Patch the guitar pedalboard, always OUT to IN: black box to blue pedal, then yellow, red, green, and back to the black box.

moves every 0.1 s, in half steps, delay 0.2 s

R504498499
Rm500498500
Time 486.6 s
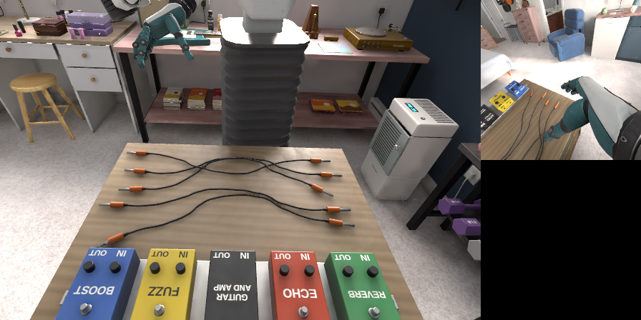C541 R457557408520572433403503475096t515488623i521606624m504606625r487607622l472604602e407540485

Ri498500500m500481499r500489501l500498501
Ri496500500m500456485r500458494l502476507
Ri495500500m502445462r502437467l506446496
Rm502460457r503450448l507440468
Ri498500500m502483470l505463455
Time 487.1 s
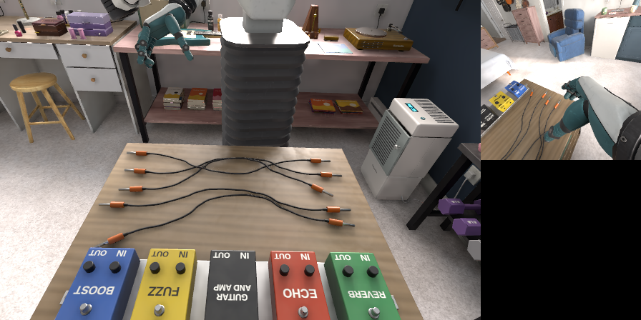C541 R457557408520572433403503475080t515488623i517606624m504560608r488561613l474576609e407540485

Rr501497480l501489465
Rm500499494l500500486
Rm500500495r500501495l500501494
hold
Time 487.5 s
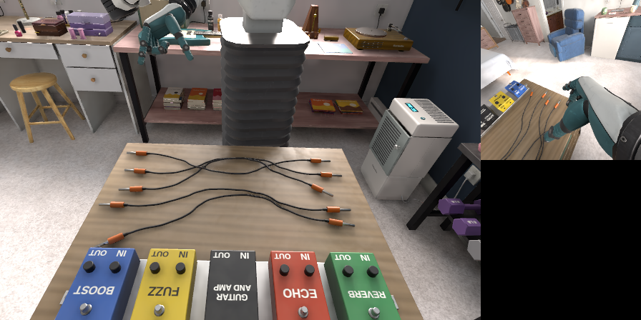C541 R457557408520572433403503475072t515488623i515605624m506543578r490539570l478538563e407540485

R508498498500500498500
R512500497499498496500
R518502496500496492500
R523504492501494487500
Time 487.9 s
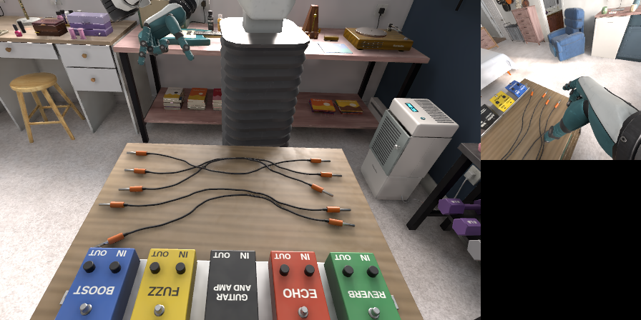C541 R458557408521571433403505474072t515488623i515606624m506543574r490540566l479539560e407541485

R529506491500492484500
R535508490499492480500
R542508488500492473500
R548506486499490469500
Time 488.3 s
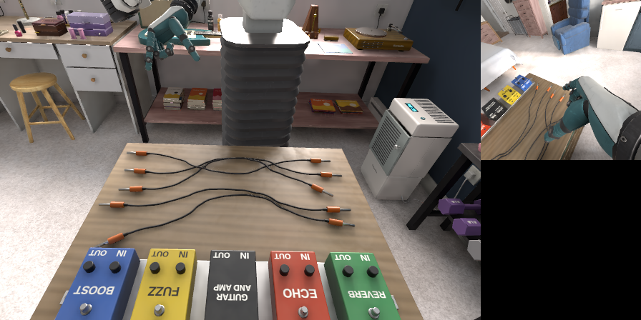C541 R463559406532568434406516470072t515488623i515606624m506543574r490540566l479539560e408542485

R553504487498490466500
R557504488499490461500
R559500488500490457500
R563494487501490452500
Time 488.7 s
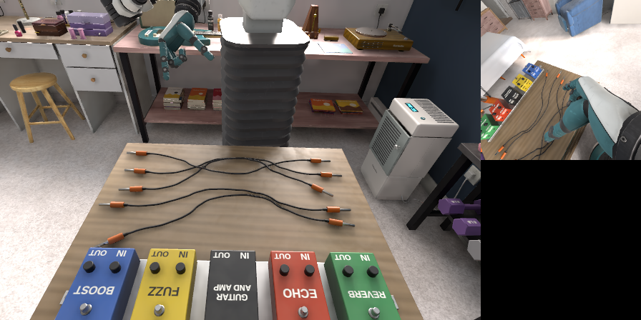C541 R474560404552557437415537464072t515488623i515606624m506543574r490540566l479539560e409546485

R565488487500490447500
R565482487499492443500
R560474486500496438500
R556464485501498434500
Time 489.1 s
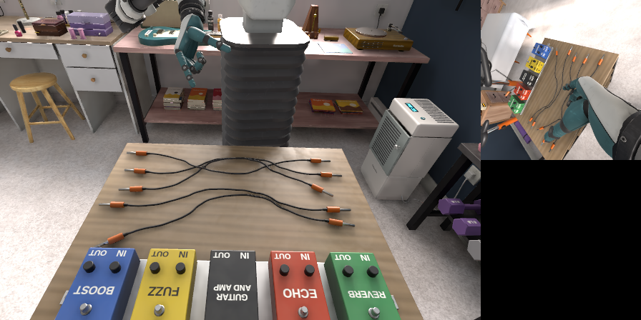C541 R487557401573533441437565459072t515488623i515606624m506543574r490540566l479539560e411550486

R551454482502498430500
R540448480503500425500
R529440477504504421500
R514436472503508419500
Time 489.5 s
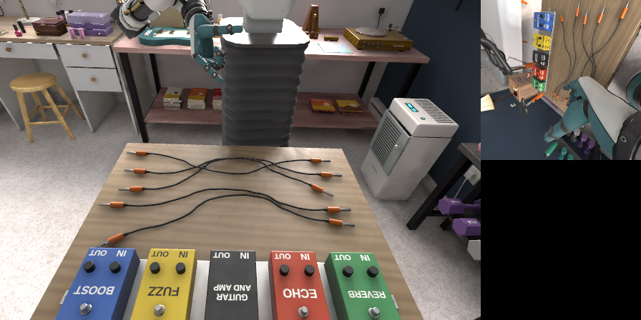C541 R498547397581495441476588459072t515488623i515606624m506543574r490540566l479539560e414555487

R496432468503510419500
R479432464504514415500
R462436460504516413500
R443442458503520411500
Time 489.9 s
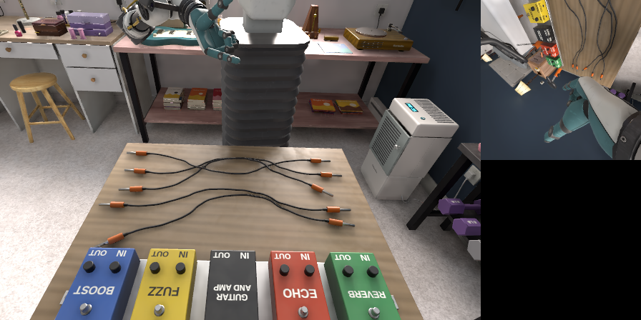C541 R496532390560454435527589462072t515488623i515606624m506543574r490540566l479539560e417559488

R424450457503524411500
R408458458503526411500
R396470459502528407500
R386482463501528403500
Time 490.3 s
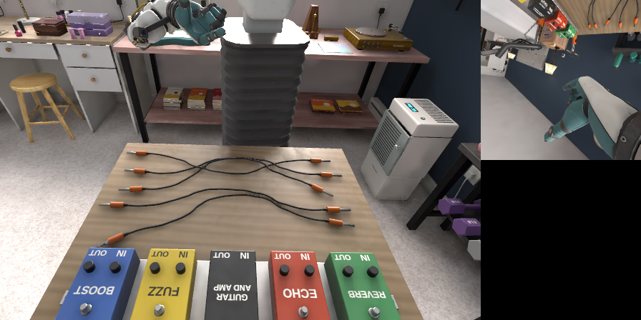C541 R479521381511432427570557457072t515488623i515606624m506543574r490540566l479539560e420564490

R383496468498532398500
R385512474496532398500
R391536481496532396500
R400554487498532396500
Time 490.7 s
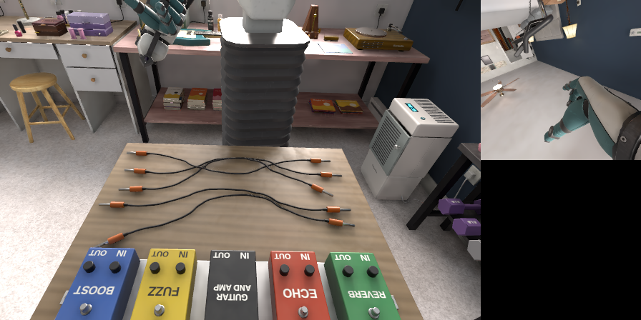C541 R451522374450447431580501441072t515488623i515606624m506543574r490540566l479539560e431574489

R413578488500532395500
R431596488499530393500
R456608486499528391500
R482612484498522389500
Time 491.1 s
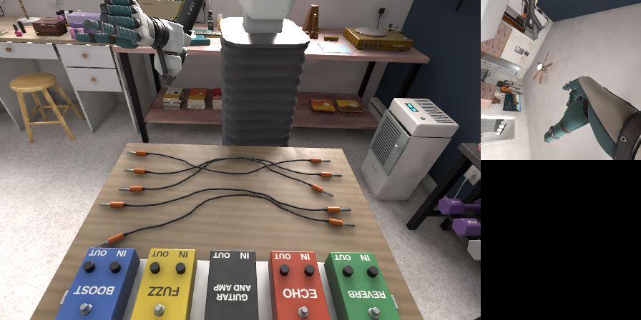C541 R429543371414508449540446426072t515488623i515606624m506543574r490540566l479539560e447583485

R509612479499520391500
R535602475500516397500
R556590474502514405500
R571580477504512413500
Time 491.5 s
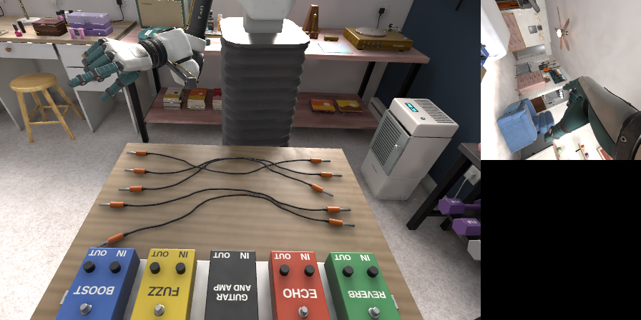C541 R431566368433561458489436424072t515488623i515606624m506543574r490540566l479539560e463586477

R581568478506512420500
R587556483507510428500
R587546487507508437500
R586538490509506444500
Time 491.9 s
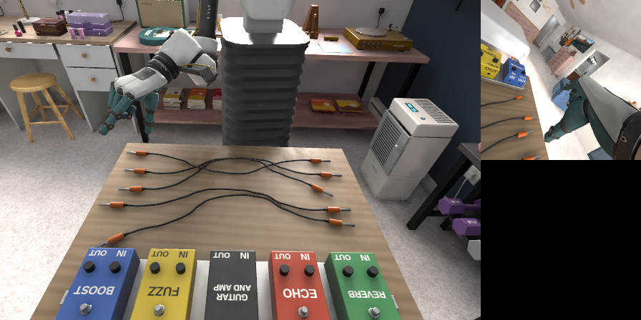C541 R449583363475590465450457425072t515488623i515606624m506543574r490540566l479539560e475585470

R583528493511504450500
R577520494511502458500
R567512496510502465500
R557508499508502471500
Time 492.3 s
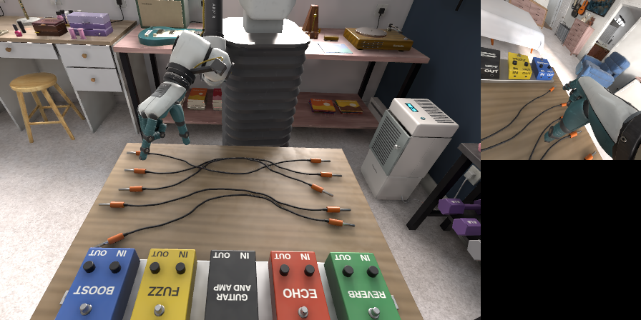C541 R467590361508596472436484425072t515488623i515606624m506543574r490540566l479539560e483583465

R546504501507502478500
R532502503505500485500
R519498502502500491500
hold
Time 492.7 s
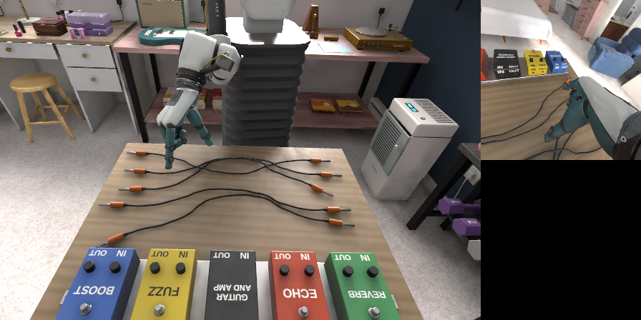C541 R477592361524594477434499425072t515488623i515606624m506543574r490540566l479539560e487582463

R504496501
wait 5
R501494504
hold
R503494503
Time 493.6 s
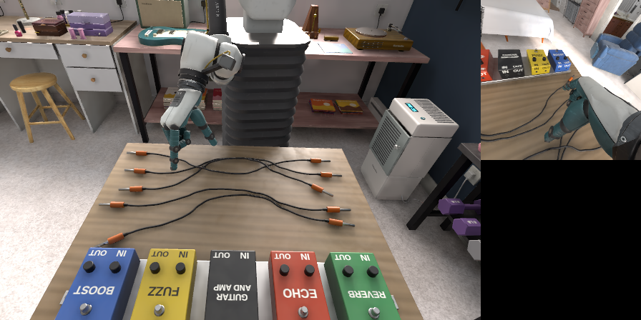C541 R478592361526594477434500425072t515488623i515606624m506543574r490540566l479539560e488582463

R503496503
hold
hold
B500500502
B502499511
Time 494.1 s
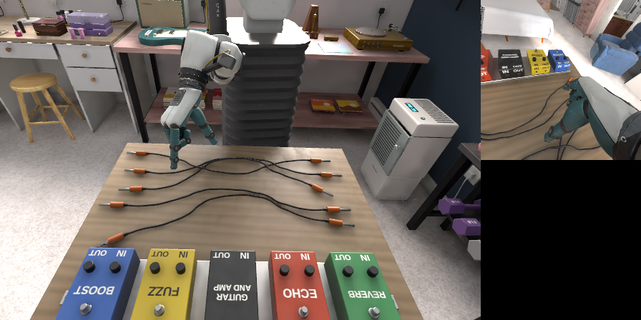C541 R478592361526594477434500425072t515488623i515606624m506543574r490540566l479539560e488582463

B504497524
B507495539
B509493551
B512492562
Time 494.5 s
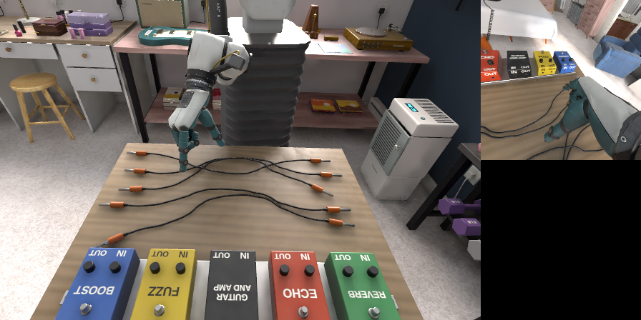C541 R487591357527594479439500421072t515488623i515606624m506543574r490540566l479539560e490582459

B513492570
B513492573
B513491574
B514491574
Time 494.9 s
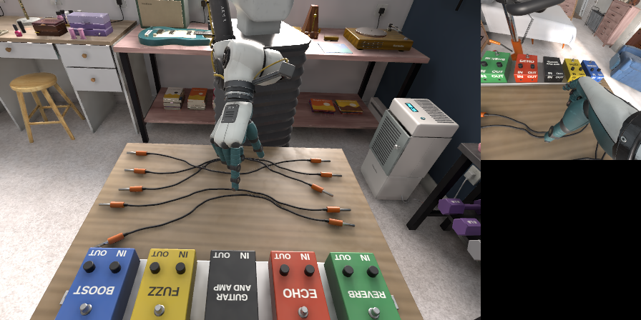C541 R517592346531594485456500410072t515488623i515606624m506543574r490540566l479539560e500582447

B513492568
B511493560
B509494550
B506495538
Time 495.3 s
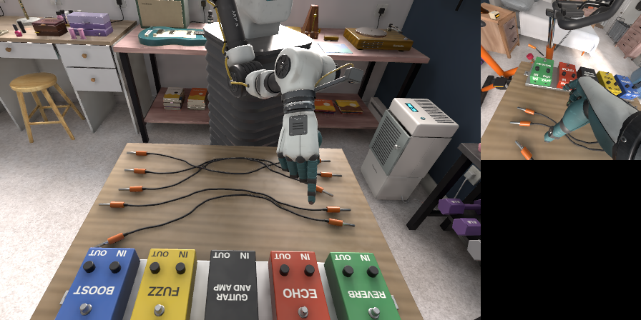C541 R549592342533594491475500403072t515488623i515606624m506543574r490540566l479539560e511582438

B504497524
hold
hold
B500500500
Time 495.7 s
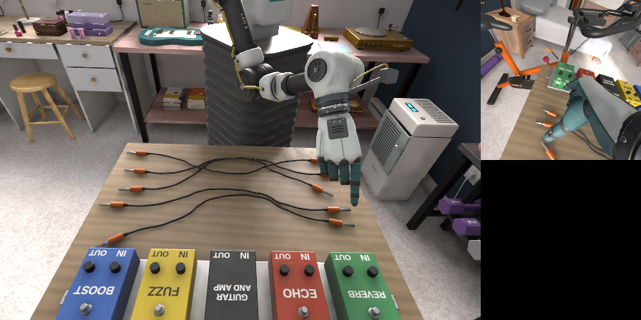C541 R561592342534594494482500402072t515488623i515606624m506543574r490540566l479539560e517582435

E490503
E465509
E433516
E409522
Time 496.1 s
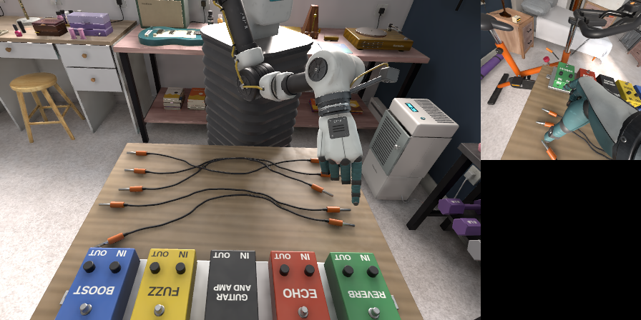C541 R561592342534594494482500402072t515488623i515606624m506543574r490540566l479539560e516582435

E402524
E418520
hold
hold
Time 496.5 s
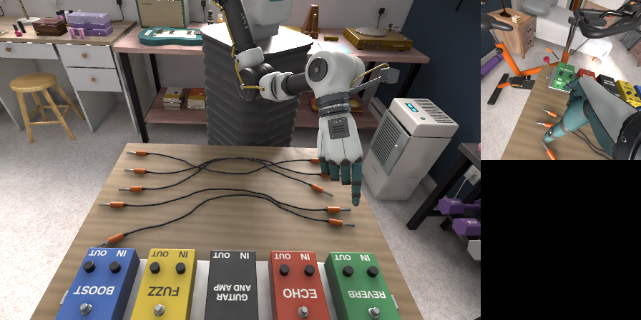C541 R561592342534594494482500402072t515488623i515606624m506543574r490540566l479539560e516582435

hold
hold
hold
hold
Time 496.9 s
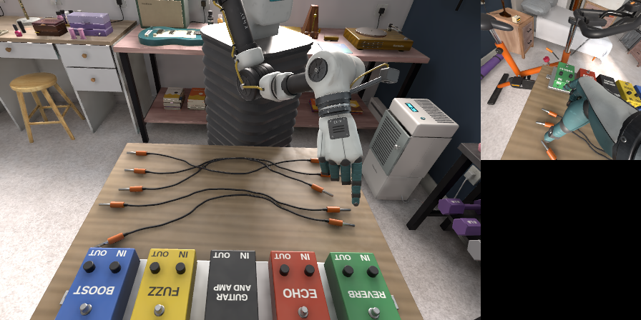C541 R561592342534594494482500402072t515488623i515606624m506543574r490540566l479539560e516582435

hold
R493520505t500508502i500493502
R484546509t500512501i500489501
R476568511t500512501i500487501
R476572511t500510498i500488495
R480570510t500509493i500488487
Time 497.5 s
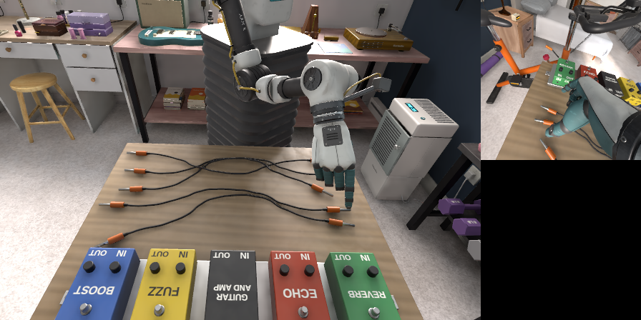C541 R558602344534594494482500402052t515500625i515592625m506543574r490540566l479539560e512585438

R485560507t500512485i500488483
R493536505t501510485i501490488
Rt501511489i501490495
Rt501512495i501490499
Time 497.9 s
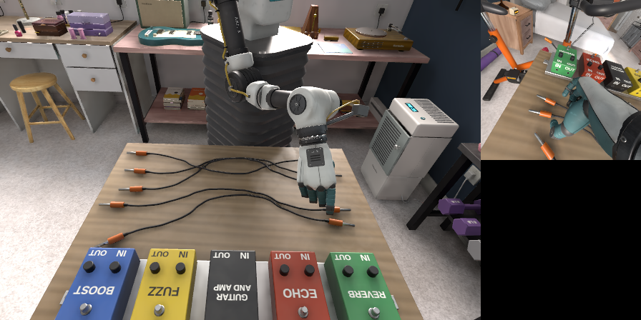C541 R555613344534594494482500402032t516514611i516577609m506543574r490540566l479539560e507587441

Ri501495500
Rt501506500i501495500
Rt499497500i500498499
Rt500503498i501492496m500500498r500500498l500500498
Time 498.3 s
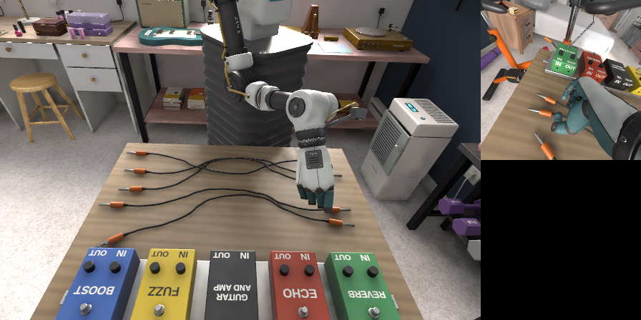C541 R555613345534594494482500402016t517525607i517568608m506543574r490540566l479539560e507587442

Rt500501500i500499500m500501500r499500500l501500500
R500496502t501503500m500500501r500500501
Rt500503499i500498500m500500501r500500501l501500500
R505502493506500499500t500503500i500499500l500500501
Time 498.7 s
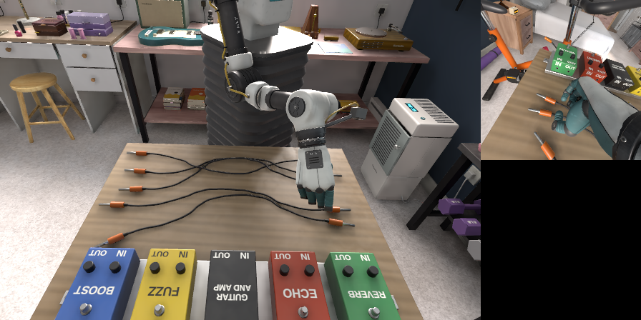C541 R555613345534594494482500402013t517526606i518565607m506544574r490540566l479539559e507587442

R513510481518502497500t500503499i500496499m500500499r500500499l500500499
R519518472527506495500t500500501i500501501m500500501r500500499l499500500
R519524470529506494500t501500501m500500501r500501500l500501500
R514526477524506495500r500500501l500500501
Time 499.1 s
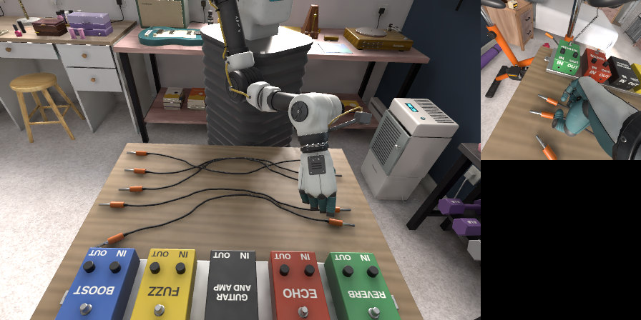C541 R557615341536593504481511403009t517530606i518563607m506543574r490540566l479539559e509584435

R508526488514504497500
R502522500
R501516504
R501510504
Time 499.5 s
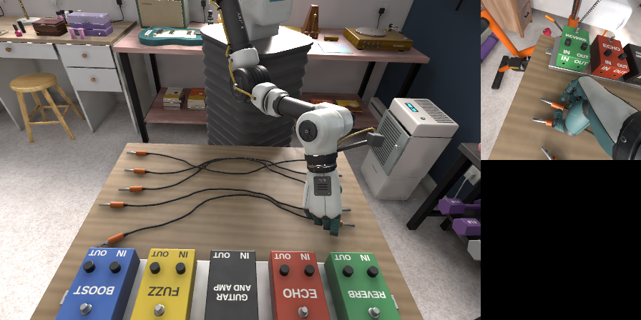C541 R559622338538591513478523405010t518529607i518565608m506543575r490540567l478539560e511580428

R500504502500500500500
hold
hold
hold
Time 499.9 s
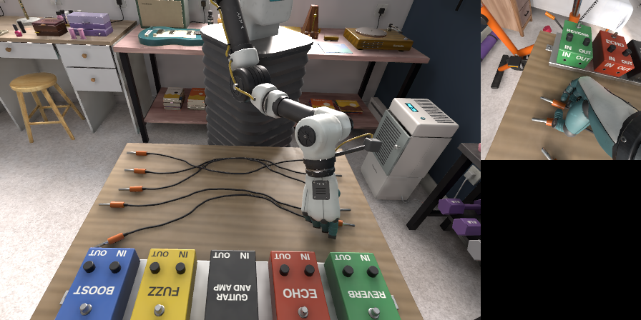C541 R559623338538591514478523405010t518529607i518565608m506543575r490540567l478539560e511580428

hold
R500498502
R500502502
R500504502
R500506502
R500496502
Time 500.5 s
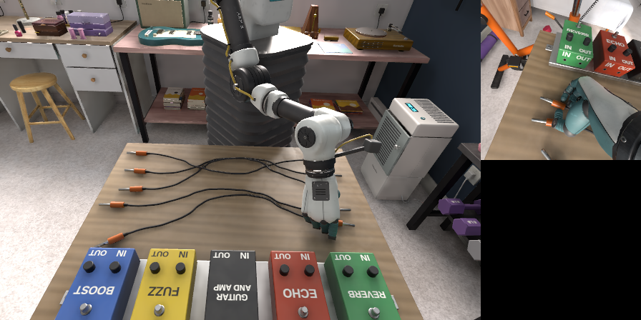C541 R559624338538591513478523405010t518529607i518564608m506543575r490540567l478539560e511580428

hold
hold
hold
hold
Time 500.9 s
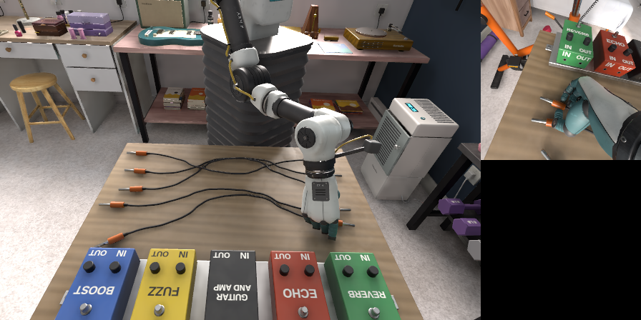C541 R559624338538591513478523405010t518529607i518564608m506543575r490540567l478539560e511580428

hold
R499498496494508501500t500502499i500498500
R498500488487516505500t500503499i500498499m500500499r500500499l501500499
R498500488485518505500t499500500i500499500m500501500
R496500491483514505500t499500500
R496500493479512506500
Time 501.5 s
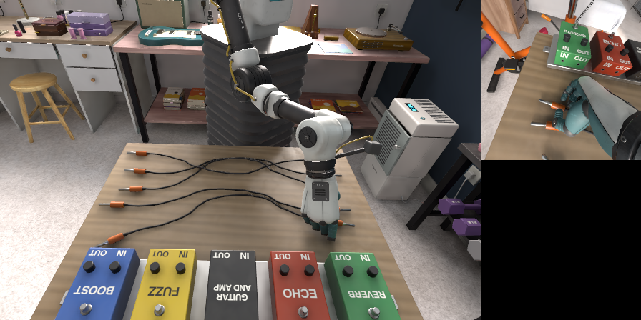C541 R559625336537593506471517406007t518531606i518563607m506543574r490540566l479539560e513580430

R497502495475510509500
R500498498483506507500
R502496500493502504500
hold
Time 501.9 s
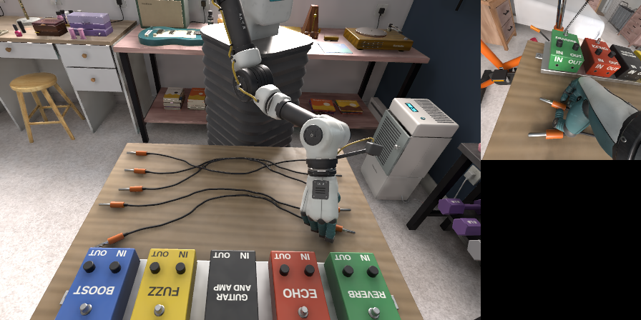C541 R558625333532594489463502407008t517531606i518563608m506544574r490540566l479539559e514582434

R500498502t500505500i500495500
hold
Ri500495500
Rt500498500i500499500
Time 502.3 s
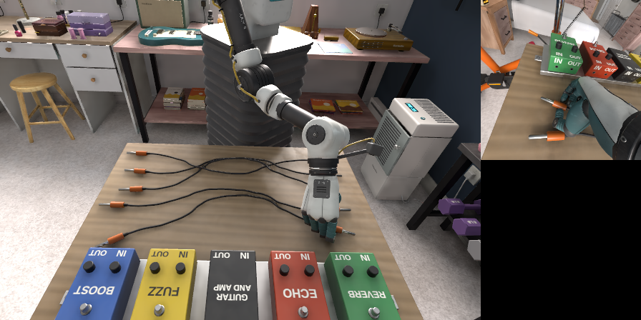C541 R558625333532594488463500407005t517533606i518561608m506544574r490540566l479539559e514582434

Rt501501499i501497498m500500499r500500499
Rt501504497i501494496m500500497r500500497l500500498
Rt501507496i501493496
Rm500500497r500500497l501500497
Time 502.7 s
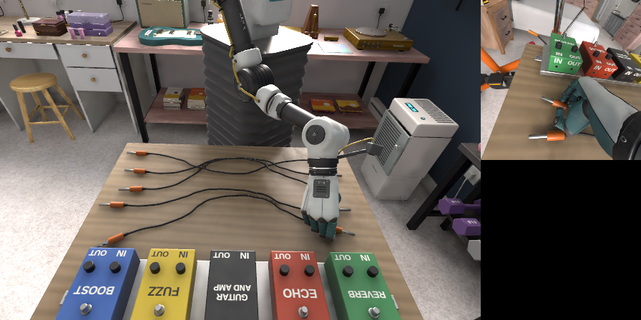C541 R558625333532594488463500407003t518533606i518559608m506544574r490540565l479539559e514582434

Rt500507497i501493497m500500497r500500497
Rm500500497r500500497l501501498
Rm500500497r500500497l500500498
Rt501507497m500500497r500500497l500500498
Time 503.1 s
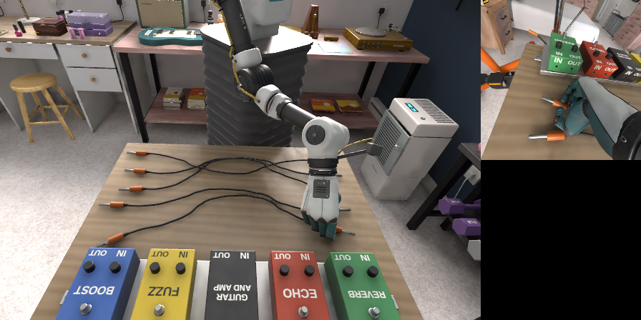C541 R558625333532594488463500407002t517535605i518558607m506544570r490540561l479539556e514582434

R500486502
R500472502500502500500m500500497r500501498l500501498
R498452502500506500500
R496436503498514500500m500500497
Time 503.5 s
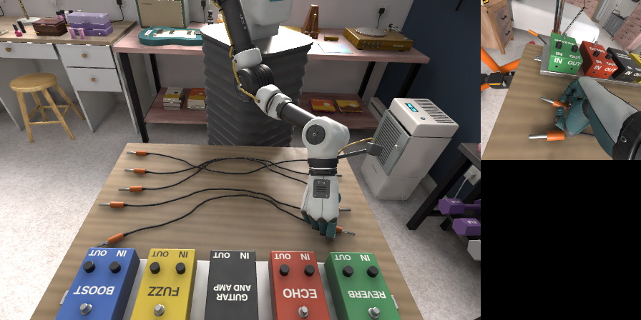C541 R558624333531594488463500407001t517535606i518558607m506544566r491540559l479539553e514582434

R494420501498522500500m500501498r499501499l500501499
R490404502500530500500
R482396502500534500500
R471394500500534500500r500501499l500501499
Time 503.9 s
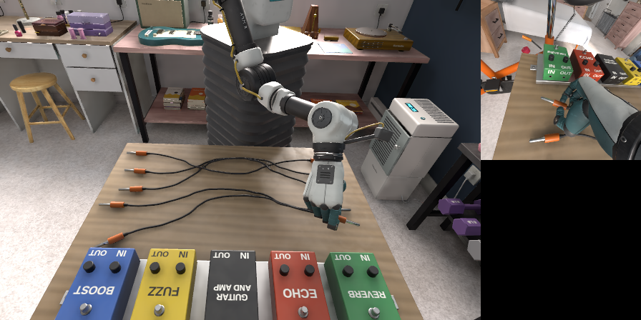C541 R557611333530594483452500412002t517535606i518558607m506545563r490541557l479541552e518580433

R457396498500534500500
R445400499500536500500
R428418498500536500500
R414440497500534502500
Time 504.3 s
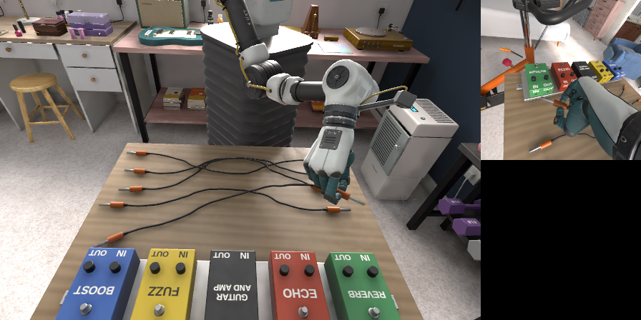C541 R550590332526594476432500427002t517535606i518558607m506545563r490542556l478542551e520576427

R403466495500534502500
R397496496500536500500
R400526497500536500500
R405546496500536502500
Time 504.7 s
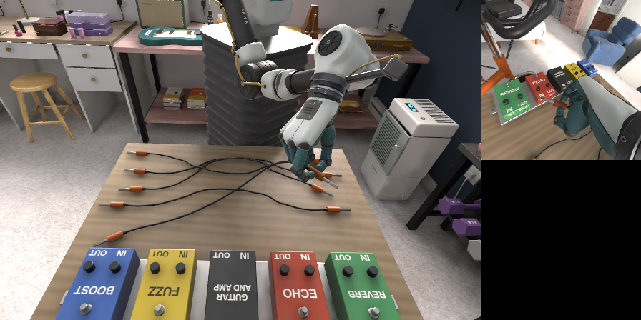C541 R532580331519594471416500446002t517535606i518558607m506545563r490542556l478542551e512575421

R414562497500536502500
R424572497500534500500
R432578497500534500500
R438580496500534500500
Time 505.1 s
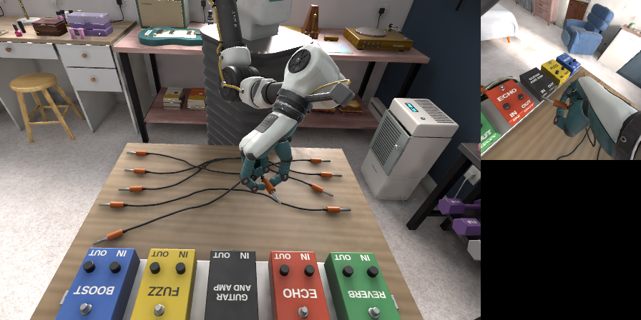C541 R512591329511594467405500469002t517535606i518558607m506545563r490542556l478542551e500578421

R446580496500532500500
R460572496500528500500
R471560496500522500500
R480548494498514500500
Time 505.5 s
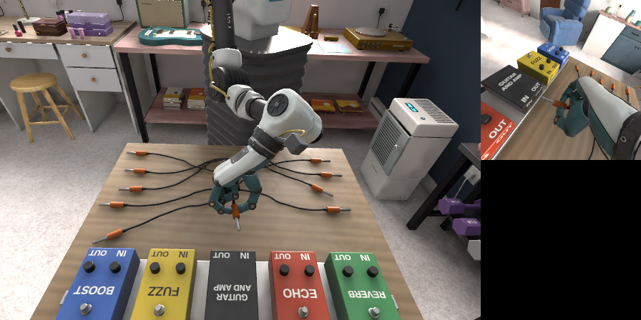C541 R499608328503594466400500492002t517535606i518558607m506545563r490542556l478542551e495578420

R489530496
R498512500500502500500
hold
hold
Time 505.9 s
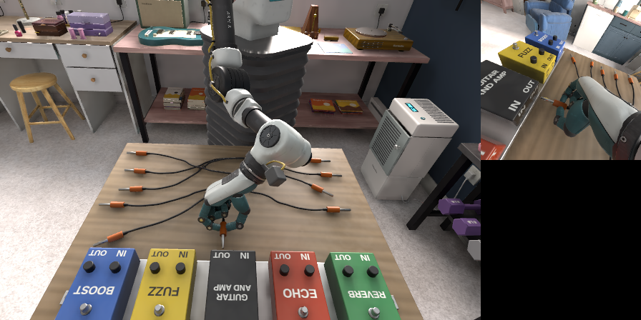C541 R496618326500594465400500501002t517535606i518558607m506545563r490542556l478542551e496578419

hold
hold
R500496500
R499494494500498502500
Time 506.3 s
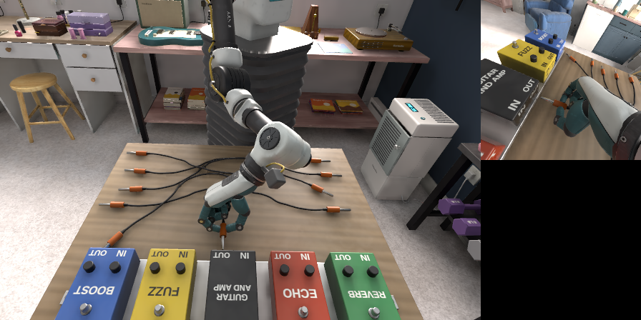C541 R496618326500594466400500501002t517535606i518558607m506545563r490542556l478542551e496577419

R500494492500496502500
R500494492
R500496492
R500496492
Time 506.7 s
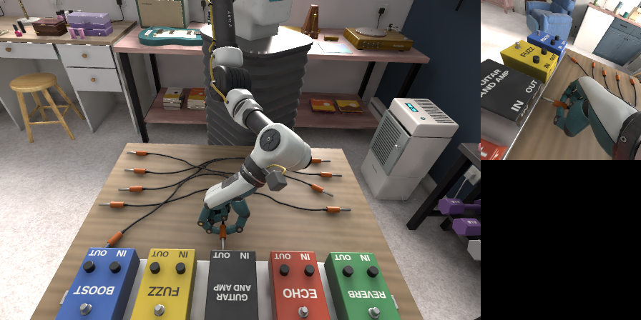C541 R496618325500594466400499499002t517535606i518558607m506545563r490542556l478542551e497577418

R500496492
R500494492
R500494492
R501496494
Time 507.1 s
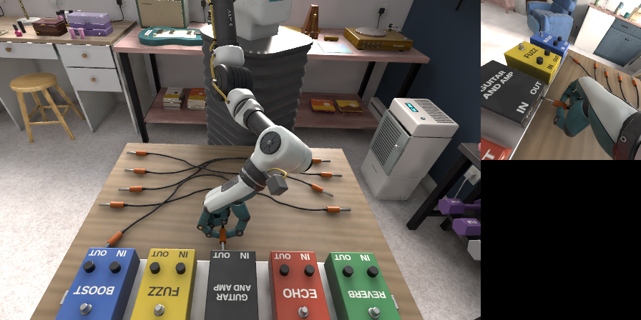C541 R496618322500594466400499499002t517535606i518558607m506545563r490542556l478542551e498575416

R501496496i501494498r500501500
R500496498
R500496500
hold
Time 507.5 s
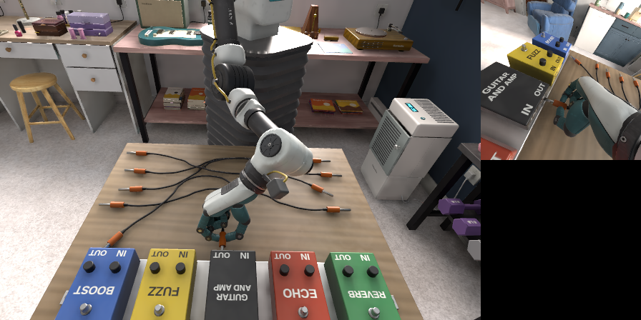C541 R496618321500594466400499499002t517535606i518558608m506545563r490543556l478542551e499574415

hold
hold
R502496500t502512493i502489494m500500501l500500501
R503496495t502517490i503484491
R502494491i503484490
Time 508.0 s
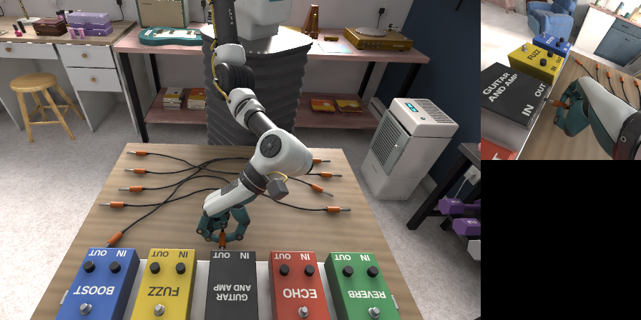C541 R496618320500594466400499499002t518535606i518558608m506545563r490543556l478542551e499574415

R502494487t503518490i504483490m500500499l501500500
R500494482
R500492480
R500492478
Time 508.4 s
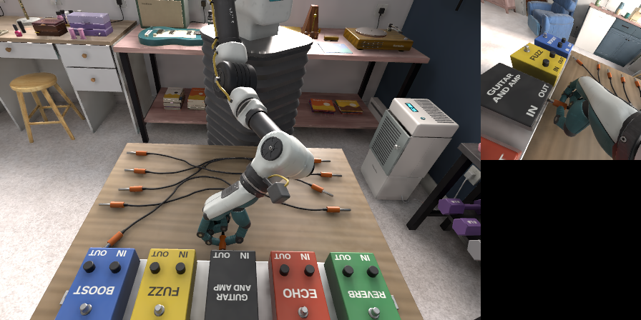C541 R496618318500594466400499500001t518536606i518558608m506545563r490543556l478542551e501571412

R501492475
R499492476
R500492480
R498490482
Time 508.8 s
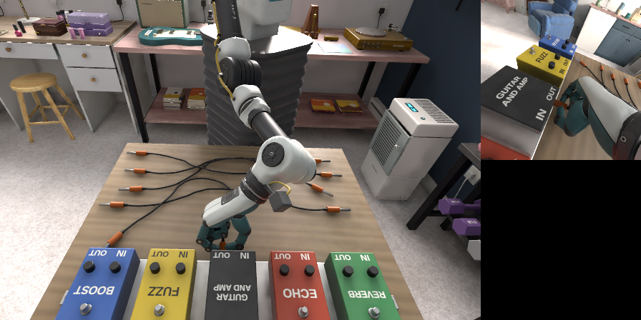C541 R496618315500594467400499500000t516536605i518558608m506545562r490543556l478542551e503567409

hold
R500492490
R499492494
hold
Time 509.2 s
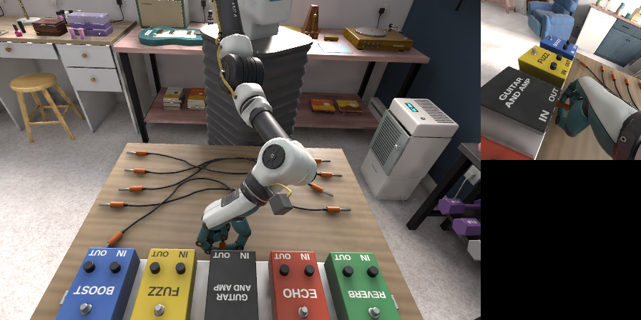C541 R496618314500594466400499500000t515536605i518558608m506545562r490543556l478542551e504566408

hold
R500494502
R500494510
Rt504517490i504482488
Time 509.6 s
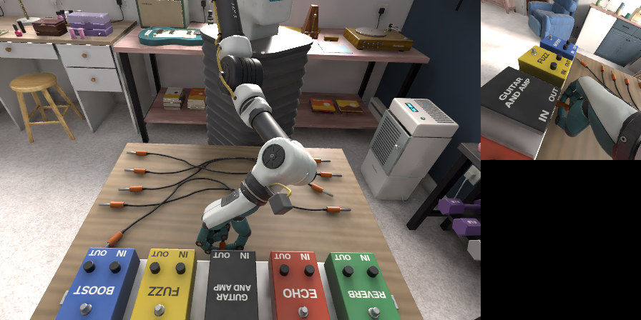C541 R496618314500594466400499500000t516536605i518558608m506545562r490543556l478542551e503567409

hold
hold
hold
hold
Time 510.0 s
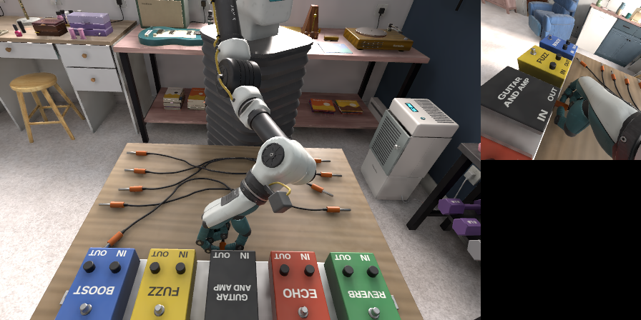C541 R496618314500594466400499499001t517536606i518558608m506545562r490543556l478542551e502568410

Rt501509495i502490495
R501494504t499500500i500499500
Rt500498500i500502500
Rt500496501i499504499
Rt500497499
hold
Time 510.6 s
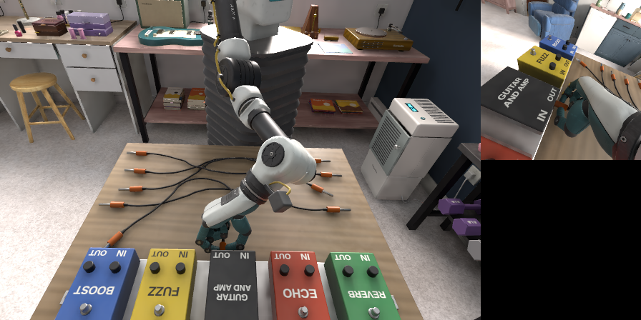C541 R496618315500594466400499499004t516534606i518560609m506545562r490543556l478542551e502568410

Rt501500500i500502500m500499504r500499502l500498502
R499488506m500498507r500498506l500499503
R499472515t501500501m500499508r500499505l501498505
R497464517501492504500m500500506r500499503l500499504
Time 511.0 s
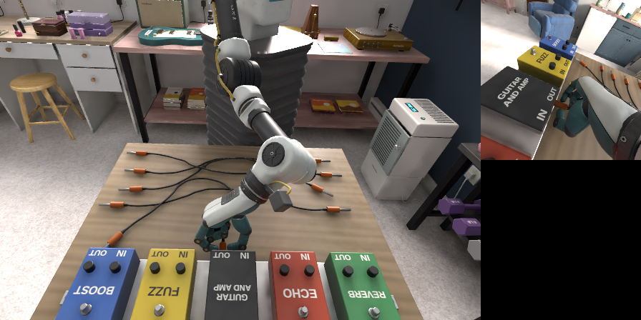C541 R496618315500594466400499499007t517531606i518563608m506544565r490542558l478541552e502569410

R497470515502480510500m500500505r500500502l500500503
R496480511503472516500t500497500i499503500r500500502l500500502
R498484509503468518500r500500502
R497486507505466517500r500500502l500500501
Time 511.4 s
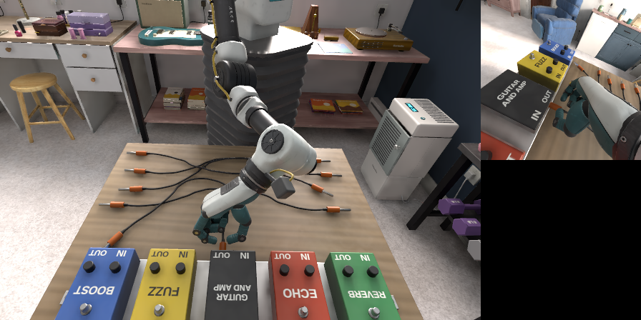C541 R495612317499594467401495490007t517531607i518564608m506543573r490541562l478540557e498573414

R497488507505464517500t500499500r500500502l500500501
R497488507503464518500
R497488507503466518500r500499501
R495488507503466518500l501499501
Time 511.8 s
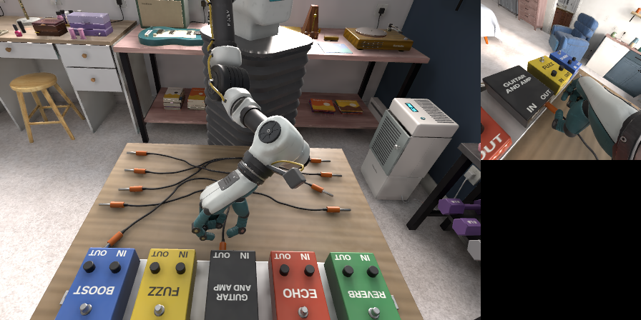C541 R495611318494595470407484466011t517528606i517566608m506543574r490541565l478540559e493577419

R495490507503466518500
R496490509503466518500
R498490509505466517500
R495490507506466519500
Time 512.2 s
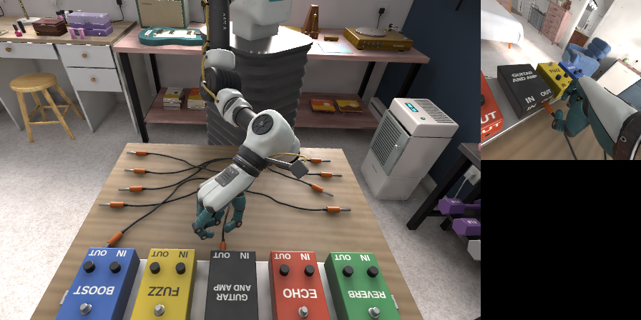C541 R494609319490595470421474444012t517528606i517566608m506543574r490540566l479539560e488581423

R495490507504464520500
R495492507503464518500
R494492509503466518500
R493492507503466518500
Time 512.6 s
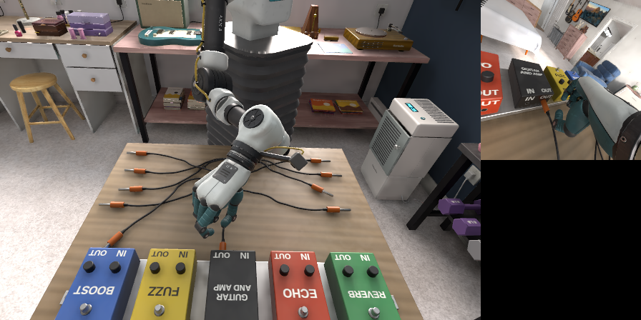C541 R493608320484594470442467425012t517528606i517566608m506543574r490540566l479539560e481582427

R494494509505466517500
R493494507505466517500
R493494507503466518500
R493494507503464518500
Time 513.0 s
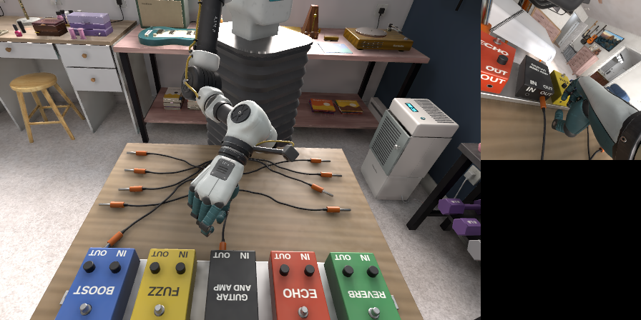C541 R491607322480593469467464413012t517528606i517566608m506543574r490540566l479539560e472583430

R493494507505464517500
R493494507505466517500
R495496507503466518500
R495498507503466518500
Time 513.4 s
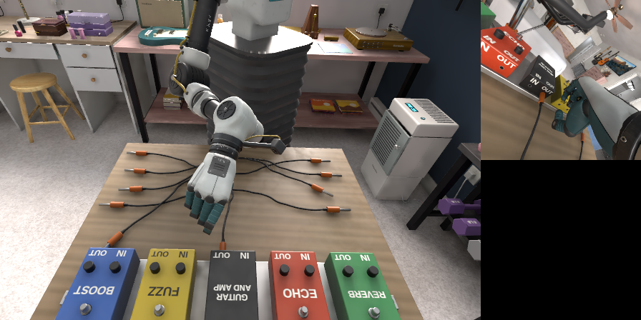C541 R489606323476591467495465407012t517528606i517566608m506543574r490540566l479539560e463581432

R493496507505466517500
R493496507505466517500
R495496507505466517500
R495498507503466518500
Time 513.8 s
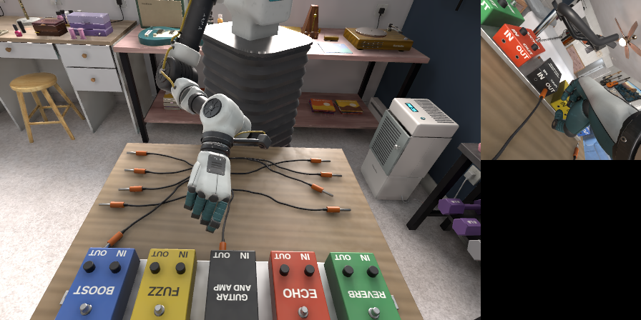C541 R488606324473589464522469408012t517528606i517566608m506543574r490540566l479539560e454578433

R493498507503464518500
R493500507505464517500
R495500507505466517500
R495502507505466517500
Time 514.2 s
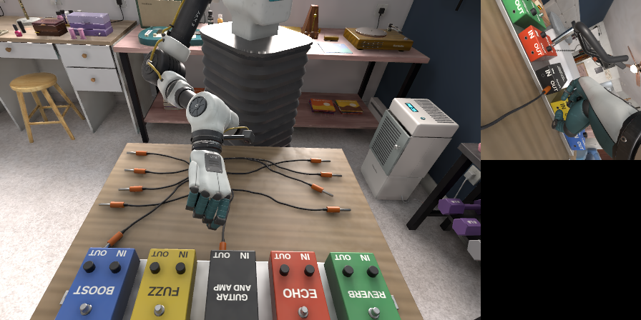C541 R486606325471586459548476416012t517528606i517566608m506543574r490540566l479539560e445572433

R497502505505466517500
R497502505505466517500
R497504505503466518500
R499506504503464518500
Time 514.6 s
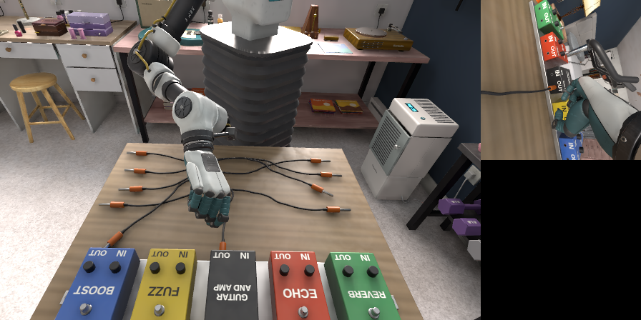C541 R485607325471584455570487429012t517528606i517566608m506543574r490540566l479539560e439566431

R501506504505464517500
R500504502505472513500
R500500502502486508500
R502498502
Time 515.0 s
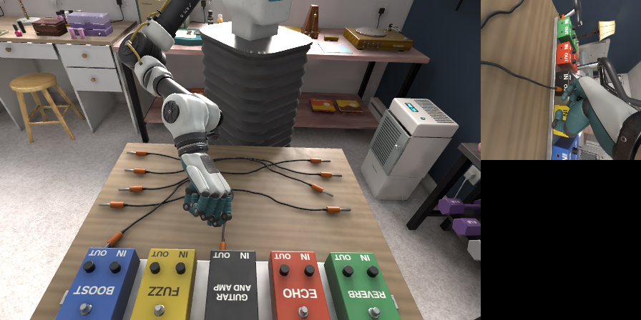C541 R485609326472582451586499449012t517528606i517566608m506543574r490540566l479539560e436562429

hold
hold
hold
B498497500
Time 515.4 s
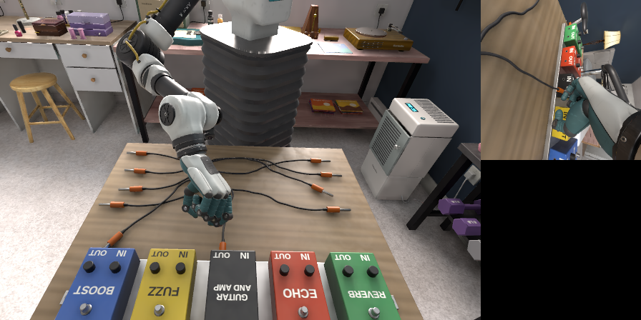C541 R485609326472582450588500452012t517528606i517566608m506543574r490540566l479539560e436562429

B494492500
B489486500
B484482500
B480477500
B478473499
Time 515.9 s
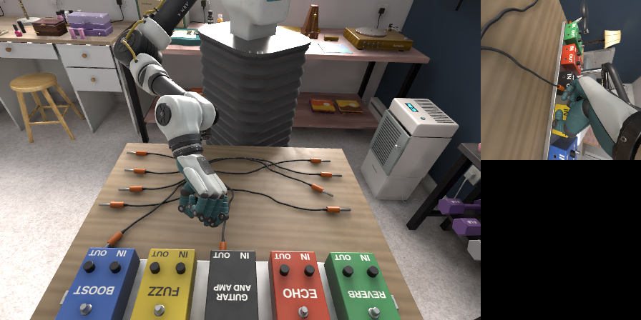C541 R480609326472582450588501452012t517528606i517566608m506543574r490540566l479539560e430562429

B476470499
B475469499
B474469500
B475469500
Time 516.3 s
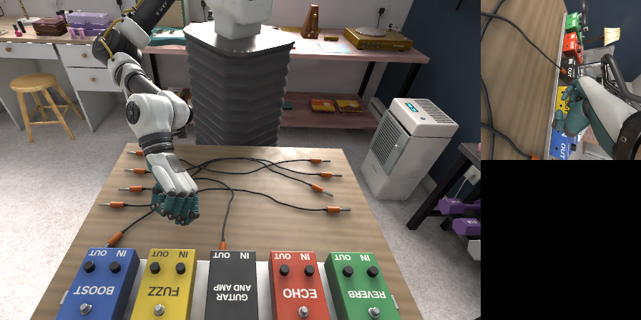C541 R462609326472582450588500452012t517528606i517566608m506543574r490540566l479539560e414562430

B476470500
B478473499
B481477499
B485482500
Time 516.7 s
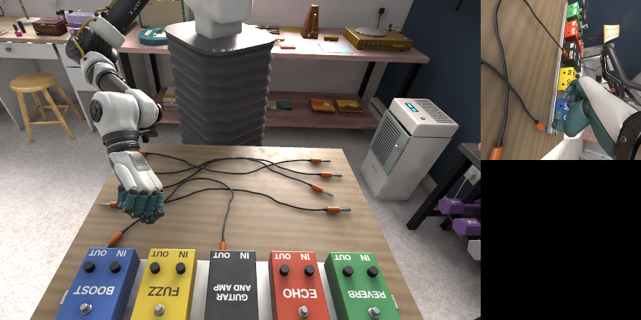C541 R447609327472582450588500452012t517528606i517566608m506543574r490540566l479539560e397562430

B489487500
B493492500
hold
hold
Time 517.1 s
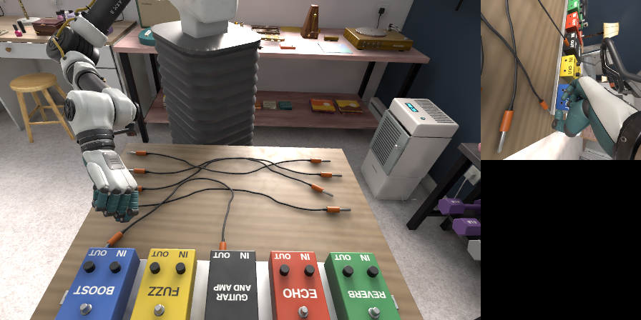C541 R437609328472582450588500452012t517528606i517566608m506543574r490540566l479539560e389562431

hold
hold
hold
hold
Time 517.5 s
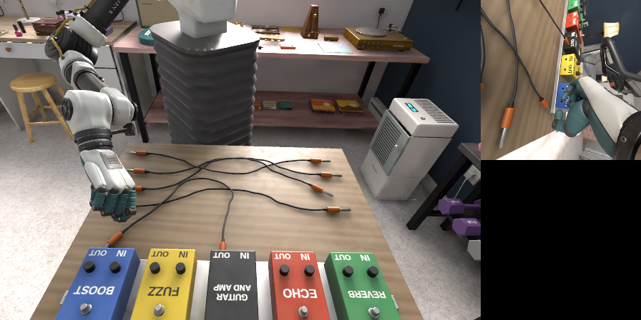C541 R438609327472582450588500452012t517528606i517566608m506543574r490540566l479539560e389562431

hold
hold
R505514493500502500500
R507532486
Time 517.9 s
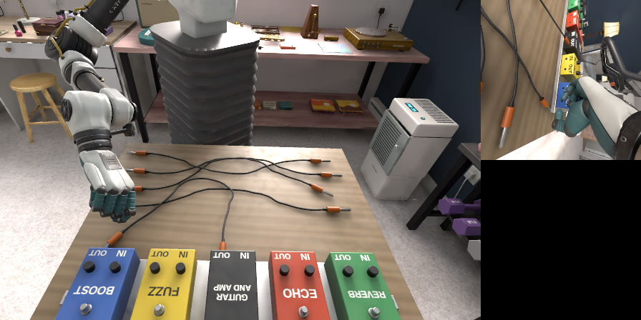C541 R437609327472582450588500452012t517528606i517566608m506543574r490540566l479539560e389562431

R509544486500504500500
R508544488
R505540495
R502532500
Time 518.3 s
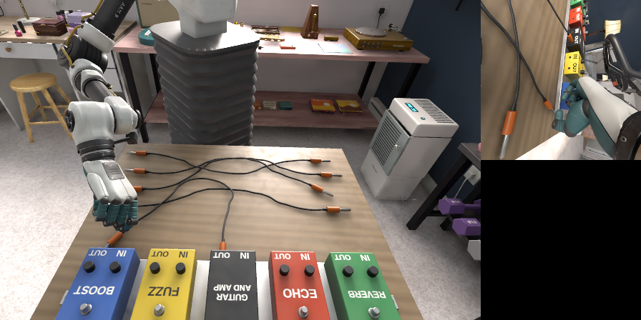C541 R438616325471582451587500450012t517528606i517566608m506543574r490540566l479539560e398570431

R500524502
R500518502
R502508502
hold
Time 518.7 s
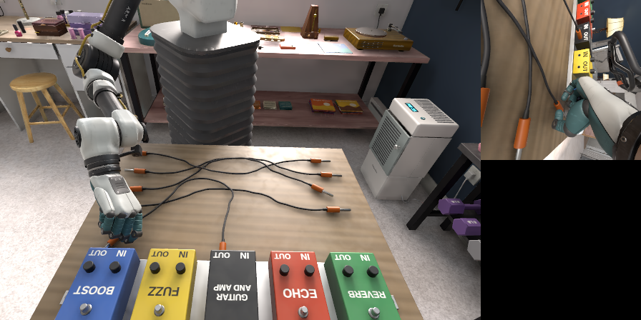C541 R439623324471582451586500450012t517528606i517566608m506543574r490540566l479539560e402573432

hold
Rt500505500i501495500
hold
Ri501495500
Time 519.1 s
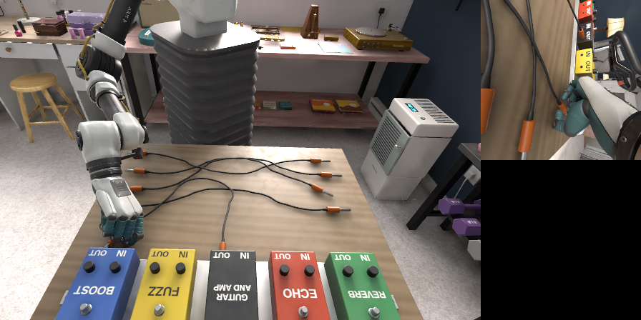C541 R439624324471582451586500450010t517529606i517565608m506543574r490540566l479539560e403574432

Ri500495500
Rt500501500i500495500
Rt500502500i500495500
Rt500499499i500499499
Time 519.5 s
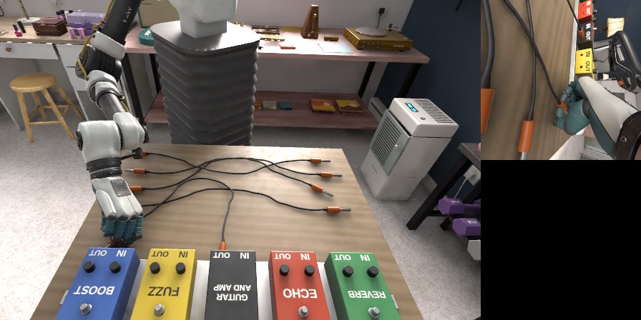C541 R439624324471582451586500450003t517533607i518559608m506543574r490540566l479539560e403574432

Rt501503497i501497497m500500498r500501498l500501498
Rt501506496i501494496m500500497r500500497l500500497
Rt501505498i501495498m500500497r500500497l501500497
Rt500502499i500497499m500500497r500500497l501500497
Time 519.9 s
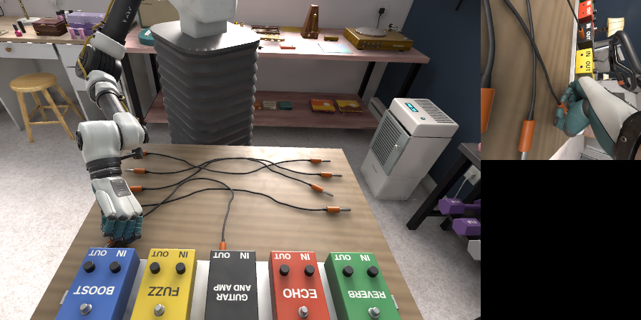C541 R439624324471582451586500450002t518533605i518558607m506543572r490540564l479539558e403574432

Rt500501499i500498499m500500497r500500497
Rm500500497r500500497l500500498
Rm500500497l500500498
Rm500500497r499501498l500501498
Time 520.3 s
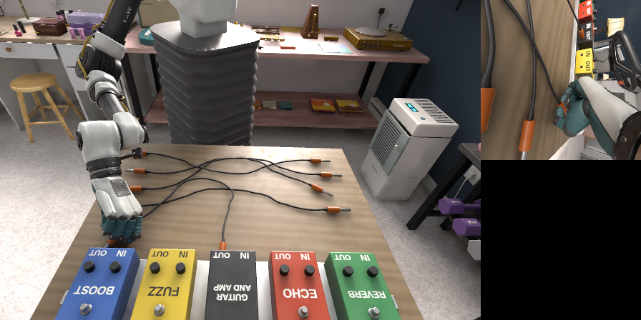C541 R439624324471582451586500450002t518534606i518559607m507543568r491540560l479539555e403574432

hold
hold
Rm500501499r500502499
R502498500
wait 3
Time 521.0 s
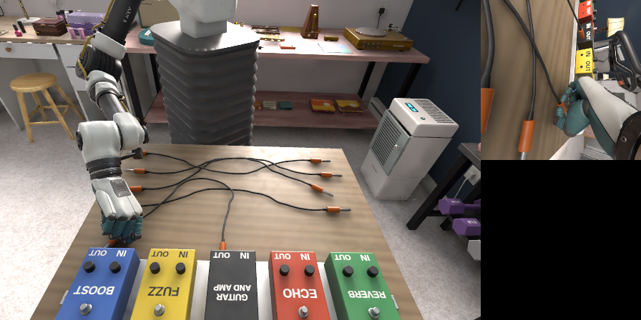C541 R439624324471582451586500450003t518534605i518559607m507544565r490542558l479540553e403574432

R506486509t500502499i501496498l500501499
R511476514500498500500m500500499r500500499
R515472513500486500500t500504499i501494498r500501498l500501499
R518478511502474500500m500501498
R520484506504466499500l500500499
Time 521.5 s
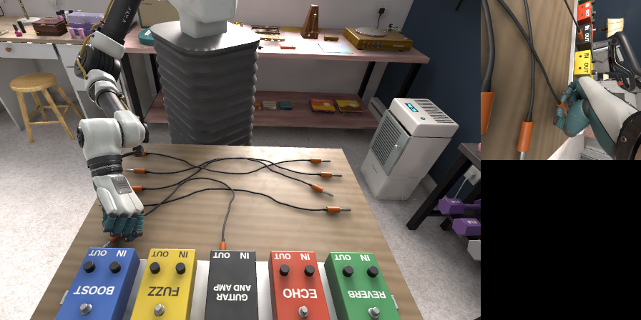C541 R440622325472582450587500451003t518534606i519559607m507544564r490542557l478541552e400572432

R521486504504464499500t500505498i501494497
R521486504504464499500t500506497i501493496
R521486504504464499500t500508496i502492495
R523488502504464497500t500506497i501493496
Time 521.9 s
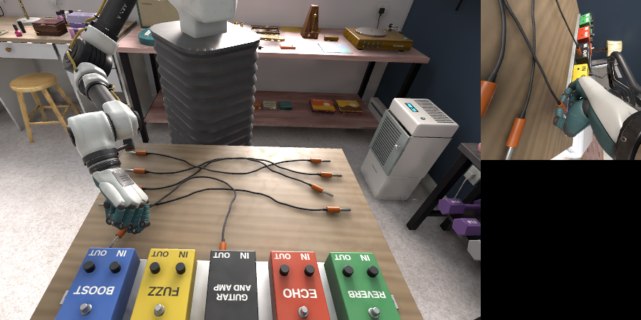C541 R445619326484583447596501473003t518534606i518558608m507545563r490543556l478541551e397567429

R522488500504466497500t500508496i501492495
R524492495502474500500t500506497i501493496
R523494491502482500500t501507496i502491495
R517498494t500505498i501494497
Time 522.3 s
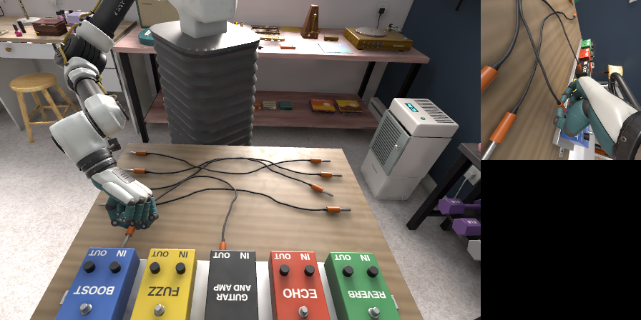C541 R449618326498584446600500497003t518534606i518558608m507545563r490543556l478541551e398564423

hold
R501498504500500500500
hold
hold
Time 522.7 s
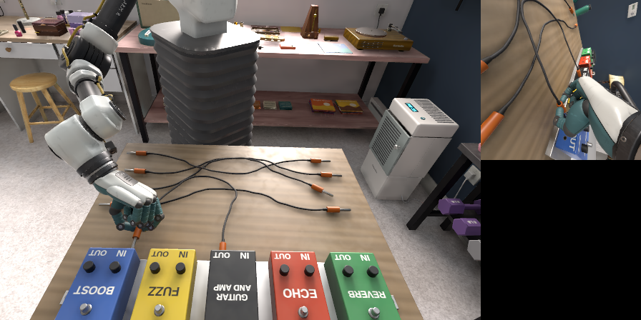C541 R452618325502585447600500503003t518534606i518558608m507545563r490543556l478541551e401565422

hold
hold
R502494498496500501500
R501492496494500501500
R501494494
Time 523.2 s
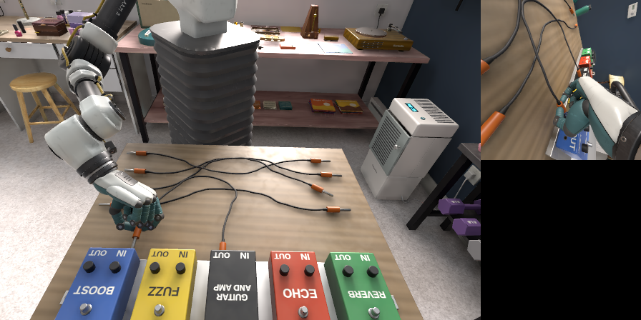C541 R452617324502584446600500503003t518534606i518558608m507545563r490543556l478541551e401565422

R501496494
R500496492
R500494492
R500496492
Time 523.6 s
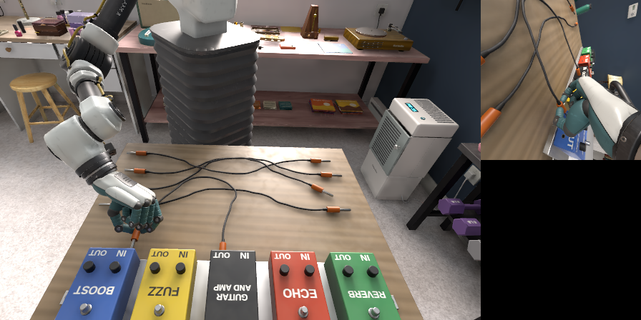C541 R452617323501584445600500503003t518534606i518558608m507545563r490543556l478541551e402565421

R501496494
R502496491
R503496493
hold
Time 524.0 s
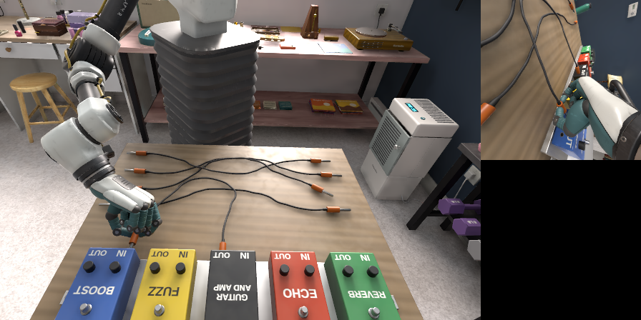C541 R452617320501583445600500503003t518534606i518558608m507545563r490543556l478541551e404565420

R502496500
hold
hold
hold
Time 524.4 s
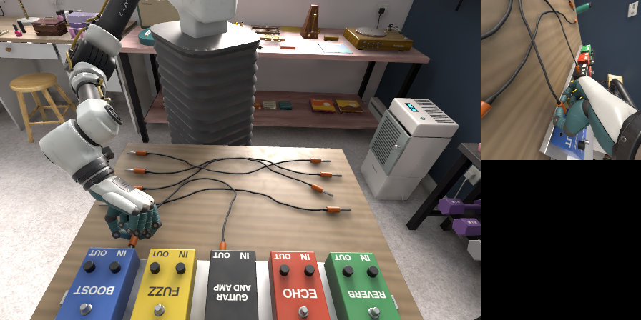C541 R452617320501584445600500503003t518534606i518558608m507545563r490543556l478541551e405566419

R500496502t500507496i502492495
R500494500t500508496i502491495
R500494498i502490495
R501496496
R500496490t500510496
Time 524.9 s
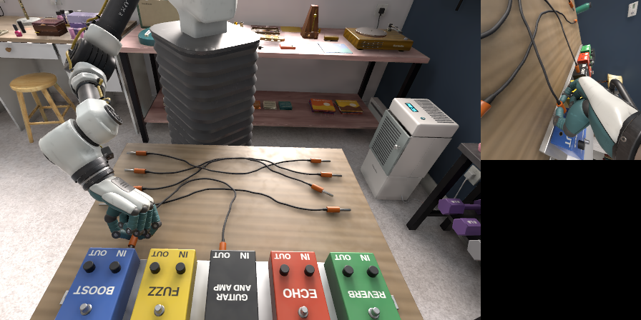C541 R452617319501584445600500503003t518534606i519558608m507545563r490543556l478541551e405565419

R501496484t500512495i502488493
R500494480t500513493i502487492
R500496480t500515492i502485491
R499494476t501517490i502484489
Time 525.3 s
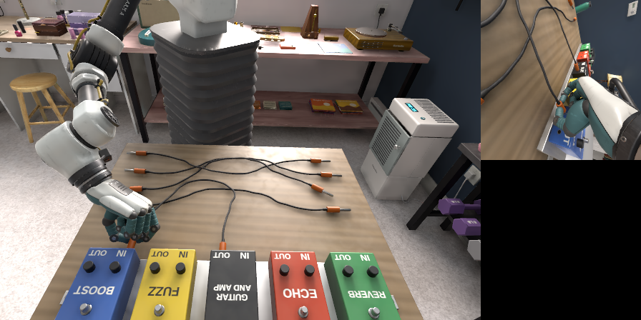C541 R452617317501584445600500503003t518533607i520557608m507545563r490543556l478541551e409565417

R501496473t501519489i502483488
R499496474
R500498478i504483489
R499498486
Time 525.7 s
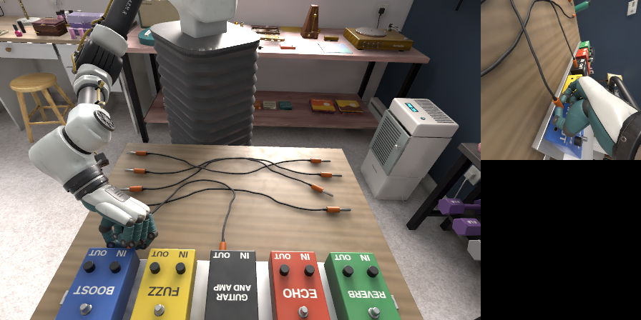C541 R452616312502584445600500503003t519533607i519557607m507545563r490543556l478541551e414564413

hold
R498498498
R498500502500502500500
hold
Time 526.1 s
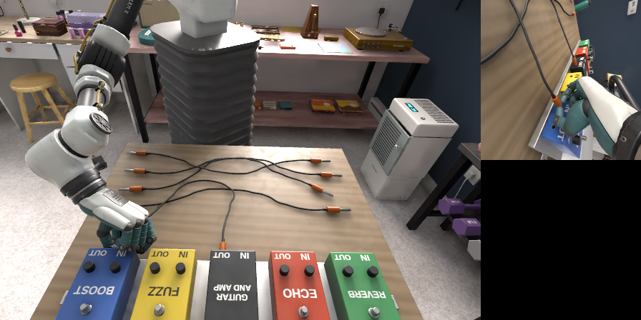C541 R452616311502583445600500503002t518534607i519557608m506546563r490543556l478541551e415564412

hold
R499500504t502514492i503487492
R499500506t500505498i501495498
Rt500499500i500501500
Rt500496501i499503500
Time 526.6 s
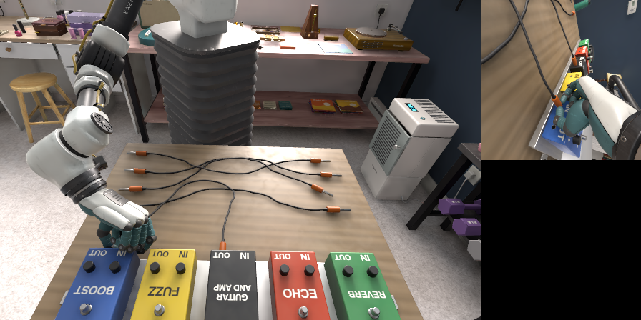C541 R452616311502583444600500503002t518534607i518557608m506546563r490543556l478541551e414564413

Ri499504500
R500500512t501497500i500503500
R500498539t500500499
R500498563t500506499i501495500m500498512r500497510l501498509
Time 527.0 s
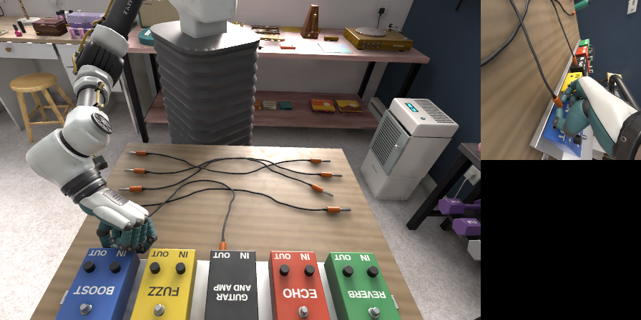C541 R452617311501583445600500503007t518531607i518560608m507545563r490543556l478541551e413565413

R500498553t499505500
Rt499504500i500495500
Rt500502500i500495500
Rt500502500i500495500
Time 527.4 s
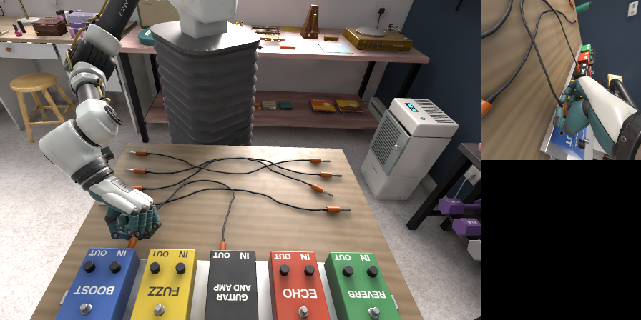C541 R451617321501583445600500503000t517535607i519556608m507543573r490540565l479539559e404565420

R502498500t500502500i500497500
R500496498t501502498i501496498l500500499
R500496490t501510494i502489493m500500497r500500497l500500498
R500496482t502517489i504483488l500500497
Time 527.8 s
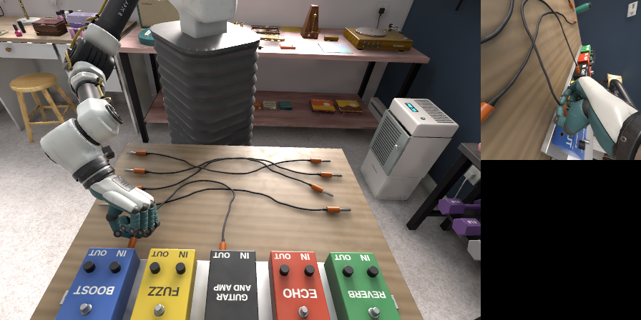C541 R452617320501583445600500503000t517536607i519554609m507543574r490540566l479539560e404565420

R499494476t501518489i503482487m500500497r500500497
R499492474m500500497r500500497l501501497
R498492480m500500497r500500497
Ri503483489m500500497r500500497l501501498
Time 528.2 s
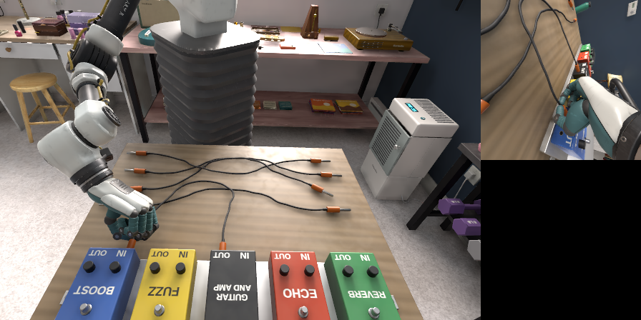C541 R452618318502584446600500503000t519537605i520552607m507543571r490540563l479540557e408566417

R498490492m500500497r500500497l500500498
R500490498
R500492500m500500497r500501497l500500498
R500492498
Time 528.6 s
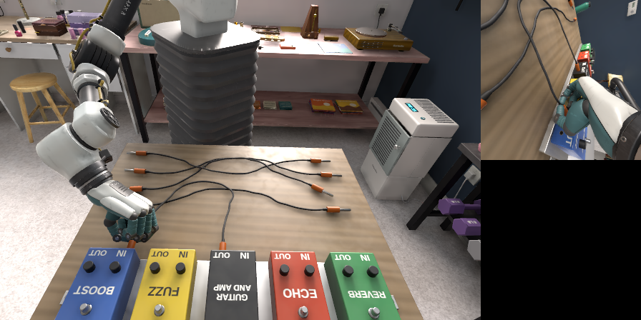C541 R452618318502584445600500503000t519538605i520552607m507543567r490540559l479540554e407566418

hold
Rt502517490m500501498r499501499l500501499
hold
R500492500
R499492504m500501499r500502499
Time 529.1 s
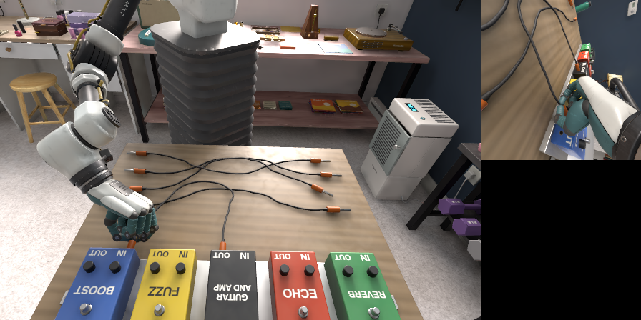C541 R452618318501584445600500502000t518537605i519552607m507544563r490542556l478541552e407566418

R499494506
R499494506
hold
hold
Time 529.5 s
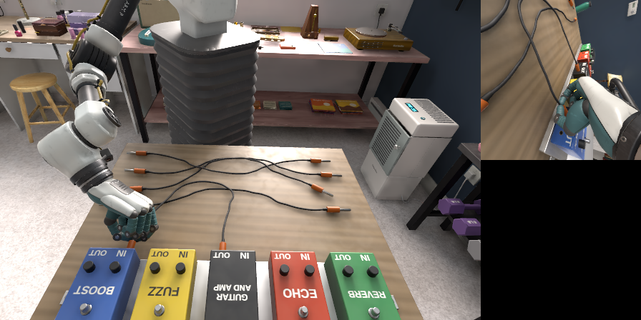C541 R452618318501584445600500502000t518538606i519552608m507545562r490543556l478542551e406565418

Rt501516490i503485489m500500501r500500501
R501494504t500507497i501495495m500499505r500500503l500500501
Rt500497500i499506499m500498510r500498507l501498505
Rt500493502i499510500m500499507r500497508l501498507
Rt500492502i499510500m500500502r500498506
R500496502t499495501i499506501m500500502r500499503l500499504
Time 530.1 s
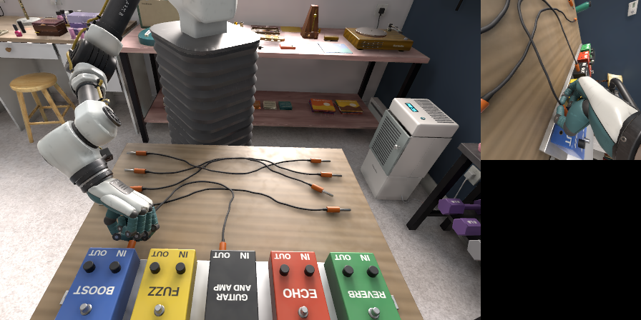C541 R452617319501584445600500503001t518535606i519558607m507543571r490541562l479540556e406565418

Rt499499499m499500504r500500502
R499488506t500501499i500499500l500500501
R499474515i500499500
R498464523503506504500
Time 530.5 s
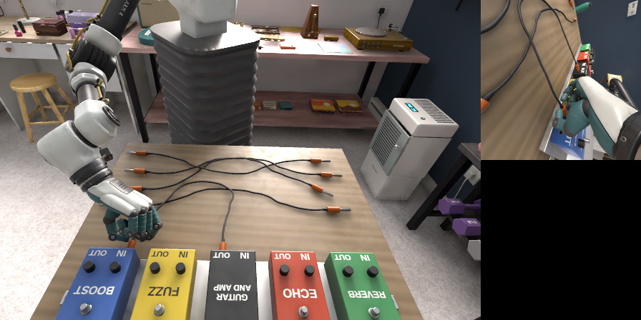C541 R452617319501583445600500503008t517531607i518564608m506543574r490540566l479539560e405565419

R495462527509514506500
R493468528514524509500t500497500i500503500
R491476526513530512500
R491482526509534513500
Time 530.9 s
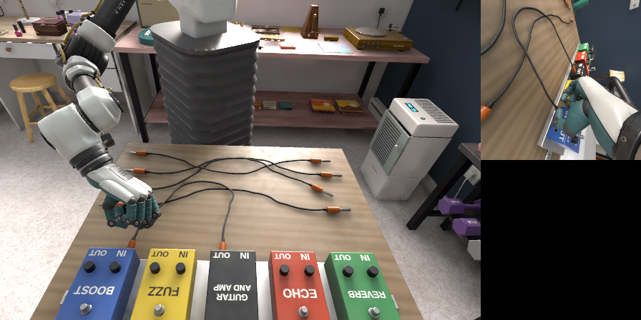C541 R450610324493586450600504493008t518531606i518564608m506543574r490540566l479539560e399563421

R491486526507536513500
R491490524504538511500
R490492522500538512500
R489494525498538511500
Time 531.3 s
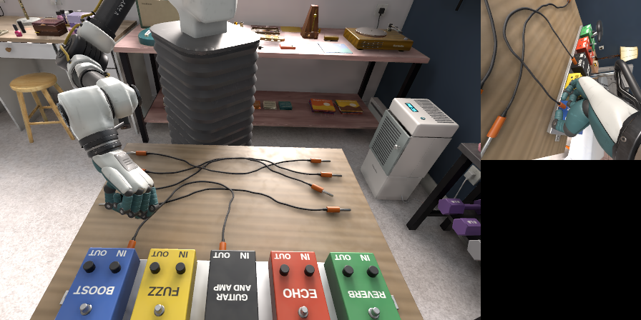C541 R447608329474587459594514469012t518528606i518566608m506544575r490540566l479539560e399566424

R489492525498538509500
R488494523495538507500
R488494523495538505500
R488496523493538504500
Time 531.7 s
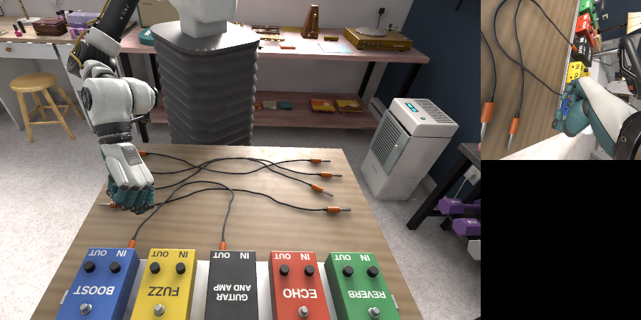C541 R444607334459585467581518445012t518528606i518566608m506544575r490540566l479539560e402571428

R488496523493538504500
R488498523492536502500
R488498523492536502500
R486500523492538502500
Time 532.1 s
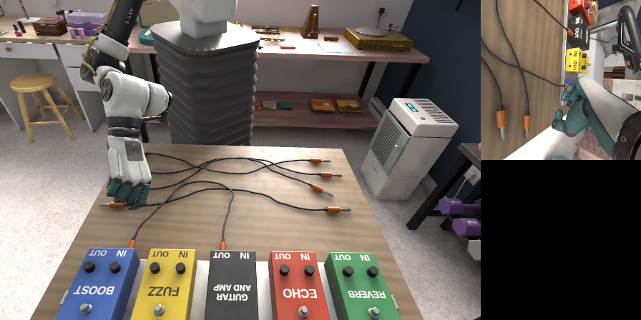C541 R441607338449582475563516424012t518528606i518566608m506544575r490540566l479539560e406576433

R486498523492538500500
R486498523492538500500
R488500523492536500500
R488502521490536500500
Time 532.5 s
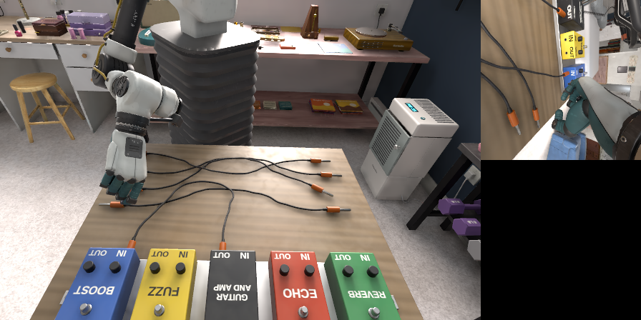C541 R437607343444582485540511409012t518528606i518566608m506544575r490540566l479539560e411581437

R488504521489536498500
R488508521489538498500
R491512518489538498500
R495512513494528499500
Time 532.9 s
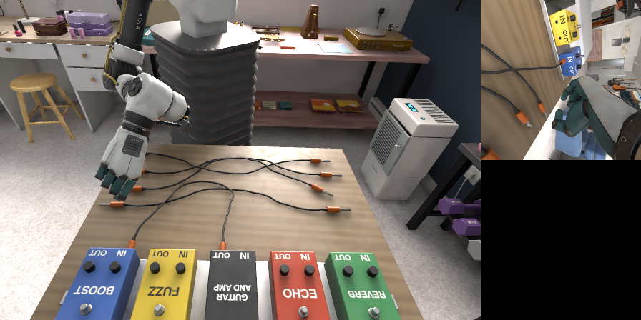C541 R435608348443582494515503401012t518528606i518566608m506544575r490540566l479539560e416584440

R499506506498514500500
R500498502
hold
hold
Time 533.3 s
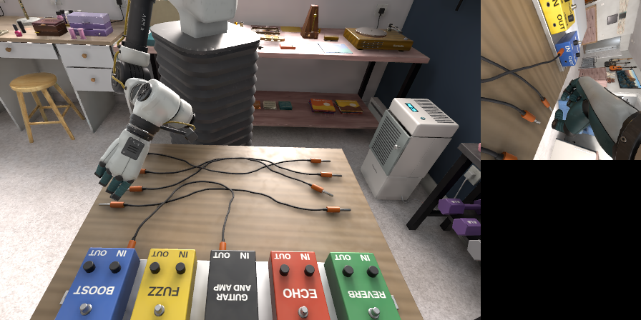C541 R434611350443582499502500400012t518528606i518566608m506544575r490540566l479539560e420586441

R494514493500498500500
R489530486498496500500
R489540486498494500500
R492540491500494500500
R497536496
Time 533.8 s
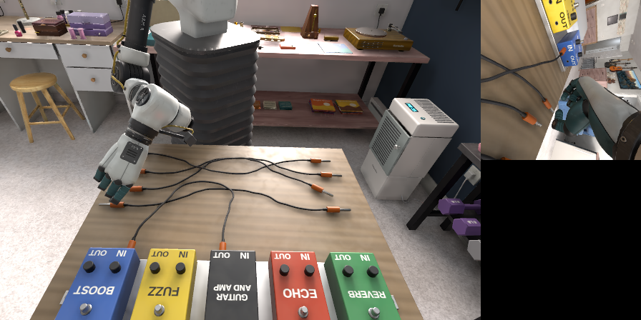C541 R432615348442582498504500400012t518528606i518566608m506544575r490540566l479539560e419585441

R500530500
R502522500
R500516502
R500508502
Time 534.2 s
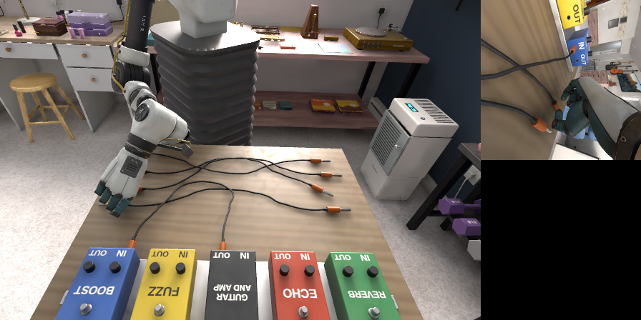C541 R431622346442582497506500400012t518528606i518566608m506544575r490540566l479539560e420586442

R500502502
hold
Rt500505500i500495500
hold
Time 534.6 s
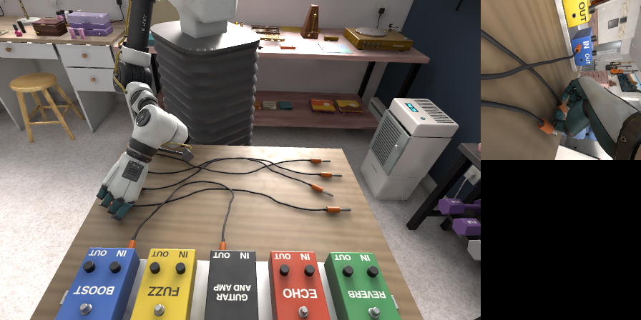C541 R431624346442582497506500400012t518528606i518566608m506544575r490540566l479539560e420586443

Ri500495500
Ri501495500
Rt500501500i501495500
Rt500501500i501495500
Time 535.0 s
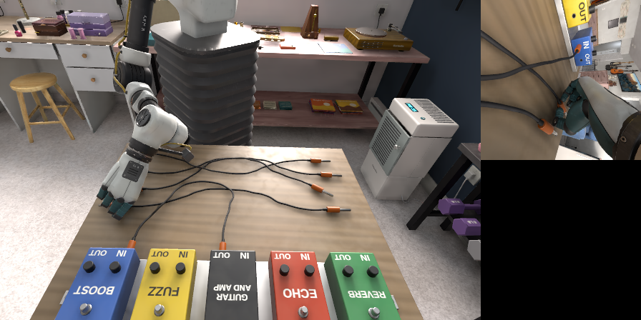C541 R431624346443582497506500400004t518533606i518561608m506543574r490540566l479539560e420586443

Rt500499500i500499500
Rt500501498i500497498m500500499r500500499l500500499
Rt501505497i501495497m501500497r500500497l500500497
Rt501507496i501494496l501500497
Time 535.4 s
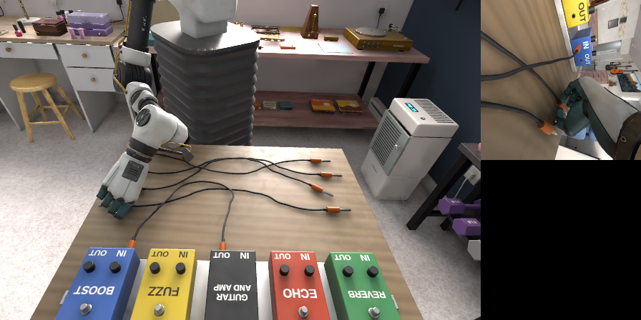C541 R431624346443582497506500400004t518533606i518559608m506544574r490540566l479539560e420586443

Rt500504499i500496499m500500497r500500497
Rt500502499i500497499m500500497r500500497l501501497
Rt500501499i500498499m500500497
Rt500502499m500500497r500500497l500500498
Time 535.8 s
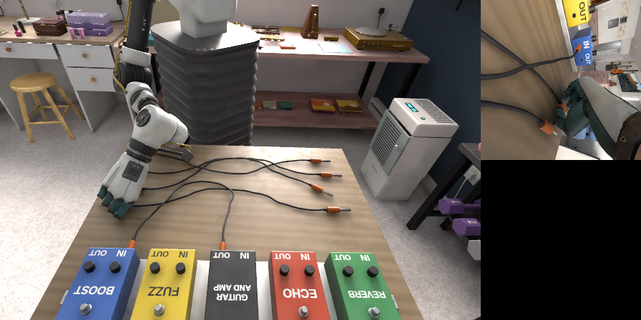C541 R431624346443582497506500400002t518534606i518558607m506544570r490540562l479539556e420586443

Rt500501499m500500497r500501497l500500498
Rm500500497
R502488500500498500500t500503499i500496499m500500497
R502474500i501496498m500501498r499501498l500501499
R502462500502490502500t500505498i501494498m500501498
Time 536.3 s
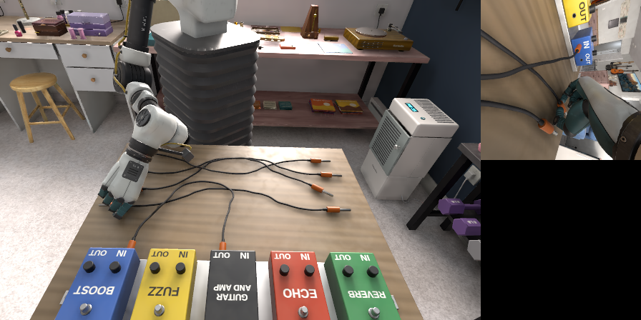C541 R431624346443582497506500400003t518534606i518559607m507544565r490541558l479540553e420586443

R502462500507476503500m500501498l500501499
R502466498513468504500r500501499l500501499
R501468496517464505500l500501499
R503470495520464506500r500501499
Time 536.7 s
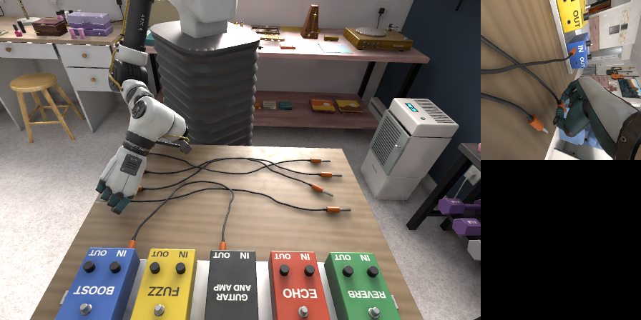C541 R432618346442581493517504402003t518534606i518558608m507545563r490542557l478541552e414584441

R505470495517464505500
R505470495517466503500
R503470495517464503500
R503470493517464505500t500506497i501494497
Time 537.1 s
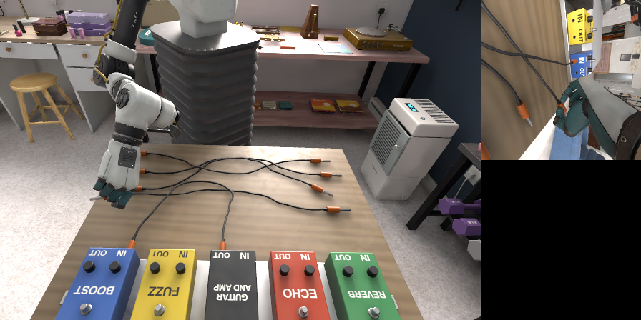C541 R432613344442580489541517410003t518534606i518558608m507545563r490543556l478542551e406578437

R504472491519464502500t501507496i502493496
R506474491518464500500t501505497i501494497
R506474491518464498500t501506498
R508476488518466496500t500505498
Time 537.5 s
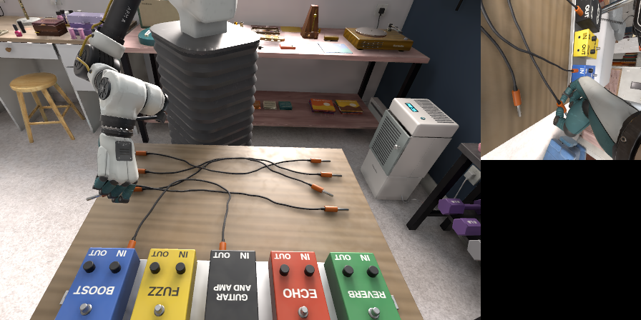C541 R432607342443581484562529427003t518534606i519558608m507545563r490543556l478542551e399570430

R507476486519466492500t500507497i501493497
R509480484516466489500t500508496i501492496
R509482482515466485500t500507497i501493497
R511488482512468479500t500505497i501495497
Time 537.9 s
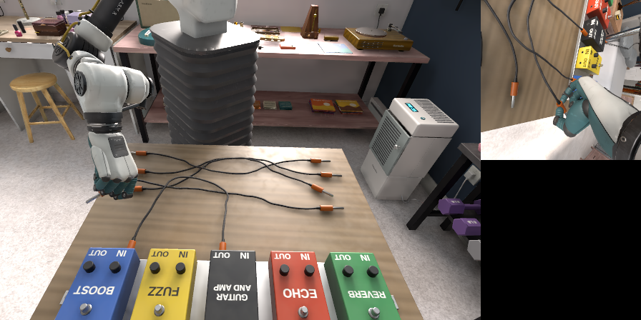C541 R434603339452585481581535452003t518534606i518558608m507545563r490543556l478542551e393560424

R512494479507468476500t500507497i501493496
R512502479503470473500t501508496i502492495
R511508482500472471500t501509495i502491495
R511514484496472470500t501511494i502490494
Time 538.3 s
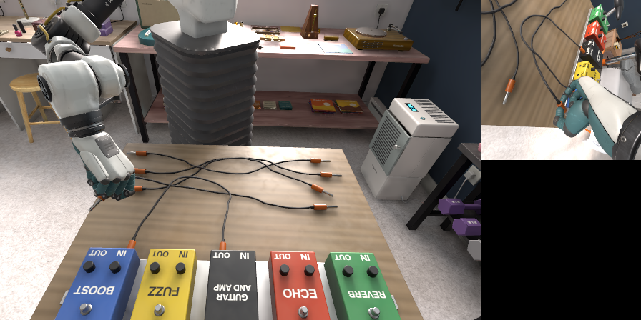C541 R437602335468592478593525472003t518534606i518558608m507545563r490543556l478542551e390552420

R509520484492474471500t500509495i501491495
R509524486486476472500t500508496i501492496
R508526488482478471500t500507497i501493497
R508528490478484472500t500505498i501495497
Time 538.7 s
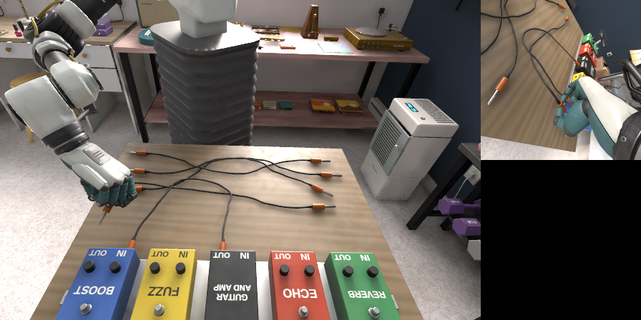C541 R439606331492595470599505490003t518534606i518558608m507545563r490543556l478542551e390550419

R506528491473492475500
R504530491475496478500
R502532489483496487500
R504526491491494494500
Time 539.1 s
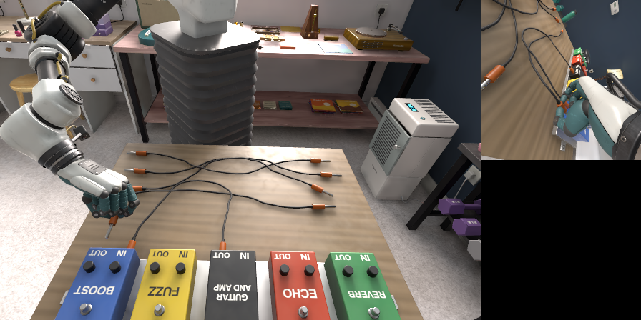C541 R441613327513588455599485500003t518534606i518558608m507545563r490543556l478542551e389552420

R505512497495496497500
hold
hold
R501496504
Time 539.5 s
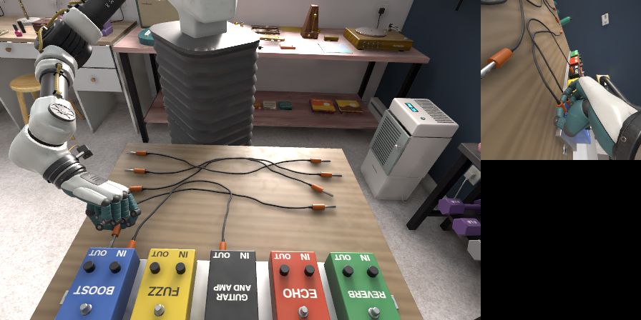C541 R442617325519584450598480504003t518534606i518558608m507545563r490543556l478542551e392555420

hold
hold
R502496500
R501496496498504500500
R500496492496506503500
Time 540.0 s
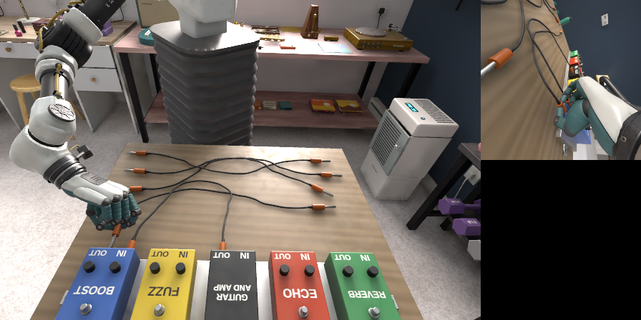C541 R442617325519585450598480504003t518534606i518558608m507545563r490543556l478542551e392555420

R500496492
R500496492
R500496492
R503496493
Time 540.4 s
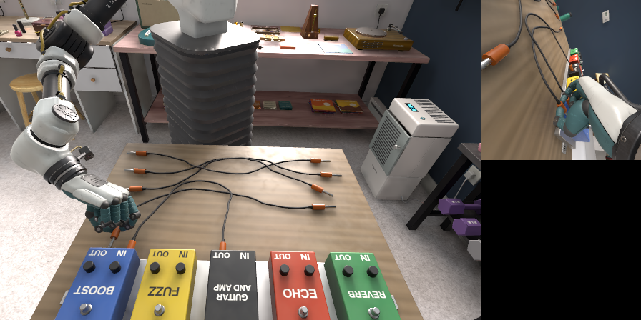C541 R442617323517584448598481502003t518534606i518558608m507545563r490543556l478542551e394556420

R501496494
R501496494
R502494491
R501496494
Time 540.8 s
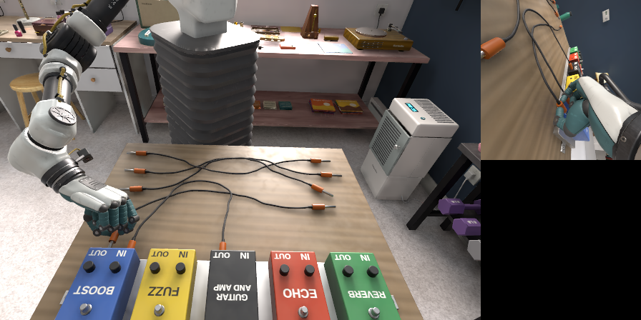C541 R442617321517584448598481502003t518534606i518558608m507545563r490543556l478542551e396557418

hold
hold
hold
hold
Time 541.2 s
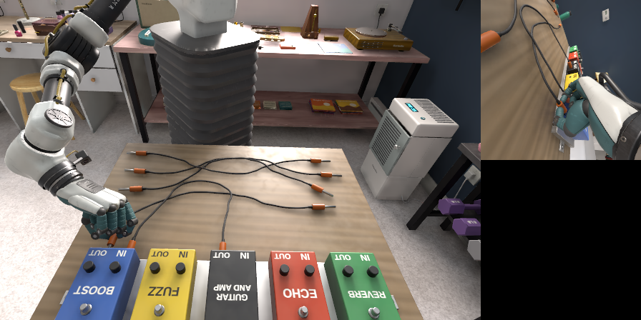C541 R442617320517584448598481502003t518534606i518558608m507545563r490543556l478542551e397558418

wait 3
R500494500t500507497i501494497
R501494494t501508496i502492496
R502496487
R503496483t501507497i501493497
Rt500502499i500498499
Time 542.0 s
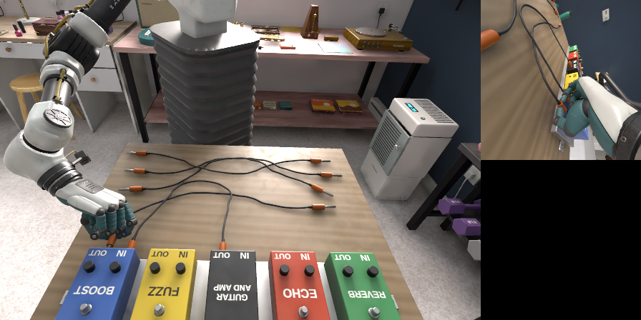C541 R442617319517584449598481502003t518534606i519558608m507545563r490543556l478542551e399558417

R502494498t499499500i499501500
R500494502t499496501i499504500
R501496504
Rt500498500
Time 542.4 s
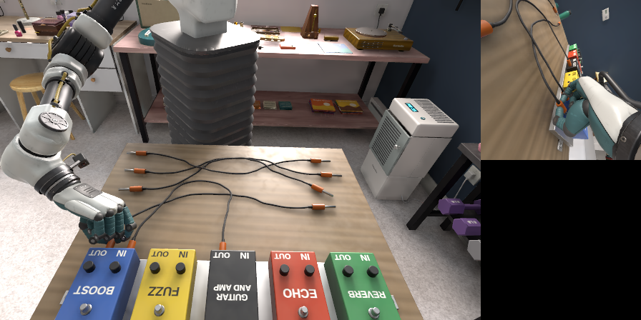C541 R442617317517584448598481502004t518533606i518559608m507545563r490543556l478542551e401558415

R502496508498500500500t500501500i500501500m500499505r500498503l500500502
R501494526i500501500m500498507r500498506l501498505
R500494543t500505500i501495500m500499510r500498509l501497508
R501494535t500505500
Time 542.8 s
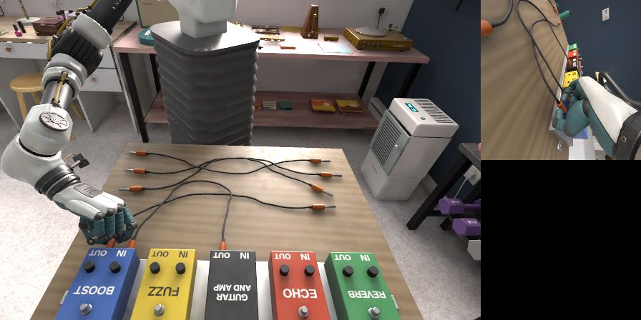C541 R442617318517584448598482502007t518531607i518562608m507544566r490541558l478542552e398558417

Ri501495500r500500504
Ri500495500
Rt500502500i500495500
R502496500t500502499i500495499
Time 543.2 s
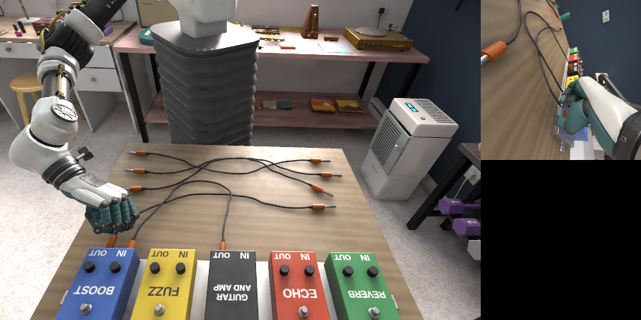C541 R442617323517584448598482502000t518536607i519557608m507543574r490540566l479539559e393556420

R502496500t500497499i501495499
R501496494t500503498i501496498
R502496487t501511494i502490494m500500498r500500497l500500498
R501496484t502518490i503485489m500500497l501500497
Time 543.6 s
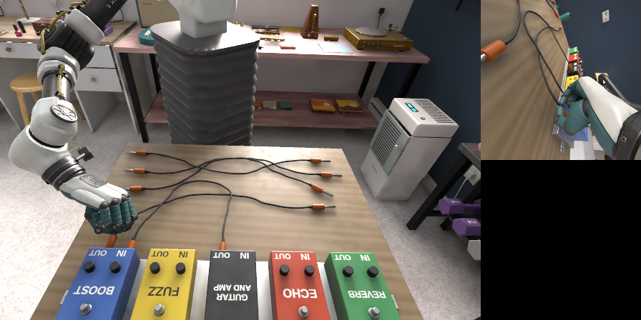C541 R442617323517584448598481502000t518535607i519552608m507543574r490540566l479539560e394556419

R500496482t502518489m500500497r500500497
R500500480t501514493i502488492m500500497r500500497l501501497
R500504478t501509496i502491495m500500497r500500497
R500506480m500500497r500500497l500500498
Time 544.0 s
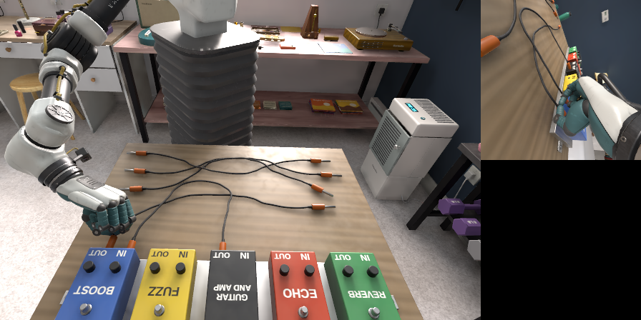C541 R442615320517583448598481502000t518539604i520550606m507544571r490540563l479539557e398557417

R500508480t501510496i502491496m500500497r500501498l500501498
R504510487t501511495
Ri502490495m500501498r500501499
R504510507t501512494i502490494r500501499l500500499
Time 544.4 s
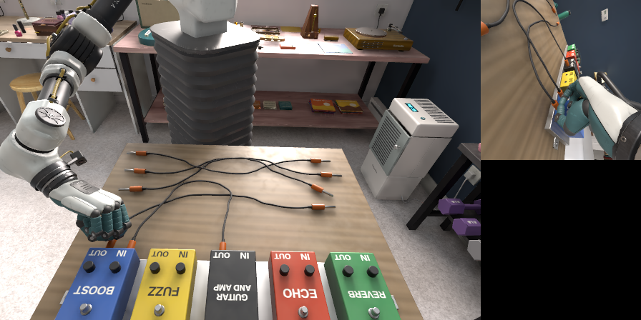C541 R441615316517583448598481502000t518539604i520549605m507544567r490541559l479540554e401557414

R504512518i502489494
R504512518t501513493i502488493m500500499r500501499
Rr500501499
Rt502514492i503487492l500501499
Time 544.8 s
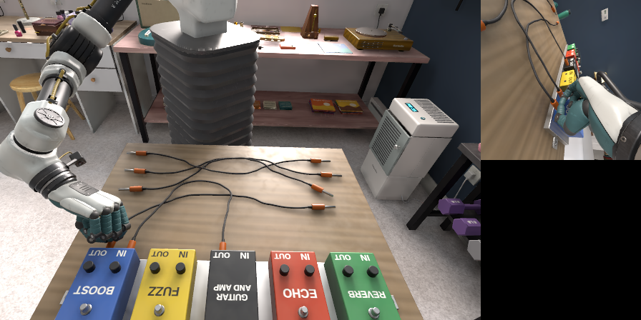C541 R441615317517583447598482502000t518539605i520549606m507545565r490542558l478541553e399557415

Rt502515491m500500499r499501499
Rt502516491i503486491
Ri503487491
R503512505t501510495i501493495m500500502r500499501l501499501
R504512507t500499501i499505500m500497504r500499503l500499503
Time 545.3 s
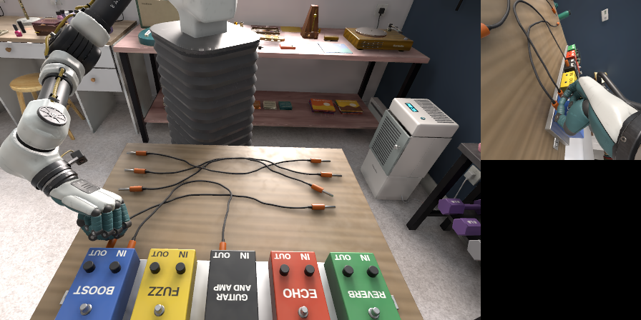C541 R441615317517583447598481502000t518539605i520549606m507545564r490543557l478542552e399557416

Rt499493502i498512502m499500507r500499505l501497505
Rt499491503i497513503m499500506r500499504l501498506
R505508505t500491503i497513504m500500503
R506506509m500500502r500500502
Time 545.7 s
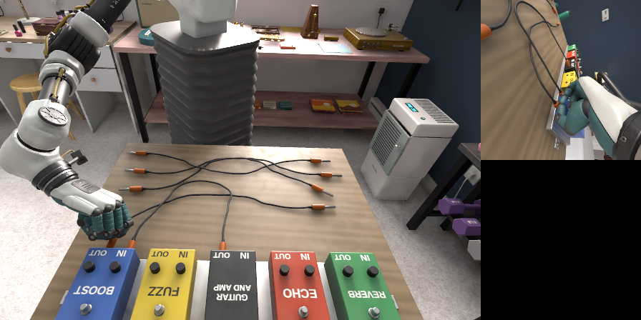C541 R441616318517584448598482502002t517535606i519558606m506544571r490541562l479539557e399557416

R505504524t500499500i500501500m500500502r500500502
R503510536t501505500i501495500m500500503r500499503l500500501
R504508528m500500502
Ri500495500
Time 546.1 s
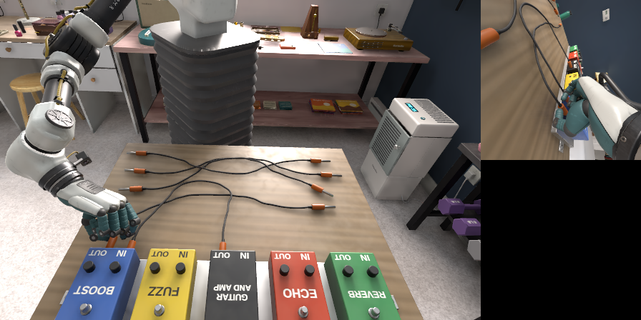C541 R442618321517584448598482502007t517532607i518564608m506543573r490541565l479539559e396558419

R502496502i500494499
Rt499500499
R502496500t500501500i501495500
Rt500502500i501495500
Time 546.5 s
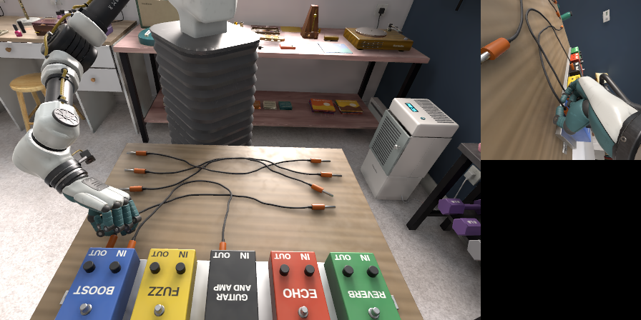C541 R442619323517584448598482502000t518536607i518557608m506543574r490540566l479539560e395558420

R501496494t500503500i501495500
R499494486t499503499i500496499
R500494482t499498500i500495499
R502496481t500502498i500497498
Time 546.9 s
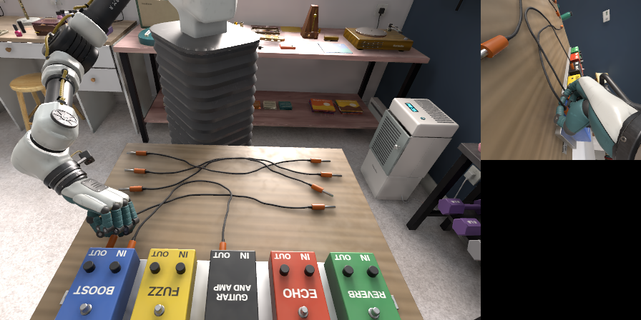C541 R442619321517584448598481502000t518538607i519552608m506543574r490540566l479539560e397558418

R500494480t500508496i501493496m500500497r500500498l500501498
R499492476t500514492i502490492r500500497l501500497
R499492474t501518490i503486490m500500497l501501497
R501490473t501518489i504485489m500500497r500500497l501501497
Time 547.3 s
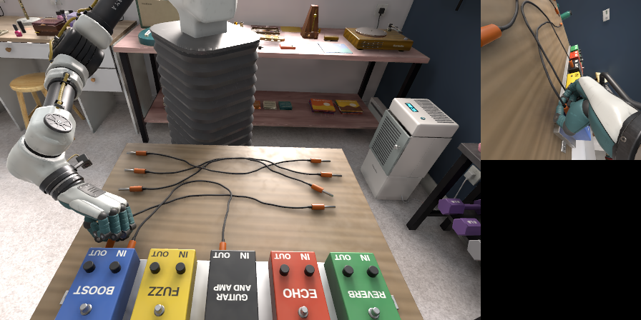C541 R442619318517584448598481502000t520539605i520549606m506543572r490540564l479539557e401559416

Rm500500497r500500497
R500486488m500500497l500500498
R500486498i503486490m500500497r500501497l500500498
R501488506m500500497l500500498
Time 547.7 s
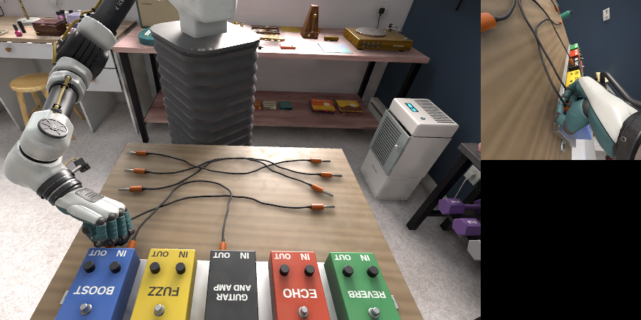C541 R442620317517584448598481502000t520540605i520549606m506543569r490540561l479540555e404559414

R502488508m500500497r500501497l500501498
Ri503485489m500500497l500501498
Rt501518488i504484488m500501498r500501498
Rt500514492i503488492m500501498l500501498
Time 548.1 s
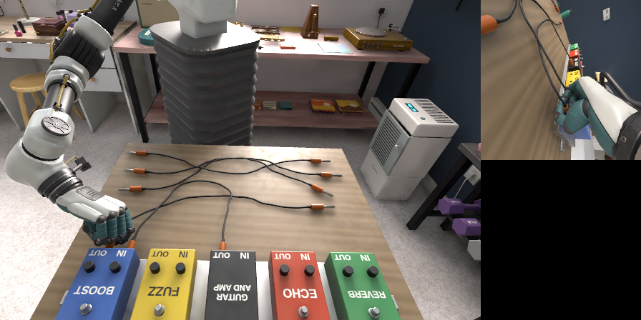C541 R442619317517584448598482502000t520540606i520549607m507544565r490541558l478541552e401559416

Rt499509495i502492495m500501498r500501498
R501492504r500501499
R501492506t499510494i502491494
R502492508t499509495i502492495
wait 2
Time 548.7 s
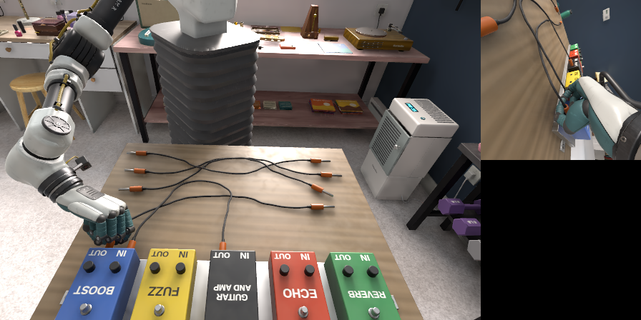C541 R442619317517584448598482502000t519540607i519549608m507545562r490542556l478542550e401559416

Rt500510494i502491494
Rt500511494m500500501
Rl500500501
Rt500506496i501497496m500500502r500499502l500500502
R501494504t499497499i499507499m500499507r500499503l501499503
Rt499492500i498513500m500497508r500499506l501498505
Rt499490501i498513501m500499508r500499505
Rt499492501
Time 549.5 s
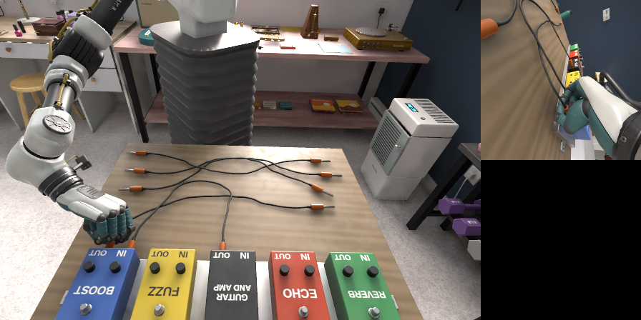C541 R442619318517584448598481502000t518538607i519553607m507544567r490542558l478541553e401559416

Rt500497499m500501503r500500502l500500502
Rt500500499r500500502
Rl500500502
Rt500501500r500500502l500500502
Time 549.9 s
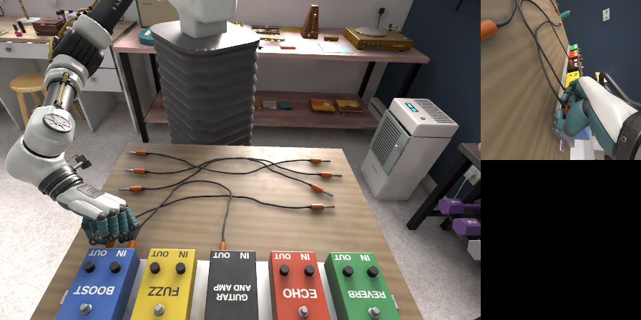C541 R442619318517584448598481502008t518530606i518563608m507543574r490541563l478540557e400559416

hold
Rr500500502
Rl501499501
hold
R502486508
R505472513
R514460520505504497500
R531460524517510493500t500499500i500501500
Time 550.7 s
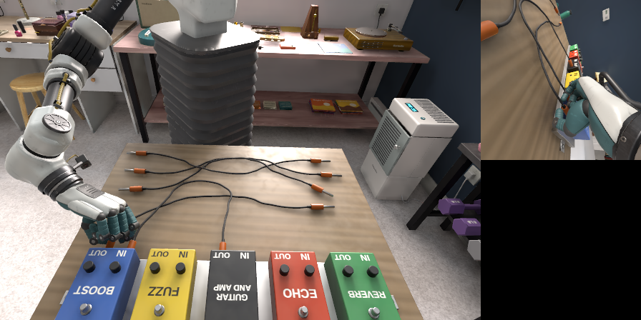C541 R442618319517584448598481502007t518531606i518563608m507543574r490541566l479539560e398558417

R546468523527514491500t500497500i500503500
R553476520531516492500
R556482517531520492500
R558484515527524493500
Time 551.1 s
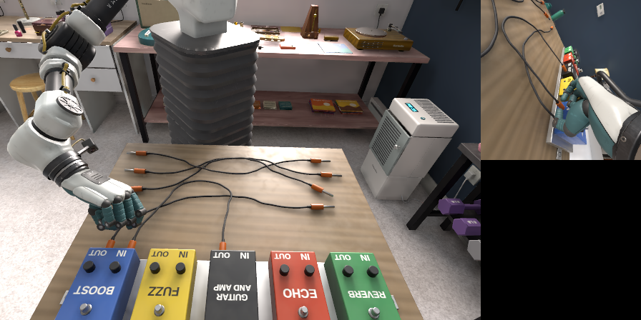C541 R449611323517589458597477492010t518529606i518565608m507543574r490541566l479539560e396557418

R560488516525528491500
R560490516521532492500
R558492515521534492500
R558492515518534490500
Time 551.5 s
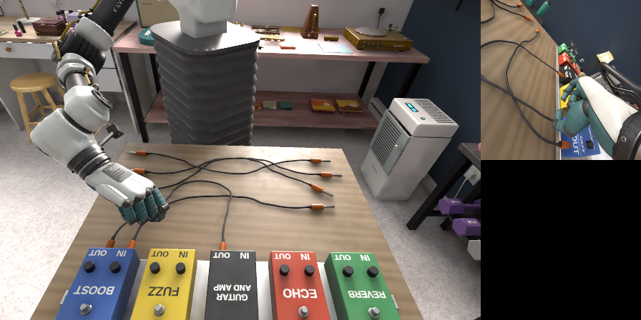C541 R461609327517595473592475470012t518528606i518566608m507543574r490541566l479539560e402564420

R558492513516534491500
R556496513516534491500
R554496514516534491500
R552496514514534489500
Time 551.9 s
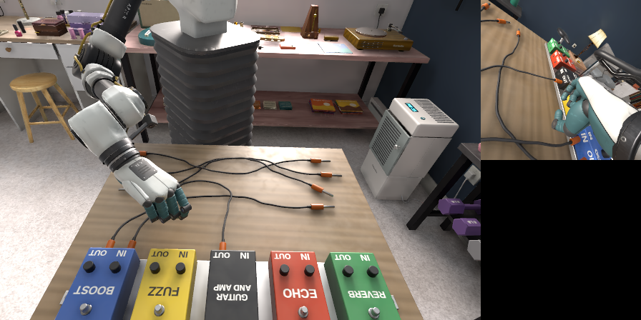C541 R472608329517597482580475446012t518528606i518566608m507543574r490541566l479539560e412572423

R551496512514536489500
R551496512514536489500
R551496512514534489500
R549496512514534489500
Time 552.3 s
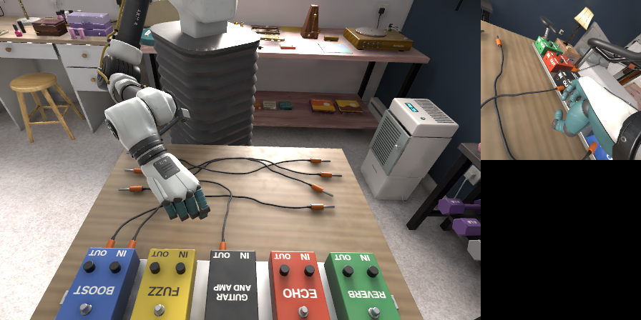C541 R483608332521597488562477425012t518528606i518566608m507543574r490541566l479539560e424579427

R547498513514534487500
R549498511514534487500
R549498512514534487500
R549498512512534487500
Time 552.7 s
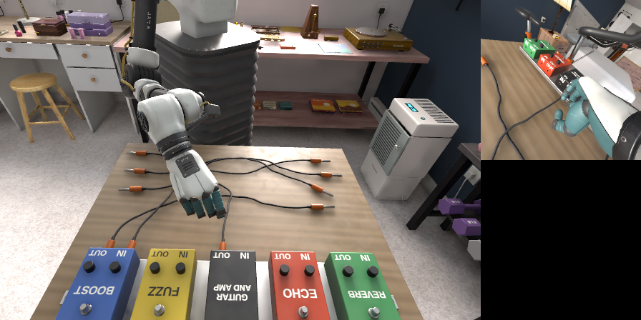C541 R495609334528596492537482409012t518528606i518566608m507543574r490541566l479539560e437584430

R547500513513532485500
R545500511515530483500
R545498511515530483500
R546502513515530483500
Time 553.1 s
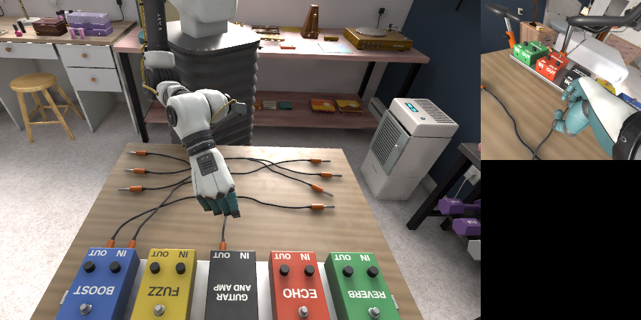C541 R504609336535593494516488402012t518528606i518566608m507543574r490541566l479539560e449585434

R546506513513532485500
R543512512513534491500
R533512510507528496500
hold
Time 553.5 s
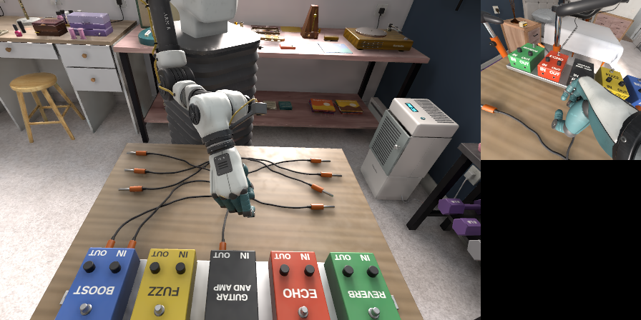C541 R513610338545589494493497400012t518528606i518566608m507543574r490541566l479539560e460585437

hold
hold
hold
B500501502
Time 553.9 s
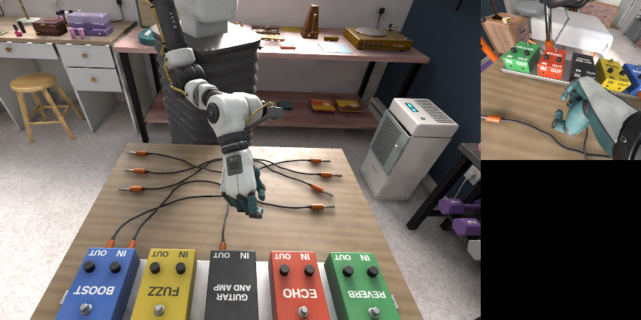C541 R516612339545589492484500401012t518528606i518566608m507543574r490541566l479539560e463585438

B498507513
B496517530
R505494507500500500500 B493525544
B493527546
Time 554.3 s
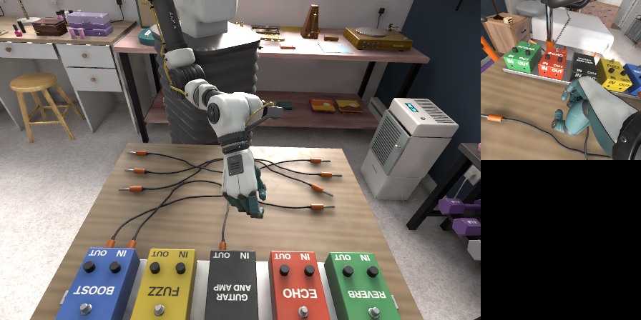C541 R521612341545589494486500401012t518528606i518566608m507543574r490541566l479539560e468585440

B495521535
B498510517
hold
hold
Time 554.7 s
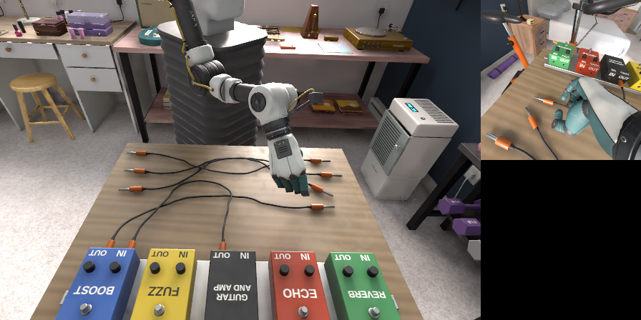C541 R547611358545589498498499400012t518528606i518566608m507543574r490541566l479539560e479585446

hold
hold
hold
hold
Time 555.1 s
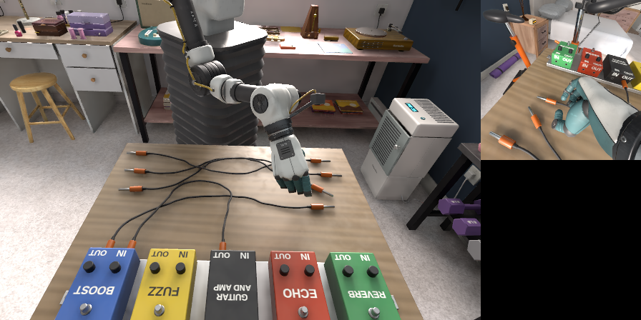C541 R545612355546589499498500400012t518528606i518566608m507543574r490541566l479539560e479585446

hold
hold
R511508485500496506500
R522520471501494512500
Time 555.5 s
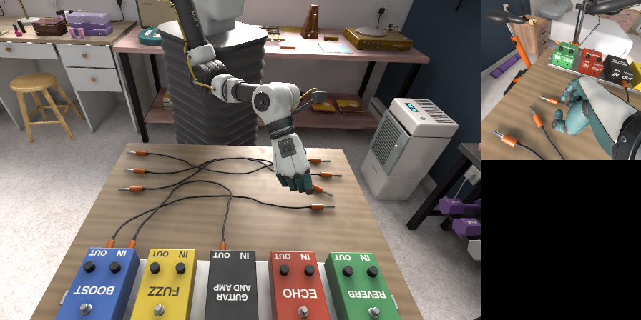C541 R546612356545589499498500400012t518528606i518566608m507543574r490541566l479539560e479585446

R528528466499492514500
R522536473499492514500
R513538483499494510500
R506532494498498506500
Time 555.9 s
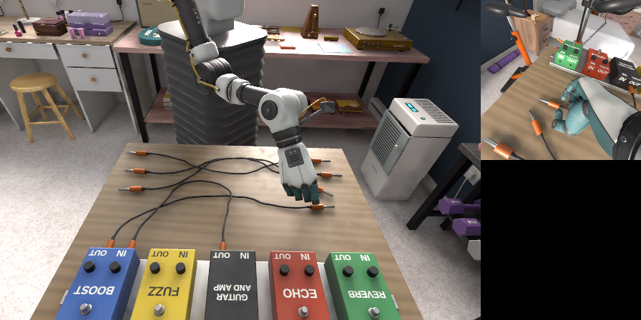C541 R550617350538592501502500400012t518528606i518566608m507543574r490541566l479539560e485579440

R500526500
R500518502
R500510502500500500500
hold
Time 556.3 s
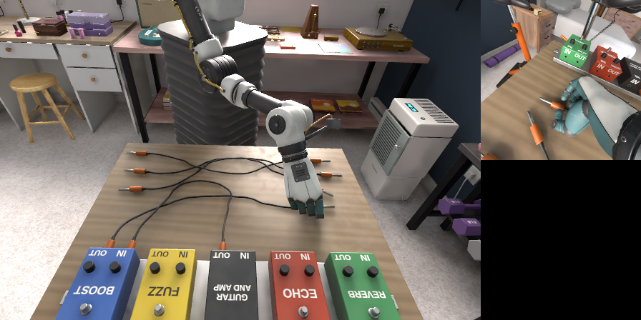C541 R551624348535594501504500400012t518528606i518566608m507543574r490541566l479539560e487578439

hold
Rt500505500i500495500
hold
Ri501495500
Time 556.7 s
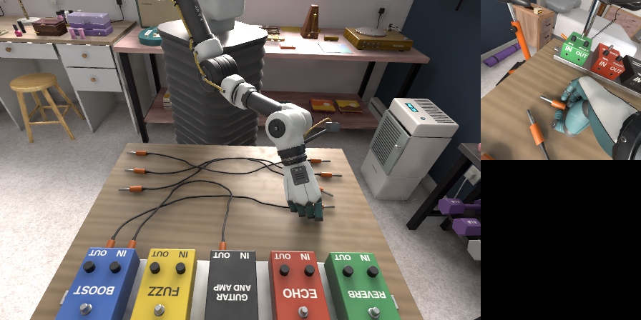C541 R551625348535594502504500400010t518529606i518565608m507543574r490541566l479539560e487577438

Ri501495500
Ri501495500
Rt499502500i500495500
Rt500500499i500498499r500500499l500500499
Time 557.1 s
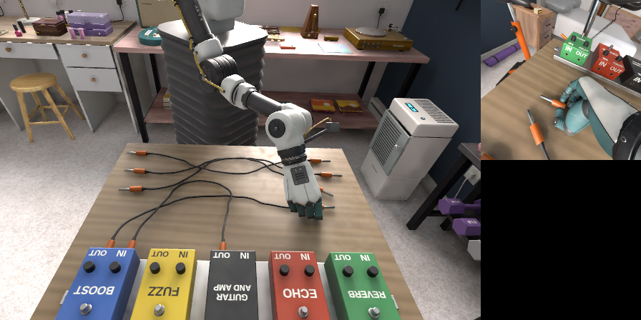C541 R551625348535594502504500400003t518533607i519559608m507543574r490541566l479539560e487577438

Rt501503497i501496497m500500497r500500497l500500498
Rt501506496i501494495l501500497
Rm500500497r500500497
Rt500507498i501493497m500500497r500500497l501501497
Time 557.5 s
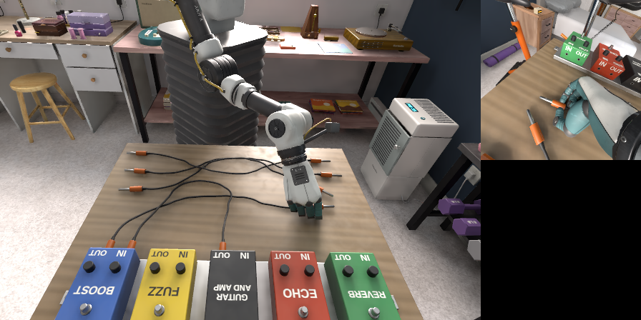C541 R551626348534594502504500400002t518534605i519557607m507543572r490541564l479539558e487578438

Rm500500497
Rm500500497r499500497l500500498
Rt501507497m500500497r499500497l500500498
R498488502
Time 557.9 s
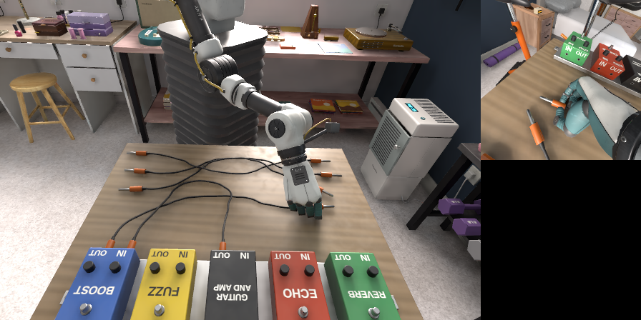C541 R551625348534594502504500400001t518534606i518557608m507543568r490541561l479540555e487578438

R496474502m500500497r500501497l500501498
R492456500502508498500
R484442499504520496500
R476434497506530496500m500501498r500501499l500501499
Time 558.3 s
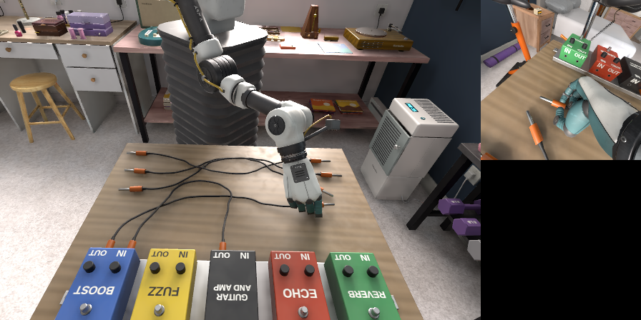C541 R550621348535594501502501400001t518534606i518557608m507543565r490541558l479540552e486578439

R468430496506534496500
R459430492506536494500
R451434491508536494500m500501500r500501499l500501499
R447440489508536494500
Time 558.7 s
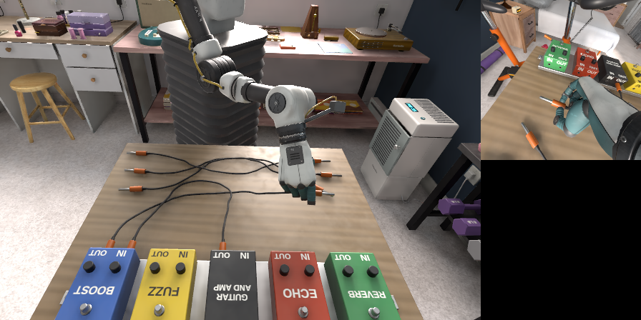C541 R544608346539592496479505402002t518534606i518557608m507544563r490542557l478541551e485578438

R443444489508536494500
R439450487508538494500
R435458488508536494500
R431464486508536494500
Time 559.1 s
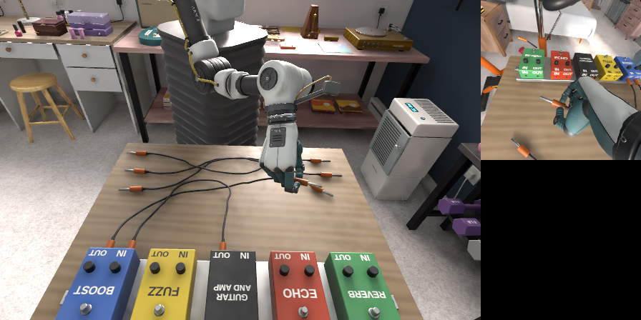C541 R532597344542590491455512412002t518534606i518557608m507545563r490543556l478542551e482578434

R429474486508536496500
R427480484508536496500
R425490484508536494500
R425498484508536494500
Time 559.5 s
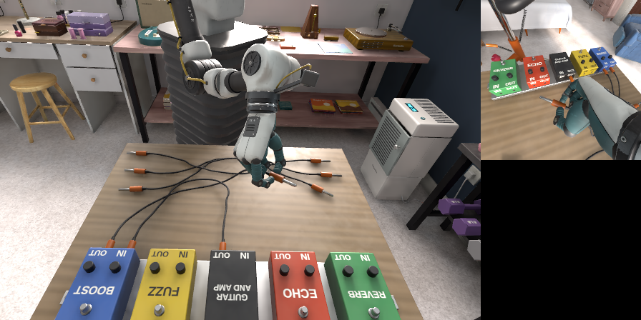C541 R518592340542589485434519427002t518534606i518557608m507545563r490543556l478542551e475577429

R425506484508536494500
R427514484506536494500
R431524484506536496500
R435532484508538496500
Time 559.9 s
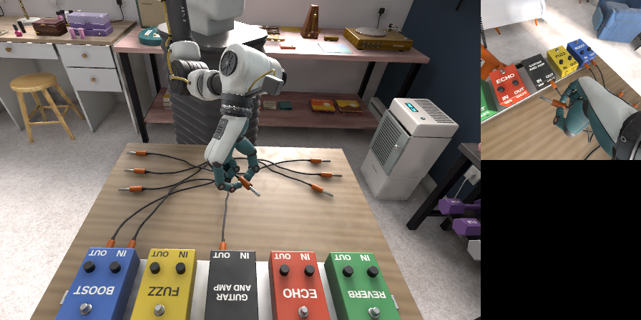C541 R502593336542588478419526447002t518534606i518557608m507545563r490543556l478542551e465576425

R439538486508538494500
R441544485508536494500
R447550487508536494500
R455552487506536494500
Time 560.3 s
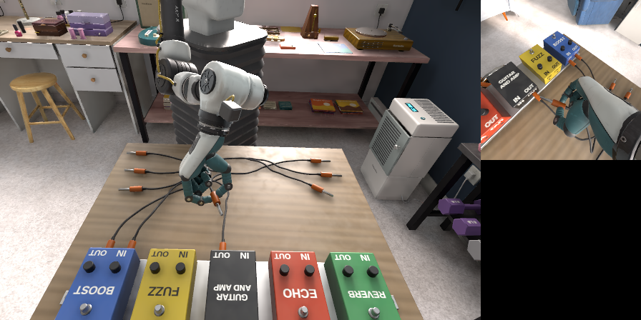C541 R489602332539588472409532472002t518534606i518557608m507545563r490543556l478542551e458575422

R463556488506534494500
R471552488506528496500
R481544489504518498500
R492528494500510498500
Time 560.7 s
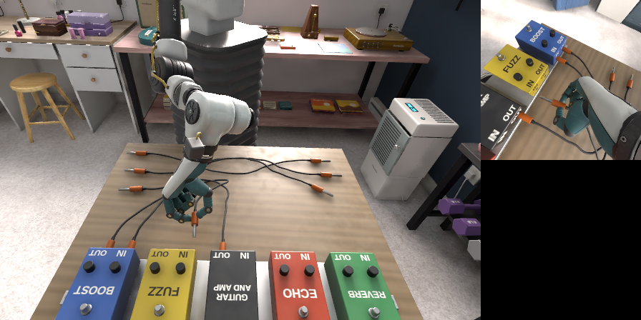C541 R481614328536587467407537496002t518534606i518557608m507545563r490543556l478542551e457573420

R498510500
R500498502500500500500
hold
hold
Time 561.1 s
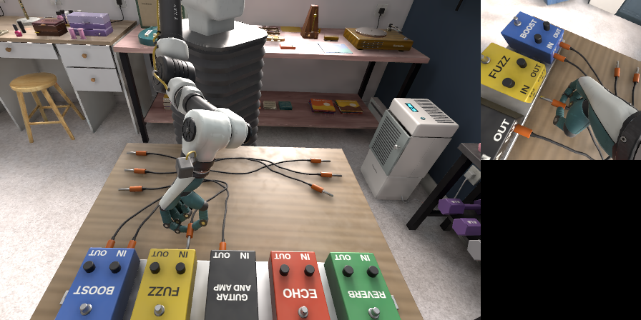C541 R480618327535587466407538500002t518534606i518557608m507545563r490543556l478542551e458573420

hold
R500494498
R500494494498502500500
R500494492
R500496492
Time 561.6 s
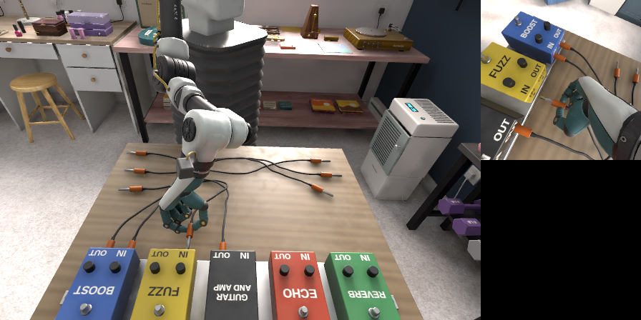C541 R480618326535587466407537500002t518534606i518557608m507545563r490543556l478542551e459572419

R500494492
R500494492
R500496494
R500496494
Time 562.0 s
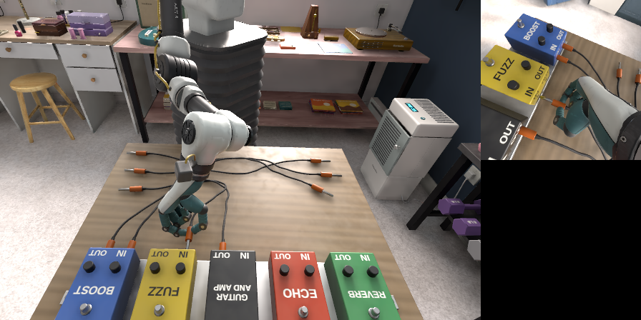C541 R480618324535587465407537501002t518534606i518557608m507545563r490543556l478542551e461570417

R500494492
R500494492
R500496496
hold
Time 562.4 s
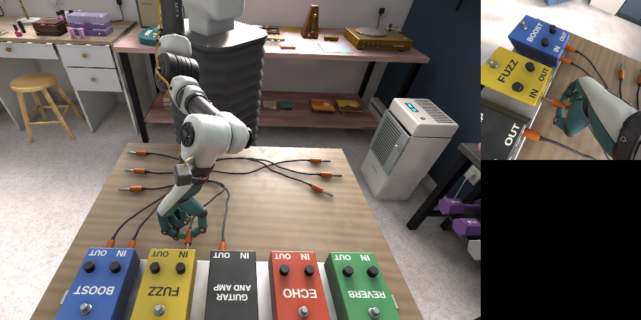C541 R479618322535587465407537501002t518534606i518557608m507545563r490543556l478542551e462569416

hold
R500494500
R500496496t501512494i502489494l501499501
R499494490t502517490i503484490
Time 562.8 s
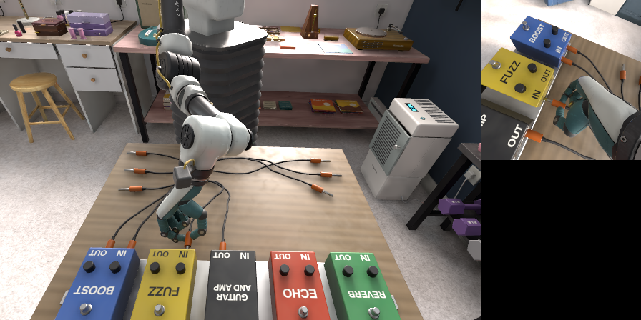C541 R479618321535587465407537501002t518534606i518557608m507545563r490543556l478542551e463568416

R499494488
R499494482t503517490i504483489
R501494478l500501500
R501492478
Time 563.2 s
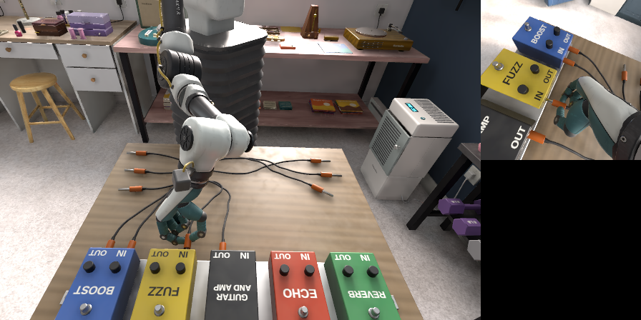C541 R479618319535587466407537501001t517535605i519557608m507545563r490543556l479541551e465566414

R499490476
R499492476
R499492478
hold
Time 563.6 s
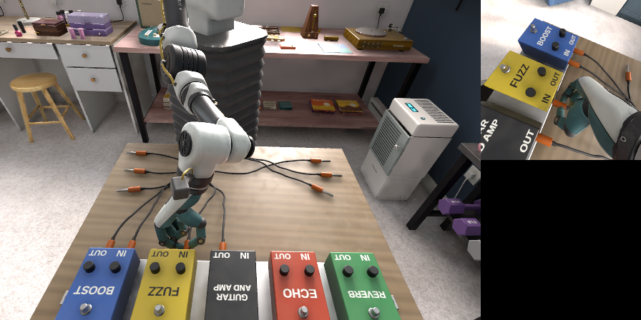C541 R480618315535587466407537501001t516535605i519557607m507545563r490543556l478542551e469561410

hold
R498492492
R498492496
hold
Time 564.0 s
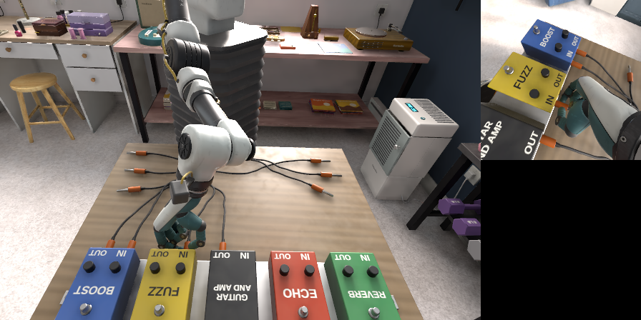C541 R480618315535587466407537501001t515535605i518557607m507545563r490543556l478542551e470560410

hold
hold
R498492502
R499494510
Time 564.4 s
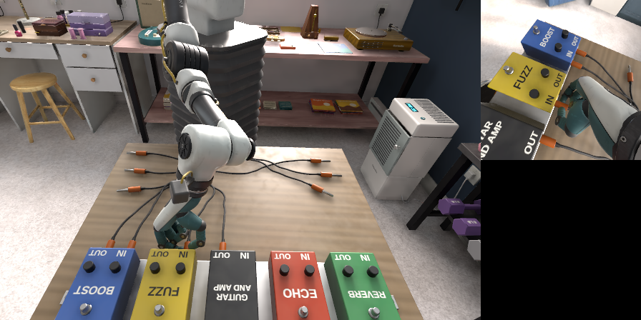C541 R480618315535587466407537501001t515535605i518557608m507545563r490543556l478542551e469560410

hold
R498494508
hold
hold
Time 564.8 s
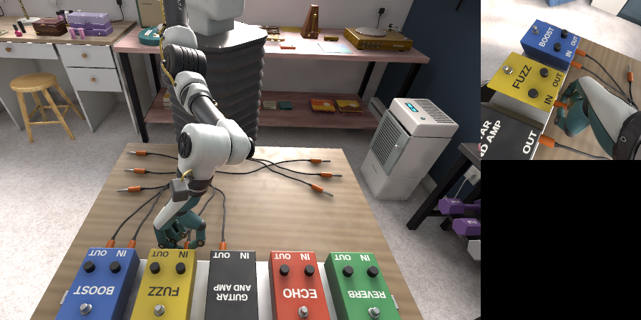C541 R480618315535587465407537501001t516535605i519557608m507545563r490543556l478542551e467563411

R498494504t502513493i503486492
Rt501505498i501495498
Rt500499500i500501500
Rt500496501i499503499
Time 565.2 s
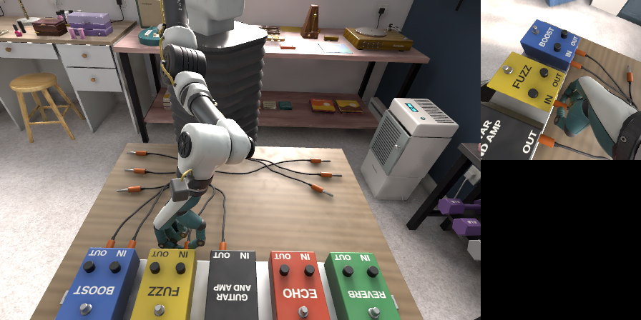C541 R479618315535587465407537500002t516535606i518557608m507545563r490543556l478542551e467562411

Rt500496500i499503499
Rt500497500
Rt500500499i499503500m500499502r500499501l500499501
R496488506t501501500i500502500m500499505r500497503l500500503
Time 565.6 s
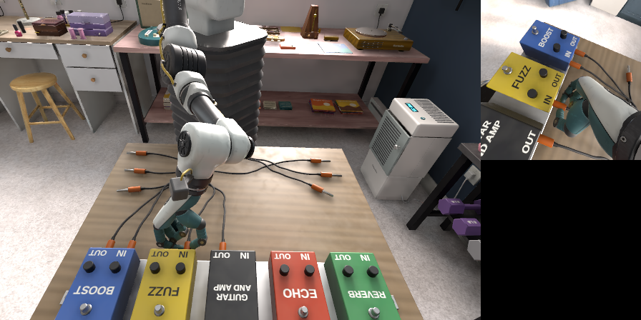C541 R479618315535587465407537501008t516530606i518561608m507545563r490543556l478542551e467562411

R491476515m500498507r500498506l500499504
R483468525502494504500m500499507r500499504l501498506
R478468529505482510500m499500506r500500503l501498503
R478472529507474516500t500497500i499504500r500500502l500500502
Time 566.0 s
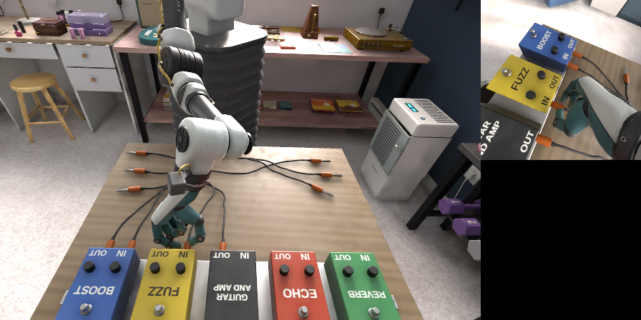C541 R477615318534588466407536500007t517531606i518562608m507543570r490540561l478541556e463565413

R478476529507470520500r500500502l500500502
R480482529507468522500t500497500m500500501r500500502
R478486529507468522500r500500502
R478488529509468520500r500500502l500499501
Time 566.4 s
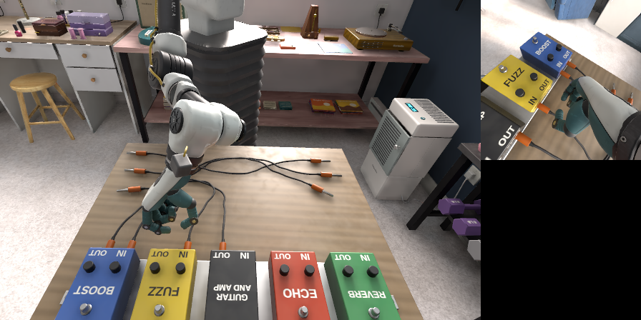C541 R473610324528593477405525482012t517528606i517566608m506544574r490540564l478540559e456569416

R476488531509468520500
R476488531507468520500
R478490531507468520500
R478492531507468522500
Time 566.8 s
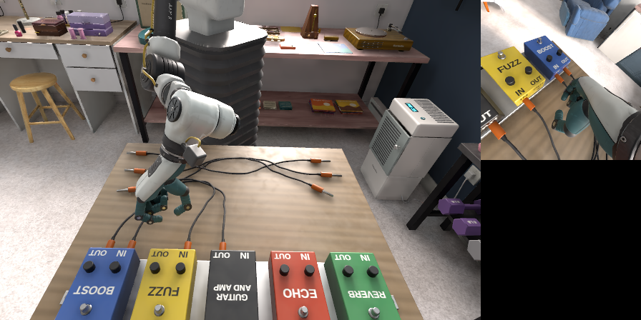C541 R467609330519598488409513461012t517528606i517566608m506543574r490540566l478539560e449573419

R478492529507468522500
R478494529509468520500
R478494531509468520500
R478496531507468520500
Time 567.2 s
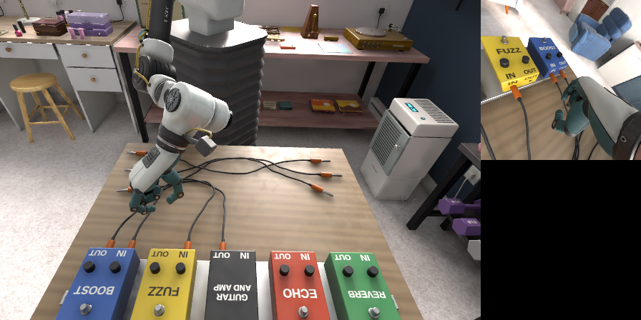C541 R462608336506600497419503441012t517528606i517566608m506543574r490540566l478539560e443575423

R478494531507468520500
R478494531507468520500
R480496531509468522500
R480496531509468522500
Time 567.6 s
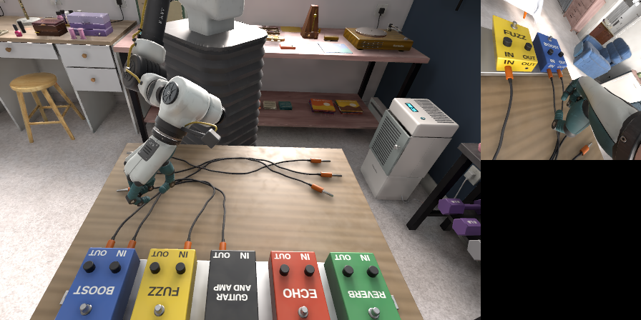C541 R457608342491600502435496424012t517528606i517566608m506543574r490540566l478539560e434576428

R480496531507468520500
R478498531507468520500
R478498531507468520500
R478498529509468520500
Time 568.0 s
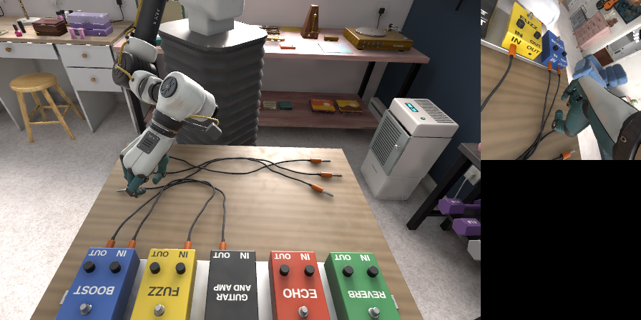C541 R452608349476597504455492411012t517528606i517566608m506543574r490540566l478539560e425576432

R480498529509468520500
R480498531507468522500
R480500531507468522500
R480502531507468520500
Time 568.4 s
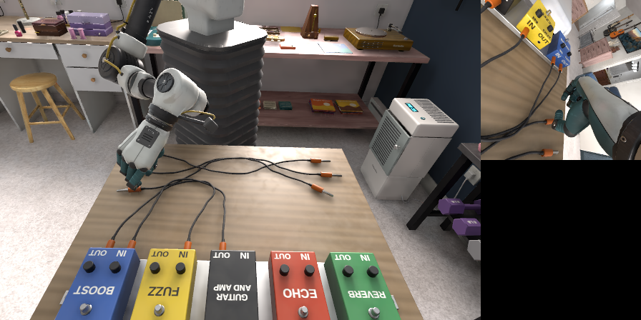C541 R446608355461592502478493403012t517528606i517566608m506543574r490540566l478539560e415574436

R480502531509468520500
R482506529509468520500
R485512525507468520500
R489512519505476516500
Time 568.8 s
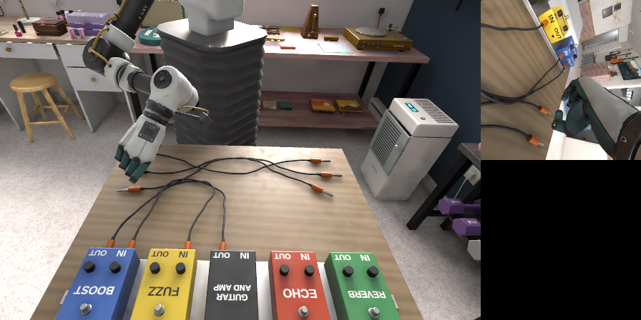C541 R441608360448586496502497400012t517528606i517566608m506543574r490540566l478539560e405568440

R495506510502488508500
hold
hold
hold
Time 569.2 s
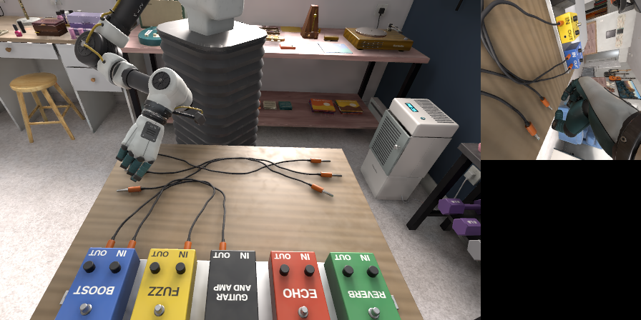C541 R439610363443582492514500401012t517528606i517566608m506543574r490540566l478539560e401566442

hold
hold
R504498500
hold
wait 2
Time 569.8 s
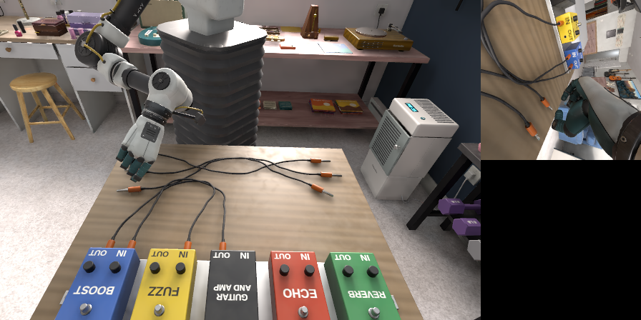C541 R440610362443582492513500401012t517528606i517566608m506543574r490540566l478539560e402567442

R498516494500498502500
R493532486502494502500
R493542486502492500500
R495540490
R498536496500496500500
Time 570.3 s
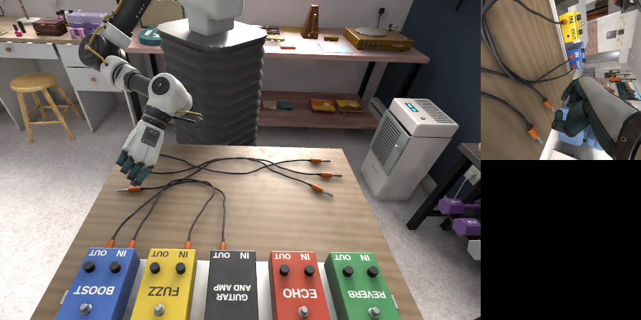C541 R439615361443582492516501401012t517528606i517566608m506543574r490540566l478539560e403569443

R502530500
R502522500498498500500
R502518502
hold
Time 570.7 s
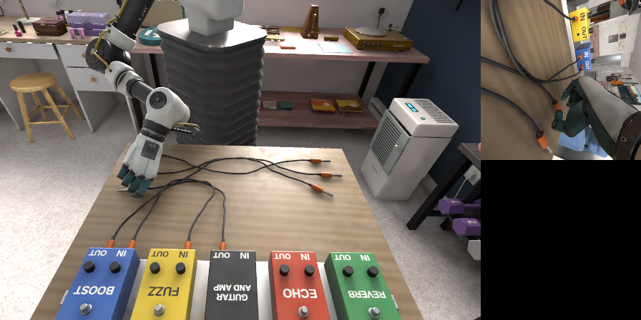C541 R438623360443582491518501402012t517528606i517566608m506543574r490540566l478539560e406573447

R502502502
hold
Rt500505500i500495500
hold
hold
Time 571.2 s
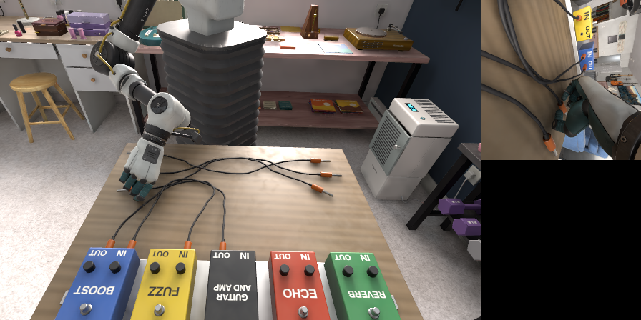C541 R438624360443582489519500402012t517528606i517566607m506543574r490540566l478539560e407574447

Ri500495500
Rt500501500
Rt500501500i500495500
Rt500503500i500495500
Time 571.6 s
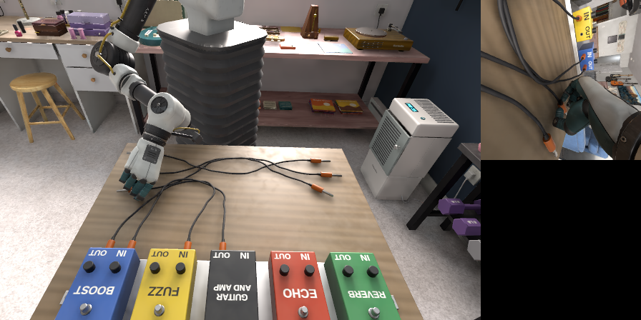C541 R438624359443582489519500402005t517533606i518561607m506543574r490540566l478539560e407574447

Rt500502500i500500501
Rt500501499i500498499l501500499
Rt501504497i501495497m500500497r500500498l501500497
Rt501506496i501493496r500500497
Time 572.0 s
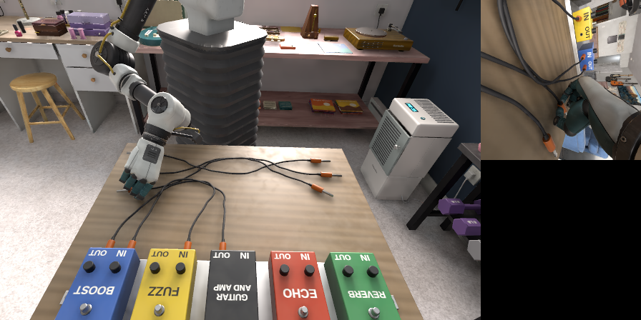C541 R438624359443582489519500402003t517534607i518559608m506543574r490540566l478539560e407574447

Rm500500497l501500497
Rt501507497i501493497m500500497r500500497l501501497
Rm500500497r500500497
Rm500500497r500500497l500500498
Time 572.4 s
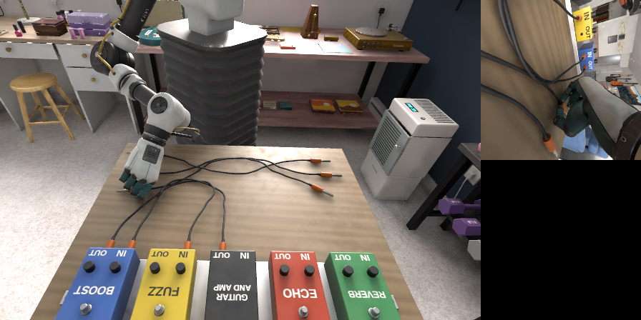C541 R438624359443582489519500402002t518534606i518559607m506543570r490540562l479539556e407574447

Rm500500497r500500497l500500498
R500490500t501510495i502490495m500500497l500500498
R500476500t501511495i502489495m500500497r499501498l500501498
R504460498502492504500t501510495i502490495
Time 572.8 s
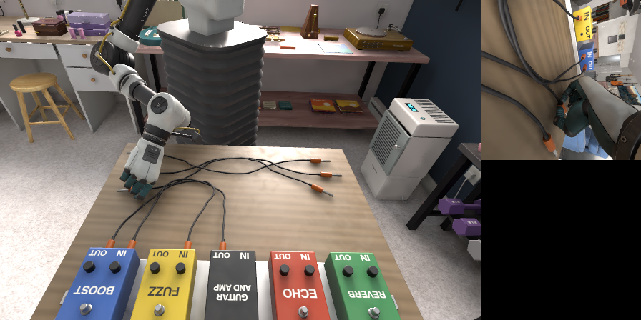C541 R438624359443582490519501402002t518534606i518559607m506544566r491540559l479540553e407574447

R506452494507480512500t500506497i501493497m500501498r500501498l500501499
R506450492511474519500t501505498i501495498r500501499l500501499
R505452490515476523500
R507454488519476523500m500501499r500502499
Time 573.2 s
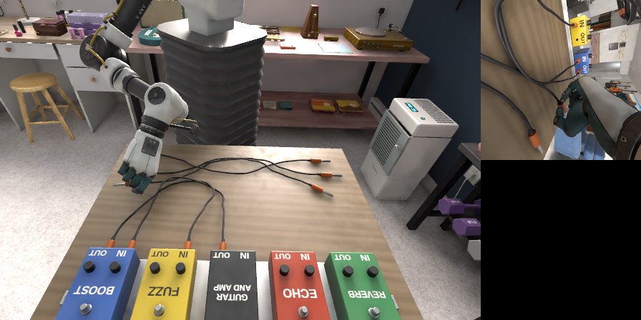C541 R438616358439578486529506405003t517534606i518558608m506544563r490541557l479541551e402567442

R511452485521474521500i501495497
R513452481521472517500
R515452479523472515500
R517454479523472513500
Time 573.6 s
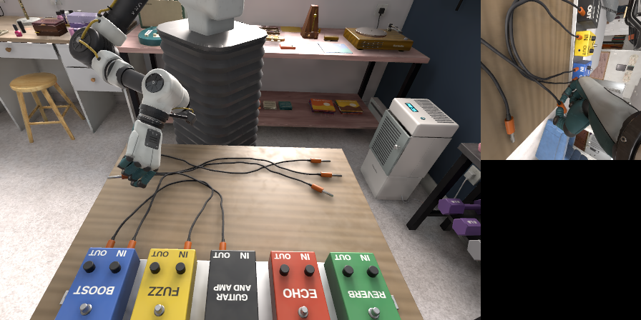C541 R440606355430570485544525414003t518534606i518558608m506545562r490543556l478541551e401561434

R519456477525472509500
R521462475526472504500
R521466475526472498500t500506497i501494497
R523472475524472493500t500507497i501493497
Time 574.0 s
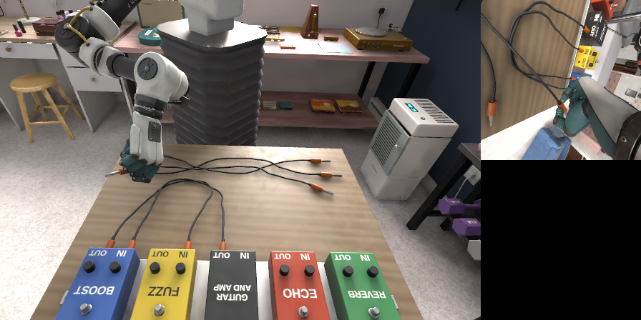C541 R443598350429568482558542430003t518534606i518558608m506545562r490543556l478541551e402552425

R524474473523472489500t500506497i501494497
R526482472521472483500i501495497
R528488470517472479500t500507497i501494497
R528494472513472475500t500508496i501492496
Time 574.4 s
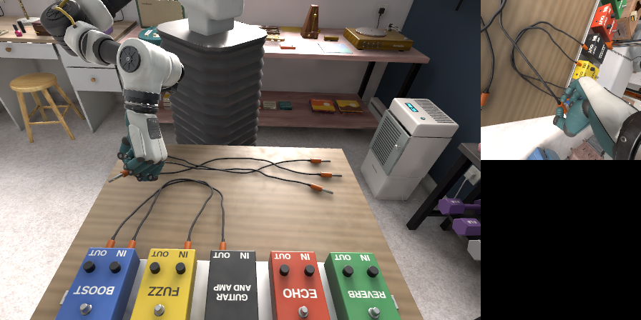C541 R448594344438576481573547451003t518534606i518558608m506545562r490543556l478541551e402542418

R529500474510474473500t501509495i502491495
R529504474506474472500t501510495i502490494
R529512476502474470500t501509496i502491495
R527518478498474470500t500510495i502490495
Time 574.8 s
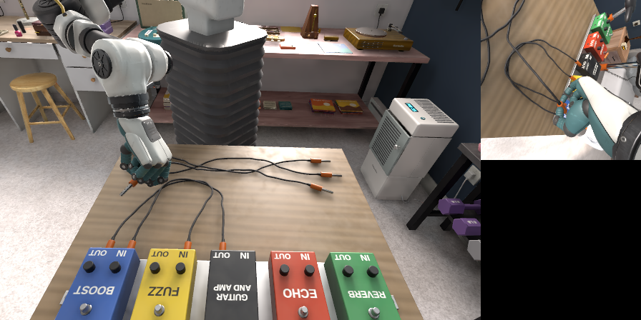C541 R454594338457587477589536471003t518534606i518558608m506545562r490543556l478541551e403539416

R527522478494476470500t500512494i502489494
R527526480492478468500t501510495i502490494
R525532483488480469500t501509496i502491495
R523536483484482469500t500505498i501495497r499501499
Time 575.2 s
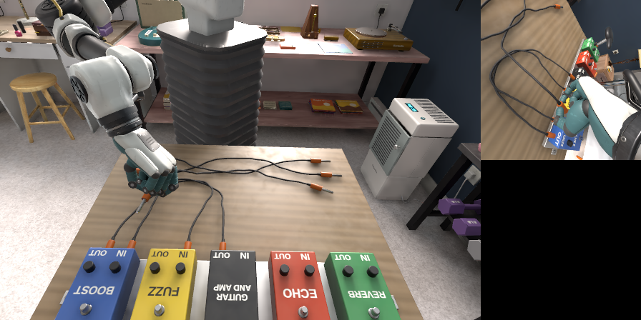C541 R461600333482593469598515487003t518534606i518558608m506545562r490543556l478541551e404541416

R525542485482484471500l500501500
R523544487478490471500
R521546489474498473500
R513542489477502479500
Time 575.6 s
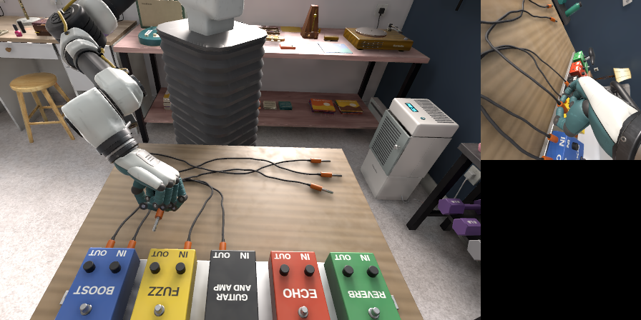C541 R467608328506590457600492497003t517534606i518558608m506545562r490543555l478542551e406548418

R509540489487498489500
R508528492494496494500
R508512498
hold
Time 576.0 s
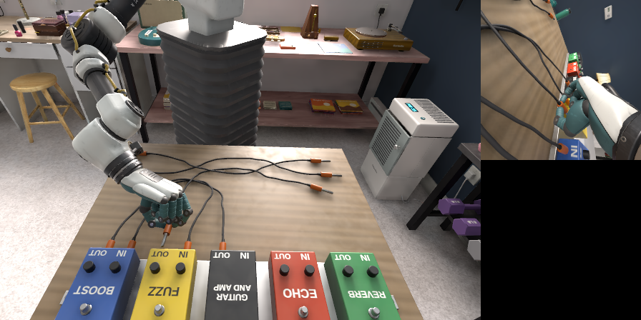C541 R469617325515584448598481499003t517534606i518558608m506545562r490544555l478542551e411556420

hold
R500496504
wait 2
R500496504
hold
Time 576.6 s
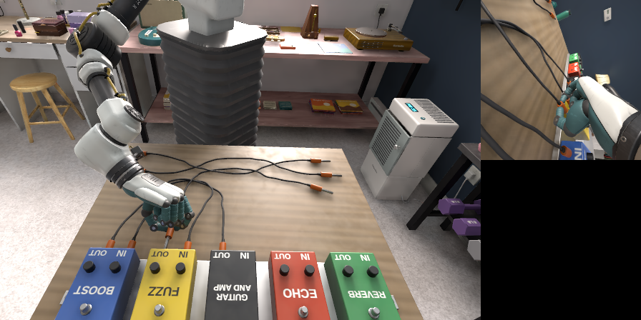C541 R469618325516584447598481499003t517534606i518558608m506545562r490544555l478542551e411556420

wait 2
R502496500502498500500
R502494496506496500500
R502494494506494500500
R502494492
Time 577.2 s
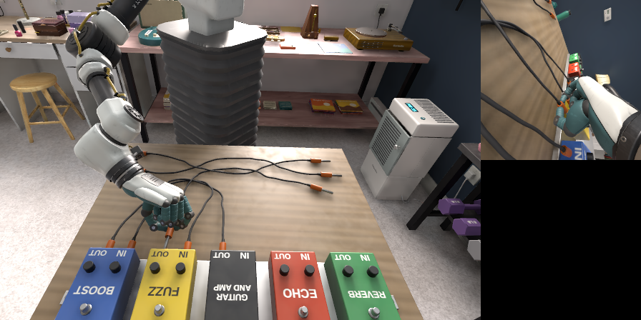C541 R469618325516584448598481500003t517534606i518558608m506545562r490544555l478542551e412556419

R502496494
R502496494
R502496494
R502496492
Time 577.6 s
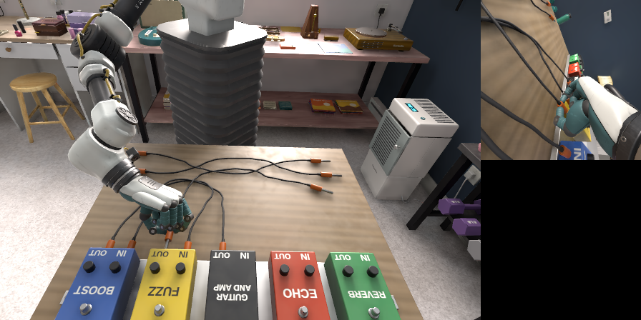C541 R469617323517585451598481502003t517534606i518558608m506545562r490544555l478542551e415557417

R502496492
R500496492
R500494496
hold
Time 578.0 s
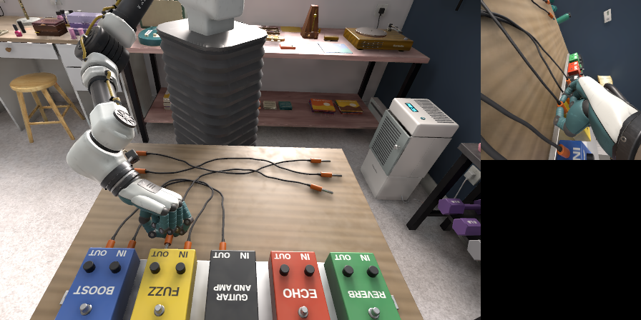C541 R469617321517585451598481502003t517534606i518558608m506545562r490544555l478542551e418557416

R502496502
hold
hold
R500494500t501506497i501494496
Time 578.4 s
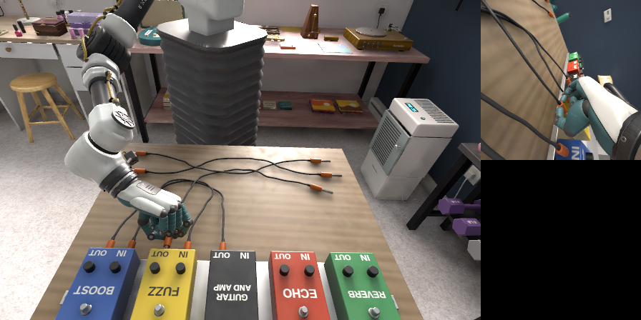C541 R469617320517585451598481502003t517534606i518558608m506545562r490544555l478542551e419558416

R500494494t501507496i502492495
R499494486t501508496
R501496484t500506498i501494497
Rt500502499i500498499
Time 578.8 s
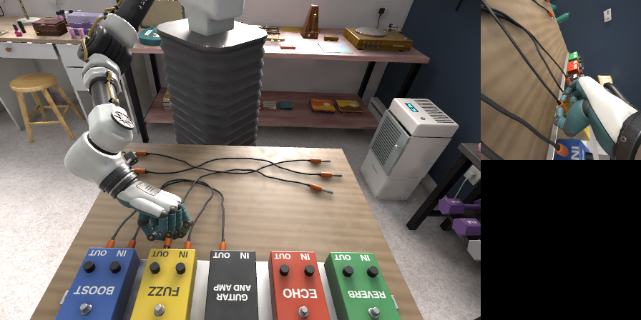C541 R469617319517585451598481502003t518534606i519558607m506545562r490544555l478542551e421558415

R502496500t499499500i499501500
Rt499497501i499503500
R500496504498500500500
R500496506496500500500t500498500
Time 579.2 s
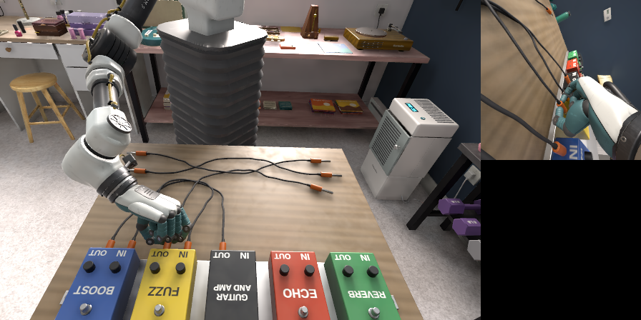C541 R469617317517585451598481502004t518533606i518559607m506545562r490544555l478542551e422558414

R501496510496502500500t500500499i500502500m500499503r500499502l500499501
R497492524496502500500m500499506r501497504l501498505
R496490540t500505500i501496501m500499511r500497510l501497509
R498492534m500499509l501498507
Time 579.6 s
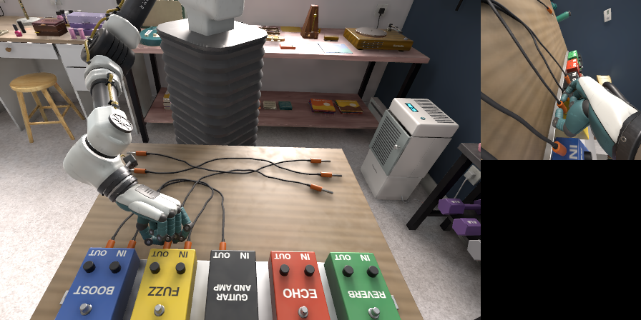C541 R470617318517584449598481501007t518531606i518562607m506545564r490543557l478542552e418557416

R501496514i500495500
Rt500502500i500494500r500500502
Ri500495500
Rt500502500i501495500
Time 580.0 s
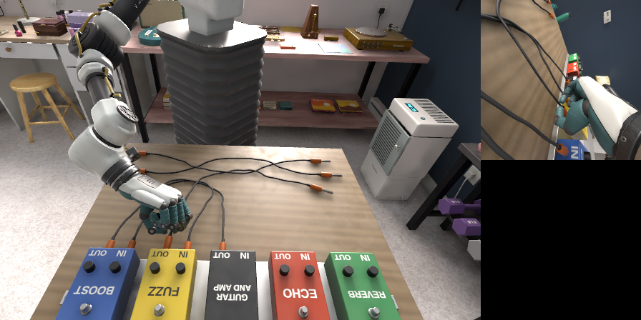C541 R469616323517584448598481501000t518536606i519557608m506543574r490540566l479539559e413556418

R500496500t500498500i500499499
R500496494t500502498i501495497m500500499r500500499l500500499
R499496488t500503498i501495497m500500498r500500498l500500498
R501496484m500500497
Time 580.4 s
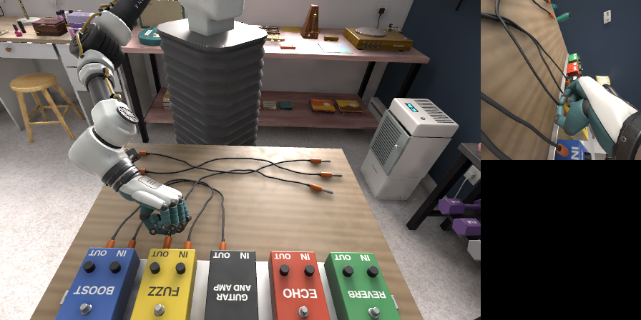C541 R469617322517584448598481502000t518536606i519553608m506543574r490540566l479539559e414556418

R499496484r500501498
R499498480
R498498474l501500499
R498498470
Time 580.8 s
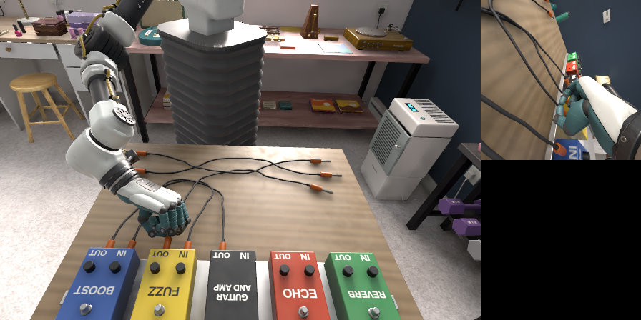C541 R469616320517584449598481502000t519537605i520553607m506543571r490540564l478539558e418557416

R498500470
hold
Rm500500499r500500499
R500502500
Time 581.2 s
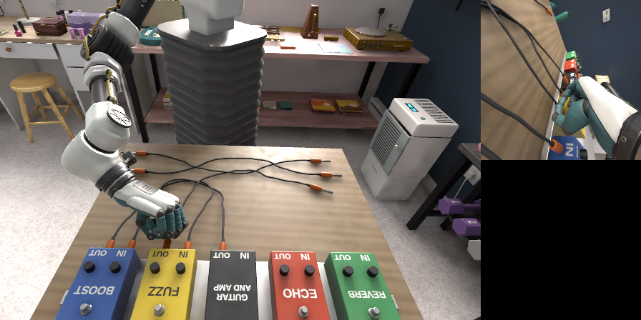C541 R469615317517584448598481502000t522539604i520550605m506543571r490541563l479539557e422557414

R500504506t496502500
R502504506i500498501l500501499
Rt497503499i500497500m500501499r500500499
R502504504
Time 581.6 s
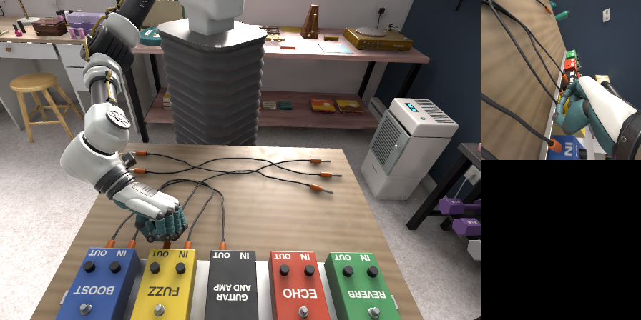C541 R469615317517584448598481501000t521539605i520550605m506543570r490541562l479539557e420557414

Rt497505498i500496499m500500499l500500499
Ri501495499m500500499r500500499
R502504504t498506498i501494498
R502506506t498507497m500500499r500501499
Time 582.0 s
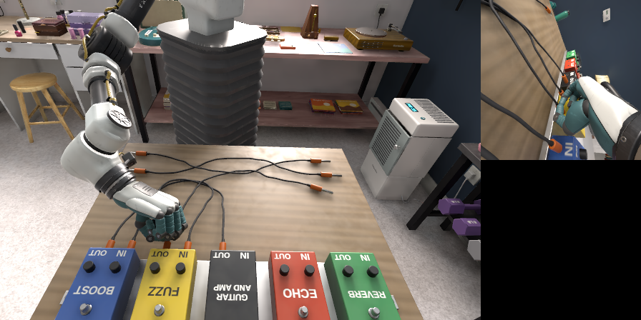C541 R469615317517584448598481501000t520539605i520550606m507544569r490541561l478540555e420557415

R502506508t499509496i501493496m500500499r500501499l500500499
Rm500500499
Rt500510496i501492496m500500499r500500499
R502506504t500510495i502491495m500500499l501501499
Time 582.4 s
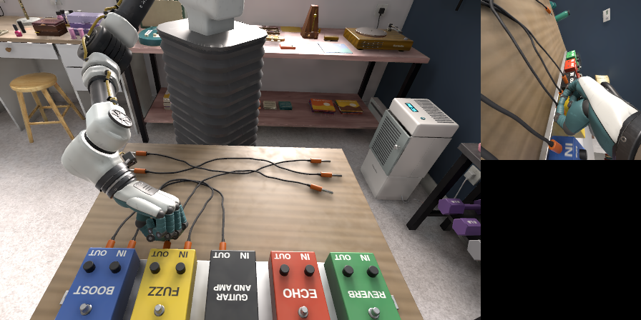C541 R469615318517584448598481501000t519539605i520549606m507544568r490542560l478540554e419557415

Rt500511495m500500499r500500499
Rt500512494i502490494m500500499
Rr500501499l500500499
R502498502t500513493i502489493m500500499
Rt501513492r499501499
Ri503489492m500501499
Rt501513491m500501499r500500499l500501499
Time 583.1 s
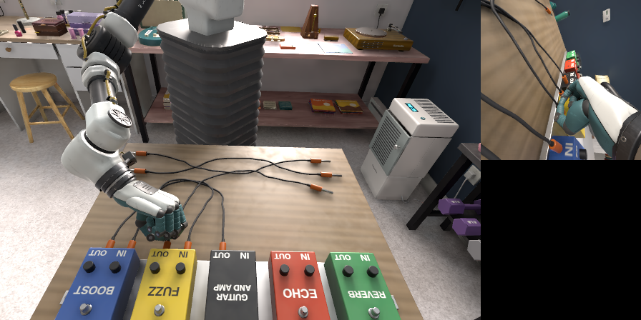C541 R469615318517584448598481502000t519540606i520550606m507544566r490542559l478541553e419557415

R502498502i503489491m500501499r500500499
Ri503490492m500500499
Rt500506495i501497496m500500502r500499502l501500501
Rt499495499i499509500m500500504r500500504l501498505
Rt498488502i498515502m500500506r500499504l501498507
Ri498514503
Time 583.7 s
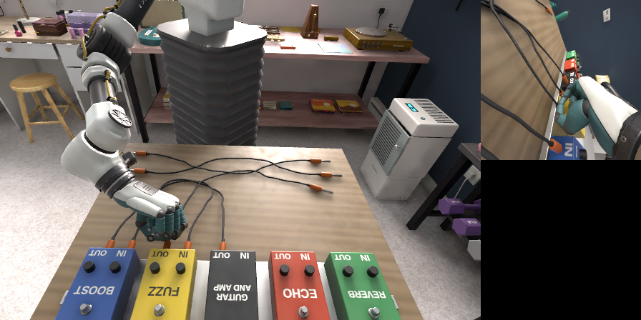C541 R469615318517584448598481502000t519540604i520551605m507545566r490542559l479541553e419557415

Rt499493502r500500502l500499503
Rm499499504r500500502
Rt500501499i500499500r500500502
Rr500500502
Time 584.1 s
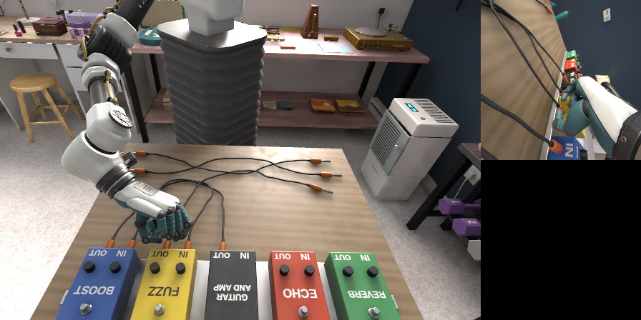C541 R469615317517584448598481502011t517529607i518566608m506544572r490541563l479539559e419557415

Rt500501500m500500501
Rr500499501
Rr500499501
R499486510t500501500
R497470520
R498464530508502502500
R502466538520506501500t500498500i499503500
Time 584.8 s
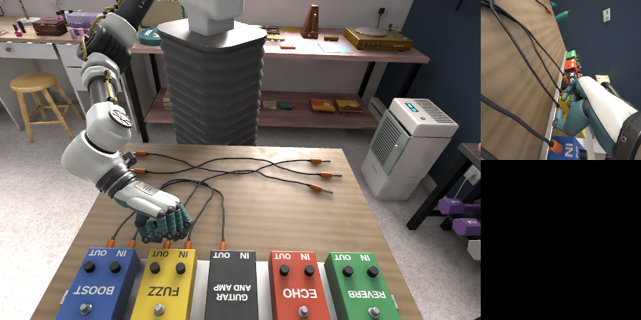C541 R469614318517584448598481501009t517530606i518565608m506544574r490540566l479539559e415555416

R506474538528508506500t500497500
R508480536533506512500i500502500
R510486535533508514500
R512486539531516514500
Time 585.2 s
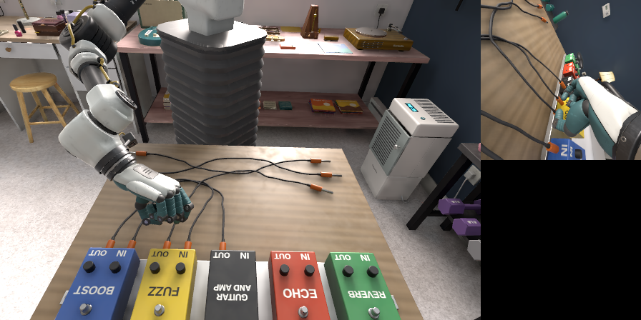C541 R469609327511592463599486494013t517528606i517567608m506544574r490540566l479539559e411551416

R513488543527524516500
R511490545523528517500
R513494545519530517500
R513494543515532517500i500499500
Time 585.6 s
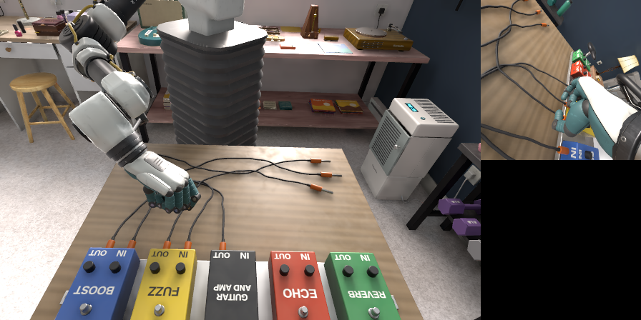C541 R470607334498598480598498481013t517528606i517567608m506544574r490540566l479539559e410552417

R515496543511534515500
R515496543507536514500
R512496541501538512500
R512496539497538510500
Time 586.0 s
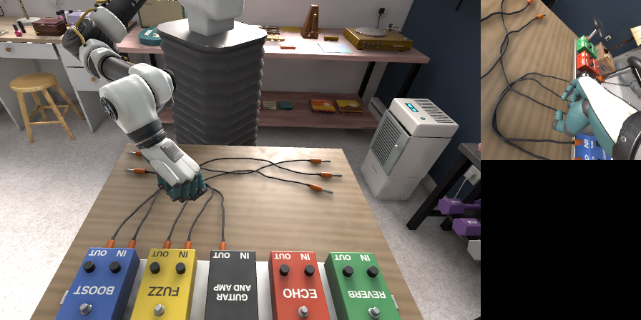C541 R472607343484598491591511459013t517527606i518567608m506544574r490540566l479539559e410556420

R510498539494538506500
R510498537492538504500
R510498535492538500500
R510498533490538497500
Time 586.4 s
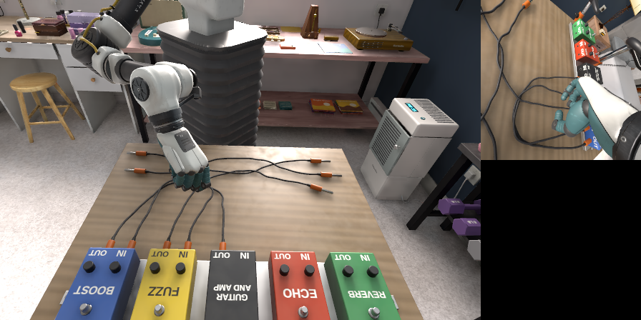C541 R474607351476597495575515436013t517527606i518567608m506544574r490540566l479539559e411563426

R510498533490538493500
R510498533491536490500
R508498532491536488500
R508500530491536486500
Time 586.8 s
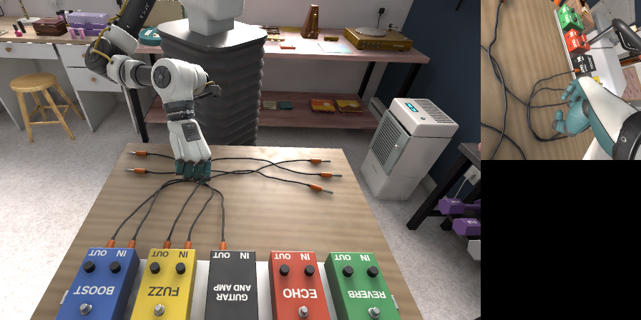C541 R476607359479598494553507415013t517527606i518567608m506544574r490540566l479539559e413571434

R510500529493534484500
R510500531493534482500
R508500532495534482500
R508500532495534480500
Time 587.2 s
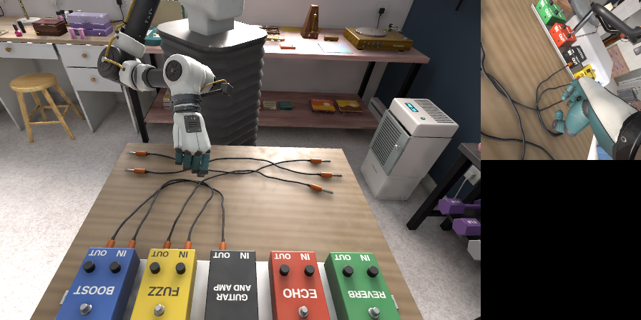C541 R478607364487599494533498406013t517527606i518567608m506544574r490540566l479539559e416577442

R510500529497532480500
R510502529497532480500
R510502529499532478500
R510502529499532478500
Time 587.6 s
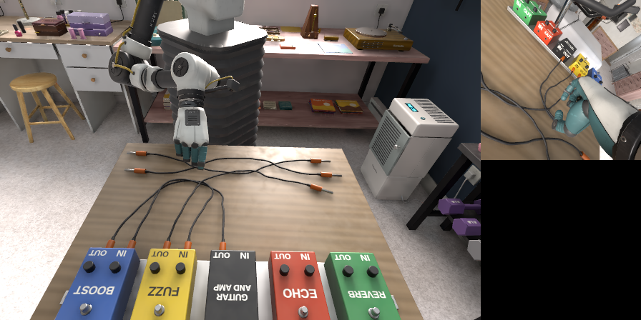C541 R480607370500600492509492401013t517527606i518567608m506544574r490540566l479539559e419583451

R508502528499532478500
R508504528499532476500
R507504526499530476500
R507504526499530476500
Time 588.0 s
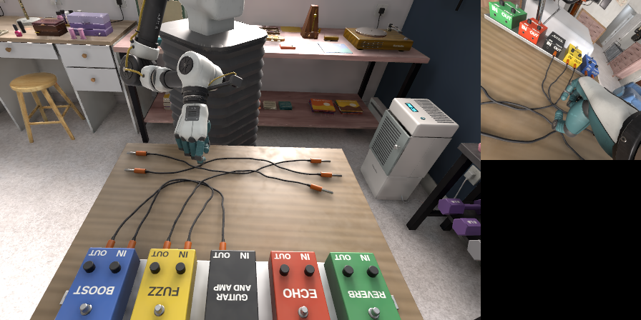C541 R482608376514598489484491402013t517527606i518567608m506544574r490540566l479539559e423587460

R509508525501532478500
R509514525505532480500
R507512518505524486500
hold
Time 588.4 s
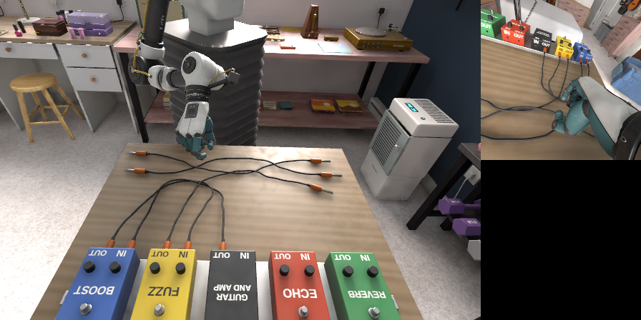C541 R484610381527595484461496408013t517527606i518567608m506544574r490540566l479539559e428590468

R502498502
hold
hold
hold
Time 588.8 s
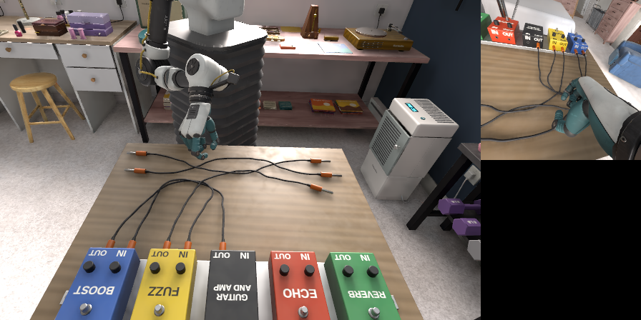C541 R484611383530594484454500411013t517527606i518567608m506544574r490540566l479539559e429590470

hold
R504498500
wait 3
B503502500
B510507500
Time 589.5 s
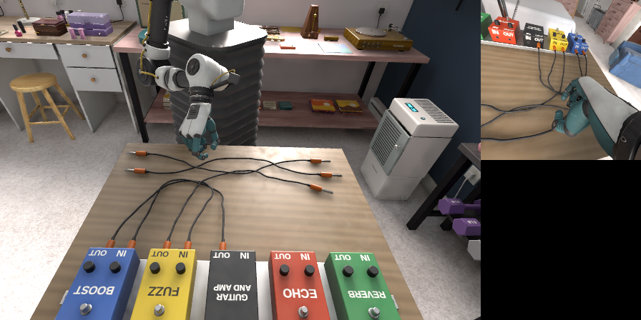C541 R485611382530594484454500411013t517527606i518567608m506544574r490540566l479539559e430590470

B519514500
B528521500
B536527500
B543532500
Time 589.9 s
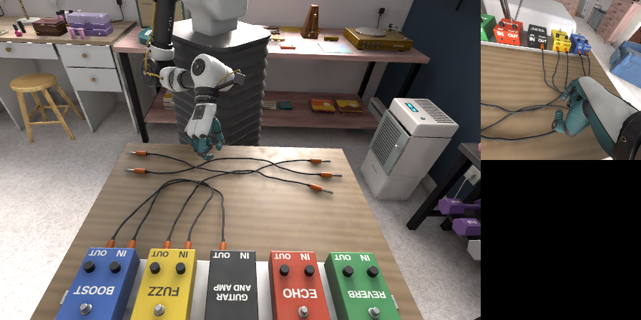C541 R493611381531594484454500411013t517527606i518567608m506544574r490540566l479539559e440591469

B547535501
B550537501
B550537500
B549537500
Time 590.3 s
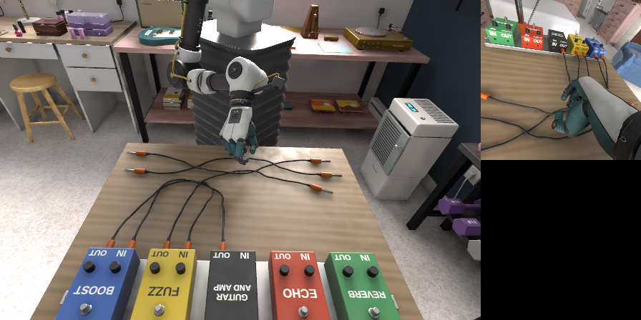C541 R518611378530594484454500411013t517527606i518567608m506544574r490540566l479539559e463590465

B547535500
B542531500
B537527500
B529522501
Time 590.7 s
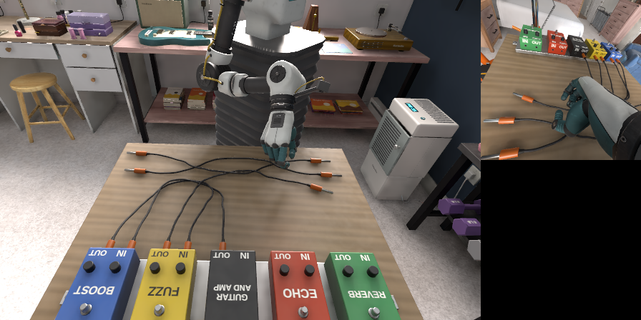C541 R543611375530594484454500411013t517527606i518567608m506544574r490540566l479539559e487590462

B521515501
B511508500
hold
hold
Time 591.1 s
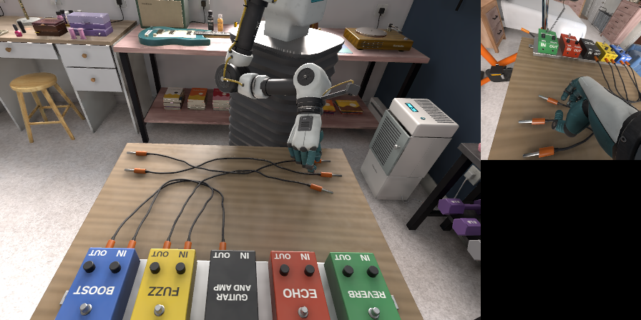C541 R555611373530594484454500411013t517527606i518567608m506544574r490540566l479539559e499590460

hold
hold
hold
hold
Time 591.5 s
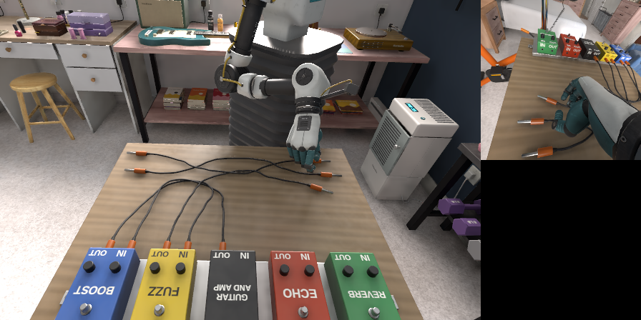C541 R554611373530594484454500411013t517527606i518567608m506544574r490540566l479539559e499590460

hold
hold
hold
R501510484500498500500
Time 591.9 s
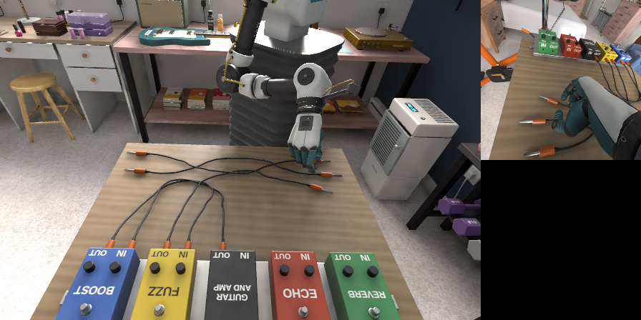C541 R554611373530594484454500411013t517527606i518567608m506544574r490540566l479539559e499590460

R502524468500496500500
R500536462500494500500
R500540468500494500500
R501540480
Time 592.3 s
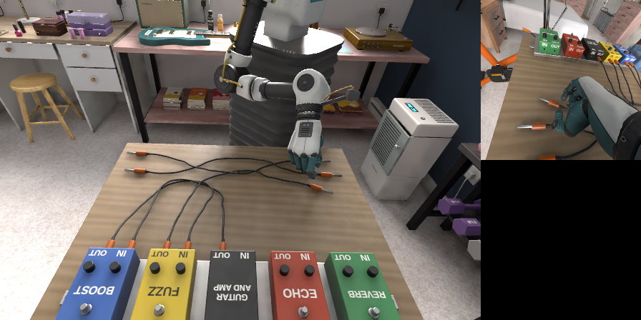C541 R554616368531594485457500410013t517527606i518567608m506544574r490540566l479539559e497589456

R502534492
R502528500500500500500
R502520502
R502510502
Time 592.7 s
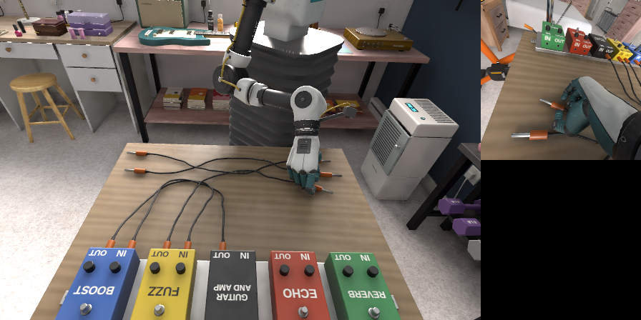C541 R554624365531594486458500409013t517527606i518567608m506544574r490540566l479539559e497589455

R500502502
hold
Rt500505500i500495500
hold
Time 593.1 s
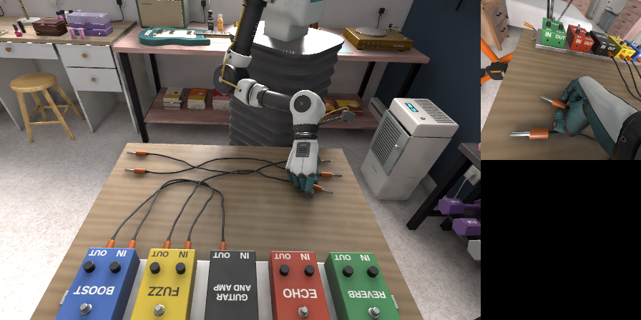C541 R554625365531594486458500409013t517527606i518566608m506544574r490540566l479539559e497589456

Ri500495500
Ri501495500
Rt500501500i501495500
Rt500502500i500495500
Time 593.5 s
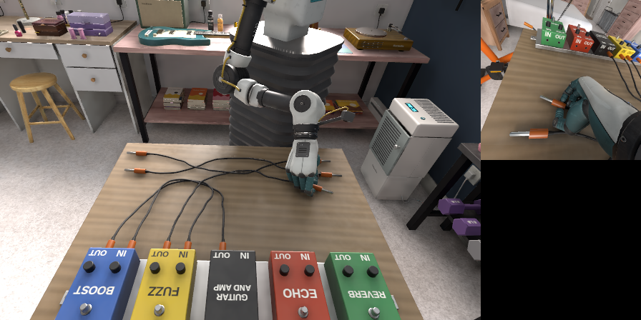C541 R554625365531594486458500409005t517532606i518561608m506544574r490540566l479539559e497589456

Rt500499500i500499499
Rt501502499i501497498m500500499r500500499
Rt501505497i501495496m500500497r500500497l501500498
Rt501507496i501493496
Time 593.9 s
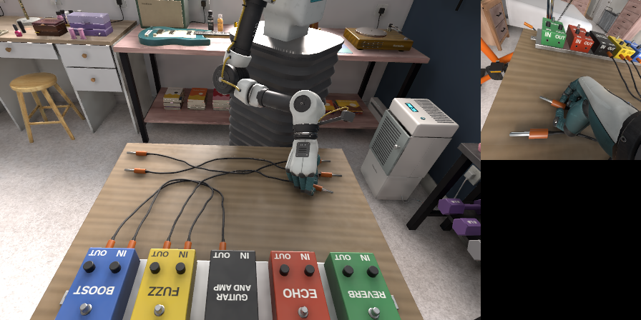C541 R554625365531594486458500409004t517532606i519558608m506544574r490540566l479539559e497589456

Rt501505497i501495497m500500497r500500497l501500497
Rt500503499i501496499m500500497r500500497
Rt500502500m500500497l501500497
Ri500496499m500500497r500500497
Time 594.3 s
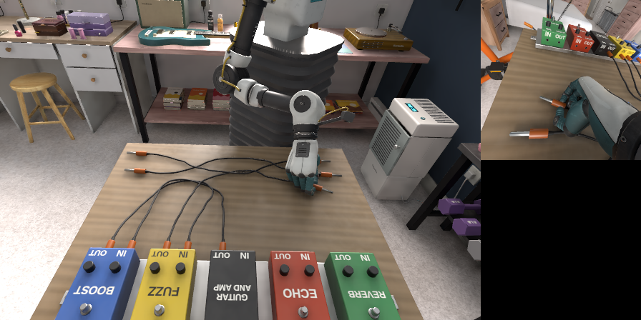C541 R554625365531594486458500409002t518534605i519558607m506544570r490540562l479539556e497589456

Rm500500497l500501498
Rm500500497r500501498
R502490500
R500476498
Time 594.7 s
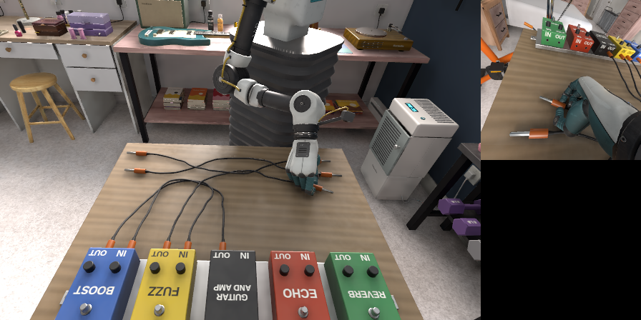C541 R554625365531594486458500409002t518534606i518558608m506544566r490540559l479540554e497589456

R498460494500510500500m500501500r499501499l500501499
R493450488500524500500
R489446481500534500500
R486450471500538500500t500503498
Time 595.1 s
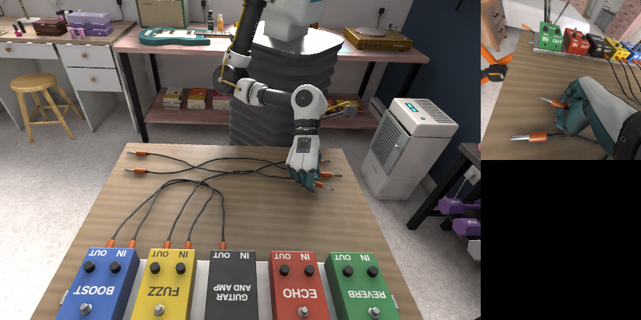C541 R553619364530594483451500413003t518534606i518558608m506544565r490542558l479541553e498589453

R482458463500538502500t500504498i501495498m500500499r500501499l500501499
R480466459500538502500t500503498i501496498m500500498
R478472457500538500500t500502499m500500499
R475478455500538500500
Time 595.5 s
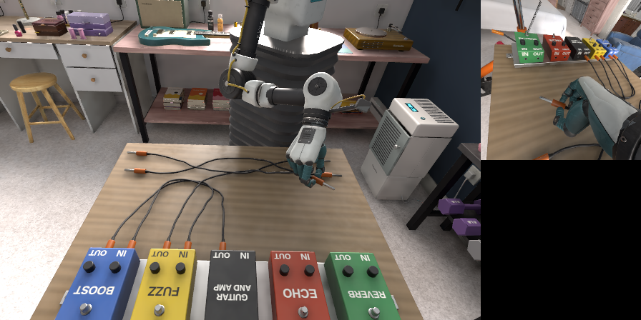C541 R549610356525594476430500429003t518534606i518558608m506545564r490542557l478541552e504589444

R473484453500538502500m500500501l501499501
R475492451500538502500r500500501
R475496451500538500500
R475502451500538500500
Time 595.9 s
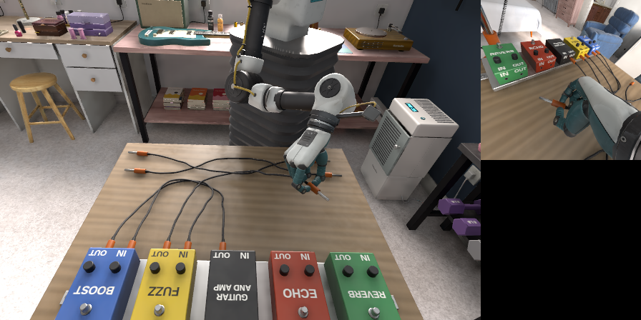C541 R543608346517594470413500451003t517534606i519558608m506545565r490542557l479541553e510586433

R475508451500538500500
R477514453500538502500
R478520457500538502500
R482526459498538500500t500503498i501495497
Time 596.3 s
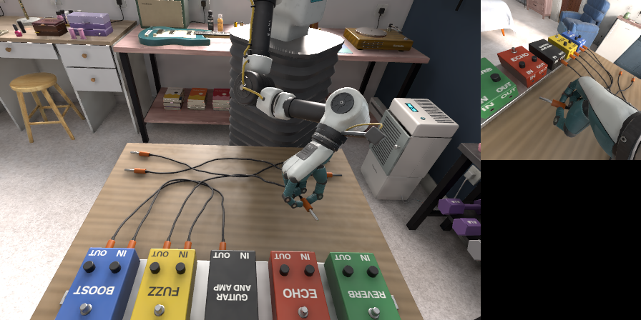C541 R537610334507594467402500480003t517534606i519558608m506545565r490542558l479541553e517583424

R486530465498532500500r500500499
R490532472500524500500m500500499l500501499
R495524486500512500500t501504498i501494497r500501498
R500510496t500503499i500495498l500501499
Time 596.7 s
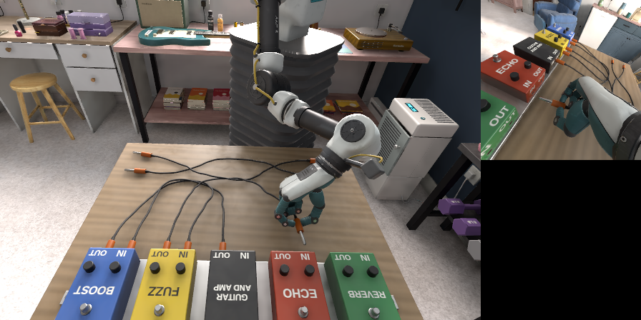C541 R534617327500594466400500499002t517534606i519558608m506545565r490542558l479541553e526578417

Rt500502499i500496498m500500499
hold
Rm500500501r500499501l501499501
hold
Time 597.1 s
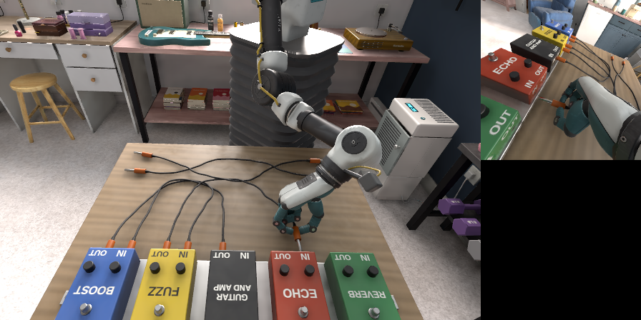C541 R534618326500594466400500501002t517534606i518558608m506545564r490542557l478541552e527578416

hold
R498496502
hold
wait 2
R500494502500504500500
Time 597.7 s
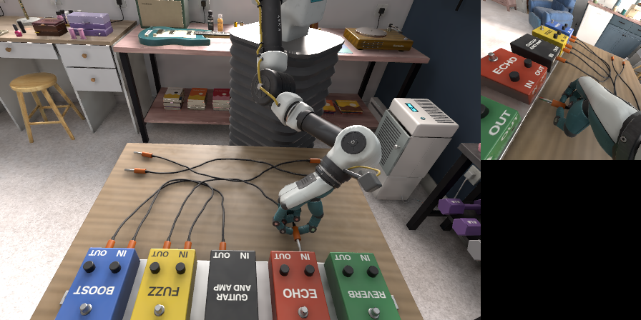C541 R534618326500594466400500501002t517534606i518558608m506545565r490542557l479541552e527578416

R500492498502510500500
R502492496502512500500
R502494494
R500496494
R500494492
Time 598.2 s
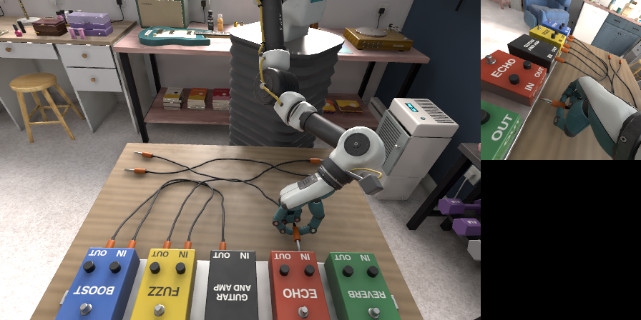C541 R534618325498594467400500507002t517534606i518558608m506545565r490542557l479541552e530576414

R500494492
R500496492
R500496492
R500496494
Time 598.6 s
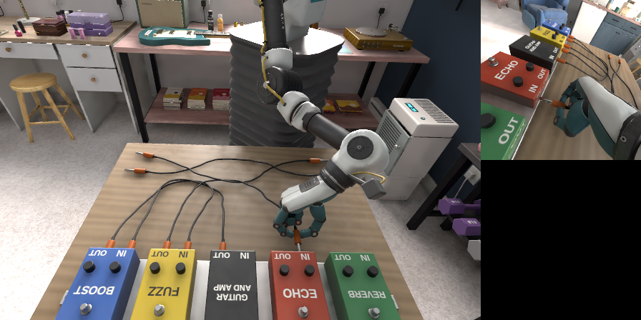C541 R534618323498594467400500507002t517534606i518558608m506545565r490542557l479541552e531574412

R500494496
hold
hold
R500496502
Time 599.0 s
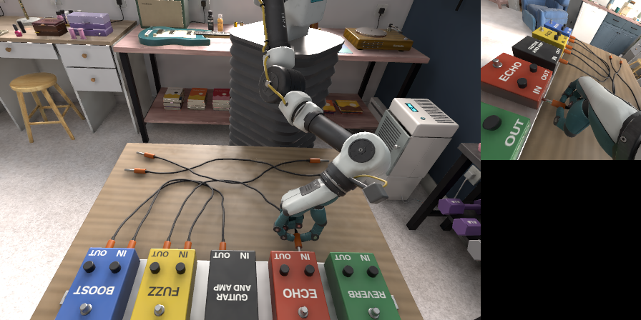C541 R534618322498594467400500507002t517534606i518558608m506545565r490542557l479541552e532573411

hold
Ri501495497m500500501r500500501
R500498502t501505498i502492496
Rt501507497i502491495m500500499r500501499l500501499
R502498500t501508496i502490495
R502496496m500500498
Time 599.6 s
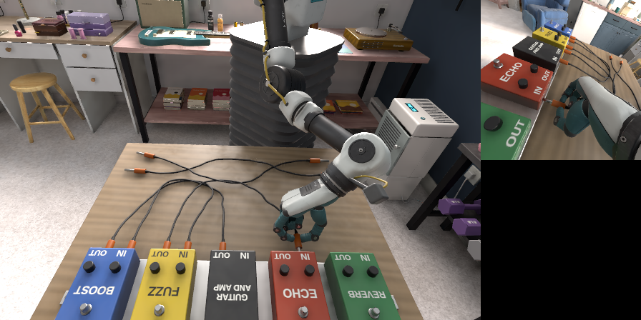C541 R534618321498594467400500507002t517534606i519557608m506545565r490542558l479541553e532573411

R502496492r500500499l500500499
R499494486
R499494482t501510496i501489494
R499494480t501512495i501487493
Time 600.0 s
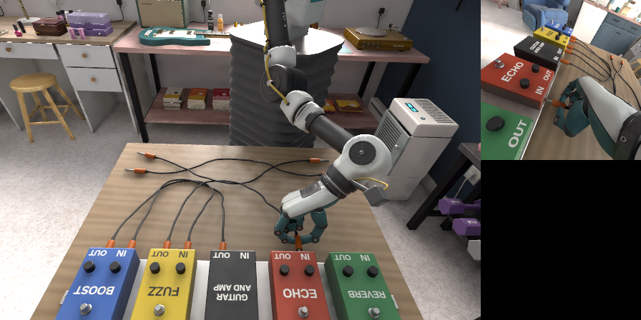C541 R534618320498594467400500507002t517534606i520557608m506545563r490543557l478542551e534571410

R501494478t502513493i502486491
R501494476t504515492i502485490
R501496476t505516491i502483488
R501494480t505517490i503482488
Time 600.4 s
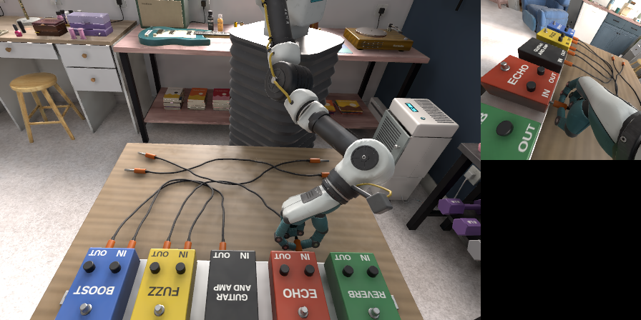C541 R534618316498594467400500507001t515535605i520557608m506545563r490543556l478542551e537568406

Rt506517491
Rt506517491
R500494492
R500494496
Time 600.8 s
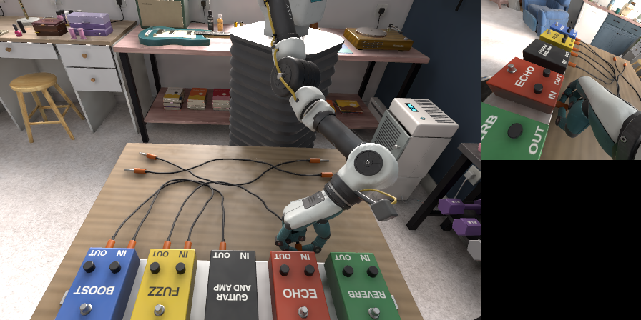C541 R534618314498595468400500507000t514535605i519557608m506545563r490543556l478542551e538566405

hold
hold
hold
R500496502
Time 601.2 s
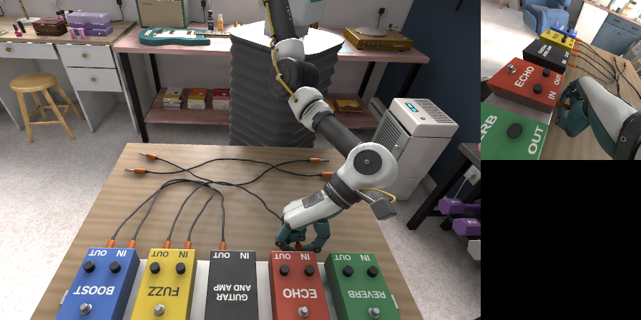C541 R534618314498595467400500507000t514535605i519557608m506545563r490543556l478542551e538566405

R501496510
R501496510
Rt504516491i503484490m500501499r499501499
Rt503511494i502488493
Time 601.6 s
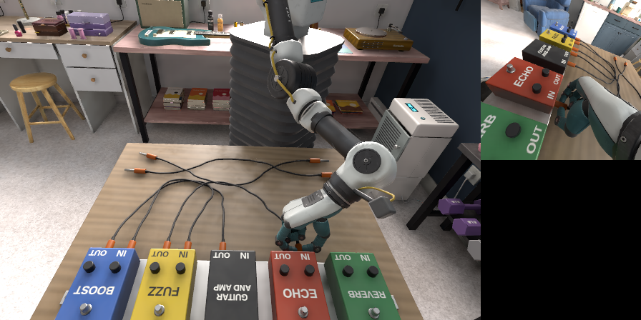C541 R534618315498594467400500507001t516535606i519557608m506545563r490543556l478542551e536568407

Rt502508496i501492495
Rt502509495i502490494
Rt501505498i501494498
R500496504t499500500i500499500
R500496502t500498500i500502500
R500498502t500496501i500504499
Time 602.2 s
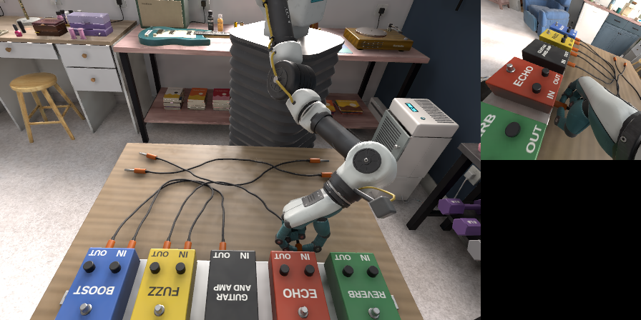C541 R534618315498594467400500507002t516534606i518557609m506546562r490543556l478542551e536568407

Rt500496499
hold
Rt501500500i500502500m500499503r500498502l500499502
R498494504m500499506r500499504l500499503
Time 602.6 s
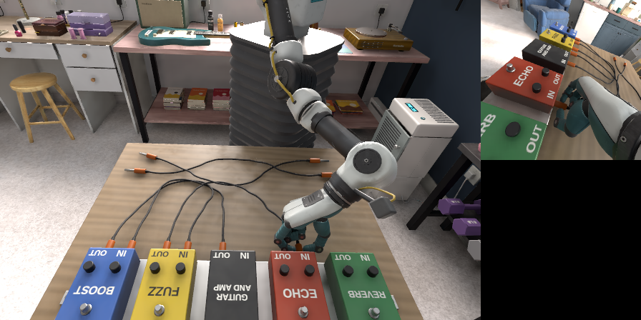C541 R534618315498594467400500507008t516530606i518561608m506546562r490543556l478542551e537568406

R499480512m500500507r500498507l501497504
R497468522500498502500t501501500m500500506l501499505
R494462530504490506500t501500500m500499505r500500504
R490466537509480512500t501497500i499503500m500499504r500500502l501500503
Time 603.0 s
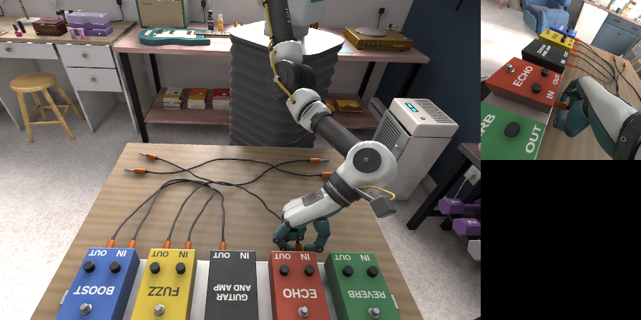C541 R534616316498594467400500507008t516531606i518563608m506545569r490541561l478539555e534570408

R488472537513472513500r500500502l500500502
R488478539515468515500m500500502
R488482539515468515500r500500501l500500501
R486486539515470515500r500499501
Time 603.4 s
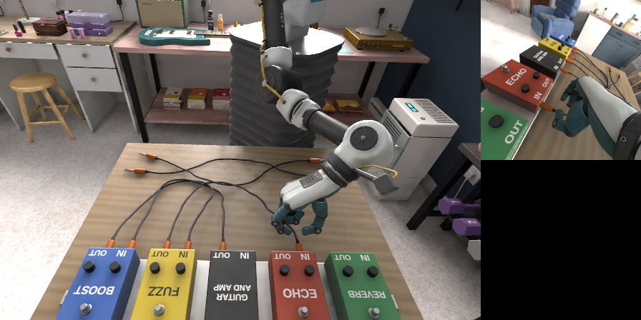C541 R532610323495596473401493491011t517528606i517565608m506544573r490541565l478539558e526575413

R486488539515468515500l501500501
R486488539515468515500
R486490541515468515500
R484490541515468515500
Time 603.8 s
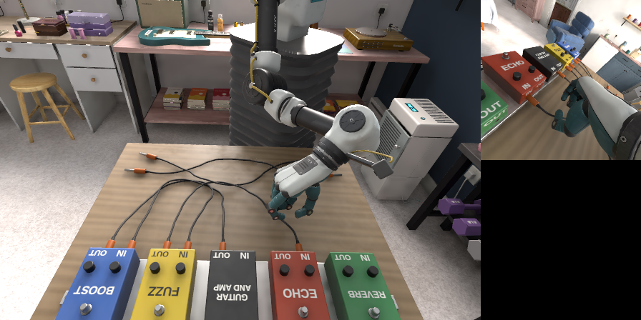C541 R529608331490598482407484467012t518528606i517566608m506544574r490540566l479539559e518579419

R484492541515470515500
R486494539515470515500
R486494539515468515500
R486494539515468515500
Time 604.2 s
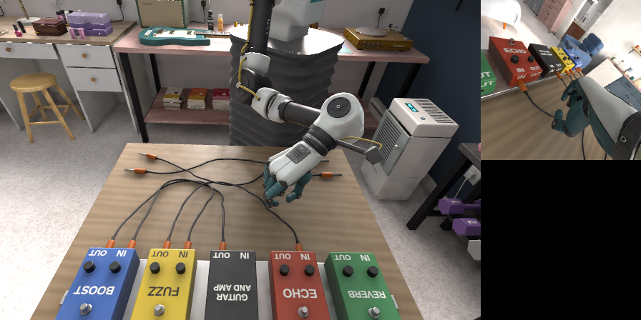C541 R525607340482598489419479446012t518528606i517566608m506544574r490540566l479539560e509582425

R486494541515468515500
R486496539515468515500
R486496539515470515500
R486496539515470515500
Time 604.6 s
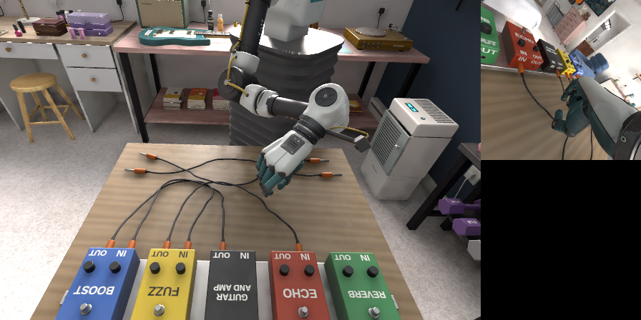C541 R521606349472596495439478424012t518528606i517566608m506544574r490540566l479539560e499582430

R488496539515468515500
R488498539515468515500
R486498541515468515500
R486498539515470515500
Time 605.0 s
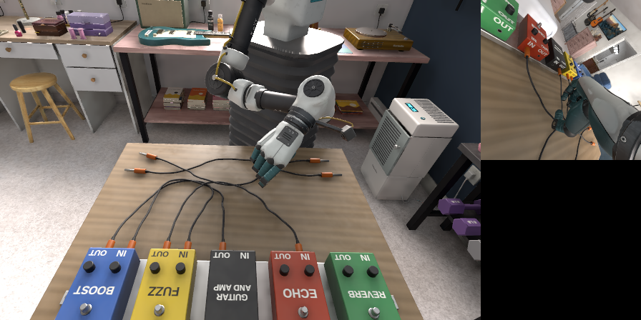C541 R519606355464593497457481412012t518528606i517566608m506544574r490540566l479539560e490581436

R488498539515470515500
R488500539517468515500
R488502539517468515500
R488504539515468515500
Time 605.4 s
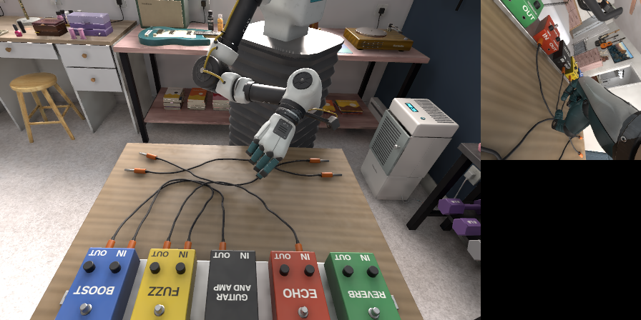C541 R515606364454589498480487403012t518528606i517566608m506544574r490540566l479539560e480577440

R490510537515470515500
R492514531513470515500
R497510518509482510500
hold
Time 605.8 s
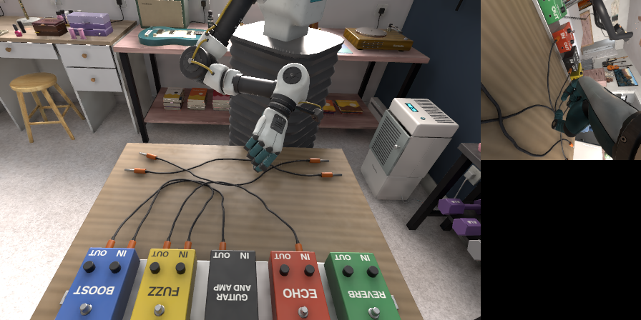C541 R512608371445584496503497400012t518528606i517566608m506544574r490540566l479539560e472573445

hold
R502498500500500500500
hold
hold
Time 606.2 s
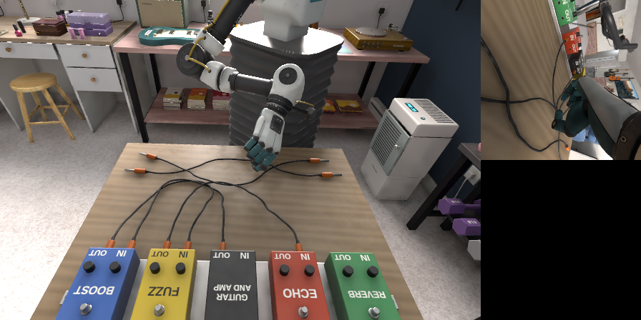C541 R511609372443582495509500400012t518528606i517566608m506544574r490540566l479539560e471572445

B499499499
B495496498
B490491495
B485486493
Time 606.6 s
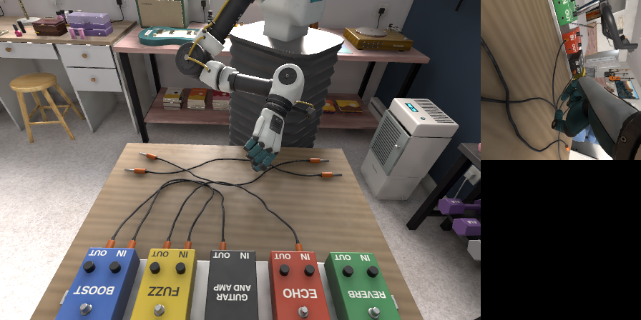C541 R511609373443582495509500400012t518528606i517566608m506544574r490540566l479539560e470572445

B481481490
B477477488
B473474486
B471473485
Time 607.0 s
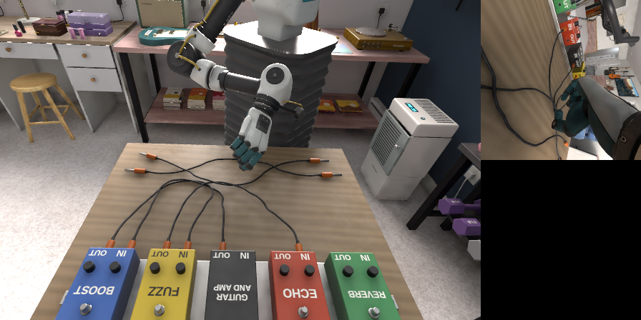C541 R498609373443582496506500400012t518528606i517566608m506544574r490540566l479539560e457572447

B469472484
B469471484
B468470484
B470471484
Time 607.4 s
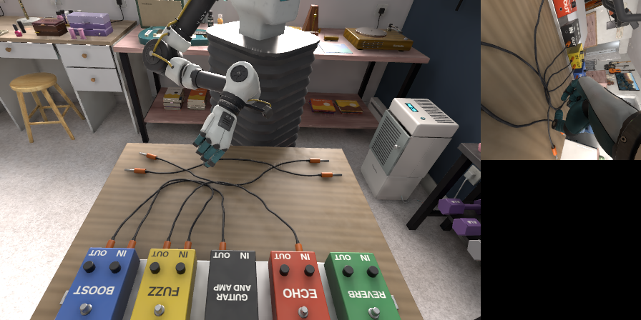C541 R475609377443582499502500400012t518528606i517566608m506544574r490540566l479539560e437572453

B471473485
B474476487
B477479489
B482482490
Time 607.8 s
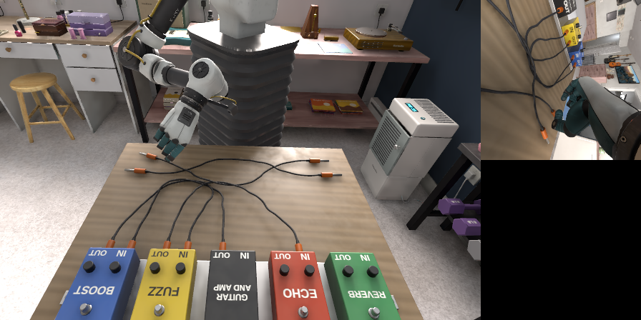C541 R449609381443582502497500400012t518528606i517566608m506544574r490540566l479539560e419572458

B487487493
B492492496
hold
hold
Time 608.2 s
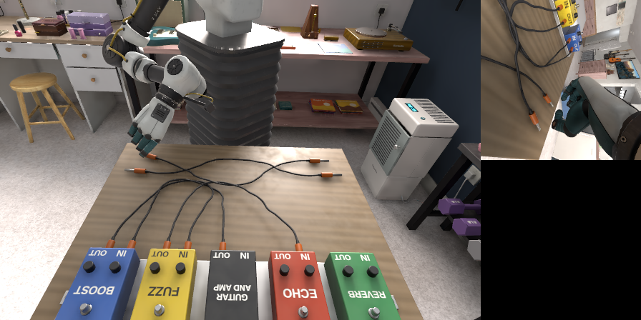C541 R439609383443582503495500400012t518528606i517566608m506544574r490540566l479539560e410573461

hold
R500510488 B500500500
R493522475500498500500
R492532469
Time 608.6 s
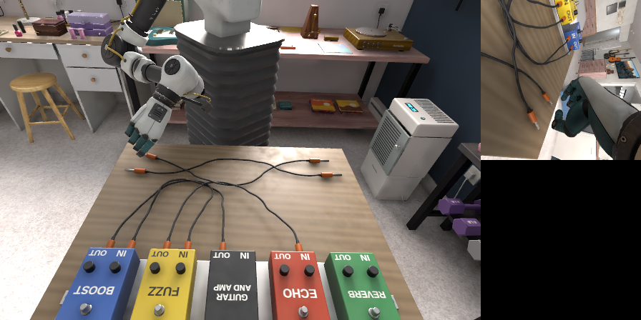C541 R439609383443582503495500400012t518528606i517566608m506544574r490540566l479539560e409573461

R494536473500498500500
R500536482
R502534489500498500500
R501532496
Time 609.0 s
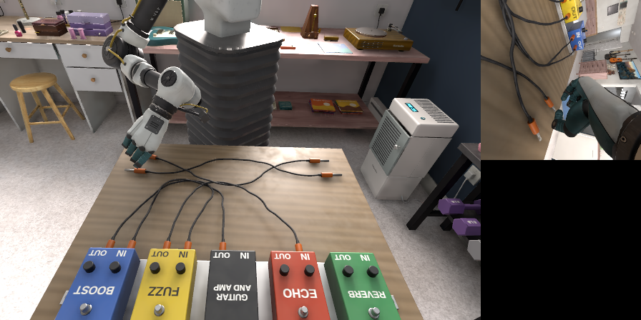C541 R437616377443582503496500400012t518528606i517566608m506544574r490540566l479539560e413575460

R502526498
R502520500
R502514500
R502506500
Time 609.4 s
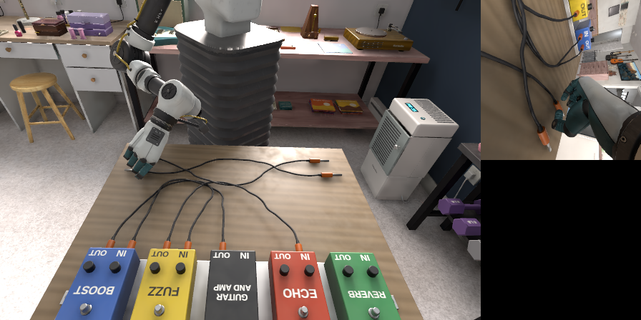C541 R437623376443582503496501400012t518528606i517566608m506544574r490540566l479539560e416578463

hold
R502500502
Rt500505500i501495500
hold
Ri501495500
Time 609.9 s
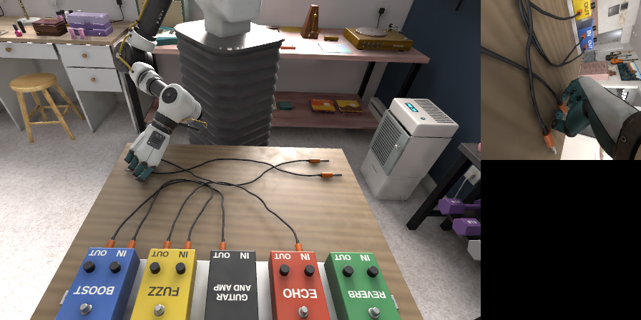C541 R437624376443582502496500400012t518528606i517566608m506544574r490540566l479539560e416578463

Rt500502500i500495500
Ri500495500
Rt500502500i500495500
Rt500499499i500499499
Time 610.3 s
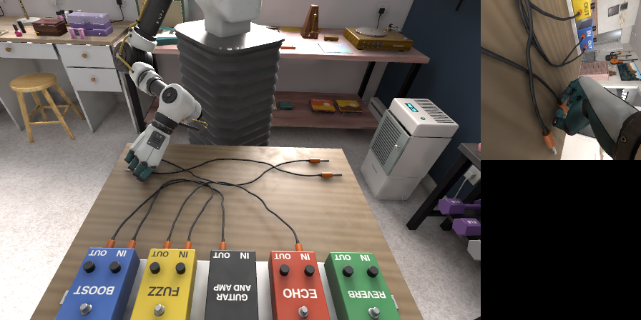C541 R437624376443582502496500400004t518533606i518560608m506544574r490540566l479539560e416578463

R500500502t501502498i501497498m500500498r500500498l500500498
Rt501505497i501494497m500500497r500500497
Rt501506497i501494497m500500497l501500497
Rt500507497i501493497m500500497r500500497
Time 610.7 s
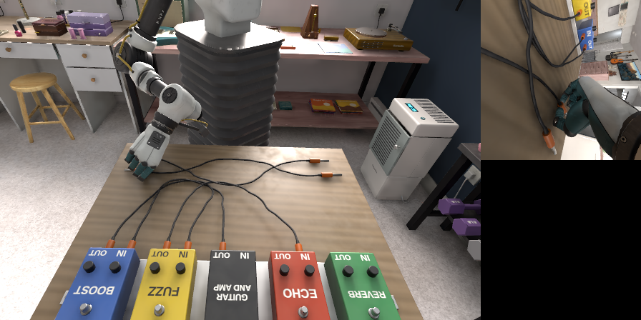C541 R437624376443582502496500400003t518533606i519558607m506544573r490540565l479539559e416578463

R502498502500500502500t500506498i501494498m500500497r500500497l501501497
Rt500505498m500500497
Rt500506497m500500497r500500497l500500498
Ri501493497m500500497l500500498
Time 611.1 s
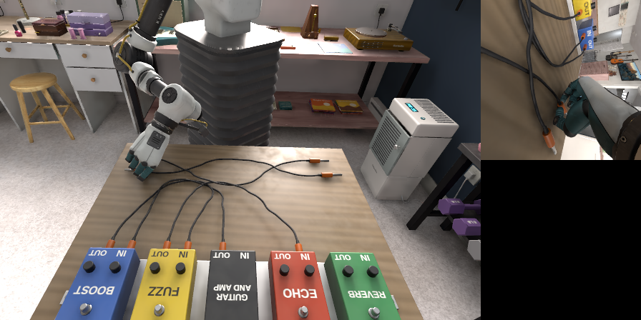C541 R437624376443582502496500400002t518534606i518558607m506544569r490540561l479540555e417579463

R500496500t501508496i502491496m500500497r500501497l500500498
R502482498t501511495i502489494m500500497l500501498
R503464495500496500500t501510495i502490495r500501498
R506444489499490504500t500506497i501494497m500501498r500501498l500501499
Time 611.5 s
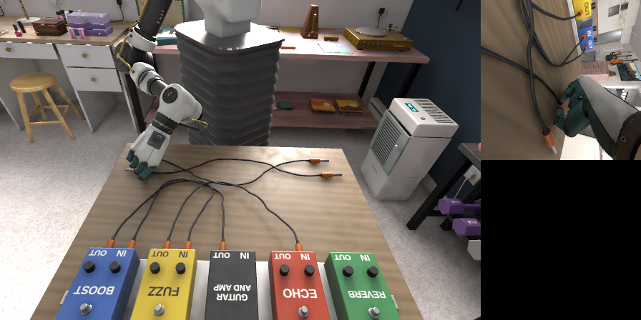C541 R437624376443582503496501400002t518534606i519558608m506544565r490540558l479540553e416578463

R507430484498482509500t500505498i501495498r500501499l500501499
R513414475499480516500m500501499r500502499
R520404469500478522500i501495497
R529402462502478522500
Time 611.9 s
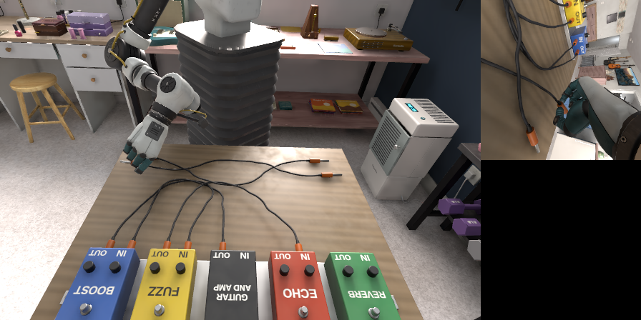C541 R438610373438578495507500400003t518534606i518558608m506545563r490542556l478542551e410572456

R536400456502476518500
R543404452502474512500
R551408451503470505500
R559420449506468499500
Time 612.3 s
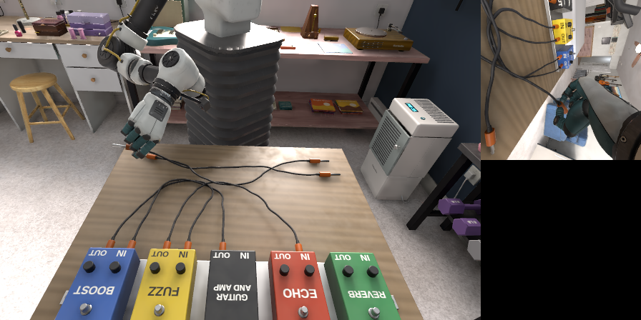C541 R443592365430571486522503402003t518534606i518558608m506545563r490543556l478542551e414571445

R569428445505464495500t501505497i501494497
R573444447505462493500t501507497i501493496
R574458452504462489500t501508496i502492495
R575472456504462487500t501509496i502491495
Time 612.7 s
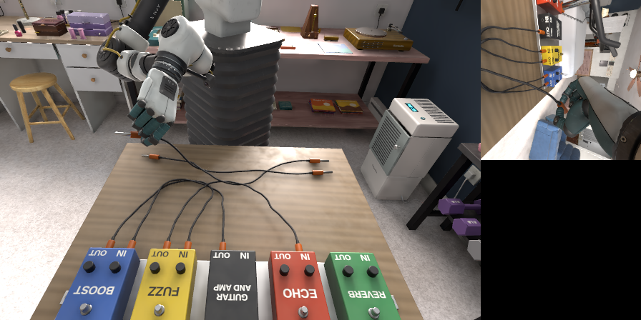C541 R455577353436572473544506410003t518534606i518558608m506545563r490543556l478542551e421570434

R573482459503462485500t501510495i502490494
R574496463503462485500t501511494i502489493
R574506465503462485500
R577516466503462485500t501512494i501488493
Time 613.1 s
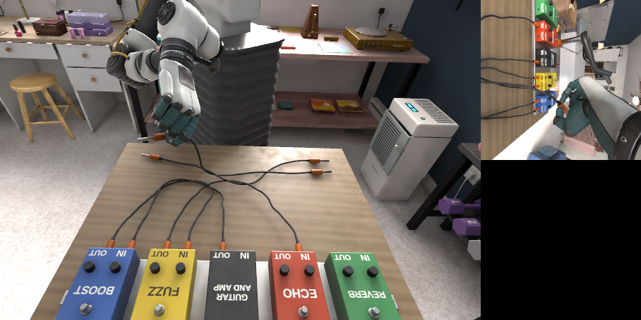C541 R471572343452578460567503426003t518534606i519558608m506545563r490543556l478542551e429571428

R577522468503462485500i499488493
R578532472503462485500
R576542472503462485500
R579554476503460485500
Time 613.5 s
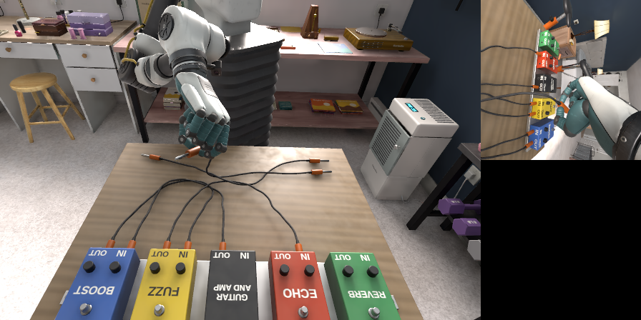C541 R487576336472583452584498447002t517535606i518558608m506545563r490543556l478542551e439573425

R577562478501462485500
R578570480499464486500
R574576483498466488500
R569584486498468490500
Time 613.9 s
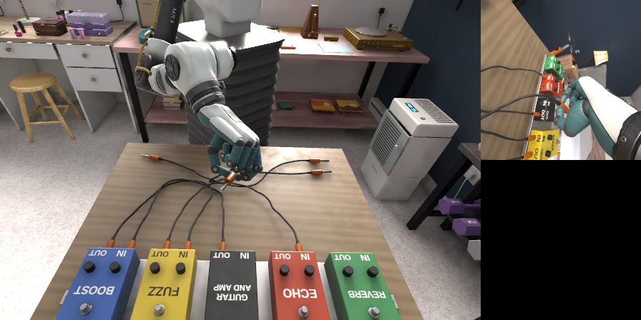C541 R504588330494585448595489471002t517535606i519558608m506545563r490543556l478542551e449576425

R563586489498472490500
R551580492497480495500
R540572496495484497500
R528558496498488498500
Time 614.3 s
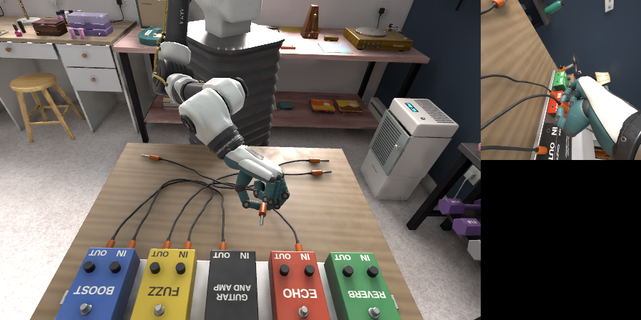C541 R519605326511585448598482492002t517535606i519558608m506545563r490543556l478542551e460577424

R520544496498492498500
R510522498
R503506504500498500500t502508497i502491495
Rt502505499i501494497
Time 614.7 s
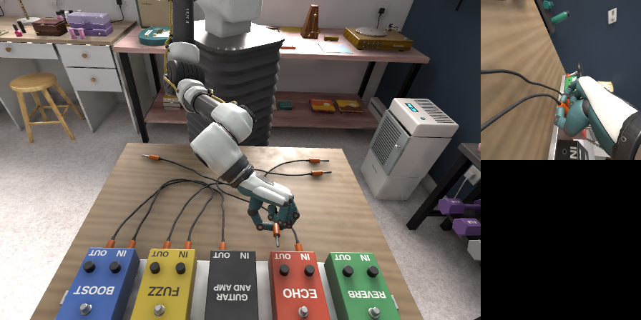C541 R525617325516583447598481500002t517535606i519558608m506545563r490543556l478542551e466576422

hold
R500496502t501505498
hold
hold
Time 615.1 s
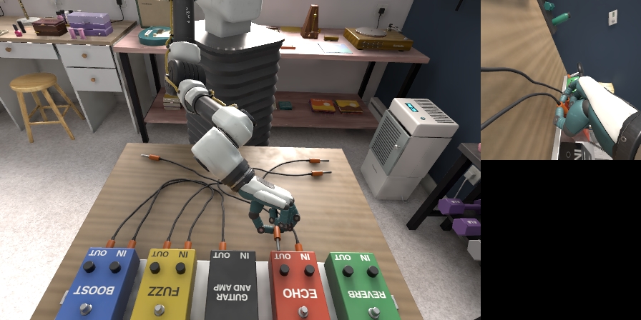C541 R525617325516584448598481501003t518534607i518557608m506545563r490543556l478542551e465576422

R500496502504498499500
R500496500512494500500
R498494498516490501500
R499494496518488500500
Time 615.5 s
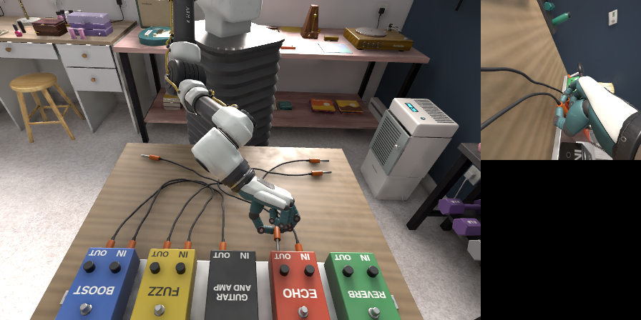C541 R525618325517585450598481501003t518534607i518557608m506545563r490543556l478542551e466574420

R499494496516490499500
R499494496
R499496496
R501496494
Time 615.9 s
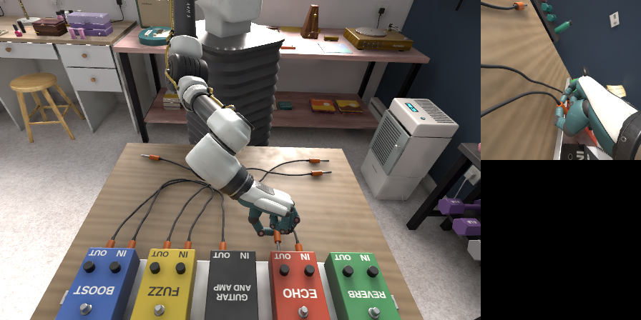C541 R525618324521590461598480506003t518534607i518557608m506545563r490543556l478542551e469568414

R501494494
R501496494
R500494492
R500496492
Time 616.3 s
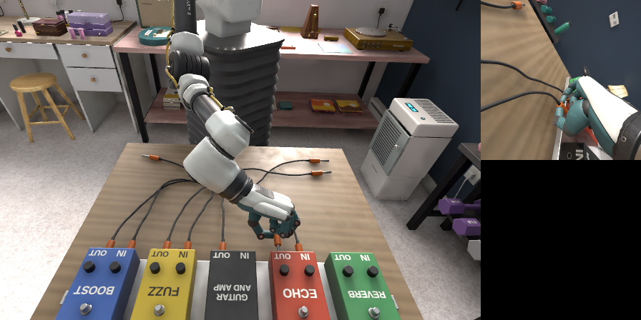C541 R525618322521590461598480506003t518534607i518557608m506545563r490543556l478542551e470566412

hold
hold
hold
hold
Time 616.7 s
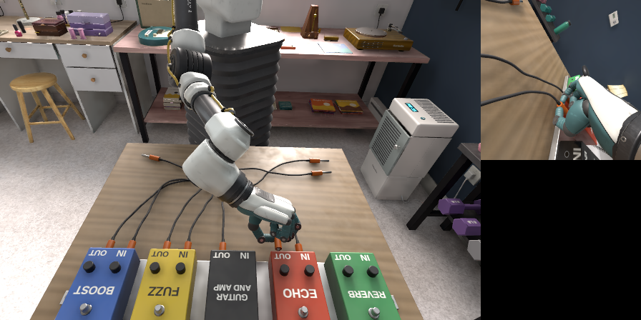C541 R525618320521590461598480506003t519534607i518557608m506545563r490543556l478542551e471564411

R500496502
R500496500t500508496i501492495
R502494498i502491495
R500494492t500509496
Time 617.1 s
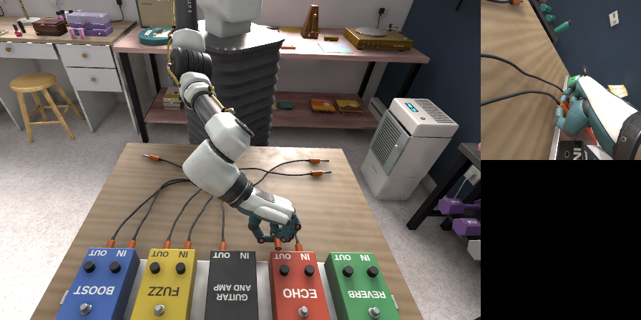C541 R525618320521590461598480506003t518534606i518557608m506545563r490543556l478542551e472564410

R499494486
R499494486t500504498i501496498
R501494494t499500500i499500500
R500494502496502501500t499498500i499502500
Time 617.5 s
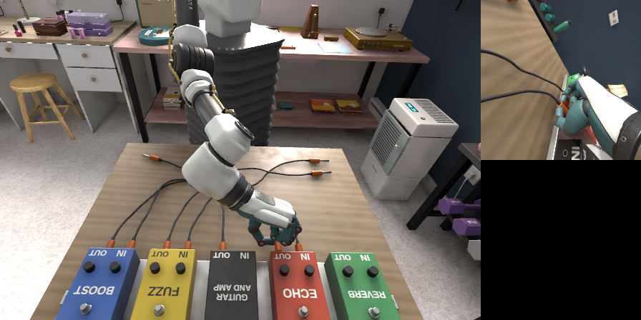C541 R525618318521590462598480506002t519534606i519557608m506545563r490543556l478542551e474560408

R499496504492502500500t499496501i499503500
R499496506487502498500t500497500
R499496506485502499500
R499496516486504501500t500501500i500502500m500499504r500499504l501498502
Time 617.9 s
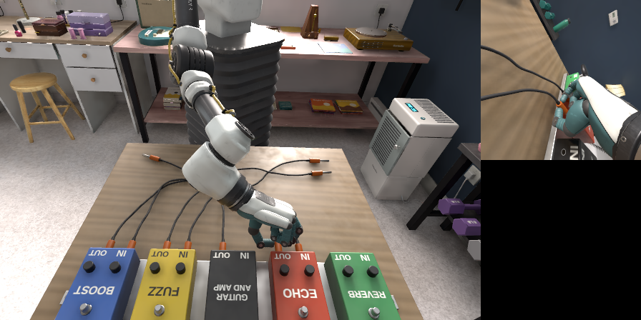C541 R525617317521588457598480506007t518530607i518560608m506545563r490543556l478542551e472563410

R501496535486504501500m500499506l501497503
R502496538487502498500t499505500i501495500m500499511r500498509l501498508
Rt499506499i500495500
Ri500495500
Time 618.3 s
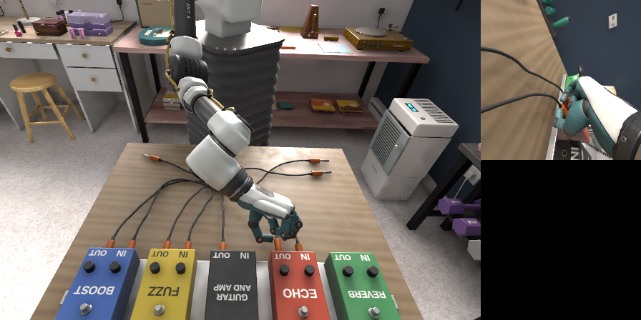C541 R525617322520583448598480506005t518532607i518561608m506544570r490541561l479539555e466573419

Ri501495500
R500498500t500501500i501495500
Rt500497500i500497500
R499494496t500503498i500496497m500500499r500500499l500500499
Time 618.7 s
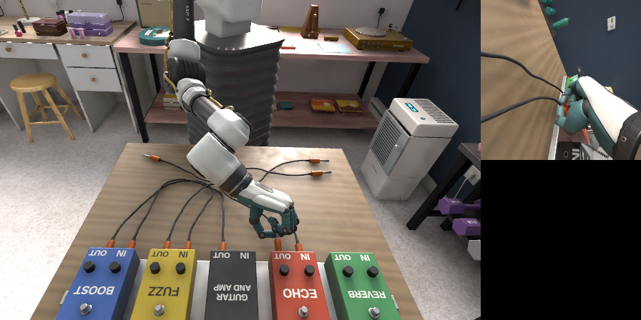C541 R525617322520583448598480506000t518536606i519554608m507544575r490541566l479539559e466573419

R500494488t501510495i502491494m500500497r500500497l500500498
R498494480t501512494i502490494l501500497
R499494476t501513493i503489493m500500497r500500497
R498492472t501514493i503487492m500500497r500500497l501501497
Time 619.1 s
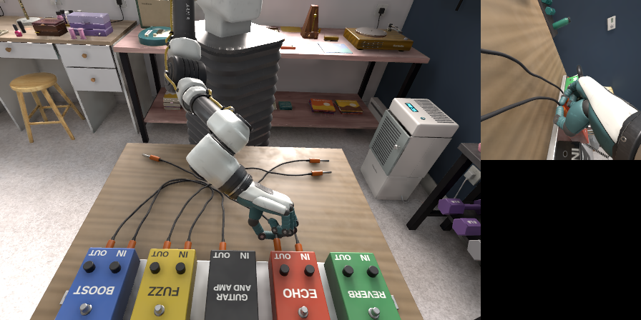C541 R525617321520583448598480506000t519537605i519553607m507544572r490541563l479539557e467571417

R499492474t500516491i503485490m500500497
R498492478t501517490i504484489m500500497r500500497l500500498
Rm500500497l500500498
R497490484m500500497r499501497l500500498
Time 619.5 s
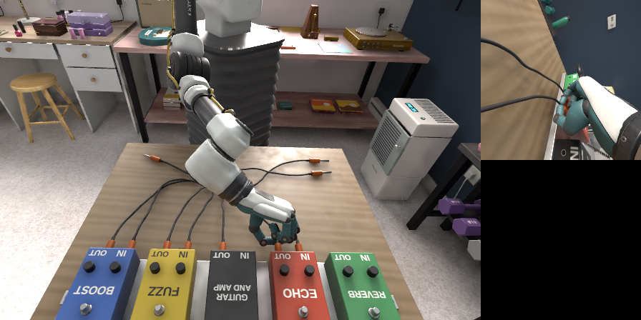C541 R525618318520583449598480506000t520538604i519553607m507544569r491540560l479540554e470567413

R496490493m500500497l500501498
R497490496
Rm500501497r500501498l500501499
hold
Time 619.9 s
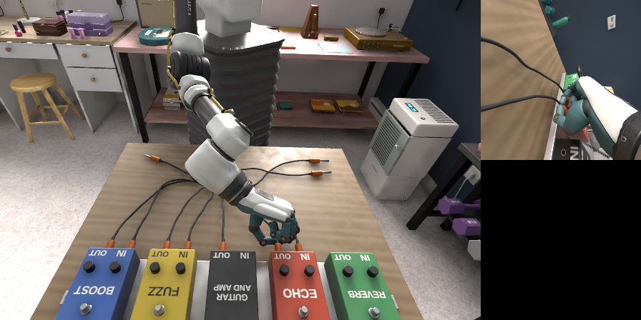C541 R525618318520583448598480506000t520538605i519553607m507544565r490541557l479541552e469568414

hold
R498492502
R498492511
hold
R500494508
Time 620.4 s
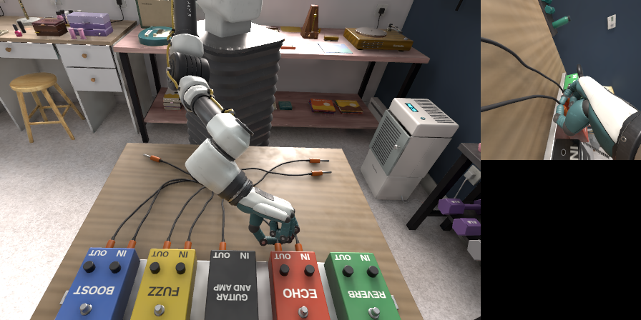C541 R525617318520583448598480506000t519538605i519553607m507545563r490542556l478541551e468570415

Rt501517490i504483488r500501500l500501499
hold
hold
Rt501515491i504484489m500500501l500500501
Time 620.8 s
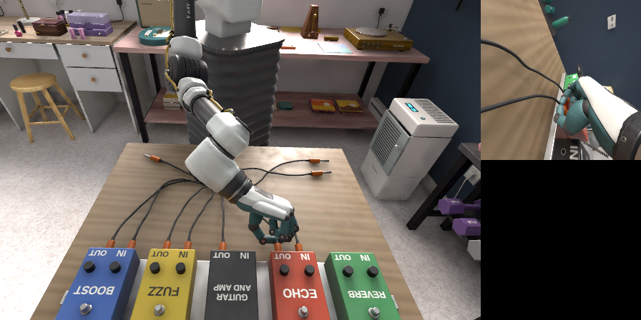C541 R524617319520583447598480506000t519538606i519553608m507545563r490543556l478542551e468570416

R501494504t500507495i502494494m500499505r500499502l501498503
Rt499497501i500506499m499499509r500498507l501498506
Rt498493501i498510500m499500506r500498508l501498507
R501496504t498492501i498510500m500500506r500499506
Ri499506500r500499503l500499503
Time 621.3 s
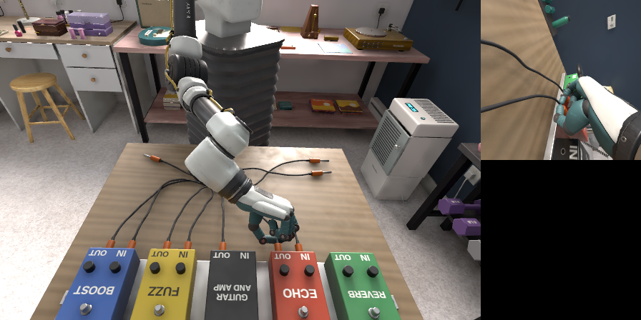C541 R524617319520583448598480506000t519537606i520556607m506544570r490541561l479540555e468570416

Rt500498500i500501500r500500502
R498488509m500500501
R493474518
R487466529504506499500
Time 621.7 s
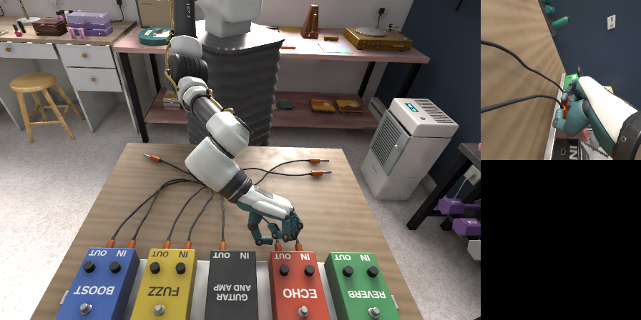C541 R524617319520583448598480506008t517530606i518564608m507544574r490540566l479539559e468570416

R482464540513516493500
R477468549518522490500t500497500i499503500
R476474552522526487500
R476482554524528487500t500498500
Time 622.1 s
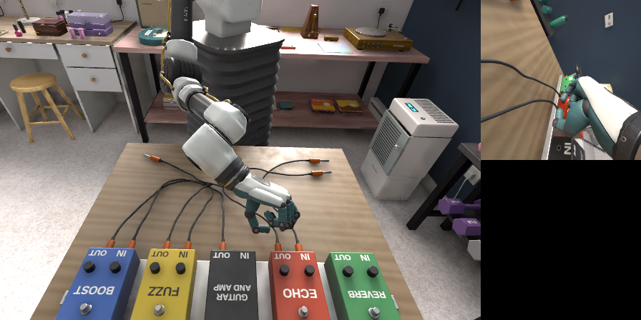C541 R521610326518586452597477495009t517530606i518564608m506544574r490540566l479539559e459576422

R474486554524530487500
R475490556524530487500
R474492554522530485500
R474492554522528487500
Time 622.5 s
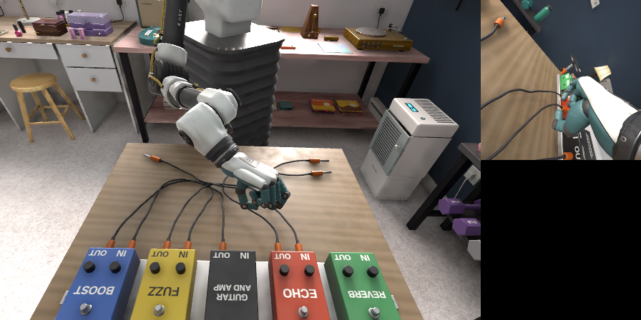C541 R516608336518591462592471474012t517528606i517566608m506544574r490540566l479539559e448580431

R474494554524528487500
R475496556524530487500
R475496556524530487500
R474496554524528487500
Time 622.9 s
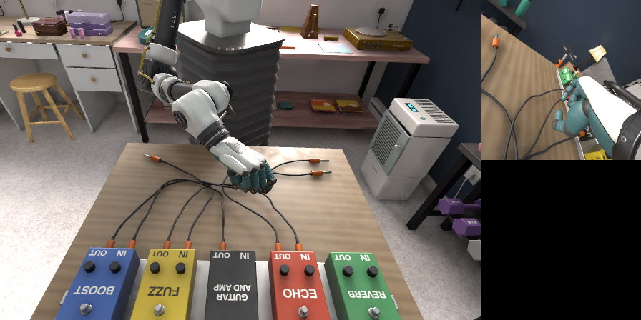C541 R510608348520594473581469451012t517528606i517566608m506544574r490540566l479539559e438582439

R474498554524528487500
R474498554524528487500
R475498556524530487500
R475500556524530487500
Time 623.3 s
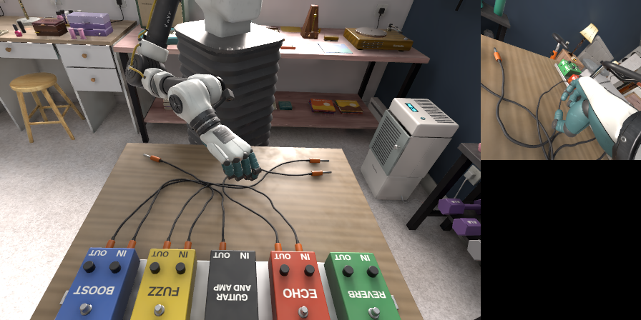C541 R505608359524596484566472431012t517528606i517566608m506544574r490540566l479539559e428581447

R474500554522528487500
R474500554522528487500
R474502554524528487500
R476504554524530487500
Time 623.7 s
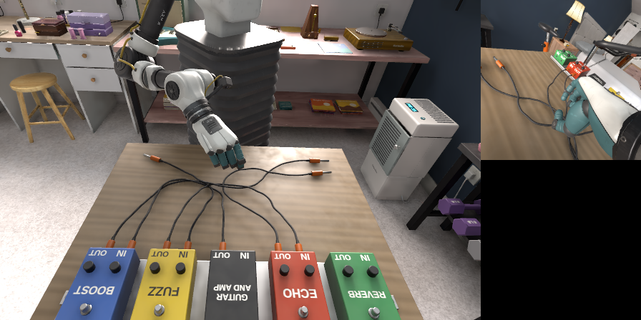C541 R499608371531595494548479415012t517528606i517566608m506544574r490540566l479539559e417577454

R476504554524530487500
R476508554524528487500
R477516549524528487500
R485516536518522490500
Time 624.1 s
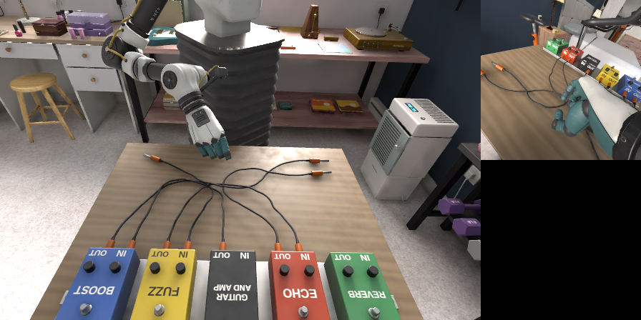C541 R494609382540592502527491404012t517528606i517566608m506544574r490540566l479539559e407570460

R495508517
hold
hold
hold
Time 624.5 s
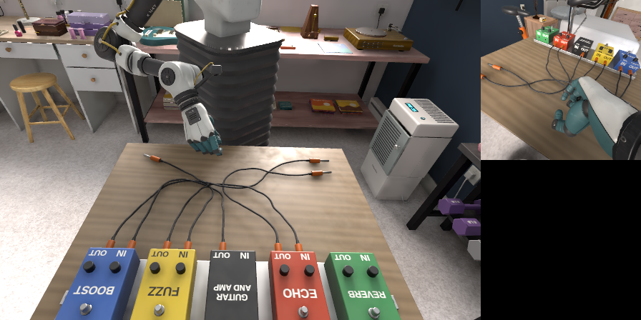C541 R491611389545589506515500401012t517528606i517566608m506544574r490540566l479539559e405569463

hold
R502500500
hold
R504500499
hold
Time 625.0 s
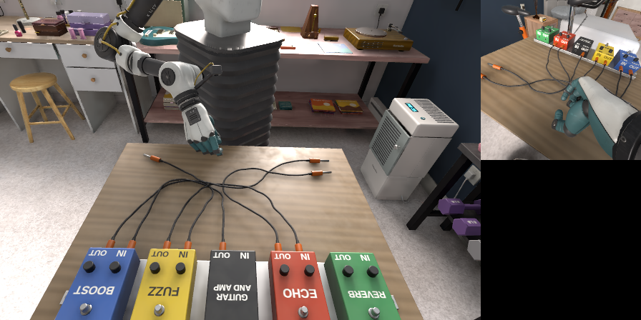C541 R491611388545589507515500401012t517528606i517566608m506544574r490540566l479539559e405569463

hold
hold
B502502500
B508509500
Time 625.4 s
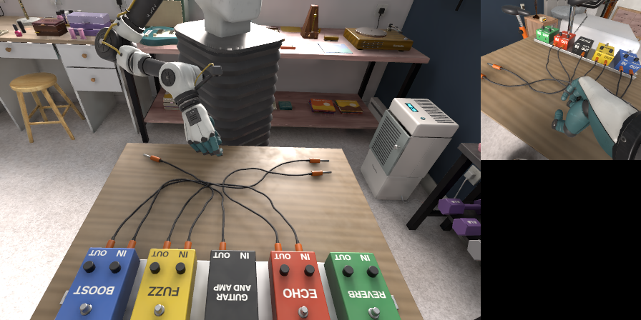C541 R491612388545589507515500401012t517528606i517566608m506544574r490540566l479539559e405569463

B517519500
B527529500
B534536501
B539542501
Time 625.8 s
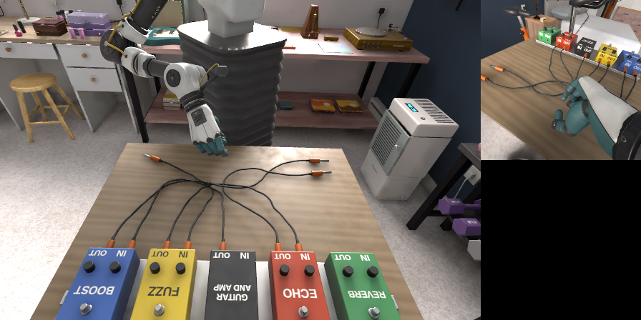C541 R500612388546589507515500401012t517528606i517566608m506544574r490540566l479539559e416570463

B543547501
B544548500
B542545500
B538541501
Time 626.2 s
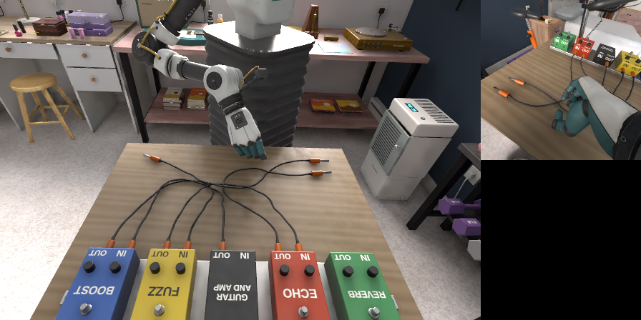C541 R527612385545589507515500401012t517528606i517566608m506544574r490540566l479539559e441570460

B533536501
B525528500
B517519500
B508509500
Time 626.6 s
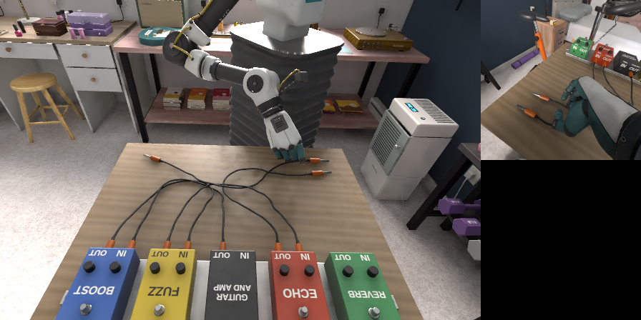C541 R549612383545589507515500401012t517528606i517566608m506544574r490540566l479539559e462569458

hold
hold
hold
hold
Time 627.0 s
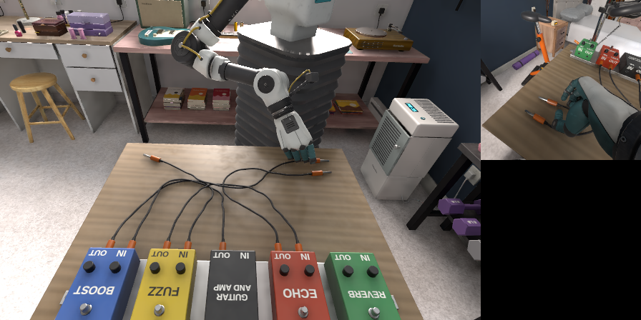C541 R551612383545589507515500401012t517528606i517566608m506544574r490540566l479539559e464568458

hold
hold
hold
hold
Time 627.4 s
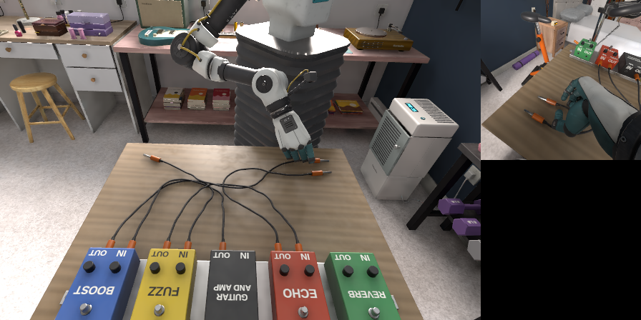C541 R551612383545589507515500401012t517528606i517566608m506544574r490540566l479539559e465569458

R514510487499500506500
R529522474498498513500
R539532472497496515500
R532538477497496517500
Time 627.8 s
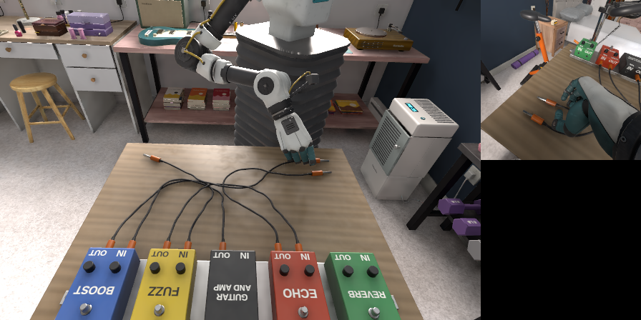C541 R553614381542591506516500401012t517528606i517566608m506544574r490540566l479539559e474577460

R520540486
R511536494499498506500
R504528499
R502520500
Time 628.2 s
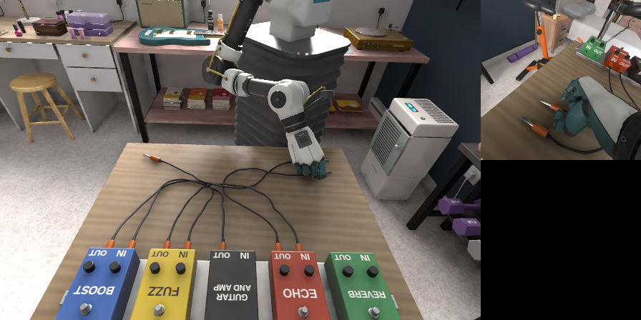C541 R558622377534594506518500402012t517528606i517566608m506544574r490540566l479539559e489586463

R500510500
hold
hold
Rt500505500i501495500
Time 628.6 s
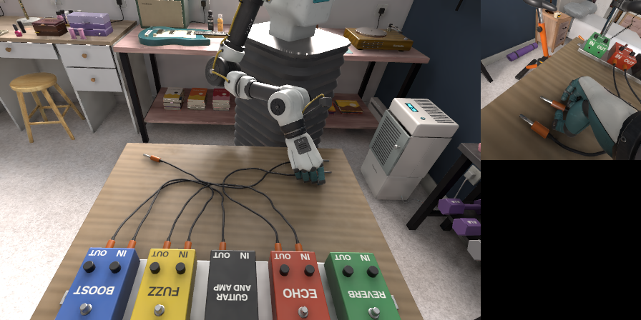C541 R558625377534594506518500402012t518528606i517566608m506544574r490540566l479539559e490587464

hold
Ri501495500
Ri501495500
Rt500501500i500495500
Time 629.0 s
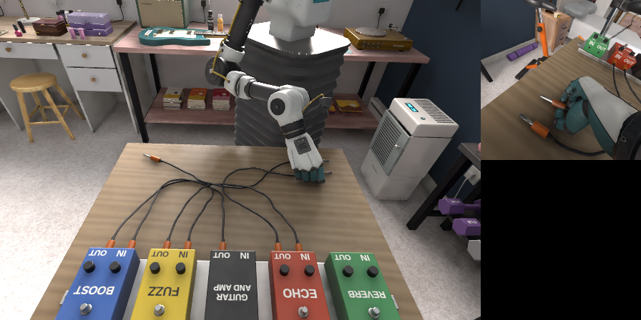C541 R558625377534594506518500402006t518532606i518561608m506544574r490540566l479539559e490587464

Rt500502500i500495500
Rt500500499i500498499
Rt500503497i501496497m500500497r500500497l501501498
R502500502t500506496i501494495
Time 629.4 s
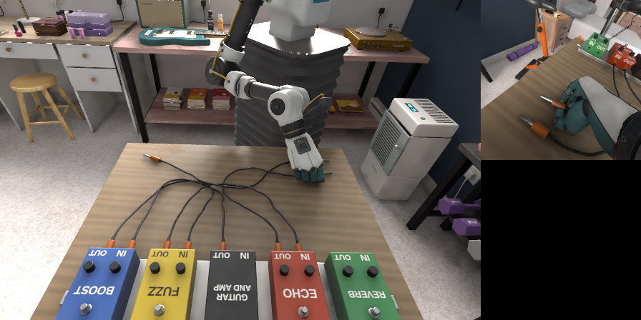C541 R558625377534594506518500402003t518532607i518558609m506544574r490540566l479539559e490587464

Rt501506497i501495496m500500497r500500497l501500497
Rt500507498i501493497m500500497r500500497l500500498
Rm500500497r500500497l500500498
Rm500500497r500500497l500500498
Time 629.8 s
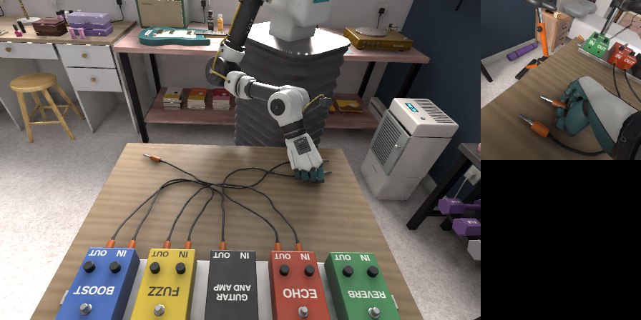C541 R558626377534594506518500402002t518534606i518557607m507544569r490540562l479539556e490587464

Rt501507497m500500497r500500497l501501498
R502490500
R502474498500502500500m500500497r500501497l500501498
R502462491502510498500
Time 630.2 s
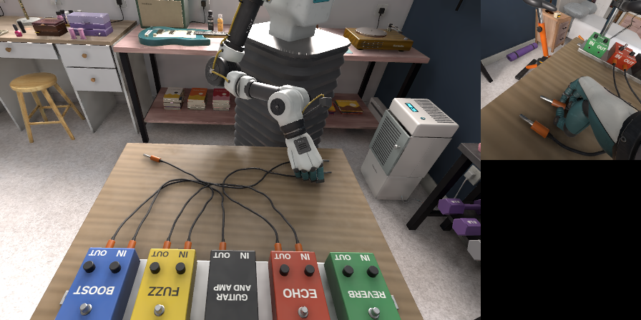C541 R558625377534594506518500402002t517534606i518557608m507544566r491540559l479540554e490587464

R504460487505524497500
R504460481507534495500m500501498r499501499l500501499
R505464475507538495500
R504470471507538495500
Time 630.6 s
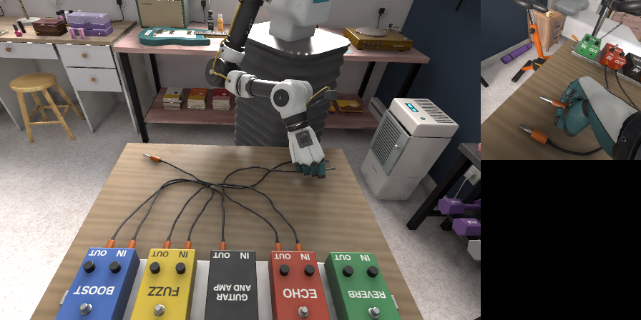C541 R558618374537593504504503400002t517534606i518557608m507544564r490541557l479541552e492588461

R504474467509538494500r500502499l500500499
R503478465507538495500
R505480462507538495500
R507484462507538495500
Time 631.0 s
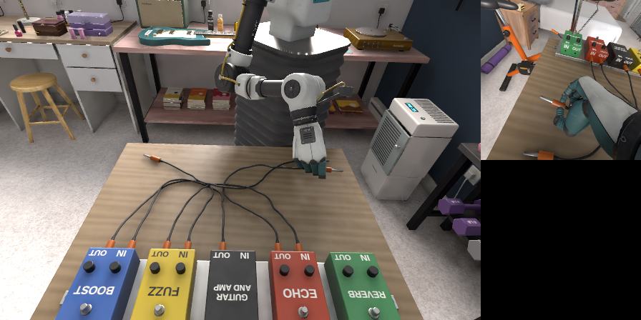C541 R559612367541591498477509403002t517534606i518557608m507545563r490543556l478542551e501590456

R506486460507538495500
R504488460507538495500
R504490460507538495500
R504492460507538495500
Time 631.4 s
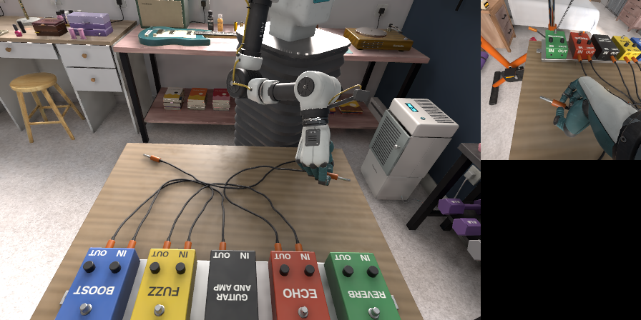C541 R560610359544589491452515414002t517534606i518557608m507545563r490543556l478542551e511591450

R504494460507538495500
R504496460507538495500
R506496460507538495500
R507498462507538495500
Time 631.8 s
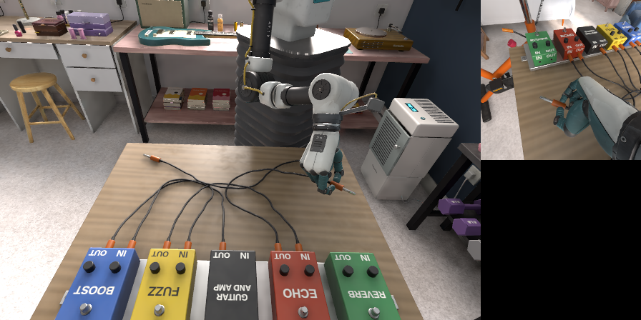C541 R560609350545588484431522431002t517534606i518557608m507545563r490543556l478542551e520590442

R505500462507538495500
R504502460507538495500
R504504460507538495500
R505508462507538495500
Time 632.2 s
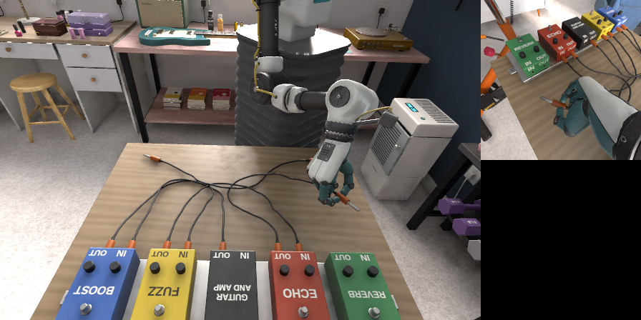C541 R561610341543587477416529453002t517534606i518557608m507545563r490543556l478542551e529586434

R505510464507538495500
R505512464507538495500
R504516467507538493500
R502522471505532495500
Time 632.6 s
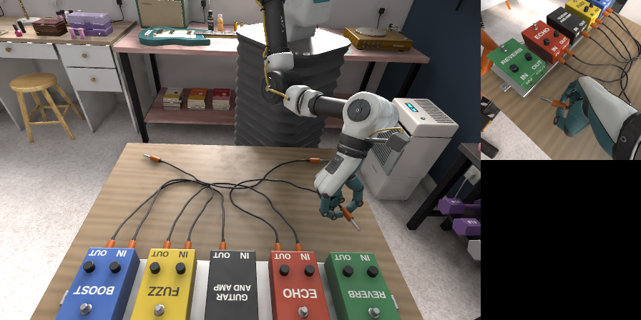C541 R562613332539587470408534479002t517534606i518557608m507545563r490543556l478542551e537580425

R501524475504524497500
R503520483502514498500
R501508494
hold
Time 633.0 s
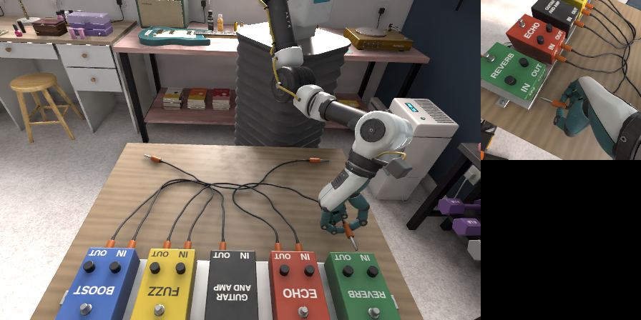C541 R562618326536587466407538497002t517534606i518557608m507545563r490543556l478542551e542575419

R499496504500500500500
hold
R500496502
hold
R502494500502504500500
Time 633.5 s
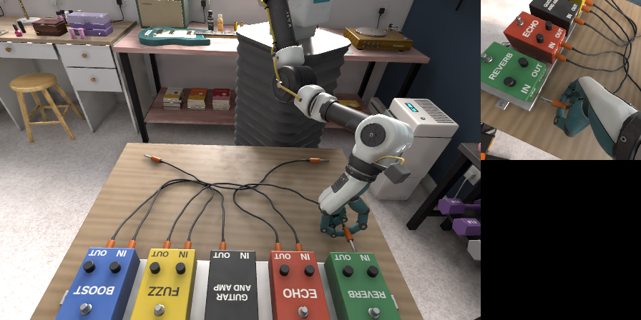C541 R562618326536587466407538498002t517534606i518557608m507545563r490543556l478542551e542575419

R501492496504510501500
R501490494502512502500
R501494494
R501496494500502500500
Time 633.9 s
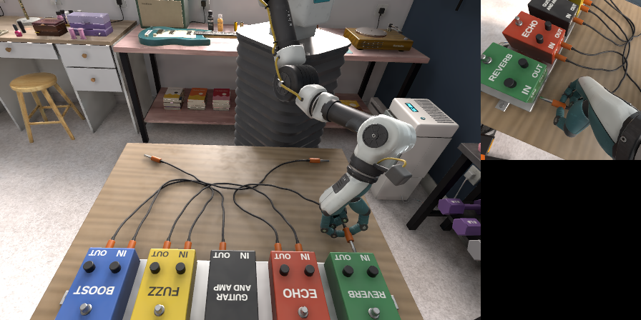C541 R562618325534587466407538503002t517534606i518557608m507545563r490543556l478542551e543573417

R500494492
R500496492
R500496492
R501496494
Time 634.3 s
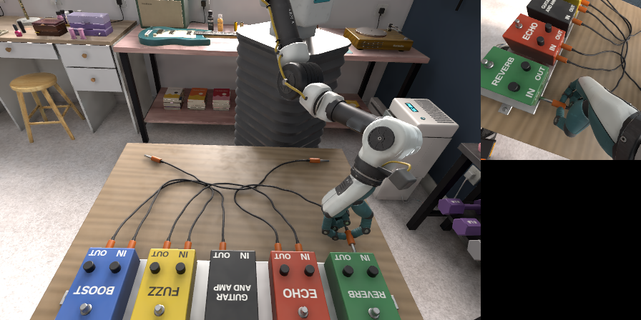C541 R562618323534588466407537504002t517534606i518557608m507545563r490543556l478542551e544571415

R499494494
R499496494
hold
hold
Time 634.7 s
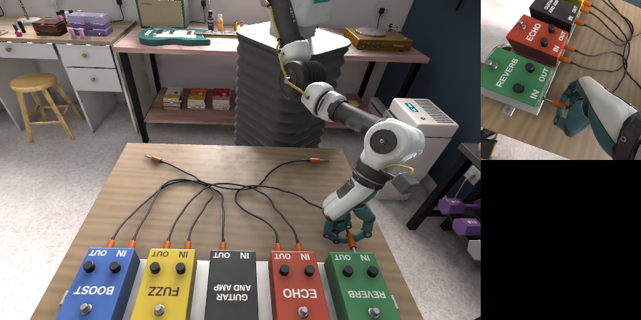C541 R562618321534588466407537504002t517534606i518557608m507545563r490543556l478542551e545569414

hold
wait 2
R499494504
R499492506
hold
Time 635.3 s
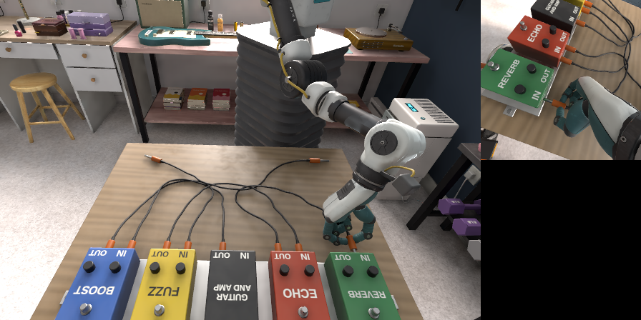C541 R562618321534588466407537504002t517534606i518557608m507545563r490543556l478542551e545569414

hold
hold
R502498498t502509496i502491496
R501500494t503514492i503486492m500500501r500499501l500500501
R500500490t503517490i503484490
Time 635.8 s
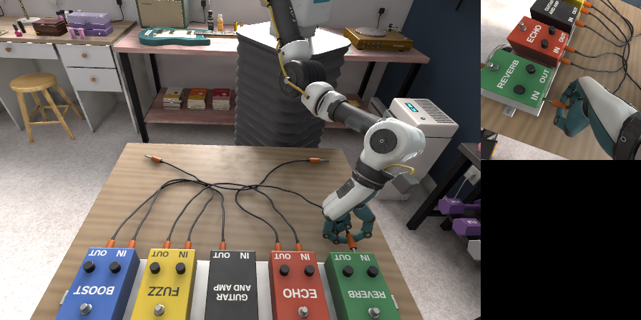C541 R562617321534588466407537504002t517534606i518557608m507545563r490543556l478542551e545569414

R500496488t503518490i503483489
R500494482m500500499r500501499l501500500
R500494480
R500494478
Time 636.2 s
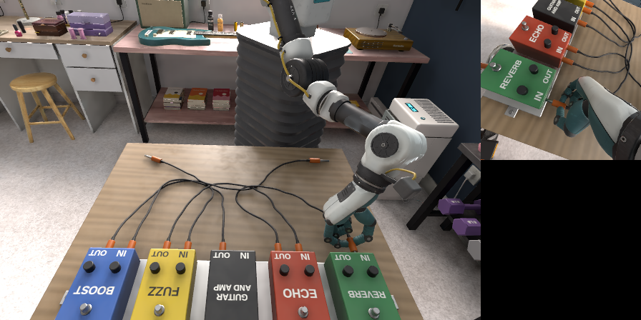C541 R562618319534588466407537504001t517535606i519557608m507545564r490542557l478542552e546566411

R501492473
R499494476
R500492480
hold
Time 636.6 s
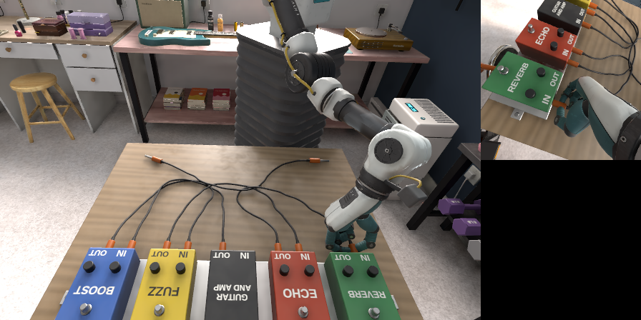C541 R562618315534588466407537505001t516535605i519557607m507545562r490543556l478542551e549561408

hold
R500494490
R499494494
R499494496
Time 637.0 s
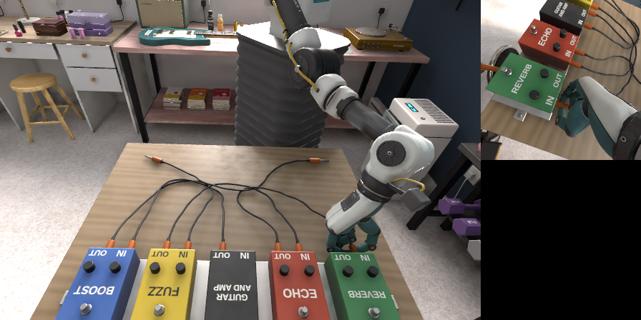C541 R562618314534588466407537505000t514535605i519557608m507545562r490543556l478542551e549560407

hold
hold
R500494502
R500494508
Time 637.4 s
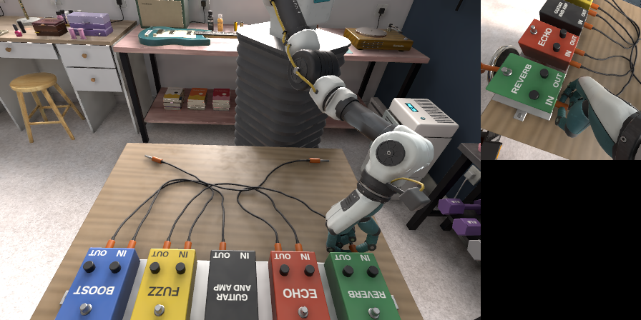C541 R562618314534588466407537505001t515535605i519557608m507545562r490543556l478542551e549561407

R500496508
hold
hold
R501496506
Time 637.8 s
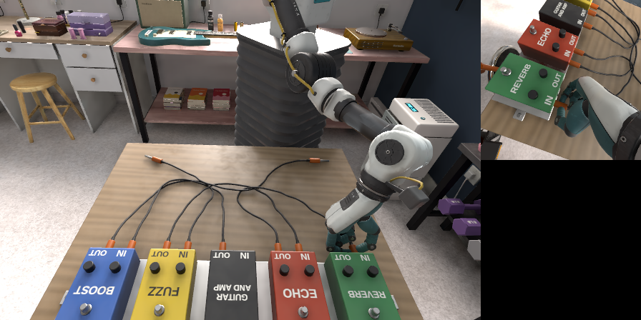C541 R562618315534588465407537504001t516535606i519557608m507545562r490543556l478542551e548563409

hold
Rt501509496i501490495
Rt499500500i500499500
Rt500498500i500502500
Rt500496501i500504499
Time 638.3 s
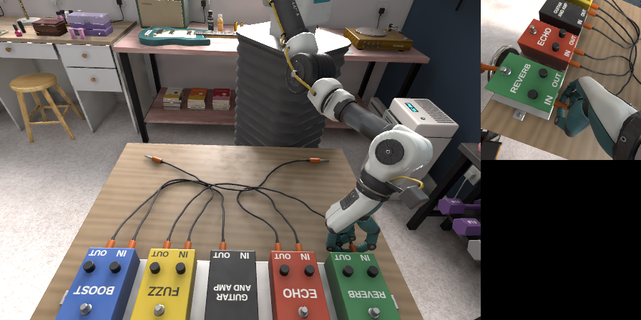C541 R562618315534588465407537504002t516534606i519557608m507545562r490543556l478542551e548563409

Rt500496499i500503499
R500496502
Rt501500499i500502500m500499504r500499502l500499502
Rt501501501i499502500m500498507r500498506l500499503
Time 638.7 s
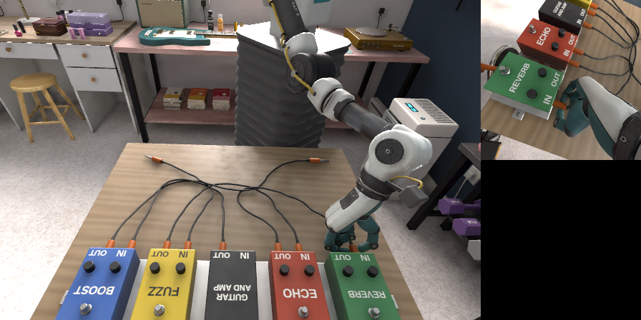C541 R562618315534588466407537504008t516530606i519561608m507545562r490543556l478542551e548563409

Rt501501501m500498507r500499504l500499503
Rm500500506r500498506l501497504
Rt501500500m500501505r500499505l501498503
Rr500498503l501499503
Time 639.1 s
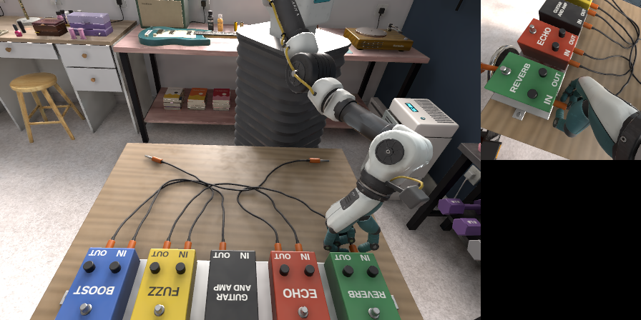C541 R562618315534588466407537504007t517531606i518563608m507543570r490541561l478540555e548563409

Rr500500502
R499494504
R494482513l500500501
R489470525500498500500
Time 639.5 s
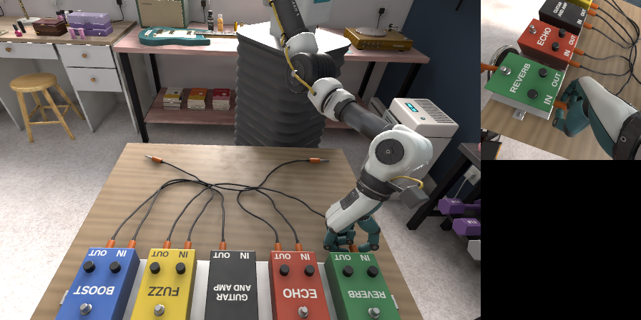C541 R562618315534588466407537504008t518531606i518563608m507544574r490540565l479539558e548563409

R485464540498488502500l500500501
R486468552495474505500t500497500i500503500
R488474562493466505500
R490480565493464507500
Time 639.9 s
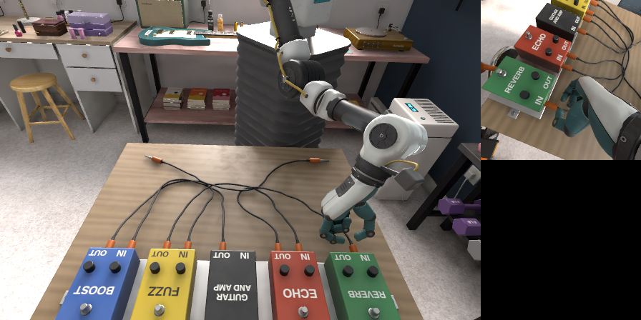C541 R560612322535588467407536496009t518530606i518564608m507544574r490540566l479538559e541572416

R493484567493464507500
R493488567493462507500
R493492567493462505500
R495494566493462505500
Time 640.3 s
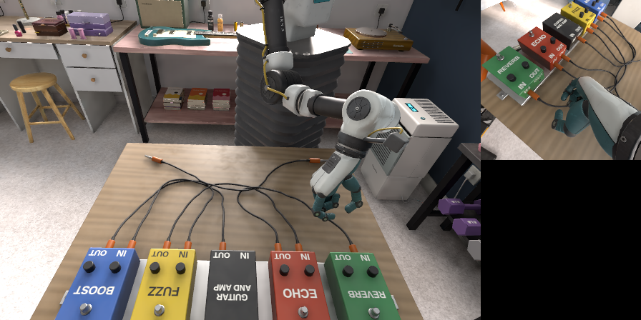C541 R558609336539588473410530470012t518528606i518566608m507544574r490540566l479538559e531583428

R495494566493462507500
R497494568493462507500
R497494568493464507500
R497496568493464505500
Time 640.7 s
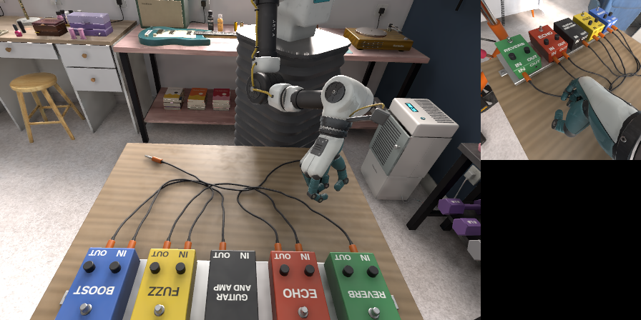C541 R557609349541589479420524445012t518528606i518566608m507544574r490540566l479538559e522589441

R495498566493462505500
R497498566493462507500
R497498566493464507500
R499498565493464505500
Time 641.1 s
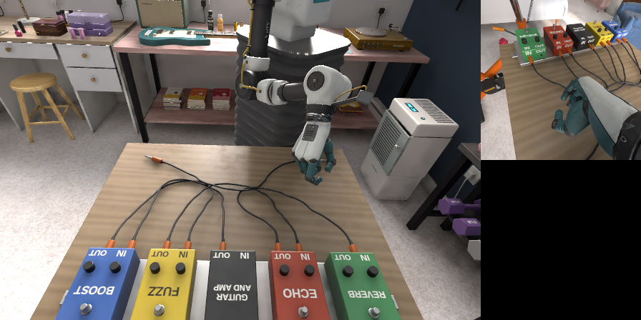C541 R556609363541590485437517424012t518528606i518566608m507544574r490540566l479538559e514592454

R499500565493462505500
R499500566493462507500
R499500566493462507500
R499500565493462505500
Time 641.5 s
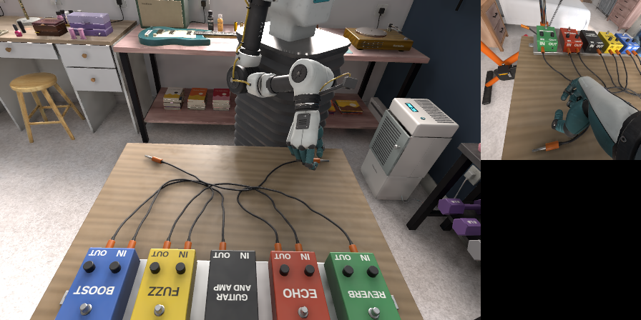C541 R555609377540591492458510410012t518528606i518566608m507544574r490540566l479538559e506592468

R499502566493462505500
R499506566493464507500
R500512561493464507500
R500516553493468505500
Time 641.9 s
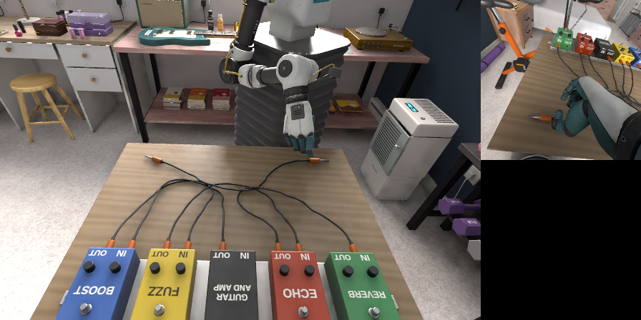C541 R554610391537593497484503401012t518528606i518566608m507544574r490540566l479538559e500590482

R502512532496478503500
R502504512
hold
hold
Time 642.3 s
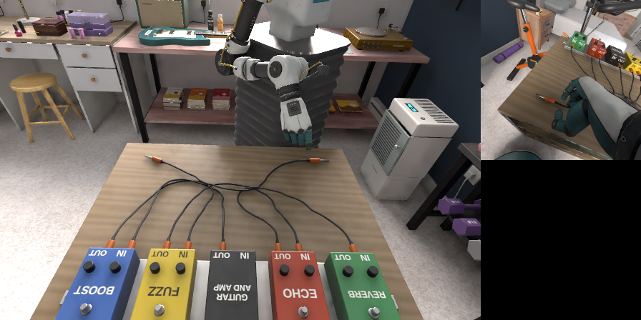C541 R553612398534594500500500400012t518528606i518566608m507544574r490540566l479538559e496587489

hold
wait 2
R506500499
R505500497
hold
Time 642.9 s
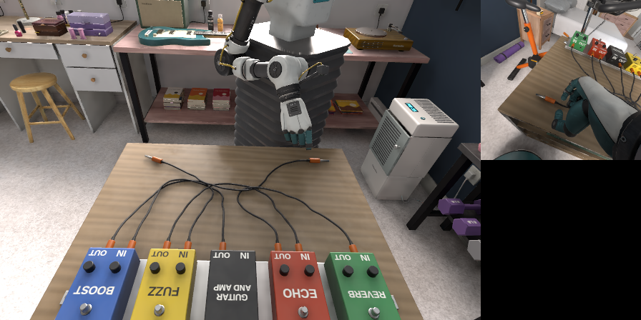C541 R554612398534594500499500400012t518528606i518566608m507544574r490540566l479538559e496587489

hold
hold
R514510487
R526522475
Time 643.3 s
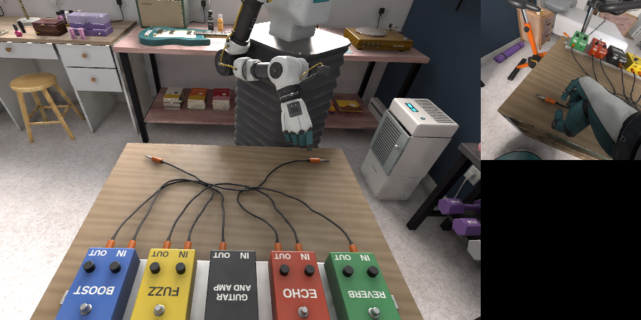C541 R554613398534594500499500400012t518528606i518566608m507544574r490540566l479538559e496587489

R531530469
R526534475498502500500
R515536485
R507534495
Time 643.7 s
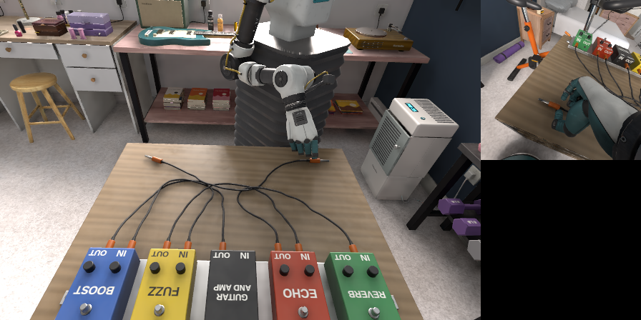C541 R559619392534594500499500400012t518528606i518566608m507544574r490540566l479538559e503590486

R502528500
R502520502
R502510502
hold
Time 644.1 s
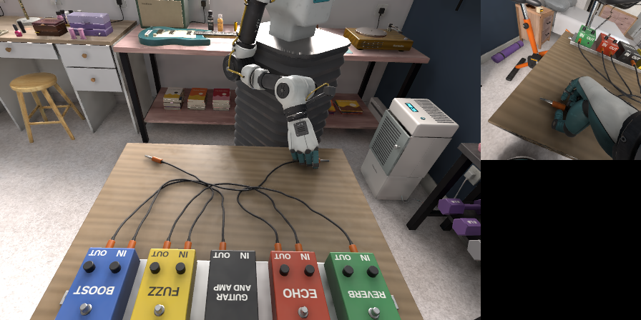C541 R559625391534594499499500400012t518528606i518566608m507544574r490540566l479538559e504590486

hold
Rt500505500i500495500
hold
Ri500495500
Ri501495500
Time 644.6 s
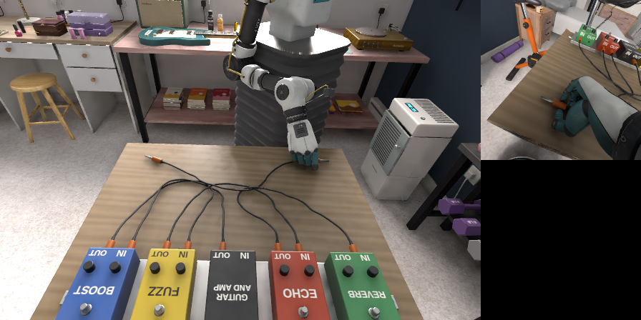C541 R559625392534594499499500400009t518530606i518564608m507544574r490540566l479538559e504590486

Ri501495500
Rt499502500i500497500
Rt500500499i500499499l500501500
Rt500503498i500496497m500500498r500500498l500501498
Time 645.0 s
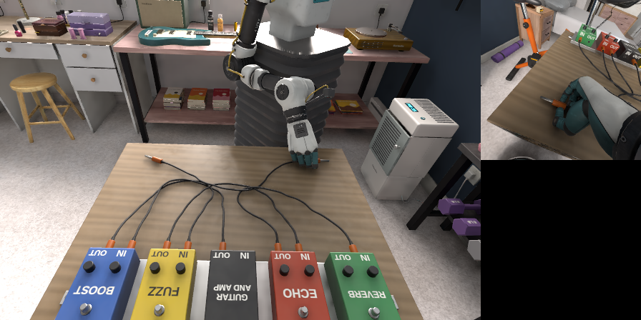C541 R559625392534594499499499400003t518533606i519559608m507544574r490540566l479538559e504590486

Rt501506497i501494496m500500497r500500497l501500497
Rm500500497l501500497
Ri501494498m500500497r500500497l501501498
Rt500503499i501496499m500500497r500500497l500500498
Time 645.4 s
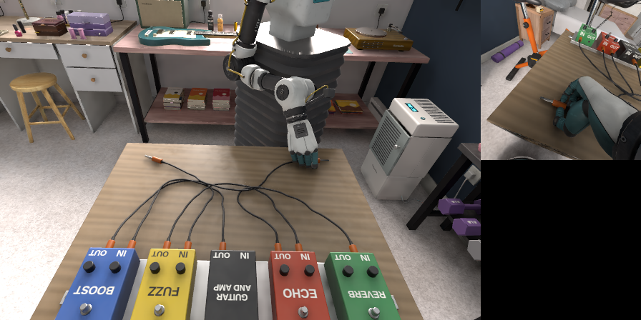C541 R559626392534594499499500400002t518534605i518558607m507544571r491540563l479539557e504590486

Rt500502500i501497500m500500497l500500498
R502498500m500500497r499500497l500500498
Rm500500497
Rt500502499i500496498m500501498r500501498l500501499
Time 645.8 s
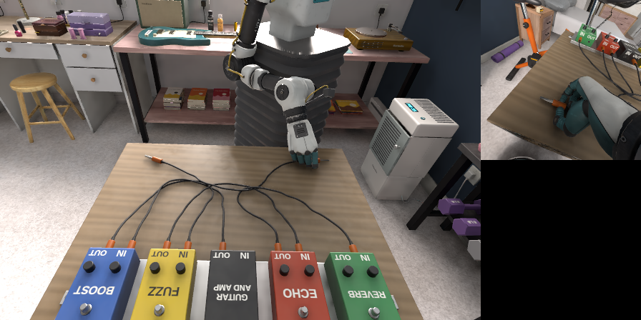C541 R559625392534594499499499400002t518534606i519558608m507544568r491540560l479539554e504590486

R502490500
R503476495
R502460489502510500500
R500448480505524497500
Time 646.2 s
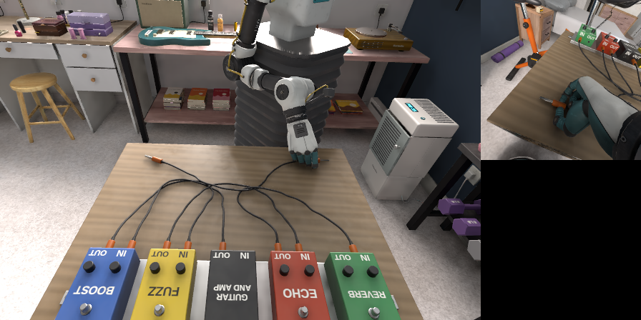C541 R559624392534594499499500400003t518534606i518558608m507545565r490541558l479540553e504590486

R500446469507534495500
R500448461507538493500r499501500
R499454455507538495500
R499458451507538495500
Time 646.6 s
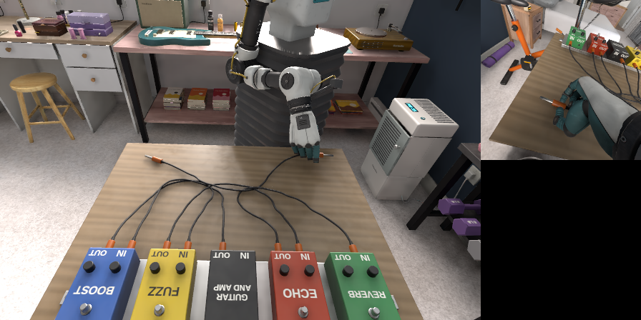C541 R559615387537593496481503402003t518534606i518558608m507545565r490541558l479540553e509592479

R498464447507538495500
R495470446507538495500
R495474444507536495500
R497478442505538495500
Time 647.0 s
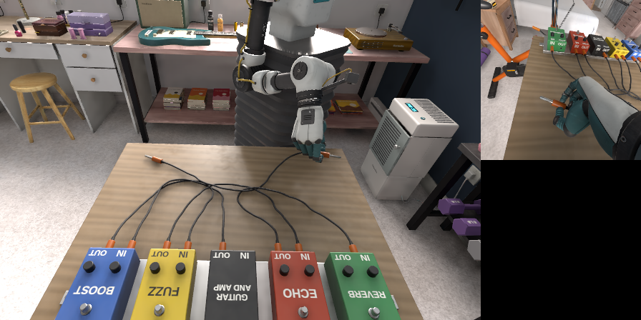C541 R558607376540591490455510411003t518534606i518558608m507545565r490542558l479541553e515593465

R497484442505538495500
R494488440507538493500
R494492440507538493500
R492494438507538495500
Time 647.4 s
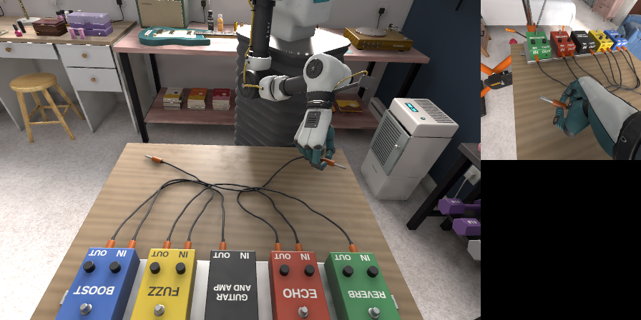C541 R557603363540590484434516427003t518534606i518558608m507545565r490542558l479541553e519592451

R494500440507538495500
R494504440507538495500
R493510442507538493500
R493514444505536493500
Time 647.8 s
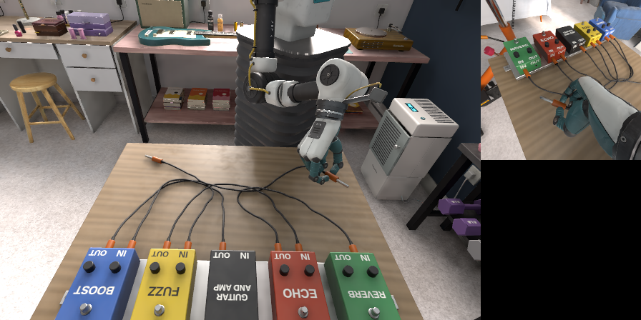C541 R555603350539589478417523449003t518534606i518558608m507545565r490542558l479541553e524588437

R491520445505538495500
R493524446505538495500
R494530450507538493500t500503498i501495497m500500499r500501499l500501499
R493536456507538493500t500504498r500501498
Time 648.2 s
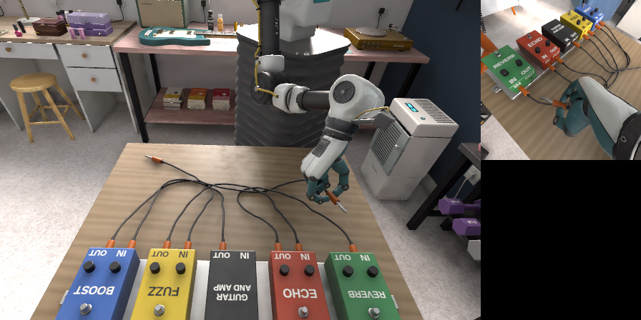C541 R554608337536589471408529474003t518534606i518558608m507545565r490542558l479541553e530582427

R493536465505532495500t500505498i501494497m500500498l500501499
R497534472504522497500i501493497l500500499
R499524484502512498500t501506497i502493496
R499510496
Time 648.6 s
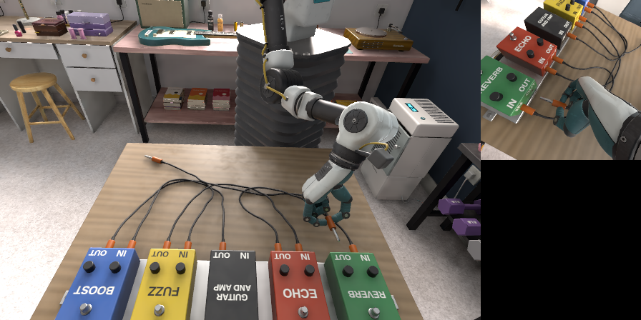C541 R552616328533589467406534498002t518534606i518558608m507545564r490543557l478542552e535577419

Ri501493497r500501499
R500496502t501504499i500495498
Rt500503499i500496498
Rm500500501r500499501l501500501
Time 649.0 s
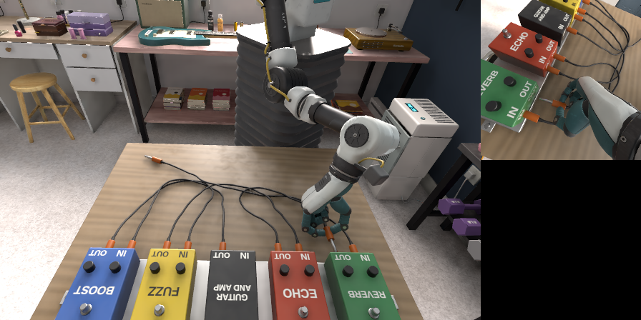C541 R552618326532588466406535502002t518534606i519557608m507545563r490543556l478541551e535576419

hold
Rm500500502
R499494504
R497494505
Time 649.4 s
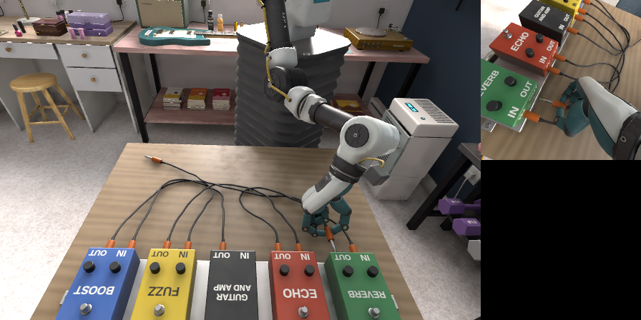C541 R552618326532588466406535502002t518534606i518558608m507545564r490542557l478541552e535576419

hold
hold
hold
R502494500500502500500
R501494496502504502500
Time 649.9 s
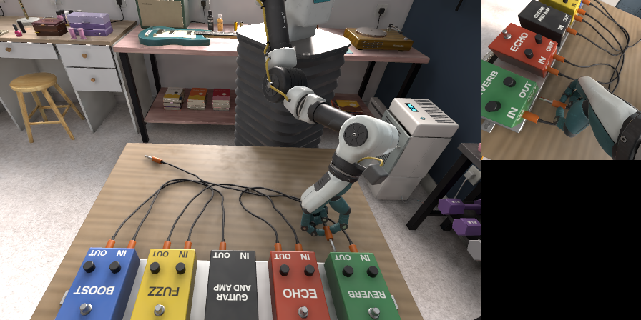C541 R552618326532588466406535501002t518534606i518558608m507545565r490542557l478541552e535576419

R503494493502504502500
R500496492
R500496492500502500500
R498496492
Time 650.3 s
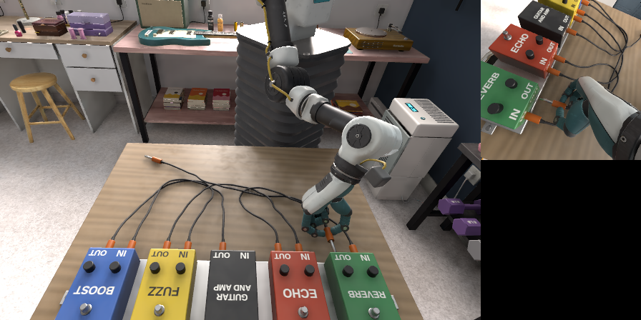C541 R552618325531589467406534504002t518534606i518558608m507545565r490542557l478541552e537574417

R501496494
R501494494
R500494492
R500496492
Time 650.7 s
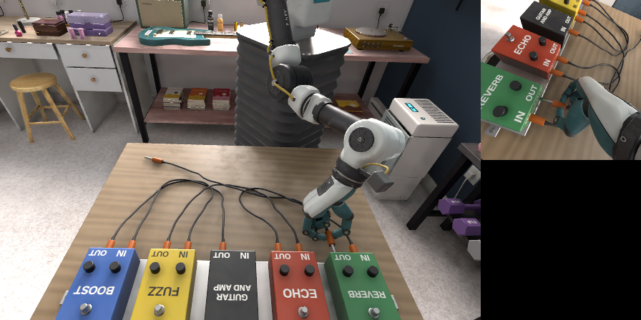C541 R552618323531589467406534505002t518534606i518558608m507545565r490542557l478541552e538572415

R501496494
hold
hold
hold
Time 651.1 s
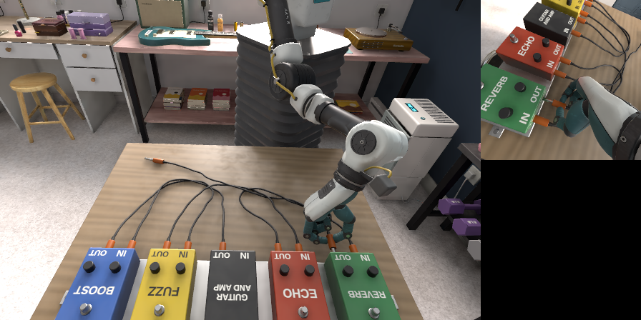C541 R552618321531589467406534505002t518534606i518558608m507545565r490542557l478541552e539571414

R498496502t501504498i501495498r500500501l500500501
R498496500t501507497i501492496
R500496498t502509496i502491495m500500499r500500499l500500499
R501494496m500500498
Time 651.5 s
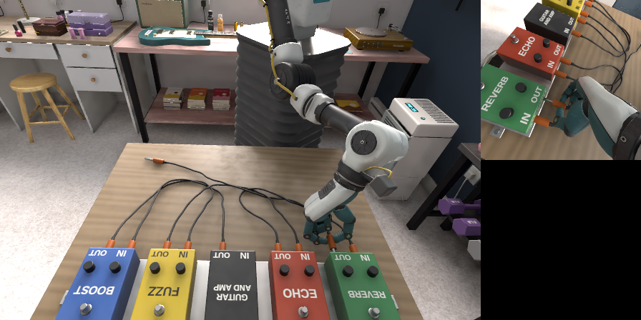C541 R552618321531589467406534505002t518534606i518558608m507545565r490542558l478541552e538571414

R500494492r500501498
R499494486t501509496i501490495
R500494482t502511495i502489494
R500494480t502513493i502487493
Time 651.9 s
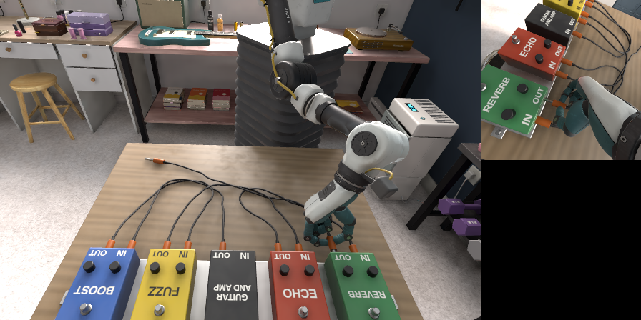C541 R552618319531589467406534505002t518534606i519557608m507545563r490543556l478541551e539569412

R500494478t503515492i502485491
R501490475t504516491i500483488
R499490474t505517490i500482487
R499494476i503482488
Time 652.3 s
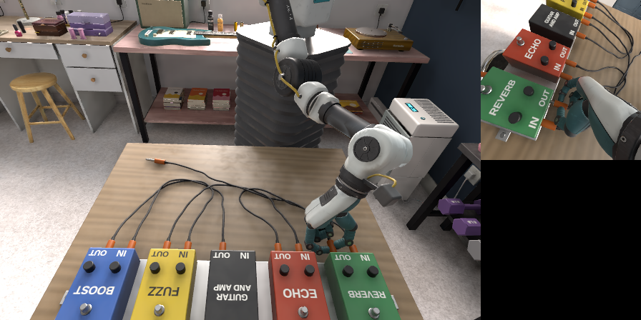C541 R552618316531589467406534505001t516535605i521557608m507545563r490543556l478541551e542565409

Ri504483489
hold
R499492496
R500492498
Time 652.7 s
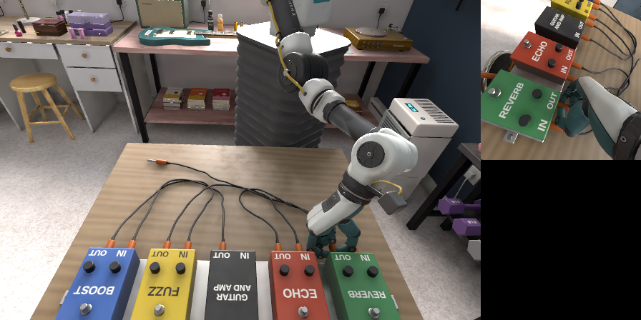C541 R552618314531589467406534505001t515535605i518557608m507545563r490543556l478541551e543563407

R500492500
hold
hold
R498494502
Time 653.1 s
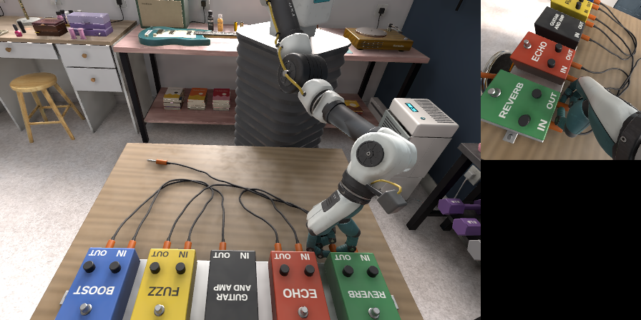C541 R552618314531589467406534505001t516535605i518557608m507545563r490543556l478541551e542563407

R499494506
R500494508t506518490
R499494506
hold
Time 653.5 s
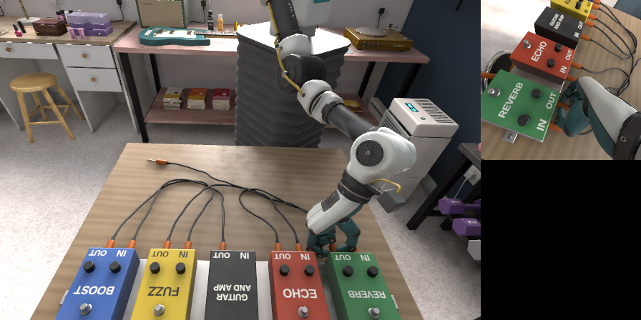C541 R552618314531589467406534505001t517535606i518557608m507545563r490543556l478541551e542564408

hold
Rt503510495i502491495
Rt499500500i500499500
Rt500498500i500502500
Rt500495501i499504499
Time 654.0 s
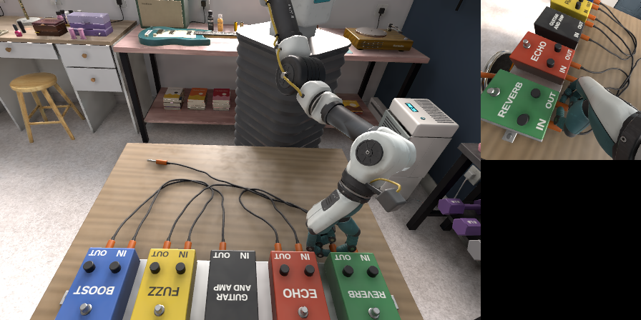C541 R552618314531589467406534504002t517534606i519557608m507545563r490543556l478541551e542565408

Rt500496499
hold
Rt500501499i499502500m500499504r500500503l500499503
Rt501501500i500502500m500498507r500498506
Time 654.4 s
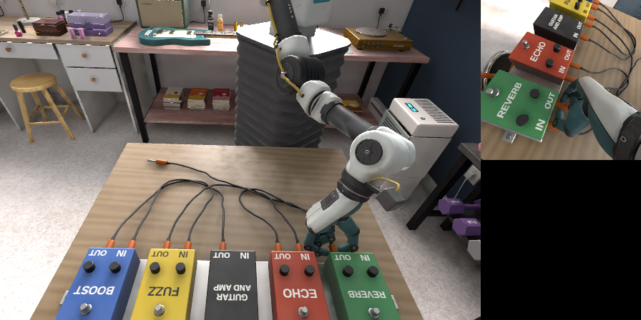C541 R552618314531589467406534505008t517530606i518561607m507545563r490543556l478541551e542565408

Rm500498507r500499503l501498504
Rt500500501m499500506r500498505l501499504
R500496502m499501504r500499505l501499504
Rl500500504
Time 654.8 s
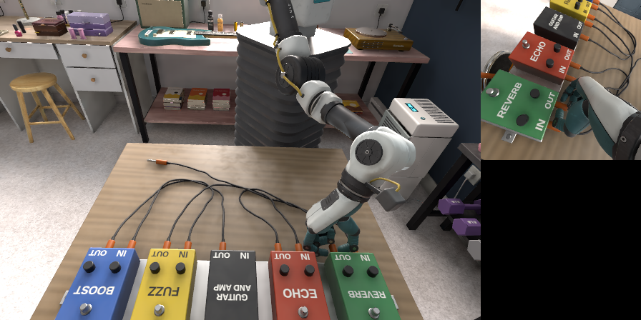C541 R552618314531589467406534505007t517531606i518563608m506543572r490541562l479539557e542565408

Rl500500502
R499494504m500500501
R493482514
R484468523500498502500
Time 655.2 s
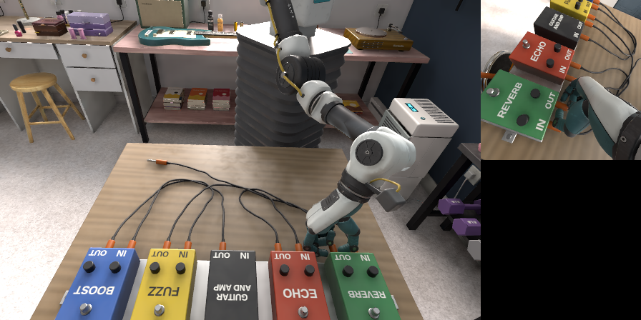C541 R552618314531589467406534505008t517531607i518563608m506543573r490541565l478539559e542565408

R474464536506488509500
R468466545509478516500t500497500i499503500
R463472552512472520500
R462478554513470522500
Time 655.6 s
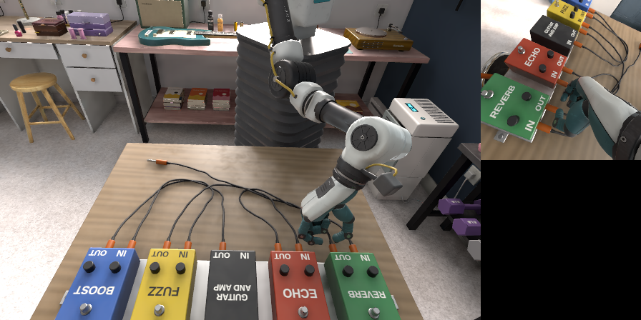C541 R547612321528592472404528498009t517530607i518564608m506543574r490541565l478539559e536570412

R462482554510466520500
R461486552508466521500
R459488553508466521500
R462490554508466519500
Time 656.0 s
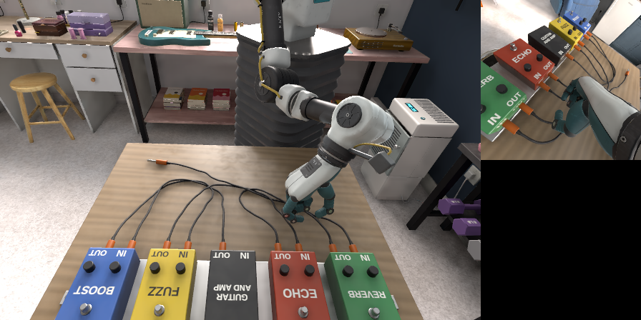C541 R538609332519597484404515477012t517528607i517566608m506543574r490541565l478539559e527578419

R464490554506466519500
R463492552506466521500
R463492552508466521500
R462494554510466520500
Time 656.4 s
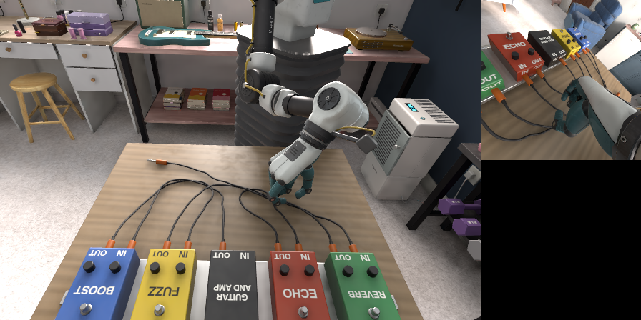C541 R530608343507599492411503455012t517528607i517566608m506543574r490541565l478539559e516583428

R462494554510466520500
R463494552510468520500
R463494552510468520500
R464496554511468522500
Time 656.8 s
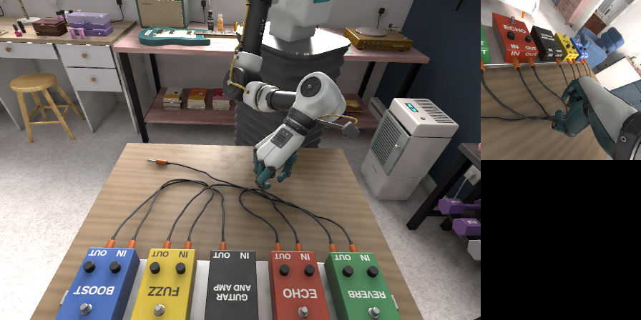C541 R521607354493600499425495434012t517528607i517566608m506543574r490541565l478539559e503585436

R463496552513468522500
R465496552513468522500
R463498552513470522500
R464498554515470524500
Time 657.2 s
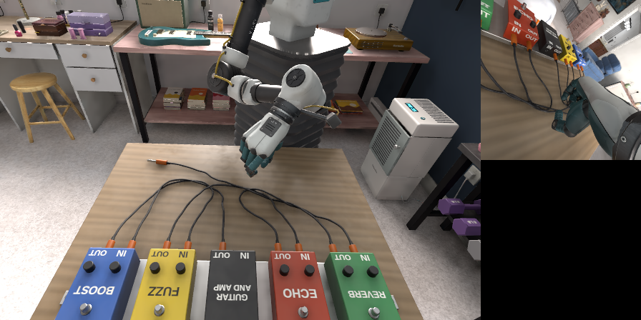C541 R513606365477597504443490418012t517528607i517566608m506543574r490541565l478539559e490583445

R466498554517470523500
R466500554517470523500
R466502554517472523500
R465502552517472523500
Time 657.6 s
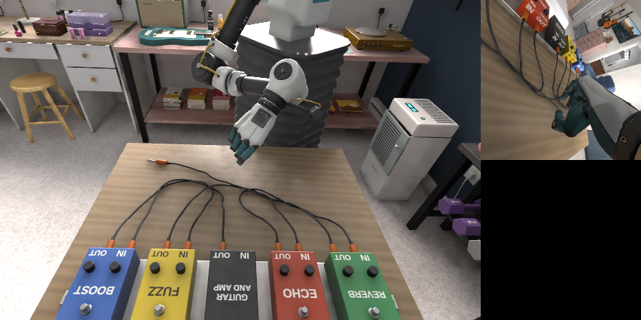C541 R504607376460592508464492407012t517528607i517566608m506543574r490541565l478539559e478579453

R467510549517472523500
R472514544514474520500
R483510528511484512500
hold
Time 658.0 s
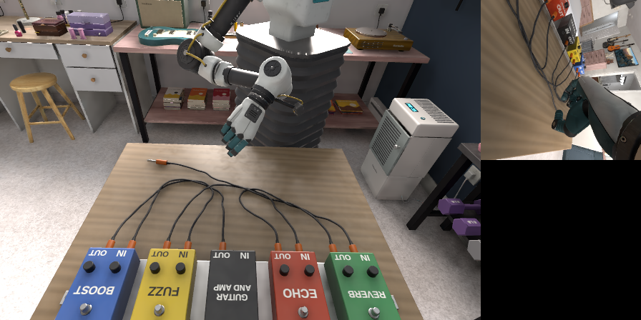C541 R496608386445583508484499401012t517528607i517566608m506543574r490541565l478539559e467572460

hold
R504500499500500500500
hold
R504498501
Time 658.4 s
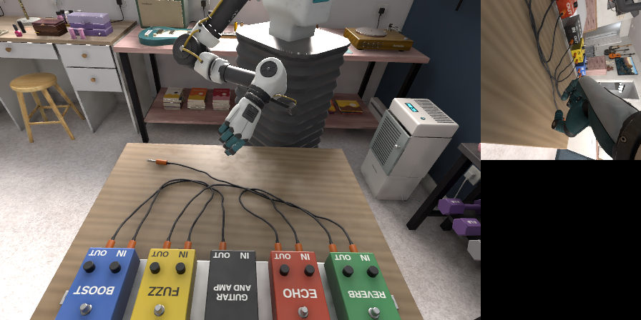C541 R495609387443582508487501401012t517528607i517566608m506543574r490541565l478539559e466571461

hold
hold
B499499500
B496495500
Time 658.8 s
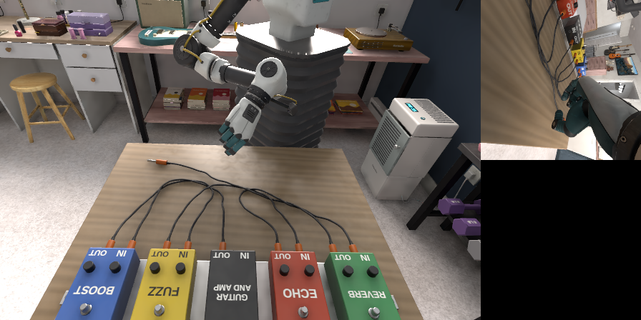C541 R495609388443582508487501401012t517528607i517566608m506543574r490541565l478539559e466571461

B491489500
B486483500
B482477501
B479473501
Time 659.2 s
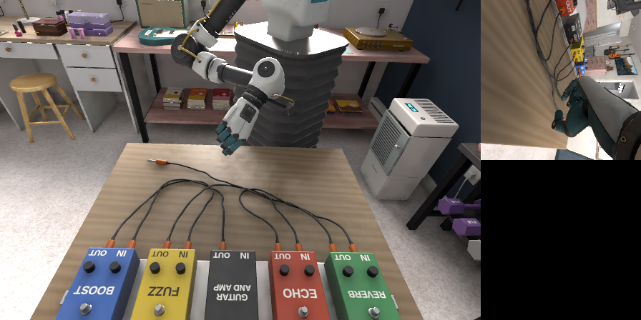C541 R491609387443582508487501401012t517528607i517566608m506543574r490541565l478539559e461571461

B477471500
B475469500
B475468501
B475469501
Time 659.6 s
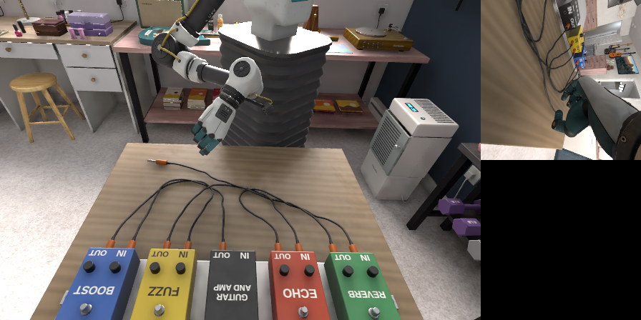C541 R475609388443582508487501401012t517528607i517566608m506543574r490541565l478539559e445571461

B476471500
B479473500
B482477501
B486483501
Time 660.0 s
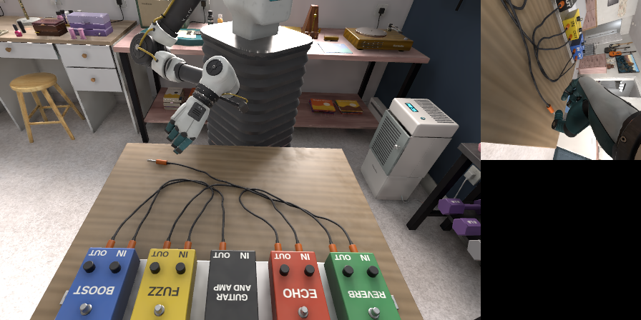C541 R458609388443582508487501401012t517528607i517566608m506543574r490541565l478539559e429571461

B490488500
B495493500
hold
hold
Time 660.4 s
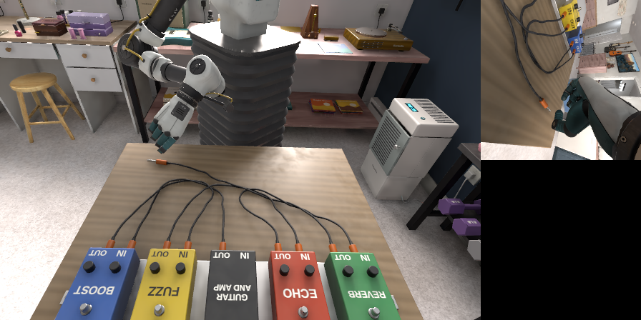C541 R451609388443582508487501401012t517528607i517566608m506543574r490541565l478539559e423572461

hold
hold
hold
R493516495
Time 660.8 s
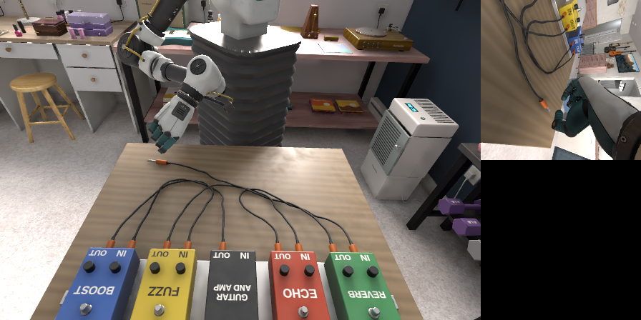C541 R452609388443582508487501401012t517528607i517566608m506543574r490541565l478539559e422571461

R488536492500498500500
R488546492500496500500
R493546495
R498542498
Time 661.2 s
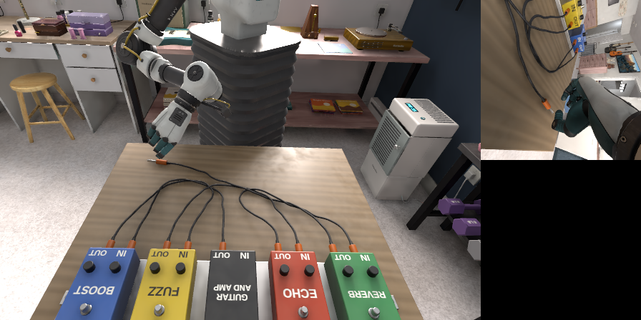C541 R449615386443582507489501401012t517528607i517566608m506543574r490541565l478539559e422571463

R500536500
R502526500
R502520500
R502510500
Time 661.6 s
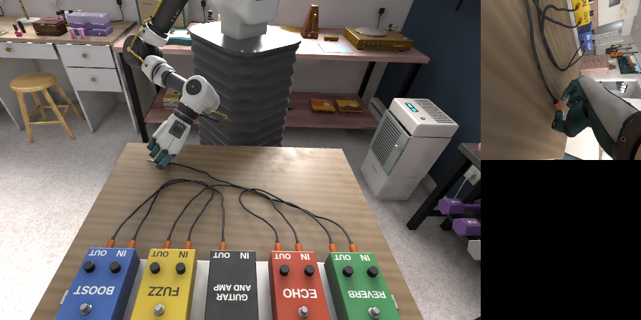C541 R449623386443582507489501401012t517528607i517566608m506543574r490541565l478539559e425574467

hold
hold
Rt501505500i501495501
hold
hold
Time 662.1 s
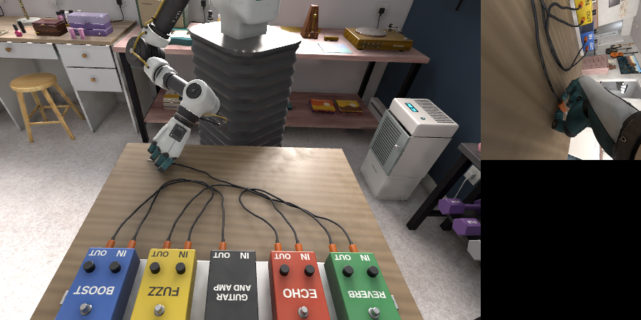C541 R449624386443582507489500401012t517528606i517566607m506543574r490541565l478539559e426575467

R502502502500500500500t500502500i501495500
Ri500495500
Rt499502500i500495500
Rt500503500i500495500
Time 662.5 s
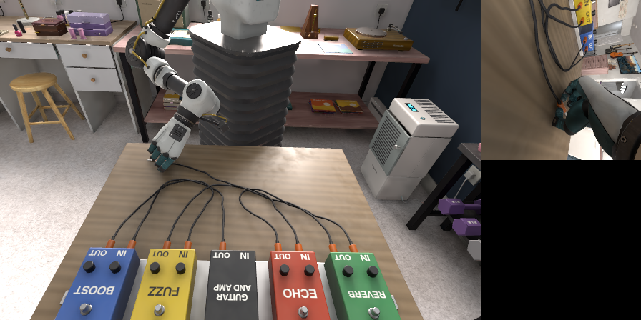C541 R449624386443582506489500401004t518533607i518561608m506543574r490541565l478539559e426575467

Rt500500499i500498499
Rt501502498i501496498m500500498r500500499l501500499
Rt501505496i501493496m500500497r500500497l501500497
Rt501506497m500500497
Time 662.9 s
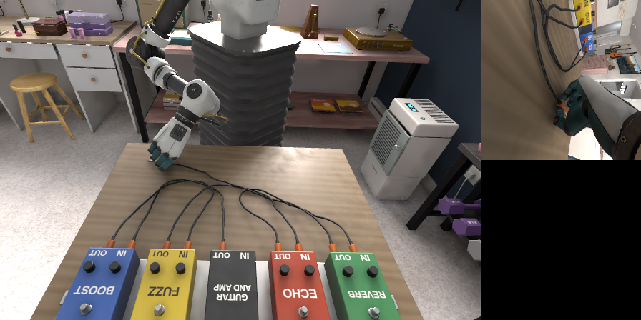C541 R449624386443582506489500401003t517533606i518559608m506543574r490541565l478539559e426575467

Rt501507497i502493497m500500497r500500497l501500497
Ri501493497m500500497r500500497
Rm500500497l500500498
Rm500500497r500500497l500500498
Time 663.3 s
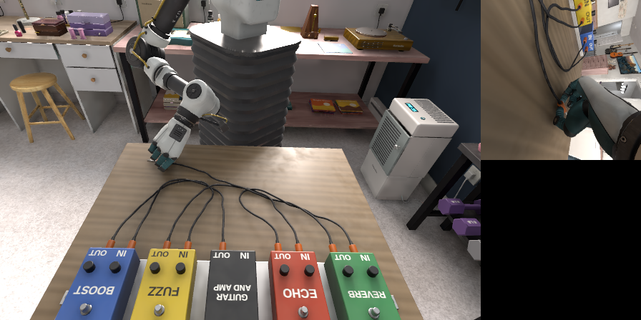C541 R449624386443582506489500401002t518534606i519559607m506543570r490541562l479539556e426575467

hold
R502492502t501510495i502489495m500500497r500501497l500501498
R504476499t501511495
R509456492503492504500t501510495m500501498
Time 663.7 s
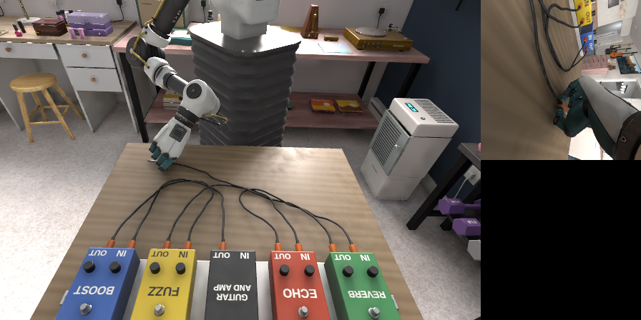C541 R449624386444582506489500401002t518534606i518558607m506543566r490541558l479539553e426575467

R517442484503478507500t500506497i501493497m500501498r499501498l500501499
R526436479507470513500t501505498i501494498
R535436471509466515500m500501499l500501499
R542438463509466515500r500501499l500501499
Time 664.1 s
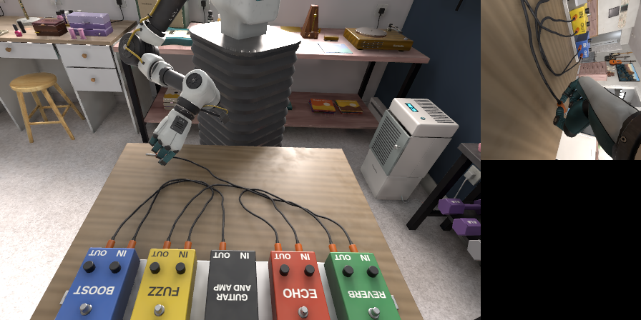C541 R451614383439579501502503400003t517534606i518558608m506544563r490542556l478541551e422571462

R547444456509464513500i501495497
R550450454510464508500
R552456451511462506500t500506497i501494497
R554464451511462506500t500508496i501493496
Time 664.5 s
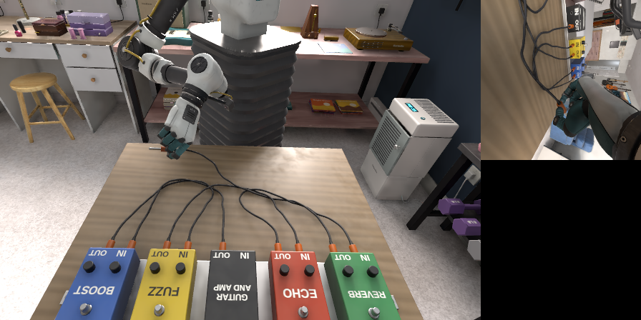C541 R460602374434574490527510404003t518534606i518558608m506545563r490543555l478542551e425572453

R555470449511462504500t501509495i502492495
R555476449511464504500t501510495i502491494
R555482449511464502500t501511494i502489493
R557490448511462502500t502512494i502488493
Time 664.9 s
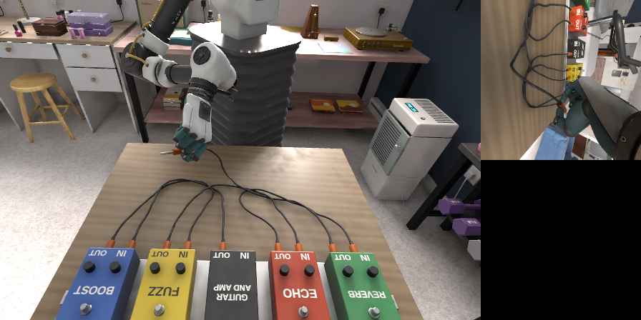C541 R470596363435573478550519416003t517534606i519558608m506545563r490543555l478542550e432575444

R555494449510460500500
R553500449510462500500
R551504449508462500500
R554510451508462500500
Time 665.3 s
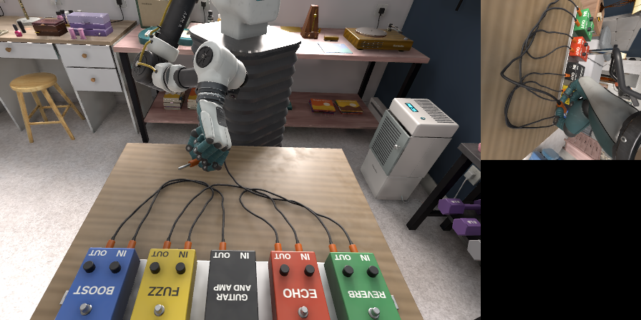C541 R482596352442575467571526434003t518534606i518558608m506545563r490543555l478542550e442577436

R552516451508462500500
R550520452508462500500
R548526454509462502500
R548532454509462502500
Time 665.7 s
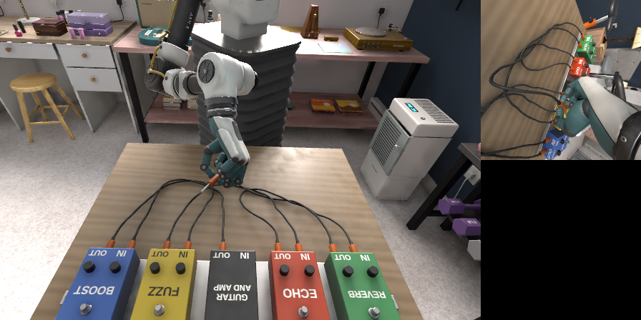C541 R493599341452577458585530458003t518534606i518558608m506545563r490543555l478542550e452579430

R545540457509462502500
R541544458506462501500
R534548463504464501500
R527548470504470501500
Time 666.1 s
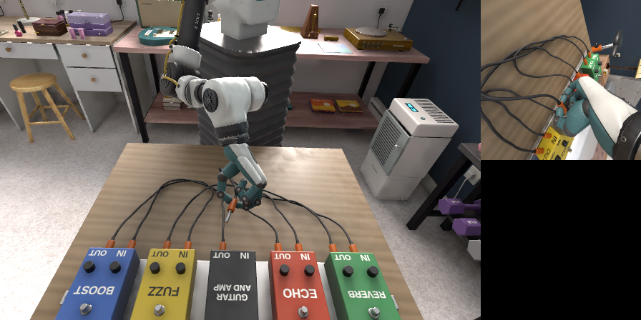C541 R502608330463579451593534484003t518534606i518558608m506545563r490543555l478542550e464579424

R516542479502478502500
R508526486
R503510495500496500500
Rt501509496i502492495
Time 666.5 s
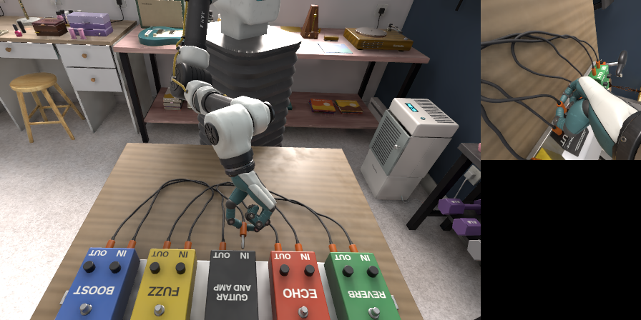C541 R506617325470580448594535500003t518534606i518558608m506545563r490543555l478542550e470578420

Rt501505498i501495497
hold
hold
R500494500
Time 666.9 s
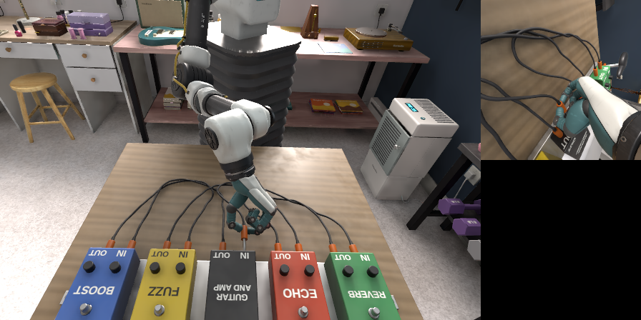C541 R507618325470580448594535500003t518534606i519558608m506545563r490543555l478542550e470578420

R499494496502498498500
R498494492
R498494492
R501496494
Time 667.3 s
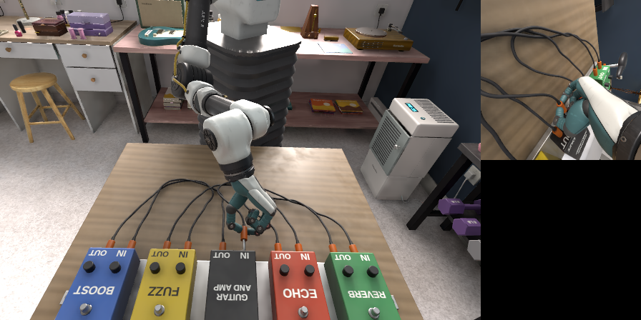C541 R506617323472581448594534502003t518534606i519558608m506545563r490543555l478542550e470577419

R501496494
R500496492
R500496492
R500496492
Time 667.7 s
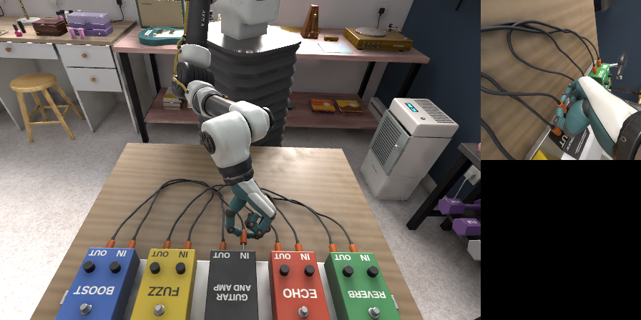C541 R506617321472581448594534502003t518534606i519558608m506545563r490543555l478542550e472576418

R501496494
hold
hold
hold
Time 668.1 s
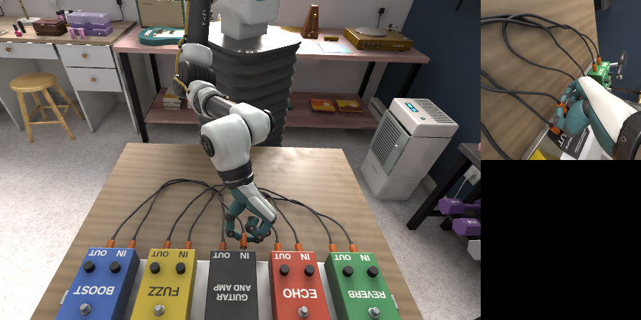C541 R506617320472581448594534502003t518534606i519558608m506545563r490543555l478542550e473575416

R500494500t501507497i501493496
R501494494t501508496i501492495
R500494488t501509496i502491495
R501496484t500507497i501493497
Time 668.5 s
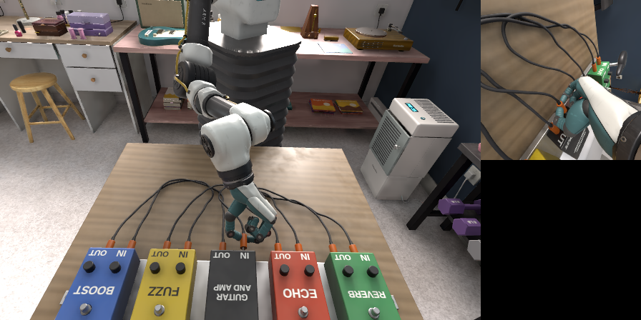C541 R506617319472581448594534502003t518534606i518558608m506545563r490543555l478542550e473574416

R500496490t500502499i501498499
R500496500t500499500i500501500
Rt500496501i500503500
Rt499496501i499503500
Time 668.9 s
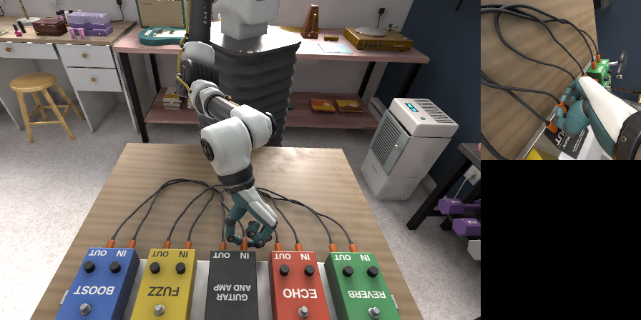C541 R506617317472581448594534502004t519533606i519559608m506545563r490543555l478542550e475573414

R501496504t499498500
R500496510t499501499i499502500m500499504r500499504l500499503
R501496528m500499506
R500494543t500505500i501495500m500499511r500498510l501498508
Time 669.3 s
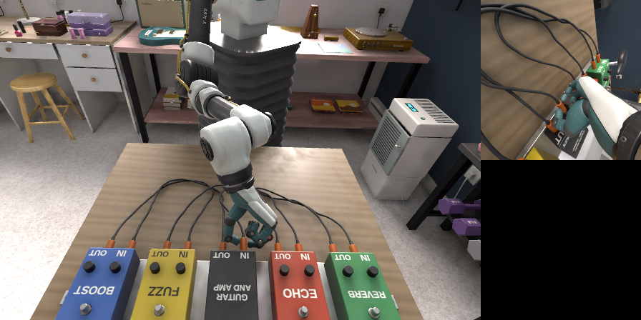C541 R506617317472581448594534502008t518530607i518561608m506545564r490542556l478542551e474573415

R500494533t500505500l501498507
Ri501495500m500500505
Rt500502500i500495500
R502498500t500502500i500495500
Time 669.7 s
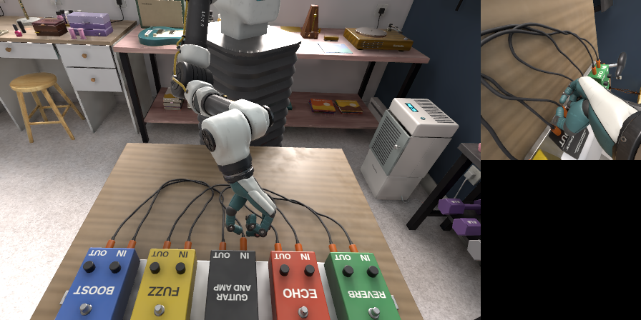C541 R506617323472580448594534501000t518535606i519557608m506544574r490540566l479539559e471576419

Ri501495499
R500496500t500503500i501496499
R498494492t500502498i501496497r500500499
R499494484t501510494i502489493m500500497r500500497l500501498
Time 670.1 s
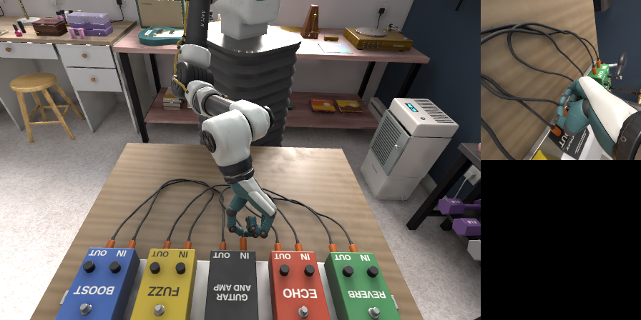C541 R506617322472581448594534502000t518536607i519553609m506543574r490540566l479539560e471576418

R500494478t502517489i503483488l501500497
R497496476m500500497r500500497l501500497
R495498473t501514492i503487492m500500497r500500497l501501498
R495502474t500510495i502491495m500500497r500500497l500500498
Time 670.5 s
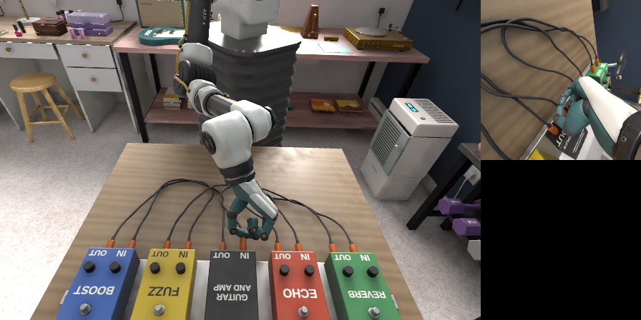C541 R507616319472581448594534501000t520539604i520549605m506543571r490540563l479539557e473574416

R494506481m500500497r500500497l500500498
Rt500511495i502490495m500500497r500501497l500500498
R497510505t500512494i502490494m500500497l500501498
R497510515i502489494
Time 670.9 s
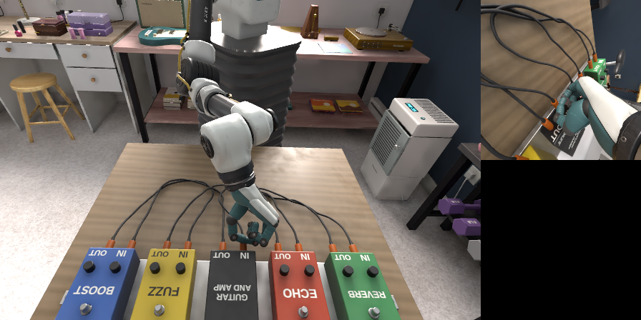C541 R507615316472581448594533501000t520539605i520549605m506544567r490541559l479540554e475572413

R497512515t500514493i502488493m500501498r500501499l500501499
Rt500514492r500501499l500501499
Rt501515492i503487492r500501499l500501499
Rt501516491i503487491m500500499r499501499
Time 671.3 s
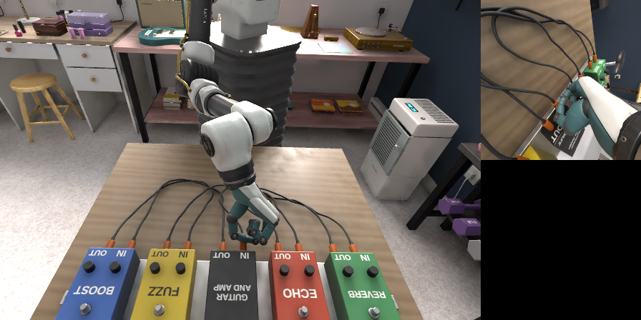C541 R507615317472580447594533501000t519539605i520549606m506545565r490542558l478541553e474573414

Rt501516490i503486490l500500499
Rt501517490m500500499r500501499
Rt501516491i503487491r500500499
R495512507t500508495i501495496m500500502r500500502l501500501
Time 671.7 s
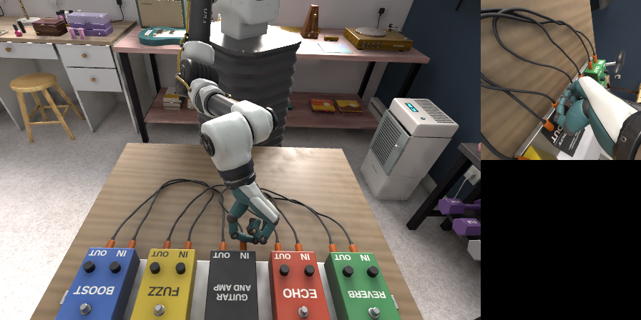C541 R507615317472580447594534501000t519539605i520549606m506545564r490543557l478541552e474573414

Rt499498500i499507500m500499507r500498506l501498506
R495512507t498492503i498513502m500499509r500498505l500498504
R495510507i497514503m500499508r500499503
Rt500491504i497512504r500500502l500500502
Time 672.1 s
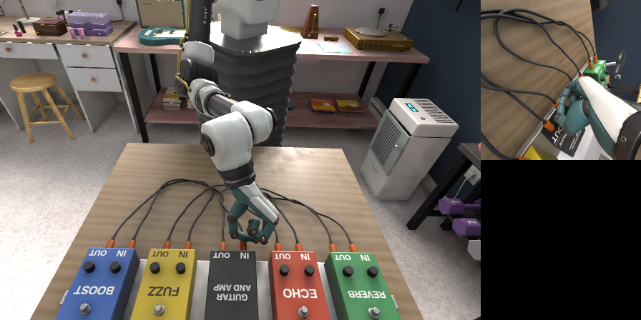C541 R507615317472581448594534501000t518538604i520554604m507543570r490541562l478540556e474573414

R500502510498500500500t500496500i499504501r500500502
R499504527t500499499i500499500r500500502
R497508535t500506499i501495500r500499503l501500502
Rt500505500i501495500
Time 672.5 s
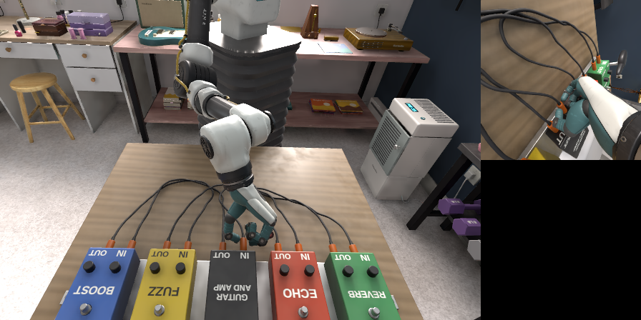C541 R506618320472580448594534501009t517530607i517564608m507543574r490541564l478539558e472575417

Rt500504500i500495500
Ri500495500
R500498500i500495500
Rt500501500i501494500
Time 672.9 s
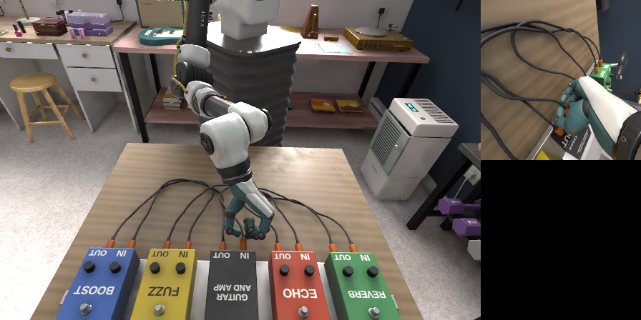C541 R506619322472580448594534501000t517536607i518558608m507543574r490540566l479539559e471576419

R500496498t500502499i501494499
R500494492t500503500i501495499
R501494485t500503500i500500499
R501494482t501505497i501494497m500500499r500500499
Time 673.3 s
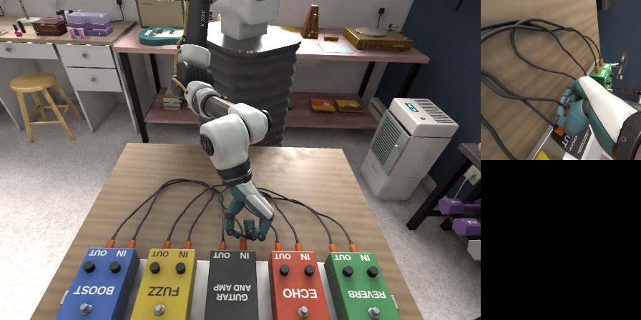C541 R505619321472580448594534501000t517537607i519552608m507543574r490540566l479539559e471576418

R501494484t501512492i502488492m500500497r500500497l500500498
R500492480t502517489i504483488
R501490475t501516490m500500497r500500497l501500497
R501490471m500500497r500500497
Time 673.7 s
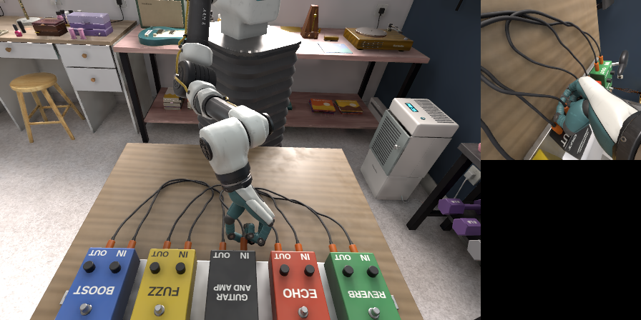C541 R505619319472581448594534502000t520539605i520549606m507543572r490540564l479539558e473574416

R501488473t501517489i504485489m500500497r500500497l501501498
R501488482m500500497r500500497l500500498
R502486489m500500497r500500497l500500498
R502488500m500500497l500500498
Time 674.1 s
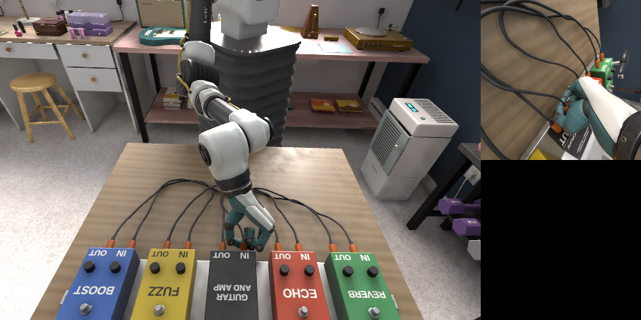C541 R505619316472581448594534502000t520540605i520549606m507543568r490540561l479540555e475573414

R503488506i503485490m500500497r500501498l500501498
R503488506i504484489r500501498l500501498
Rm500501498
R503490504t501518489i504484488r500501499l500501499
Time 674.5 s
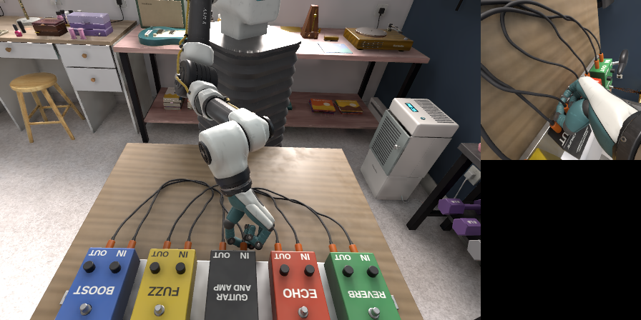C541 R505619317472580448594534501000t520540606i520549607m507543565r490540558l479541552e474574415

Rt501518488m500501499l500501499
Rt501517489i504485488m500501499r499501499
R501490504t500513492i503488491m500501498r499501498l500501498
R502492508t499509495i502492494
Rr500502499
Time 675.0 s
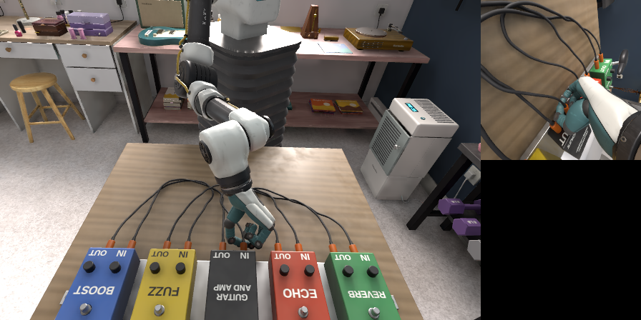C541 R505619317472580448594534501000t519540606i520549607m507545563r490541556l478542551e474574415

Rl500500501
Rt500511494i502490493m500500501
Rt501512492i503488491
Rt501514491i503487490
Rt501513492i503488491m500500501r500500501l501499501
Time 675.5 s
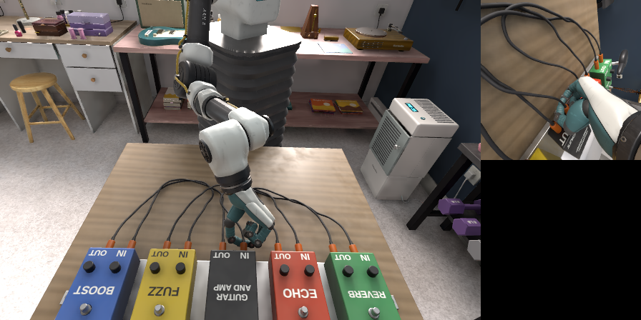C541 R505619318472580448594534501000t518540607i519549608m507545562r490543555l478542551e473574415

R503492504t500506495i501496495m500499504r500498503l501498502
Rt499497500i499508499m500497506r500496506l501498505
Rt499491500i498513500m499499509r500499506
R503492504i498513501r500499504l500499503
Rt499492501i499508501m500500504r500500502l500500502
Rt500497500i500502500m500500502r500500502
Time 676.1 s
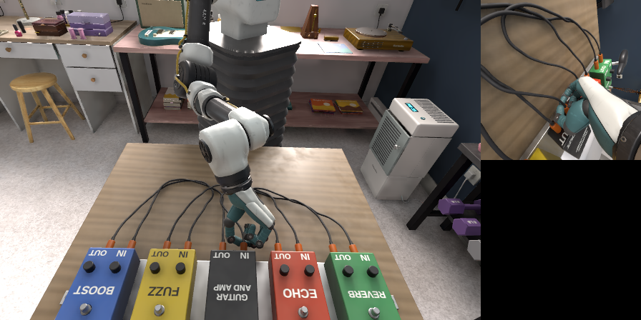C541 R506618318472580447594534501002t518534606i518559607m506543570r490541562l478540556e474574415

Rt500500499m500500502r500500502l501500502
Rt500501499i500499500r500500502
Rt500501500r500500502
Rl500500501
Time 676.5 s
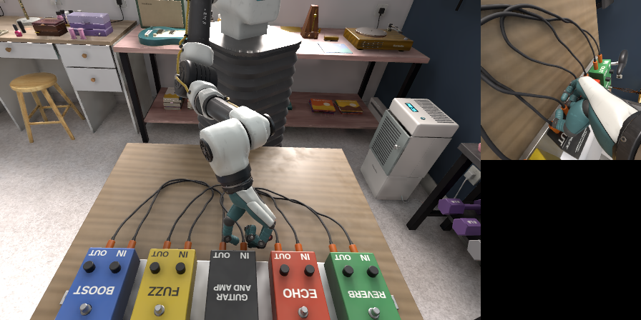C541 R506619318472580448594534501008t517531606i518563608m506543574r490540564l479540558e474574415

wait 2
R504482509t500497500i500503500l500499501
R507466517500502500500
R510452529500508500500
R508446539500518500500
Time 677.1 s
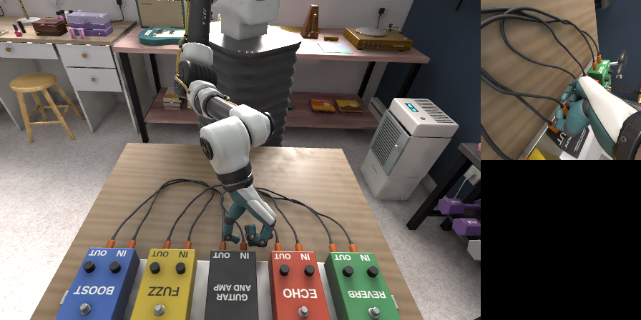C541 R506616319471580448594534501011t517529606i518565608m506543574r490540566l478539560e473574416

R506442550500526500500
R501442559500534500500
R497446560500534500500
R493450558500532500500
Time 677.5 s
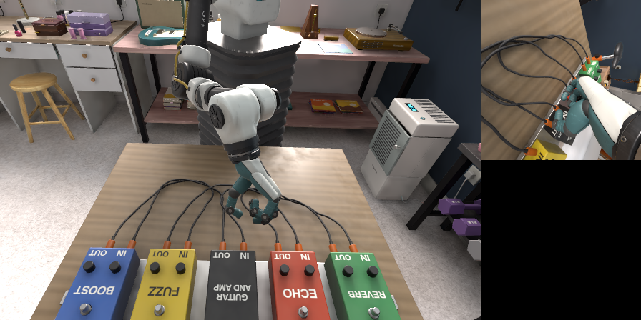C541 R507605329463580453593534485012t517528606i518566608m506543574r490540566l478539560e470578421

R492458553500528502500
R492470542500524502500
R497482525
hold
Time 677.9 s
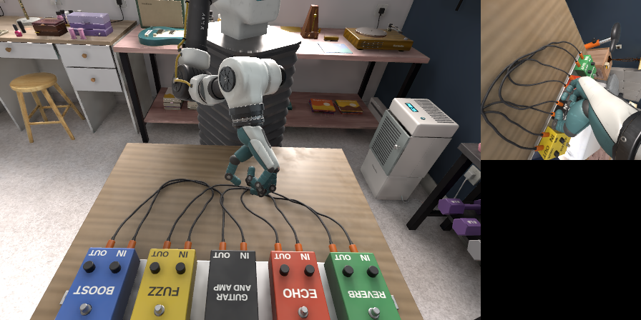C541 R505597339454580462588534466012t517528606i518566608m506543574r490540566l478539560e470581425

R500496502500502500500
hold
R500496502500500500500
hold
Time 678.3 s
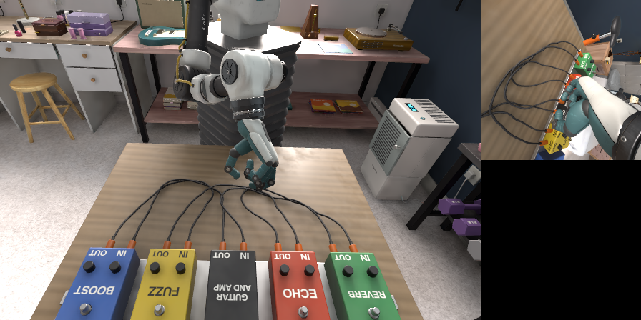C541 R505596340453580463587534464012t517528606i518566608m506543574r490540566l478539560e470581426

hold
hold
hold
hold
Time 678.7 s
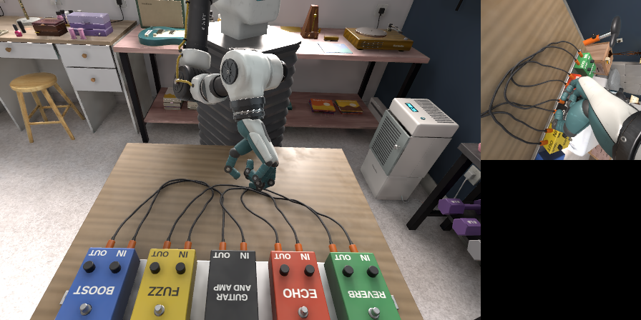C541 R505596340453580463587534464012t517528606i518566608m506543574r490540566l478539560e470581426

hold
hold
hold
hold
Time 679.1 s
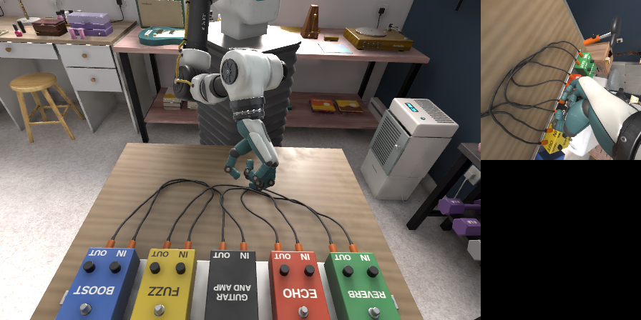C541 R505596340453580463587534464012t517528606i518566608m506543574r490540566l478539560e470581425

done
